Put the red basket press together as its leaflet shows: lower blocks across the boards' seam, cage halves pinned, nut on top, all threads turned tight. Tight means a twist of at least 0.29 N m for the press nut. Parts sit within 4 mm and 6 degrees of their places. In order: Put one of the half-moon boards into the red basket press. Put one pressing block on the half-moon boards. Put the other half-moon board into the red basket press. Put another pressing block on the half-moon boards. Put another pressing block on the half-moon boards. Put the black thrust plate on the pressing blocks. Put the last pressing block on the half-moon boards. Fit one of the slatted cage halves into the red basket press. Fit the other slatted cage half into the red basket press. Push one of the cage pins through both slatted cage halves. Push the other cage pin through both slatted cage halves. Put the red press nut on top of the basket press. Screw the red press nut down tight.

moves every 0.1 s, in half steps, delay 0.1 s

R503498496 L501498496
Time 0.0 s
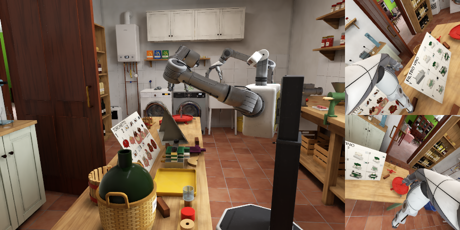C512 R586528729500600500413500549103t509490633i525612635m507613635r489613631e689507705 L510540630500600500587500451104t509510633i525388635m506387635r489387631e502507537

Li499500500m500502500
Li497500500m499521498r500511501
Li494500500m499547484r499545493
Li493500500m500558458r499563468
Lm501542454r500554443
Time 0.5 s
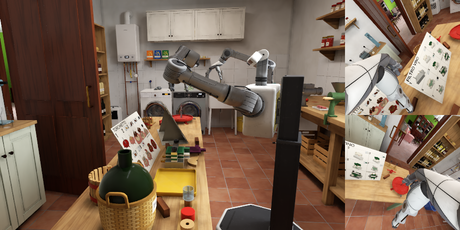C512 R586528729500600500413500549103t509490633i525612635m507613635r489613631e689507705 L510540630500600500587500451088t509510633i520388635m505424626r488418629e502507537

Li497500500m501518467r501525449
Lr501504473
Lm500501493r501500492
Lm500500495
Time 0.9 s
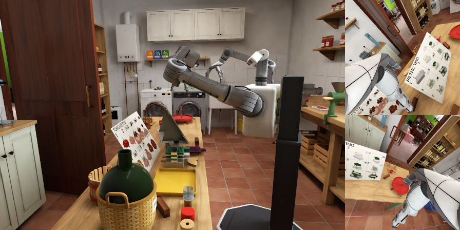C512 R586528729500600500413500549103t509490633i525612635m507613635r489613631e689507705 L510540630500600500587500451073t509510633i516388634m506453585r489457573e502507537

hold
R502498498500502500500
R504500501
R507502503498506502500
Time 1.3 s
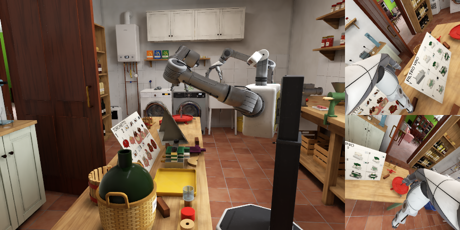C512 R586528729500600500413500550103t509490633i525612635m507613635r489613631e689507705 L510540630500600500587500451073t509510633i516388634m506453580r489457572e502507537

R509504504495508503500e504506501
R511504506495510503500e504502499
R513506508494510501500e504504501
R512508510493512503500e503508505
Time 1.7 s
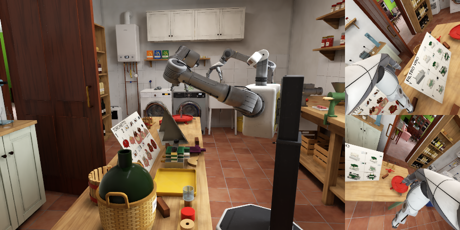C512 R588529731498600497416500555103t509490633i525612635m507613635r489613631e690509706 L510540630500600500587500451073t509510633i516388634m506453580r489457572e502507537

R512512512491514502500
R510512512491516502500e501514506
R508518512489518502500e499516508
R506518511489518502500e498518510
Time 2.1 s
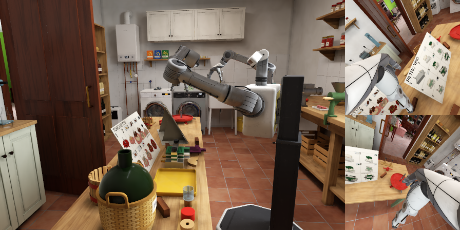C512 R589532734496599490422503563103t509490633i525612635m507613635r489613631e690512707 L510540630500600500587500451073t509510633i516388634m506453580r489457572e502507537

R504520509487518502500e495520513
R500522508487518502500e491524517
R493522507487518502500e486528520
R487522504490518500500e479526523
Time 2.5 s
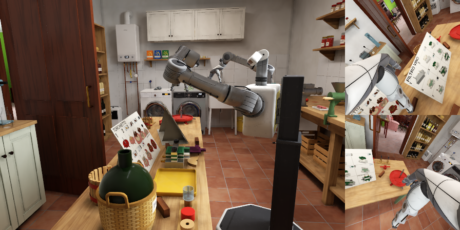C512 R589536737492598482431508572103t509490633i525612635m507613635r489613631e689515709 L510540630500600500587500451073t509510633i516388634m506453580r489457572e502507537

R482518499490516500500e473524523
R476518498490516498500e467518522
R472516497490518498500e463512522
R469512492493518497500e459506521
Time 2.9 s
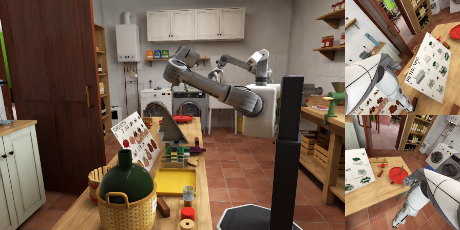C512 R584541737490596475441515579103t509490633i525612635m507613635r489613631e685519713 L510540630500600500587500451073t509510633i516388634m506453580r489457572e502507537

R467510490494516497500e458500519
R466506485495516495500e454494516
R467508482494520491500e451488513
R468510478496522489500e449482511
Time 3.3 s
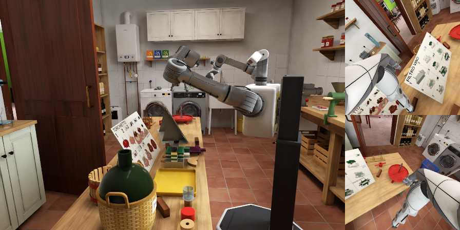C512 R578543736490595471450520584103t509490633i525612635m507613635r489613631e678519717 L510540630500600500587500451073t509510633i516388634m506453580r489457572e502507537

R470506476498522489500e452476507
R476502477500522488500e455470502
R482498476503522486500e456464498
R488496479505524487500e458460494
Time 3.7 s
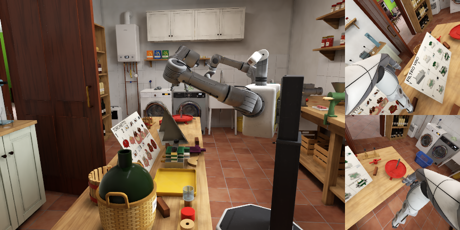C512 R572545732493595470466526591103t509490633i525612635m507613635r489613631e668514718 L510540630500600500587500451073t509510633i516388634m506453580r489457572e502507537

R493492482507526487500e461458491
R499488486508526487500e466456487
R504482489512526488500e470454484
R508478491514526490500e475454481
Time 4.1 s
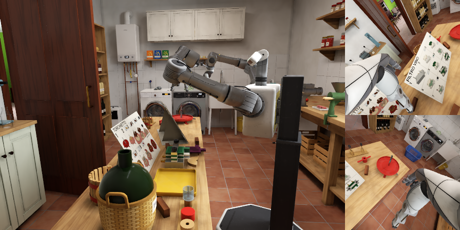C512 R570544728497597476488523597103t509490633i525612635m507613635r489613631e662506716 L510540630500600500587500451073t509510633i516388634m506453580r489457572e502507537

R511476494514526492500e477456479
R515476497514526492500e482458478
R516474499516524493500e486460479
R518474501515522495500e490462480
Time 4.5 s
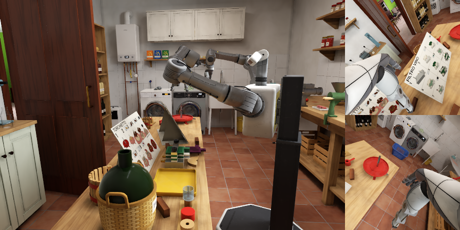C512 R573539729499599486508514599103t509490633i525612635m507613635r489613631e659497711 L510540630500600500587500451073t509510633i516388634m506453580r489457572e502507537

R518474501513520496500e492466480
R518476501513518498500e493472482
R518478501511516498500e493476484
R514482501509512498500e494478487
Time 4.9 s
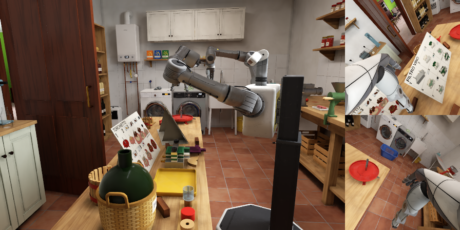C512 R576535730499600495521505598103t509490633i525612635m507613635r489613631e658490707 L510540630500600500587500451073t509510633i516388634m506453580r489457572e502507537

R512486500507508497500e494484489
R508490500504506499500e493490493
hold
hold
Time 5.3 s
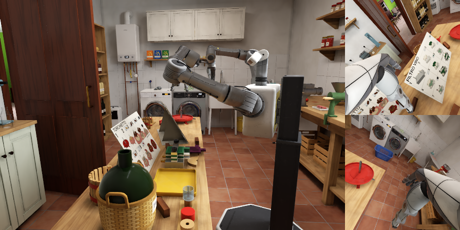C512 R579532731500600499528501596103t509490633i525612635m507613635r489613631e659487705 L510540630500600500587500451073t509510633i516388634m506453580r489457572e502507537

hold
hold
hold
R501494492
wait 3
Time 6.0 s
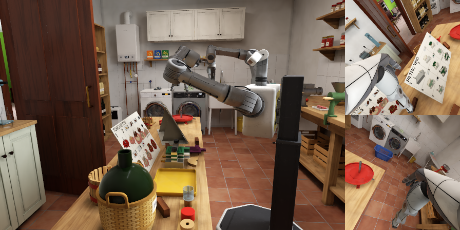C512 R579532730500600499528501596103t509490633i525612635m507613635r489613631e658487705 L510540630500600500587500451073t509510633i516388634m506453580r489457572e502507537

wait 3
B500500502
B498499511
B494499526
B490498542
B487497555
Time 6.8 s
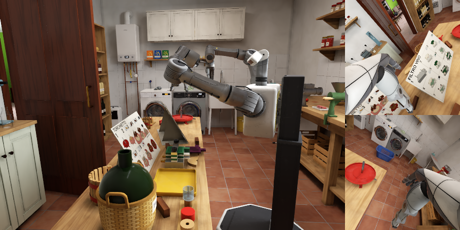C512 R574532729500600499525501597103t509490633i525612635m507613635r489613631e655487705 L509540626500600499589500454073t509510633i516388634m506453580r489457572e504507532

R503494493502500500500 B485496565
B484495571
B484495573
B485495569
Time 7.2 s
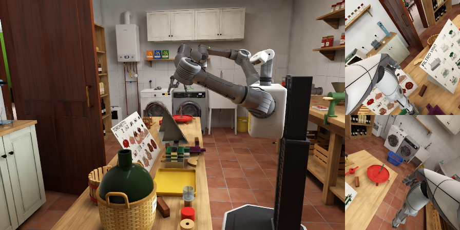C512 R556532715500600500510500600103t509490633i525612635m507613635r489613631e637487705 L507540604500600500595500468073t509510633i516388634m506453580r489457572e519507508

B486496561
B489497550
B492499536
B496499518
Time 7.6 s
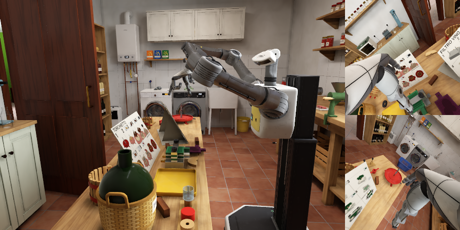C512 R536532696500600500491500600103t509490633i525612635m507613635r489613631e618487701 L509540577500600500599500486073t509510633i516388634m506453580r489457572e537507487

R500500500
hold
hold
hold
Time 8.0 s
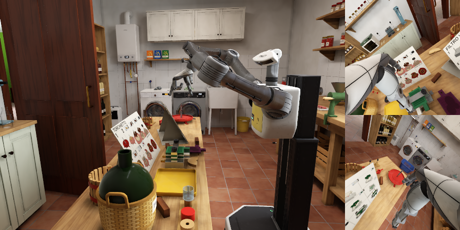C512 R531532691500600500486500599103t509490633i525612635m507613635r489613631e615487700 L510540571500600500600500491073t509510633i516388634m506453580r489457572e541507483

hold
L503498496
hold
hold
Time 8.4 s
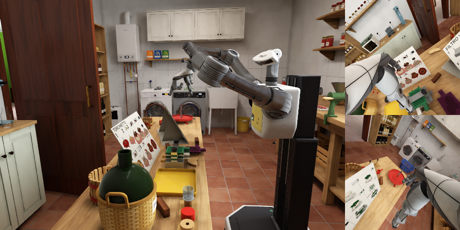C512 R532532691500600500486500599103t509490633i525612635m507613635r489613631e615487700 L510540571500600500600500491073t509510633i516388634m506453580r489457572e541507483

hold
hold
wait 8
L509520485504490501500
L518544471506478499500
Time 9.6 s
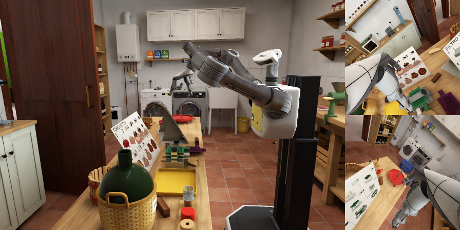C512 R531532691500600500486500599103t509490633i525612635m507613635r489613631e615487700 L510540571500600500600500491073t509510633i516388634m506453580r489457572e541507483

L527568454510466500500
L533582445512458500500
L538592440512454502500
L537596442512452502500e506516471
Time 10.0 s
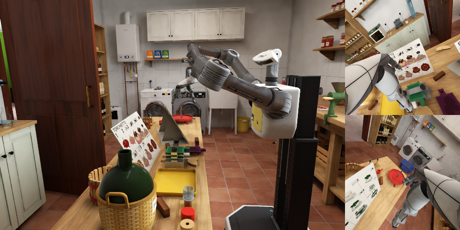C512 R531532691500600500486500599103t509490633i525612635m507613635r489613631e615487700 L514553564499600507599500513073t509510633i516388634m506453580r489457572e541512477

L537596444510454502500e504514476
L537594446509456504500e503512484
L534596449507460503500e497518493
L529598455507464503500e490532498
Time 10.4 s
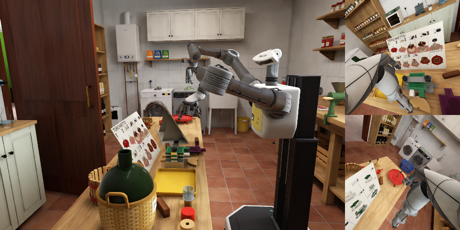C512 R532532691500600500486500599103t509490633i525612635m507613635r489613631e615487700 L522573553493599514590500544073t509510633i516388634m506453580r489457572e542516471

L526596460506468503500e484534507
L523596466506472503500e485530517
L520594471504478503500
L517594477504482503500
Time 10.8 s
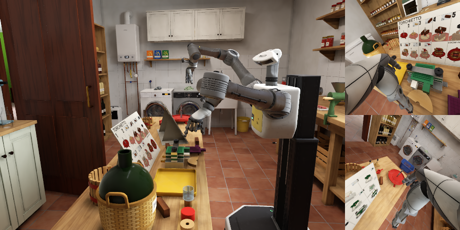C512 R531532691500600500486500599103t509490633i525612635m507613635r489613631e615487700 L526591545487598517578500562073t509510633i516388634m506453580r489457572e540521472

L513592484502486502500
L510588488500490502500
L505572495
L503552496
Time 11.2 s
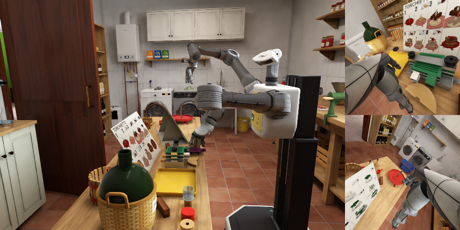C512 R531532691500600500486500599103t509490633i525612635m507613635r489613631e615487700 L529613541483597517569500572073t509510633i516388634m506453580r489457572e536535475

L502530498
L502514498t501496501i500506501
L502504498t501493501i500509501
Lt502490501i500511501
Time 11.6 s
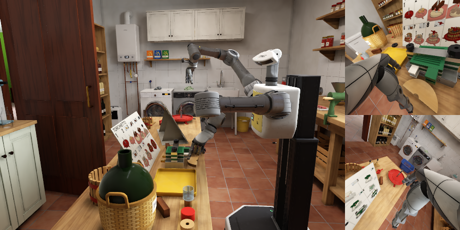C512 R531532691500600500486500599103t509490633i525612635m507613635r489613631e615487700 L529621541482597516569500572072t509509633i516389635m506453580r489457572e534540476

Lt502490500i500510500
Lt502491500i500505500
Lt500498500i500505500
Lt501497500
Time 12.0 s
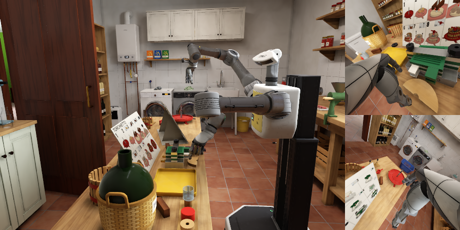C512 R531532691500600500486500599103t509490633i525612635m507613635r489613631e615487700 L529621541482597516569500572052t511496634i516403635m506453580r489457572e534541476

Li500504500
Lt500488500i500511500m500500497r500499498
Lt500500499i500499500m501500500r500499500
Lt500501500i500497500
Lr500500501
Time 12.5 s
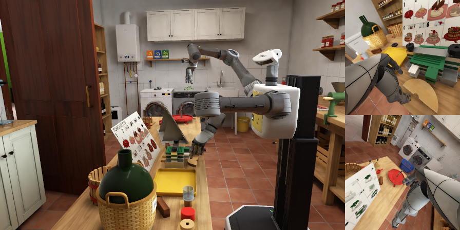C512 R531532691500600500486500599103t509490633i525612635m507613635r489613631e615487700 L529621541482597516569500572041t512489634i516411636m507453579r489456570e534541476

hold
Lm499500500
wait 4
L505498497
hold
hold
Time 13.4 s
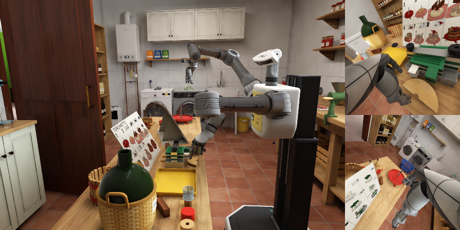C512 R531532691500600500486500599103t509490633i525612635m507613635r489613631e615487700 L529621541482597516569500572048t511493634i516405636m506453580r489456571e534541476

hold
L497516504
L495532507502498500500
L494544509
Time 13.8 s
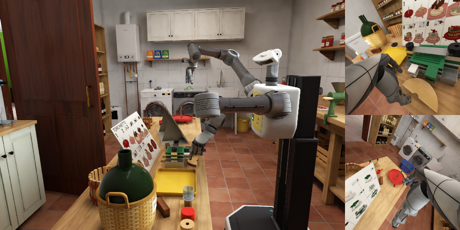C512 R532532691500600500486500599103t509490633i525612635m507613635r489613631e615487700 L529622541482597516569500572048t511493634i516405636m506453580r489456571e534541477

L497544507500496500500
L499540504
L500532500i500501500
L500518500t501497500i500502500
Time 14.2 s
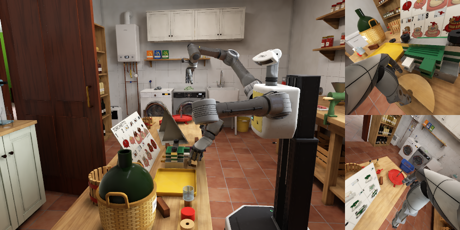C512 R531532691500600500486500599103t509490633i525612635m507613635r489613631e615487700 L528632543482597516568500574048t511493634i516405636m506453580r489456571e533548480

L498506502t500497500i500504500m500500499r500500499
L498500502t500501500i500501500m501500500r500501500
L498498502t500499500i500503500
L498498502t501497500i500505500
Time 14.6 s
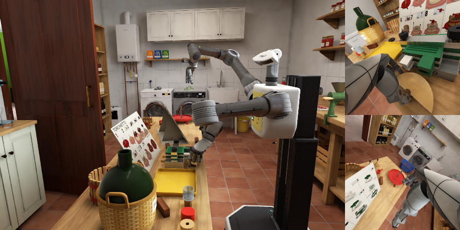C512 R532532691500600500486500599103t509490633i525612635m507613635r489613631e615487700 L527633543482597516568500574045t512492634i516408636m507453580r489457571e533550480

Lt501497500
L500498500
Lt501496500i500503500m499500500
Lt501493500i500505500
Lt502491500i500505500
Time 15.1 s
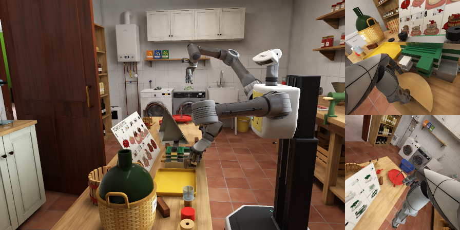C512 R531532691500600500486500599103t509490633i525612635m507613635r489613631e615487700 L527633544482597516568500574039t512489634i516414636m507453580r489457572e532550481

Lt502491500i500505500
Lt499500500r500499500
Lt500497499i501508499m500500498r500499498
Lt500493499i501513498m501500496r500500497
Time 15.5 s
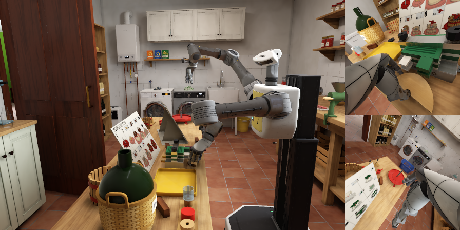C512 R531532691500600500486500599103t509490633i525612635m507613635r489613631e615487700 L527633544482597516568500574030t513482634i516417636m506453580r489457571e532550481

Lt500491499i501511498r500500497
Lt501488498i501512498m500500497r500500497
Lt501487498m500500497r500500497
Lt501487498m500500497r500500497
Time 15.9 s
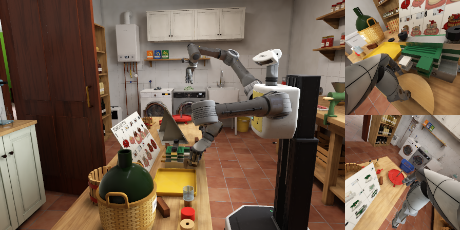C512 R531532691500600500486500599103t509490633i525612635m507613635r489613631e615487700 L527633544482597516568500574030t513483634i517421635m507453576r489456568e532550481

Lt501488498m500500497r500499497
Lt501488499m500500497r500499497
L503500496t501489499m500500497r500499497
L513500486500494500500t501488499m500500497r500499497
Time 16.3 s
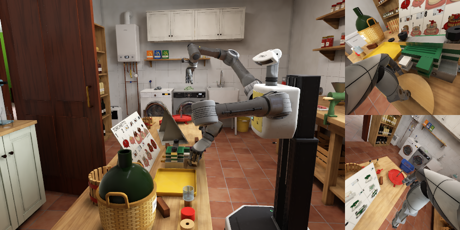C512 R531532691500600500486500599103t509490633i525612635m507613635r489613631e615487700 L527633544482597516568500574029t513482634i517420635m507453572r489456564e532550481

L523498474500488500500t501488498m500499497e502502490
L525498464500482500500t501488498r500499498e501492492
Re494496497 L522500459500478500500t501488498r500499499e501480496
L518500459500476500500t501488499m500499499e500472502
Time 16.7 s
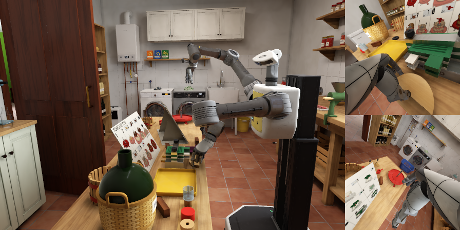C512 R531532691500600500486500599103t509490633i525612635m507613635r489613631e615487700 L530633539481597515562500579030t513482634i517420635m507452568r489454561e533550479

L516498460500476500500e500476502
L511498463500476500500e503488493
L507500465500476500500e505494485
L506500467498478498500e503488493
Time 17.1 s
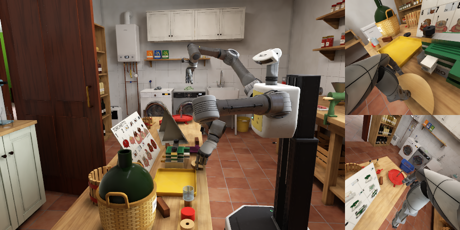C512 R531532691500600500486500599103t509490633i525612635m507613635r489613631e615486700 L533633532479597512549500587030t513482634i517420635m507451568r489454560e533545479

L506500471498482500500t501492499i501509499e500480498
L505500483500488500500t500497500i500503500e500486500
Lt500501500i500499500
hold
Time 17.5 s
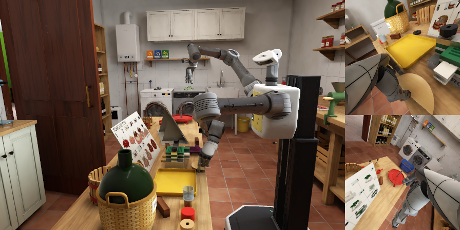C512 R531532691500600500486500599103t509490633i525612635m507613635r489613631e615487700 L534633526477597509536500593031t513483634i517420636m507451568r489454560e534543478

Lt500501500i500499500
Li500499500
Lt500503500i500497500
Lt499506500i500492500m500501504r500501503
Lm500501506r500502506
Lt500503500m500500506r500503507
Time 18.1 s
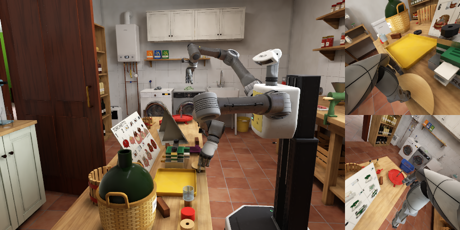C512 R531532691500600500486500599103t509490633i525612635m507613635r489613631e615487700 L534633526477597509535500594035t513486634i517417636m507451568r489454560e534543478

Lm500500507r500502507
Lt500499500m500500506
Lm500501505r500500503
hold
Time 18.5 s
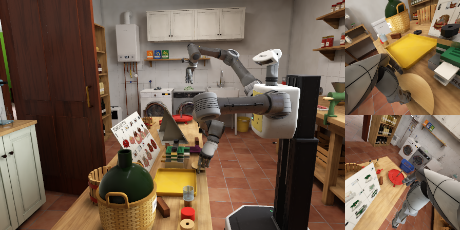C512 R531532691500600500486500599103t509490633i525612635m507613635r489613631e615487700 L534633526477597509535500594042t512490634i517411636m507452577r489457570e534543478

hold
L505486497
L509472498498502500500
L506458499495510493500t500499500
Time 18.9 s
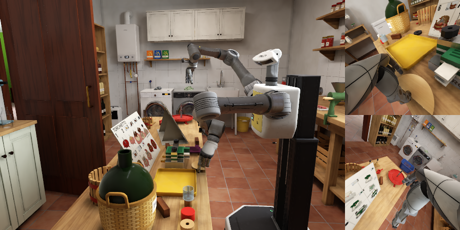C512 R531532691500600500486500599103t509490633i525612635m507613635r489613631e615487700 L534632526477597509535500594041t512489634i517411636m507453580r489457571e534542477

L500456500493518484500
L491466502488528475500t500499500
L489480504484538468500t500503500i500496500
L489488506480542468500t499505500i499494500
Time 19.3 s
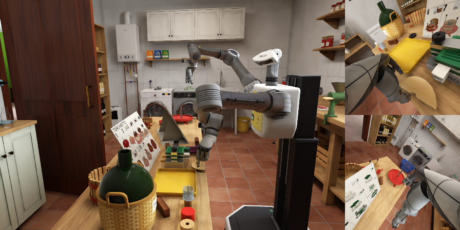C512 R532532691500600500486500599103t509490633i525612635m507613635r489613631e615487700 L534624526491600505550500587040t512488634i517411636m507453580r489457571e535534476

L491490506477542469500
L492490509475540473500i500497500
L492492509472540474500
L492492509470540476500
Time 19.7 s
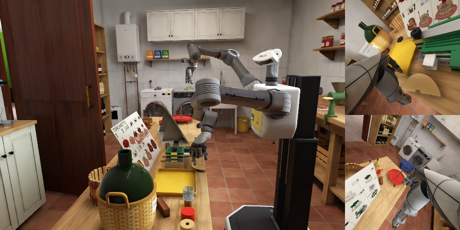C512 R531532691500600500486500599103t509490633i525612635m507613635r489613631e615487700 L533623527512598487573500568048t511493634i516405636m507453580r489457571e535528479

L495492507471538478500
L497494506476530485500
L500496502483522491500
L500498502491512494500
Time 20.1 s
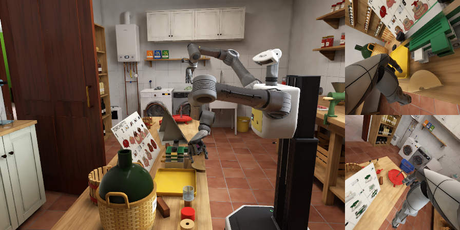C512 R531532691500600500486500599103t509490633i525612635m507613635r489613631e615487700 L532621528519592466586500550048t511493634i516405636m507453580r489457571e533526488

L500498500496506497500
hold
hold
hold
Rm500499500
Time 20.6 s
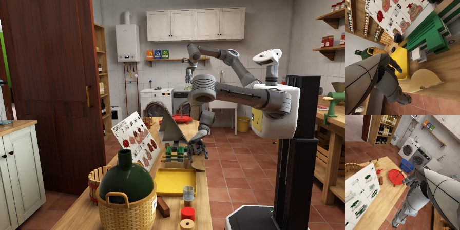C512 R531532691500600500486500599103t509490633i525612635m507613635r489613631e615487700 L531621528520590461590500545048t511493634i516405636m507453580r489457571e533525490

Ri497500500m499484499r500491501
Ri494500500m498457486r499460495
Ri493500499m499442461r500434467
Ri494500499m501454449r500444446
Rm502479461r502473451
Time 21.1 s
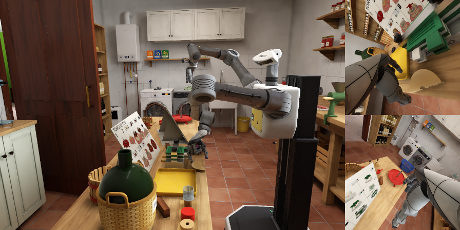C512 R531532691500600500486500599090t509490633i521612635m505581628r488586630e615487700 L531621528520590461589500545048t511493634i516405636m507453580r489457571e533525490

Rm501495482r501496473
Rr501500490
Rr500500495
Rm500500499
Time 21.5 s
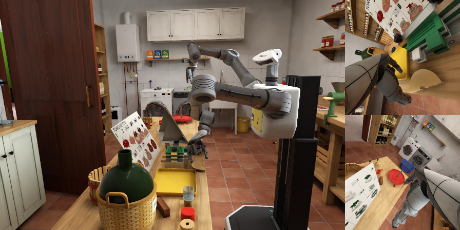C512 R531532691500600500486500599073t509490633i516612634m507547581r489543574e615487700 L531621528520590461589500545048t511493634i516405636m507453580r489457571e533525490

hold
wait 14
R507508473 L499480486506502503500
R513520443500500502500 L494458468513504507500
R517530412499500504500 L487438451521504510500
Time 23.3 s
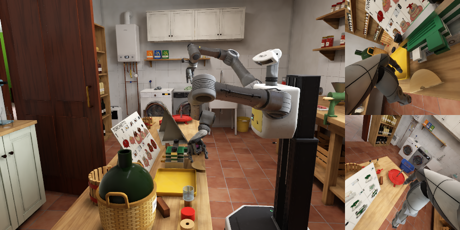C512 R532532691500600500486500599073t509490633i516612634m507547580r489543571e615486700 L531621528520590461590500545048t511493634i516405636m507453580r489457571e533524488

R516536395499500504500 L484426442524504511500
R511542388499500504500e454474461 L483420440526506511500
R507546385e444470451 L482424442524506513500
R501548384497500504500e435472443 L486438453521504510500
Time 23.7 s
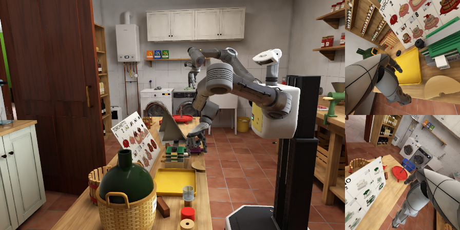C512 R534541670497600500486499599073t509490633i516612634m507547580r489543571e609483695 L527606517511597477591499541048t511493634i516405636m507453580r489457571e547513465

R493550387497500504500e425476435 L490454466515502507500
R482552389497500504500e418480428 L495474483
R474552389497500504500e414488419
R463552395497500506500e412496414 L500500500500500500500
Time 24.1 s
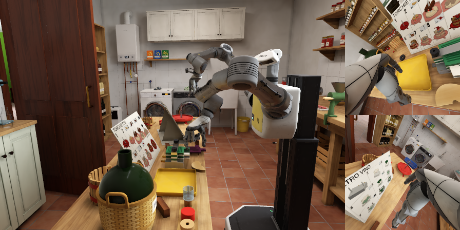C512 R533551646494600500487499599074t509490633i516612634m507547580r489543571e595477682 L525596510505599488592500539048t511493634i516405636m507453580r489457571e561508449

R454552400e411506412
R442552406497500506500e413516412 L504498501
R431552414e416528415
R419550424497498506500e419536420
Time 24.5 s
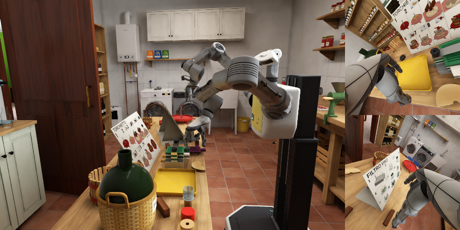C512 R523562625491600500487499599074t509490633i516612634m507547580r489543571e577478663 L525596510505599488592500539048t511493634i516405636m507453580r489457571e561509449

R413550435497498506500e425544425
R415560445497500506500e431552432 L502498502
R423572455497500506500
R437584466499500506500
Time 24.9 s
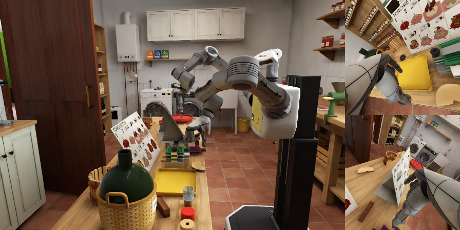C512 R506573611490599499487500599074t509490633i516612634m507547580r489543571e562486647 L525596510505599488592500539048t511493634i516405636m507453580r489457571e561508449

R452592475499498506500
R466598484
R478600490
R487598495499500504500
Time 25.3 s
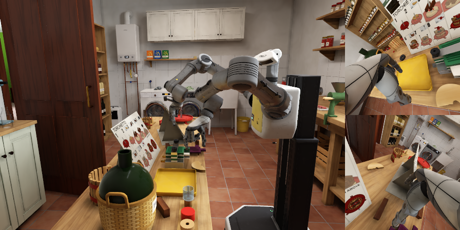C512 R495592604488599499487499599073t509490633i516612634m507547580r489543571e551499638 L525596510505599488592500539048t511493634i516405636m507453580r489457571e561508449

R492594499
R498580500
R500562500e483542485
R502534502e492522490
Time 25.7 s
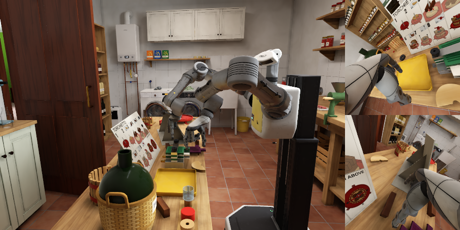C512 R493611603487599499487499599073t509490633i516612634m507547580r489543571e545512634 L525596510505599488592500539048t511493634i516405636m507453580r489457571e561508449

R502512502
hold
hold
hold
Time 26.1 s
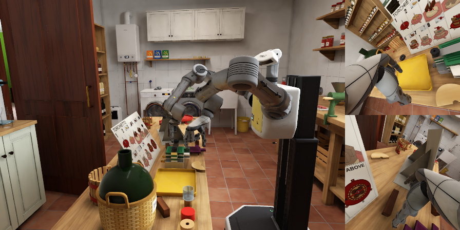C512 R493616603486599499487499599074t509490633i516612634m507547580r489543571e544514633 L525596510505599488592500539048t511493634i516405636m507453580r489457571e561508449

hold
hold
R503498505 L501498504
R503498507
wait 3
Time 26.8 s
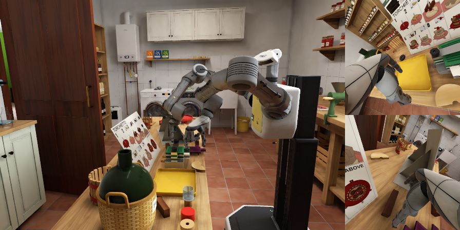C512 R493616604486599499487500599074t509490633i516612634m507547580r489543571e544514633 L525596510505599488592500539048t511493634i516405636m507453580r489457571e561508450

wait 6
R494514501
R486530499
R484544499 L502498502
R486546499
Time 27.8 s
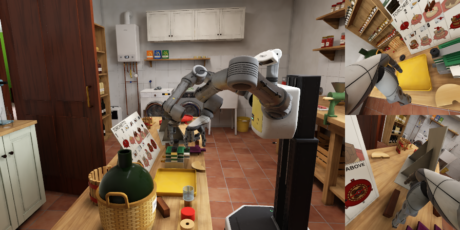C512 R491619604486599499487500599074t509490633i516612634m507547580r489543571e543517632 L525596510505599488592500539048t511493634i516405636m507453580r489457571e561508450

R492540500
R498532500
R502518500
hold
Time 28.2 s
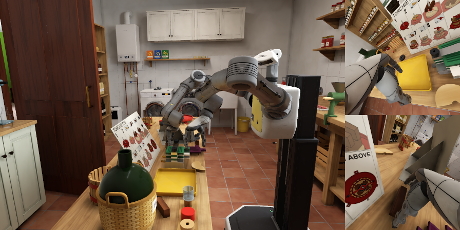C512 R489628603487599499487499599074t509490633i516612634m507547580r489543571e541524630 L525596510505599488592500539048t511493634i516405636m507453580r489457571e561508450

hold
Rt500504501i500493502
Rt501507501i500489502
Rt501510500i500487501
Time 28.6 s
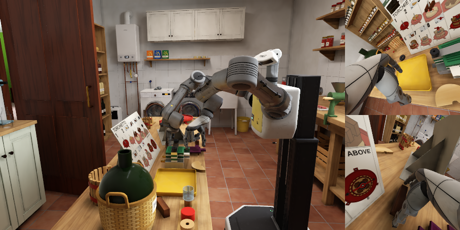C512 R489629603486599499487499599070t509492634i516609635m507547580r489543571e541525630 L525596510505599488592500539048t511493634i516405636m507453580r489457571e561508450

Rt501510500i500495500
Rt501508500i500497500
Rt499501501i500497501
Rt499503501i500490501m500500498r500500498
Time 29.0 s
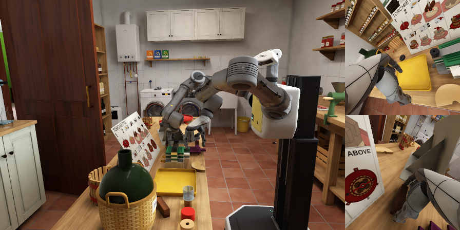C512 R489629603486599499487499599057t510501634i516602635m507547580r489543571e541525630 L525596510505599488592500539048t511493634i516405636m507453580r489457571e561508450

Rt499509501i501486501m500500496r500500497
Rt500511501i501489501r500500497
Rt500512501m500500497r500500497
Rt500512501m500500497r500500497
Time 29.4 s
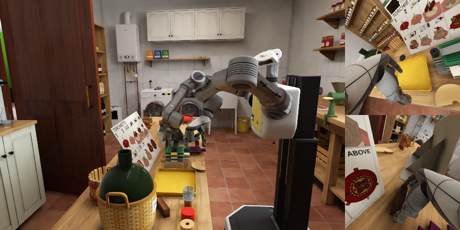C512 R489629603486599499487499599057t510499634i517599636m507547576r489543568e541525630 L525596510505599488592500539048t511493634i516405636m507453580r489457571e561508450

Rt500512501m500500497r500500497
Rt500511501i500489501m500500497r500501497
R502494502t500511501m500500497r500501497
R504470503t500511501i500489500m500500497r500501497
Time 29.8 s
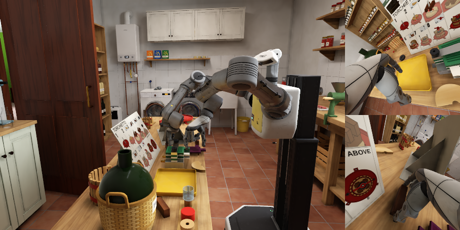C512 R489629603486599499487499599057t510500634i517599636m507548573r489544564e541525630 L525596510505599488592500539048t511493634i516405636m507453580r489457571e561508450

R506440503t500511501m500500497r500501497
R513412505500496500500t500511501m500500497
R525396507500492500500t500511501m500501498r500501499 L505498505
R547396511500486500500t500511501m500501498r500502499e538412536 L507508516494500497500
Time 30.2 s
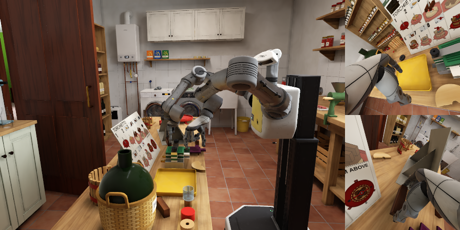C512 R490618603486599498486499599057t510499634i516599636m507548569r489545561e543517632 L524596510505599488592500539048t511493634i516405636m507453580r489457571e561508450

R570406517500478500500t500511501e547408543 L513520531487502495500
R591430523500470498500t500511501 L515534548481502492500
R606450530500466498500t500511501 L520546559477502492500e416516610
R610464543500460498500t500511501 L521554561475502491500
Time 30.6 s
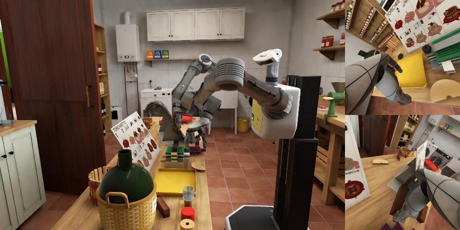C512 R506599607486599496468500595058t510499634i516599636m507549567r489547560e553498642 L527602517509597478592500538048t511493634i516405636m507453580r489457571e552509460

R605466558500452498500t500511501 L520558557477504492500
R584466583500448498500t500511501 L518560546483502493500
R554466602500448498500t500511501e601476643 L512560533487502495500
R519468615500450498500t500511501e614500652 L507548518
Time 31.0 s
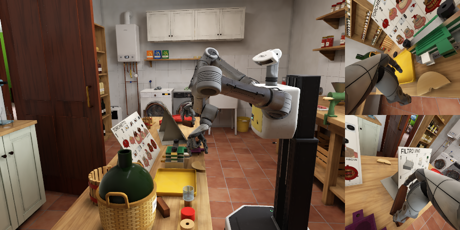C512 R524592621488599491437499578058t510499634i516599636m507549567r489547560e567486661 L531614527514592464593500537048t511493634i516405636m507453580r489457571e537517482

R490472618501454496500t500511501e617538658 L505534507
R472474615500460498500t500511501e612560643 L502520500
R468476608502464500500t500511501e600570618 L500510498
R471480588502470500500t500511501 L500504498
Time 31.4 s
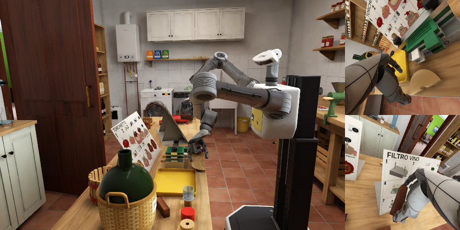C512 R523587641493599488418501557058t510499634i516599636m507549567r489547560e591491693 L531620528515591462593500536048t511493634i516405636m507453580r489457571e533523489

R480484563500478500500t500511501
R488490532t500511501
R496494509502496502500t500511501
Rt500511501
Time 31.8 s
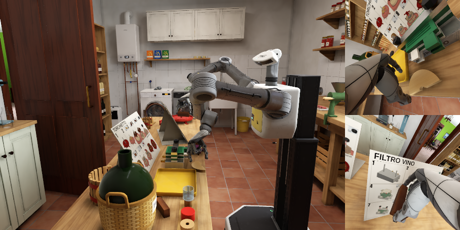C512 R518584656495599487410501543058t510499634i516599636m507549567r489547560e604500705 L531621529514591462593500536048t511493634i516405636m507453580r489457571e533524489

Rt500511501
Rt500511501
Rt500511501
R503498494t500511501 L503498496
Rt500511501
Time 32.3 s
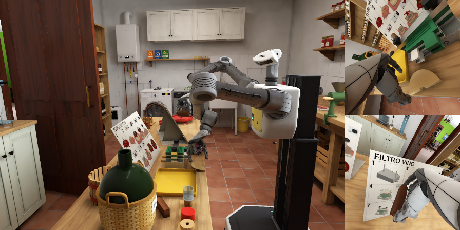C512 R518584656494599488410500543058t510499634i516599636m507549567r489547560e604500705 L531621528514591462593500536048t511493634i516405636m507453580r489457571e533524489

R501498494t500511501
Rt500511501 L501500496
Rt500511501
Rt500511501
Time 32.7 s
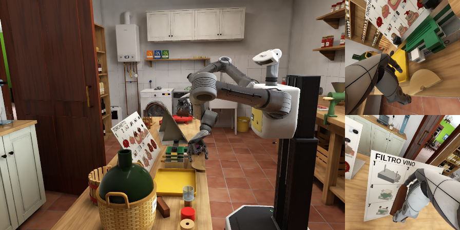C512 R518584655494599488410500543058t510499634i516599636m507549567r489547560e603499705 L531621528514591462593500536048t511493634i516405636m507453580r489457571e533523488

Rt500511501 L502494498498496500500
Rt500511501 L504486499496488497500
Rt500511501 L504488499496484497500
Rt500511501 L503498496496486497500
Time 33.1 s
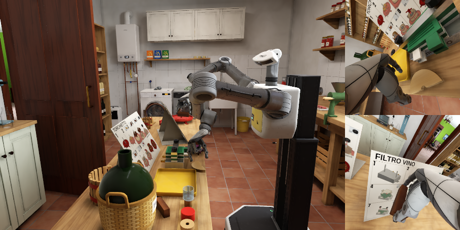C512 R518584655494599488410500543058t510499634i516599636m507549567r489547560e603499705 L531620528516591462592500540048t511493634i516405636m507453580r489457571e533523489

Rt500511501 L503506496496492499500
Rt500511501 L502508498
Rt500511501 L502506498
Rt500511501
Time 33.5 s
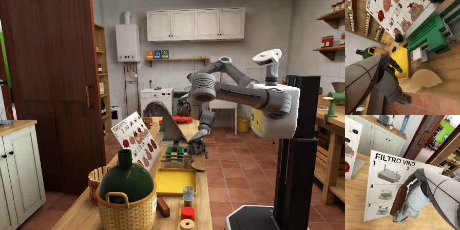C512 R518584655494599488410500543058t510499634i516599636m507549567r489547560e603499705 L532621528520590461589500546048t511493634i516405636m507453580r489457571e533525490

Rt500511501
Rt500511501 L500500498
Rt500511501
Rt500511501
Rt500511501
Rt500511501 L505498497502494500500
Rt500511501 L507496495504480501500
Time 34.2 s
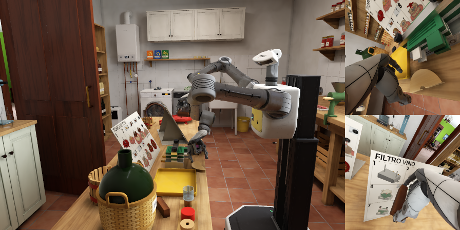C512 R518584655494599488410500543058t510499634i516599636m507549567r489547560e603499705 L531621528520590461589500545048t511493634i516405636m507453580r489457571e532525490

Rt500511501 L509494494504466503500
Rt500511501 L512492492505454505500e502492502
Rt500511501 L514492490507446505500e504484501
Rt500511501 L516490491507442505500e504494489
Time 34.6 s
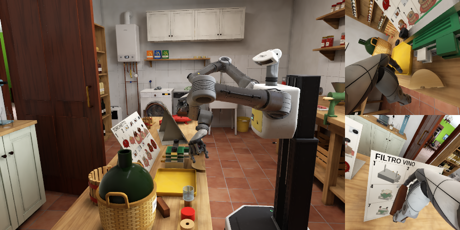C512 R518584655494599488410500543058t510499634i516599636m507549567r489547560e603500705 L533620527526591468577500564048t511493634i516405636m507453580r489457571e533525489

Rt500511501 L516490489505440505500e504506480
Rt500511501 L516492489503442505500e502514476
Rt500511501 L514496488503444507500e503516474
Rt500511501 L516498491503448507500
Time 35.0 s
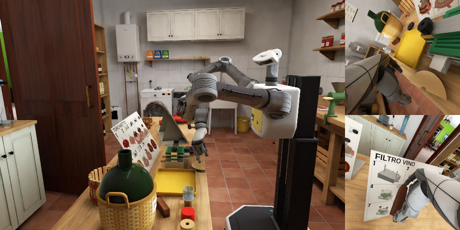C512 R518584655494599488410500543058t510499634i516599636m507549567r489547560e603499705 L537618526532594484544500590048t511493634i516405636m507453580r489457571e534525486

Rt500511501 L514502490503454505500
Rt500511501 L511508494501468504500
Rt500511501 L507510495500482502500
Rt500511501 L505510497500492500500
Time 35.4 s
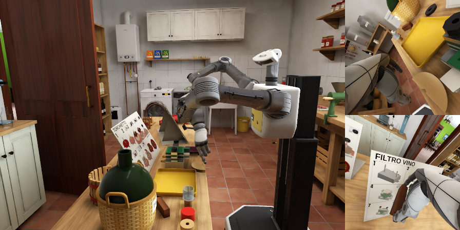C512 R518584655494599488410500543058t510499634i516599636m507549567r489547560e603499705 L539619525531595496513500599048t511493634i516405636m507453580r489457571e534528481

Rt500511501 L502506498
Rt500511501
Rt500511501
Rt500511501
Rt500511501
Rt500511501
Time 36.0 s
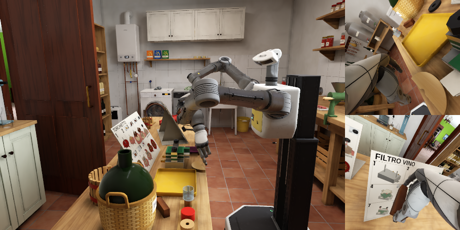C512 R518584655494599488410500543058t510499634i516599636m507549567r489547560e603499705 L539621525531595497510500600048t511493634i516405636m507453580r489457571e534529481

Rt500511501
Rt500511501 L500498500500506500500
Rt500511501 L496498501500520498500
Rt500511501 L493496503499534496500
Rt500511501 L489494506497548493500
Rt500511501 L486492508497556493500
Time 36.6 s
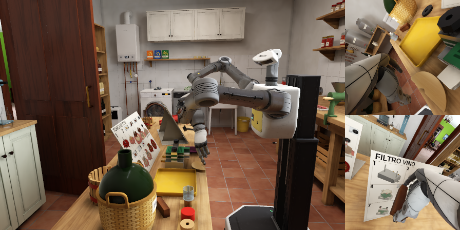C512 R518584655494599488410500543058t510499634i516599636m507549567r489547560e603499705 L538620525532595493523500597048t511493634i516405636m507453580r489457571e534528483

Rt500511501 L486492508497558493500
Rt500511501 L488492508497558495500e499476528
Rt500511501 L488494508495558495500
Rt500511501 L488494508495556495500
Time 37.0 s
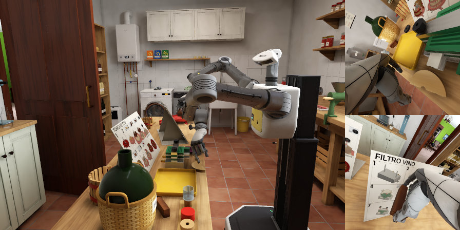C512 R518584655494599488410500543058t510499634i516599636m507549567r489547560e603499705 L535619526532593480555500583048t511493634i516405636m507453580r489457571e533524488

Rt500511501 L491498506494554497500
Rt500511501 L493502505496546497500
Rt500511501 L495508503496532499500
Rt500511501 L498510502498518500500
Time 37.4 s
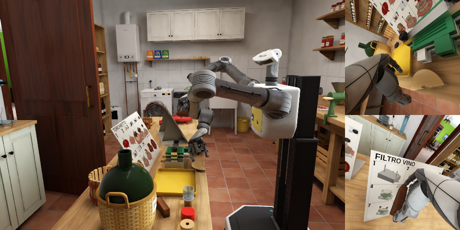C512 R518584655494599488410500543058t510499634i516599636m507549567r489547560e603499705 L532619528523590464585500552048t511493634i516405636m507453580r489457571e533521492

Rt500511501 L500510500500508500500
Rt500511501
Rt500511501 L502502498
Rt500511501
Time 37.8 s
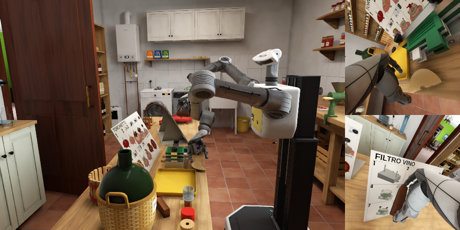C512 R518584655494599488410500543058t510499634i516599636m507549567r489547560e603499705 L532621528520590461589500545048t511493634i516405636m507453580r489457571e533521493

Rt500511501
Rt500511501
Rt500511501
Rt500511501
Rt500511501 L500508500
Rt500511501 L497522507
Rt500511501 L494536511
Rt500511501 L492544513
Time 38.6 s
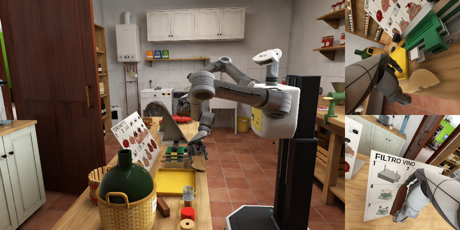C512 R518584655494599488410500543058t510499634i516599636m507549567r489547560e603499705 L531623529520590461589500545048t511493634i516405636m507453580r489457571e532523494

Rt500511501 L494544511
Rt500511501 L497538506
Rt500511501 L500526500
Rt500511501 L502512498
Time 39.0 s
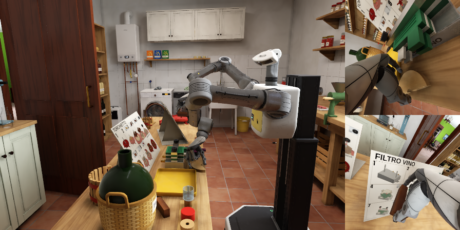C512 R518584655494599488410500543058t510499634i516599636m507549567r489547560e603499705 L530632531520590461589500545048t511493634i516405636m507453580r489457571e530531498

Rt500511501 L502502498
Rt500511501
Rt500511501 Lt500499500i500503500
Rt500511501 Lt501496500i500506500
Rt500511501 Lt501492500i500510500
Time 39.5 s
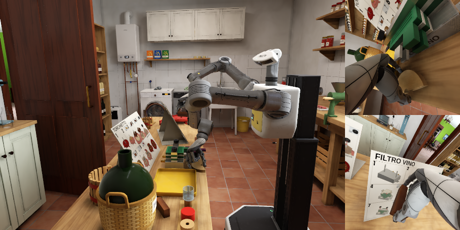C512 R518584655494599488410500543058t510499634i516599636m507549567r489547560e603499705 L530634531520590461589500545048t511493634i516405636m507453580r489457571e530532499

Rt500511501 Lt502491500i500511500
Rt500511501 Lt501491500i500511500
Rt500511501 Lt501491500i500505500
Rt500511501 Lt500498500i500501500
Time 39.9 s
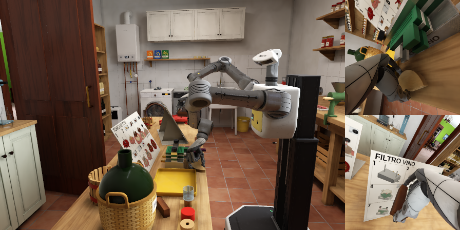C512 R518584655494599488410500543058t510499634i516599636m507549567r489547560e603499705 L530634531520590461589500545035t513485634i516415636m507453580r489457571e530532498

Rt500511501 Lt499500499i501506499
Rt500511501 Lt500495499i502512498m500500497r500499497
Rt500511501 Lt500490498i502515497r500500497
Rt500511501 Lt500488498i501512498m500500496r500500497
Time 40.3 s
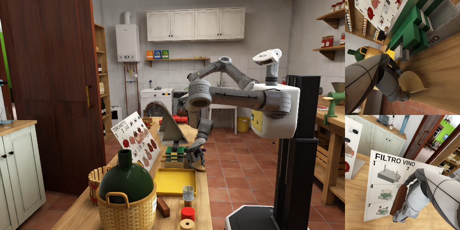C512 R518584655494599488410500543058t510499634i516599636m507549567r489547560e603499705 L529634531520590461589500545031t513483634i517420635m507453578r489456569e530532498

Rt500511501 Lt501485498i501513498m500500497r500500497
Rt500511501 Lt501485498m500500497r500500497
Rt500511501 Lt501485498i501514498m500500497r500499497
Rt500511501 Lt501486498m500500497r500499497
R502488498t500511501 L502486498t501486498m500500497r500499497
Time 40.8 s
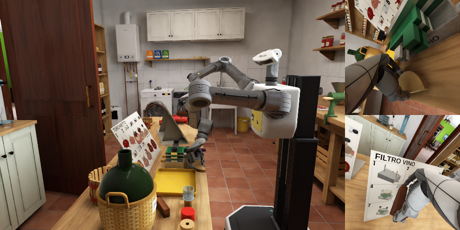C512 R518584655494599488410500543058t510499634i516599636m507549567r489547560e603499705 L530634531520590461589500545029t513482634i516420635m507453574r489456565e530532498

R502472498t500511501 L502462498t501485498m500500497r500499497
R503454496t500511501 L502434498t501485498m500500497
R505440497t500511501i500489501 L502414498t501485498m500499498r500499498
R503438496t500511501 L500402498t501485498m500499498r500499499
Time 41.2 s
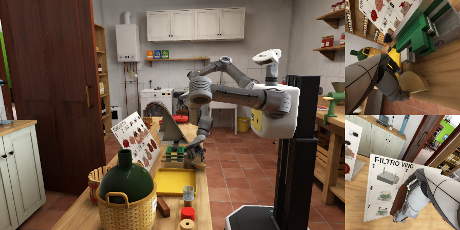C512 R518579656494599488410500543058t510499634i516599636m507549567r489547560e605499705 L530627531519590461589500545029t513482634i516421635m507453570r489455561e531526497

R502450498t500511501 L502398498t501485498m500499499r500499499
R500468498t500510501 L501396496t501485498m500499499
R500484498t500510501 L501396496t501486498
Rt500510501 L500394498t501486498e537430476
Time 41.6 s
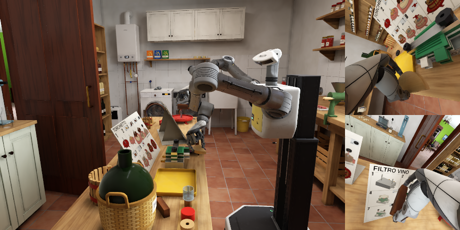C512 R518569656494599488410500543058t510499634i516599636m507549567r489547560e609497706 L530606531519590461589500545030t513482634i516421635m507452568r489454560e536512491

Rt500511501 L502392498t501486498e542428481
Rt500511501 L502392498t501486498e551418489
Rt500511501 L502396498500498500500t501486498e551426489
Rt500511501 L502408498t501486498e544440492
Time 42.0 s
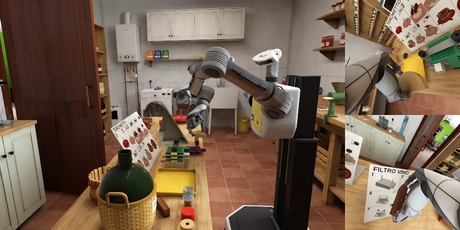C512 R518569655494599488410500543058t510499634i516599636m507549567r489547560e609498706 L530584531519590461589500545030t513482634i516421635m507451568r489454560e546496487

Rt500511501 L502430498498498500500t501486498e539450499
Rt500511501 L500454498t501486498e528464505
R502498498t500511501 L500480498500498500500t501486498e513484505
Rt500511501 Lt501486498
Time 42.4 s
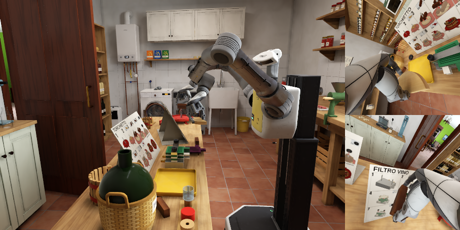C512 R518569655494599488410500543058t510499634i516599636m507549567r489547560e609498706 L530569531520590461589500546030t513482634i516421635m507451568r489454560e554485486

Rt500511501 Lt501486498
Rt500511501 Lt501486498
Rt500511501 L502498498t501486498
Rt500511501 Lt501486498
Rt500511501 Lt501486498 B501497499
Rt500511501 Lt501486498 B503492498
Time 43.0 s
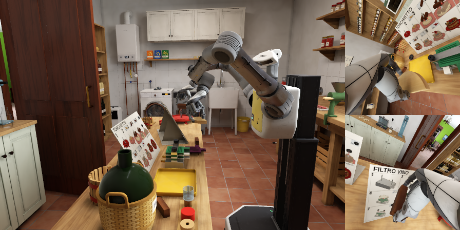C512 R518569655494599488410500543058t510499634i516599636m507549567r489547560e609498706 L530568531520590461588500547030t513482634i516421635m507451568r489454560e555484486

Rt500511501 Lt501486498 B506486496
R501500504498500500500t500511501 Lt501486498 B508480494
Rt500511501 Lt501486498 B510474492
Rt500511501 Lt501486498 B512468491
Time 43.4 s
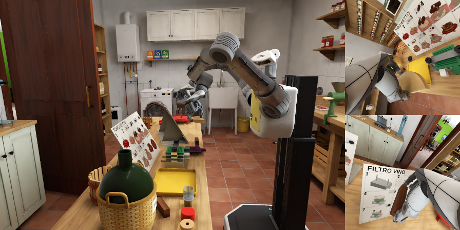C512 R517569662494599488410500544058t510499634i516599636m507549567r489547560e609498712 L528569537520590461589500546030t513482634i516421635m507451568r489454560e552484492

Rt500511501 Lt501486498 B514462489
R502498500t500511501 Lt501486498 B516457488
Rt500511501 Lt501486498 B518452487
Rt500511501 Lt501486498 B520448485
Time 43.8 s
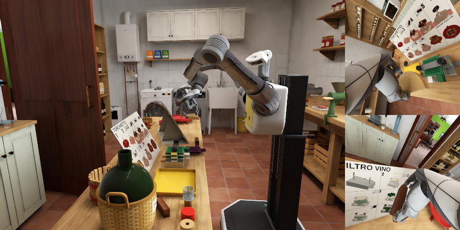C512 R516569678494599488411500546058t510499634i516599636m507549567r489547560e609498729 L523569554519590461590500543030t513482634i516421635m507451568r489454560e546484511

Rt500511501 Lt501486498 B521444484
Rt500511501 Lt501486498 B523441483
Rt500511501 Lt501486498 B524437482
Rt500511501 Lt501486498 B524434480
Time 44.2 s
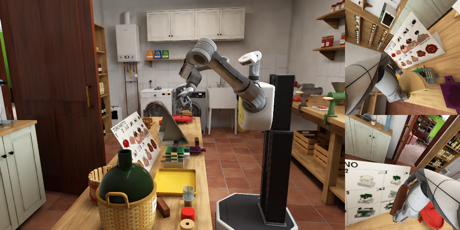C512 R515569711493599488414500550058t510499634i516599636m507549567r489547560e610498754 L516569586517590460592500539030t513482634i516421635m507451568r489454560e537484539

Rt500511501 Lt501486498 B525431480
Rt500511501 Lt501486498 B526430480
Rt500511501 Lt501486498 B527429480
Rt500511501 Lt501486498 B527428479
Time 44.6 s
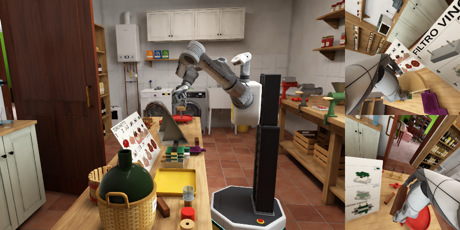C512 R516569748493599488417500555058t510499634i516599636m507549567r489547560e613498785 L510568623514590459594500533030t513482634i516421635m507451568r489454560e528484575

Rt500511501 Lt501486498 B527427479
Rt500511501 Lt501486498 B526428479
Rt500511501 Lt501486498 B526429479
Rt500511501 Lt501486498 B526430480
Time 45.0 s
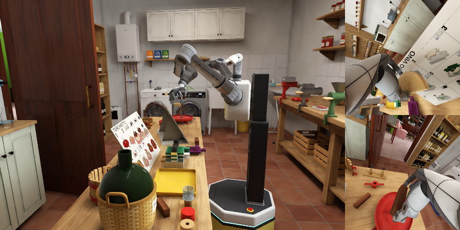C512 R518569782492599489420500559058t510499634i516599636m507549567r489547560e618498818 L506569658512590458596500528030t513482634i516421635m507451568r489454560e521484613

Rt500511501 Lt501486498 B526432481
Rt500511501 Lt501486498 B525434481
Rt500511501 Lt501486498 B523437482
Rt500511501 Lt501486498 B522440483
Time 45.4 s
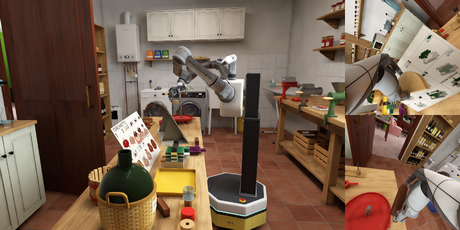C512 R524569823491599489424500564058t510499634i516599636m507549567r489547560e625498849 L503569700509590457598500522030t513482634i516421635m507451568r489454560e516484650

Rt500511501 Lt501486498 B521445484
Rt500511501 Lt501486498 B519449485
Rt500511501 Lt501486498 B518453486
Rt500511501 Lt501486498 B516458488
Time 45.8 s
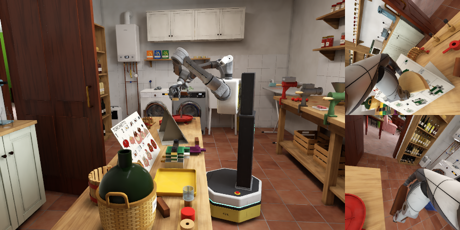C512 R530569853491599489427500568058t510499634i516599636m507549567r489547560e632498874 L503568731507590457598500518030t513482634i516421635m507451568r489454560e514484680

Rt500511501 Lt501486498 B514464490
Rt499511501 Lt501486498 B512469491
Rt499511501 Lt501486498 B510475492
Rt499511501 Lt501486498 B507481494
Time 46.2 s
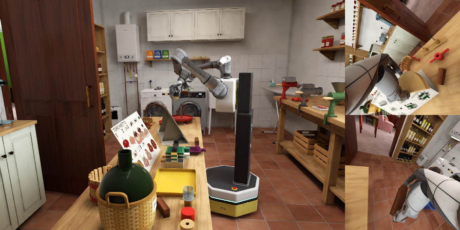C512 R534569873490599490429500570058t510499634i516599636m507549567r489547560e637498890 L504568752506590457599500514030t513482634i516421635m507451568r489454560e513484700

Rt499511501 Lt501486498 B505487496
Rt499511501 Lt501486498 B503492498
Rt499511501 Lt501486498
Rt499511501 Lt501486498
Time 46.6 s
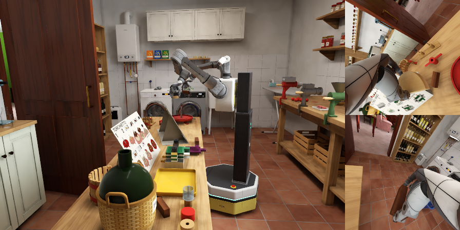C512 R536569881490599490430500571058t510499634i516599636m507549567r489547560e639498897 L505568760505590457599500513030t513482634i516421635m507451568r489454560e513484708

Rt499511501i501489501 Lt501486498
Rt499511501 Lt501486498
Rt499511501 Lt501486498
Rt499511501 Lt501486498
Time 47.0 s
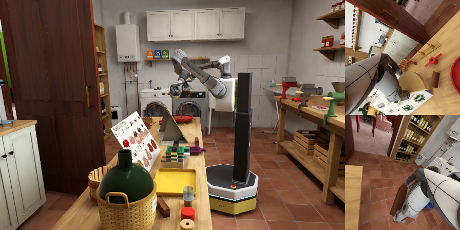C512 R536569881490599490430500571058t510499634i517599636m507549567r489547560e639498897 L505568760506590457599500513030t513482634i516421635m507451568r489454560e513484709

Rt499511501 Lt501486498
Rt499511501 Lt501486498
Rt499511501 Lt501486498
Rt499511501 Lt501486498
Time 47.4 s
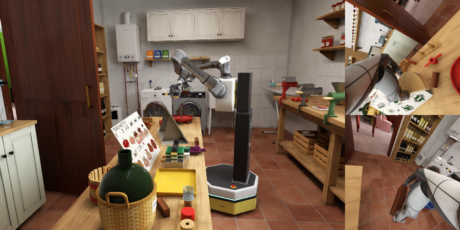C512 R536569881490599490430500571058t510499634i517599636m507549567r489547560e639498897 L505568760506590457599500513030t513482634i516421635m507451568r489454560e513484709

Rt499511501 L500502500t501486498
Rt500511501 L493516517t501486498
Rt500511501 L485536536500498500500t500486498
Rt500511501 L475558558500496500500t500486498
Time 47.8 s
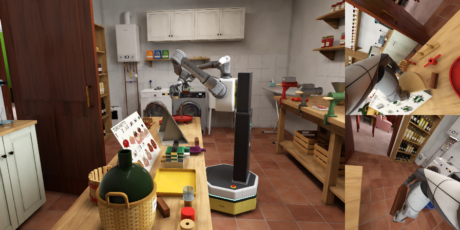C512 R537569881490599490430500571058t510499634i517599636m507549567r489547560e639498897 L504571763506590457599500513030t513482634i516421635m507451568r489454560e512485711

Rt500511501 L468572573t500486498
Rt500511501 L464580581502498500500t500486498
Rt500511501 L466582581502496500500t500486498
Rt500511501 L471580578t500486498
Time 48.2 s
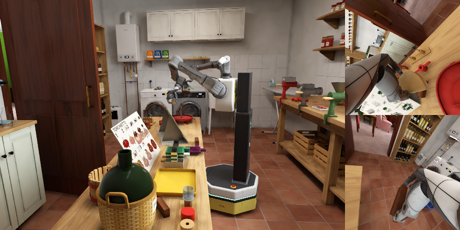C512 R536569881490599490430500571058t510499634i517599636m507549567r489547560e639498897 L498584776507590456599500516030t513482634i516421635m507451568r489454560e507495728

Rt500511501 L475580577502498502500t500486498
Rt500511501 L484580574502498502500t500486498e503566584
Rt500511501 L498578567502498500500t500486498
Rt500511501 L528568544504498501500t500486498
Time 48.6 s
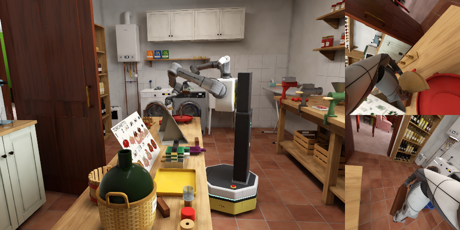C512 R536569881490599490430500571058t510499634i517599636m507549567r489547560e639498897 L492603794509589456598500519030t513482634i516421635m507451568r489454560e506509746

Rt500511501 L554558518t500486498
Rt500511501 L553550502t500486498
Rt500511501i500489500 L535544496t500486498
Rt501511501 L517528497t500486498
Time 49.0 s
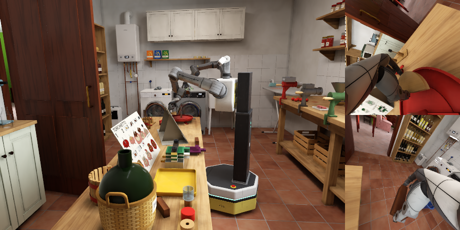C512 R537569881490599490430500571058t510499634i517599636m507549567r489547560e639498897 L501615799508590457598500519030t513482634i516421635m507451568r489454560e507518756

Lt500486498
Lt500486498
Lt500486498
Lt500486498
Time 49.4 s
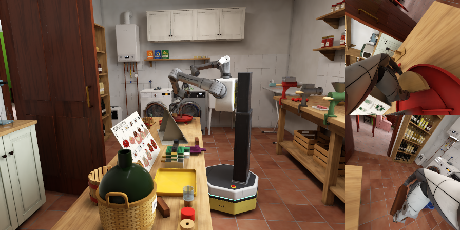C512 R536569881490599490430500571058t510499634i517598636m507549567r489547560e639498897 L502618799508590457598500519030t513482634i516421635m507451568r489454560e507520757

Lt500486498
L501500496t500486498
L505512495t500486498
L509524494t500486498
L509528496t500486498
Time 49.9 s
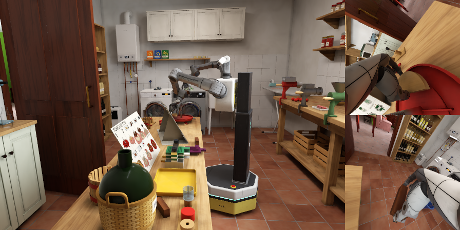C512 R536569881490599490430500571058t510499634i517598636m507549567r489547560e639498897 L502618799508590457598500519030t513482634i516421635m507451568r489454560e507521757

L507522495t500489498i501511498
L505514497t500496500i500504500
Lt500501500i500499500
hold
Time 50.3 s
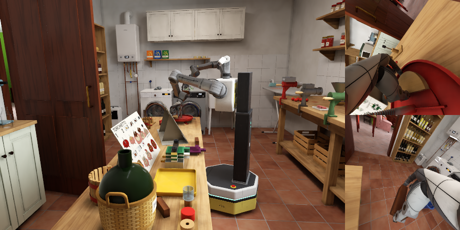C512 R536569881490599490430500571058t510499634i517598636m507549567r489547560e639498897 L504624798509590457598500519030t513483634i516421635m507451568r489454560e507524759

Lt500501500i500499500
Lt500501500
Lt499503500i500497500
Lt499506500i500492500m500501504r500501503
Lt499508500i501491500m500502507r500501506
Lt499505500m500502508r500501507
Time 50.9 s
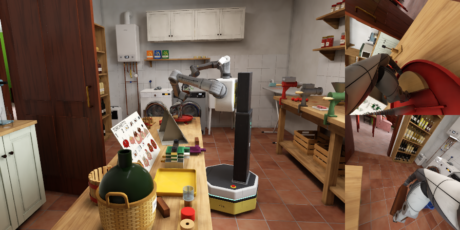C512 R536569881490599490430500571058t510499634i517598636m507549567r489547560e639498897 L504624798509590457598500519037t512487634i516415636m507452568r489454561e507524759

Lt500501500m500500507r500501506
Lt501497500m500500505r500501505
Lm500500504r500501504
Lr500501502
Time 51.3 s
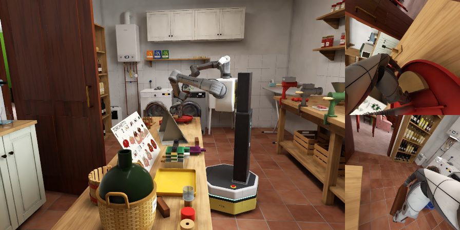C512 R536569881490599490430500571058t510499634i517598636m507549567r489547560e639498897 L504624798509590457598500519043t512491634i517409636m507453578r489456569e507524759

hold
hold
L500472498
L500450498500496500500
L498452500504484501500
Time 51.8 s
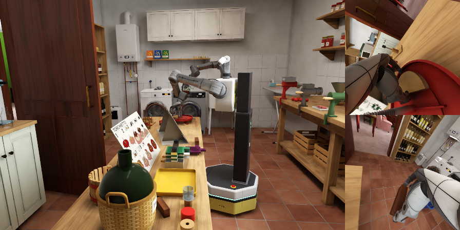C512 R536569881490599490430500571058t510499634i517598636m507549567r489547560e639498897 L504622798508590457598500519041t512489634i517409636m507453580r489456571e507523758

L494470501506470501500
L490486500507462503500
L489494502507460503500
L491498502507460503500
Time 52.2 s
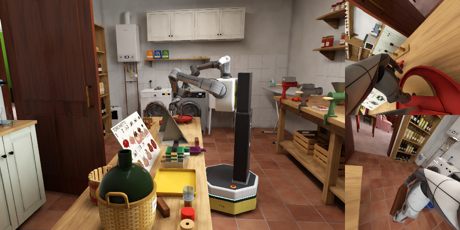C512 R536569881490599490430500571058t510499634i517598636m507549567r489547560e639498897 L503615799515592463593500537041t512489634i517409636m507453580r489457571e506521756

L493498503507460503500
L494498501507460505500
L492498500507460505500
L492498500507460505500
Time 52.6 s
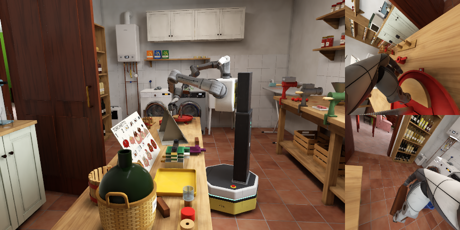C512 R536569881490599490430500571058t510499634i517598636m507549567r489547560e639498897 L501615800521594473579500562041t512489634i517409636m507453580r489457571e505524756

L494500501507460505500
L493498503505460507500
L493498503505460507500
L496498501505460507500
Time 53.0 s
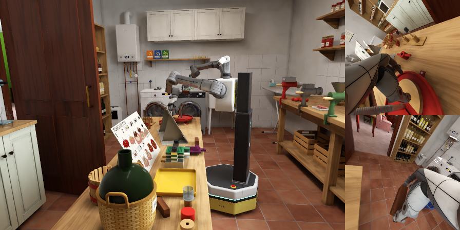C512 R536569881490599490430500571058t510499634i517598636m507549567r489547560e639498897 L499615802523596484557500582041t512489634i517409636m507453580r489457571e504527755

L494502501505460507500
L494514501503464507500
L498528502503472507500
L504538499501484504500
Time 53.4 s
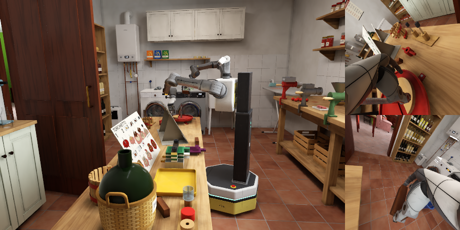C512 R536569881490599490430500571058t510499634i517598636m507549567r489547560e639498897 L498616803521597493532500595041t512489634i517409636m507453580r489457571e503531754

L511538496e502522509
L523524494
L534508494
L538498495t500501500i500501500
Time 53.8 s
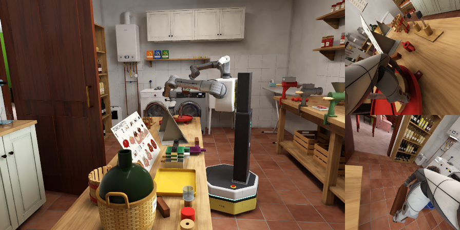C512 R536569881490599490430500571058t510499634i517598636m507549567r489547560e639498897 L500624803520598495525500597041t512489634i517409636m507453580r489457571e503535756

L534498494t500496500i500506500m500500499
L521498496t500491500i500510500m500500497r500500497
L509498496t500489499i500512499m500500496
L500496498t500493499i500507499r500500497
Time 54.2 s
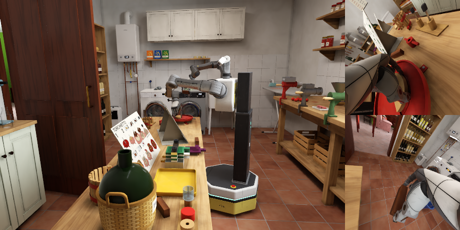C512 R536569881490599490430500571058t510499634i517598636m507549567r489547560e639498897 L506624803520598495525500597037t513486634i517414636m507453579r489457570e503534756

L498496498t500495499i500505499m500500497r500500497
Lt500497500m500500497r500500497
Lm500500497r500499497
Lt500499500i499500500m500499499r500499499
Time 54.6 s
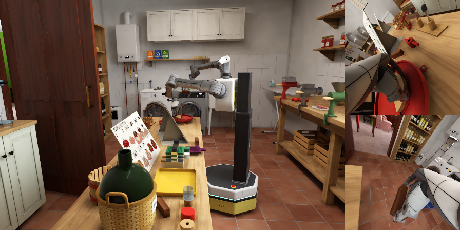C512 R536569881490599490430500571058t510499634i517598636m507549567r489547560e639498897 L506623803520598495525500597029t513482633i517419635m507453575r489456566e503534756

Lm500500501r500499501
L503494496t499500500m500500502r500500502
L503470496t499503500i499497500m500500503r500501503
L501442496t499508501i500491501m500500504r500501504
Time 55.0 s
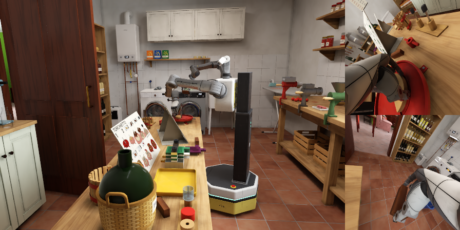C512 R536569881490599490430500571058t510499634i517598636m507549567r489547560e639498897 L506623803520598495525500597030t513482634i517418635m507453575r489456566e503534756

L494414491500502500500t498510500i500487500m500500505r500501505
L483402481500506500500i500490500e506428479
L467402467500510498500t499505500e508416469
L450414452499516496500e502428456
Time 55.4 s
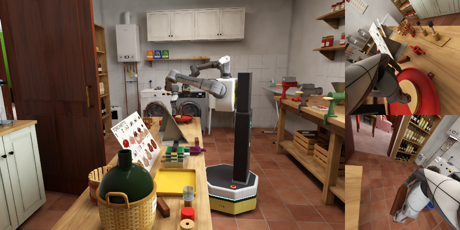C512 R536569881490599490430500571058t510499634i517598636m507549567r489547560e640498897 L503605800520598495528500596046t512492634i516406635m507453580r489457571e503523752

L431440434497522495500t500501500
L419466424497524495500
L414488417497526495500
L412500414496528497500
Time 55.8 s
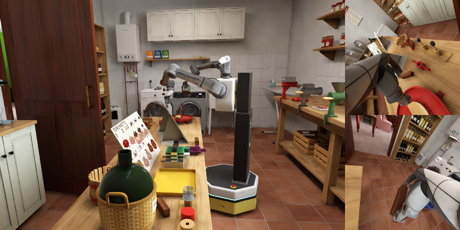C512 R536569881490599490430500571058t510499634i517598636m507549567r489547560e639498897 L489594787522597490542499591048t511494634i516405635m507453580r489457572e502511739

L415506413496528497500
L419506410496528497500e488494433
L422506406498528498500e493492431
L425504402498530500500
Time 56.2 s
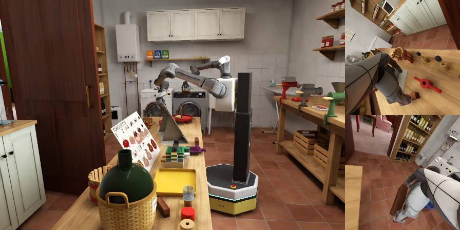C512 R536569881490599490430500571058t510499634i517598636m507549567r489547560e640498897 L471596768523596484560499580048t511494634i516405635m507453580r489457572e499510724

L427506401496530499500
L431506400496530499500e493510417
L436508394496530497500e498510414
L439506391496528497500
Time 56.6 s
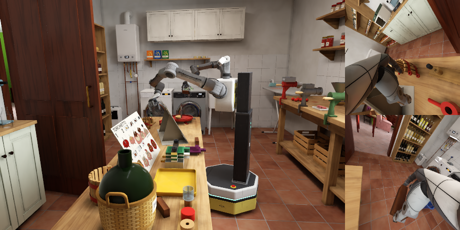C512 R536569881490599490430500571058t510499634i517598636m507549567r489547560e640498897 L456597748521595477575500566048t511494634i516405635m507453580r489457572e498509707

L445506390496528499500
L450506389496530499500
L456506388496530499500
Rt503511501i499489501 L459506384496530499500
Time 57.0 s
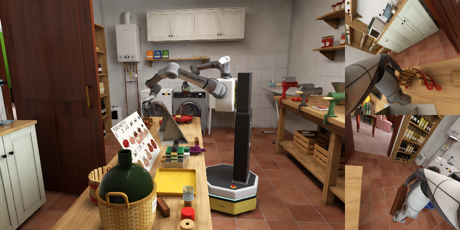C512 R536569881490599490430500571058t510499634i517598636m507549567r489547560e640498897 L446598728518594471586499551048t511494634i516405635m507453580r489457572e500509689

Rt503511501 L465506384496530501500
Rt503510501 L469506382496530501500e534502417
L473504381496528501500e537506420
L477504382496528499500e539512420
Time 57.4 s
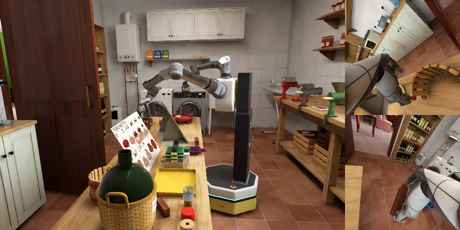C512 R536569881490599490430500571058t510500634i515599636m507549567r489547560e640498897 L437600700511593464596500529048t511494634i516405635m507453580r489457572e507510670

L482506379496528499500
L486506379496528501500
L492506380496526501500
L494510383496526501500
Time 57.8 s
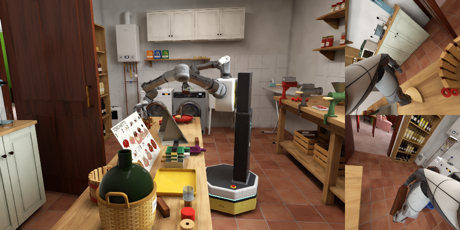C512 R536569881490599490430500571058t510499634i515599636m507549567r489547560e639498897 L433601675504591460600499509048t511494634i516405635m507453580r489457572e517513652

L495520387496526501500
L495534395496524501500
L497556416498518502500
L499570441500512502500e498530489
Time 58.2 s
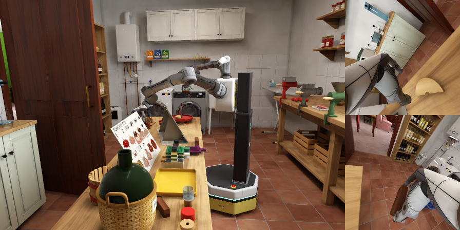C512 R536569881490599490430500571058t510499634i515599636m507549567r489547560e639498897 L432607653497590457600499491048t511494634i516405635m507453580r489457572e527518640

L500566469500508502500
L502554490
L502532502
L504514503
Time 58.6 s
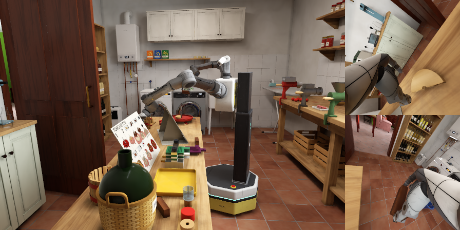C512 R536569881490599490430500571058t510499634i515599636m507549567r489547560e639498897 L431620647494590457599499486048t511494634i516405635m507453580r489457572e525523639

hold
L502500500
hold
hold
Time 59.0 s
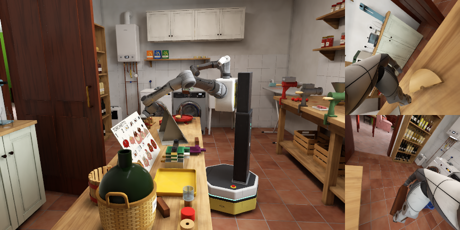C512 R536569881490599490430500571058t510499634i515599636m507549567r489547560e639498897 L431621646494590457599500486048t511494634i516405635m507453580r489457572e525524639

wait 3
L504496503
Rt500510501i501489501
Rt500510501i502489501 L504496503
Rt500510501
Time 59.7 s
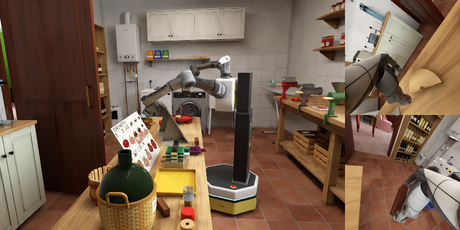C512 R536569881490599490430500571058t510499634i515599636m507549567r489547560e639498897 L431621647494590457599500486048t511494634i516405635m507453580r489457572e525524639

Rt500510501
Rt500510501
Rt500511501i500489500 L502498502
Rt500511501 L502512509
Rt500511501 L503528515
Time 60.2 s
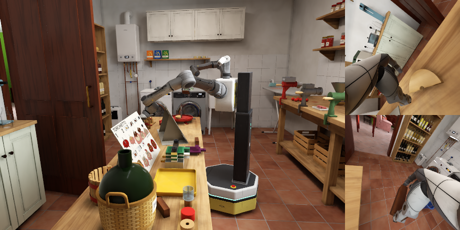C512 R536569881490599490430500571058t510499634i517598636m507549567r489547560e639498897 L431621647494590457599500486048t511494634i516405635m507453580r489457572e524524639

Rt500511501 L505540519
Rt500511501 L505542517
Rt500511501 L506538511
Rt500511501 L503530507
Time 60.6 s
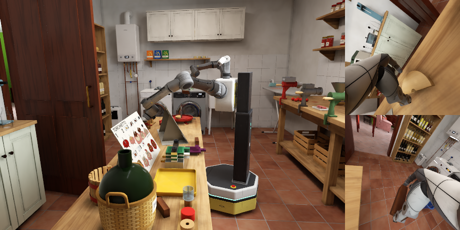C512 R536569881490599490430500571058t510499634i517598636m507549567r489547560e639498897 L432629650494590457599500486048t511494634i516405635m507453580r489457572e520526642

L502516502
hold
hold
L504496501t500499500i500502500
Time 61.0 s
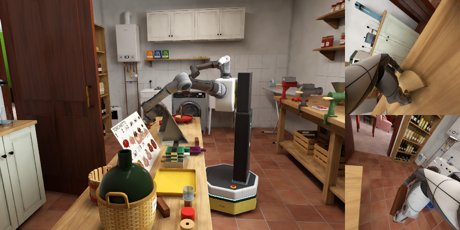C512 R536569881490599490430500571058t510499634i517598636m507549567r489547560e639498897 L432633651494590457599500486048t511494634i516405635m507453580r489457572e518528644

Lt501496500i500506500
Lt501493500i500509500
Lt501490500i500511500
Lt502490500i500506500
Lt501491500i500505500
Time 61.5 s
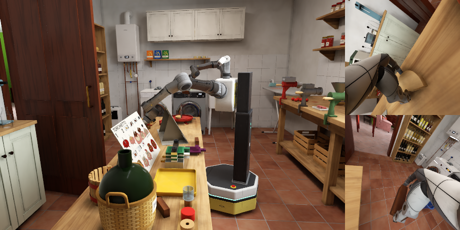C512 R536569881490599490430500571058t510499634i517598636m507549567r489547560e639498897 L432633651494590457599500486038t512487634i516414635m507453580r489457572e518528644

Lt499503500i500501500
Lt500499500i501507500m500500499r500500499
Lt500493499i502512499m500500496r500500497
Lt500488498i501514497
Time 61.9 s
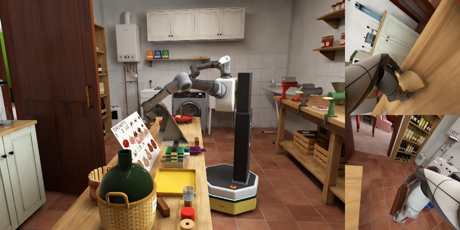C512 R536569881490599490430500571058t510499634i517598636m507549567r489547560e639498897 L432633651494590457599500486032t513484634i516418635m507453580r489457571e518528644

Lt500488498m500500496r500500497
Lt501485498i501515497m500500497r500500497
Lt501484498i501514498m500500497r500500497
Lt501484498m500500497r500500497
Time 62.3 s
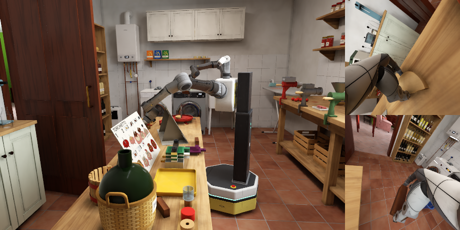C512 R536569881490599490430500571058t510499634i517598636m507549567r489547560e639498897 L432633651494590457599500486030t513483634i516421635m507453575r489457567e518528644

Lt501484498m500500497r500499497
L502492500t501485498m500500497r500499497
L502470502t501485498i502514497m500500497r500499497
L501442504t501485498m500499497
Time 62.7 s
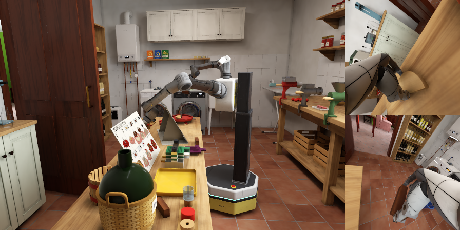C512 R536569881490599490430500571058t510499634i517598636m507549567r489547560e639498897 L432633651494590457599500486030t513483634i516421635m507453572r489456564e519528644

L499412516500496500500t501485498r500499498
L496398530500492500500t501485498
L490400555500484500500t501485498m500499499r500498499e495468517
L484412574500476500500t501485498
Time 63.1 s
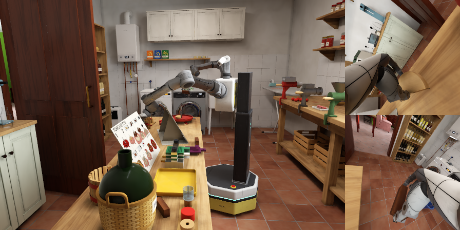C512 R536569880490599490430500571058t510499634i517598636m507549567r489547560e639498897 L431618654495590457599500489030t513483634i516421635m507452568r489455561e523523641

L478434598498470500500t501485498
L475454611498466500500t501485498
L475468622498464500500t501485498
L479476624500462500500t501485498
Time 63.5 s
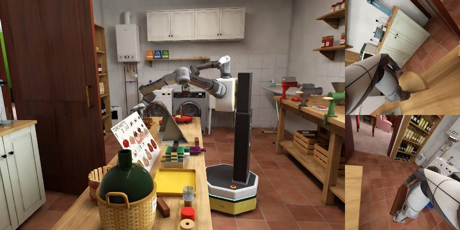C512 R536569881490599490430500571058t510499634i517598636m507549567r489547560e639498897 L428605669502590457600500505030t513483634i516421635m507451568r489453560e515518652

L485482623500460500500t501485498e429500629
L491482624498458500500t501485498
L499480624498456500500t501485498
L510478622500454500500t501485498
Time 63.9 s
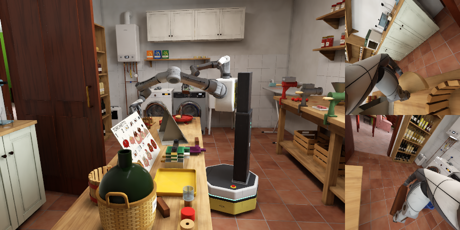C512 R536569881490599490430500571058t510499634i517598636m507549567r489547560e639498897 L423600697516590460593500536030t513483634i516421635m507451568r489453560e501517676

L521478618500454500500t501485498
L533478616500452500500t501485498
L546480610500450500500t501485498
L558480602498450500500t501485498
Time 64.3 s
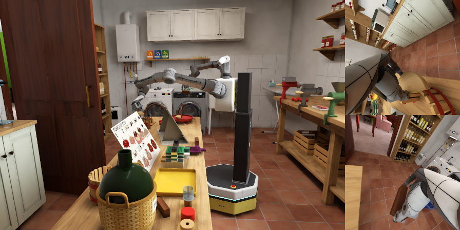C512 R536569881490599490430500571058t510499634i517598636m507549567r489547560e639498897 L427596722528590468576500565030t513483634i516421635m507451568r489453560e494520700

L570480593498450498500t501485498
L581478587500450498500t500485498e504504574
L592478574500450498500t500485498e509488559
L598478563500452498500t500485498e510480543
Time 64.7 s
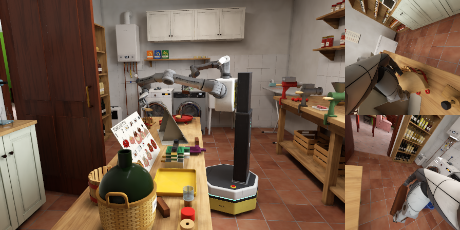C512 R536569881490599490430500571058t510499634i517598636m507549567r489547560e640498897 L441592743538590480547500588030t513483634i516421635m507451568r489453560e494522717

L606480554500454498500t500484498e511474527
L610482545500454498500t500484498e510474510
L615482538500456498500t500484498
L618484530501458496500t500485498
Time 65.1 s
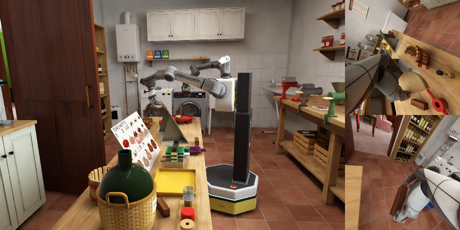C512 R536569881490599490430500571058t510499634i517598636m507549567r489547560e640498897 L462588757542591493516500599030t513483634i516421635m507451568r489453560e496515721

L620486524503462496500t500485498
L618488522503462496500t500486498
L614496519503464496500t500486498e502488476
L607506518501466496500t500486498i502513498
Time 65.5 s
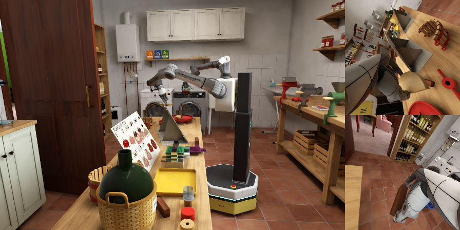C512 R536569881490599490430500571058t510499634i517598636m507549567r489547560e640498897 L484586763542591503492500600030t513483634i516421635m507451568r489453560e497511715

L581520513501474496500t500485498
L551530508503482496500t500485498
L526524501t500485498
Lt500486498
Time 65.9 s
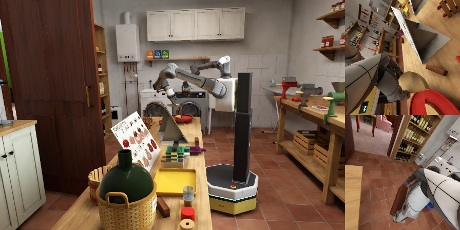C512 R537569881490599490430500571058t510499634i517598636m507549567r489547560e640498897 L504589768541591512470500595030t513483634i517421636m507451568r489453560e497511712

Lt500487498
Lt500487498i501512497
Lt500488498i501512498
Lt500488498
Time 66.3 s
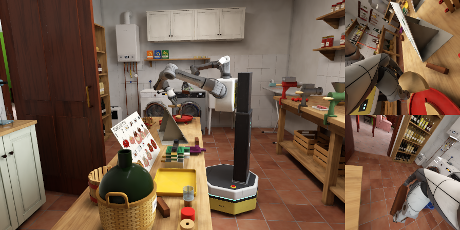C512 R536569881490599490430500571058t510499634i517598636m507549567r489547560e640498897 L505591768541590514469500595030t513483634i517421635m507451568r489453560e497511712

L499500496t500485498i501513498
Lt500485498i501514497
L499500496t500485498
L501500496t500486498
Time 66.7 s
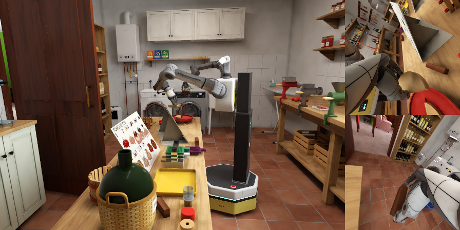C512 R536569881490599490430500571058t510499634i517598636m507549567r489547560e640498897 L504591768542590514469500595030t513483634i517421636m507451568r489453560e497512711

Lt500486498
Rt503511501i499489501 Lt500486498i501513497
Rt503511501 Lt500486498 B499499503
Rt503511501 Lt500486498 B496494515
Rt503510501 Lt500485498i501514498 B492487532
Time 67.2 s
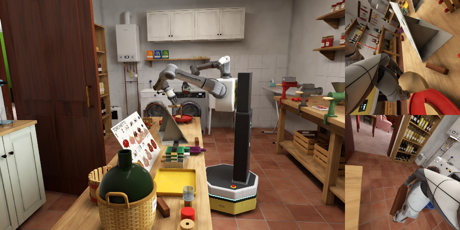C512 R536569881490599490430500571058t510500634i516599636m507549567r489547560e639498897 L504591768542590514469500595030t513483634i516421635m507451568r489453560e497512711

Lt501485498 B488479548
Lt501485498 B485474559
Lt501486498 B483471567
Lt500488498i502512497 B483471569
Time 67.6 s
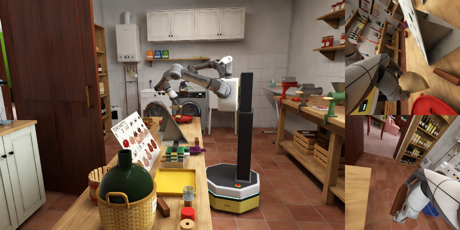C512 R528569873492599489421500562058t510500634i515599636m507549567r489547560e629498902 L511591757539590519457500590030t513483634i516421636m507451568r489453560e510512700

Lt500489499i502511498 B484472564
Lt500490499i501509498 B486477555
Lt500487498i501511498 B490483541
Lt500485498i501513498 B494490523
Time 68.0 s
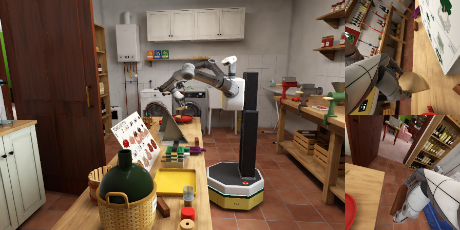C512 R519569861494599488412500548058t510500634i515599636m507549567r489547560e612498907 L521591744536590525443499582031t513483634i517421635m507451568r489453560e532512686

Lt500484498
Lt500485498i501514497
Lt500486498
Lt500488498i501513497
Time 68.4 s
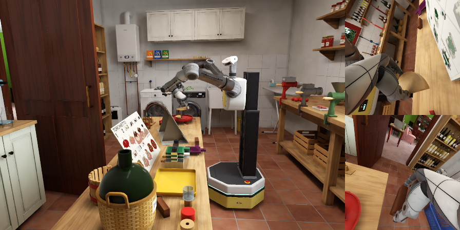C512 R516569857494599487410500543058t510499634i515599636m507549567r489547560e608498907 L525591740534590527438500579030t513482634i516421636m507451568r489453560e538512684

Lt500488499i501512498
Lt500488498
Lt500486498i502512498
Lt500486498
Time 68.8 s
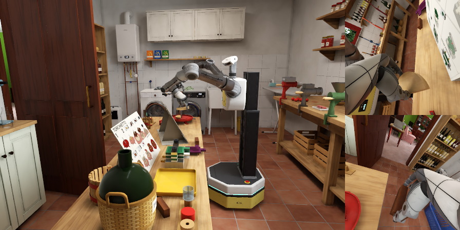C512 R517569857494599487410500543058t510499634i515599636m507549567r489547560e608498907 L525591740534590527438500579031t513483634i516421635m507451568r489453560e538512684

Lt500487498
Lt500487498
L504500503500498500500t500486498
L508504522500488500500t500486498i501513497
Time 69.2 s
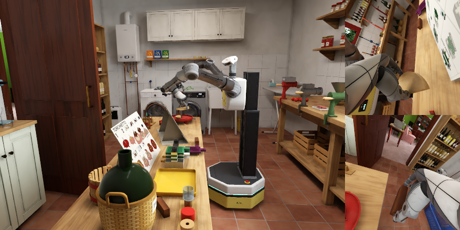C512 R517569857494599487410500543058t510500634i515599636m507549567r489547560e608498907 L525591740534590527438500579030t513483634i517421636m507451568r489453560e538512684

L514512545500474500500t500486498
L521520573500458500500t500487498
Rt500510501i501489501 L525524592502448500500t500485498
Rt500510501 L530528601502442500500t500485498i501514498e485522526
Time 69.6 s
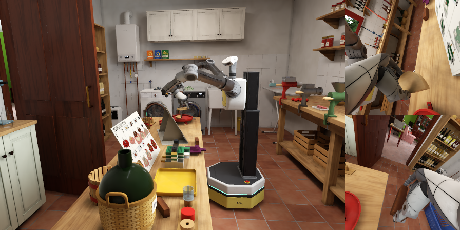C512 R517569857494599487410500543058t510499634i515599636m507549567r489547560e608498907 L527593746531590531429500570030t513483634i517421635m507451568r489453560e536514687

Rt500510501 L531528606502440500500t500485498e487518524
Rt500511501 L531528604502438500500t500485498e488520522
Rt500511501 L529530603504440501500t500486498i502514497e488524522
Rt500511501 L528532599504442501500t500488498i502512497e487526524
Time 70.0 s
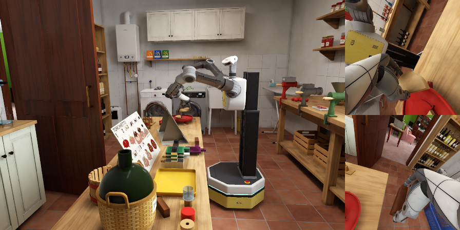C512 R517569857494599487410500543058t510499634i516599636m507549567r489547560e608498907 L532600771513591540405500531030t513483634i516421636m507451568r489453560e533518692

Rt500511501 L529536595504446501500t500489499i501511498e487528526
Rt500511501 L526542588504450501500t500489499i501510498e486530530
Rt500511501i501489500 L522550575504456501500t500485498i501513498e486536532
Rt500511501 L517552548504470501500t500484498
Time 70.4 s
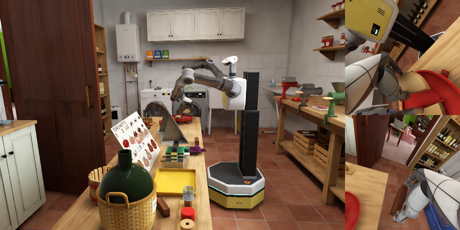C512 R517569857494599487410500543058t510499634i516599636m507549567r489547560e608498907 L536608791497590542400499494031t513483634i516421635m507451568r489453560e531522699

Rt500511501 L510546522504486501500t500484497i501514497
Rt500511501 L504528503t500486498
Rt500511501 L502510498502498500500t500487498i501513497
Rt500511501 Lt500488499i502512498
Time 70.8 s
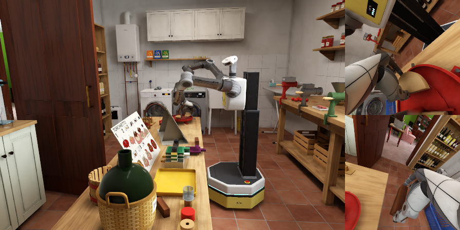C512 R517569857494599487410500543058t510499634i516598636m507549567r489547560e608498907 L538617798491590543402500480030t513483634i516421635m507451568r489453560e529528702

Rt500511501 Lt500488498
Rt500511501 Lt500487498
Rt500511501 Lt500486498i501513498
Rt500511501 L500502498t500485498i501514497
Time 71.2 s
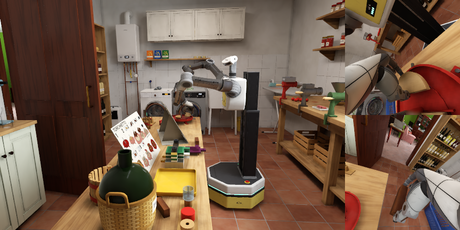C512 R517569857494599487410500543058t510499634i516598636m507549567r489547560e608498907 L538617798491590543402500480030t513483634i517421635m507451568r489453560e529528702

Rt500511501 L496512497t500485498
Rt500511501 L492524499t500486498
Rt500511501 L494528499t500487498i501513497
Rt500511501 L496524499t500490499i501510498
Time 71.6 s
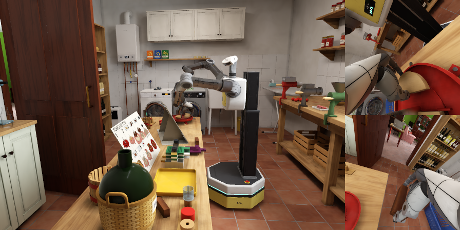C512 R517569857494599487410500543058t510499634i516598636m507549567r489547560e608498907 L537620798491590543402500480030t513483634i517421635m507451568r489453560e528531702

Rt500511501 L500514498t500497500i500503500
Rt500511501 Lt500501500i500499500
Rt500511501
Rt500511501 Li500499500
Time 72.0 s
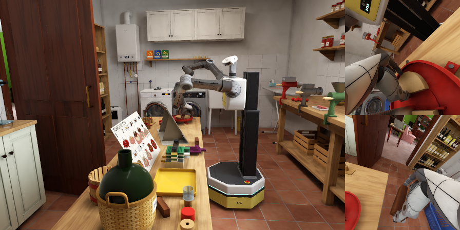C512 R517569857494599487410500543058t510499634i516598636m507549567r489547560e608498907 L536624799491590543402500480032t513484634i516420636m507451568r489453560e528533703

Rt500511501 Lt500501500i500499500
Rt500511501 Lt500502500i501497500
Rt500511501 Lt499506500i500492500m500501504r500501503
Rt500511501 Lt499508500i500491500m500502507r500501506
Rt500511501 Lt499506500m500502508r500501506
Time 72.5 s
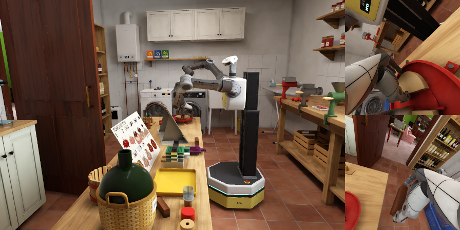C512 R517569857494599487410500543058t510499634i516598636m507549567r489547560e608498907 L536624799491590543402500480039t512489634i517414636m507452570r489454562e528533703

Rt500511501 Lt500501500m500501508r500501506
Rt500511501 Lt501497500r500502505
Rt500511501
Rt500511501 Lm500499502r500501502
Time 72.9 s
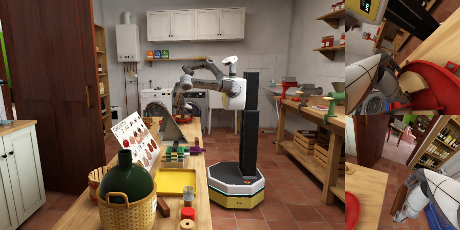C512 R517569857494599487410500543058t510499634i516598636m507549567r489547560e608498907 L536624799491590543402500480042t512491634i516410635m507453579r489456570e528533703

Rt500511501
Rt500511501 Li500498500
Rt500511501
Rt500511501 Lt500502500i500495500
Rt500511501
Rt500511501 Li500494500
Rt500511501 Li499494500
Li499494499
Li499493499
hold
Lt500502500i500491499
Lt500503500i500489499
hold
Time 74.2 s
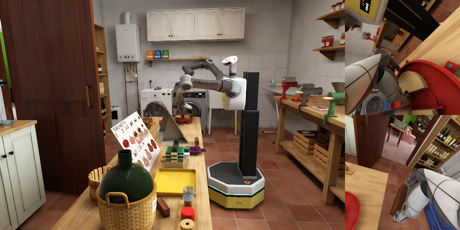C512 R517569857494599487410500543058t510499634i516598636m507549567r489547560e608498907 L536624798491590543402499480044t512491634i516409635m507453580r489457571e528533703

Li499488499
Li499488499
Li499487499
Li499487499
Li499486499
Li499486498
L502498498500500500500i499485498
hold
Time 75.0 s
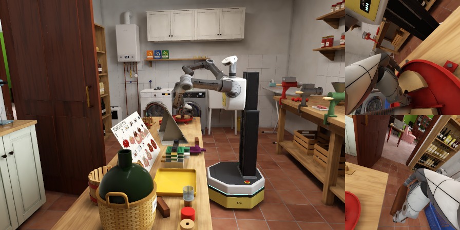C512 R516569857494599487410500543058t510499634i516598636m507549567r489547560e608498907 L536624798490590543402499479048t511494634i516407636m507453580r489457571e528533703

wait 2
Lt500503500i500484497
Lt500504500i500483497
Lt499505499i499483496
Li499482496
Lt499506499
Lt499507500i500481496
Lt499508500
L508496500i500480496
L508476500500502498500t499509499
L510452500500500498500i499479496
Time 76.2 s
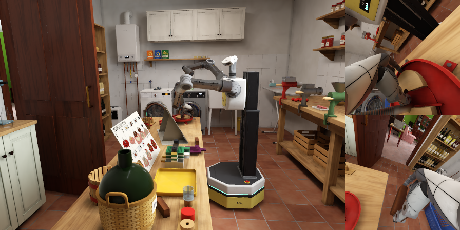C512 R517569857494599487410500543058t510499634i516598636m507549567r489547560e608498907 L535624798490590543402499479048t511493634i516405635m507453580r489457571e528533703

L513450496498488498500t499509499i500481496
L511466494494472499500t499506499i500508502
L509484494493464497500t500503499i501515503
L509492494493460497500t500496500i500515503
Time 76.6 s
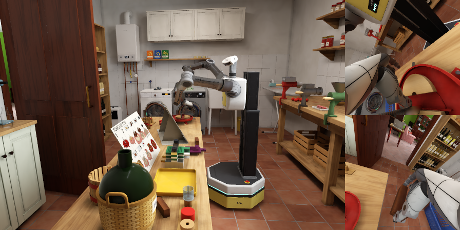C512 R517569857494599487410500543058t510499634i516598636m507549567r489547560e608498907 L537616798487591540404499471066t510502633i516386632m507453580r489457571e529526700

L511496494493460497500t501494501
L511496494493460497500
L511498494495460495500i500501500
L509498494495460495500
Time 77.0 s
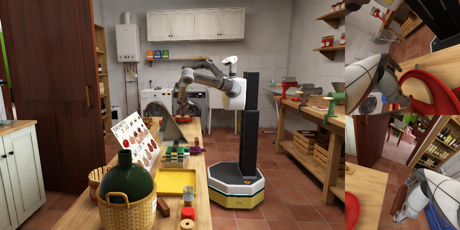C512 R517569857494599487410500543058t510499634i516598636m507549567r489547560e608498907 L538615797480593531415499448055t511498634i516401635m507453580r489457571e531520699

L510498492495460493500
L511498494495460493500
L511498494495462493500
L511498494495462493500
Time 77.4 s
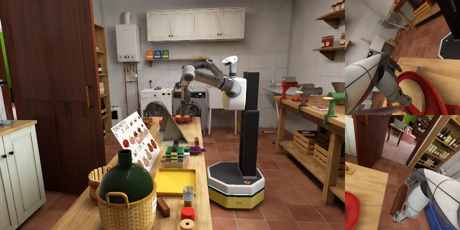C512 R517569857494599487410500543058t510499634i516598636m507549567r489547560e608498907 L540615796477595519437500423053t511497634i516402635m507453580r489457571e533515699

L509496494495460493500
L507498493497460493500
L507510493497464493500
L507526495497472495500
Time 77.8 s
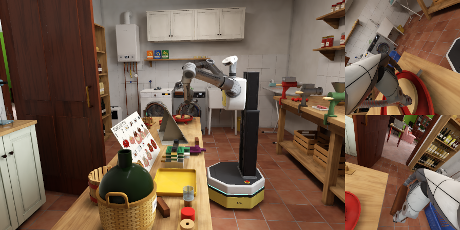C512 R517569857494599487410500543058t510499634i516598636m507549567r489547560e608498907 L542615794478597509461500408053t511496634i516402635m507453580r489457571e534510701

L501536496498482498500
L494540499
L482528499
L471510501
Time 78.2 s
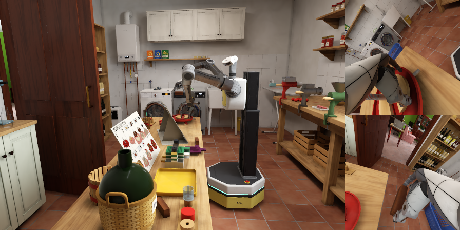C512 R517569857494599487410500543058t510499634i516598636m507549567r489547560e608498907 L541622794480598505475500403053t511496634i516402635m507453580r489457571e532515703

L467498502
L467498502
L478498500
L490498498
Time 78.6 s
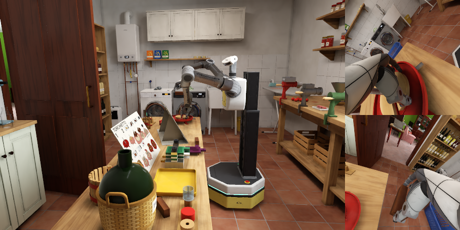C512 R517569857494599487410500543058t510499634i516598636m507549567r489547560e608498907 L535624794480598505475500403053t511497634i516401635m507453580r489457571e531517702

L500498498
L506496499
hold
L504498499
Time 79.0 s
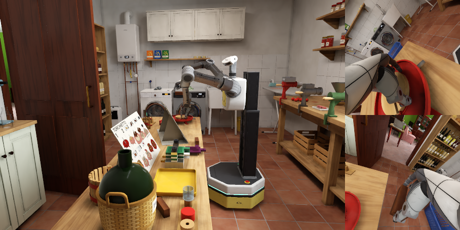C512 R517569857494599487410500543058t510499634i516598636m507549567r489547560e608498907 L534624794480598505474500403053t511497634i516402635m507453580r489457571e531517702

hold
hold
L498498498
L494498499
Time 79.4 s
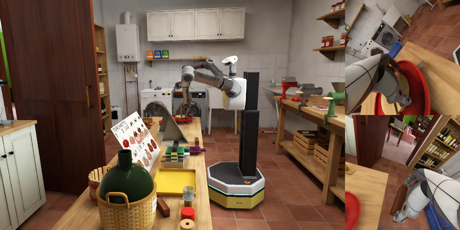C512 R517569857494599487410500543058t510499634i516598636m507549567r489547560e608498907 L534624794480598505474500403053t511497634i516402635m507453580r489457571e531517702

L492500499
L494500499
hold
hold
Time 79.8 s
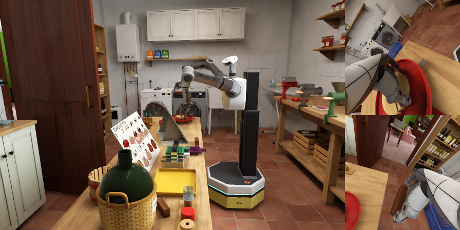C512 R517569857494599487410500543058t510499634i516598636m507549567r489547560e608498907 L532624795480598505475500403053t511497634i516401635m507453580r489457571e531517702

L504498499
L507496497
hold
hold
hold
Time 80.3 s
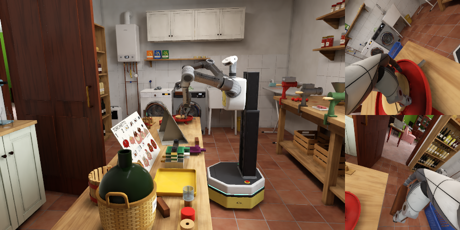C512 R517569857494599487410500543058t510499634i516598636m507549567r489547560e608498907 L533623794480598505474500403053t511497634i516401635m507453580r489457571e531517702

R505508485500496500500 L503472496t499503500i500497500
R506522471500492500500 L502448488500506500500t499507500i500493501
R508534455500490500500 L505440454500522498500t498510500i500491501
R511544443500486502500 L505454418499540496500t498510499i500491499
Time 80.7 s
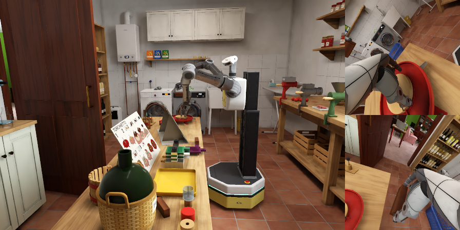C512 R517572853495599487408501540058t510499634i516598636m507549567r489547560e606498907 L533617793480598506471500404061t510501634i516395636m507453580r489457571e533512701

R511550433500484502500 L505470389497552493500i500494499
R511552433500484500500 L504482381495558493500
R509552432500484500500e441496469 L504492379493560493500
R510552435500484502500e438496464 L506496379493562493500t500501500e517514442
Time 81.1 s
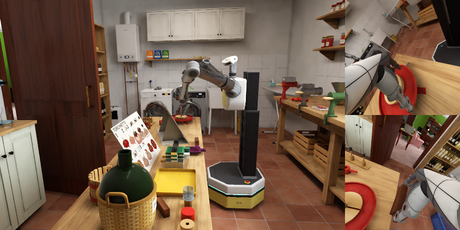C512 R519583840496599487404500529058t510499634i516598636m507549567r489547560e597497903 L535611771486598511439500421073t509509633i516388634m507453580r489457571e539508684

R510550435500486502500 L506498379491562492500e512534437
R508546434498486502500 L507502377489562494500e509544439
R508544434498486500500 L505504375489562496500e511534451
R508542436500488500500 L505504375489562496500
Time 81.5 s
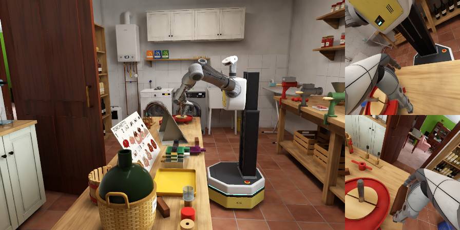C512 R520592828496599486402499520058t510499634i516598636m507549567r489547560e585497895 L536611750493599511413500450074t509510633i516388634m507453580r489457571e543513670

R504536438500492502500 L506502379489562496500e514514468
R501534439500494502500 L508500379488562498500e516510468
R499532441 L508500379488562500500
R498534447 L508502379488562500500
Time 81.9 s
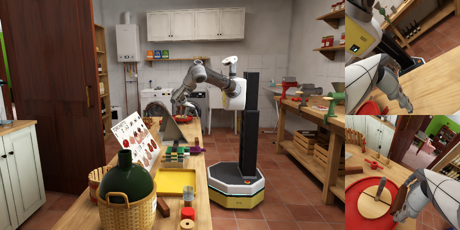C512 R521601815497599486401499514058t510499634i516598636m507549567r489547560e572500886 L538611724499600508400500492074t509510633i516388634m507453580r489457571e548516660

R498532465 L508502379488562500500e525504464
R501530484 L508500379489562502500e532506459
R503518496 L510500380489562504500e538496460
L512500380489562504500e544488459
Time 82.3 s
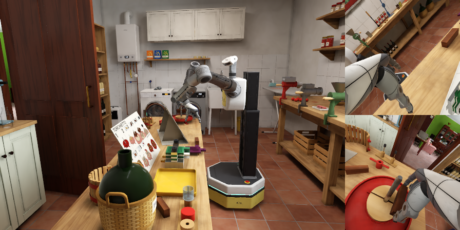C512 R520608807497599486401499513058t510499634i516598636m507549567r489547560e563505878 L539612699500600503406499535074t509510633i516388634m507453580r489457571e555516652

R502498502 L510500380489562504500e552496453
L510500380489562506500e566508441
L510500380491562506500e579508437
L510500380491562506500e593504438
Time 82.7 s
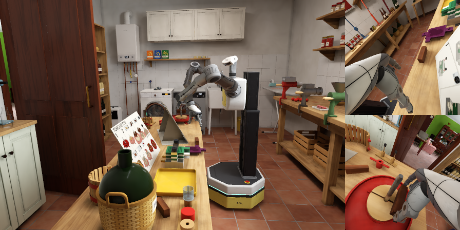C512 R520609807497599485401499513058t510499634i516598636m507549567r489547560e562506878 L541612671496600498434498575074t509510633i516388634m507453580r489457571e568515640

L510500382493560507500e608512437
L511502386495558507500e626524436
L511504388494556509500
L512506394494554509500
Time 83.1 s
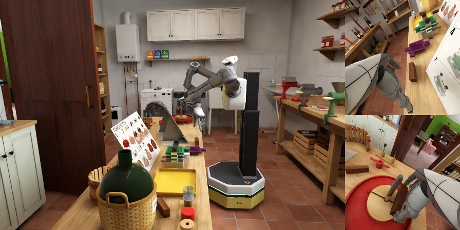C512 R520609807497599485401499513058t510499634i516598636m507549567r489547560e562506878 L543613647490600499471498596074t509510633i516388634m507453580r489457571e592517626

L509512418495542507500
L506516446497528506500
L503512474497514504500
L501504492498506502500
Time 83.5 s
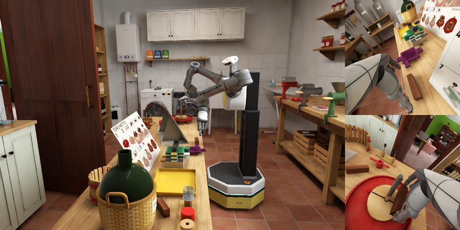C512 R520609807497599485401499513058t510499634i516598636m507549567r489547560e562506878 L544616632486599501497499600074t509510633i516388634m507453580r489457571e614523620

hold
hold
hold
hold
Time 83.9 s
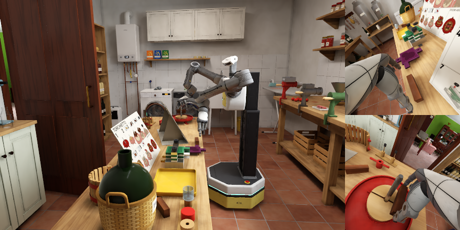C512 R520609807497599486401499513058t510499634i516598636m507549567r489547560e562506878 L544616631486599500499500600074t509510633i516388634m507453580r489457571e616523620

R504498503
R503498505 L501496504
hold
hold
hold
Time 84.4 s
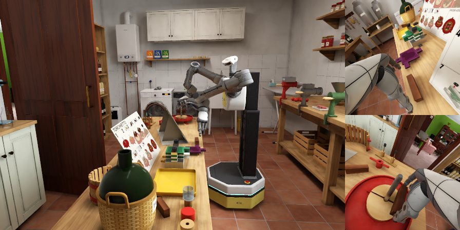C512 R520609808497599485401499513058t510499634i516598636m507549567r489547560e562506879 L544616631486599500499500600074t509510633i516388634m507453580r489457571e616523620

R500512492
R499524484500502500500
R499530484
R502526490t502508501i499492501
R503516496500500500500t501503500i500497500
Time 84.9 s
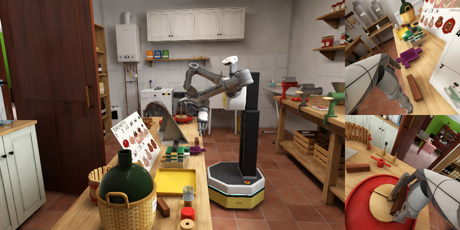C512 R520613805497599486401499514058t510499634i516598636m507549567r489547560e558509876 L544616631486599500499500600074t509510633i516388634m507453580r489457571e616523620

Rt500499500i501500500
Ri501500500
Rt500499500i500501500
hold
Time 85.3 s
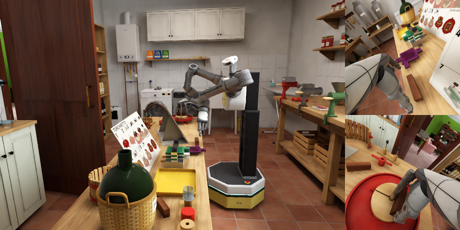C512 R520615804497599486401499514060t510497634i517600635m507549567r489547560e557511875 L544616632486599500499500600074t509510633i516388634m507453580r489457571e616523620

Rt500497500i500503500
R502498502t499494500i500507500m500499504r500499503
Rt499493499i500509499m500499506r500497507
Ri500508499m500500506r500497507
Ri500505499m500500507r500498507
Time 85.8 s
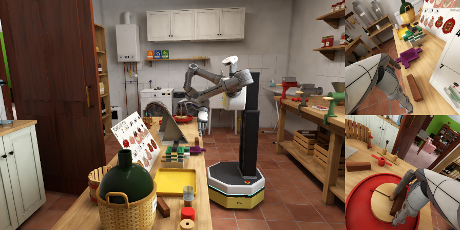C512 R520615804497599486401499514070t509491633i516607635m507548571r489546563e557511875 L544616631486599500499500600074t509510633i516388634m507453580r489457571e616523620

Rm500500506
Rm500499505r500500503
hold
Rr500500501
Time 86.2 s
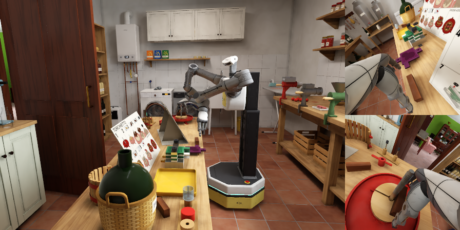C512 R520615804497599486401499514074t509490633i516612634m507547579r489544570e557511875 L544616631486599500499500600074t509510633i516388634m507453580r489457571e616523620

Rm500500501
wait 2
R502472502e509476496 L496512501
R503446507500504500500 L487528502
R506436523502522498500 L484540501500502500500
R510442547504542499500 L486544499
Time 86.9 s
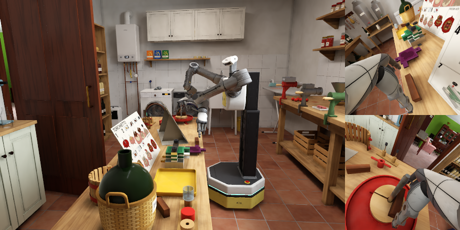C512 R520610805497599486401499515074t509490633i516612634m507547580r489544571e559506875 L543619632486599500499500600074t509510633i516388634m507453580r489457571e611522621

R511456561504554499500 L492538500
R511472569505560497500 L498530502t500498501i500507502
R511484571505562497500e507488497 L502516502t501495501i500510502
R511488571505564497500 L502504502t501492501i500512501
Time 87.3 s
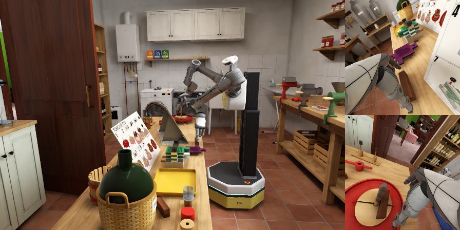C512 R521601816494599490412500548074t509490633i516612634m507547580r489544571e564500877 L540628631486599500500500600072t509510633i516389634m507453580r489457571e603522622

R513490572505566497500 Lt501491500i500509500
R513494574505566495500 Lt502490500i500503500
R512496576503566494500 Lt499501500
R510496575503566494500e504506511 Lt499498501i500506501m500500499r500500499
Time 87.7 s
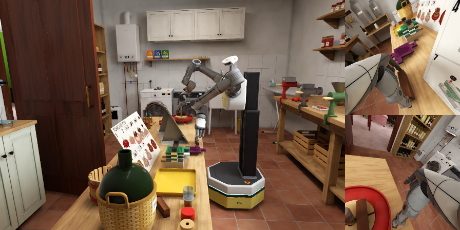C512 R523599831493600495442500582074t509490633i516612634m507547580r489544571e566499878 L540629631486599500500500600058t510501634i516400635m507453580r489457571e602522622

R510494575503564494500 Lt499494501i501512501m500500496r500500497
R509494573503564494500 Lt500489502i501511501
R511494573501564494500 Lt500489501m500500497r500500497
R509494573501562494500 Lt500489501i500510500m500500497r500500497
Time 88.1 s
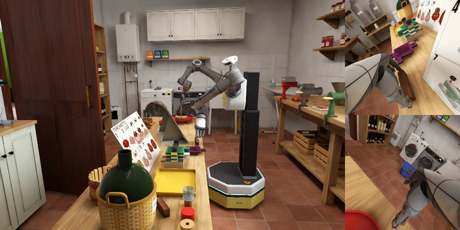C512 R525597846495600499485500599074t509490633i516612634m507547580r489544571e568501882 L540628631486599500500500600058t510502634i517402636m507452577r489457569e602522622

R509494569501560494500 Lt500489501m500500497r500500497
R510496565501556494500 Lt500490501m500500497r500499497
R508496554499546496500e509510516 Lt499490501m500500497r500499497
R507498540498534498500 Lt500490501m500500497r500499497
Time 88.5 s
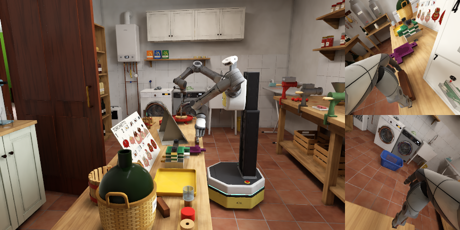C512 R527596860499600500528500596074t509490633i516612634m507547580r489544571e571504888 L540629631486599500500500600058t510501634i516402636m507452574r489456565e602522622

R504498521500518500500 Lt500490501m500500497r500499497
R504498509 L502498500t500490501m500500497
Lt500489501m500499497r500499498
R502498500500500500500 Lt500489501r500499499
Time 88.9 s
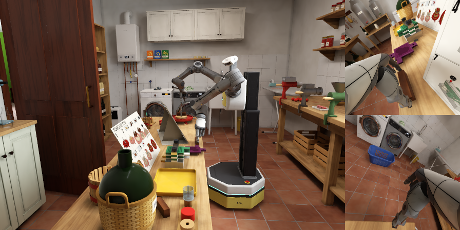C512 R527596865500600500543500590074t509490633i516612634m507547580r489544571e572505890 L540629631486599500500500600058t510502634i516402636m507452570r489455561e602522622

L502494502t500489501r500499499
L500474510500502500500t500490501
L498454524500508500500t500490501
L494448556500518500500t500490501
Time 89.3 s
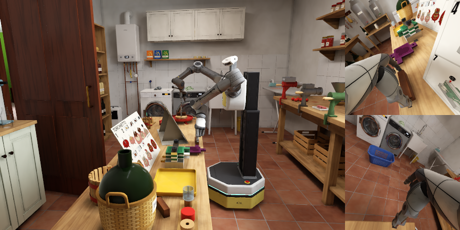C512 R527596865500600500543500590074t509490633i516612634m507547580r489544571e572505890 L540627632486599500500500600058t510501634i516402636m507451568r489454560e603522622

L490454586500528500500t500490501
L486466605500534500500t500490501
L485476613500536500500t500490501
L485482615500536500500t500490501
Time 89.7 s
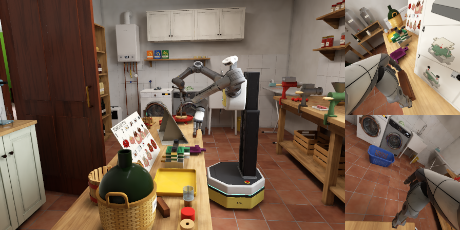C512 R527596865500600500543500590074t509490633i516612634m507547580r489544571e572505890 L538618647486599502518500598058t510501634i516402636m507451568r489454560e602521623

L484484617500538500500t500490501
L484486617502538500500t500490501e411484542
L484488619502540500500t500490501e407482550
L484488619502540500500t500490501e408484556
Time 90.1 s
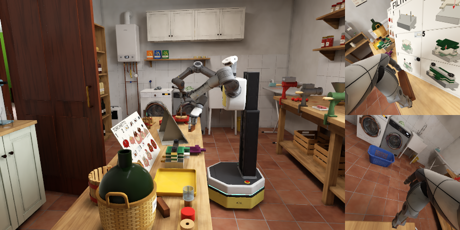C512 R527596865500600500543500590074t509490633i516612634m507547580r489544571e572505890 L534615671487599506543500590058t510501634i516402636m507451568r489454560e586518629

L484488617502538500500t500490501e411488561
L482486619502538500500t500490501e414488567
L484486617502538500500t499490501e419488572
L484486617500538500500t499490501e423490575
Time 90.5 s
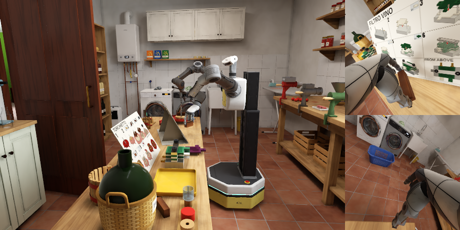C512 R527596865500600500543500590074t509490633i516612634m507547580r489544571e572505890 L530613696489599509566500575058t510501634i516402636m507451568r489454560e566515642

L484486617502538500500t499490501e430490578
L484488617502540500500t499490501e439490578
L482488617502540500500t499490501e447492578
L482488617502538500500t499490501e453494577
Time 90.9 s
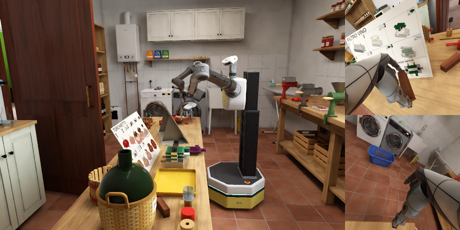C512 R527596865500600500543500590074t509490633i516612634m507547580r489544571e572505890 L526610721492599511584500554058t510501634i516402636m507451568r489454560e551512658

L482488617502538500500t499490501e457494575
L482486617502538500500t499490501e464496575
L483486615502538500500t499490501e468496571
L485488611502536500500t499490501
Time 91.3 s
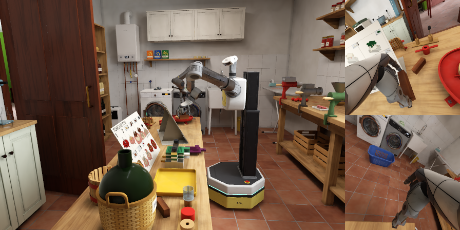C512 R527596865500600500543500590074t509490633i516612634m507547580r489544571e572505890 L522608745496599513596500529058t510501634i516402636m507451568r489454560e542510675

L486488607502532500500t499490501
L487490603502530500500t499490501
L489488602502526500500t499490501
L494492599502520500500t499490501e484504572
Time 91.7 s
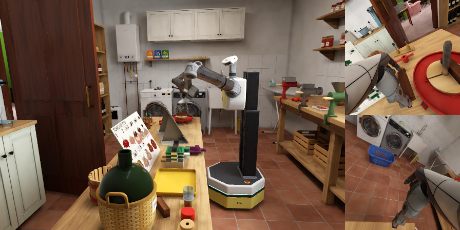C512 R527596865500600500543500590074t509490633i516612634m507547580r489544571e572505890 L519607768500599513600499505058t510501634i516402636m507451568r489454560e536510690

L499496591504512501500t499490501
L503506570504506503500t499490501
L503514547t499490501
L502514521t499490501
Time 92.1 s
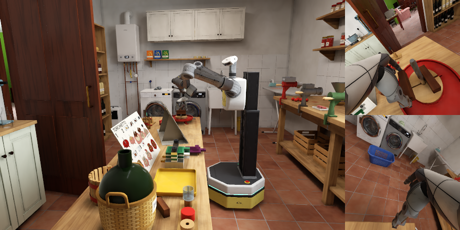C512 R527596865500600500543500590074t509490633i516612634m507547580r489544571e573505890 L519606787501599513600500495058t510501634i516402636m507451568r489454560e533512705

Lt499490501
Lt499490501
Lt499490501
Lt499490501
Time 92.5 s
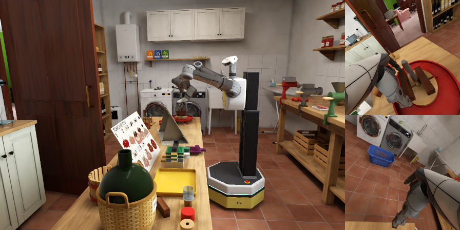C512 R527596865500600500543500590074t509490633i516612634m507547580r489544571e573505890 L519608790501599514600500495058t510501634i516402636m507451568r489454560e532513708

L500498500t499490501
L500500500t499490501
L501512506t499490501
L502524511t499490501
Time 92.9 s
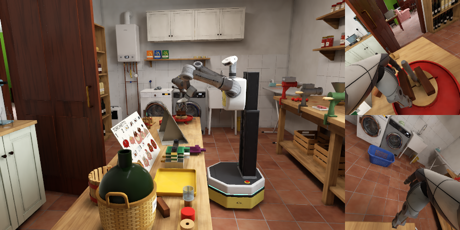C512 R527596865500600500543500590074t509490633i516612634m507547580r489544571e573505890 L519609790501599514600500495058t510501634i516402636m507451568r489454560e532514708

L502528513t499490501
L500524508500498498500t499492501i500508501
L502514502t500497500i500503500
L502504498500500500500t500501500i500499500
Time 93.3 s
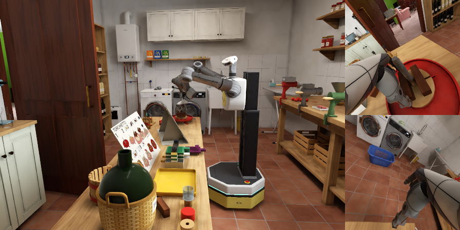C512 R527596865500600500543500590074t509490633i516612634m507547580r489544571e573505890 L518614793502599514600499496059t510502634i516402636m507451568r489454560e531518712

hold
Lt500501500i500499500
Li500499500
Lt499503500i500497500
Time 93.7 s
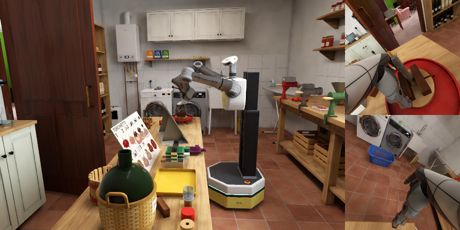C512 R527596865500600500543500590074t509490633i516612634m507547580r489544571e573505890 L519615793501599514600499495061t510503634i516400636m507451568r489454560e530518712

Lt499505500i500492500m500501504r500501503
Lt499505499i500489499m500501506r500501506
Lm500500506r500501507
Lt500502499m500500507r500501506
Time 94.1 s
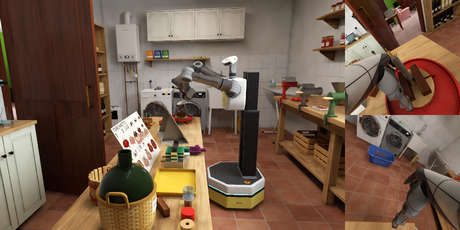C512 R527596865500600500543500590074t509490633i516612634m507547580r489544571e573505890 L519615793501599514600499495071t509508634i516390635m507452572r489455564e530518712

Lm500500506r500501505
Lt500501500m500501505r500501504
hold
R502498498
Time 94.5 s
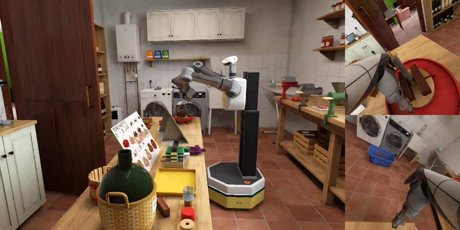C512 R527596865500600500543500590074t509490633i516612634m507547580r489544571e573505890 L519615793501599514600499495074t509510633i516388634m507453579r489456570e530518712

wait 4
L503500496
L501500494
hold
hold
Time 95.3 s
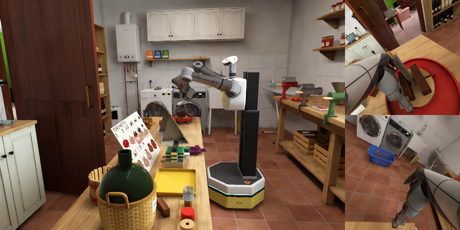C512 R527596865500600500543500590074t509490633i516612634m507547580r489544571e573505890 L519615793501599514600499495073t509510633i516388634m507453580r489456571e530518712

L502498498
hold
R500492492500504500500 L502484498
R495480483498512502500 L502460498
R487466471495522505500 L497444481
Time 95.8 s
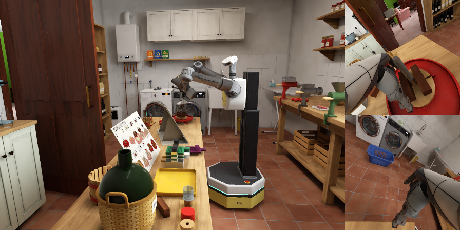C512 R527595865500600499544501590074t509490633i516612634m507547580r489544571e572505890 L519613793501599514600499495073t509510633i516388634m507453580r489456571e531518712

R483454460490532508500 L490444453
R481446452490538508500 L488450424500492500500
R476442445490542510500 L489456406500478500500e523466421
R476440445490544510500 L491460399500466500500e527466432
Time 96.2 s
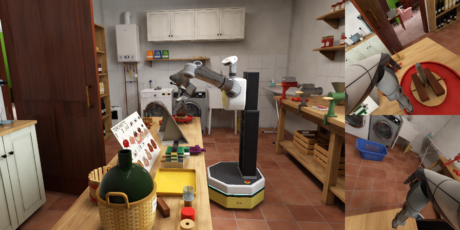C512 R523586856494600494564508576074t509490633i516612634m507547580r489544571e571503887 L517602782500599514600500499073t509510633i516388634m507453580r489456571e534510701

R476440445490544512500 L493462397500454500500
R477440447492542513500 L495460395498446500500
R478440445493542513500 L496460393498440502500
R478442445493542515500e491480472 L496460393498438502500
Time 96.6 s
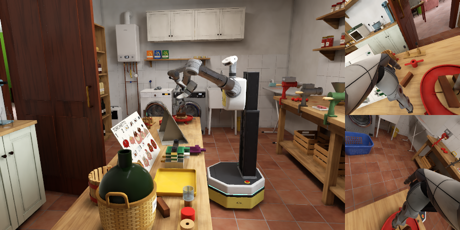C512 R517574845483598492583519552074t509490633i516612634m507547580r489544571e569500883 L515594761495599514595500532073t509510633i516388634m507453580r489456571e540504687

R479444447495542515500 L498460394498436500500
R479446449495538513500 L500458394496436499500e530480459
R481450452498536512500 L497460396496436499500e530482461
R483458458498530512500 L497460398496436499500
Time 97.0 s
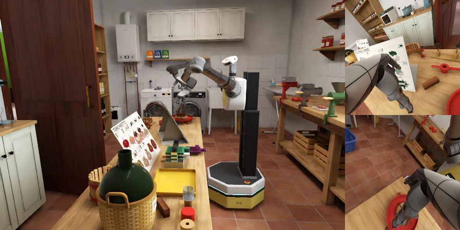C512 R512562834471596496592529525074t509490633i516612634m507547580r489544571e568495878 L514586738489599510571500570073t509510633i516388634m507453580r489456571e547499676

R489466470498524510500 L496462400498436500500
R493478480499514506500 L498462404496438499500
R498490491500506502500 L497464408496440499500
L497468418496448499500
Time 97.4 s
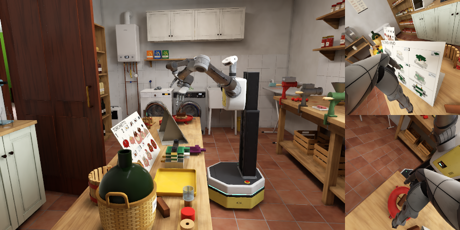C512 R509556828466594500593534511074t509490633i516612634m507547580r489544571e568492873 L513578718486599504535501594073t509510633i516388634m507453580r489456571e554497666

L498474435498458500500
L500482459498472500500e510496492
R504498501 L499492482
hold
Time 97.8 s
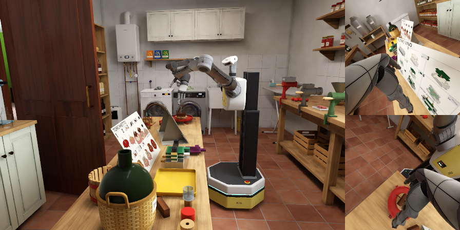C512 R509556828466594500594534511074t509490633i516612634m507547580r489544571e567492873 L512574706486599500509501600073t509510633i516388634m507453580r489456571e559497660

hold
L502498500
hold
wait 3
B500501500
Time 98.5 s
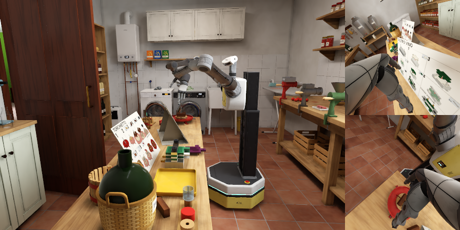C512 R509556828466594500594534511074t509490633i516612634m507547580r489544571e568492873 L512574706486599499509502600073t509510633i516388634m507453580r489456571e559497661

B500504501
L502498500 B501509502
L502498498 B502514502
B502519503
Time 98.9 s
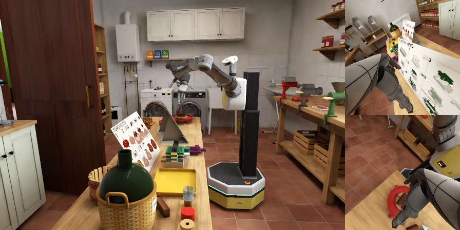C512 R508556826466594500593534511074t509490633i516612634m507547580r489544571e567492871 L512573703486599499509502600073t509510633i516388634m507453580r489456571e559497659

B502523505
B502528506
B503532506
B503537506
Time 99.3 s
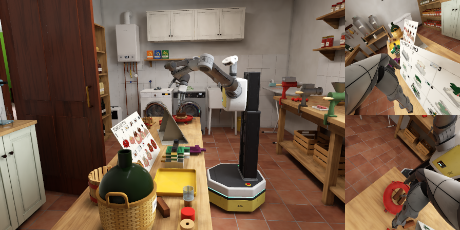C512 R506556816466594499593534512074t509490633i516612634m507547580r489544571e564492861 L511573693486599499508502600073t509510633i516388634m507453580r489456571e558497649

B504541508
B504546509
B505549509
B505553510
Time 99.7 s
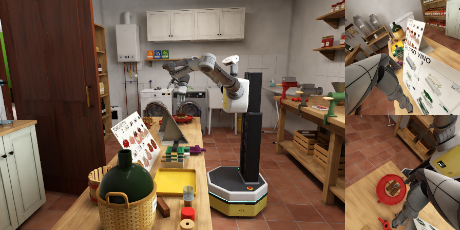C512 R501556793466594498593534515074t509490633i516612634m507547580r489544571e559492843 L510573671486599499505502600073t509510633i516388634m507453580r489456571e558497630

B505557511
B505560511
B505563512
B505566513
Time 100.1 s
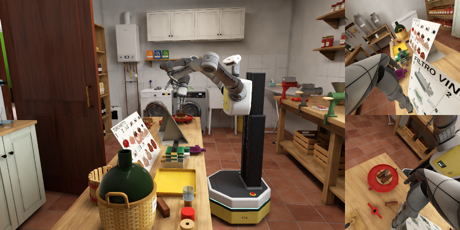C512 R497556765466594498593534518074t509490633i516612634m507547580r489544571e553492817 L509573643486599498502502600073t509510633i516388634m507453580r489456571e558497605

B506569513
B506570513
B506573514
B506574514
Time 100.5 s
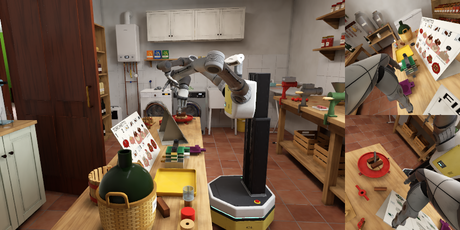C512 R493556735466594496592534521074t509490633i516612634m507547580r489544571e546492786 L509573613487599498499502600073t509510633i516388634m507453580r489456571e560497573

B506576514
B506577514
B507578515
B507579515
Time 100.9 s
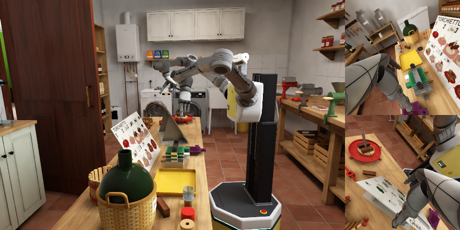C512 R489556697467594495591534524074t509490633i516612634m507547580r489544571e541492750 L510573577487599497495502600073t509510633i516388634m507453580r489456571e562497539

B507579515
B506579515
B506578515
B506578515
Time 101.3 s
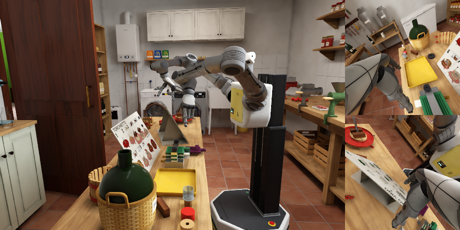C512 R486556653467594494590534529074t509490633i516612634m507547580r489544571e536492713 L513574533487599497490502599073t509510633i516388634m507453580r489456571e567497503

B507577514
B507576514
B506574514
B506572514
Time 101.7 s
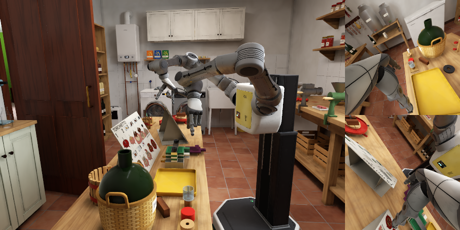C512 R486556619467594492589534532074t509490633i516612634m507547580r489544571e533492677 L517573501487599496486502599073t509510633i516388634m507453580r489456571e573497468

B506570513
B506568513
B505565512
B505562512
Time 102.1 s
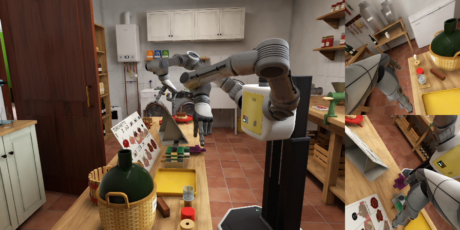C512 R487556580467594491587534536074t509490633i516612634m507547580r489544571e532492643 L524573463487599496482502598073t509510633i516388634m507453580r489456571e580497436

B505559511
B505556511
B504552510
B504548509
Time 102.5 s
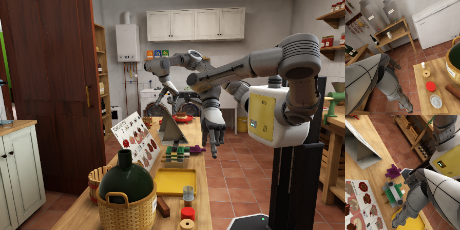C512 R489556554468594490586534538074t509490633i516612634m507547580r489544571e531492615 L529574438487599496479502598073t509510633i516388634m507453580r489456571e586497409

B504544508
B504540508
B503536507
B503531506
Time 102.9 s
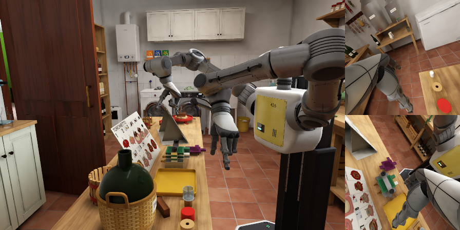C512 R491556529468594489585534541074t509490633i516612634m507547580r489544571e532492593 L534574415487599495477502597073t509510633i516388634m507453580r489456571e592497389

B503527505
B502522504
B501518503
B501513502
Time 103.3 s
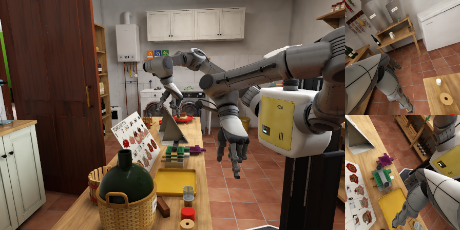C512 R493556517468594489584534542074t509490633i516612634m507547580r489544571e533492580 L537574403487599495475502597073t509510633i516388634m507453580r489456571e595497377

B501508501
hold
hold
hold
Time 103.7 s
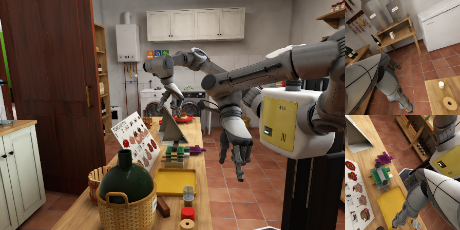C512 R493556513468594489584534542074t509490633i516612634m507547580r489544571e533492576 L538574399487599495475502597073t509510633i516388634m507453580r489456571e597497373

hold
hold
R503500496500502500500
R500514480497512495500
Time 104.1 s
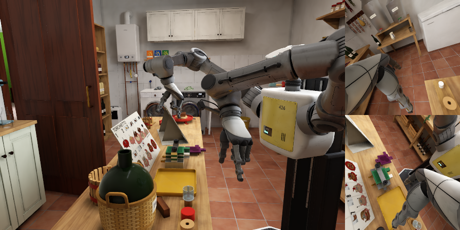C512 R493556514468594489584534542074t509490633i516612634m507547580r489544571e533492576 L538573400487599495475502597073t509510633i516388634m507453580r489456571e597497373

R495532460492526490500
R489550437488540488500
R489562419484548487500
R489570408478554486500
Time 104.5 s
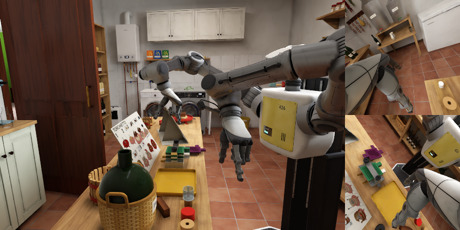C512 R492564504473596490593529521074t509490633i516612634m507547580r489544571e529497571 L538573400487599495475502597073t509510633i516388634m507453580r489456571e597497373

R489570408476556487500
R490570411473556491500e471558478
R492570411473556493500
R492572411472556497500
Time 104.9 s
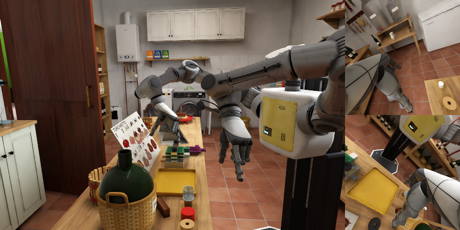C512 R489579484476596485596521479074t509490633i516612634m507547580r489544571e522509564 L538574400487599495475502597073t509510633i516388634m507453580r489456571e597497373

R491572409472556499500
R493570409471556503500
R495570409471556505500
R494570411472556507500
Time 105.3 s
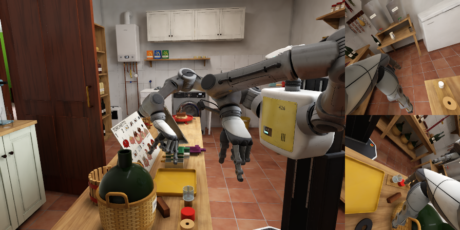C512 R487594465470593480579512440074t509490633i516612634m507547580r489544571e518519561 L538574400487599495475502597073t509510633i516388634m507453580r489456571e597497373

R494570413474554509500
R495570418475550512500
R498566424477546514500
R499556443483534513500
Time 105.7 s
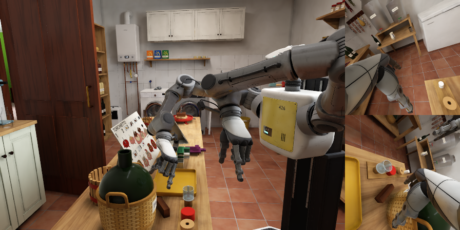C512 R484609447457588479551504414074t509490633i516612634m507547580r489544571e516527554 L538573400487599495475502597073t509510633i516388634m507453580r489456571e597497373

R501544464488522510500
R501526484493512505500
R503510496
hold
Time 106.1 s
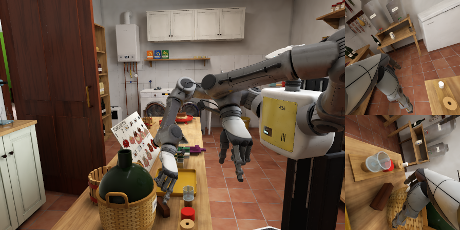C512 R484617440450584480537500407074t509490633i516612634m507547580r489544571e516531546 L538574400487599495475502597073t509510633i516388634m507453580r489456571e597497373

hold
hold
R509512506
R517528509
R520542512
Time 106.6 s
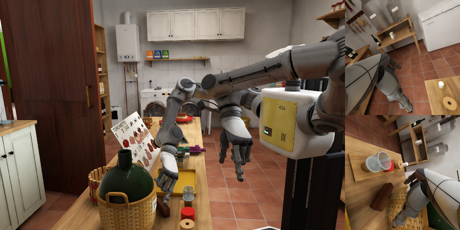C512 R484618440450584480538500407074t509490633i516612634m507547580r489544571e515531546 L538574400487599495475502597073t509510633i516388634m507453580r489456571e597497373

R519544510500498502500
R513540508
R505530505500500500500
R502518502
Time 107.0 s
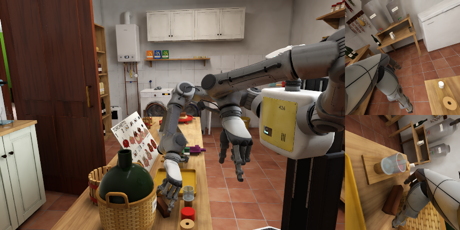C512 R488626442449584479538500408074t509490633i516612634m507547580r489544571e515537546 L538574400487599495475502597073t509510633i516388634m507453580r489456571e597497373

hold
hold
Rt501505501i500498500
Rt502509501i500495501
Rt502511501i500492501
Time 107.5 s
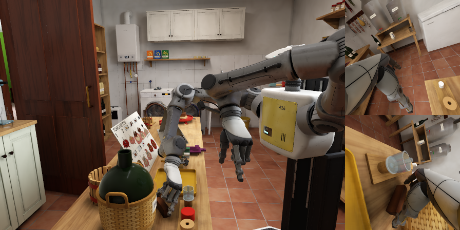C512 R488629442450584479538500408072t509491633i516611635m507547580r489544571e514539546 L538573400487599495475502597073t509510633i516388634m507453580r489456571e597497373

Rt502511500i500491500
Rt501505500i500494500
Rt500501500i500499500
Rt500505501i500495502m500500499
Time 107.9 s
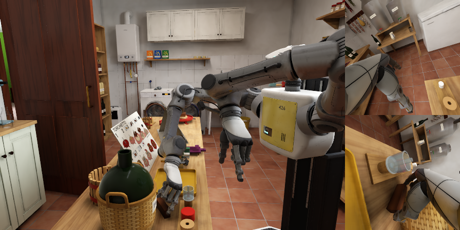C512 R488629442450584479538500408057t511502634i517603635m507547580r489544571e514539546 L538574400487599495475502597073t509510633i516388634m507453580r489456571e597497373

Rt500510501i500490502m500500497r500500497
Rt500513501i500487502m500500496
Rt500513500r500500497
Rt500513500i500488501m500500497r500500497
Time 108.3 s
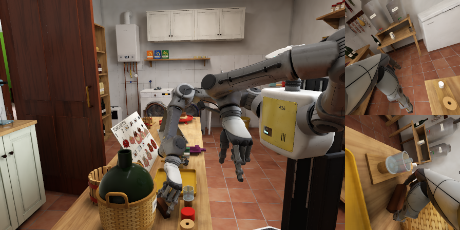C512 R488629442450584479538500408056t511502634i517602636m507547578r489544569e514539546 L538573400487599495475502597073t509510633i516388634m507453580r489456571e597497373

Rt500512500m500500497r500500497
Rt500512500m500500497r500500497
R501494504t500512500m500500497r500501497
R502474513t500513501m500500497r500501497
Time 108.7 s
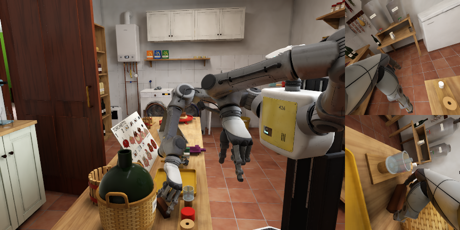C512 R488629442450584479538500408055t511503634i516602636m507547573r489544565e514539546 L538574400487599495475502597073t509510633i516388634m507453580r489456571e597497373

R501450527t500513501m500500497r500501497
R500434555500494500500t500513501m500500497
R499430579500484500500t500513500m500501497r500501498
R497426593500476500500t500512500
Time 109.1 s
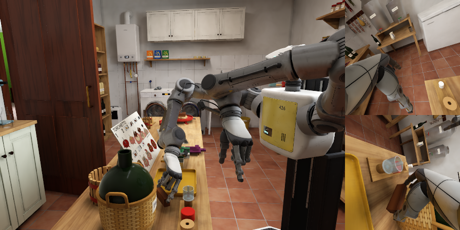C512 R488619449450584478541500409055t511503634i516602636m507547570r489545561e515532553 L538574399487599495475502597073t509510633i516388634m507453580r489456571e597497373

R495422593500470500500t500512500m500501499r500502499
R493416590500464498500t500512500
R495414591500462498500t500513500
R493412592500460498500t500513500
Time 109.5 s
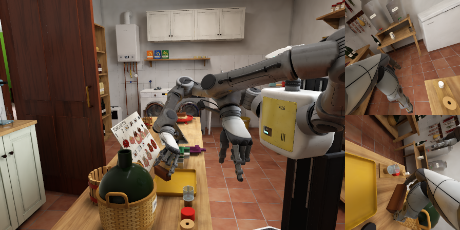C512 R487603467456584467560500420056t511503634i516602636m507548568r489547560e517531576 L538573400487599495475502597073t509510633i516388634m507453580r489456571e597497373

R493410592500460498500t500512500
R493410590502460498500t500512500
R493410590502460498500t500512501
R493410590502458498500t500512501
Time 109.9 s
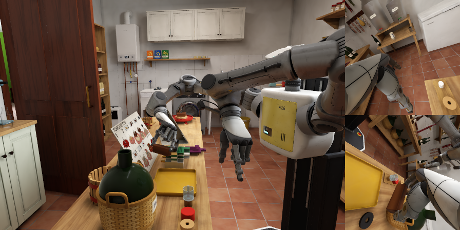C512 R486585486467584456580501440056t511503634i516602636m507548568r489547560e522529592 L538573400487599495475502597073t509510633i516388634m507453580r489456571e597497373

R494410588500458498500t499513501
R492410586500460498500t500513500
R492412586502462498500t499513500
R493416582502462500500t499513500e502470488
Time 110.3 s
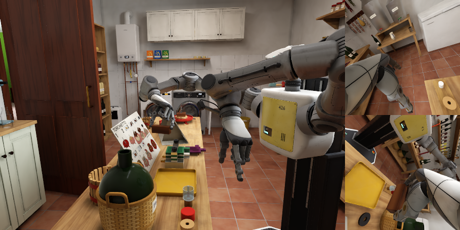C512 R484566504481583448594500465056t511503634i516602636m507548568r489547560e526524597 L538573400487599495475502597073t509510633i516388634m507453580r489456571e597497373

R496418577502464500500t499512500
R496432562502470498500t499512500
R497450548502476498500t499513500
R499474526t499513500
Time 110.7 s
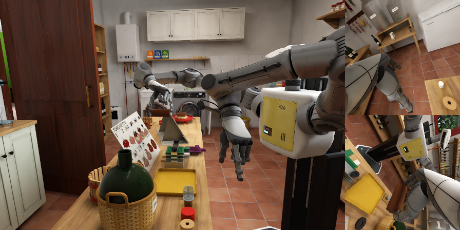C512 R483552517492583445599500486056t511503634i516602636m507548568r489547560e527518597 L538573400487599495475502597073t509510633i516388634m507453580r489456571e597497373

Rt499513500
Rt499512500i501489501
Rt499512500
R502496500502500500500t499512500
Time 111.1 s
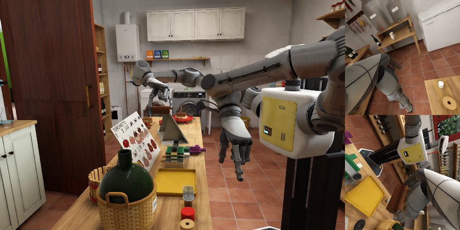C512 R483549520495584445600500491056t511503634i517602636m507548568r489547560e527518595 L538573400487599495475502597073t509510633i516388634m507453580r489456571e597497373

Rt499512500
Rt499512501 B501498499
Rt499512501 B502491495
Rt499512501 B505481489
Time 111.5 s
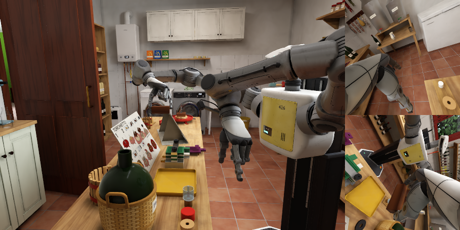C512 R483549521495584446600500491056t511503634i517602636m507548568r489547560e527517595 L537573400487599495475502597073t509510633i516388634m507453580r489456571e596497373

R500502508t499513500 B507470484
Rt499513500 B510460479
Rt499513500 B511451474
Rt499512500 B513444469
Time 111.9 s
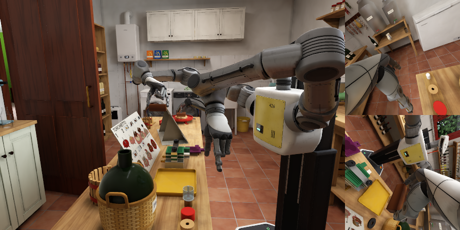C512 R477549541492584447599500486056t511503634i517602636m507548568r489547560e525518611 L525574418487599496480502598073t509510633i516388634m507453580r489456571e585497386

Rt499512500 B514439466
Rt499512500 B515435464
Rt499512500 B515432463
Rt499512500 B515430462
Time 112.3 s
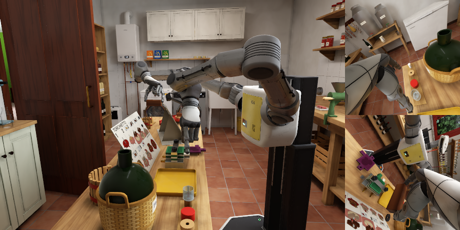C512 R470549581487584448597500476056t511503634i517602636m507548568r489547560e525517644 L506574454487599497490502599073t509510633i516388634m507453580r489456571e563497415

Rt499512500 B515431462
Rt499512500 B514434464
Rt500512500 B514439466
Rt500512500 B513445470
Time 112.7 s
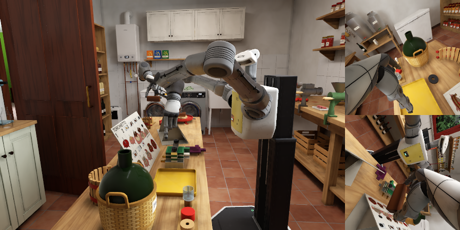C512 R467550627482584449594500466056t511503634i517602636m507548568r489547560e528517683 L489573496487599498500502600073t509510633i516388634m507453580r489456571e541497450

Rt500512500 B511452473
Rt500512501 B509460478
Rt500512501 B507470484
Rt500512501i499488501 B505481490
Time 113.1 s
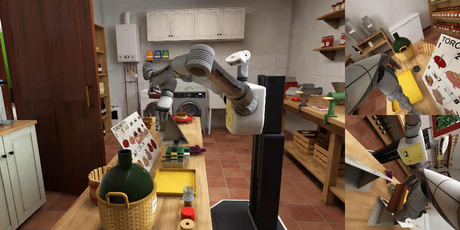C512 R467549657478584450591500459056t511503634i517602636m507548568r489547560e533517710 L480573525487599499508502600073t509510633i516388634m507453580r489456571e528497477

Rt500512500 B502491495
Rt500512500
Rt500512500
Rt500512500
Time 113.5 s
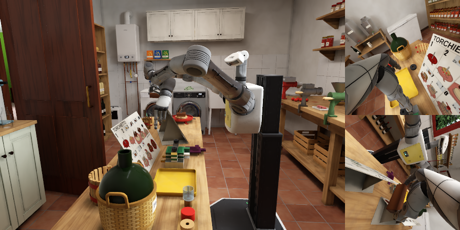C512 R468549661477584451591500458056t511503634i516602636m507548568r489547560e534517717 L478573529486599499509502600073t509510633i516388634m507453580r489456571e525497484

Rt500512500
Rt500512500
Rt500512500
Rt500512500
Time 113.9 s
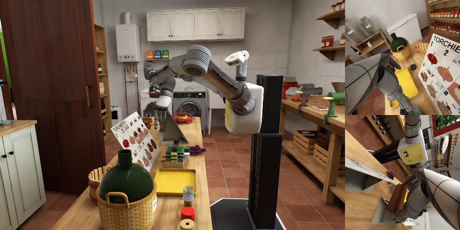C512 R468549662477584451591500458056t511503634i516602636m507548568r489547560e534518717 L478573530486599499509502600073t509510633i516388634m507453580r489456571e525497485

Rt500512500
Rt500512501i501489501
Rt500512501
R510500510500496500500t499512501 L500504492
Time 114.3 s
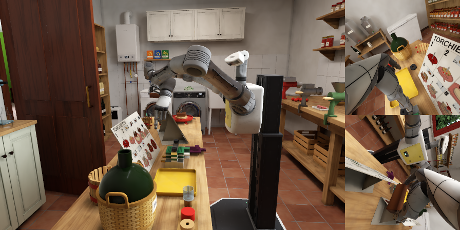C512 R468549661477584451591500458056t511503634i516602636m507548568r489547560e534518717 L478573530486599499509502600073t509510633i516388634m507453580r489456571e525497484

R527504531502486500500t499513500 L495516473501500504500
R542508557507476503500t500512500 L491532450501500506500
R556510572519470508500t500512500 L485544428502500511500
R561510579533468510500t500512500 L481552415502500511500
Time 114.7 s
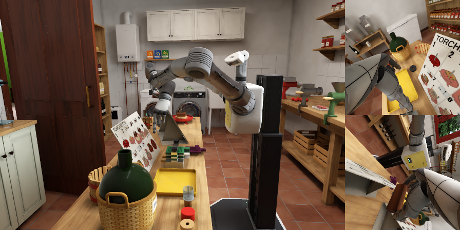C512 R473551670481585451595503469056t511503634i517602636m507548568r489547560e537518719 L477578523484599500509502600073t509510633i516388634m507453580r489456571e527499481

R561510579546470515500t500512500 L480556409502500513500
R555510573554472518500t500512500 L479558407502500513500e532532451
R552510571556474519500t500512500 L479560408502500513500
R548510572557474519500t500512500e547458511 L478560410502500513500
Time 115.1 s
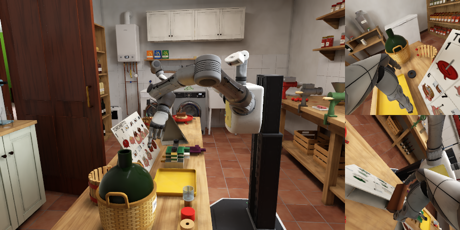C512 R485554687478595476598521493056t511503634i517602636m507548568r489547560e547512725 L472590504476597502509501600073t509510633i516388634m507453580r489456571e533506469

R545512574558474517500t500512500e552452506 L480560413502500513500
R546512580556472515500t500512500e554452504 L479558415502500513500
R547514588553470510500t500512500e553468510 L483560419502500513500
R544516600550466503500t500512500e553476512 L483562428500500512500
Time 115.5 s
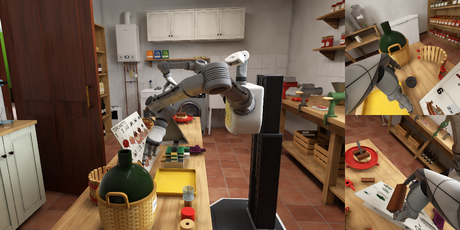C512 R493557704468594508593530522056t511503634i517602636m507548568r489547560e559503728 L467603487469595503509500600073t509510633i516388634m507453580r489456571e540513461

R541518609545464496500t500512501e552490516 L485566438500500510500
R535518615538462491500t500512501e551504522 L488566455500500508500t500497501i500503501
R531518618531462486500t500512501e548516525 L496558477t501494501i500506501
R524518621528462481500t500512500e544520525 L499540494t501491501i500509501
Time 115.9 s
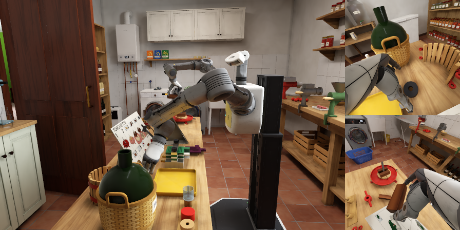C512 R500561727465590525583517553056t511503634i517602636m507548568r489547560e571501732 L464617475463593504509500600071t509509633i516390635m507453580r489456571e541519458

R518518623526462480500t500512500e543522522 L502520500t502490500i500510500
R510518622522460480500t500512500e539518518 Lt502491500i500510500
R503516623517460477500t500512500e534520516 Lt501493500i500504500
R495514623511462472500t500512500e518518512 L502498498t500498500i500503500
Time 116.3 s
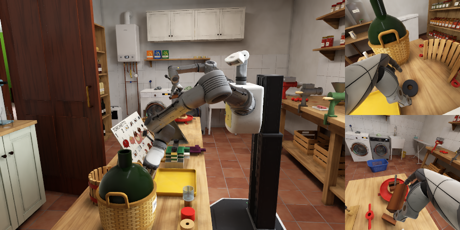C512 R503565749470591530569499573056t511503634i517602636m507548568r489547560e581506737 L463621475463593503509500600054t511497634i516401636m507453580r489456571e538521459

R487514626502464466500t500512500e497512504
R479514620493464460500t500512500e474504497 Lt500496500i500506500m500500499r500500499
R477514612486466453500t500512500 Lt500499500i500501500m499500500r500501500
R477514601483470452500t500512500 Li500502500
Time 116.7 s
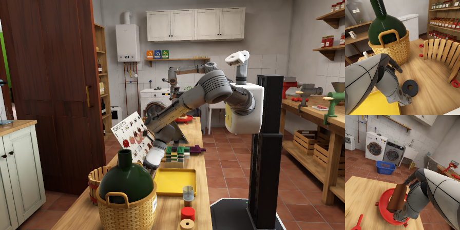C512 R500570777489597522542484590056t511503634i517602636m507548568r489547560e582509739 L463621475463593503509500600047t511493634i516407636m507453580r489456571e539521459

R481518590481474452500t500512500 Li500498500m500500501r500500501
R490524577479478451500t500512500
R499532569479480451500t500512501
R512546553478486453500t500512501
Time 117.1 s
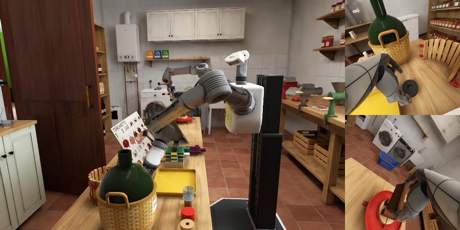C512 R498575794523597507520489597056t511503634i517602636m507548568r489547560e565511735 L463621475463593503509500600048t511494634i516405636m507453580r489456572e538521459

R531560530478492457500t500512501
R543572512480498464500t500512500
R542580502487500473500t500512500
R533578498493500484500t500512500
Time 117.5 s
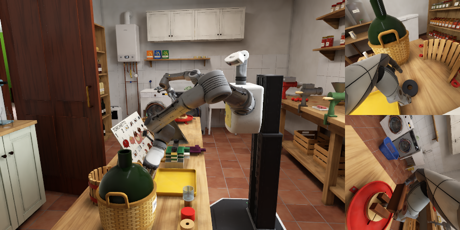C512 R505588800550586494514499599056t511503634i517602636m507548568r489547560e550524732 L463621475463593503509500600048t511494634i516405636m507453580r489456572e539521459

R521568496t500512500
R511548496t500512500i499488501
R505522497t500512500
R502504498t500512500
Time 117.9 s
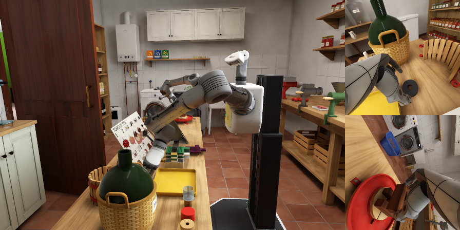C512 R509601800554584492514501599056t511503634i517602636m507548568r489547560e549531733 L463621475463593503509500600048t511494634i516405636m507453580r489456572e539521459

Rt500512500
Rt500512500i501488501
Rt500512500
Rt500512500
Rt500512500
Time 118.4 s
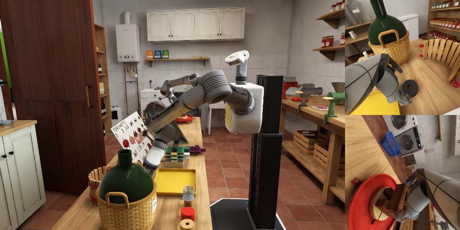C512 R509601800554584492514500599056t511503634i517602635m507548568r489547560e549532733 L463621475463593503509500600048t511494634i516405636m507453580r489456572e539521459

Rt500512501
R503496496t500512501i500489501
Rt500512501
R503496496t500513500
Rt500513500
Rt500513500
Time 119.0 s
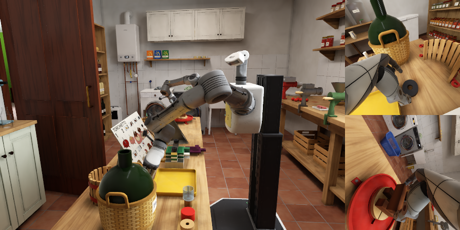C512 R509601799554584492514500599056t511503634i517602635m507548568r489547560e549531733 L463621475463593503509500600048t511494634i516405636m507453580r489456572e539521459

Rt500512500
R511508496t500512500
R519520495500502500500t500512500
R521526496t500512500
R515524497t500509500i500491501
R509514498t500504500i500496500
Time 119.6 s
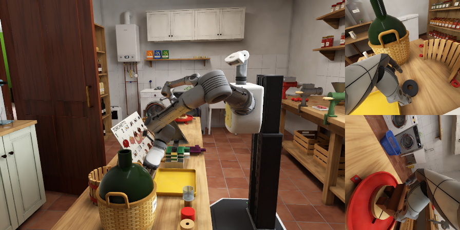C512 R511604799554584492515500599056t511503634i517602635m507548568r489547560e551532734 L463621475463593503509500600048t511494634i516405636m507453580r489456572e539521459

Rt500499500i500501500
hold
Rt500499500i500501500
hold
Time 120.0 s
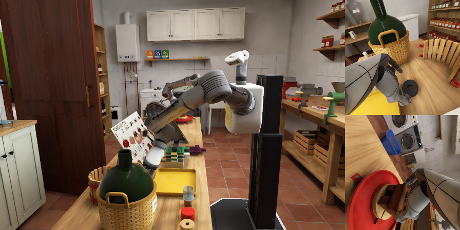C512 R512607799554584492515500599058t511501633i517604635m507548568r489547560e552532735 L463621475463593503509500600048t511494634i516405636m507453580r489456572e539521459

Rt500498500i500502500
Rt499493500i500506500m500499503r500499503
Rt499491500i500507499m500499506r500499505
Rt499491500i500505499m500500506r500499506
Rm500500507r500499506
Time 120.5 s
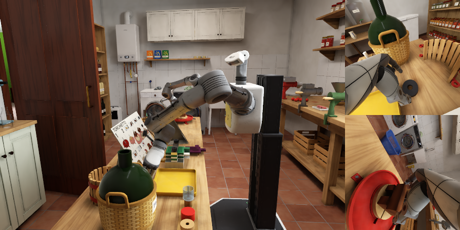C512 R512607799554584492515501599069t509493633i517610635m507547572r489546564e552532735 L463621475463593503509500600048t511494634i516405636m507453580r489456572e539521459

Rm500500506r500499505
Rr500498504
Rm500500503
hold
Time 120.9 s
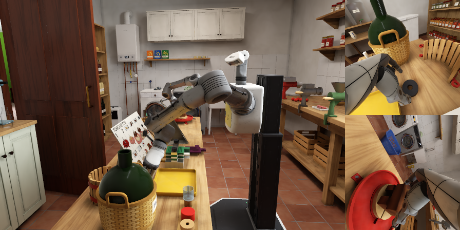C512 R512607799554584492515501599072t509490633i517610635m507547579r489544570e552532735 L463621475463593503509500600048t511494634i516405636m507453580r489456572e539521459

Rr500500501
hold
R502496498 L500500500
R502476498 L496514499
R498454498 L490528500
R476444498 L486540499
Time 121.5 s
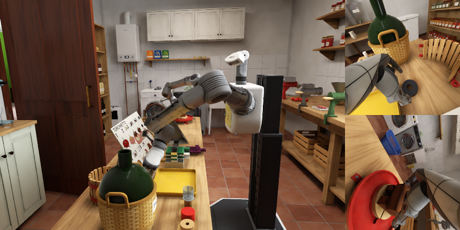C512 R512605799554584492515500599072t509490633i517610635m507547580r489544571e552531735 L463622475463593503509500600048t511494634i516405636m507453580r489456572e538521459

R450448497500498502500 L486546499
R437470476502488511500 L487544502
R444496453504474521500 L494534501t500501500
R466514433502462531500e573438524 L502516498t500498500i500504500
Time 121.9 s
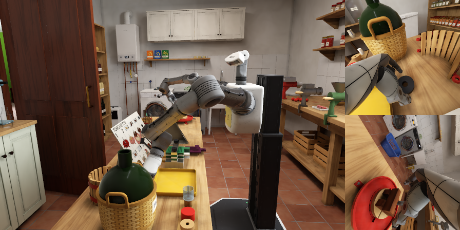C512 R503596797551585493512501599072t509490633i517610635m507547580r489544571e548529732 L460631475463593503509500600048t511494634i516405636m507453580r489456572e532526462

R488526421499456536500e598446533 Lt501494500i500507500
R500534414495454540500e609464535 Lt502491500i500510500
R502540415490454541500 L500500500t502491500i500510500
R503542417486454540500 Lt502491500i500505500
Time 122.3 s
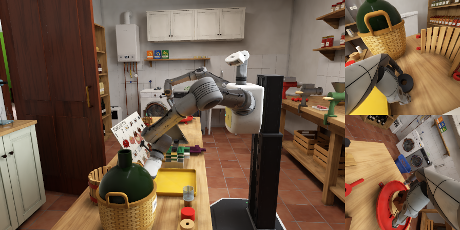C512 R498602783530595506482499598072t509490633i517610635m507547580r489544571e566518738 L460633475463593504509500600041t512490634i516412636m507453580r489456572e531528462

R505544418483454537500 Lt499501500i500502500r500500499
R508542422481456535500 Lt500496499i501506499m500500498r500500498
R508538426480458531500 Lt500491499i501512498m500500496r500500497
R505530440481466525500 Lt500489499i501513498r500500497
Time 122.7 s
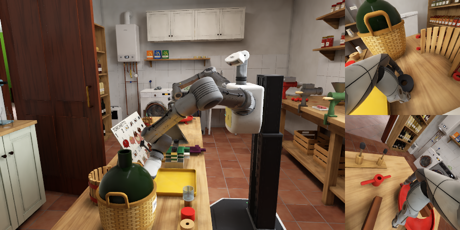C512 R497611766503600502451500587072t509490633i517610635m507547580r489544571e586519743 L460633475463593504509500600036t512487634i516416636m507453580r489456571e531528462

R507524454484474519500 Lt501485499i501515498m500500497r500500497
R505512474490486512500 Lt501484498m500500497r500500497
R504504489 Lt501484498m500500497r500500497
Lt501484498m500500497r500500497
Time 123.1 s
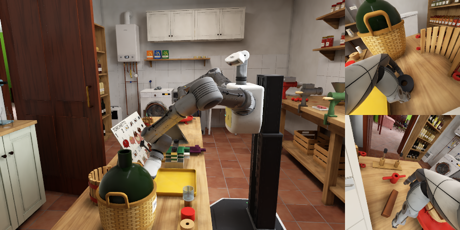C512 R497616756490599492435500576072t509490633i517610635m507547580r489544571e594521745 L460633475463593504509500600034t513486634i516418635m507453575r489456567e530528462

Lt501485499m500500497r500499497
Lt501485499m500500497r500499497
Lt501485499m500500497r500499497
R502500500 Lt501485498m500500497r500499498
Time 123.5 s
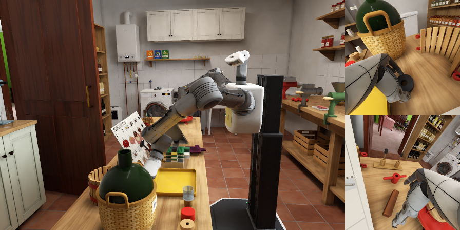C512 R497616756490599491435500576072t509490633i517610635m507547580r489544571e594521745 L460633475463593503509500600034t513486634i516418635m507453571r489455563e530528462

L500502498t501485498m500499498r500499498
R502500500 Lt501485498m500499498r500498499
Lt501485499m500499499
Lt501485499m500499499
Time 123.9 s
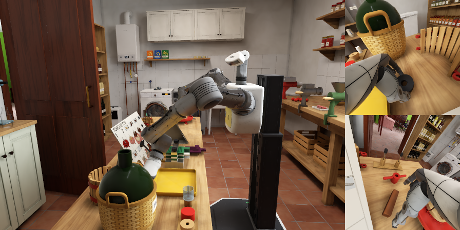C512 R497616756490599491435500576072t509490633i517610635m507547580r489544571e594521745 L460633475463593504509500600035t513486634i516418635m507452568r489454560e530528462

R500498498 Lt501485499
R499504496 Lt501485498
R492518490 Lt501485498
R488534488500498500500 Lt501485498
R486542487 Lt501485498
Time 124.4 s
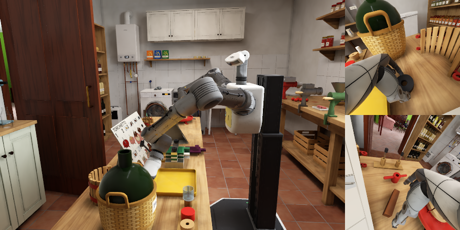C512 R496618756490599491435500576072t509490633i517610635m507547580r489544571e592522745 L460633475463593504509500600035t513486634i516418635m507451567r489453560e530528462

R492542490 Lt501485499
R495536493 Lt501485499
R501526496e472502497 Lt501485499
Lt501485498
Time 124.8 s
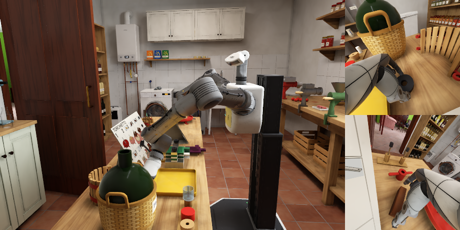C512 R494627754490599490435501576072t509490633i517610635m507547580r489544571e585523744 L460633475463593504509500600035t513486634i516418635m507451567r489453560e530528462

R500500498 Lt500485498
Lt500485498
Rt501506501i499497501 Lt500485498
Rt501509501i499494501 Lt500485499
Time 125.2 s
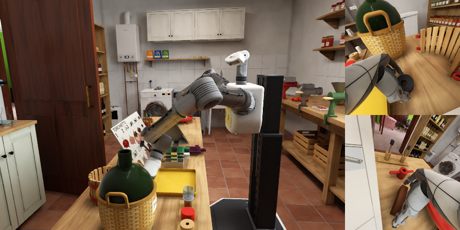C512 R494629754490599490435501576072t509490633i517610635m507547580r489544571e583523744 L460633475463593504509500600035t513486634i516418635m507451567r489453560e530528462

Rt502511500i500491500 Lt500485499
Rt502510500i500492499 Lt500485499
Rt500501500i500495499 Lt500485498
Rt500503501i500502501 Lt500485498
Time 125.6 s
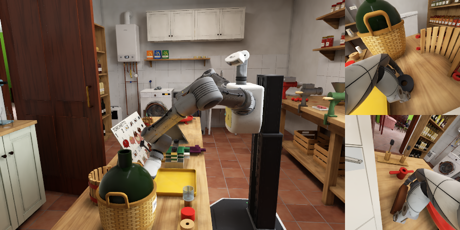C512 R494629754490599490435500576057t510501633i516602635m507547580r489544571e583523744 L460633475463593504509500600035t513486634i516418635m507451567r489453560e530528462

Rt500508501i500498502m500500497r500500497 Lt500485498
Rt500513501i500493502 Lt500485498
Rt500510501m500500496r500500497 Lt500485498
Rt500510500i500490501m500500497r500500497 Lt500485498
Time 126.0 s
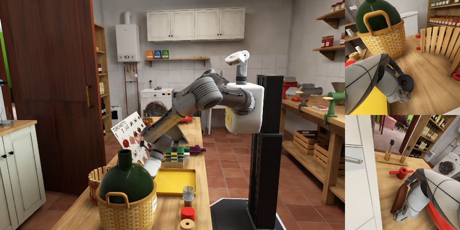C512 R494629754490599490435500576056t511503634i516603637m507547578r489544569e583523744 L460633475463593504509500600035t513486634i516418635m507451567r489453560e530528462

Rt500510500m500500497r500500497 Lt500485499
Rt500510500m500500497r500500497 Lt500485499
Rt500511500m500500497r500501497 Lt500485499
Rt500511500m500500497r500501497 Lt500485498
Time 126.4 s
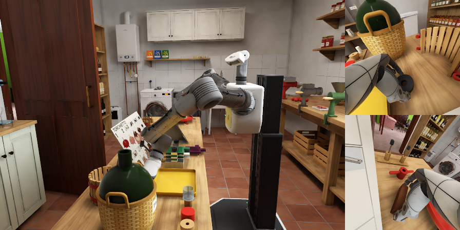C512 R494629754490599490435501576056t511502634i516602636m507547574r489544566e583523744 L460633475463593504509500600035t513486634i516418635m507451567r489453560e530528462

Rt500510501m500500497r500501497 Lt500485498
R500496498t500510501m500500497r500501497 Lt500485498
Rt500510501m500500497 Lt500485498
Rt500511500m500501498r500501498 Lt500485498
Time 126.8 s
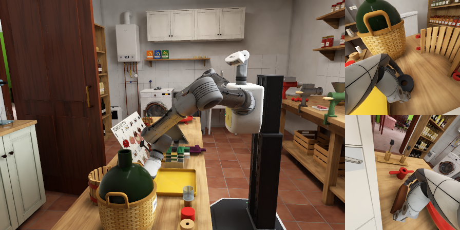C512 R494629754490599490435501576056t511502634i516602636m507547570r489545561e583523744 L460633475463593504509500600035t513486634i516418635m507451567r489453560e530528462

Rt500510500m500501498r500501499 Lt500485498
Rt500510500 Lt500485499
R502494498t500510500 L500498498t500485499
R502474498t500510501 L500478498t500485499
R507450497500502500500t499510501 L500452500t500485498
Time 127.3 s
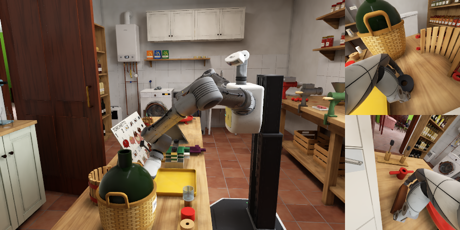C512 R494628754490599491435500576056t511502634i516602636m507548568r489546560e583523744 L460633475463593504509500600035t513486634i516418635m507451567r489453560e530528462

R525426499500506500500t499510501 L502420500t500485498e528462491
R549416499500510500500t499511500 L504400499t500485498e537456489
R573424500500516500500t499511500 L504390499t500485498e543458486
R592440499500520500500t499510500 L502390498t500485498e543464486
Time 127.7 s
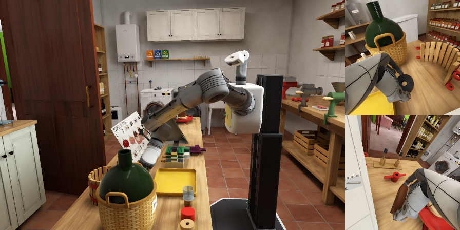C512 R500613754489599491439500579056t511503634i516602636m507548567r489546560e595521745 L459616475463593503509500600035t513486634i516418635m507451567r489453560e537521460

R604458501500524500500t499510500 L500392500t500485498e541468487
R609468502498526500500t499510500 L500396500t500485498e536472491
R612472511498530498500t499510500i501491501 L502412500t500485498
R610470523498534498500t499510501e600526476 L502434500t500485498
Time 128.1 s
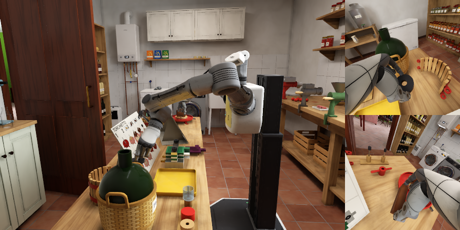C512 R519605754487599493451500587056t511502634i516602636m507548567r489546560e619524743 L460597475463593503509500600035t513486634i516418635m507451567r489453560e546514457

R600468541500536498500t499511501e584526475 L500462500t500485498
R587466559500538498500t499511501e563518477 Lt500485498
R564466581500540498500t499511500e531506487 Lt499485498
R541466597500540498500t499510500e500500500 Lt499485498
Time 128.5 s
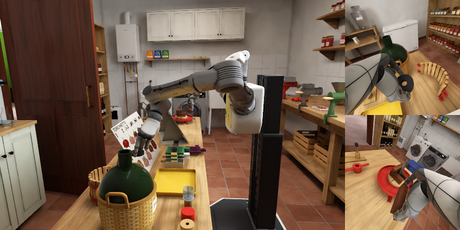C512 R541598764486599497478500598056t511503634i517602636m507548567r489546560e638530738 L460588475463593503509500600035t513486634i516418635m507451567r489453560e549512456

R517470607500536498500t499510500 Lt499485498
R500472608500534500500t499510500 Lt499485498
R481478602500530500500t499510501 Lt499485498
R465488591502526498500t499510501 Lt499485498
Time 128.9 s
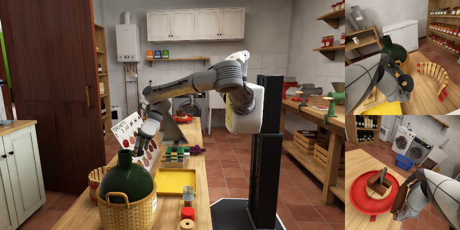C512 R543592786486599499503502600056t511503634i517602636m507548567r489546560e635528739 L459588475463593503509500600035t513486634i516418635m507451567r489453560e549512456

R443506563502518498500t500510501 Lt499485498
R433522532t500510500 L502498498t499485498
R445536512t500510500 Lt499485498
R469538504t500510500 Lt499485498
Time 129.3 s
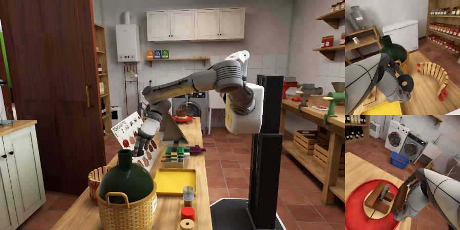C512 R531595797487599500513502599056t511503634i517602636m507548567r489546560e617523743 L459589475463593503509500600035t513486634i516418635m507451567r489453560e549512456

R487528502t500510500 Lt499485498
Rt500510500 Lt499485498
Rt500510501 Lt499485498
Rt500510501 Lt499485498
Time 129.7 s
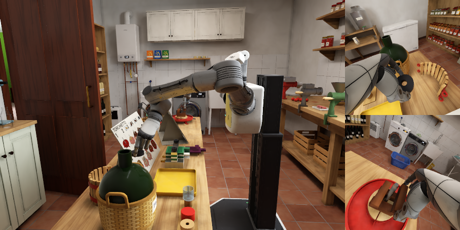C512 R528600798486599501513501599056t511503634i517602636m507548567r489546560e610522744 L460588475463593503509500600035t513486634i516418635m507451567r489453560e549512456

Rt500510501 Lt499485498
Rt500510500 Lt499485498
R502500498t500510500 Lt499485498
R494510499t500510500 Lt499485498
R488522498500502498500t500510501i499491502 Lt499485498
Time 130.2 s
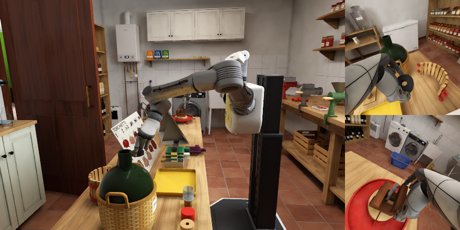C512 R528600798486599501513501599056t511503634i517602636m507548567r489546560e610522744 L460588475463593503509500600035t513486634i516418635m507451567r489453560e549512456

R486526497t500510501 Lt499485498i502515498
R490524498t500508500i500492501 Lt499485498
R498514500500500500500t500503500i501497500 Lt499485498
R502504498t500500499i501500500 Lt499485498
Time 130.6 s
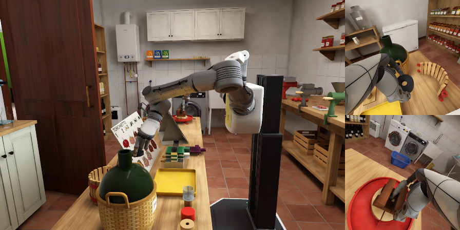C512 R525606798488599501514501599057t511502634i516602637m507548567r489546560e605522745 L459589475463593503509500600035t513486634i517418636m507451567r489453560e549512456

Ri500501500 Lt499485498
Rt500499500i500501500 Lt499485498
Ri500501500 Lt499485498
Rt499497501i500502500 Lt499485498
Rt499493500i500506499m500499503r500499503 Lt499485498
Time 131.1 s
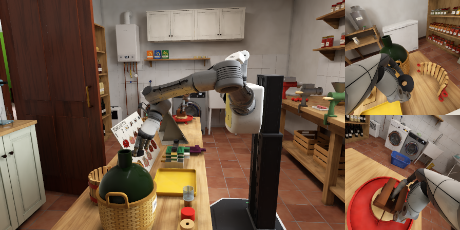C512 R525606797488599501514501599060t510501634i517605636m507548567r489546560e604522745 L459588475463593503509500600035t513486634i517418636m507451567r489453560e549512456

Rt499490499m500498507r500498506 Lt499485498
Ri500504499m500499509r500497507 Lt499485498
Rm500499507r500498507 Lt499485498
Rm500501505r500499505 Lt499485498
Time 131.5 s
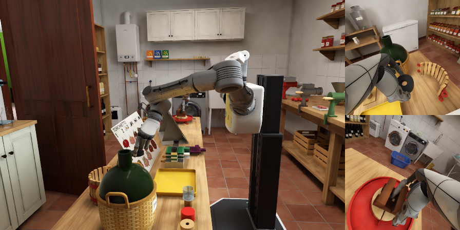C512 R525606797487599501514501599070t509491633i517610635m507546574r489544565e604522745 L460588475463593503509500600035t513486634i517418636m507451567r489453560e549512456

Rm500500503 Lt499485498
Ri500501500m500501502r500500502 Lt499485498
Lt499485498
Rm500500501 Lt499485498
Lt499485498
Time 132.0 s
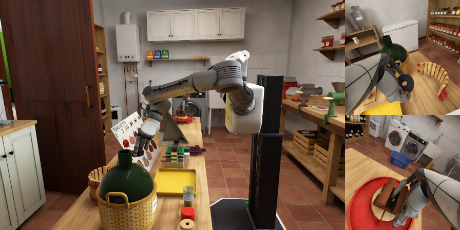C512 R525606797487599501514501599072t509490633i517611635m507547580r489543571e604522745 L459588475463593503509500600035t513486634i517418636m507451567r489453560e549512456

Lt499485498
Lt499485498
Lt499485498
Lt499485498
Lt499485498
Lt499485498
Lt499485498
Lt499485498
R502494498t501504501i500498500 L502494498t499485498
R502474498t501508501i499495501 L502472498t499485498
R502448498t502511501i500493500 L502442498t499485498
R499422494t502511500i500493499 L502412498t500485498
R494404489498498500500t502510500 L504394499t500485498
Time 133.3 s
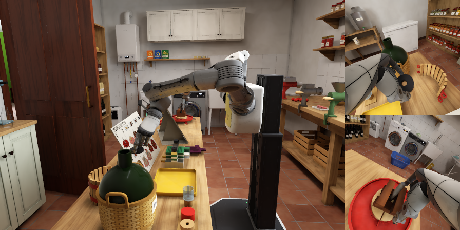C512 R525601797487599501514501599061t510498634i516603637m507547580r489543571e607522745 L459583475463593503509500600035t513486634i517418636m507451567r489453560e551511456

R482398476498494498500t502510500i500494499 L502386498t500485498
R472402462500490498500t502511500i500493500 L500386498t500485498e513474507
R459412446500488498500t502511500i500490500 L500402498t500485498
R449422435500486498500t502510500i500489500 L502426500t500485498
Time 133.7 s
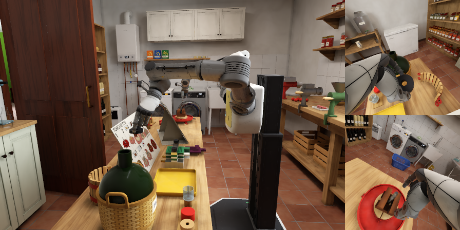C512 R522582793488599500511501599044t512511634i517595635m507547580r489543571e610521744 L460561475463593504509500600035t513486634i517418636m507451567r489453560e556507455

R443434426500482498500t501509500i499489500 L502460500t500485498
R438442419500480498500t501508500i499489500 L500484498t500485498
R436450417499480496500t501507500i500489500 Lt500485498
R433456414499480496500t501506500i500495500e442474493 Lt500485498
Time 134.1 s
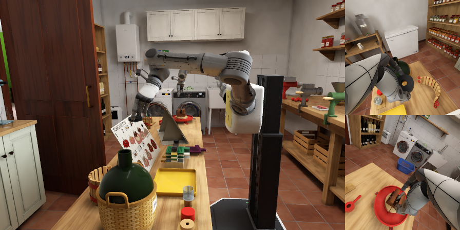C512 R511568778489599499499500600025t514522634i516581635m507547580r489543571e604518744 L460551475463593503509500600035t513486634i517418636m507451567r489453560e556505456

R433462414500480498500t500501500i500495500e441470489 Lt500485498
R435462414500480500500t500502500i500496500 Lt500485498
R440466418500480498500i500497500 Lt500485498
R443468422500480498500t501506499i501493499m500500498r500501498 Lt500485498
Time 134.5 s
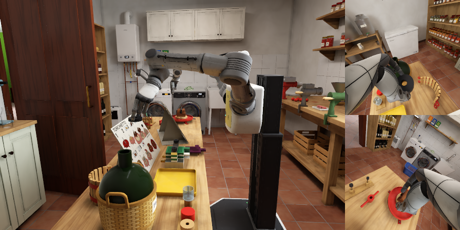C512 R496560761491600498485500599017t515527634i516574636m507547580r489543571e593513742 L459551475463593503509500600035t513486634i517418636m507451567r489453560e556505456

R451472436500484498500t500501500i500499500m500500501r500501500 Lt500485498
R464478453498488500500t500501500i500497500m500500501 Lt500485498
R480488474i499502500r500499501 Lt500485498
R496494491 Lt500485498
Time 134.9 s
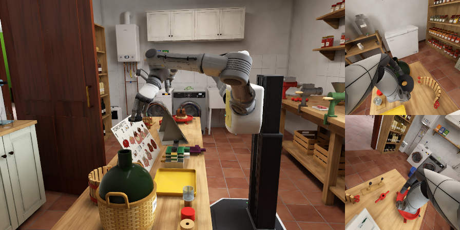C512 R486554747493600498473500596013t515530634i517571635m507547580r489544571e583509739 L459551475463593503509500600035t513486634i517418636m507451567r489453560e556505456

Lt500485498
Lt500485498
Lt500485498
Lt500485498
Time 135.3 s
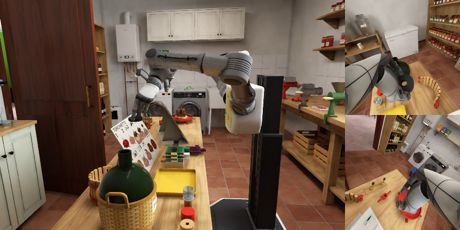C512 R485553746493600497472501596013t515530634i516571635m507547581r489543571e582509739 L460551475463593503509500600035t513486634i517418636m507451567r489453560e557505456

Lt500485498
R504500501 Lt500485498
Lt501485498
Lt501485498
Lt501485498
Lt501485498
Lt501485498 B500502501
Lt501485498 B500508504
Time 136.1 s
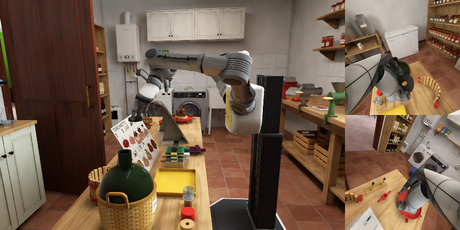C512 R485554746493600497472501596013t515530634i516571635m507547581r489543571e582509739 L460551475463593503509500600035t513486634i517418636m507451567r489453560e556505456

Lt501485498 B500517508
Lt501485498 B500528513
Lt501485498 B500538518
Lt501485498 B499546522
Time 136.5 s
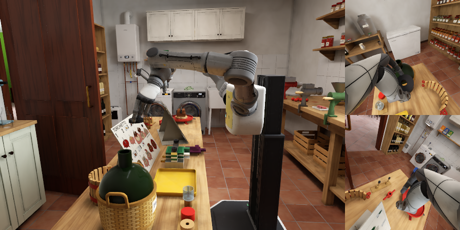C512 R480554735493600496470501595013t515530634i516571635m507547581r489543571e579509732 L462551463463593502506501600035t513486634i517418636m507451567r489453560e559505448

Lt501485498 B499554525
R504498501 Lt501485498 B499561528
Lt501485498 B499566531
Lt501485498 B498569533
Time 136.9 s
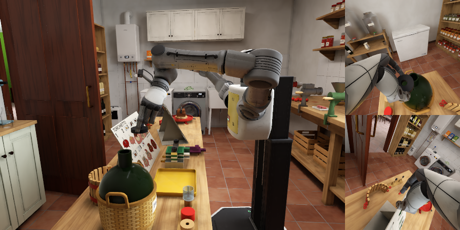C512 R469554701493600496463501593013t515530634i516571635m507547581r489543571e568509707 L471551428463593499499500600035t513486634i517418636m507451567r489453560e568505423

Lt501485498 B498571534
Lt501485498 B498572535
Lt501485498 B498571534
Lt501485498 B498569533
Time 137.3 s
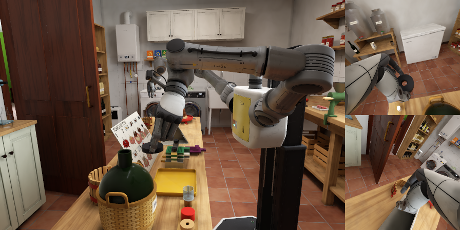C512 R457554656494600495454501589013t515530634i516571635m507547581r489543571e555509673 L487551385463593496489500599035t513486634i517418636m507451567r489453560e583505390

Lt501485498 B499565531
Lt501485498 B499560529
Lt501485498 B499554525
R501500506500500500500 Lt501485498 B499546522
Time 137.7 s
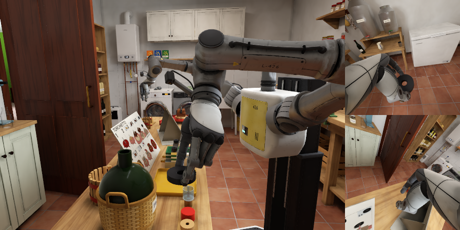C512 R451553615494600495446501584013t515530634i516571635m507547581r489543571e547509640 L504551347463593493480500598035t513486634i517418636m507451567r489453560e600505361

R503500507 Lt501485498 B500537518
Lt501485498 B500528513
B500518508
hold
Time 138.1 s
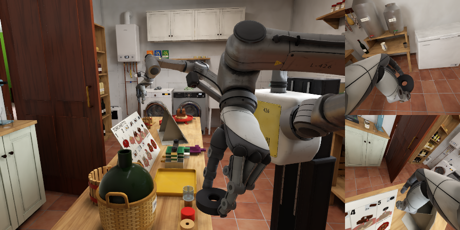C512 R449553593494600495442500582013t515530634i516571635m507547581r489543571e543509620 L514551328464593491476500597035t513486634i517417636m507451567r489453560e611505344

hold
hold
hold
hold
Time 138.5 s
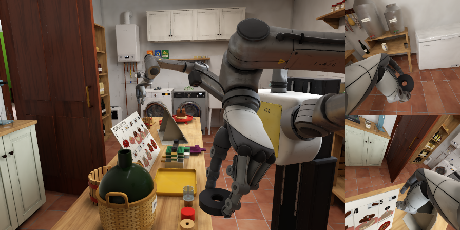C512 R449554592494600495442501581013t515530634i516571635m507547581r489543571e543509617 L515551328464593491475500597035t513486634i517418636m507451567r489453560e613505342

hold
hold
hold
hold
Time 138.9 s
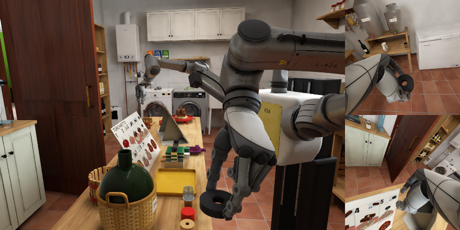C512 R449554592494600495442501581013t515530634i516571635m507547581r489543571e543509617 L515551327464593491475500597035t513486634i517418636m507451567r489453560e613505342

R483504483500496500500
R461510460500492500500
R440514438502488498500
R430518426502484498500
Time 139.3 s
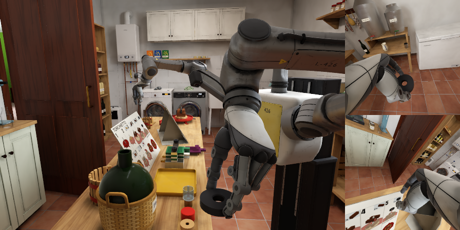C512 R444555587495600495439501579013t515530634i516571635m507547581r489543571e539508615 L515551328464593491475500597035t513486634i517418636m507451567r489453560e613505342

R426520417500482500500
R427520413500482502500
R429520409502480502500
R433522404502480500500e430504420
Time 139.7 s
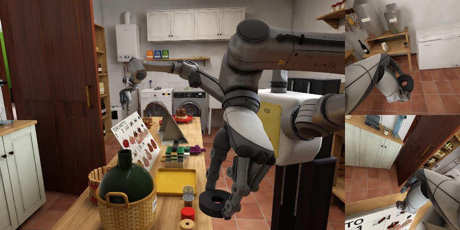C512 R430559572497600495431501572013t515530634i516571635m507547581r489543571e524507602 L515551328464593491475500597035t513486634i517418636m507451567r489453560e613505342

R437524401502480500500
R442522399502480502500
R446522396500480502500
R453524393500480500500
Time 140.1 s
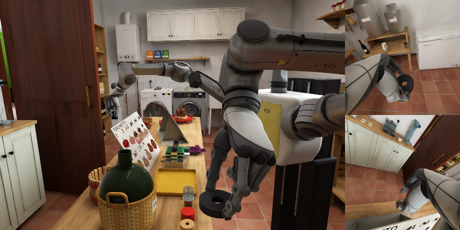C512 R415565549498600497420501560013t515530634i516571635m507547581r489543571e511509586 L515551327464593491475500597035t513486634i517418636m507451567r489453560e613505342

R462524389502480500500
R468524388502480502500
R477522386502480502500
R487522384500480502500
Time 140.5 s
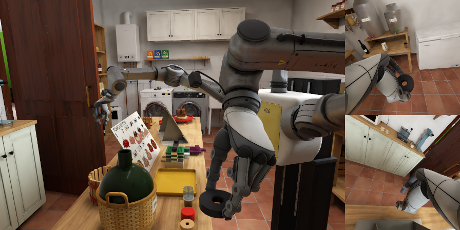C512 R408570528500600498413501550013t515530634i516571635m507547581r489543571e501514569 L515551327464593491475500597035t513486634i517418636m507451567r489453560e613505342

R498522382500480502500
R505522385502480500500
R513522386502482500500
R519526390500482502500
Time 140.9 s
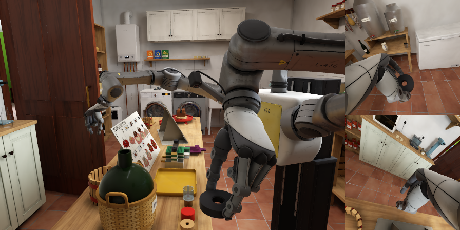C512 R406575501501600499407501536013t515530634i516571635m507547581r489543571e497518553 L515551327464593491475500597035t513486634i517418636m507451567r489453560e613505342

R521538398500484502500
R521550410500486500500
R517566430500490500500
R513576452500492500500
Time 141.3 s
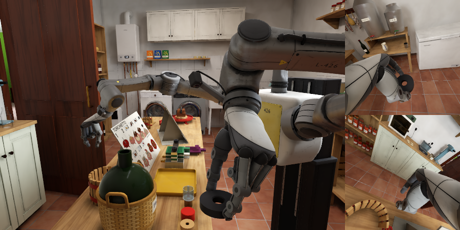C512 R410583482500600500404500526013t515530634i516571635m507547581r489543571e495522539 L515551327464593491475500597035t513486634i517418636m507451567r489453560e613505342

R508570477
R503552494
R502530502
R504512503
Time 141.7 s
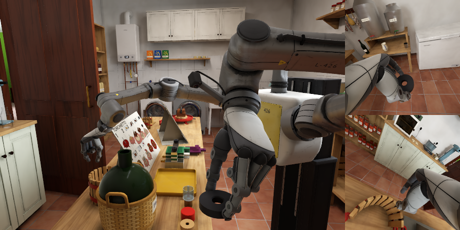C512 R411598475501600500403501523013t515530634i516571635m507547581r489543571e493529534 L515551327464593491475500597035t513486634i517418636m507451567r489453560e613505342

R504502503
hold
R502500502
hold
hold
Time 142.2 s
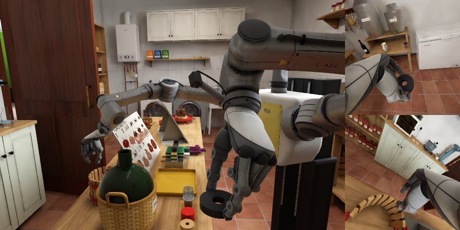C512 R411599475500600500403500523013t515530634i516571635m507547581r489543571e493530534 L515551327464593491475500597035t513486634i517418636m507451567r489453560e613505342

hold
hold
hold
R503496505
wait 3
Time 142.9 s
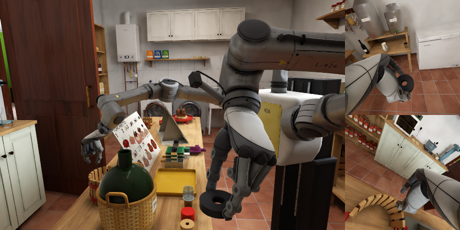C512 R411599475500600500403500523013t515530634i516571635m507547581r489543571e493530535 L515551327464593491475500597035t513486634i517418636m507451567r489453560e613505342

R501512494
R498528487
R497540483
R496542487
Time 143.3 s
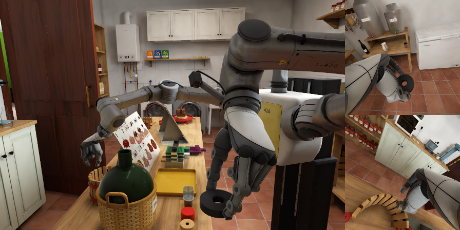C512 R411603473501600500403501523013t515530634i516571635m507547581r489543571e493532533 L515551327464593491475500597035t513486634i517418636m507451567r489453560e613505342

R499538494
R502530500500500502500
R504516503
hold
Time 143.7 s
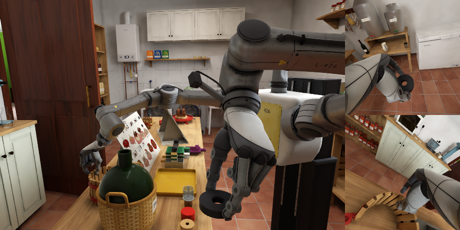C512 R410610471500600500403500523013t515530634i516571635m507547581r489543571e493537529 L515551327464593491475500597035t513486634i517418636m507451567r489453560e613505342

hold
Rt500501500i500499500
Rt500504500i500496500
hold
Rt500504500i500496500
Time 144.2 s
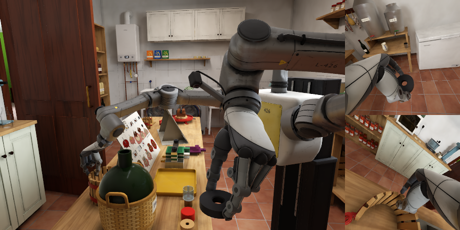C512 R410611471500600500403500523010t515532634i516569635m507547580r489543571e492538529 L515551327464593491475500597035t513486634i517418636m507451567r489453560e613505342

Rt500503500i500496500
Rt500503500i500496500
Rt501503500i501496500
Rt501503500i501495500
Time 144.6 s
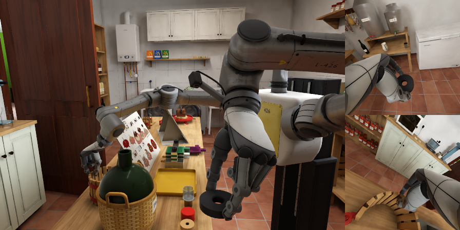C512 R410611471500600500403500523004t516536634i517565635m507547580r489543571e492538529 L515551327464593491475500597035t513486634i517418636m507451567r489453560e613505342

Rt501503500
Rt500503500i500495500
Rt501503501i499500500
Rt499500500i500498499
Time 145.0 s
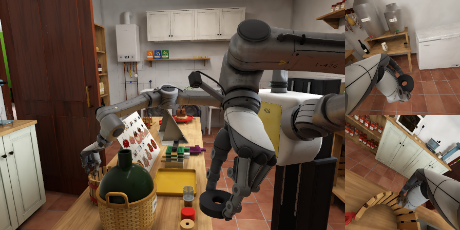C512 R410611471500600500403500523000t517538634i517561636m507547580r489543571e492538529 L515551327464593491475500597035t513486634i517418636m507451567r489453560e613505342

Rt501511496i502487495m500500498r500501499
Rt502522491i504476490m500500496r500500497 Lt504485498i501515497
Rt503529486i506470485r500500497 Lt504485498
Rt503528487m500500497r500500497 Lt504485498
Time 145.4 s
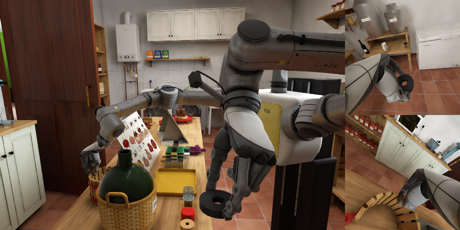C512 R410611471500600500403500523000t517540634i520559635m507547578r489543569e492538529 L515551327464593491475500597035t513486634i517418636m507451567r489453560e613505342

Rt503529487m500500497r500500497 Lt504485499i501514498
Rt503529487m500500497r500500497 Lt504485499
Rt503529487m500500497r500501497 Lt504485499
R502492502t503529487m500500497r500501497 Lt504485499
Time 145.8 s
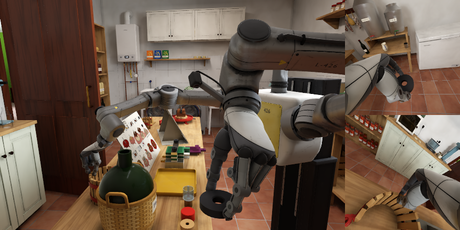C512 R410611471500600500403500523000t517540634i518559635m507547574r489543565e492538529 L515551327464593491475500597035t513486634i516417636m507451567r489453560e613505342

R502468502t503529487m500500497r500501497 Lt504485498
R502438502t503529487m500500497r500501497 Lt504485498
R504410503t503529487m500500497 Lt504485498
R504394503t503530487m500501497r500501498 Lt504486498
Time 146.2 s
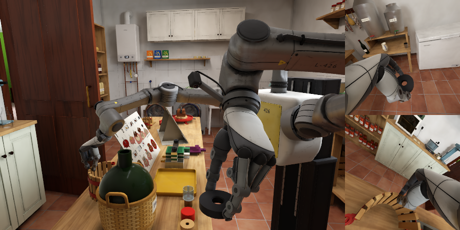C512 R410603471500600500403500523000t517540634i518559635m507547571r489545562e493535530 L515551327464593491475500597035t513485634i516417636m507451567r489453560e613505342

R504386503t503530487r500502499 Lt503486498
R504384503t503530486 Lt503486498
R504384503500500500500t503529486m500501499 Lt503485499
R502382502500500502500t503529486
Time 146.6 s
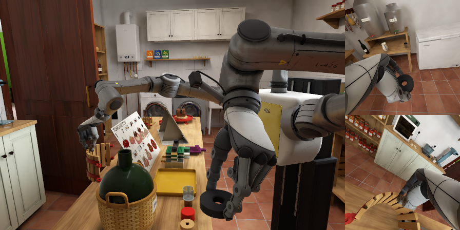C512 R410580471500600500403500523000t517540634i518559635m507548568r489547560e495524531 L515551327464593491475500597035t513485634i516417636m507451567r489453560e613505342

R503382505t503529487
R503380505498500502500t503529487
R504378503497500504500t503529487
R504378503499500506500t503529487
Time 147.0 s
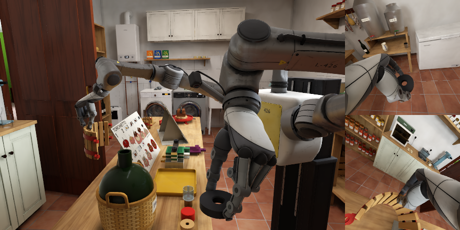C512 R410556471498600499403499523000t517540634i518559635m507549568r489547560e498513529 L515551327464593491475500597035t513485634i516417636m507451567r489453560e613505342

R506380503496500509500t503529487
R506386503495500513500t503529487
R507404505495500513500t503529487
R505430505496500511500t503530486i505472486
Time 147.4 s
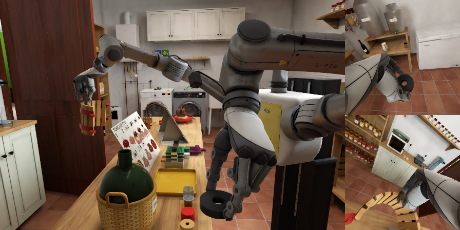C512 R410532471491600497403492523000t517540634i518559635m507549568r489547560e503504526 L515551327464593491475500597035t513485634i516417636m507451567r489453560e613505342

R503462505t503530486
Rt503529487
Rt503529487i505472486
Rt503530487
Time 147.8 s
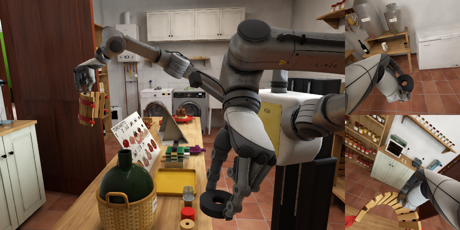C512 R410526471487599495403489523000t517540634i518559635m507549568r489547560e505500525 L515551327464593491475500597035t513485634i516417636m507451567r489453560e613505342

Rt503530487
Rt503530486
R505496505t503530486
R505498505t503530486
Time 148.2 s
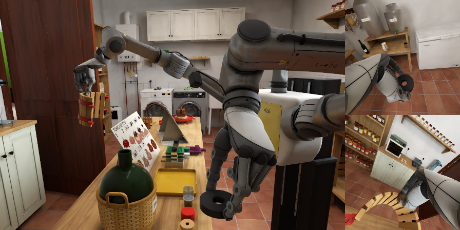C512 R410526471487599495403489523000t517540634i518558635m507549567r489547560e505500526 L515551327464593491475500597035t513485634i516417636m507451567r489453560e613505342

R505498505t503530486
Rt503530486
Rt503530486
Rt503530486
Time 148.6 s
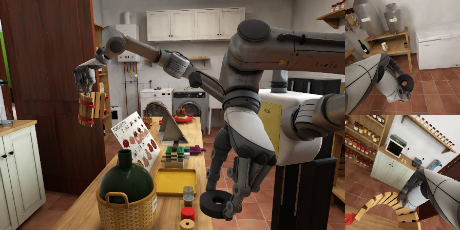C512 R410526471487599495403489523000t517540634i518558635m507549567r489547560e505500526 L515551327464593491475500597035t513485634i516417636m507451567r489453560e613505342

Rt503530486 B500499500
Rt503530486 B500496499
Rt503530486 B500491497
Rt503530486 B500486495
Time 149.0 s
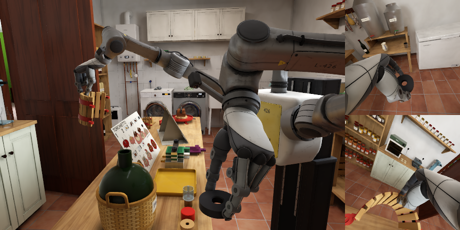C512 R410526472487599496403489523000t517540634i518558635m507549567r489547560e504500527 L515551328464593491476500597035t513485634i516417636m507451567r489453560e613505343

Rt503530486 B500481493
Rt503530486 B500477491
Rt503530486 B500472489
Rt503530486 B500468488
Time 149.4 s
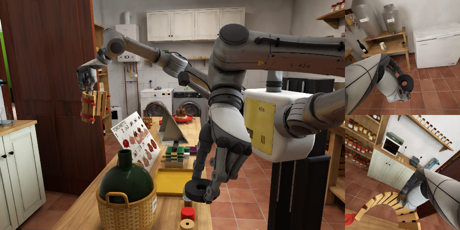C512 R408526486487599496404489526000t517540634i518558635m507549567r489547560e503500536 L509551339463593492478500597035t513485634i516417636m507451567r489453560e608505350

Rt503530486 B499463487
Rt503530486 B499459485
Rt503530486 B499454483
Rt503530486 B499450481
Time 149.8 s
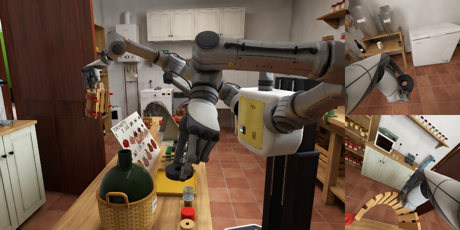C512 R404526509487599496405489529000t517540634i518558635m507549567r489547560e502500555 L499551359463593493482500598035t513485634i516417636m507451567r489453560e599505365

Rt503530486 B499447480
Rt503530486 B499444479
Rt503530486 B499440478
Rt503530486 B499437477
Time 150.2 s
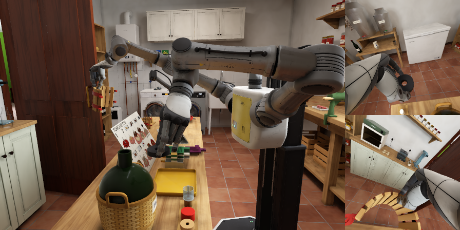C512 R401526544487599497407489535000t517540634i518558635m507549567r489547560e501500583 L487551388463593495487500599035t513485634i516417636m507451567r489453560e588505388

Rt503530486 B499434476
Rt503530486 B499432474
Rt503530486 B498429473
Rt503530486 B498427473
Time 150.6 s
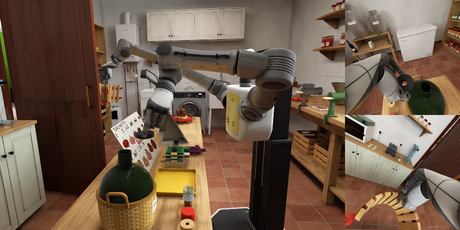C512 R399526587487599498410489541000t517540634i518559635m507549567r489547560e502500618 L474551426463593498495500600035t513485634i516417636m507451567r489453560e575505417

Rt503530486 B498425473
Rt503530486 B498424472
Rt503530486 B498422471
Rt503530486i505473486 B498421471
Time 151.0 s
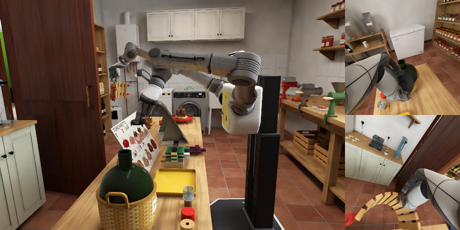C512 R401526635487599499413489549000t517540634i518559635m507549567r489547560e506500657 L463551468463593501503500600035t513485634i516417636m507451567r489453560e563505451

Rt503530486 B498421471
Rt503530486 B498421470
Rt503530486 B498421470
Rt503530486 B498421471
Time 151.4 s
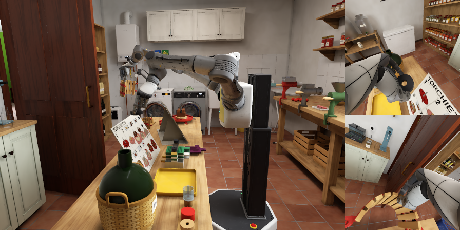C512 R408526686487599500418489556000t517540634i519559635m507549567r489547560e514500699 L455551514463593504511500599035t513485634i516417636m507451567r489453560e553505489

Rt503530486 B498422471
Rt503530486 B498423471
Rt503530486 B498424472
Rt503530486 B498425473
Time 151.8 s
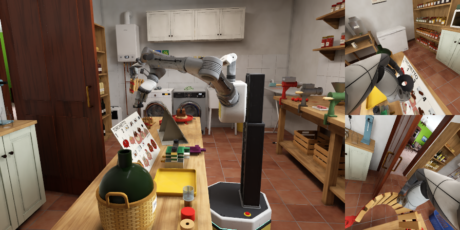C512 R418526735487599501423489562000t517540634i519559635m507549567r489547560e525500739 L451551560463593507519500598035t513485634i516417636m507451567r489453560e546505527

Rt503530486 B499427473
Rt503530486 B499429473
Rt503530486 B498432475
Rt503530486 B498434476
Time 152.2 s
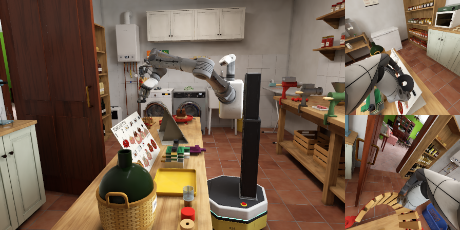C512 R431526780487599502428489568000t517540634i519559635m507549567r489547560e538500776 L450551603464593510527500596035t513485634i516417636m507451567r489453560e543505562

Rt503530486 B499437477
Rt504530486 B499441478
Rt504530486 Lt502486498i502515497 B499444479
Rt504530486 B499447480
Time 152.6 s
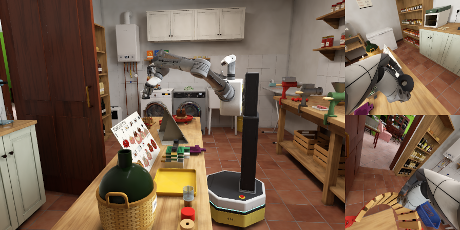C512 R445526817487599503432489573000t517540634i519559635m507549567r489547560e552500807 L453551639465593512533500594035t513485634i516417636m507451567r489453560e542505593

Rt504530486 B499450481
Rt504530486 Lt502484499 B499455483
Rt504530486 Lt502484498 B499459485
Rt504530486 B500463487
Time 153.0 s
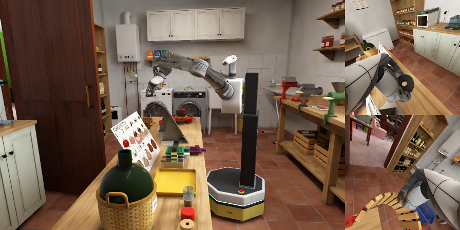C512 R458526846487599504436489576000t517540634i519559635m507549567r489547560e565500830 L456551667465593514538500592035t513486634i517418635m507451567r489453560e543505618

Rt504530486 B500468488
Rt504530486 B500473489
Rt504530486 B500477491
Rt504530486 B500481494
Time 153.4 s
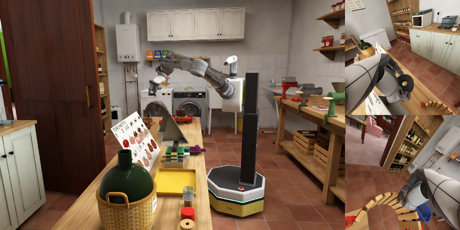C512 R466526862487599504439489578000t517540634i519559635m507549567r489547560e574500846 L459551684466593515541500591035t513486634i517418635m507451567r489453560e545505634

Rt504530486 B500486495
Rt504530486 B500492497
Rt504530486
Rt504530486
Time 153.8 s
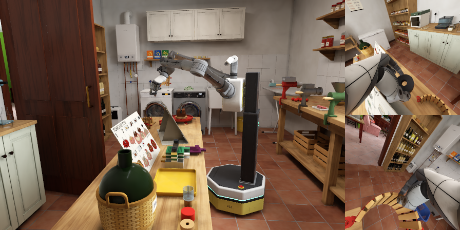C512 R471526870487599504440489579000t517540634i519559635m507549567r489547560e578500852 L461551693466593516542500591035t513486634i517418635m507451567r489453560e546505641

Rt504530486
Rt504530486
Rt504530486
Rt504530486
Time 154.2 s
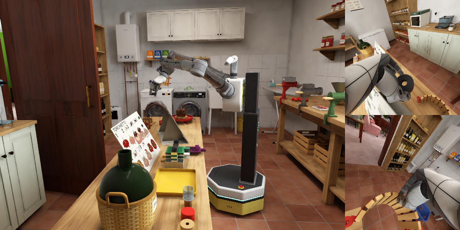C512 R470526870487599505440489579000t517540634i519559635m507549567r489547560e578500852 L460551692466593516542500591035t513486634i517418635m507451567r489453560e546505641

Rt504530486
Rt504530486
Rt504530486
Rt505530486
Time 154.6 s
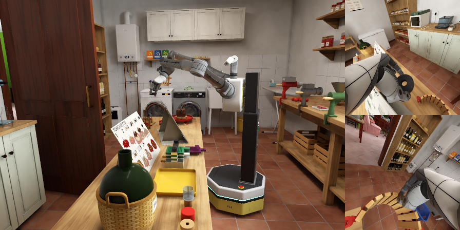C512 R471526870487599504440489579000t517540634i519559635m507549567r489547560e578500852 L460551692466593516542500591035t513486634i517418635m507451567r489453560e546505641

Rt505530486
Rt505530486 L510498512500504500500
Rt505530486 L521502530500510500500
Rt505530486 L534508555500518500500
Rt505530486i504473487 L546512578500524500500
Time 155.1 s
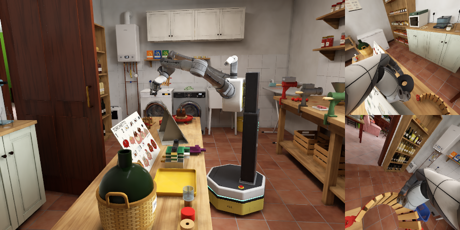C512 R470526870487599505440489579000t517540634i519559635m507549567r489547560e578500852 L462552695467593517545500589035t513486634i517418635m507451567r489453560e545505642

Rt505530486 L554514592500530500500
Rt505530486 L559514599502532500500
Rt505530486 L561516599502532498500e482482529
Rt505530486 L559516599502534498500e479480537
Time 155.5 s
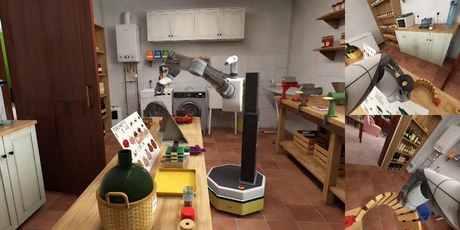C512 R471526870487599504440489579000t517540634i518559635m507549567r489547560e578500852 L472555712470593523562500579035t513486634i517418635m507451567r489453560e543504644

L558516601500534500500e476480540
L558518601500534498500e471484545
L558516601502534498500e472484552
L558516601502532498500
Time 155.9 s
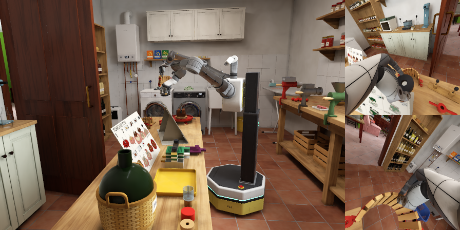C512 R471526870487599504440489579000t517540634i518559635m507549567r489547560e578500852 L483560733477593529578500562035t513486634i517418635m507451567r489453560e539500652

L558516601502532498500
L558516601502534498500
L558516601502534500500e469486569
L558516601500534500500e470486576
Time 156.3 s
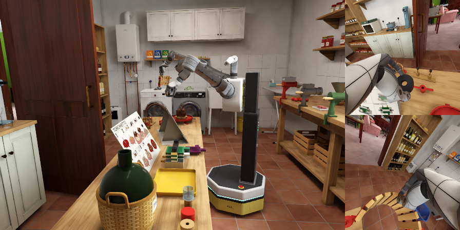C512 R471526870487599504440489579000t517540634i518559635m507549567r489547560e578500852 L495564754485593534590499543035t513486634i517418635m507451567r489453560e532497664

L557516600500532498500e471490580
L557520598502532498500e473496580
L555520596502532498500e475500581
L554524594502532500500e476504583
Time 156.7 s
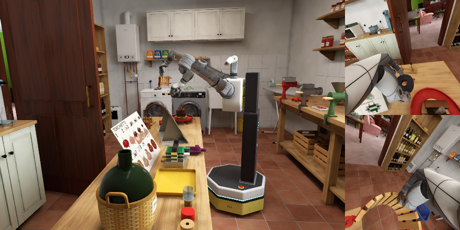C512 R471526870487599504440489579000t517540634i518559635m507549567r489547560e578500852 L506568775494593537598499521035t513486634i517418635m507451567r489453560e527494680

L550530589502530500500
L546538582502526498500
L537542564502520498500
L522542537502512500500
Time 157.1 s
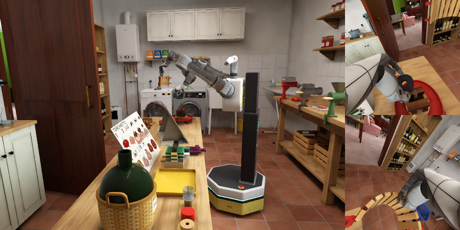C512 R471526870487599504440489579000t517540634i518559635m507549567r489547560e578500852 L517575794502593537600498500035t513486634i517418635m507451567r489453560e522495697

L510532514502506500500
L504520501
L502508498
hold
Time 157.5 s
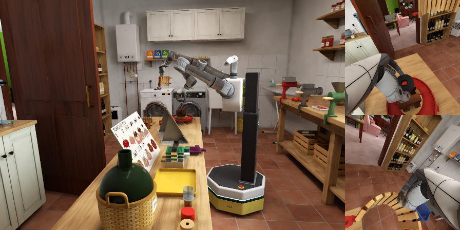C512 R471526870487599504440489579000t517540634i518559635m507549567r489547560e578500852 L519583799504593538600498494035t513486634i517418635m507451567r489453560e519499704

hold
L500498498
hold
L502498498
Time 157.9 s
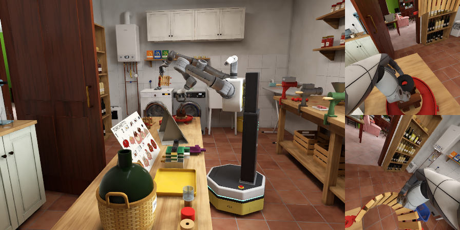C512 R471526870487599504440489579000t517540634i518559635m507549567r489547560e578500852 L519583799504592538600498494035t513486634i517418635m507451567r489453560e519499704

hold
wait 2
L504496501
hold
hold
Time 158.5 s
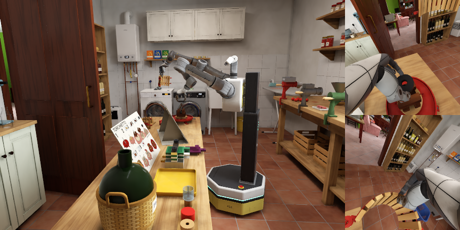C512 R471526870487599504440489579000t517540634i518559635m507549567r489547560e578500852 L519583799504592538600498494035t513486634i517418635m507451567r489453560e519499704

hold
L503504496500500502500
L503512494499500504500
L503520496
L502524498e493512515
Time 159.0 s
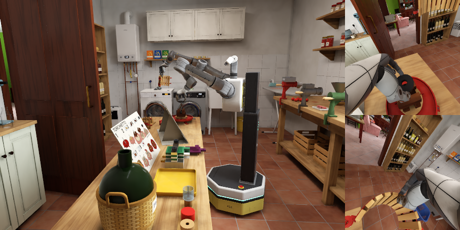C512 R471526870487599504440489579000t517540634i518559635m507549567r489547560e578500852 L519585798503593538600499494035t513486634i517418635m507451567r489453560e519500705

L502528498e493514515
L502530498
L502542498
L502550498
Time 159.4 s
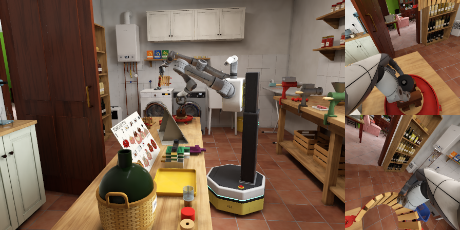C512 R471526870487599504440489579000t517540634i518559635m507549567r489547560e578500852 L519591798503593538600499494035t513486634i517418635m507451567r489453560e517502707

L502548498
L502538498t502489499i500511499
L504520499t501496500i500504500
Lt500501500i501500500
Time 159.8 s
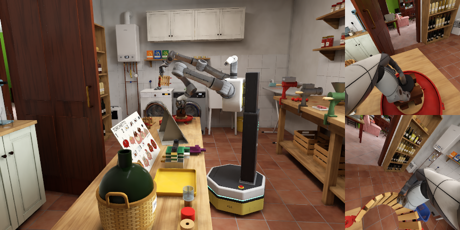C512 R471526870487599504440489579000t517540634i518559635m507549567r489547560e578500852 L519600798503593538600499494035t513486634i517418635m507451567r489453560e514509711

Li501500500
Lt500501500i500499500
L502498500t500501500
Lt500503500i500497500
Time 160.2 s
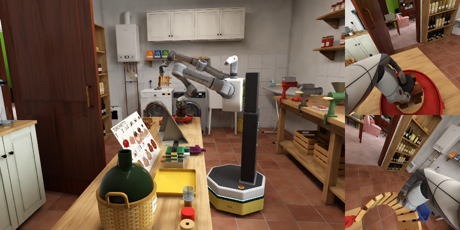C512 R471526870487599504440489579000t517540634i518559635m507549567r489547560e578500852 L519602798503593538600499494038t512488634i516415636m507451567r489453560e514510711

Lt499506500i500492500m500501504r500501503
Lt499506500i500491500m500502507r500503507
Lt500503500m500502508r500503507
Lm500501508r500502507
Lt500499500
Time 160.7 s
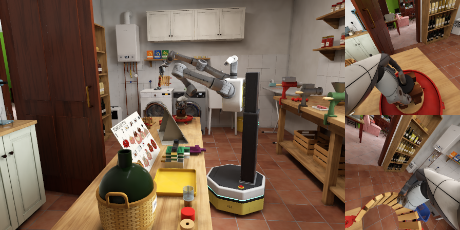C512 R471526870487599504440489579000t517540634i518559635m507549567r489547560e578500852 L519602798503593538600499494047t511494634i516407636m507453574r489456566e514510711

Lm500499504r500500503
hold
Rt507531485
R507498495500502500500 L502494498i500501500
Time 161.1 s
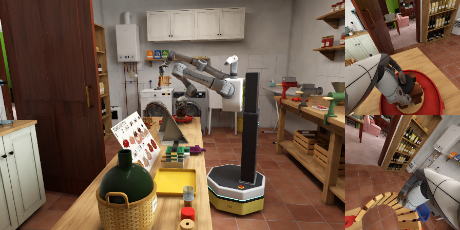C512 R471526870487599504440489579000t517540634i518559635m507549567r489547560e578500852 L519602798503593538600499494047t511493634i516406636m507453580r489456571e514510711

R521506484500514500500 L502472498t501496500i500504500
R539514467498528500500 L500446498t501493500i500508500e514466482
R559520448497544506500 L494420497t502490500i500510500e522452470
R573526436498554512500 L483404495498498500500t502490500i500511500
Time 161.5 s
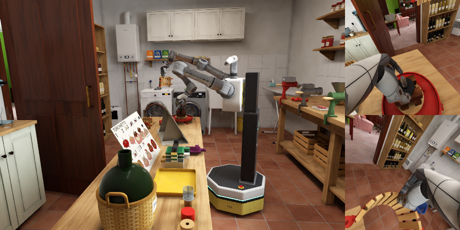C512 R475528866487599505451489587000t517540634i518559636m507549567r489547560e580498853 L519595798503593538600499494039t512488634i516412636m507453580r489456571e516506709

R578530433496558520500 L459406488496498499500t502491500i500511500
R575532437491556525500 L434422482494496501500t501492500i500511500
R573534438487554528500 L411452475494496501500t501493500i500506500
R572532440485554528500 L397480473492496500500t501496500i500502499
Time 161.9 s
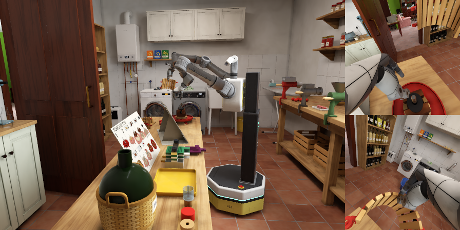C512 R490535853474596509490488599000t517541634i518559636m507549567r489547560e586491856 L509577795502594535600499497022t514477634i517425636m507453580r489456571e520497699

R571532438481552525500 L392502470492494500500i500506499m500500499
R571532438478552520500 L393512464492494500500t500501500i500501500m500501500e492522480
R573532438475552516500e502492490 L396516458491494502500t500498500
R575530439471552513500t507530486e505478483 L397516452489494502500t500497500i500501500
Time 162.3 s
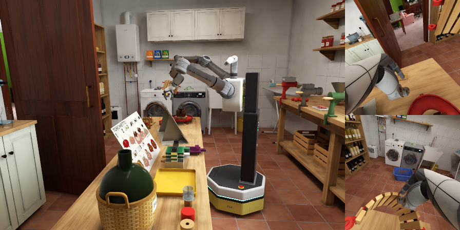C512 R504542841459591509528503596000t517541634i518559636m507549567r489547560e589490858 L486578788501596529600498500017t514475634i517429635m507453580r489456571e519501692

R575530439470552509500e505480485 L402518445489494502500t501491498i501508498m500500498r500500498
R573530438469552504500e499498496 L406518438491494502500t500498500i499500500m500499500r500500501
R571532438467550502500e495512507 L411520432491492502500r500500501
R570532440467550502500e495518515 L416520425489492502500i499495501
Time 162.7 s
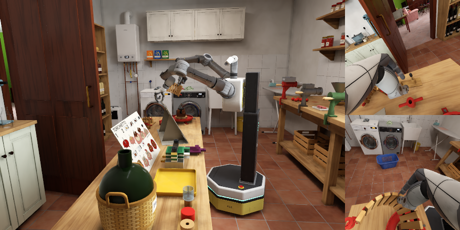C512 R518549828456589506559524577000t517541634i518559636m507549567r489547560e590486855 L465582775500598522600499504011t515469633i517431635m507453579r489456571e518506687

R572532440467550500500e496520520 L425518421489494502500
R572530440468550498500e498522522 L433518414490494500500
R571530438466550496500e498522524 L438516407490494500500
R570532440467550494500e500524524 L443516402489494502500
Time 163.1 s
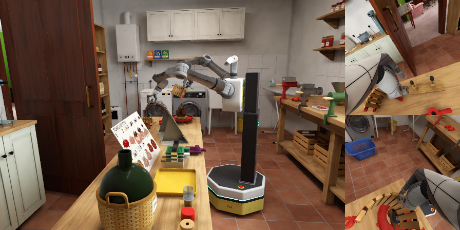C512 R532556815456590503581538545000t517541634i518559636m507549567r489547560e591489859 L449587758500599514600499509015t515471634i516428635m507453580r489456572e518510681

R566532441470550488500e494526521 L452516399489494502500
R562532442473550483500e484540521 L458518397490494500500
R555534443476550477500 L465516396492494500500
R549542446481548472500 L467518394490494500500
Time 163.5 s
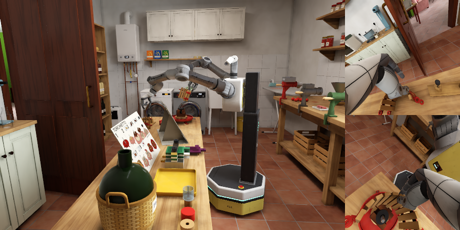C512 R545563803465594500593535506000t517541634i518559636m507549567r489547560e590493863 L439591736500600507599499513015t515471634i516428635m507453580r489456572e519514673

R538550448487548471500 L470518399490494500500
R523558455493544470500t508530486 L475520406492494500500
R493566470499530471500t508530486 L483524430494496501500
R466572487503516474500t508530486 L490526455
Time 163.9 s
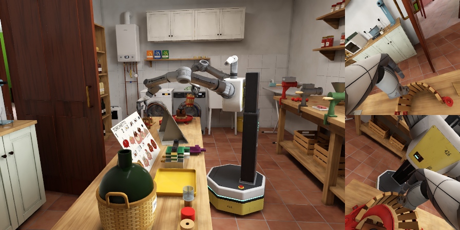C512 R552574793485599503595515474000t517541634i518559636m507549567r489547560e583501862 L433595715500600501599500517015t515471634i516428635m507453580r489456572e522517664

R457580500504506480500t508530486 L495516481
R465582504502502490500t508530486
R481570503500500498500t508530486 L504496501
R494554501t508530486
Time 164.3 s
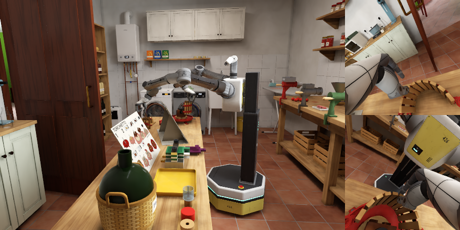C512 R545589793498600505595504470000t517541634i518559636m507549567r489547560e573515856 L432599711500600500599500517015t515471634i516428635m507453580r489456572e522519663

R500530500t508530486
Rt508530486
Rt508530486
Rt508530486
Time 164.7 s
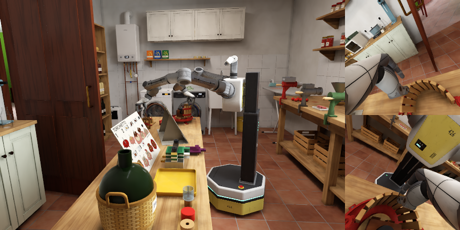C512 R544597793498600505595504470000t517541634i518559636m507549567r489547560e571520856 L432598711500600500599500517015t515471634i516428635m507453580r489456572e522519662

Rt508530486
Rt508530486
Rt508530486
Rt508530486
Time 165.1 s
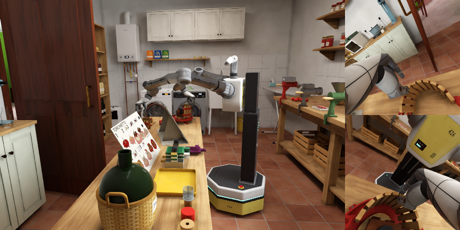C512 R544597793497600505595504470000t517541634i518559636m507549567r489547560e571519856 L432599711500600500599500517015t515471634i516428635m507453580r489456572e522519662

R502498502t508530486 L504496503
R500498502t508530486
Rt508530486 L504496503
Rt508530486
Rt508530486
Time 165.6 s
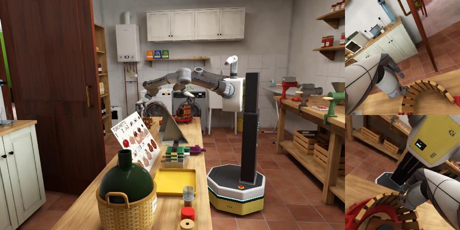C512 R543597793497600505595504470000t517541634i518559636m507549567r489547560e571520856 L432598712500600500599500517015t515471634i516428635m507453580r489456572e522519663

Rt508530486
R502504502500502500500t508530486
R498514502498504498500t508530486
R496518501497504495500t508530486
R496514501497504495500t508530486
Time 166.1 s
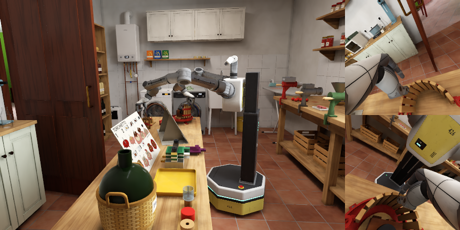C512 R543598793498600505595503468000t517541634i518559636m507549567r489547560e570521856 L432598712500600500599500517015t515471634i516428635m507453580r489456572e522519663

R498506502t508530486
Rt508530486
R504498501t508530486
Rt508530486
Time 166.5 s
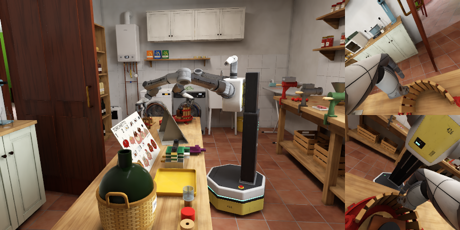C512 R542601793501600503594500467000t517541634i518559636m507549567r489547560e569524856 L432598712500600500599500517015t515471634i516428635m507453580r489456572e522519663

Rt508530486
Rt508530486
Rt508530486
R500500502t508530486
R495506503500500500500t508530486
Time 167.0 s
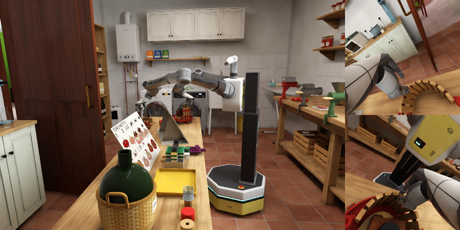C512 R542601793501600503594501467000t517541634i518559636m507549567r489547560e569524856 L432598712500600500599500517015t515471634i516428635m507453580r489456572e522519663

R493508503t508530486
R489504502t508530486
R489498502t509530486
R487496504t509530486i505472486
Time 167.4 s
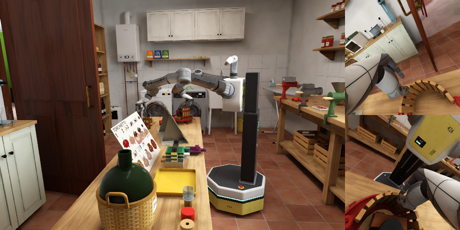C512 R540602794501600503594500467000t517541634i518559636m507549567r489547560e569525855 L432598712500600500599500517015t515471634i516428635m507453580r489456572e522519663

R489498502t509530486
R491498502t508530486i505473486
R496500501t505516494i503486494
Rt500501500i501500500
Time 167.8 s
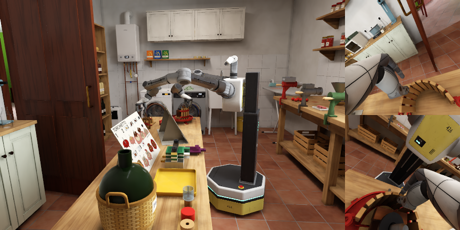C512 R537602794501600503594500467000t517541634i517559636m507549567r489547560e568526854 L432598712500600500599500517015t515471634i516428635m507453580r489456572e522519663

Rt500499500
Rt500499500i499500500
Rt500499500i499500500
hold
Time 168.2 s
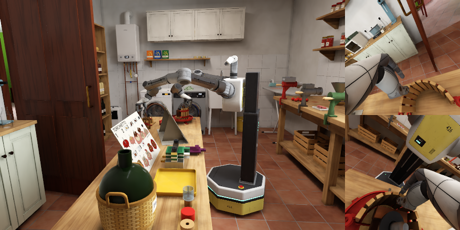C512 R537602794501600503594500467000t517539634i518561636m507549567r489547560e568526853 L432598712500600500599500517015t515471634i516428635m507453580r489456572e522519663

Rt499495499i500504499m500500501
Rt499492500i499509499m500500502r500498505
Ri499511498m500499504r500499505
Ri499506500m500498508r500499506
Rm500499505r500499505
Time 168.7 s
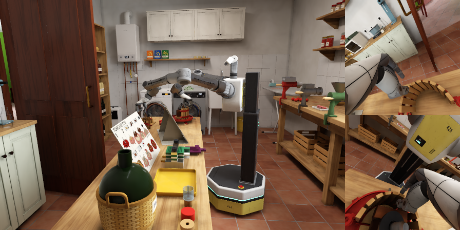C512 R537602794501600503594501467011t516532634i517569635m507549570r489546564e568526853 L432598712500600500599500517015t515471634i516428635m507453580r489456572e522519663

Rm500498505r500498505
Rm500499504r500498504
Ri500499500
hold
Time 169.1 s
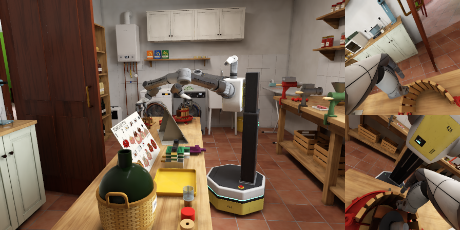C512 R537602794501600503594501467012t515530634i517572635m507546577r489544570e568526853 L432598712500600500599500517015t515471634i516428635m507453580r489456572e522519663

Rm500501502
hold
R502484500e499492494 L503506505
R502456502e503476494 L500520512
R510440522500494500500e515466509 L499534516
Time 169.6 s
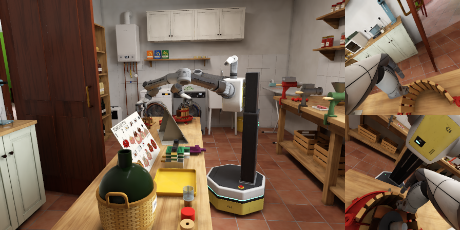C512 R537600794501600504594501467012t515530634i517571635m507547580r489543571e568525853 L432600712500600500599500517015t515471634i516428635m507453580r489456572e522520663

R523444559498482500500e529466532 L499540516
R536462592498474500500 L502540513
R541478609500470500500 L502534509
R544494614500468498500 L503524505t501496500i500503500
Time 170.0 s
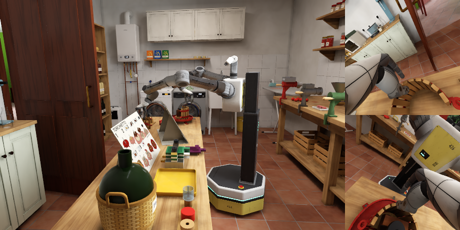C512 R541590807500600502598501479012t515530634i517571635m507547580r489543571e574518860 L431608715500600500599500517015t515471634i516428635m507453580r489456572e519523666

R545502616500466498500 Lt501495500i500505500
R545506618500466498500e550492556 L502500498500498500500t501495500
R545506618500466500500 Lt500496500i500505500
R545506618502466498500 Lt501497500i501505500
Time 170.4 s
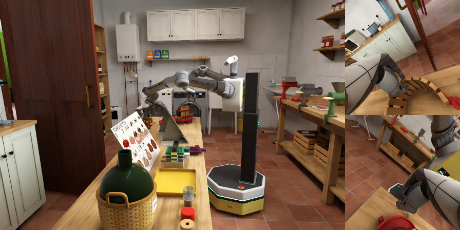C512 R550591831499600501600501503012t515530634i517571635m507547580r489543571e585515873 L431611715500600500598500518007t516466634i517432635m507453580r489456572e518524667

R545508620502464498500 Lt501497500i501505500
R545508620502464498500 Lt501496500i501505500
R545508618500466498500e566484539 Li500505500
R545508618500466498500e566472529 Lt501496500i500502500
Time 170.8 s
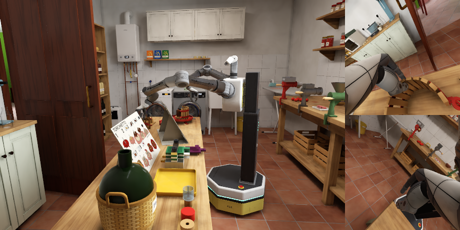C512 R558593855499600501596501528012t515530634i517571635m507547580r489543571e599514885 L431611715500600500598500518001t516462634i517438636m507453580r489456572e518524667

R545508618502466500500e568478529 Lt501496500i500500499
R545508618502466500500e571492532 Lt500495499i501508498
R545508618502466498500e571500532 Lt501485494i503520493m500500497r500500497
R543508616502468498500e570502527 Lt503474488i506530486
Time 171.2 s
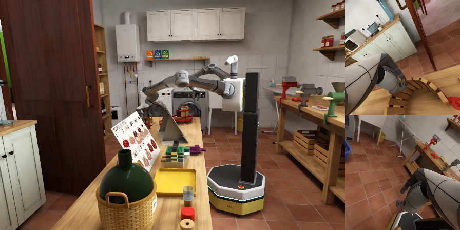C512 R567594879499600500586501550012t515530634i517571635m507547580r489543571e614510892 L431611715500600500598500518000t517460634i517439636m507453580r489456571e518524667

R541506609502468500500 Lt503471486i506531484m500500496r500500497
R537506596502472500500 Lt503469486m500500497r500500497
R530504577502478498500 Lt503470486m500500497r500500497
R521504551502486498500 Lt504470486m500500497r500500497
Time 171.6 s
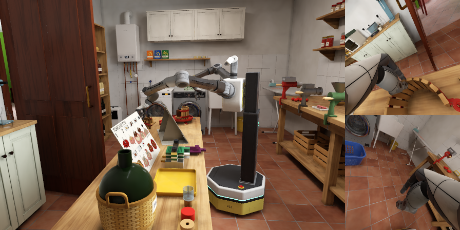C512 R574596901500600499574501567012t515530634i517571635m507547580r489543571e630510898 L431611715500600500598500518000t517460634i518441635m507452575r489456567e518525667

R510500524502492500500 Lt503470486m500500497r500499497
Lt503470486m500500497r500499497
Lt503470486m500500497r500499497
R502500498 Lt503470486m500500497r500499497
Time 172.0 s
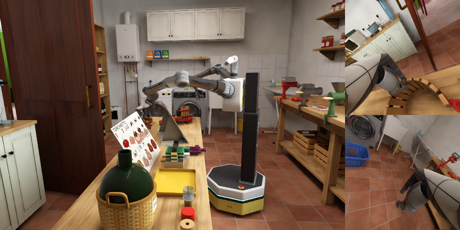C512 R576596905500600500571500571012t515530634i517571635m507547580r489543571e635511899 L431611715500600500598500518000t517460634i518441635m507452572r489455563e518525667

Lt503470486m500500497
Lt504470486m500499497r500499498
R500500498 Lt504470486r500499499
Lt504470486
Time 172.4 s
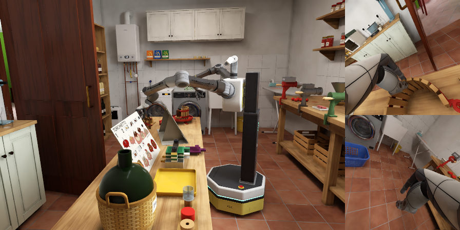C512 R576596905500600500571500571012t515530634i517571635m507547580r489543571e634511899 L431611715500600500598500518000t517460634i518441635m507452568r489454560e518525667

Lt504470486
Lt504470486
Lt504470486
L502492500t504470486
L502470500t504470486
L502440502t504470486
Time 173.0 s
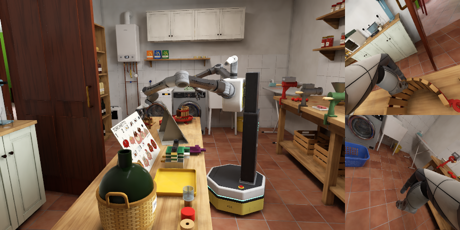C512 R575597905500600500571500571012t515530634i517571635m507547580r489543571e634511899 L431610715500600500598500518000t517460634i518441635m507451567r489454560e518525667

L503410507t504470486i505529485e510464502
L504394513t504470486
L503388525t504470486
L502390541500502500500t504470486
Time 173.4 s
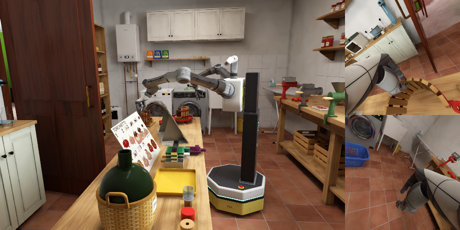C512 R575596905500600500571500571012t515530634i517571635m507547580r489543571e634511899 L431592717500600500598500518000t517460634i518441635m507451567r489454560e521518666

R502500500 L500404563t504470486
L500420586t504470486
L503448604498502498500t504470486
L505470617t504470486
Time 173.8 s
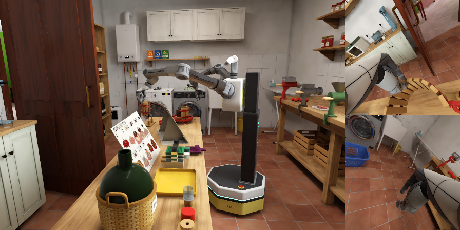C512 R575597905500600500571500571012t515530634i517571635m507547580r489543571e634511899 L431574731500600500599500517000t517460634i518441635m507451567r489454560e520511673

L508486622500502500500t504470486e477494601
L516490621t504470486
L527490619500502502500t504470486
L539490615t504469486
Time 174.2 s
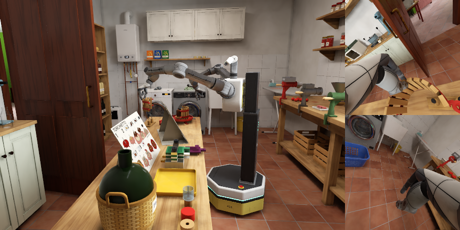C512 R575597905500600500571500571012t515530634i517571635m507547580r489543571e634511899 L432572756500600500599500516000t517460634i518441635m507451567r489454560e516509692

L553490610500504500500t504469486
L566492602t504469486
L579490590502504500500t504469486
L591490580t505469486
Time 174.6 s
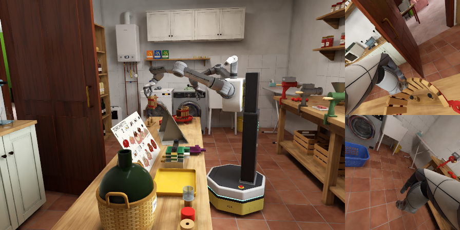C512 R575597905500600500571500571012t515530634i517571635m507547580r489543571e634511899 L441570777500600499599500514000t517460634i518441635m507451567r489454560e515507707

L602490566t505469486
L609492557500502498500t505469486e518468536
L612496545t505469486
L611504537500502498500t505469486
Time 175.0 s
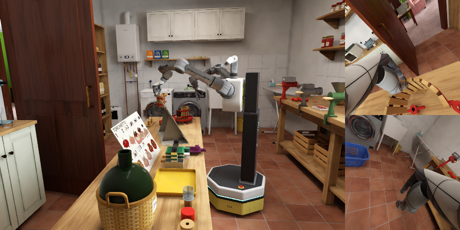C512 R576597905500600500571500571012t515530634i517571635m507547580r489543571e634511899 L461569792499600500599501512000t517460634i518441635m507451567r489454560e519501714

L605518528498502498500t505469486
L598530520498502498500t505469486
L586548510t505469486
L571562499t505469486
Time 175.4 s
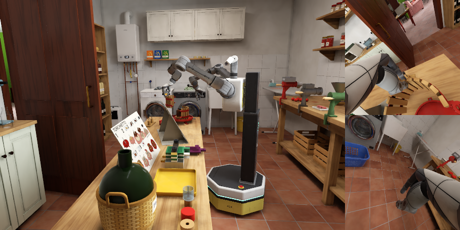C512 R576597905500600500571500571012t515530634i517571635m507547580r489543571e634511899 L485574800499600500599501511000t517460634i518441635m507451567r489454560e522496719

L554576494
L540580491
L524572492
L513556496e492526521
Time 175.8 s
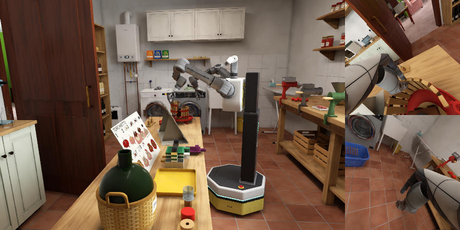C512 R575597905500600500571500571012t515530634i517571635m507547580r489543571e634511899 L496590799500600500599500511000t517460634i518441635m507451567r489454560e520500723

L507532497
L503510496
hold
hold
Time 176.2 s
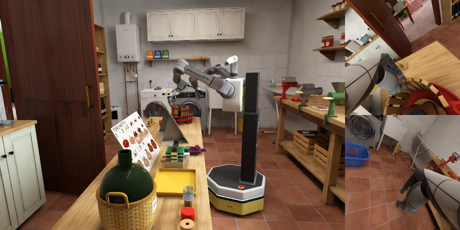C512 R576597905500600500571500571012t515530634i517571635m507547580r489543571e634511899 L497596799500600500599500511000t517460634i518441635m507451567r489454560e519503726

hold
hold
hold
L501498496
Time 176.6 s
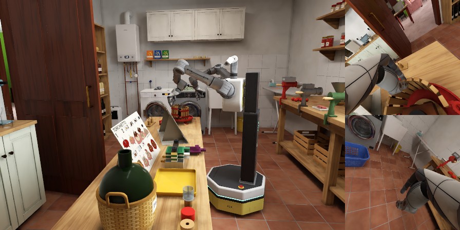C512 R576597905500600500571500571012t515530634i517571635m507547580r489543571e634511899 L496596799500600500599500511000t517460634i518441635m507451567r489454560e519503726

hold
hold
L501496496
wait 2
L503510494500496498500
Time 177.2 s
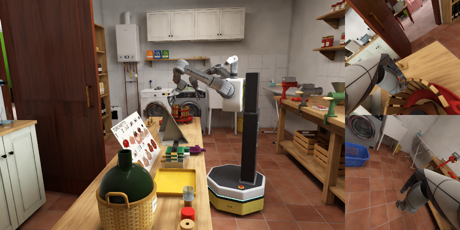C512 R576597905500600500571500571012t515530634i517571635m507547580r489543571e634511899 L496596799500600500599500511000t517460634i518441635m507451567r489454560e519503725

L503522493501492496500
L503522494501492496500
L503512496501496496500
hold
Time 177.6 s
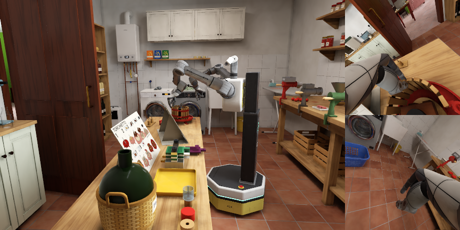C512 R576597905500600500571500571012t515530634i517571635m507547580r489543571e634511899 L497600798502600500599498515000t517460634i518441635m507451567r489454560e518505726

L501498496
hold
Lt506469485i505528486
hold
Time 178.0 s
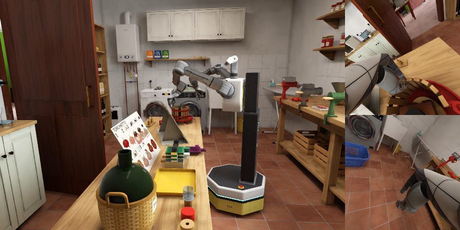C512 R576597905500600500571500571012t515530634i517571635m507547580r489543571e634511899 L497600798503600500599497515000t517460634i518441635m507451567r489454560e518506726

hold
L506502499
L512508500500502498500
L514506501
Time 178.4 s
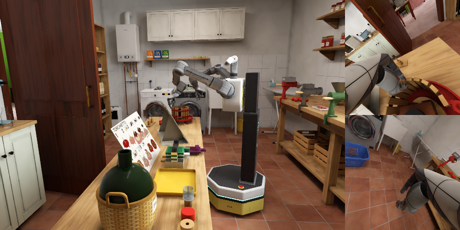C512 R576597905500600500571500571012t515530634i517571635m507547580r489543571e634511899 L497601798503600500599497515000t517460634i518441636m507451567r489454560e518506726

L514500499
L517498497
L517498495
L515498495
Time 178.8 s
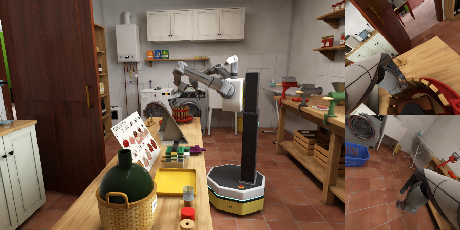C512 R576597905500600500571500571012t515530634i517571635m507547580r489543571e634511899 L500602799503600500599497514000t517460634i518441636m507451567r489454560e518506727

L511500496500500500500t505476490i504522490
L507500497t501492497i501508497
Lt500501500i499500500
Li499500500
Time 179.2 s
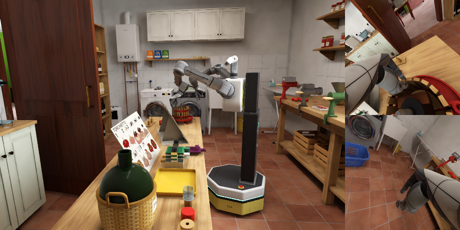C512 R576597905500600500571500571012t515530634i517571635m507547580r489543571e634511899 L502602798503600500599497514000t517460634i518440636m507451567r489454560e518506728

Li500499500
Lt500500499
Lt500502499i500498499
Lt499507500i499493499m500501503r500501503
Lt499509501i499489499m500501505r500501506
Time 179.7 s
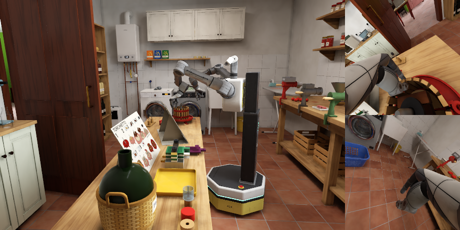C512 R576597905500600500571500571012t515530634i517571635m507547580r489543571e634511899 L502602798503600500599497514001t517462634i517438636m507451567r489454560e518506728

Lt499506501i499492500m500501509r500501506
Lt500502500m500500505r500501506
Lm500499504r500501505
Li500501500m500500502r500502504
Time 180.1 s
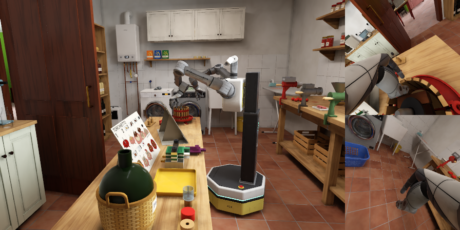C512 R576597905500600500571500571012t515530634i517571635m507547580r489543571e634511899 L502602798503600500599497514013t515470634i516428635m507453575r489455567e518506728

hold
Lm499500502
Lm499500502r500500501
Lm500500502
L502494498t500503500i500497500m500500502
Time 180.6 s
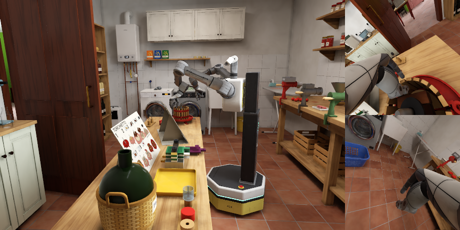C512 R576597905500600500571500571012t515530634i517571635m507547580r489543571e634511899 L502602798503600500599497514012t515469634i516429635m507453578r489457571e518506728

L502474498t499505500i500496500m500500502
L496452497i500496500
L471444494
L440450493
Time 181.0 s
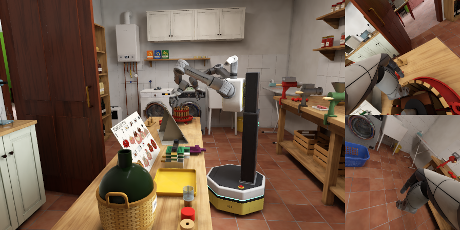C512 R576597905500600500571500571012t515530634i517571635m507547580r489543571e634511899 L501596798503600500599497514019t515474634i517425635m507453580r489457572e519503726

L415466486502496502500
L402482478501490504500
L396498466499486504500
L398508460499482506500e487524493
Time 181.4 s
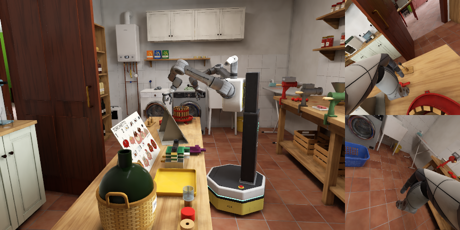C512 R575597905500600500571500571012t515530634i517571635m507547580r489543571e634511899 L483590795502600500598498519019t515474634i517424635m507453580r489457572e518503720

L398516456500480508500
L399520455500478508500
L403524453499478508500
L412526457499480508500
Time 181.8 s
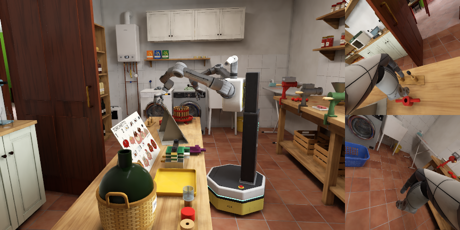C512 R576597905500600500571500571012t515530634i517571635m507547580r489543571e634511899 L462593786499600499595501532019t515474634i517424635m507453580r489457572e515509719

L435526469499484506500
L459524480499490506500
L482518488
L495510495
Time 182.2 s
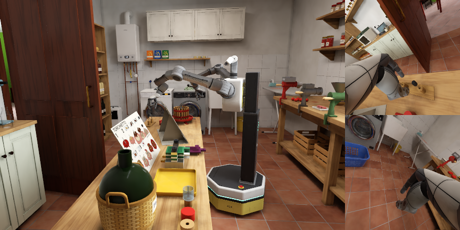C512 R575597905500600500571500571012t515530634i517571635m507547580r489543571e634511899 L450598781496600498591504541019t515474634i517424635m507453580r489457572e513516720

hold
hold
hold
L499520508
L493540517
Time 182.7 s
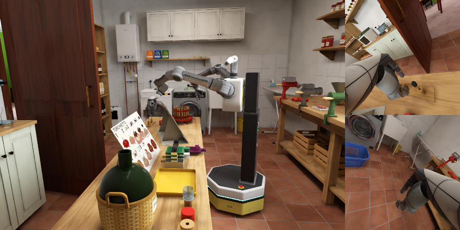C512 R576597905500600500571500571012t515530634i517571635m507547580r489543571e634511899 L449600781495600498591506542019t515474634i517424635m507453580r489457572e513517720

L493552515
L495544507
L500528500
hold
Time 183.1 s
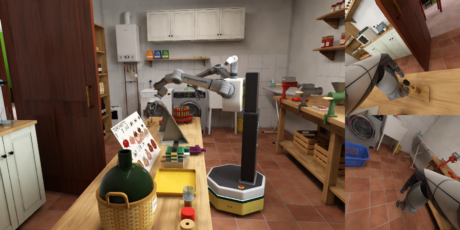C512 R575597906500600500571500571012t515530634i517571635m507547580r489543571e634511899 L447609784495600497591505542019t515474634i517424635m507453580r489457572e511523725

hold
Lt500499500i499501500
Lt501496500i500504500
hold
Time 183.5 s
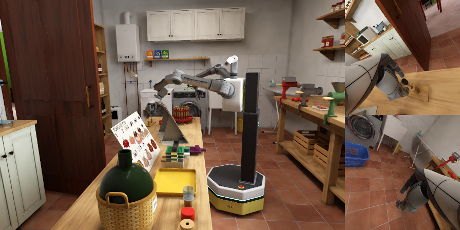C512 R576597905500600500571500571012t515530634i517571635m507547580r489543571e634511899 L447610784495600498591506542019t515474634i516425635m507453580r489457572e511524725

Li500505500
Lt501497500i500504500
Lt500498501i500504500
Lt500497501i500505500
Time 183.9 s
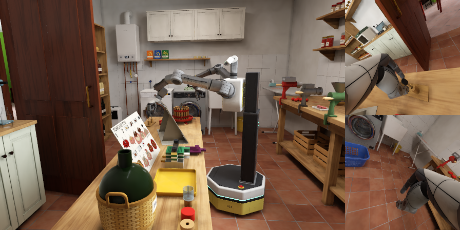C512 R576597905500600500571500571012t515530634i517571635m507547580r489543571e634511899 L447610784495600498591506542012t515470634i517430635m507453580r489457572e511524725

Lt500497500i500505500
Lt501495500i500505500
Lt501495500i501505500
Li501505500
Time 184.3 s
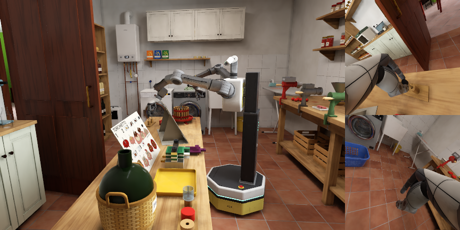C512 R576597905500600500571500571012t515530634i517571635m507547580r489543571e634511899 L447610784495600498591506542006t516466634i517435636m507453580r489457572e511524725

Lt500494498i501507498m500500499r500500499
Lt502483494i503518493m500500497r500500497
Lt503472488i505527487m500500496
Lt503470487i505528486r500500497
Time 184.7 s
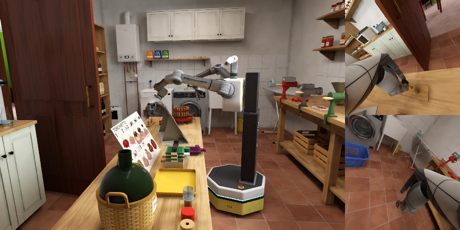C512 R576597905500600500571500571012t515530634i517571635m507547580r489543571e634511899 L447610784495600498591506542004t516465635i517437636m507453580r489457571e511524725

Lt503469487i505529486m500500497r500500497
Lt504469487m500500497r500500497
Lt503470487m500500497r500500497
Lt504470487m500500497r500499497
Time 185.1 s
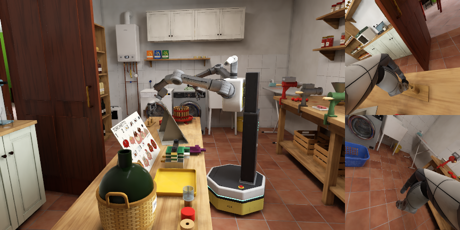C512 R576597905500600500571500571012t515530634i517571635m507547580r489543571e634511899 L447610784495600498591506542002t516463634i518438635m507453575r489457566e511524725

L502494498t504470487m500500497r500499497
L502472498t504470487i505530485m500500497r500499497
L502446498t504470487m500500497
L506426503t504470487m500500497r500499498
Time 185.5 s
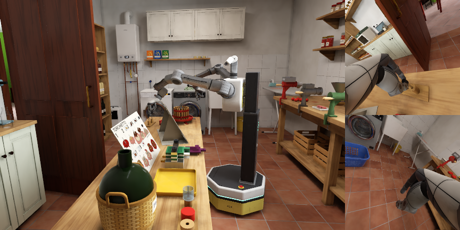C512 R575597905500600500571500571012t515530634i517571635m507547580r489543571e634511899 L447610784495600497591506542002t516463634i518438635m507452572r489456563e511523725

L512420512t504470487m500499497
L532432536500502500500t504470487r500498499
L556448557500506498500t504470487
L577462567500512500500t504470487
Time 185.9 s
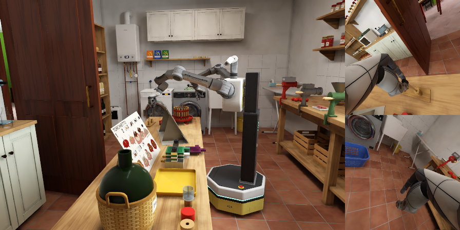C512 R576597905500600500571500571012t515530634i517571635m507547580r489543571e634511899 L450594788495600498591506541002t516463634i518438635m507451568r489454561e514515725

L590466564500514500500t504470487e524466537
L598472561500518500500t504470487
L601472558500518498500t504470487
L601474558498518498500t504470487
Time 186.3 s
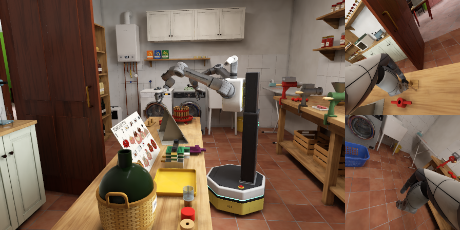C512 R576597906500600500571500571012t515530634i517571635m507547580r489543571e634511899 L468587802494600498595506532002t516463634i518438635m507451568r489453560e519507732

L601474560498520500500t504470487
L603476560500520500500t504470487
L605476558500520498500t504470487
L606474554500520498500t504470487
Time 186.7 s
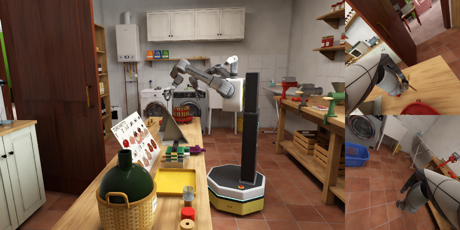C512 R575597905500600500571500571012t515530634i517571635m507547580r489543571e634511899 L489582815494600499598506518002t516463634i518438635m507451568r489453560e524501739

L604474552500520498500t504470487
L601474547500520500500t504470487
L597476538500520500500t504470487
L580480505500516498500t504470487
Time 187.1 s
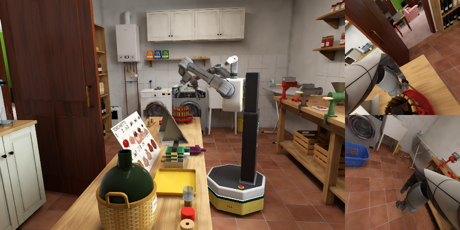C512 R576597905500600500571500571012t515530634i517571635m507547580r489543571e634511899 L510577826494600499600506504002t516463634i518438635m507451568r489453560e531496746

L558486472500512498500t504470487e509474483
L529498453t504470487
L508508455t504470487
L497512471t504470487
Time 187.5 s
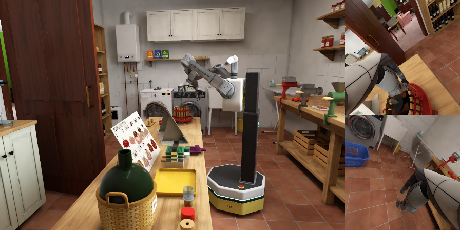C512 R576597905500600500571500571012t515530634i517571635m507547580r489543571e634511899 L523575824494600500600506495002t516463634i518438635m507451568r489453560e534491745

L498510489t504470487
Lt504470487
L500500498t504470487
Lt504470487
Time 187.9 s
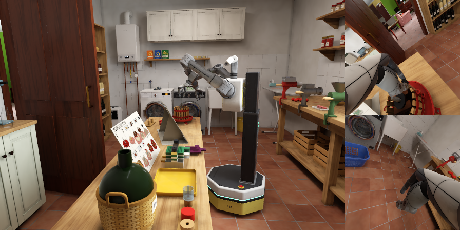C512 R575597906500600500571500571012t515530634i517571635m507547580r489543571e634511899 L522577821494600500600506495002t516463634i518438635m507451568r489453560e532491743

Lt504470487
L501498496t504470487
Lt504470487
Lt504470487
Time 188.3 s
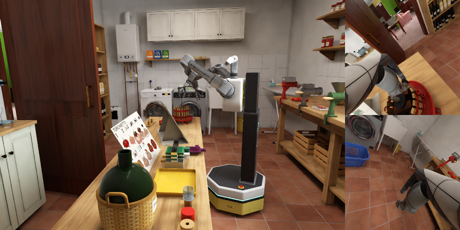C512 R576597905500600500571500571012t515530634i517571635m507547580r489543571e634511899 L522577821494600500600505495002t516463634i518438635m507451568r489453560e532491743

L501502494t504470487
L499508494t504470487
L499512494t504470487
L501510496t504470487
L501510496t504470487
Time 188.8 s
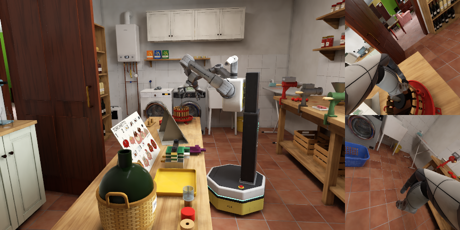C512 R576597905500600500571500571012t515530634i517571635m507547580r489543571e634511899 L522579820494600500600506495002t516463634i518438635m507451568r489453560e532492743

L500508498502500498500t504470487
L502508498t504470487
L503506496t504470487
Lt504470487
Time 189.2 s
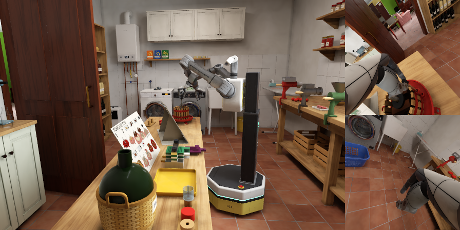C512 R576597905500600500571500571012t515530634i517571635m507547580r489543571e634511899 L522581821495600501600505495002t516463634i518438635m507451568r489453560e531493743

Lt504470487
L500498498t504470487
Lt504470487
L500500498t505470487
L503512496t505470487
L503528496t505470487
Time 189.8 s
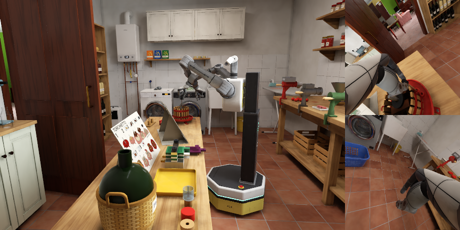C512 R576597905500600500571500571012t515530634i517571635m507547580r489543571e634511899 L522581821495600501600505495002t516463634i518438635m507451568r489453560e531494743

L500536498t505470487
L500538498t505470487
L501538496t505470487
L501538496t505470487
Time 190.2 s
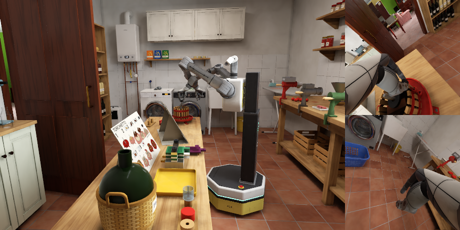C512 R576597905500600500571500571012t515530634i517571635m507547580r489543571e634511899 L522587821495600501600505495002t516463634i518438635m507451568r489453560e530497745

L501536496t505470487
L503536496t505470487
L502534498t505470487
L500530498t503477491i504523490
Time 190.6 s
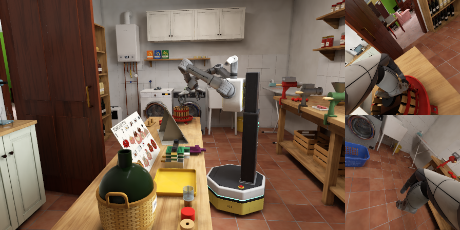C512 R576597905500600500571500571012t515530634i517571635m507547580r489543571e634511899 L522597820495600500600505495002t516463634i518438635m507451568r489453560e528502748

L501518496t501492498i501508498
Lt500501500i501500500
Li500499500
hold
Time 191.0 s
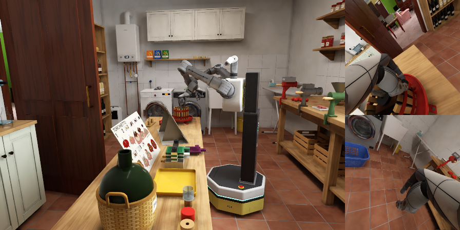C512 R575597905500600500571500571012t515530634i517571635m507547580r489543571e634511899 L522601820495600501600505495004t516465634i517437636m507451568r489453560e528504750

L500498498t500500499i500499500
Lt500502499i500498499
Lt499506500i499493499m500501503r500501503
Lt499508500i499490499m500501505r500501506
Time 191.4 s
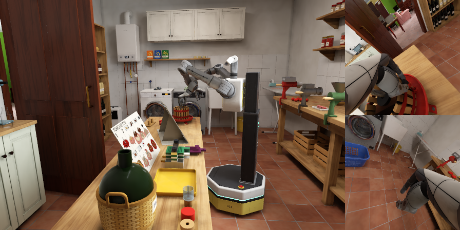C512 R576597905500600500571500571012t515530634i517571635m507547580r489543571e634511899 L522601820495600501600505495007t516466634i517435636m507451568r489453560e528504750

Lt499505500i499493500m500501508r500501506
Lt500502500m500501507r500501506
Lm500499504r500502505
Lm500500502
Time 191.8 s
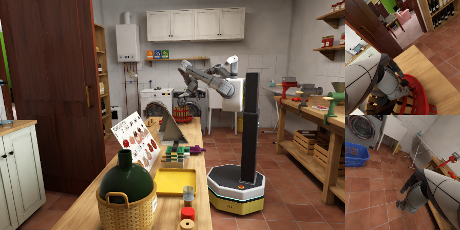C512 R576597905500600500571500571012t515530634i517571635m507547580r489543571e634511899 L522601820495600501600505495017t515473634i516426635m507453575r489455567e528504750

Lm500500502r500501502
Lm500500502
Lm500500502
Lm500500502
L500494498t500502500i500498500
L501470496
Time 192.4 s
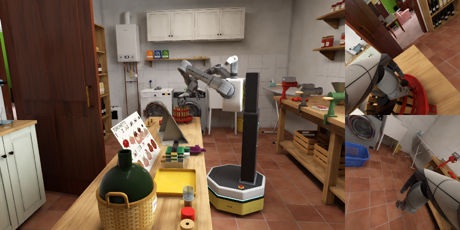C512 R576597905500600500571500571012t515530634i517571635m507547580r489543571e634511899 L522601820495600501600505495017t515473634i516426635m507453579r489457571e528504750

L496446491500498500500
L469442472500488500500
L438450450500476500500e488478453
L415468431500468500500e482488446
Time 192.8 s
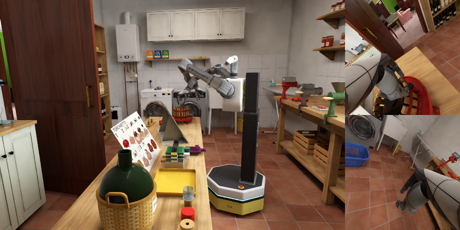C512 R576597905500600500571500571012t515530634i517571635m507547580r489543571e634511899 L521594819495600500600505496020t514475634i517424635m507453580r489457571e528500745

L408482426500466500500
L407492423500464500500
L405494423498462502500
L405498423498462502500
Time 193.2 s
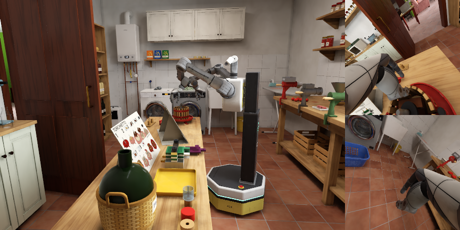C512 R575597905500600500571500571012t515530634i517571635m507547580r489543571e634511899 L501588804495600500597505522020t514475634i517424635m507453580r489457571e524498733

L405500423500464502500
L405500423500464500500
L405500421500464500500
L405500421500464502500
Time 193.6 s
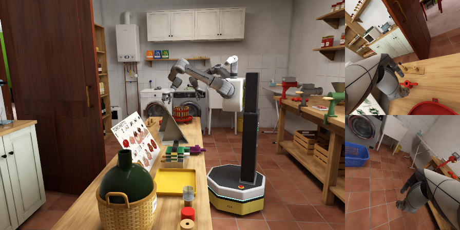C512 R576597905500600500571500571012t515530634i517571635m507547580r489543571e634511899 L484588790495600498590505544020t514475634i517424635m507453580r489457571e519502723

L407502423500464502500e485526485
L410506426500464502500
L412510428500466502500
L417522432500468502500
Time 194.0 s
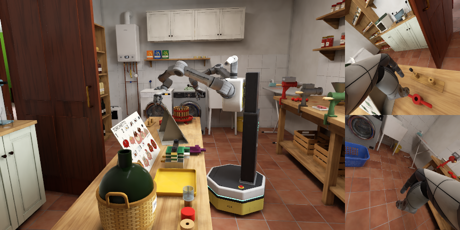C512 R576597905500600500571500571012t515530634i517571635m507547580r489543571e634511899 L464589774497600497575504566020t514475634i517424635m507453580r489457571e516507718

L426532439500472502500
L454540461500482502500
L481542482
L499530496
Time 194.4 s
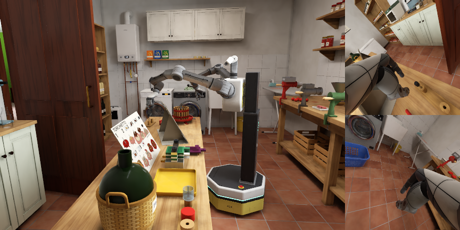C512 R575597905500600500571500571012t515530634i517571635m507547580r489543571e634511899 L447594761498600496559505581020t514475634i517424635m507453580r489457571e512516718

L502516498
hold
hold
hold
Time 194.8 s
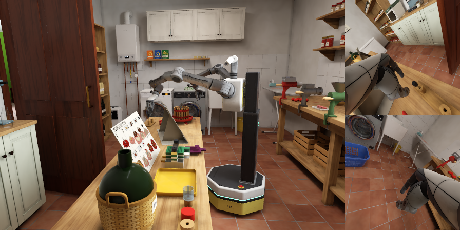C512 R576597905500600500571500571012t515530634i517571635m507547580r489543571e634511899 L446600760497600496558505581020t514475634i517424635m507453580r489457571e512518718

L493520507
L484540511
L484552509
L491546504
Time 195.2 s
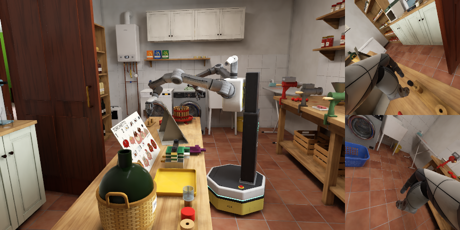C512 R576597905500600500571500571012t515530634i517571635m507547580r489543571e634511899 L444605762497600496558505581020t514475634i517424635m507453580r489457571e511522721

L498526500
L500506498
hold
Lt500499500i500501500
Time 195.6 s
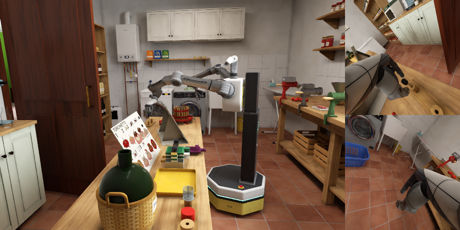C512 R576597905500600500571500571012t515530634i517571635m507547580r489543571e634511899 L443610762497600496558505581020t514475634i517424635m507453580r489457571e510526723

Lt501496500i500504500
hold
Li500504500
Lt501497500i500504500
Li500504500
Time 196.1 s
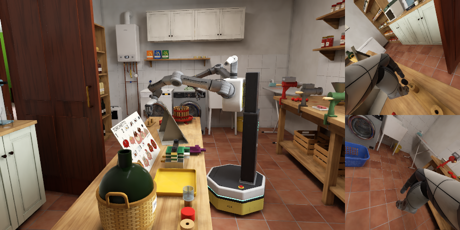C512 R575597905500600500571500571012t515530634i517571635m507547580r489543571e634511899 L443610762497600496558505581014t515471634i517428635m507453580r489457571e510527723

Lt501497500i500504500
Lt500497500i500504500
Li500504500
Lt500497500i500504500
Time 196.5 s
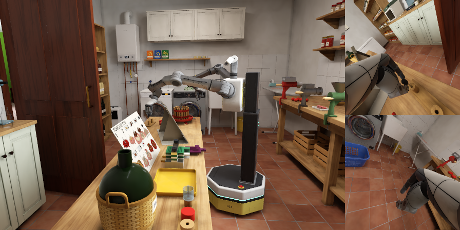C512 R576597905500600500571500571012t515530634i517571635m507547580r489543571e634511899 L443610762497600496558505581009t516468634i517432635m507453580r489457571e510526723

Li500505500
Lt500497500i500505500
Lt500501500i500501499
Lt501489497i502512496m500500499r500500499
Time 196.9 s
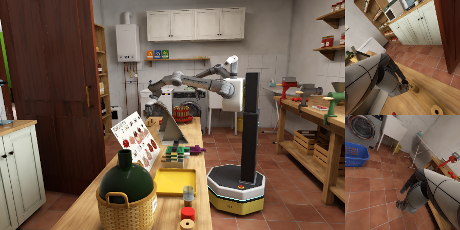C512 R576597905500600500571500571012t515530634i517571635m507547580r489543571e634511899 L443610762497600496558505581005t516466634i517436636m507453580r489457571e510526723

L502500498t502478492i504522490m500500496r500500497
Lt503470488i505528487
Lt503471488m500500496r500500497
Lt503471488i505528487m500500497r500500497
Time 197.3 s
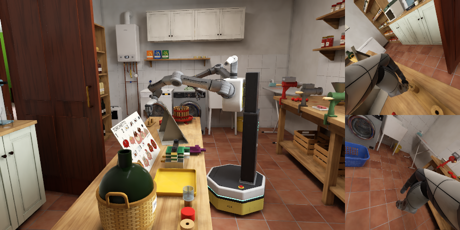C512 R575597905500600500571500571012t515530634i517571635m507547580r489543571e634511899 L443610762497600496558505581003t516465634i517438635m507453578r489456569e510527723

Lt503472488m500500497r500500497
Lt503472488i504528486m500500497r500500497
Lt503472488m500500497r500499497
L502494498t503472488m500500497r500499497
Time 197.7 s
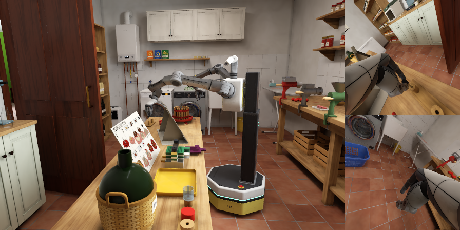C512 R576597905500600500571500571012t515530634i517571635m507547580r489543571e634511899 L443610762497600496558505581002t516464633i518438635m507453573r489456565e510527723

L502470498t503472488m500500497r500499497
L505442497t503472488m500500497r500499498
L516416499500504500500t503472488m500499498
L534406502500512500500t504472488m500499498r500498499
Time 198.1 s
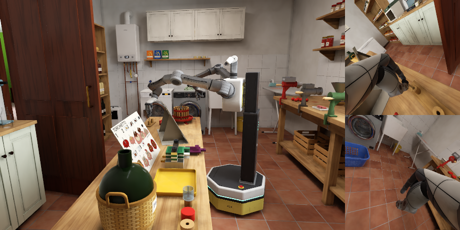C512 R575597905500600500571500571012t515530634i517571635m507547580r489543571e634511899 L443605763497600496558505581002t516464633i518438635m507453569r489455561e511523722

L561414509500524500500t504472488
L589430515500534500500t504472488e526422458
L607444516500540498500t504472488
L615452517498542498500t504472488
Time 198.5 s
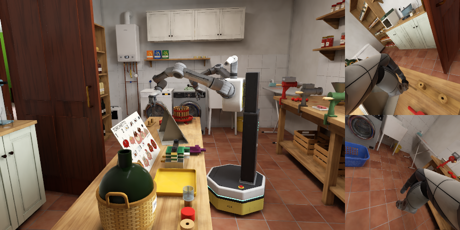C512 R576597905500600500571500571012t515530634i517571635m507547580r489543571e634511899 L455588765495600496570506571002t516464633i518438635m507452568r489453560e515508714

L617458518498544498500t504472488
L618460520498544498500t504472488
L618462520501544496500t504472488
L619464518500546498500t504472488
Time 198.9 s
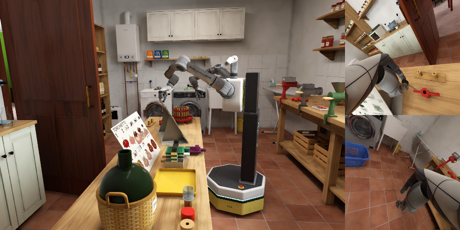C512 R576597905500600500571500571012t515530634i517571635m507547580r489543571e634511899 L478579769494600497588507546002t516464633i518438635m507452567r489453560e522495704

L617466518498546498500t504472488e528462479
L617470518498544498500t504472488e527464487
L614482519499542496500t504472488e520474493
L605496518501540496500t504472488e512484500
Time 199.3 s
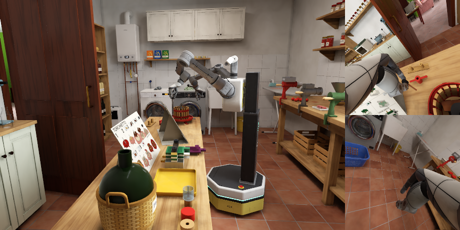C512 R576597905500600500571500571012t515530634i517571635m507547580r489543571e634511899 L502572774493600499599507516002t516464633i518438635m507452567r489453560e528486699

L573516512500528498500t504472488
L538530505500514498500t504472488
L514530501t504472488
L505518497500502498500t504472488
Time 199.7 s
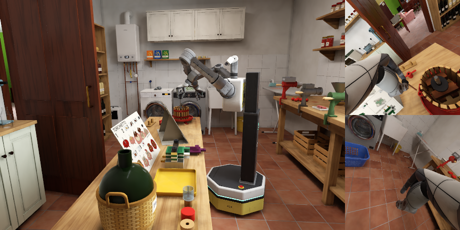C512 R576597905500600500571500571012t515530634i517571635m507547580r489543571e634511899 L517574777494600500600506496002t516464633i518438635m507452567r489453560e529484701

Lt504472488
Lt504472488
Lt504472488
Lt505472488
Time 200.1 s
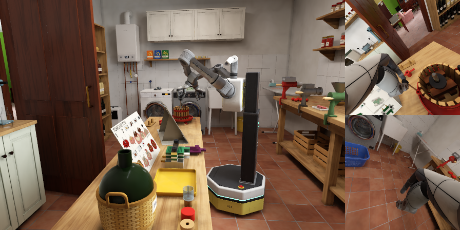C512 R576597905500600500571500571012t515530634i517571635m507547580r489543571e634511899 L518577777494600500600506495002t516464633i518438635m507452567r489453560e528485701

Lt505472488
hold
L500500498
L501504496504500501500
L501508496508500500500
L501512496
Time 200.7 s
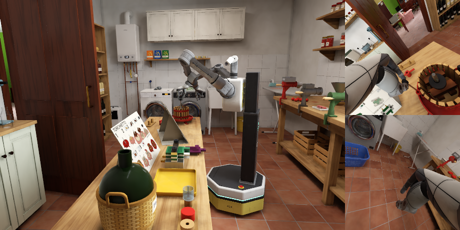C512 R576597905500600500571500571012t515530634i517571635m507547580r489543571e634511899 L518577777494600501600506495002t516464633i518438635m507452567r489453560e528486701

L501512496
L500510498
L500508498
L500508498
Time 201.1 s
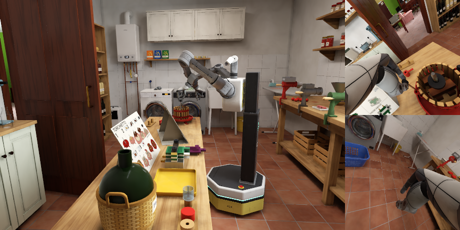C512 R576597905500600500571500571012t515530634i517571635m507547580r489543571e634511899 L518580777495600504600506495002t516464633i518438635m507452567r489453560e527487701

L503506496
L503506496
hold
hold
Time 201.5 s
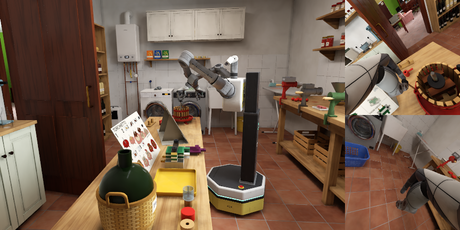C512 R576597905500600500571500571012t515530634i517571635m507547580r489543571e634511899 L518580777494600504600506495002t516463633i518438635m507452567r489453560e527488701

L498496498500500500500
L501488496
L504490499
L510496500
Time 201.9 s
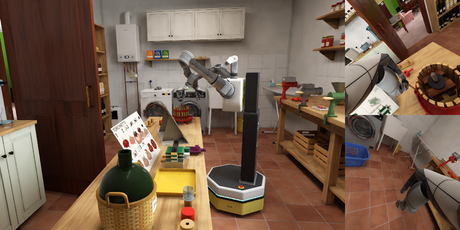C512 R575597905500600500571500571012t515530634i517571635m507547580r489543571e634511899 L518579777494600504600506495002t516464633i518438635m507452567r489453560e527487701

L508504501
L502508498
L500510498
L501508496
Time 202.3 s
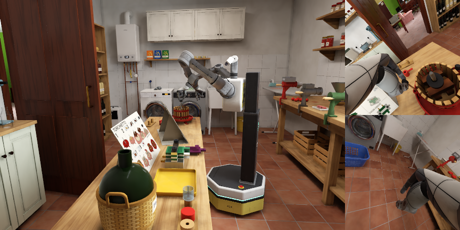C512 R576597905500600500571500571012t515530634i517571635m507547580r489543571e634511899 L519580777494600504600506495002t516463633i518438635m507452567r489453560e527487702

hold
hold
hold
L500496498
L499488496
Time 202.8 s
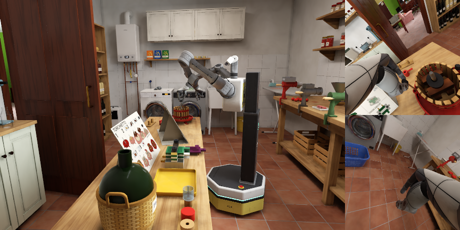C512 R576597905500600500571500571012t515530634i517571635m507547580r489543571e634511899 L519580777494600504600506495002t516463633i518438635m507452567r489453560e527488702

L493490493
L488496490
L492504490
L497508495e499502504
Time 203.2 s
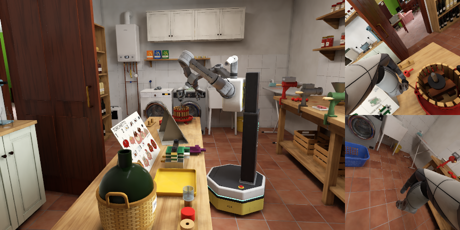C512 R576597905500600500571500571012t515530634i517571635m507547580r489543571e634511899 L517579777494600504600506495002t516463633i518438635m507452567r489453560e527487700

L500510498
L502506498
L503506496
hold
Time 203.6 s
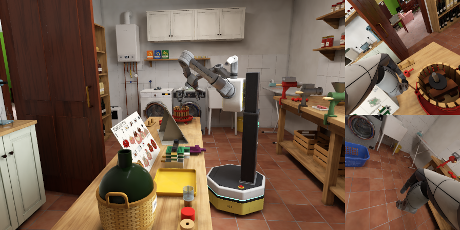C512 R576597905500600500571500571012t515530634i517571635m507547580r489543571e634511899 L517580776494600504600506495002t516463633i518438635m507452567r489453560e527487700

hold
L500496498
L502488498
L509490498
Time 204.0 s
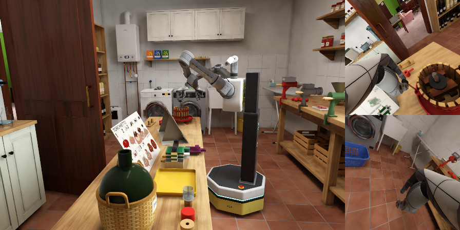C512 R576597905500600500571500571012t515530634i517571635m507547580r489543571e634511899 L517580776494600504600506495002t516463633i518438635m507452567r489453560e527487700

L515494497
L513504498
L506510499
L500510498
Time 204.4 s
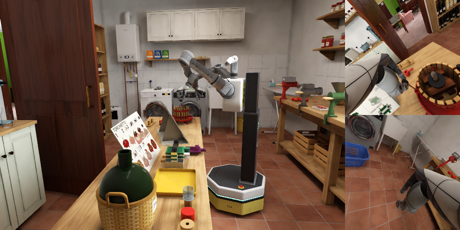C512 R576597905500600500571500571012t515530634i517571635m507547580r489543571e634511899 L519579776494600504600506495002t516463633i518438635m507452567r489453560e527487701

L501506496
L501504496
hold
hold
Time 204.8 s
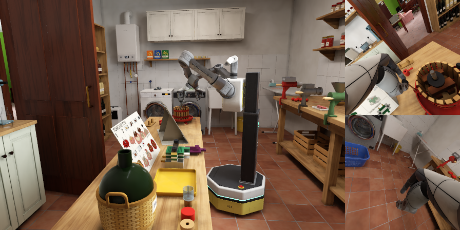C512 R575597905500600500571500571012t515530634i517571635m507547580r489543571e634511899 L519581776494600504600506495002t516463633i518438635m507452567r489453560e527488702

hold
L500512498
L501528496
L503538496
L502538498
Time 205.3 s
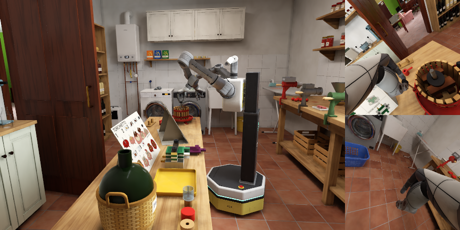C512 R576597905500600500571500571012t515530634i517571635m507547580r489543571e634511899 L518583776494600503600506495002t516463633i518438635m507452567r489453560e526489703

L502538498t507472488
L503538496e487518524
L503538496t507472488
L500536498t507472488
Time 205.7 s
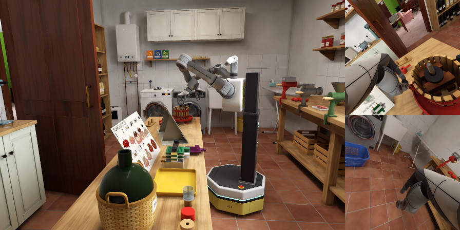C512 R575597905500600500571500571012t515530634i517571635m507547580r489543571e634511899 L519591776494600504600506495002t516463633i518438635m507452567r489453560e523493707

L500534498t507472488
L501532496t505479493i503521491
L503518496t502493498i501508498
Lt500501500i501500500
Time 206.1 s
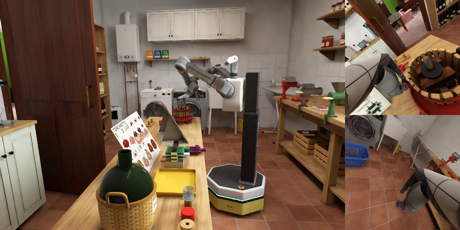C512 R575597905500600500571500571012t515530634i517571635m507547580r489543571e634511899 L518600776494600503600506495002t516463633i517438635m507452567r489453560e520497711

Li501500500
Lt500501500i500500499
Lt500501500i500500499
L500500498t500503500i500499499
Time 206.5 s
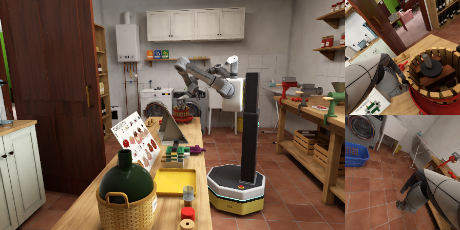C512 R576597905500600500571500571012t515530634i517571635m507547580r489543571e634511899 L519601776494600504600506495005t516465633i518435636m507452567r489453560e520498712

Lt499506500i499493500m500501503r500501503
Lt499506501i499490500m500501504r500501505
Li498492500m500501509r500501506
Li499497500m500501508r500501506
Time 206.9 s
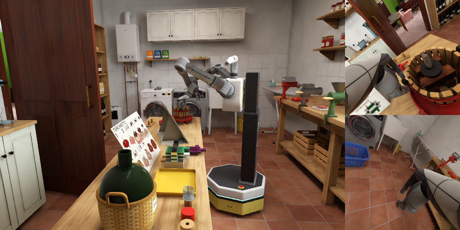C512 R576597905500600500571500571012t515530634i517571635m507547580r489543571e634511899 L519601776494600504600506495013t515470634i517429635m507453570r489454563e520498712

Li500501500m499500507r500501505
Lm499500502r500502504
Li500501500m500500502
Lm500500502
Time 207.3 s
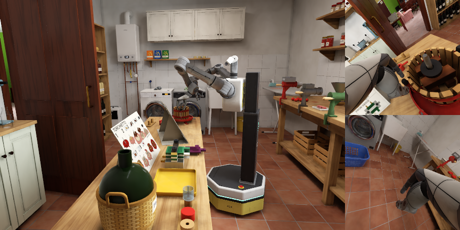C512 R576597905500600500571500571012t515530634i517571635m507547580r489543571e634511899 L519601776494600504600506495016t515472634i516426635m507453578r489455569e520498712

Lr500500501
Lm500499501
L500494498t500502500i500499500
L500472498t499505500i500495500
L495450495t499508500i500492500
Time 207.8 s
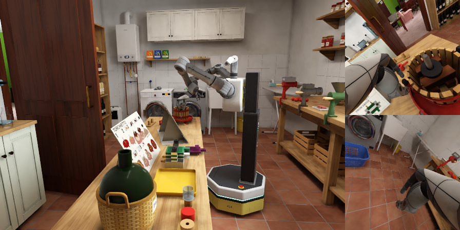C512 R576597905500600500571500571012t515530634i517571635m507547580r489543571e634511899 L518600776494600503600506495018t515473634i516425635m507453580r489456571e520498711

L463448489t499510499i500490500
L426460482498498498500t499508499i500492500
L397484477497498495500t499505500e497510438
L387504475
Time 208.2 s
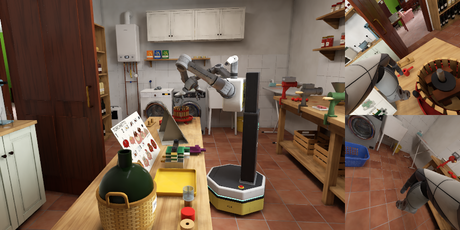C512 R576597905500600500571500571012t515530634i517571635m507547580r489543571e634511899 L508591774496600503600505496033t513483634i516414635m507453580r489456572e522494702

L388518477498500498500
L390526477498498498500
L399538477498498498500
L408552479498498498500
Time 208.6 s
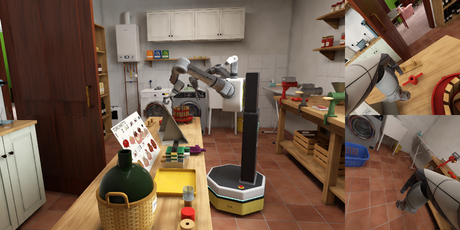C512 R576597905500600500571500571012t515530634i517571635m507547580r489543571e634511899 L485595769499600500600501496035t513485634i516413635m507453580r489456572e520500693

L430568483
L453578489e476548522
L477570494
L493552497
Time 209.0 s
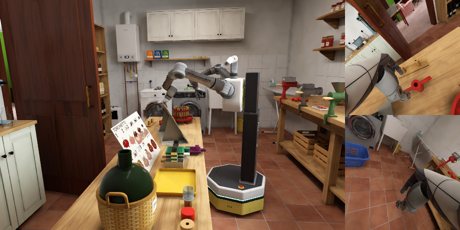C512 R575597905500600500571500571012t515530634i517571635m507547580r489543571e634511899 L472609766500600499600500497035t513485634i516413635m507453580r489456572e515510694

L502532500
L504516499
L502504498500500500500
L502500498
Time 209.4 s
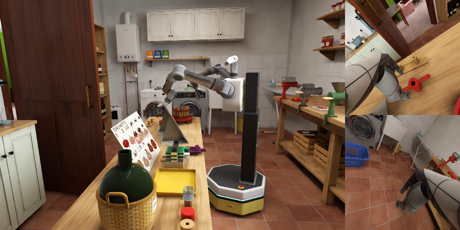C512 R576597905500600500571500571012t515530634i517571635m507547580r489543571e634511899 L471616766500600500600500497035t513485634i516413635m507453580r489456572e513514696

hold
L502500498
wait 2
L501514506
L501530514
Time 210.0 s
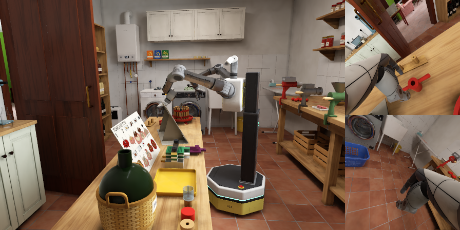C512 R576597905500600500571500571012t515530634i517571635m507547580r489543571e634511899 L471616766500600500600500497035t513485634i516413635m507453580r489456572e513514696

L501544516
L499546514
L501542506
L502532500
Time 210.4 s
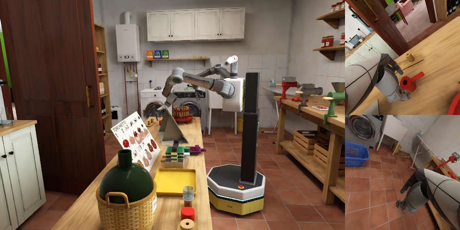C512 R575597905500600500571500571012t515530634i517571635m507547580r489543571e634511899 L471625770500600499600500497035t513485634i516413635m507453580r489456572e511519701

L502518498
hold
hold
Lt501497500i500502500
Lt501493500i500505500
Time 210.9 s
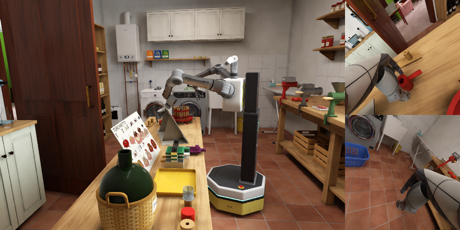C512 R576597905500600500571500571012t515530634i517571635m507547580r489543571e634511899 L471629770500600500600500497035t513485634i516413635m507453580r489456572e510522703

Lt502491500i500508500
Lt502490500i500510500
Lt500500499i500502500
Lt500494499i500507499m500500499r500500498
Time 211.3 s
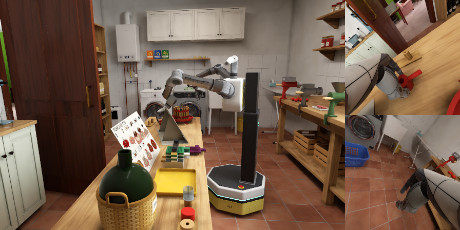C512 R576597905500600500571500571012t515530634i517571635m507547580r489543571e634511899 L471628770500600500600500497022t514476634i517422636m507453580r489456572e510522703

Lt501486497i502514497m500500496r500500497
Lt502478495i503521495r500500497
Lt501479495i502519495m500500497r500500497
Lt502478494i502520494m500500497r500500497
Lt502479494m500500497r500500497
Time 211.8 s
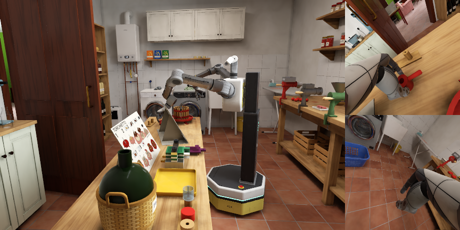C512 R576597905500600500571500571012t515530634i517571635m507547580r489543571e634511899 L471628770500600500600500497019t514474634i517425635m507453576r489456568e510522703

Lt501485497i501514497m500500497r500500497
Lt500491498i500509498m500500497r500499497
L500494498t500491498m500500497r500499497
L502472498t501491498m500500497r500499497
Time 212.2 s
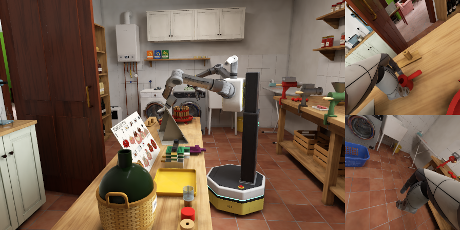C512 R576597905500600500571500571012t515530634i517571635m507547580r489543571e634511899 L471628770500600500600500497020t514474634i517424635m507453572r489456564e510522703

L502444498t500490498m500500497
L508414501500498500500t501488498i502511498m500499498r500499498e517450487
L513398505500496500500t500492499m500499498e521442488
L522392510500494500500t500494499i501505499m500499499r500498499e522442492
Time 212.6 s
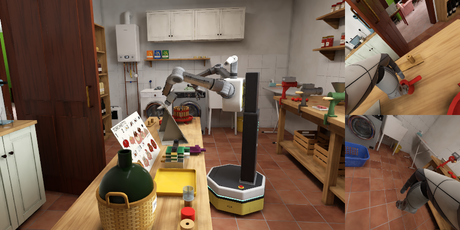C512 R575597905500600500571500571012t515530634i517571635m507547580r489543571e634511899 L471619770500600500600500498007t516466632i517433633m507452569r489455561e512516700

L530396516500492500500t499507502i499493502m500501512r500502511e522446500
L524434513i498492502
L511474506498496498500
hold
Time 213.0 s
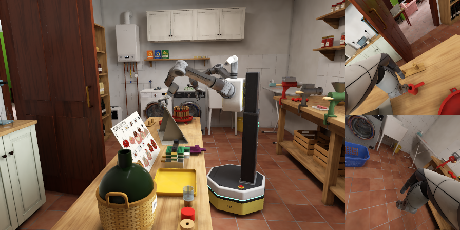C512 R576597905500600500571500571012t515530634i517571635m507547580r489543571e634511899 L476599773499600500600501502010t516468634i517430635m507453577r489456569e516505699

L500500498
hold
hold
hold
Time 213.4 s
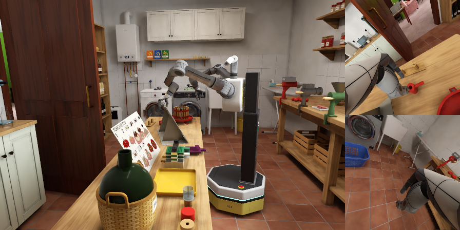C512 R575597905500600500571500571012t515530634i517571635m507547580r489543571e634511899 L476599773500600499600500503014t515471634i516427635m507453580r489456571e516505699

hold
hold
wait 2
L501500496
L492512480500504500500
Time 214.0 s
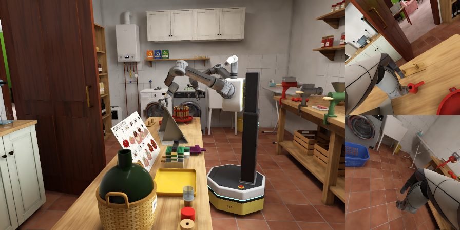C512 R576597905500600500571500571012t515530634i517571635m507547580r489543571e634511899 L476599773500600499600500503015t515471634i516427635m507453580r489456571e516505699

L481526462500508500500
L474548452502510500500
L476564455502508500500
L485562471502506500500
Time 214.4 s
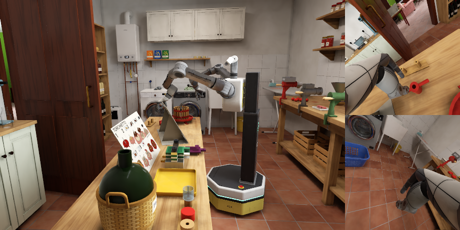C512 R576597905500600500571500571012t515530634i517571635m507547580r489543571e634511899 L472607766500600500600500497015t515471634i516427635m507453580r489456571e516508694

L494546487
L503528496
L504514499t500502500i500498500
L502504498t499506500i500495500
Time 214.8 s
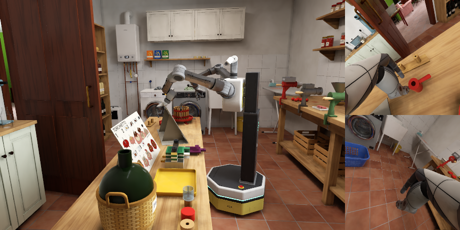C512 R575597905500600500571500571012t515530634i517571635m507547580r489543571e634511899 L471616764500600500600500496015t515471634i516427635m507453580r489456571e513514693

Lt499509500i500491500
Lt498511500i500490500
Lt499509500i500491500
hold
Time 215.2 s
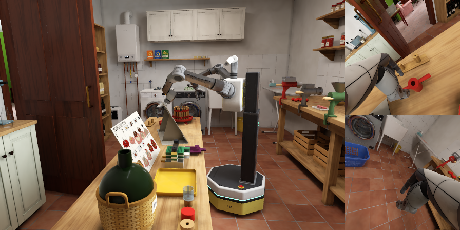C512 R575597905500600500571500571012t515530634i517571635m507547580r489543571e634511899 L471616764500600500600500496027t514479634i516419635m507453580r489456571e513515693

hold
hold
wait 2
L501514506
L501530514
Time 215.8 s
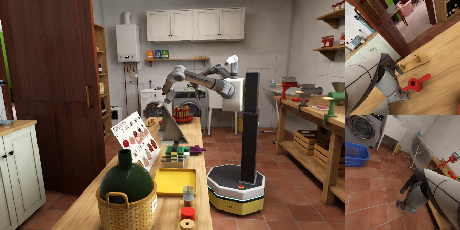C512 R575597905500600500571500571012t515530634i517571635m507547580r489543571e634511899 L471616764500600500600500496035t513485634i516414635m507453580r489456571e513515693

L503544517
L504546513e487530534
L503540507e490524531
L502532500
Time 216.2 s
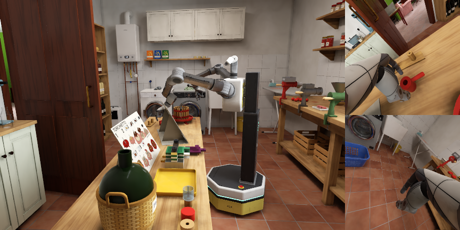C512 R575597905500600500571500571012t515530634i517571635m507547580r489543571e634511899 L471625767500600500600500496035t513485634i516414635m507453580r489456571e511519698

L502518498
hold
hold
Lt501497500i500502500
Lt501493500i500505500
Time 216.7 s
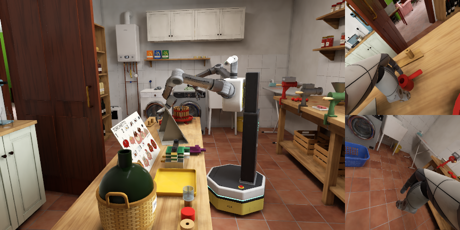C512 R576597905500600500571500571012t515530634i517571635m507547580r489543571e634511899 L471629767500600500600500496035t513485634i516414635m507453580r489456571e510522700

Lt502490500i500508500
Lt502490500i500510500
Lt500501500i500501500
Lt500495499i501506499m500500498r500500498
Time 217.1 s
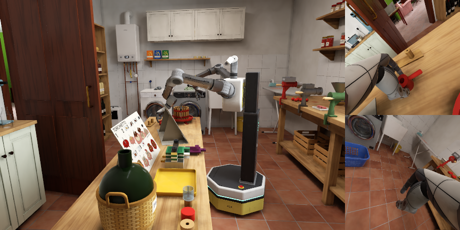C512 R576597905500600500571500571012t515530634i517571635m507547580r489543571e634511899 L471628767500600500600500496022t514476634i516422635m507453580r489456571e510522700

Lt501487497i502513497m500500496r500500497
Lt502478495i503521495r500500497
Lt501480495i502519495m500500497r500500497
Lt502479495i502520495m500500497r500500497
Lt502479495m500500497r500500497
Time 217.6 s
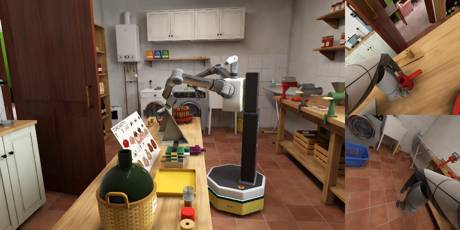C512 R575597905500600500571500571012t515530634i517571635m507547580r489543571e634511899 L471629767500600500600500496020t514475634i518424635m507453576r489456568e510522700

Lt502479495m500500497r500500497
Lt501483496i501516496m500500497r500499497
L502494498t500490498i500509498m500500497r500499497
L502472498t500492498i500508498m500500497r500499497
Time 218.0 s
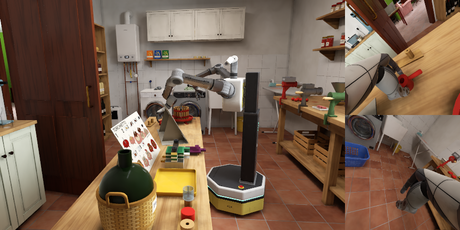C512 R576597905500600500571500571012t515530634i517571635m507547580r489543571e634511899 L471628767500600500600500496020t514474634i517424635m507453573r489456565e510522700

L502444500500498500500t501491498m500500497
L507412503t501489498i502511498m500499498r500499498
L515394505500496500500t501486497i502513497m500499498
L522388510500494500500t501484497i502515497m500499499r500498499
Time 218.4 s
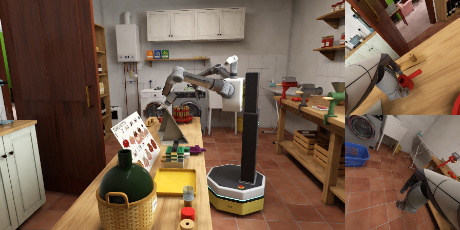C512 R575597905500600500571500571012t515530634i517571635m507547580r489543571e634511899 L471619768500600500600500497021t514475634i516424635m507452569r489455561e512516698

L533390518500490500500t501482496i502517496
L544396527500488500500t501481495i502519495e525444519
L557402535498484500500t501480495i502521495
L569412543498480500500t501480495
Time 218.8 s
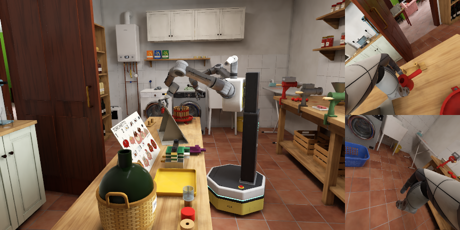C512 R576597905500600500571500571012t515530634i517571635m507547580r489543571e634511899 L476599771499600501600501502020t515474634i517424635m507452568r489453560e517504696

L581422548498476498500t501480495
L590436553498476498500t501480494
L593446556500474500500t501480494
L595454558500472500500t501480494e529466593
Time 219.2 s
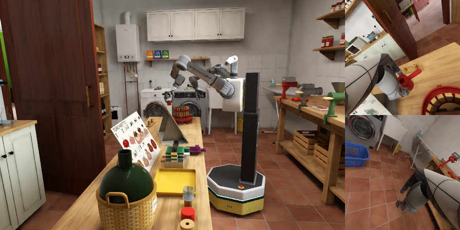C512 R576597905500600500571500571012t515530634i517571635m507547580r489543571e634511899 L493581781500600500598500519020t514474634i515424635m507452568r489453560e522494707

L595460558500472500500t501480495i504520494e533470596
L593474556498472498500t501480495e533482596
L588490551498474498500t500480495
L560510536500482500500t501480494
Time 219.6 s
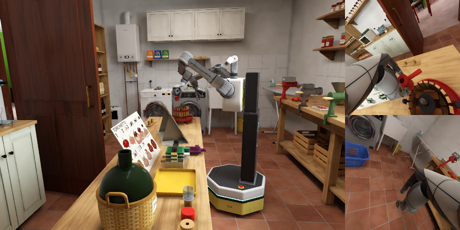C512 R576597905500600500571500571012t515530634i517571635m507547580r489543571e634511899 L512574794499600500593501538020t514474634i517425635m507452568r489453560e529487725

L529526518500492500500t501480494
L508526501t501479495
L503514496t501479495
L503504496t501479495
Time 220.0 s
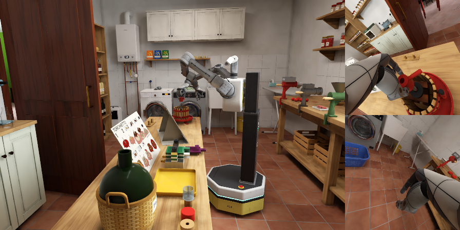C512 R575597905500600500571500571012t515530634i517571635m507547580r489543571e634511899 L520578799499600500589501545020t514475634i517425635m507452568r489453560e531489735

Lt501479495
Lt501479495
Lt501479494
Lt501479494
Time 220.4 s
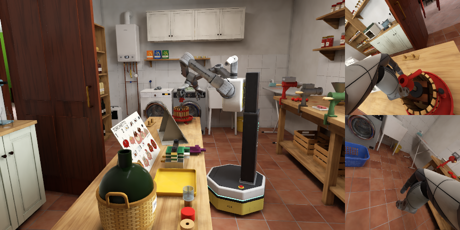C512 R576597905500600500571500571012t515530634i517571635m507547580r489543571e634511899 L520579799500600500589500545020t514475634i517425635m507452568r489453560e531489735

Lt501479494
Lt501480495
L501500496t501480495
L499506496500500502500t501480495
L499510496t501480495
L501508496t501480495
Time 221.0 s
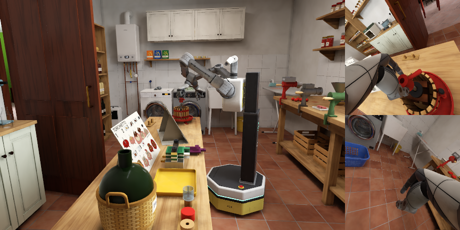C512 R576597905500600500571500571012t515530634i517571635m507547580r489543571e634511899 L520580799499600500589501545020t514474634i517425635m507452568r489453560e530489735

L501506496t501480495
L500506498t501480495
L502504498t501480495
L502502498t502479495
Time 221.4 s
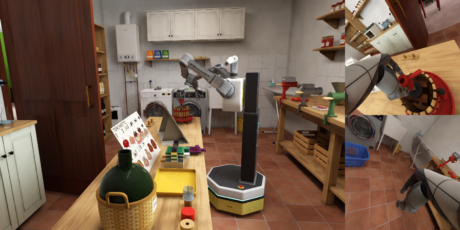C512 R576597905500600500571500571012t515530634i517571635m507547580r489543571e634511899 L520582799499600500589501545020t514475634i517425635m507452568r489453560e530491736

L501500496t502479495
Lt502479495
Lt502479494
Lt502479494
L501500496500502500500t502479494
L500500498500512500500t502479495
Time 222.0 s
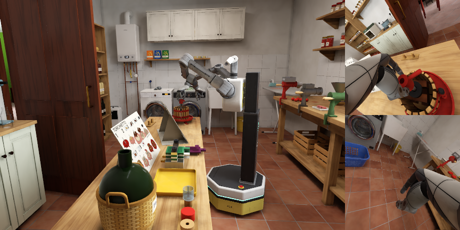C512 R576597905500600500571500571012t515530634i517571635m507547580r489543571e634511899 L520582799499600500589501545020t514475634i518425635m507452568r489453560e530491736

L500500498500528500500t502479495
L501500496500546500500t502479495
L501500496500560500500t502479495i502518495
L501500496500566500500t502479495e487496449
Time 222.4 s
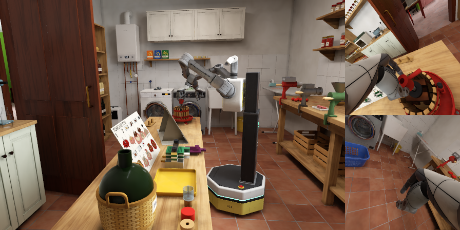C512 R576597905500600500571500571012t515530634i517571635m507547580r489543571e634511899 L520582799499600499597501522020t514475634i517425635m507452568r489453560e529490732

L501500496500568500500t502479495
L501500496500568500500t502479495
L500500498502568500500t502479495
L501500496502566498500t502479495
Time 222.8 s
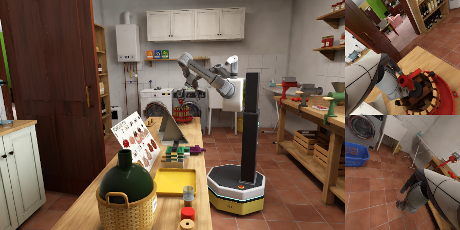C512 R576597905500600500571500571012t515530634i517571635m507547580r489543571e634511899 L520582799498600499597502474020t514475634i517425635m507452568r489453560e526490720

L501500496502568498500t502478494e480522431
L500500498500568500500t502479495
L500500498502566500500t502479495
L500500498502558498500t502479495
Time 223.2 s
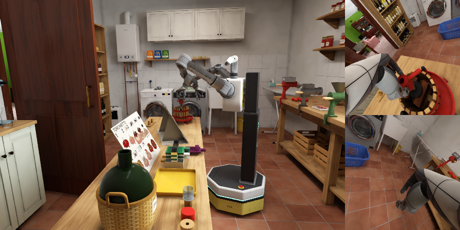C512 R576597905500600500571500571012t515530634i517571635m507547580r489543571e634511899 L520582799498600500574501433020t514475634i517425635m507452568r489453560e523493707

L499500496502550498500t502479494
L498500498502538498500t502479495
L500502498500526498500t501484496i501514496
L500502498500514500500t500495499i500505499
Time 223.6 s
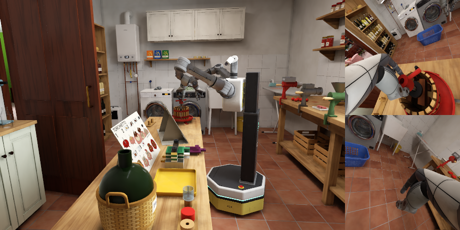C512 R576597905500600500571500571012t515530634i517571635m507547580r489543571e634511899 L520583799499600501548501413020t514475634i517425635m507452568r489453560e520499697

Lt500501500i500499500
hold
Li501499500
L500498498t500501500i500499500
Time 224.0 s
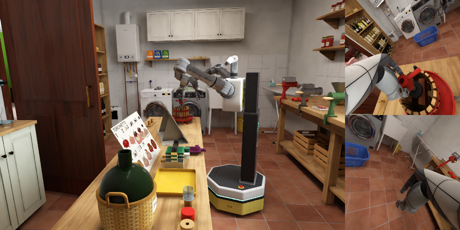C512 R576597905500600500571500571012t515530634i517571635m507547580r489543571e634511899 L520583799499600501545501411023t514477634i517424635m507452568r489453560e519500696

L500498498t500502500i500497500
Lt499507500i500493500m500501504r500502503
Lt499507500m500501506r500503507
Lt499505500i499495500m500500506r500503507
Lt500501500m500500507r500502507
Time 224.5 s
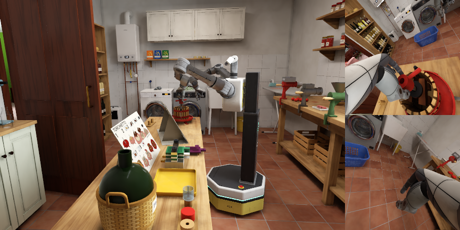C512 R576597905500600500571500571012t515530634i517571635m507547580r489543571e634511899 L520583799499600501545501411031t513483634i517417635m507453571r489455563e519500696

Lm500500506
Lm500501505r500500503
hold
Lr500500501
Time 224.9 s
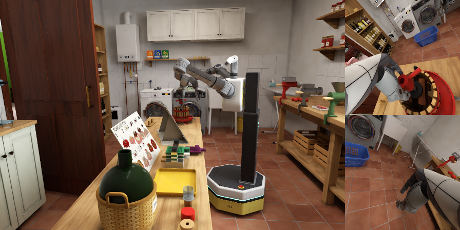C512 R576597905500600500571500571012t515530634i517571635m507547580r489543571e634511899 L520583799499600501545501411033t513484634i516416635m507453578r489457570e519500696

Lr500500501
hold
L503494496
L503478496
L502458498502498500500e511484494
L504450503502492500500e516474499
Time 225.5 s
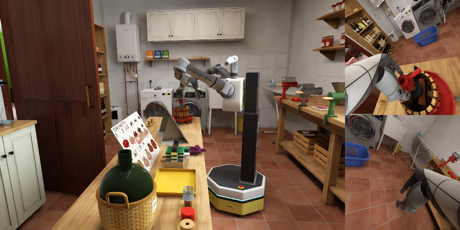C512 R575597905500600500571500571012t515530634i517571635m507547580r489543571e634511899 L520581799499600501545501411033t513484634i516416635m507453580r489457571e519500695

L506454509504484501500
L511470516506476503500
L512488521507470505500
L512496523509466508500
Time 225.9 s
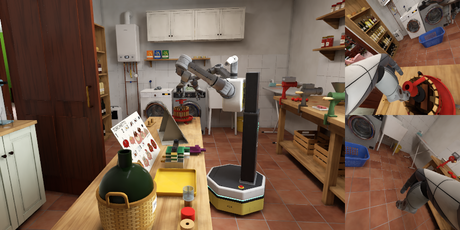C512 R576597905500600500571500571012t515530634i517571635m507547580r489543571e634511899 L521573800498600503552504415033t513484634i516415635m507453580r489457571e523494697

L512498523509466508500
L514498521509466508500
L514500521506466509500
L513498519506470509500
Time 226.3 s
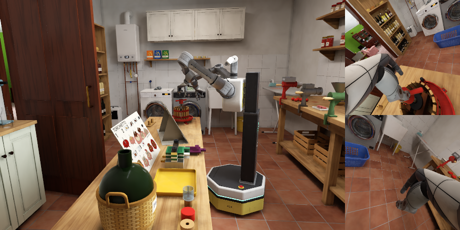C512 R576597905500600500571500571012t515530634i517571635m507547580r489543571e634511899 L523573806492599508572512432033t513484634i516415635m507453580r489457571e526488708

L511498516505476507500
L507498507503486505500
hold
hold
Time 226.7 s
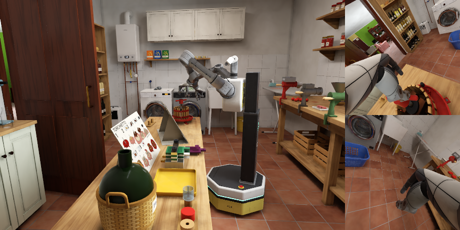C512 R576597906500600500571500571012t515530634i517571635m507547580r489543571e634511899 L525572810486598510582517446033t513484634i516415635m507453580r489457571e529485718

hold
L502500498
Lt500497500i500495500m499500502
Lt504477500i502479498m499497519r500501507
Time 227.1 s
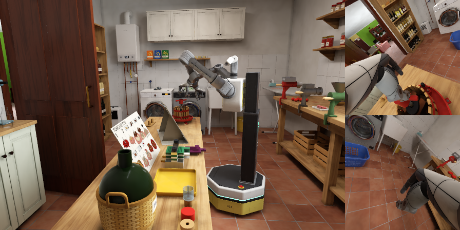C512 R575597905500600500571500571012t515530634i517571635m507547580r489543571e634511899 L524572810485598510582518446033t513484634i516415635m507453580r489457571e529485718

Lt509447492i505454489m497470548r498491536
Lt514426475i509444477m497414547r494447557
Lt514433465i509457476m499393515r492399534
Lt509460473i508479484m501412480r494398496
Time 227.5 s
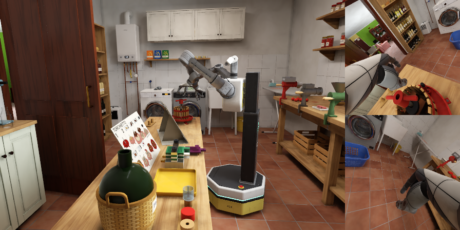C512 R576597905500600500571500571012t515530634i517571635m507547580r489543571e634511899 L525573810485598510582518446023t521436628i521371625m504422630r487447610e529485718

Lt503487489i504490491r498437475
Li501499500m500489490
Lt498508504i493523519m499520514r500505504
Lt497521499i490559531m499579521r502549524
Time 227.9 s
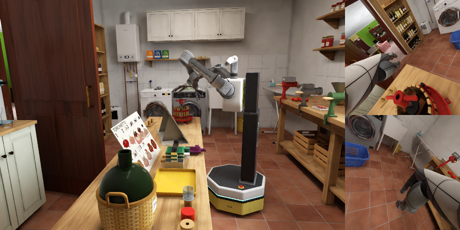C512 R576597905500600500571500571012t515530634i517571635m507547580r489543571e634511899 L525573810485598510582518446040t530398604i528348608m505336612r481346608e529485718

Lt494540489i492586523m502609485r506596505
Lt494544483i497575507m503588453r507596463
Lt497530483i500542498m504539451r505559442
Lt499513488i501517497
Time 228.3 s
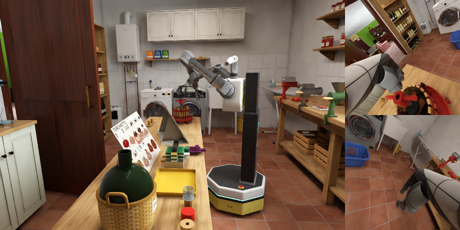C512 R576597905500600500571500571012t515530634i517571635m507547580r489543571e634511899 L525573810485598510582518446000t524437600i517426639m505446605r487440613e529485718

Lt500505495i500503499m500501492
Lt500504498i501505499m500500497
L500504498
L498516498i501505499e497506514
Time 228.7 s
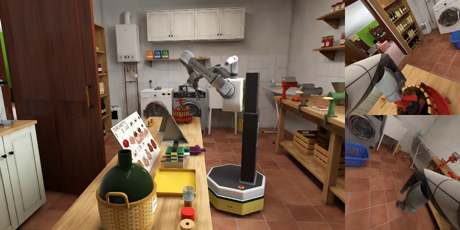C512 R576597905500600500571500571012t515530634i517571635m507547580r489543571e634511899 L525573810485598510582518446000t523450588i518443636m507453581r489456572e529485718

L498528498i500502499
L501534496500498500500
L503536496
L503532496500500500500
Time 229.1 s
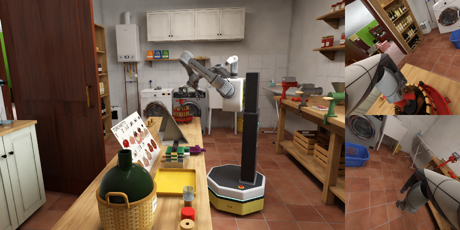C512 R576597905500600500571500571012t515530634i517571635m507547580r489543571e634511899 L524578810485598510582518446000t522452587i519450634m507453580r489456572e528487721

L511522494i500498501
L525510486
L538504471
L546500448
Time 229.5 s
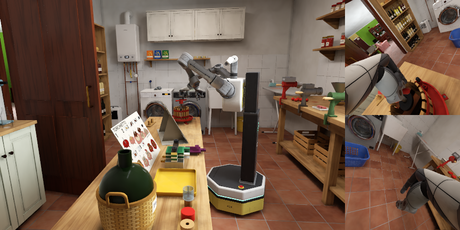C512 R575597905500600500571500571012t515530634i517571635m507547580r489543571e634511899 L526583809485598510582517446000t522452587i519449634m507453580r489456572e527489723

L535500423
L509500400e496490424
L468502400e491500399
L429502424e488514392
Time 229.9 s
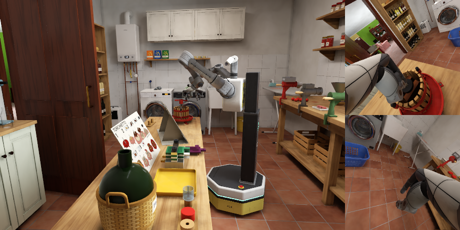C512 R576597906500600500571500571012t515530634i517571635m507547580r489543571e634511899 L533583795485598510582518446000t523452587i519447635m507453580r489456572e528487715

L405504466i499501500e486524422
L397502515e485526473
L420500560e484520532
L456500592i499498501e486516577
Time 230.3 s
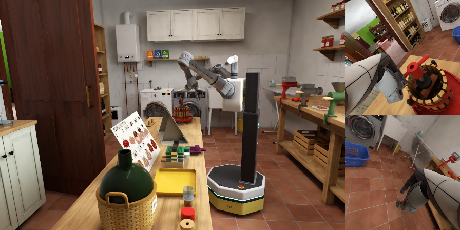C512 R575596905500600500571500571012t515530634i517571635m507547580r489543571e634511899 L515584787486599510582517446000t523452587i519451633m507453580r489456572e525490699

L506500601e495510601
L552500591i499498501e508502607
L587500557i499497501
L606500512
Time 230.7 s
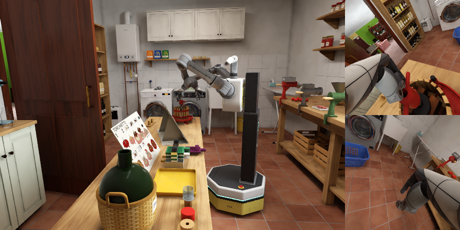C512 R575597905500600500571500571012t515530634i517571635m507547580r489543571e634511899 L512585804486599509583516446000t523452587i519449634m507453580r489456572e524492716

L597502461
L572502420i500502499
L527502399i500503499e500486437
L479502394e492496403
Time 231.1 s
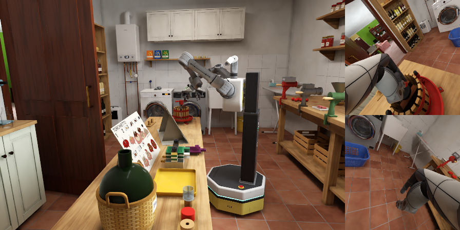C512 R576597906500600500571500571012t515530634i517571635m507547580r489543571e634511899 L532585802485598510582518446000t523452587i518445636m507453580r489456572e528488721

L436502417i501505498e486510392
L407502454i500502499e484522410
L400502504e485524459
L411502552e485522517
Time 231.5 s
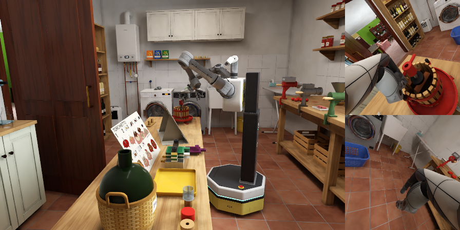C512 R576596905500600500571500571012t515530634i517571635m507547580r489543571e634511899 L522586786485598510582518446000t523452587i519452633m507453580r489456572e526489701

L447502586i499497501e487518567
L493500602e494512599
L542500593i499496501e505504605
L583500566i499496501e515496594
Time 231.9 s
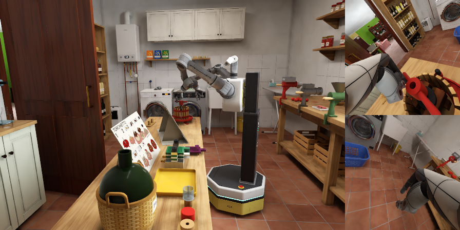C512 R575597905500600500571500571012t515530634i517571635m507547580r489543571e634511899 L510587800486599509583516446000t523452587i519450634m507453580r489456572e524492711

L602500519i499495501e520490565
L603500472i500503499e519482530
L578500429e510482490
L539502400i501508498e498488447
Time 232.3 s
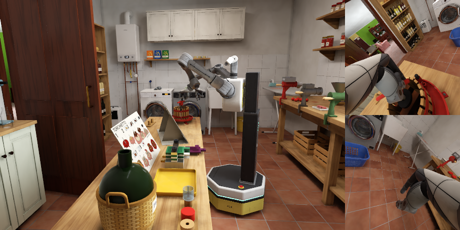C512 R576597906500600500571500571012t515530634i517571635m507547580r489543571e634511899 L525587809485598509582518446000t523452587i518443635m507453580r489456572e527489725

L489502396i501506498e488498410
L444504410i500501499e484508389
L412504447i500503499e486518404
L398502491e486522444
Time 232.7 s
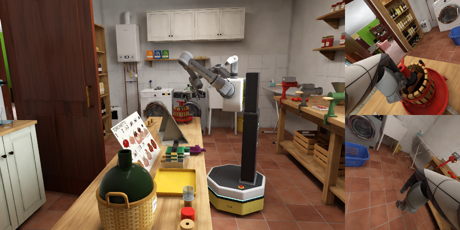C512 R576597905500600500571500571012t515530634i517571635m507547580r489543571e634511899 L528588788485598510582518446000t523452587i519451633m507453580r489456572e526488709

L409500530i501504499e487520492
L437500551i500503499e489516528
L468500553i500502499e492512543
L488498543
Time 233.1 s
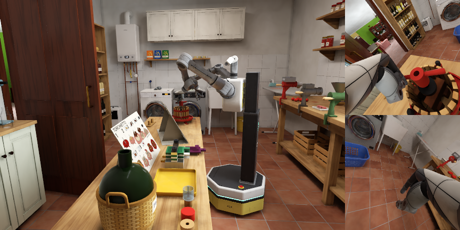C512 R575597905500600500571500571012t515530634i517571635m507547580r489543571e634511899 L510588792486599509582517446000t523452587i520456631m507453580r489456572e524492704

L498498524i500499500
L502498511
L501498504i499498501
hold
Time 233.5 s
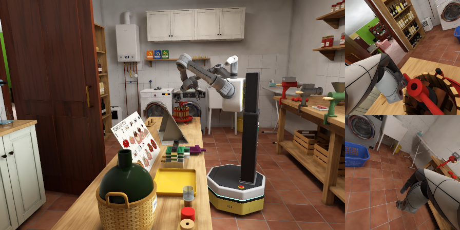C512 R576597905500600500571500571012t515530634i517571635m507547580r489543571e634511899 L508588798486599509582517446000t522452587i520457631m507453580r489456572e523492709

hold
hold
Li500499500
L502500500
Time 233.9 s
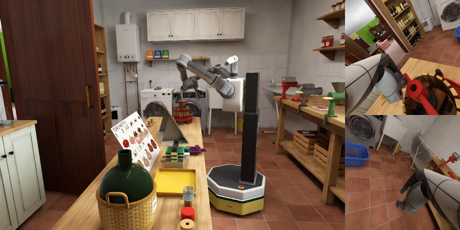C512 R576597905500600500571500571012t515530634i517571635m507547580r489543571e634511899 L508588799485598509582517446000t522452587i520455632m507453580r489456572e523492710

L506500513
L513500529
L530500544
L553500553
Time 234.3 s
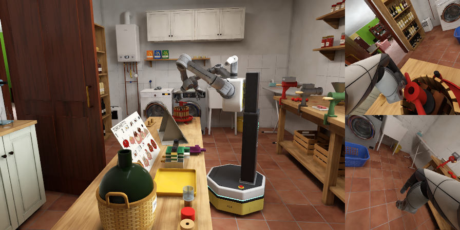C512 R576597905500600500571500571012t515530634i517571635m507547580r489543571e634511899 L509588800485598510582517446000t523452587i520455631m507453580r489456572e523493713

L580500537i500501500
L600502509e522484557
L596502465e520478526
L575500427i501504498
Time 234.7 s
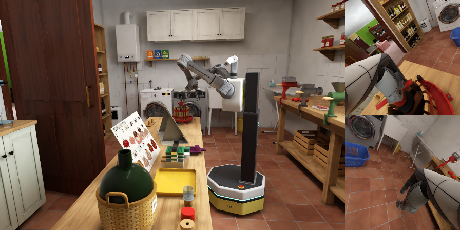C512 R575597906500600500571500571012t515530634i517571635m507547580r489543571e634511899 L524589809485598509582517446000t523452587i519453633m507453580r489456572e526491726

L531502402
L487502396
L443504414e485506395
L415502445
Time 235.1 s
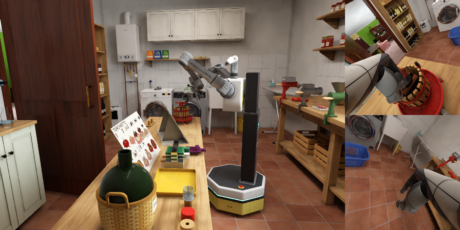C512 R576597905500600500571500571012t515530634i517571635m507547580r489543571e634511899 L532589792485598510582518446000t523452587i520456631m507453580r489456572e526488716

L404500492
L408500534
L435502573i499499501e488516551
L472502596i499498501e496512589
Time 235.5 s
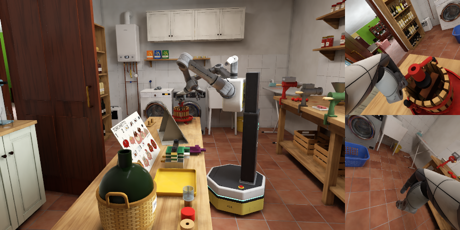C512 R576597905500600500571500571012t515530634i517571635m507547580r489543571e634511899 L514590789486599509582517446000t523452587i521459630m507453580r489456572e524491703

L524502598i499498501e503508602
L564500579i499498500e512504598
L594498540i499499500e518494577
L604500499e521488551
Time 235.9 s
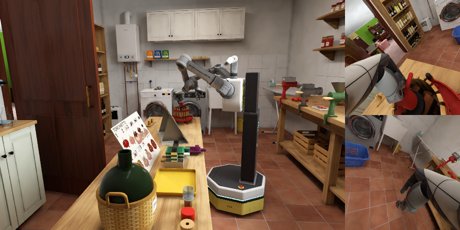C512 R575597906500600500571500571012t515530634i517571635m507547580r489543571e634511899 L513591806486599509582517446000t522452587i520456631m507453580r489456572e525492722

L591502450i500501500e514486513
L563502416i500502499e504486476
L517502399i500503499e492492435
L474502399i500504498e484500403
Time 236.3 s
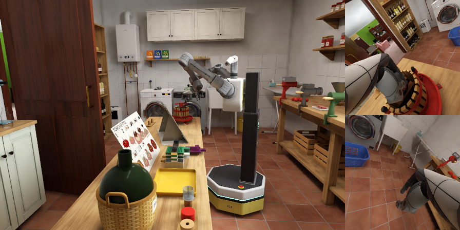C512 R576597906500600500571500571012t515530634i517571635m507547580r489543571e634511899 L533591801485598510582518446000t523452587i520454632m507453580r489456572e528489726

L433504424i500503499e483508395
L408502458i500502499e486514414
L403502506e487518461
L416500547e488518512
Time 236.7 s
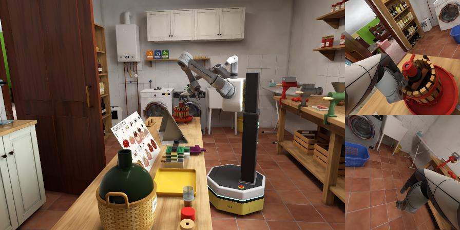C512 R576597905500600500571500571012t515530634i517571635m507547580r489543571e634511899 L522592786485598510582518446000t522452587i520458630m507453580r489456572e525490706

L448500582i499498501e491516561
L487500599i499497501e497514591
L538500593i499497501e507508601
L576500571e517504595
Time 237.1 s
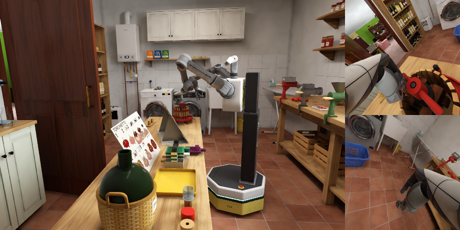C512 R575597905500600500571500571012t515530634i517571635m507547580r489543571e634511899 L510592800486599509582517446000t522452587i520458630m507453580r489456572e523492715

L599500527e520494569
L603502483e519490540
L581502438e510486500
L550502408i500502499
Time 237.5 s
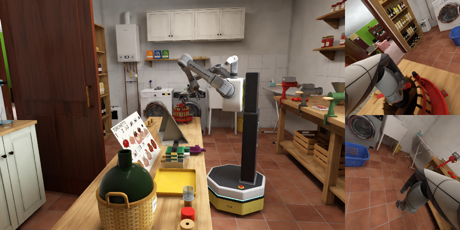C512 R576597906500600500571500571012t515530634i517571635m507547580r489543571e634511899 L527593808485598509582518446000t523452587i520454632m507453580r489456572e527491729

L503502397i500503499
L461502405i500503499
L423504435i500504499e484508401
L404502472e487510426
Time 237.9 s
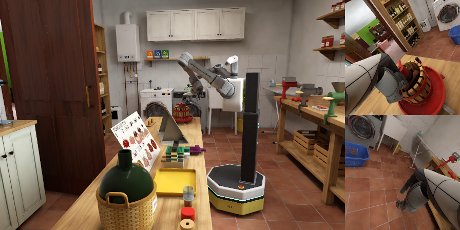C512 R576597905500600500571500571012t515530634i517571635m507547580r489543571e634511899 L531593792485598510582518446000t523452587i520456631m507453580r489456572e526489716

L405500521i500501499e490514478
L420500558e489516524
L454500573i500502499e494514554
L485500568
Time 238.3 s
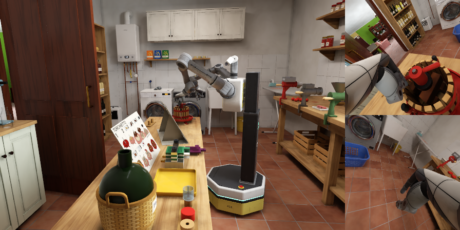C512 R576597905500600500571500571012t515530634i517571635m507547580r489543571e634511899 L511594791486599509582517446000t522453587i521460629m507453580r489456572e524492709

L505498552i499499501
L510498532i500501499
L509498516i500502499
Li500501500
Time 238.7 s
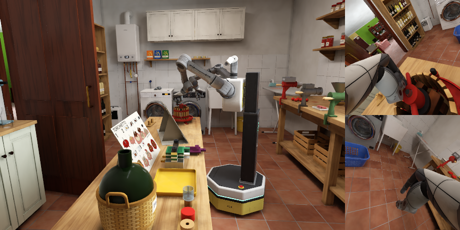C512 R576597906500600500571500571012t515530634i517571635m507547580r489543571e634511899 L509594803485599509582517446000t522453587i520457631m507453580r489456572e524493719

L504498501i499498501
Li499500500
Li499500500
Li499499500
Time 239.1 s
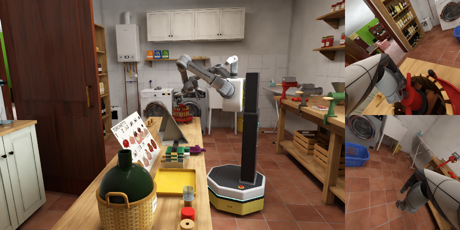C512 R576597905500600500571500571012t515530634i517571635m507547580r489543571e634511899 L510594804485598509582517446000t522453587i520455632m507453580r489456572e524493720

Li499498500
L504500503i499498500
L507500505i499499500
L509498508
L509498508i499500500
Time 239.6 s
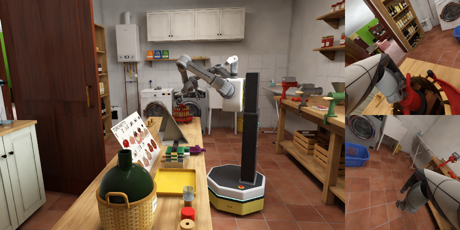C512 R576597905500600500571500571012t515530634i517571635m507547580r489543571e634511899 L511595805485598509582517446000t523452587i519452632m507453580r489456572e524493721

L509498508i500501500
L509498506
L509498506i500503499
L511498504i500504498
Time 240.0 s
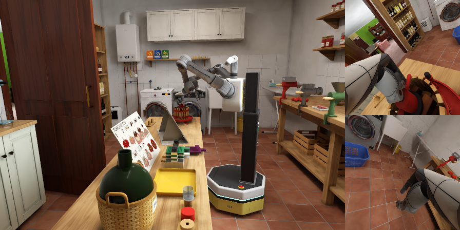C512 R576597905500600500571500571012t515530634i517571635m507547580r489543571e634511899 L512595807485598509582517446000t523452587i519452633m507453580r489456572e524493723

L511500504i501505498
L513498507
L515498507
L515498505
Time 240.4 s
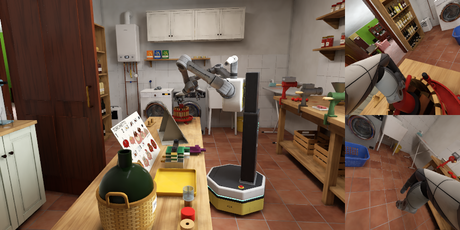C512 R575597905500600500571500571012t515530634i517571635m507547580r489543571e634511899 L514595808485598509582517446000t523452587i519452633m507453580r489456572e524493725

L517498505
L519498506
L521498508
L502498498500500500500
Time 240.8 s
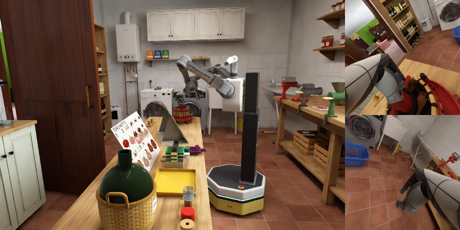C512 R575597905500600500571500571012t515530634i517571635m507547580r489543571e634511899 L515595809485598509583518446000t523452587i518448635m507453580r489456572e525493726

L498498500
Li502511496
Li502510496
hold
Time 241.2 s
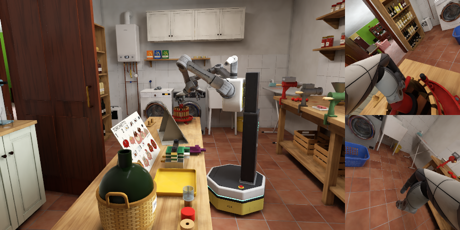C512 R576597905500600500571500571012t515530634i517571635m507547580r489543571e634511899 L515595809485598509583518447000t523452587i519449634m507453580r489456572e525493726

Li501509496
L506498499i500508496
L499488494502502498500
L490474486502504498500
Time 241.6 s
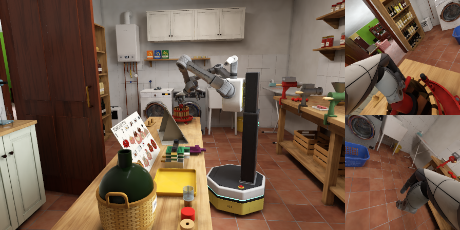C512 R575597905500600500571500571012t515530634i517571635m507547580r489543571e634511899 L515595809485598509583518447000t523452587i519450634m507453580r489456572e525493726

L490452486
L498434491i500502499
L507420493i499494503
L516418491i498492504
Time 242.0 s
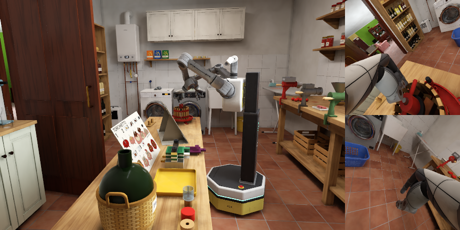C512 R576597905500600500571500571012t515530634i517571635m507547580r489543571e634511899 L513588807486598510582518445000t523452587i520457630m507453580r489456572e526489719

L527420485i499493503e531456467
L536424480e534458470
L538436483
L529452487
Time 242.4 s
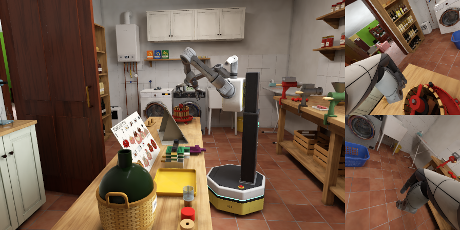C512 R576597905500600500571500571012t515530634i517571635m507547580r489543571e634511899 L518570805485598510582518445000t522452587i519450634m507453580r489456572e533480712

L518472491
hold
hold
hold
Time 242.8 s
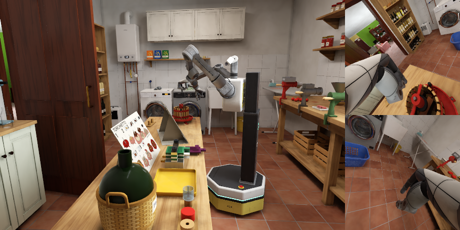C512 R576597905500600500571500571012t515530634i517571635m507547580r489543571e634511899 L522563804486598510582518445000t522452587i519450634m507453580r489456572e536476709

hold
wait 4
L501498496t500500501i499497501
Lt499500512i499484504m500500508r500501502
Lt494513536i498466505m499494528r500503519
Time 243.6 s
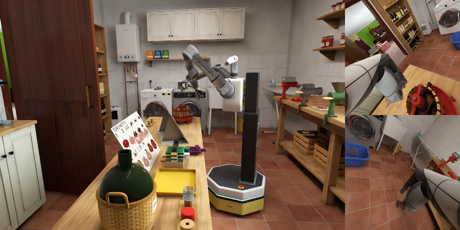C512 R576597905500600500571500571012t515530634i517571635m507547580r489543571e634511899 L522563804486598510582517445000t522452587i519450634m507453580r489456572e536476709

Lt489541546i503452503m498467549r499480549
Lt488553533i504457499m501444544r498443556
Lt492542511i505469496m504446525r500429536
Lt497522498i503484496m500465506r501457512
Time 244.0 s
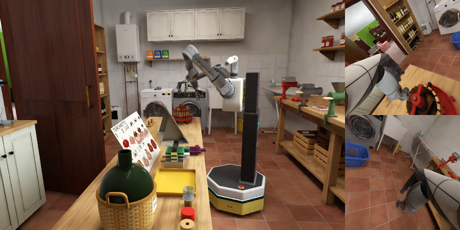C512 R576597905500600500571500571012t515530634i517571635m507547580r489543571e634511899 L522563804486598510582517445057t512487635i521404639m507425629r488439621e536476709

Lt499509498i503492498m500484501r501482498
Lm498493500r500493499
hold
Ri500501501
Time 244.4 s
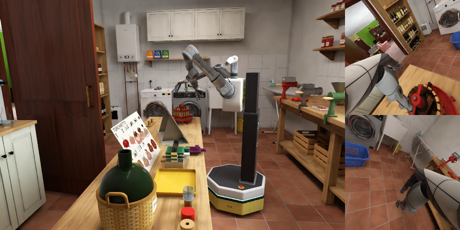C512 R576597905500600500571500571012t515530634i517571635m507547580r489543571e634511899 L522563804486598510582517445104t509510633i525389635m507388636r488391632e536476709

Rt499493502i500509502m499501505r500499503
Rt496479502i501522502m498510531r500499520
Rt495469501i505533500m498537550r498522550
Rt495469498i505530498m498558546r497559555
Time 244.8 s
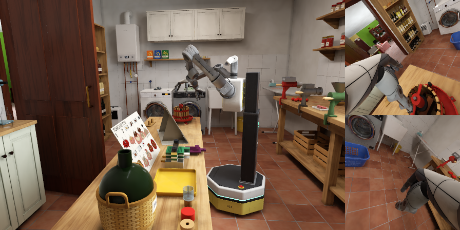C512 R576597905500600500571500571025t514522636i517581638m506547590r489541577e634511899 L522563804486598510582517445104t509510633i525388635m506388635r488387632e536476709

Rt497479497i507519497m501550524r498562537
Rm502529506r502544510
Rm502514500r502521499
Rr502511499
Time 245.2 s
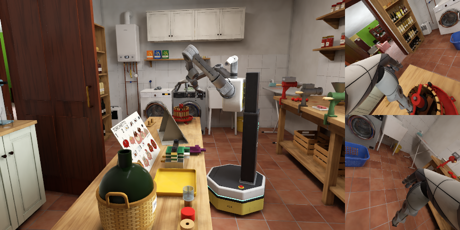C512 R576597905500600500571500571100t509492634i524611635m506605636r487602633e634511899 L522563804486598510582517445104t509510633i525388635m506388635r488387632e536476709

Rt500499500
Rr500502500
hold
hold
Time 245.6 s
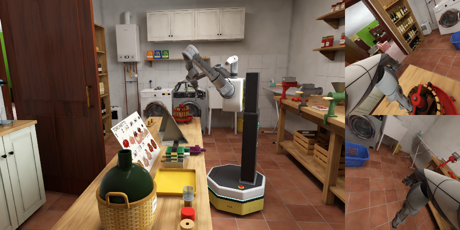C512 R576597905500600500571500571103t509490633i525612635m507613635r489613632e634511899 L522563804486598510582517445104t509510633i525388635m506388635r488387632e536476709

hold
hold
hold
hold
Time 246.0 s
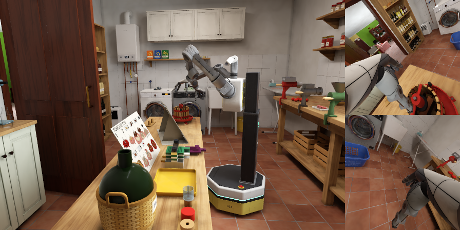C512 R576597905500600500571500571103t509490633i525612635m507613635r489613632e634511899 L522563804486598510582517445104t509510633i525388635m506388635r488387632e536476709

hold
hold
hold
hold
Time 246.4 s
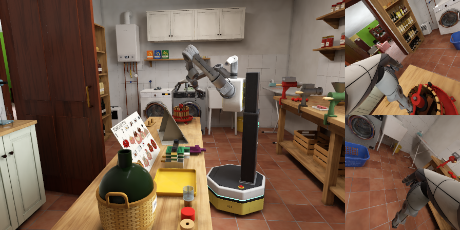C512 R576597905500600500571500571103t509490633i525612635m507613635r489613632e634511899 L522563804486598510582517445104t509510633i525388635m506388635r488387632e536476709

done
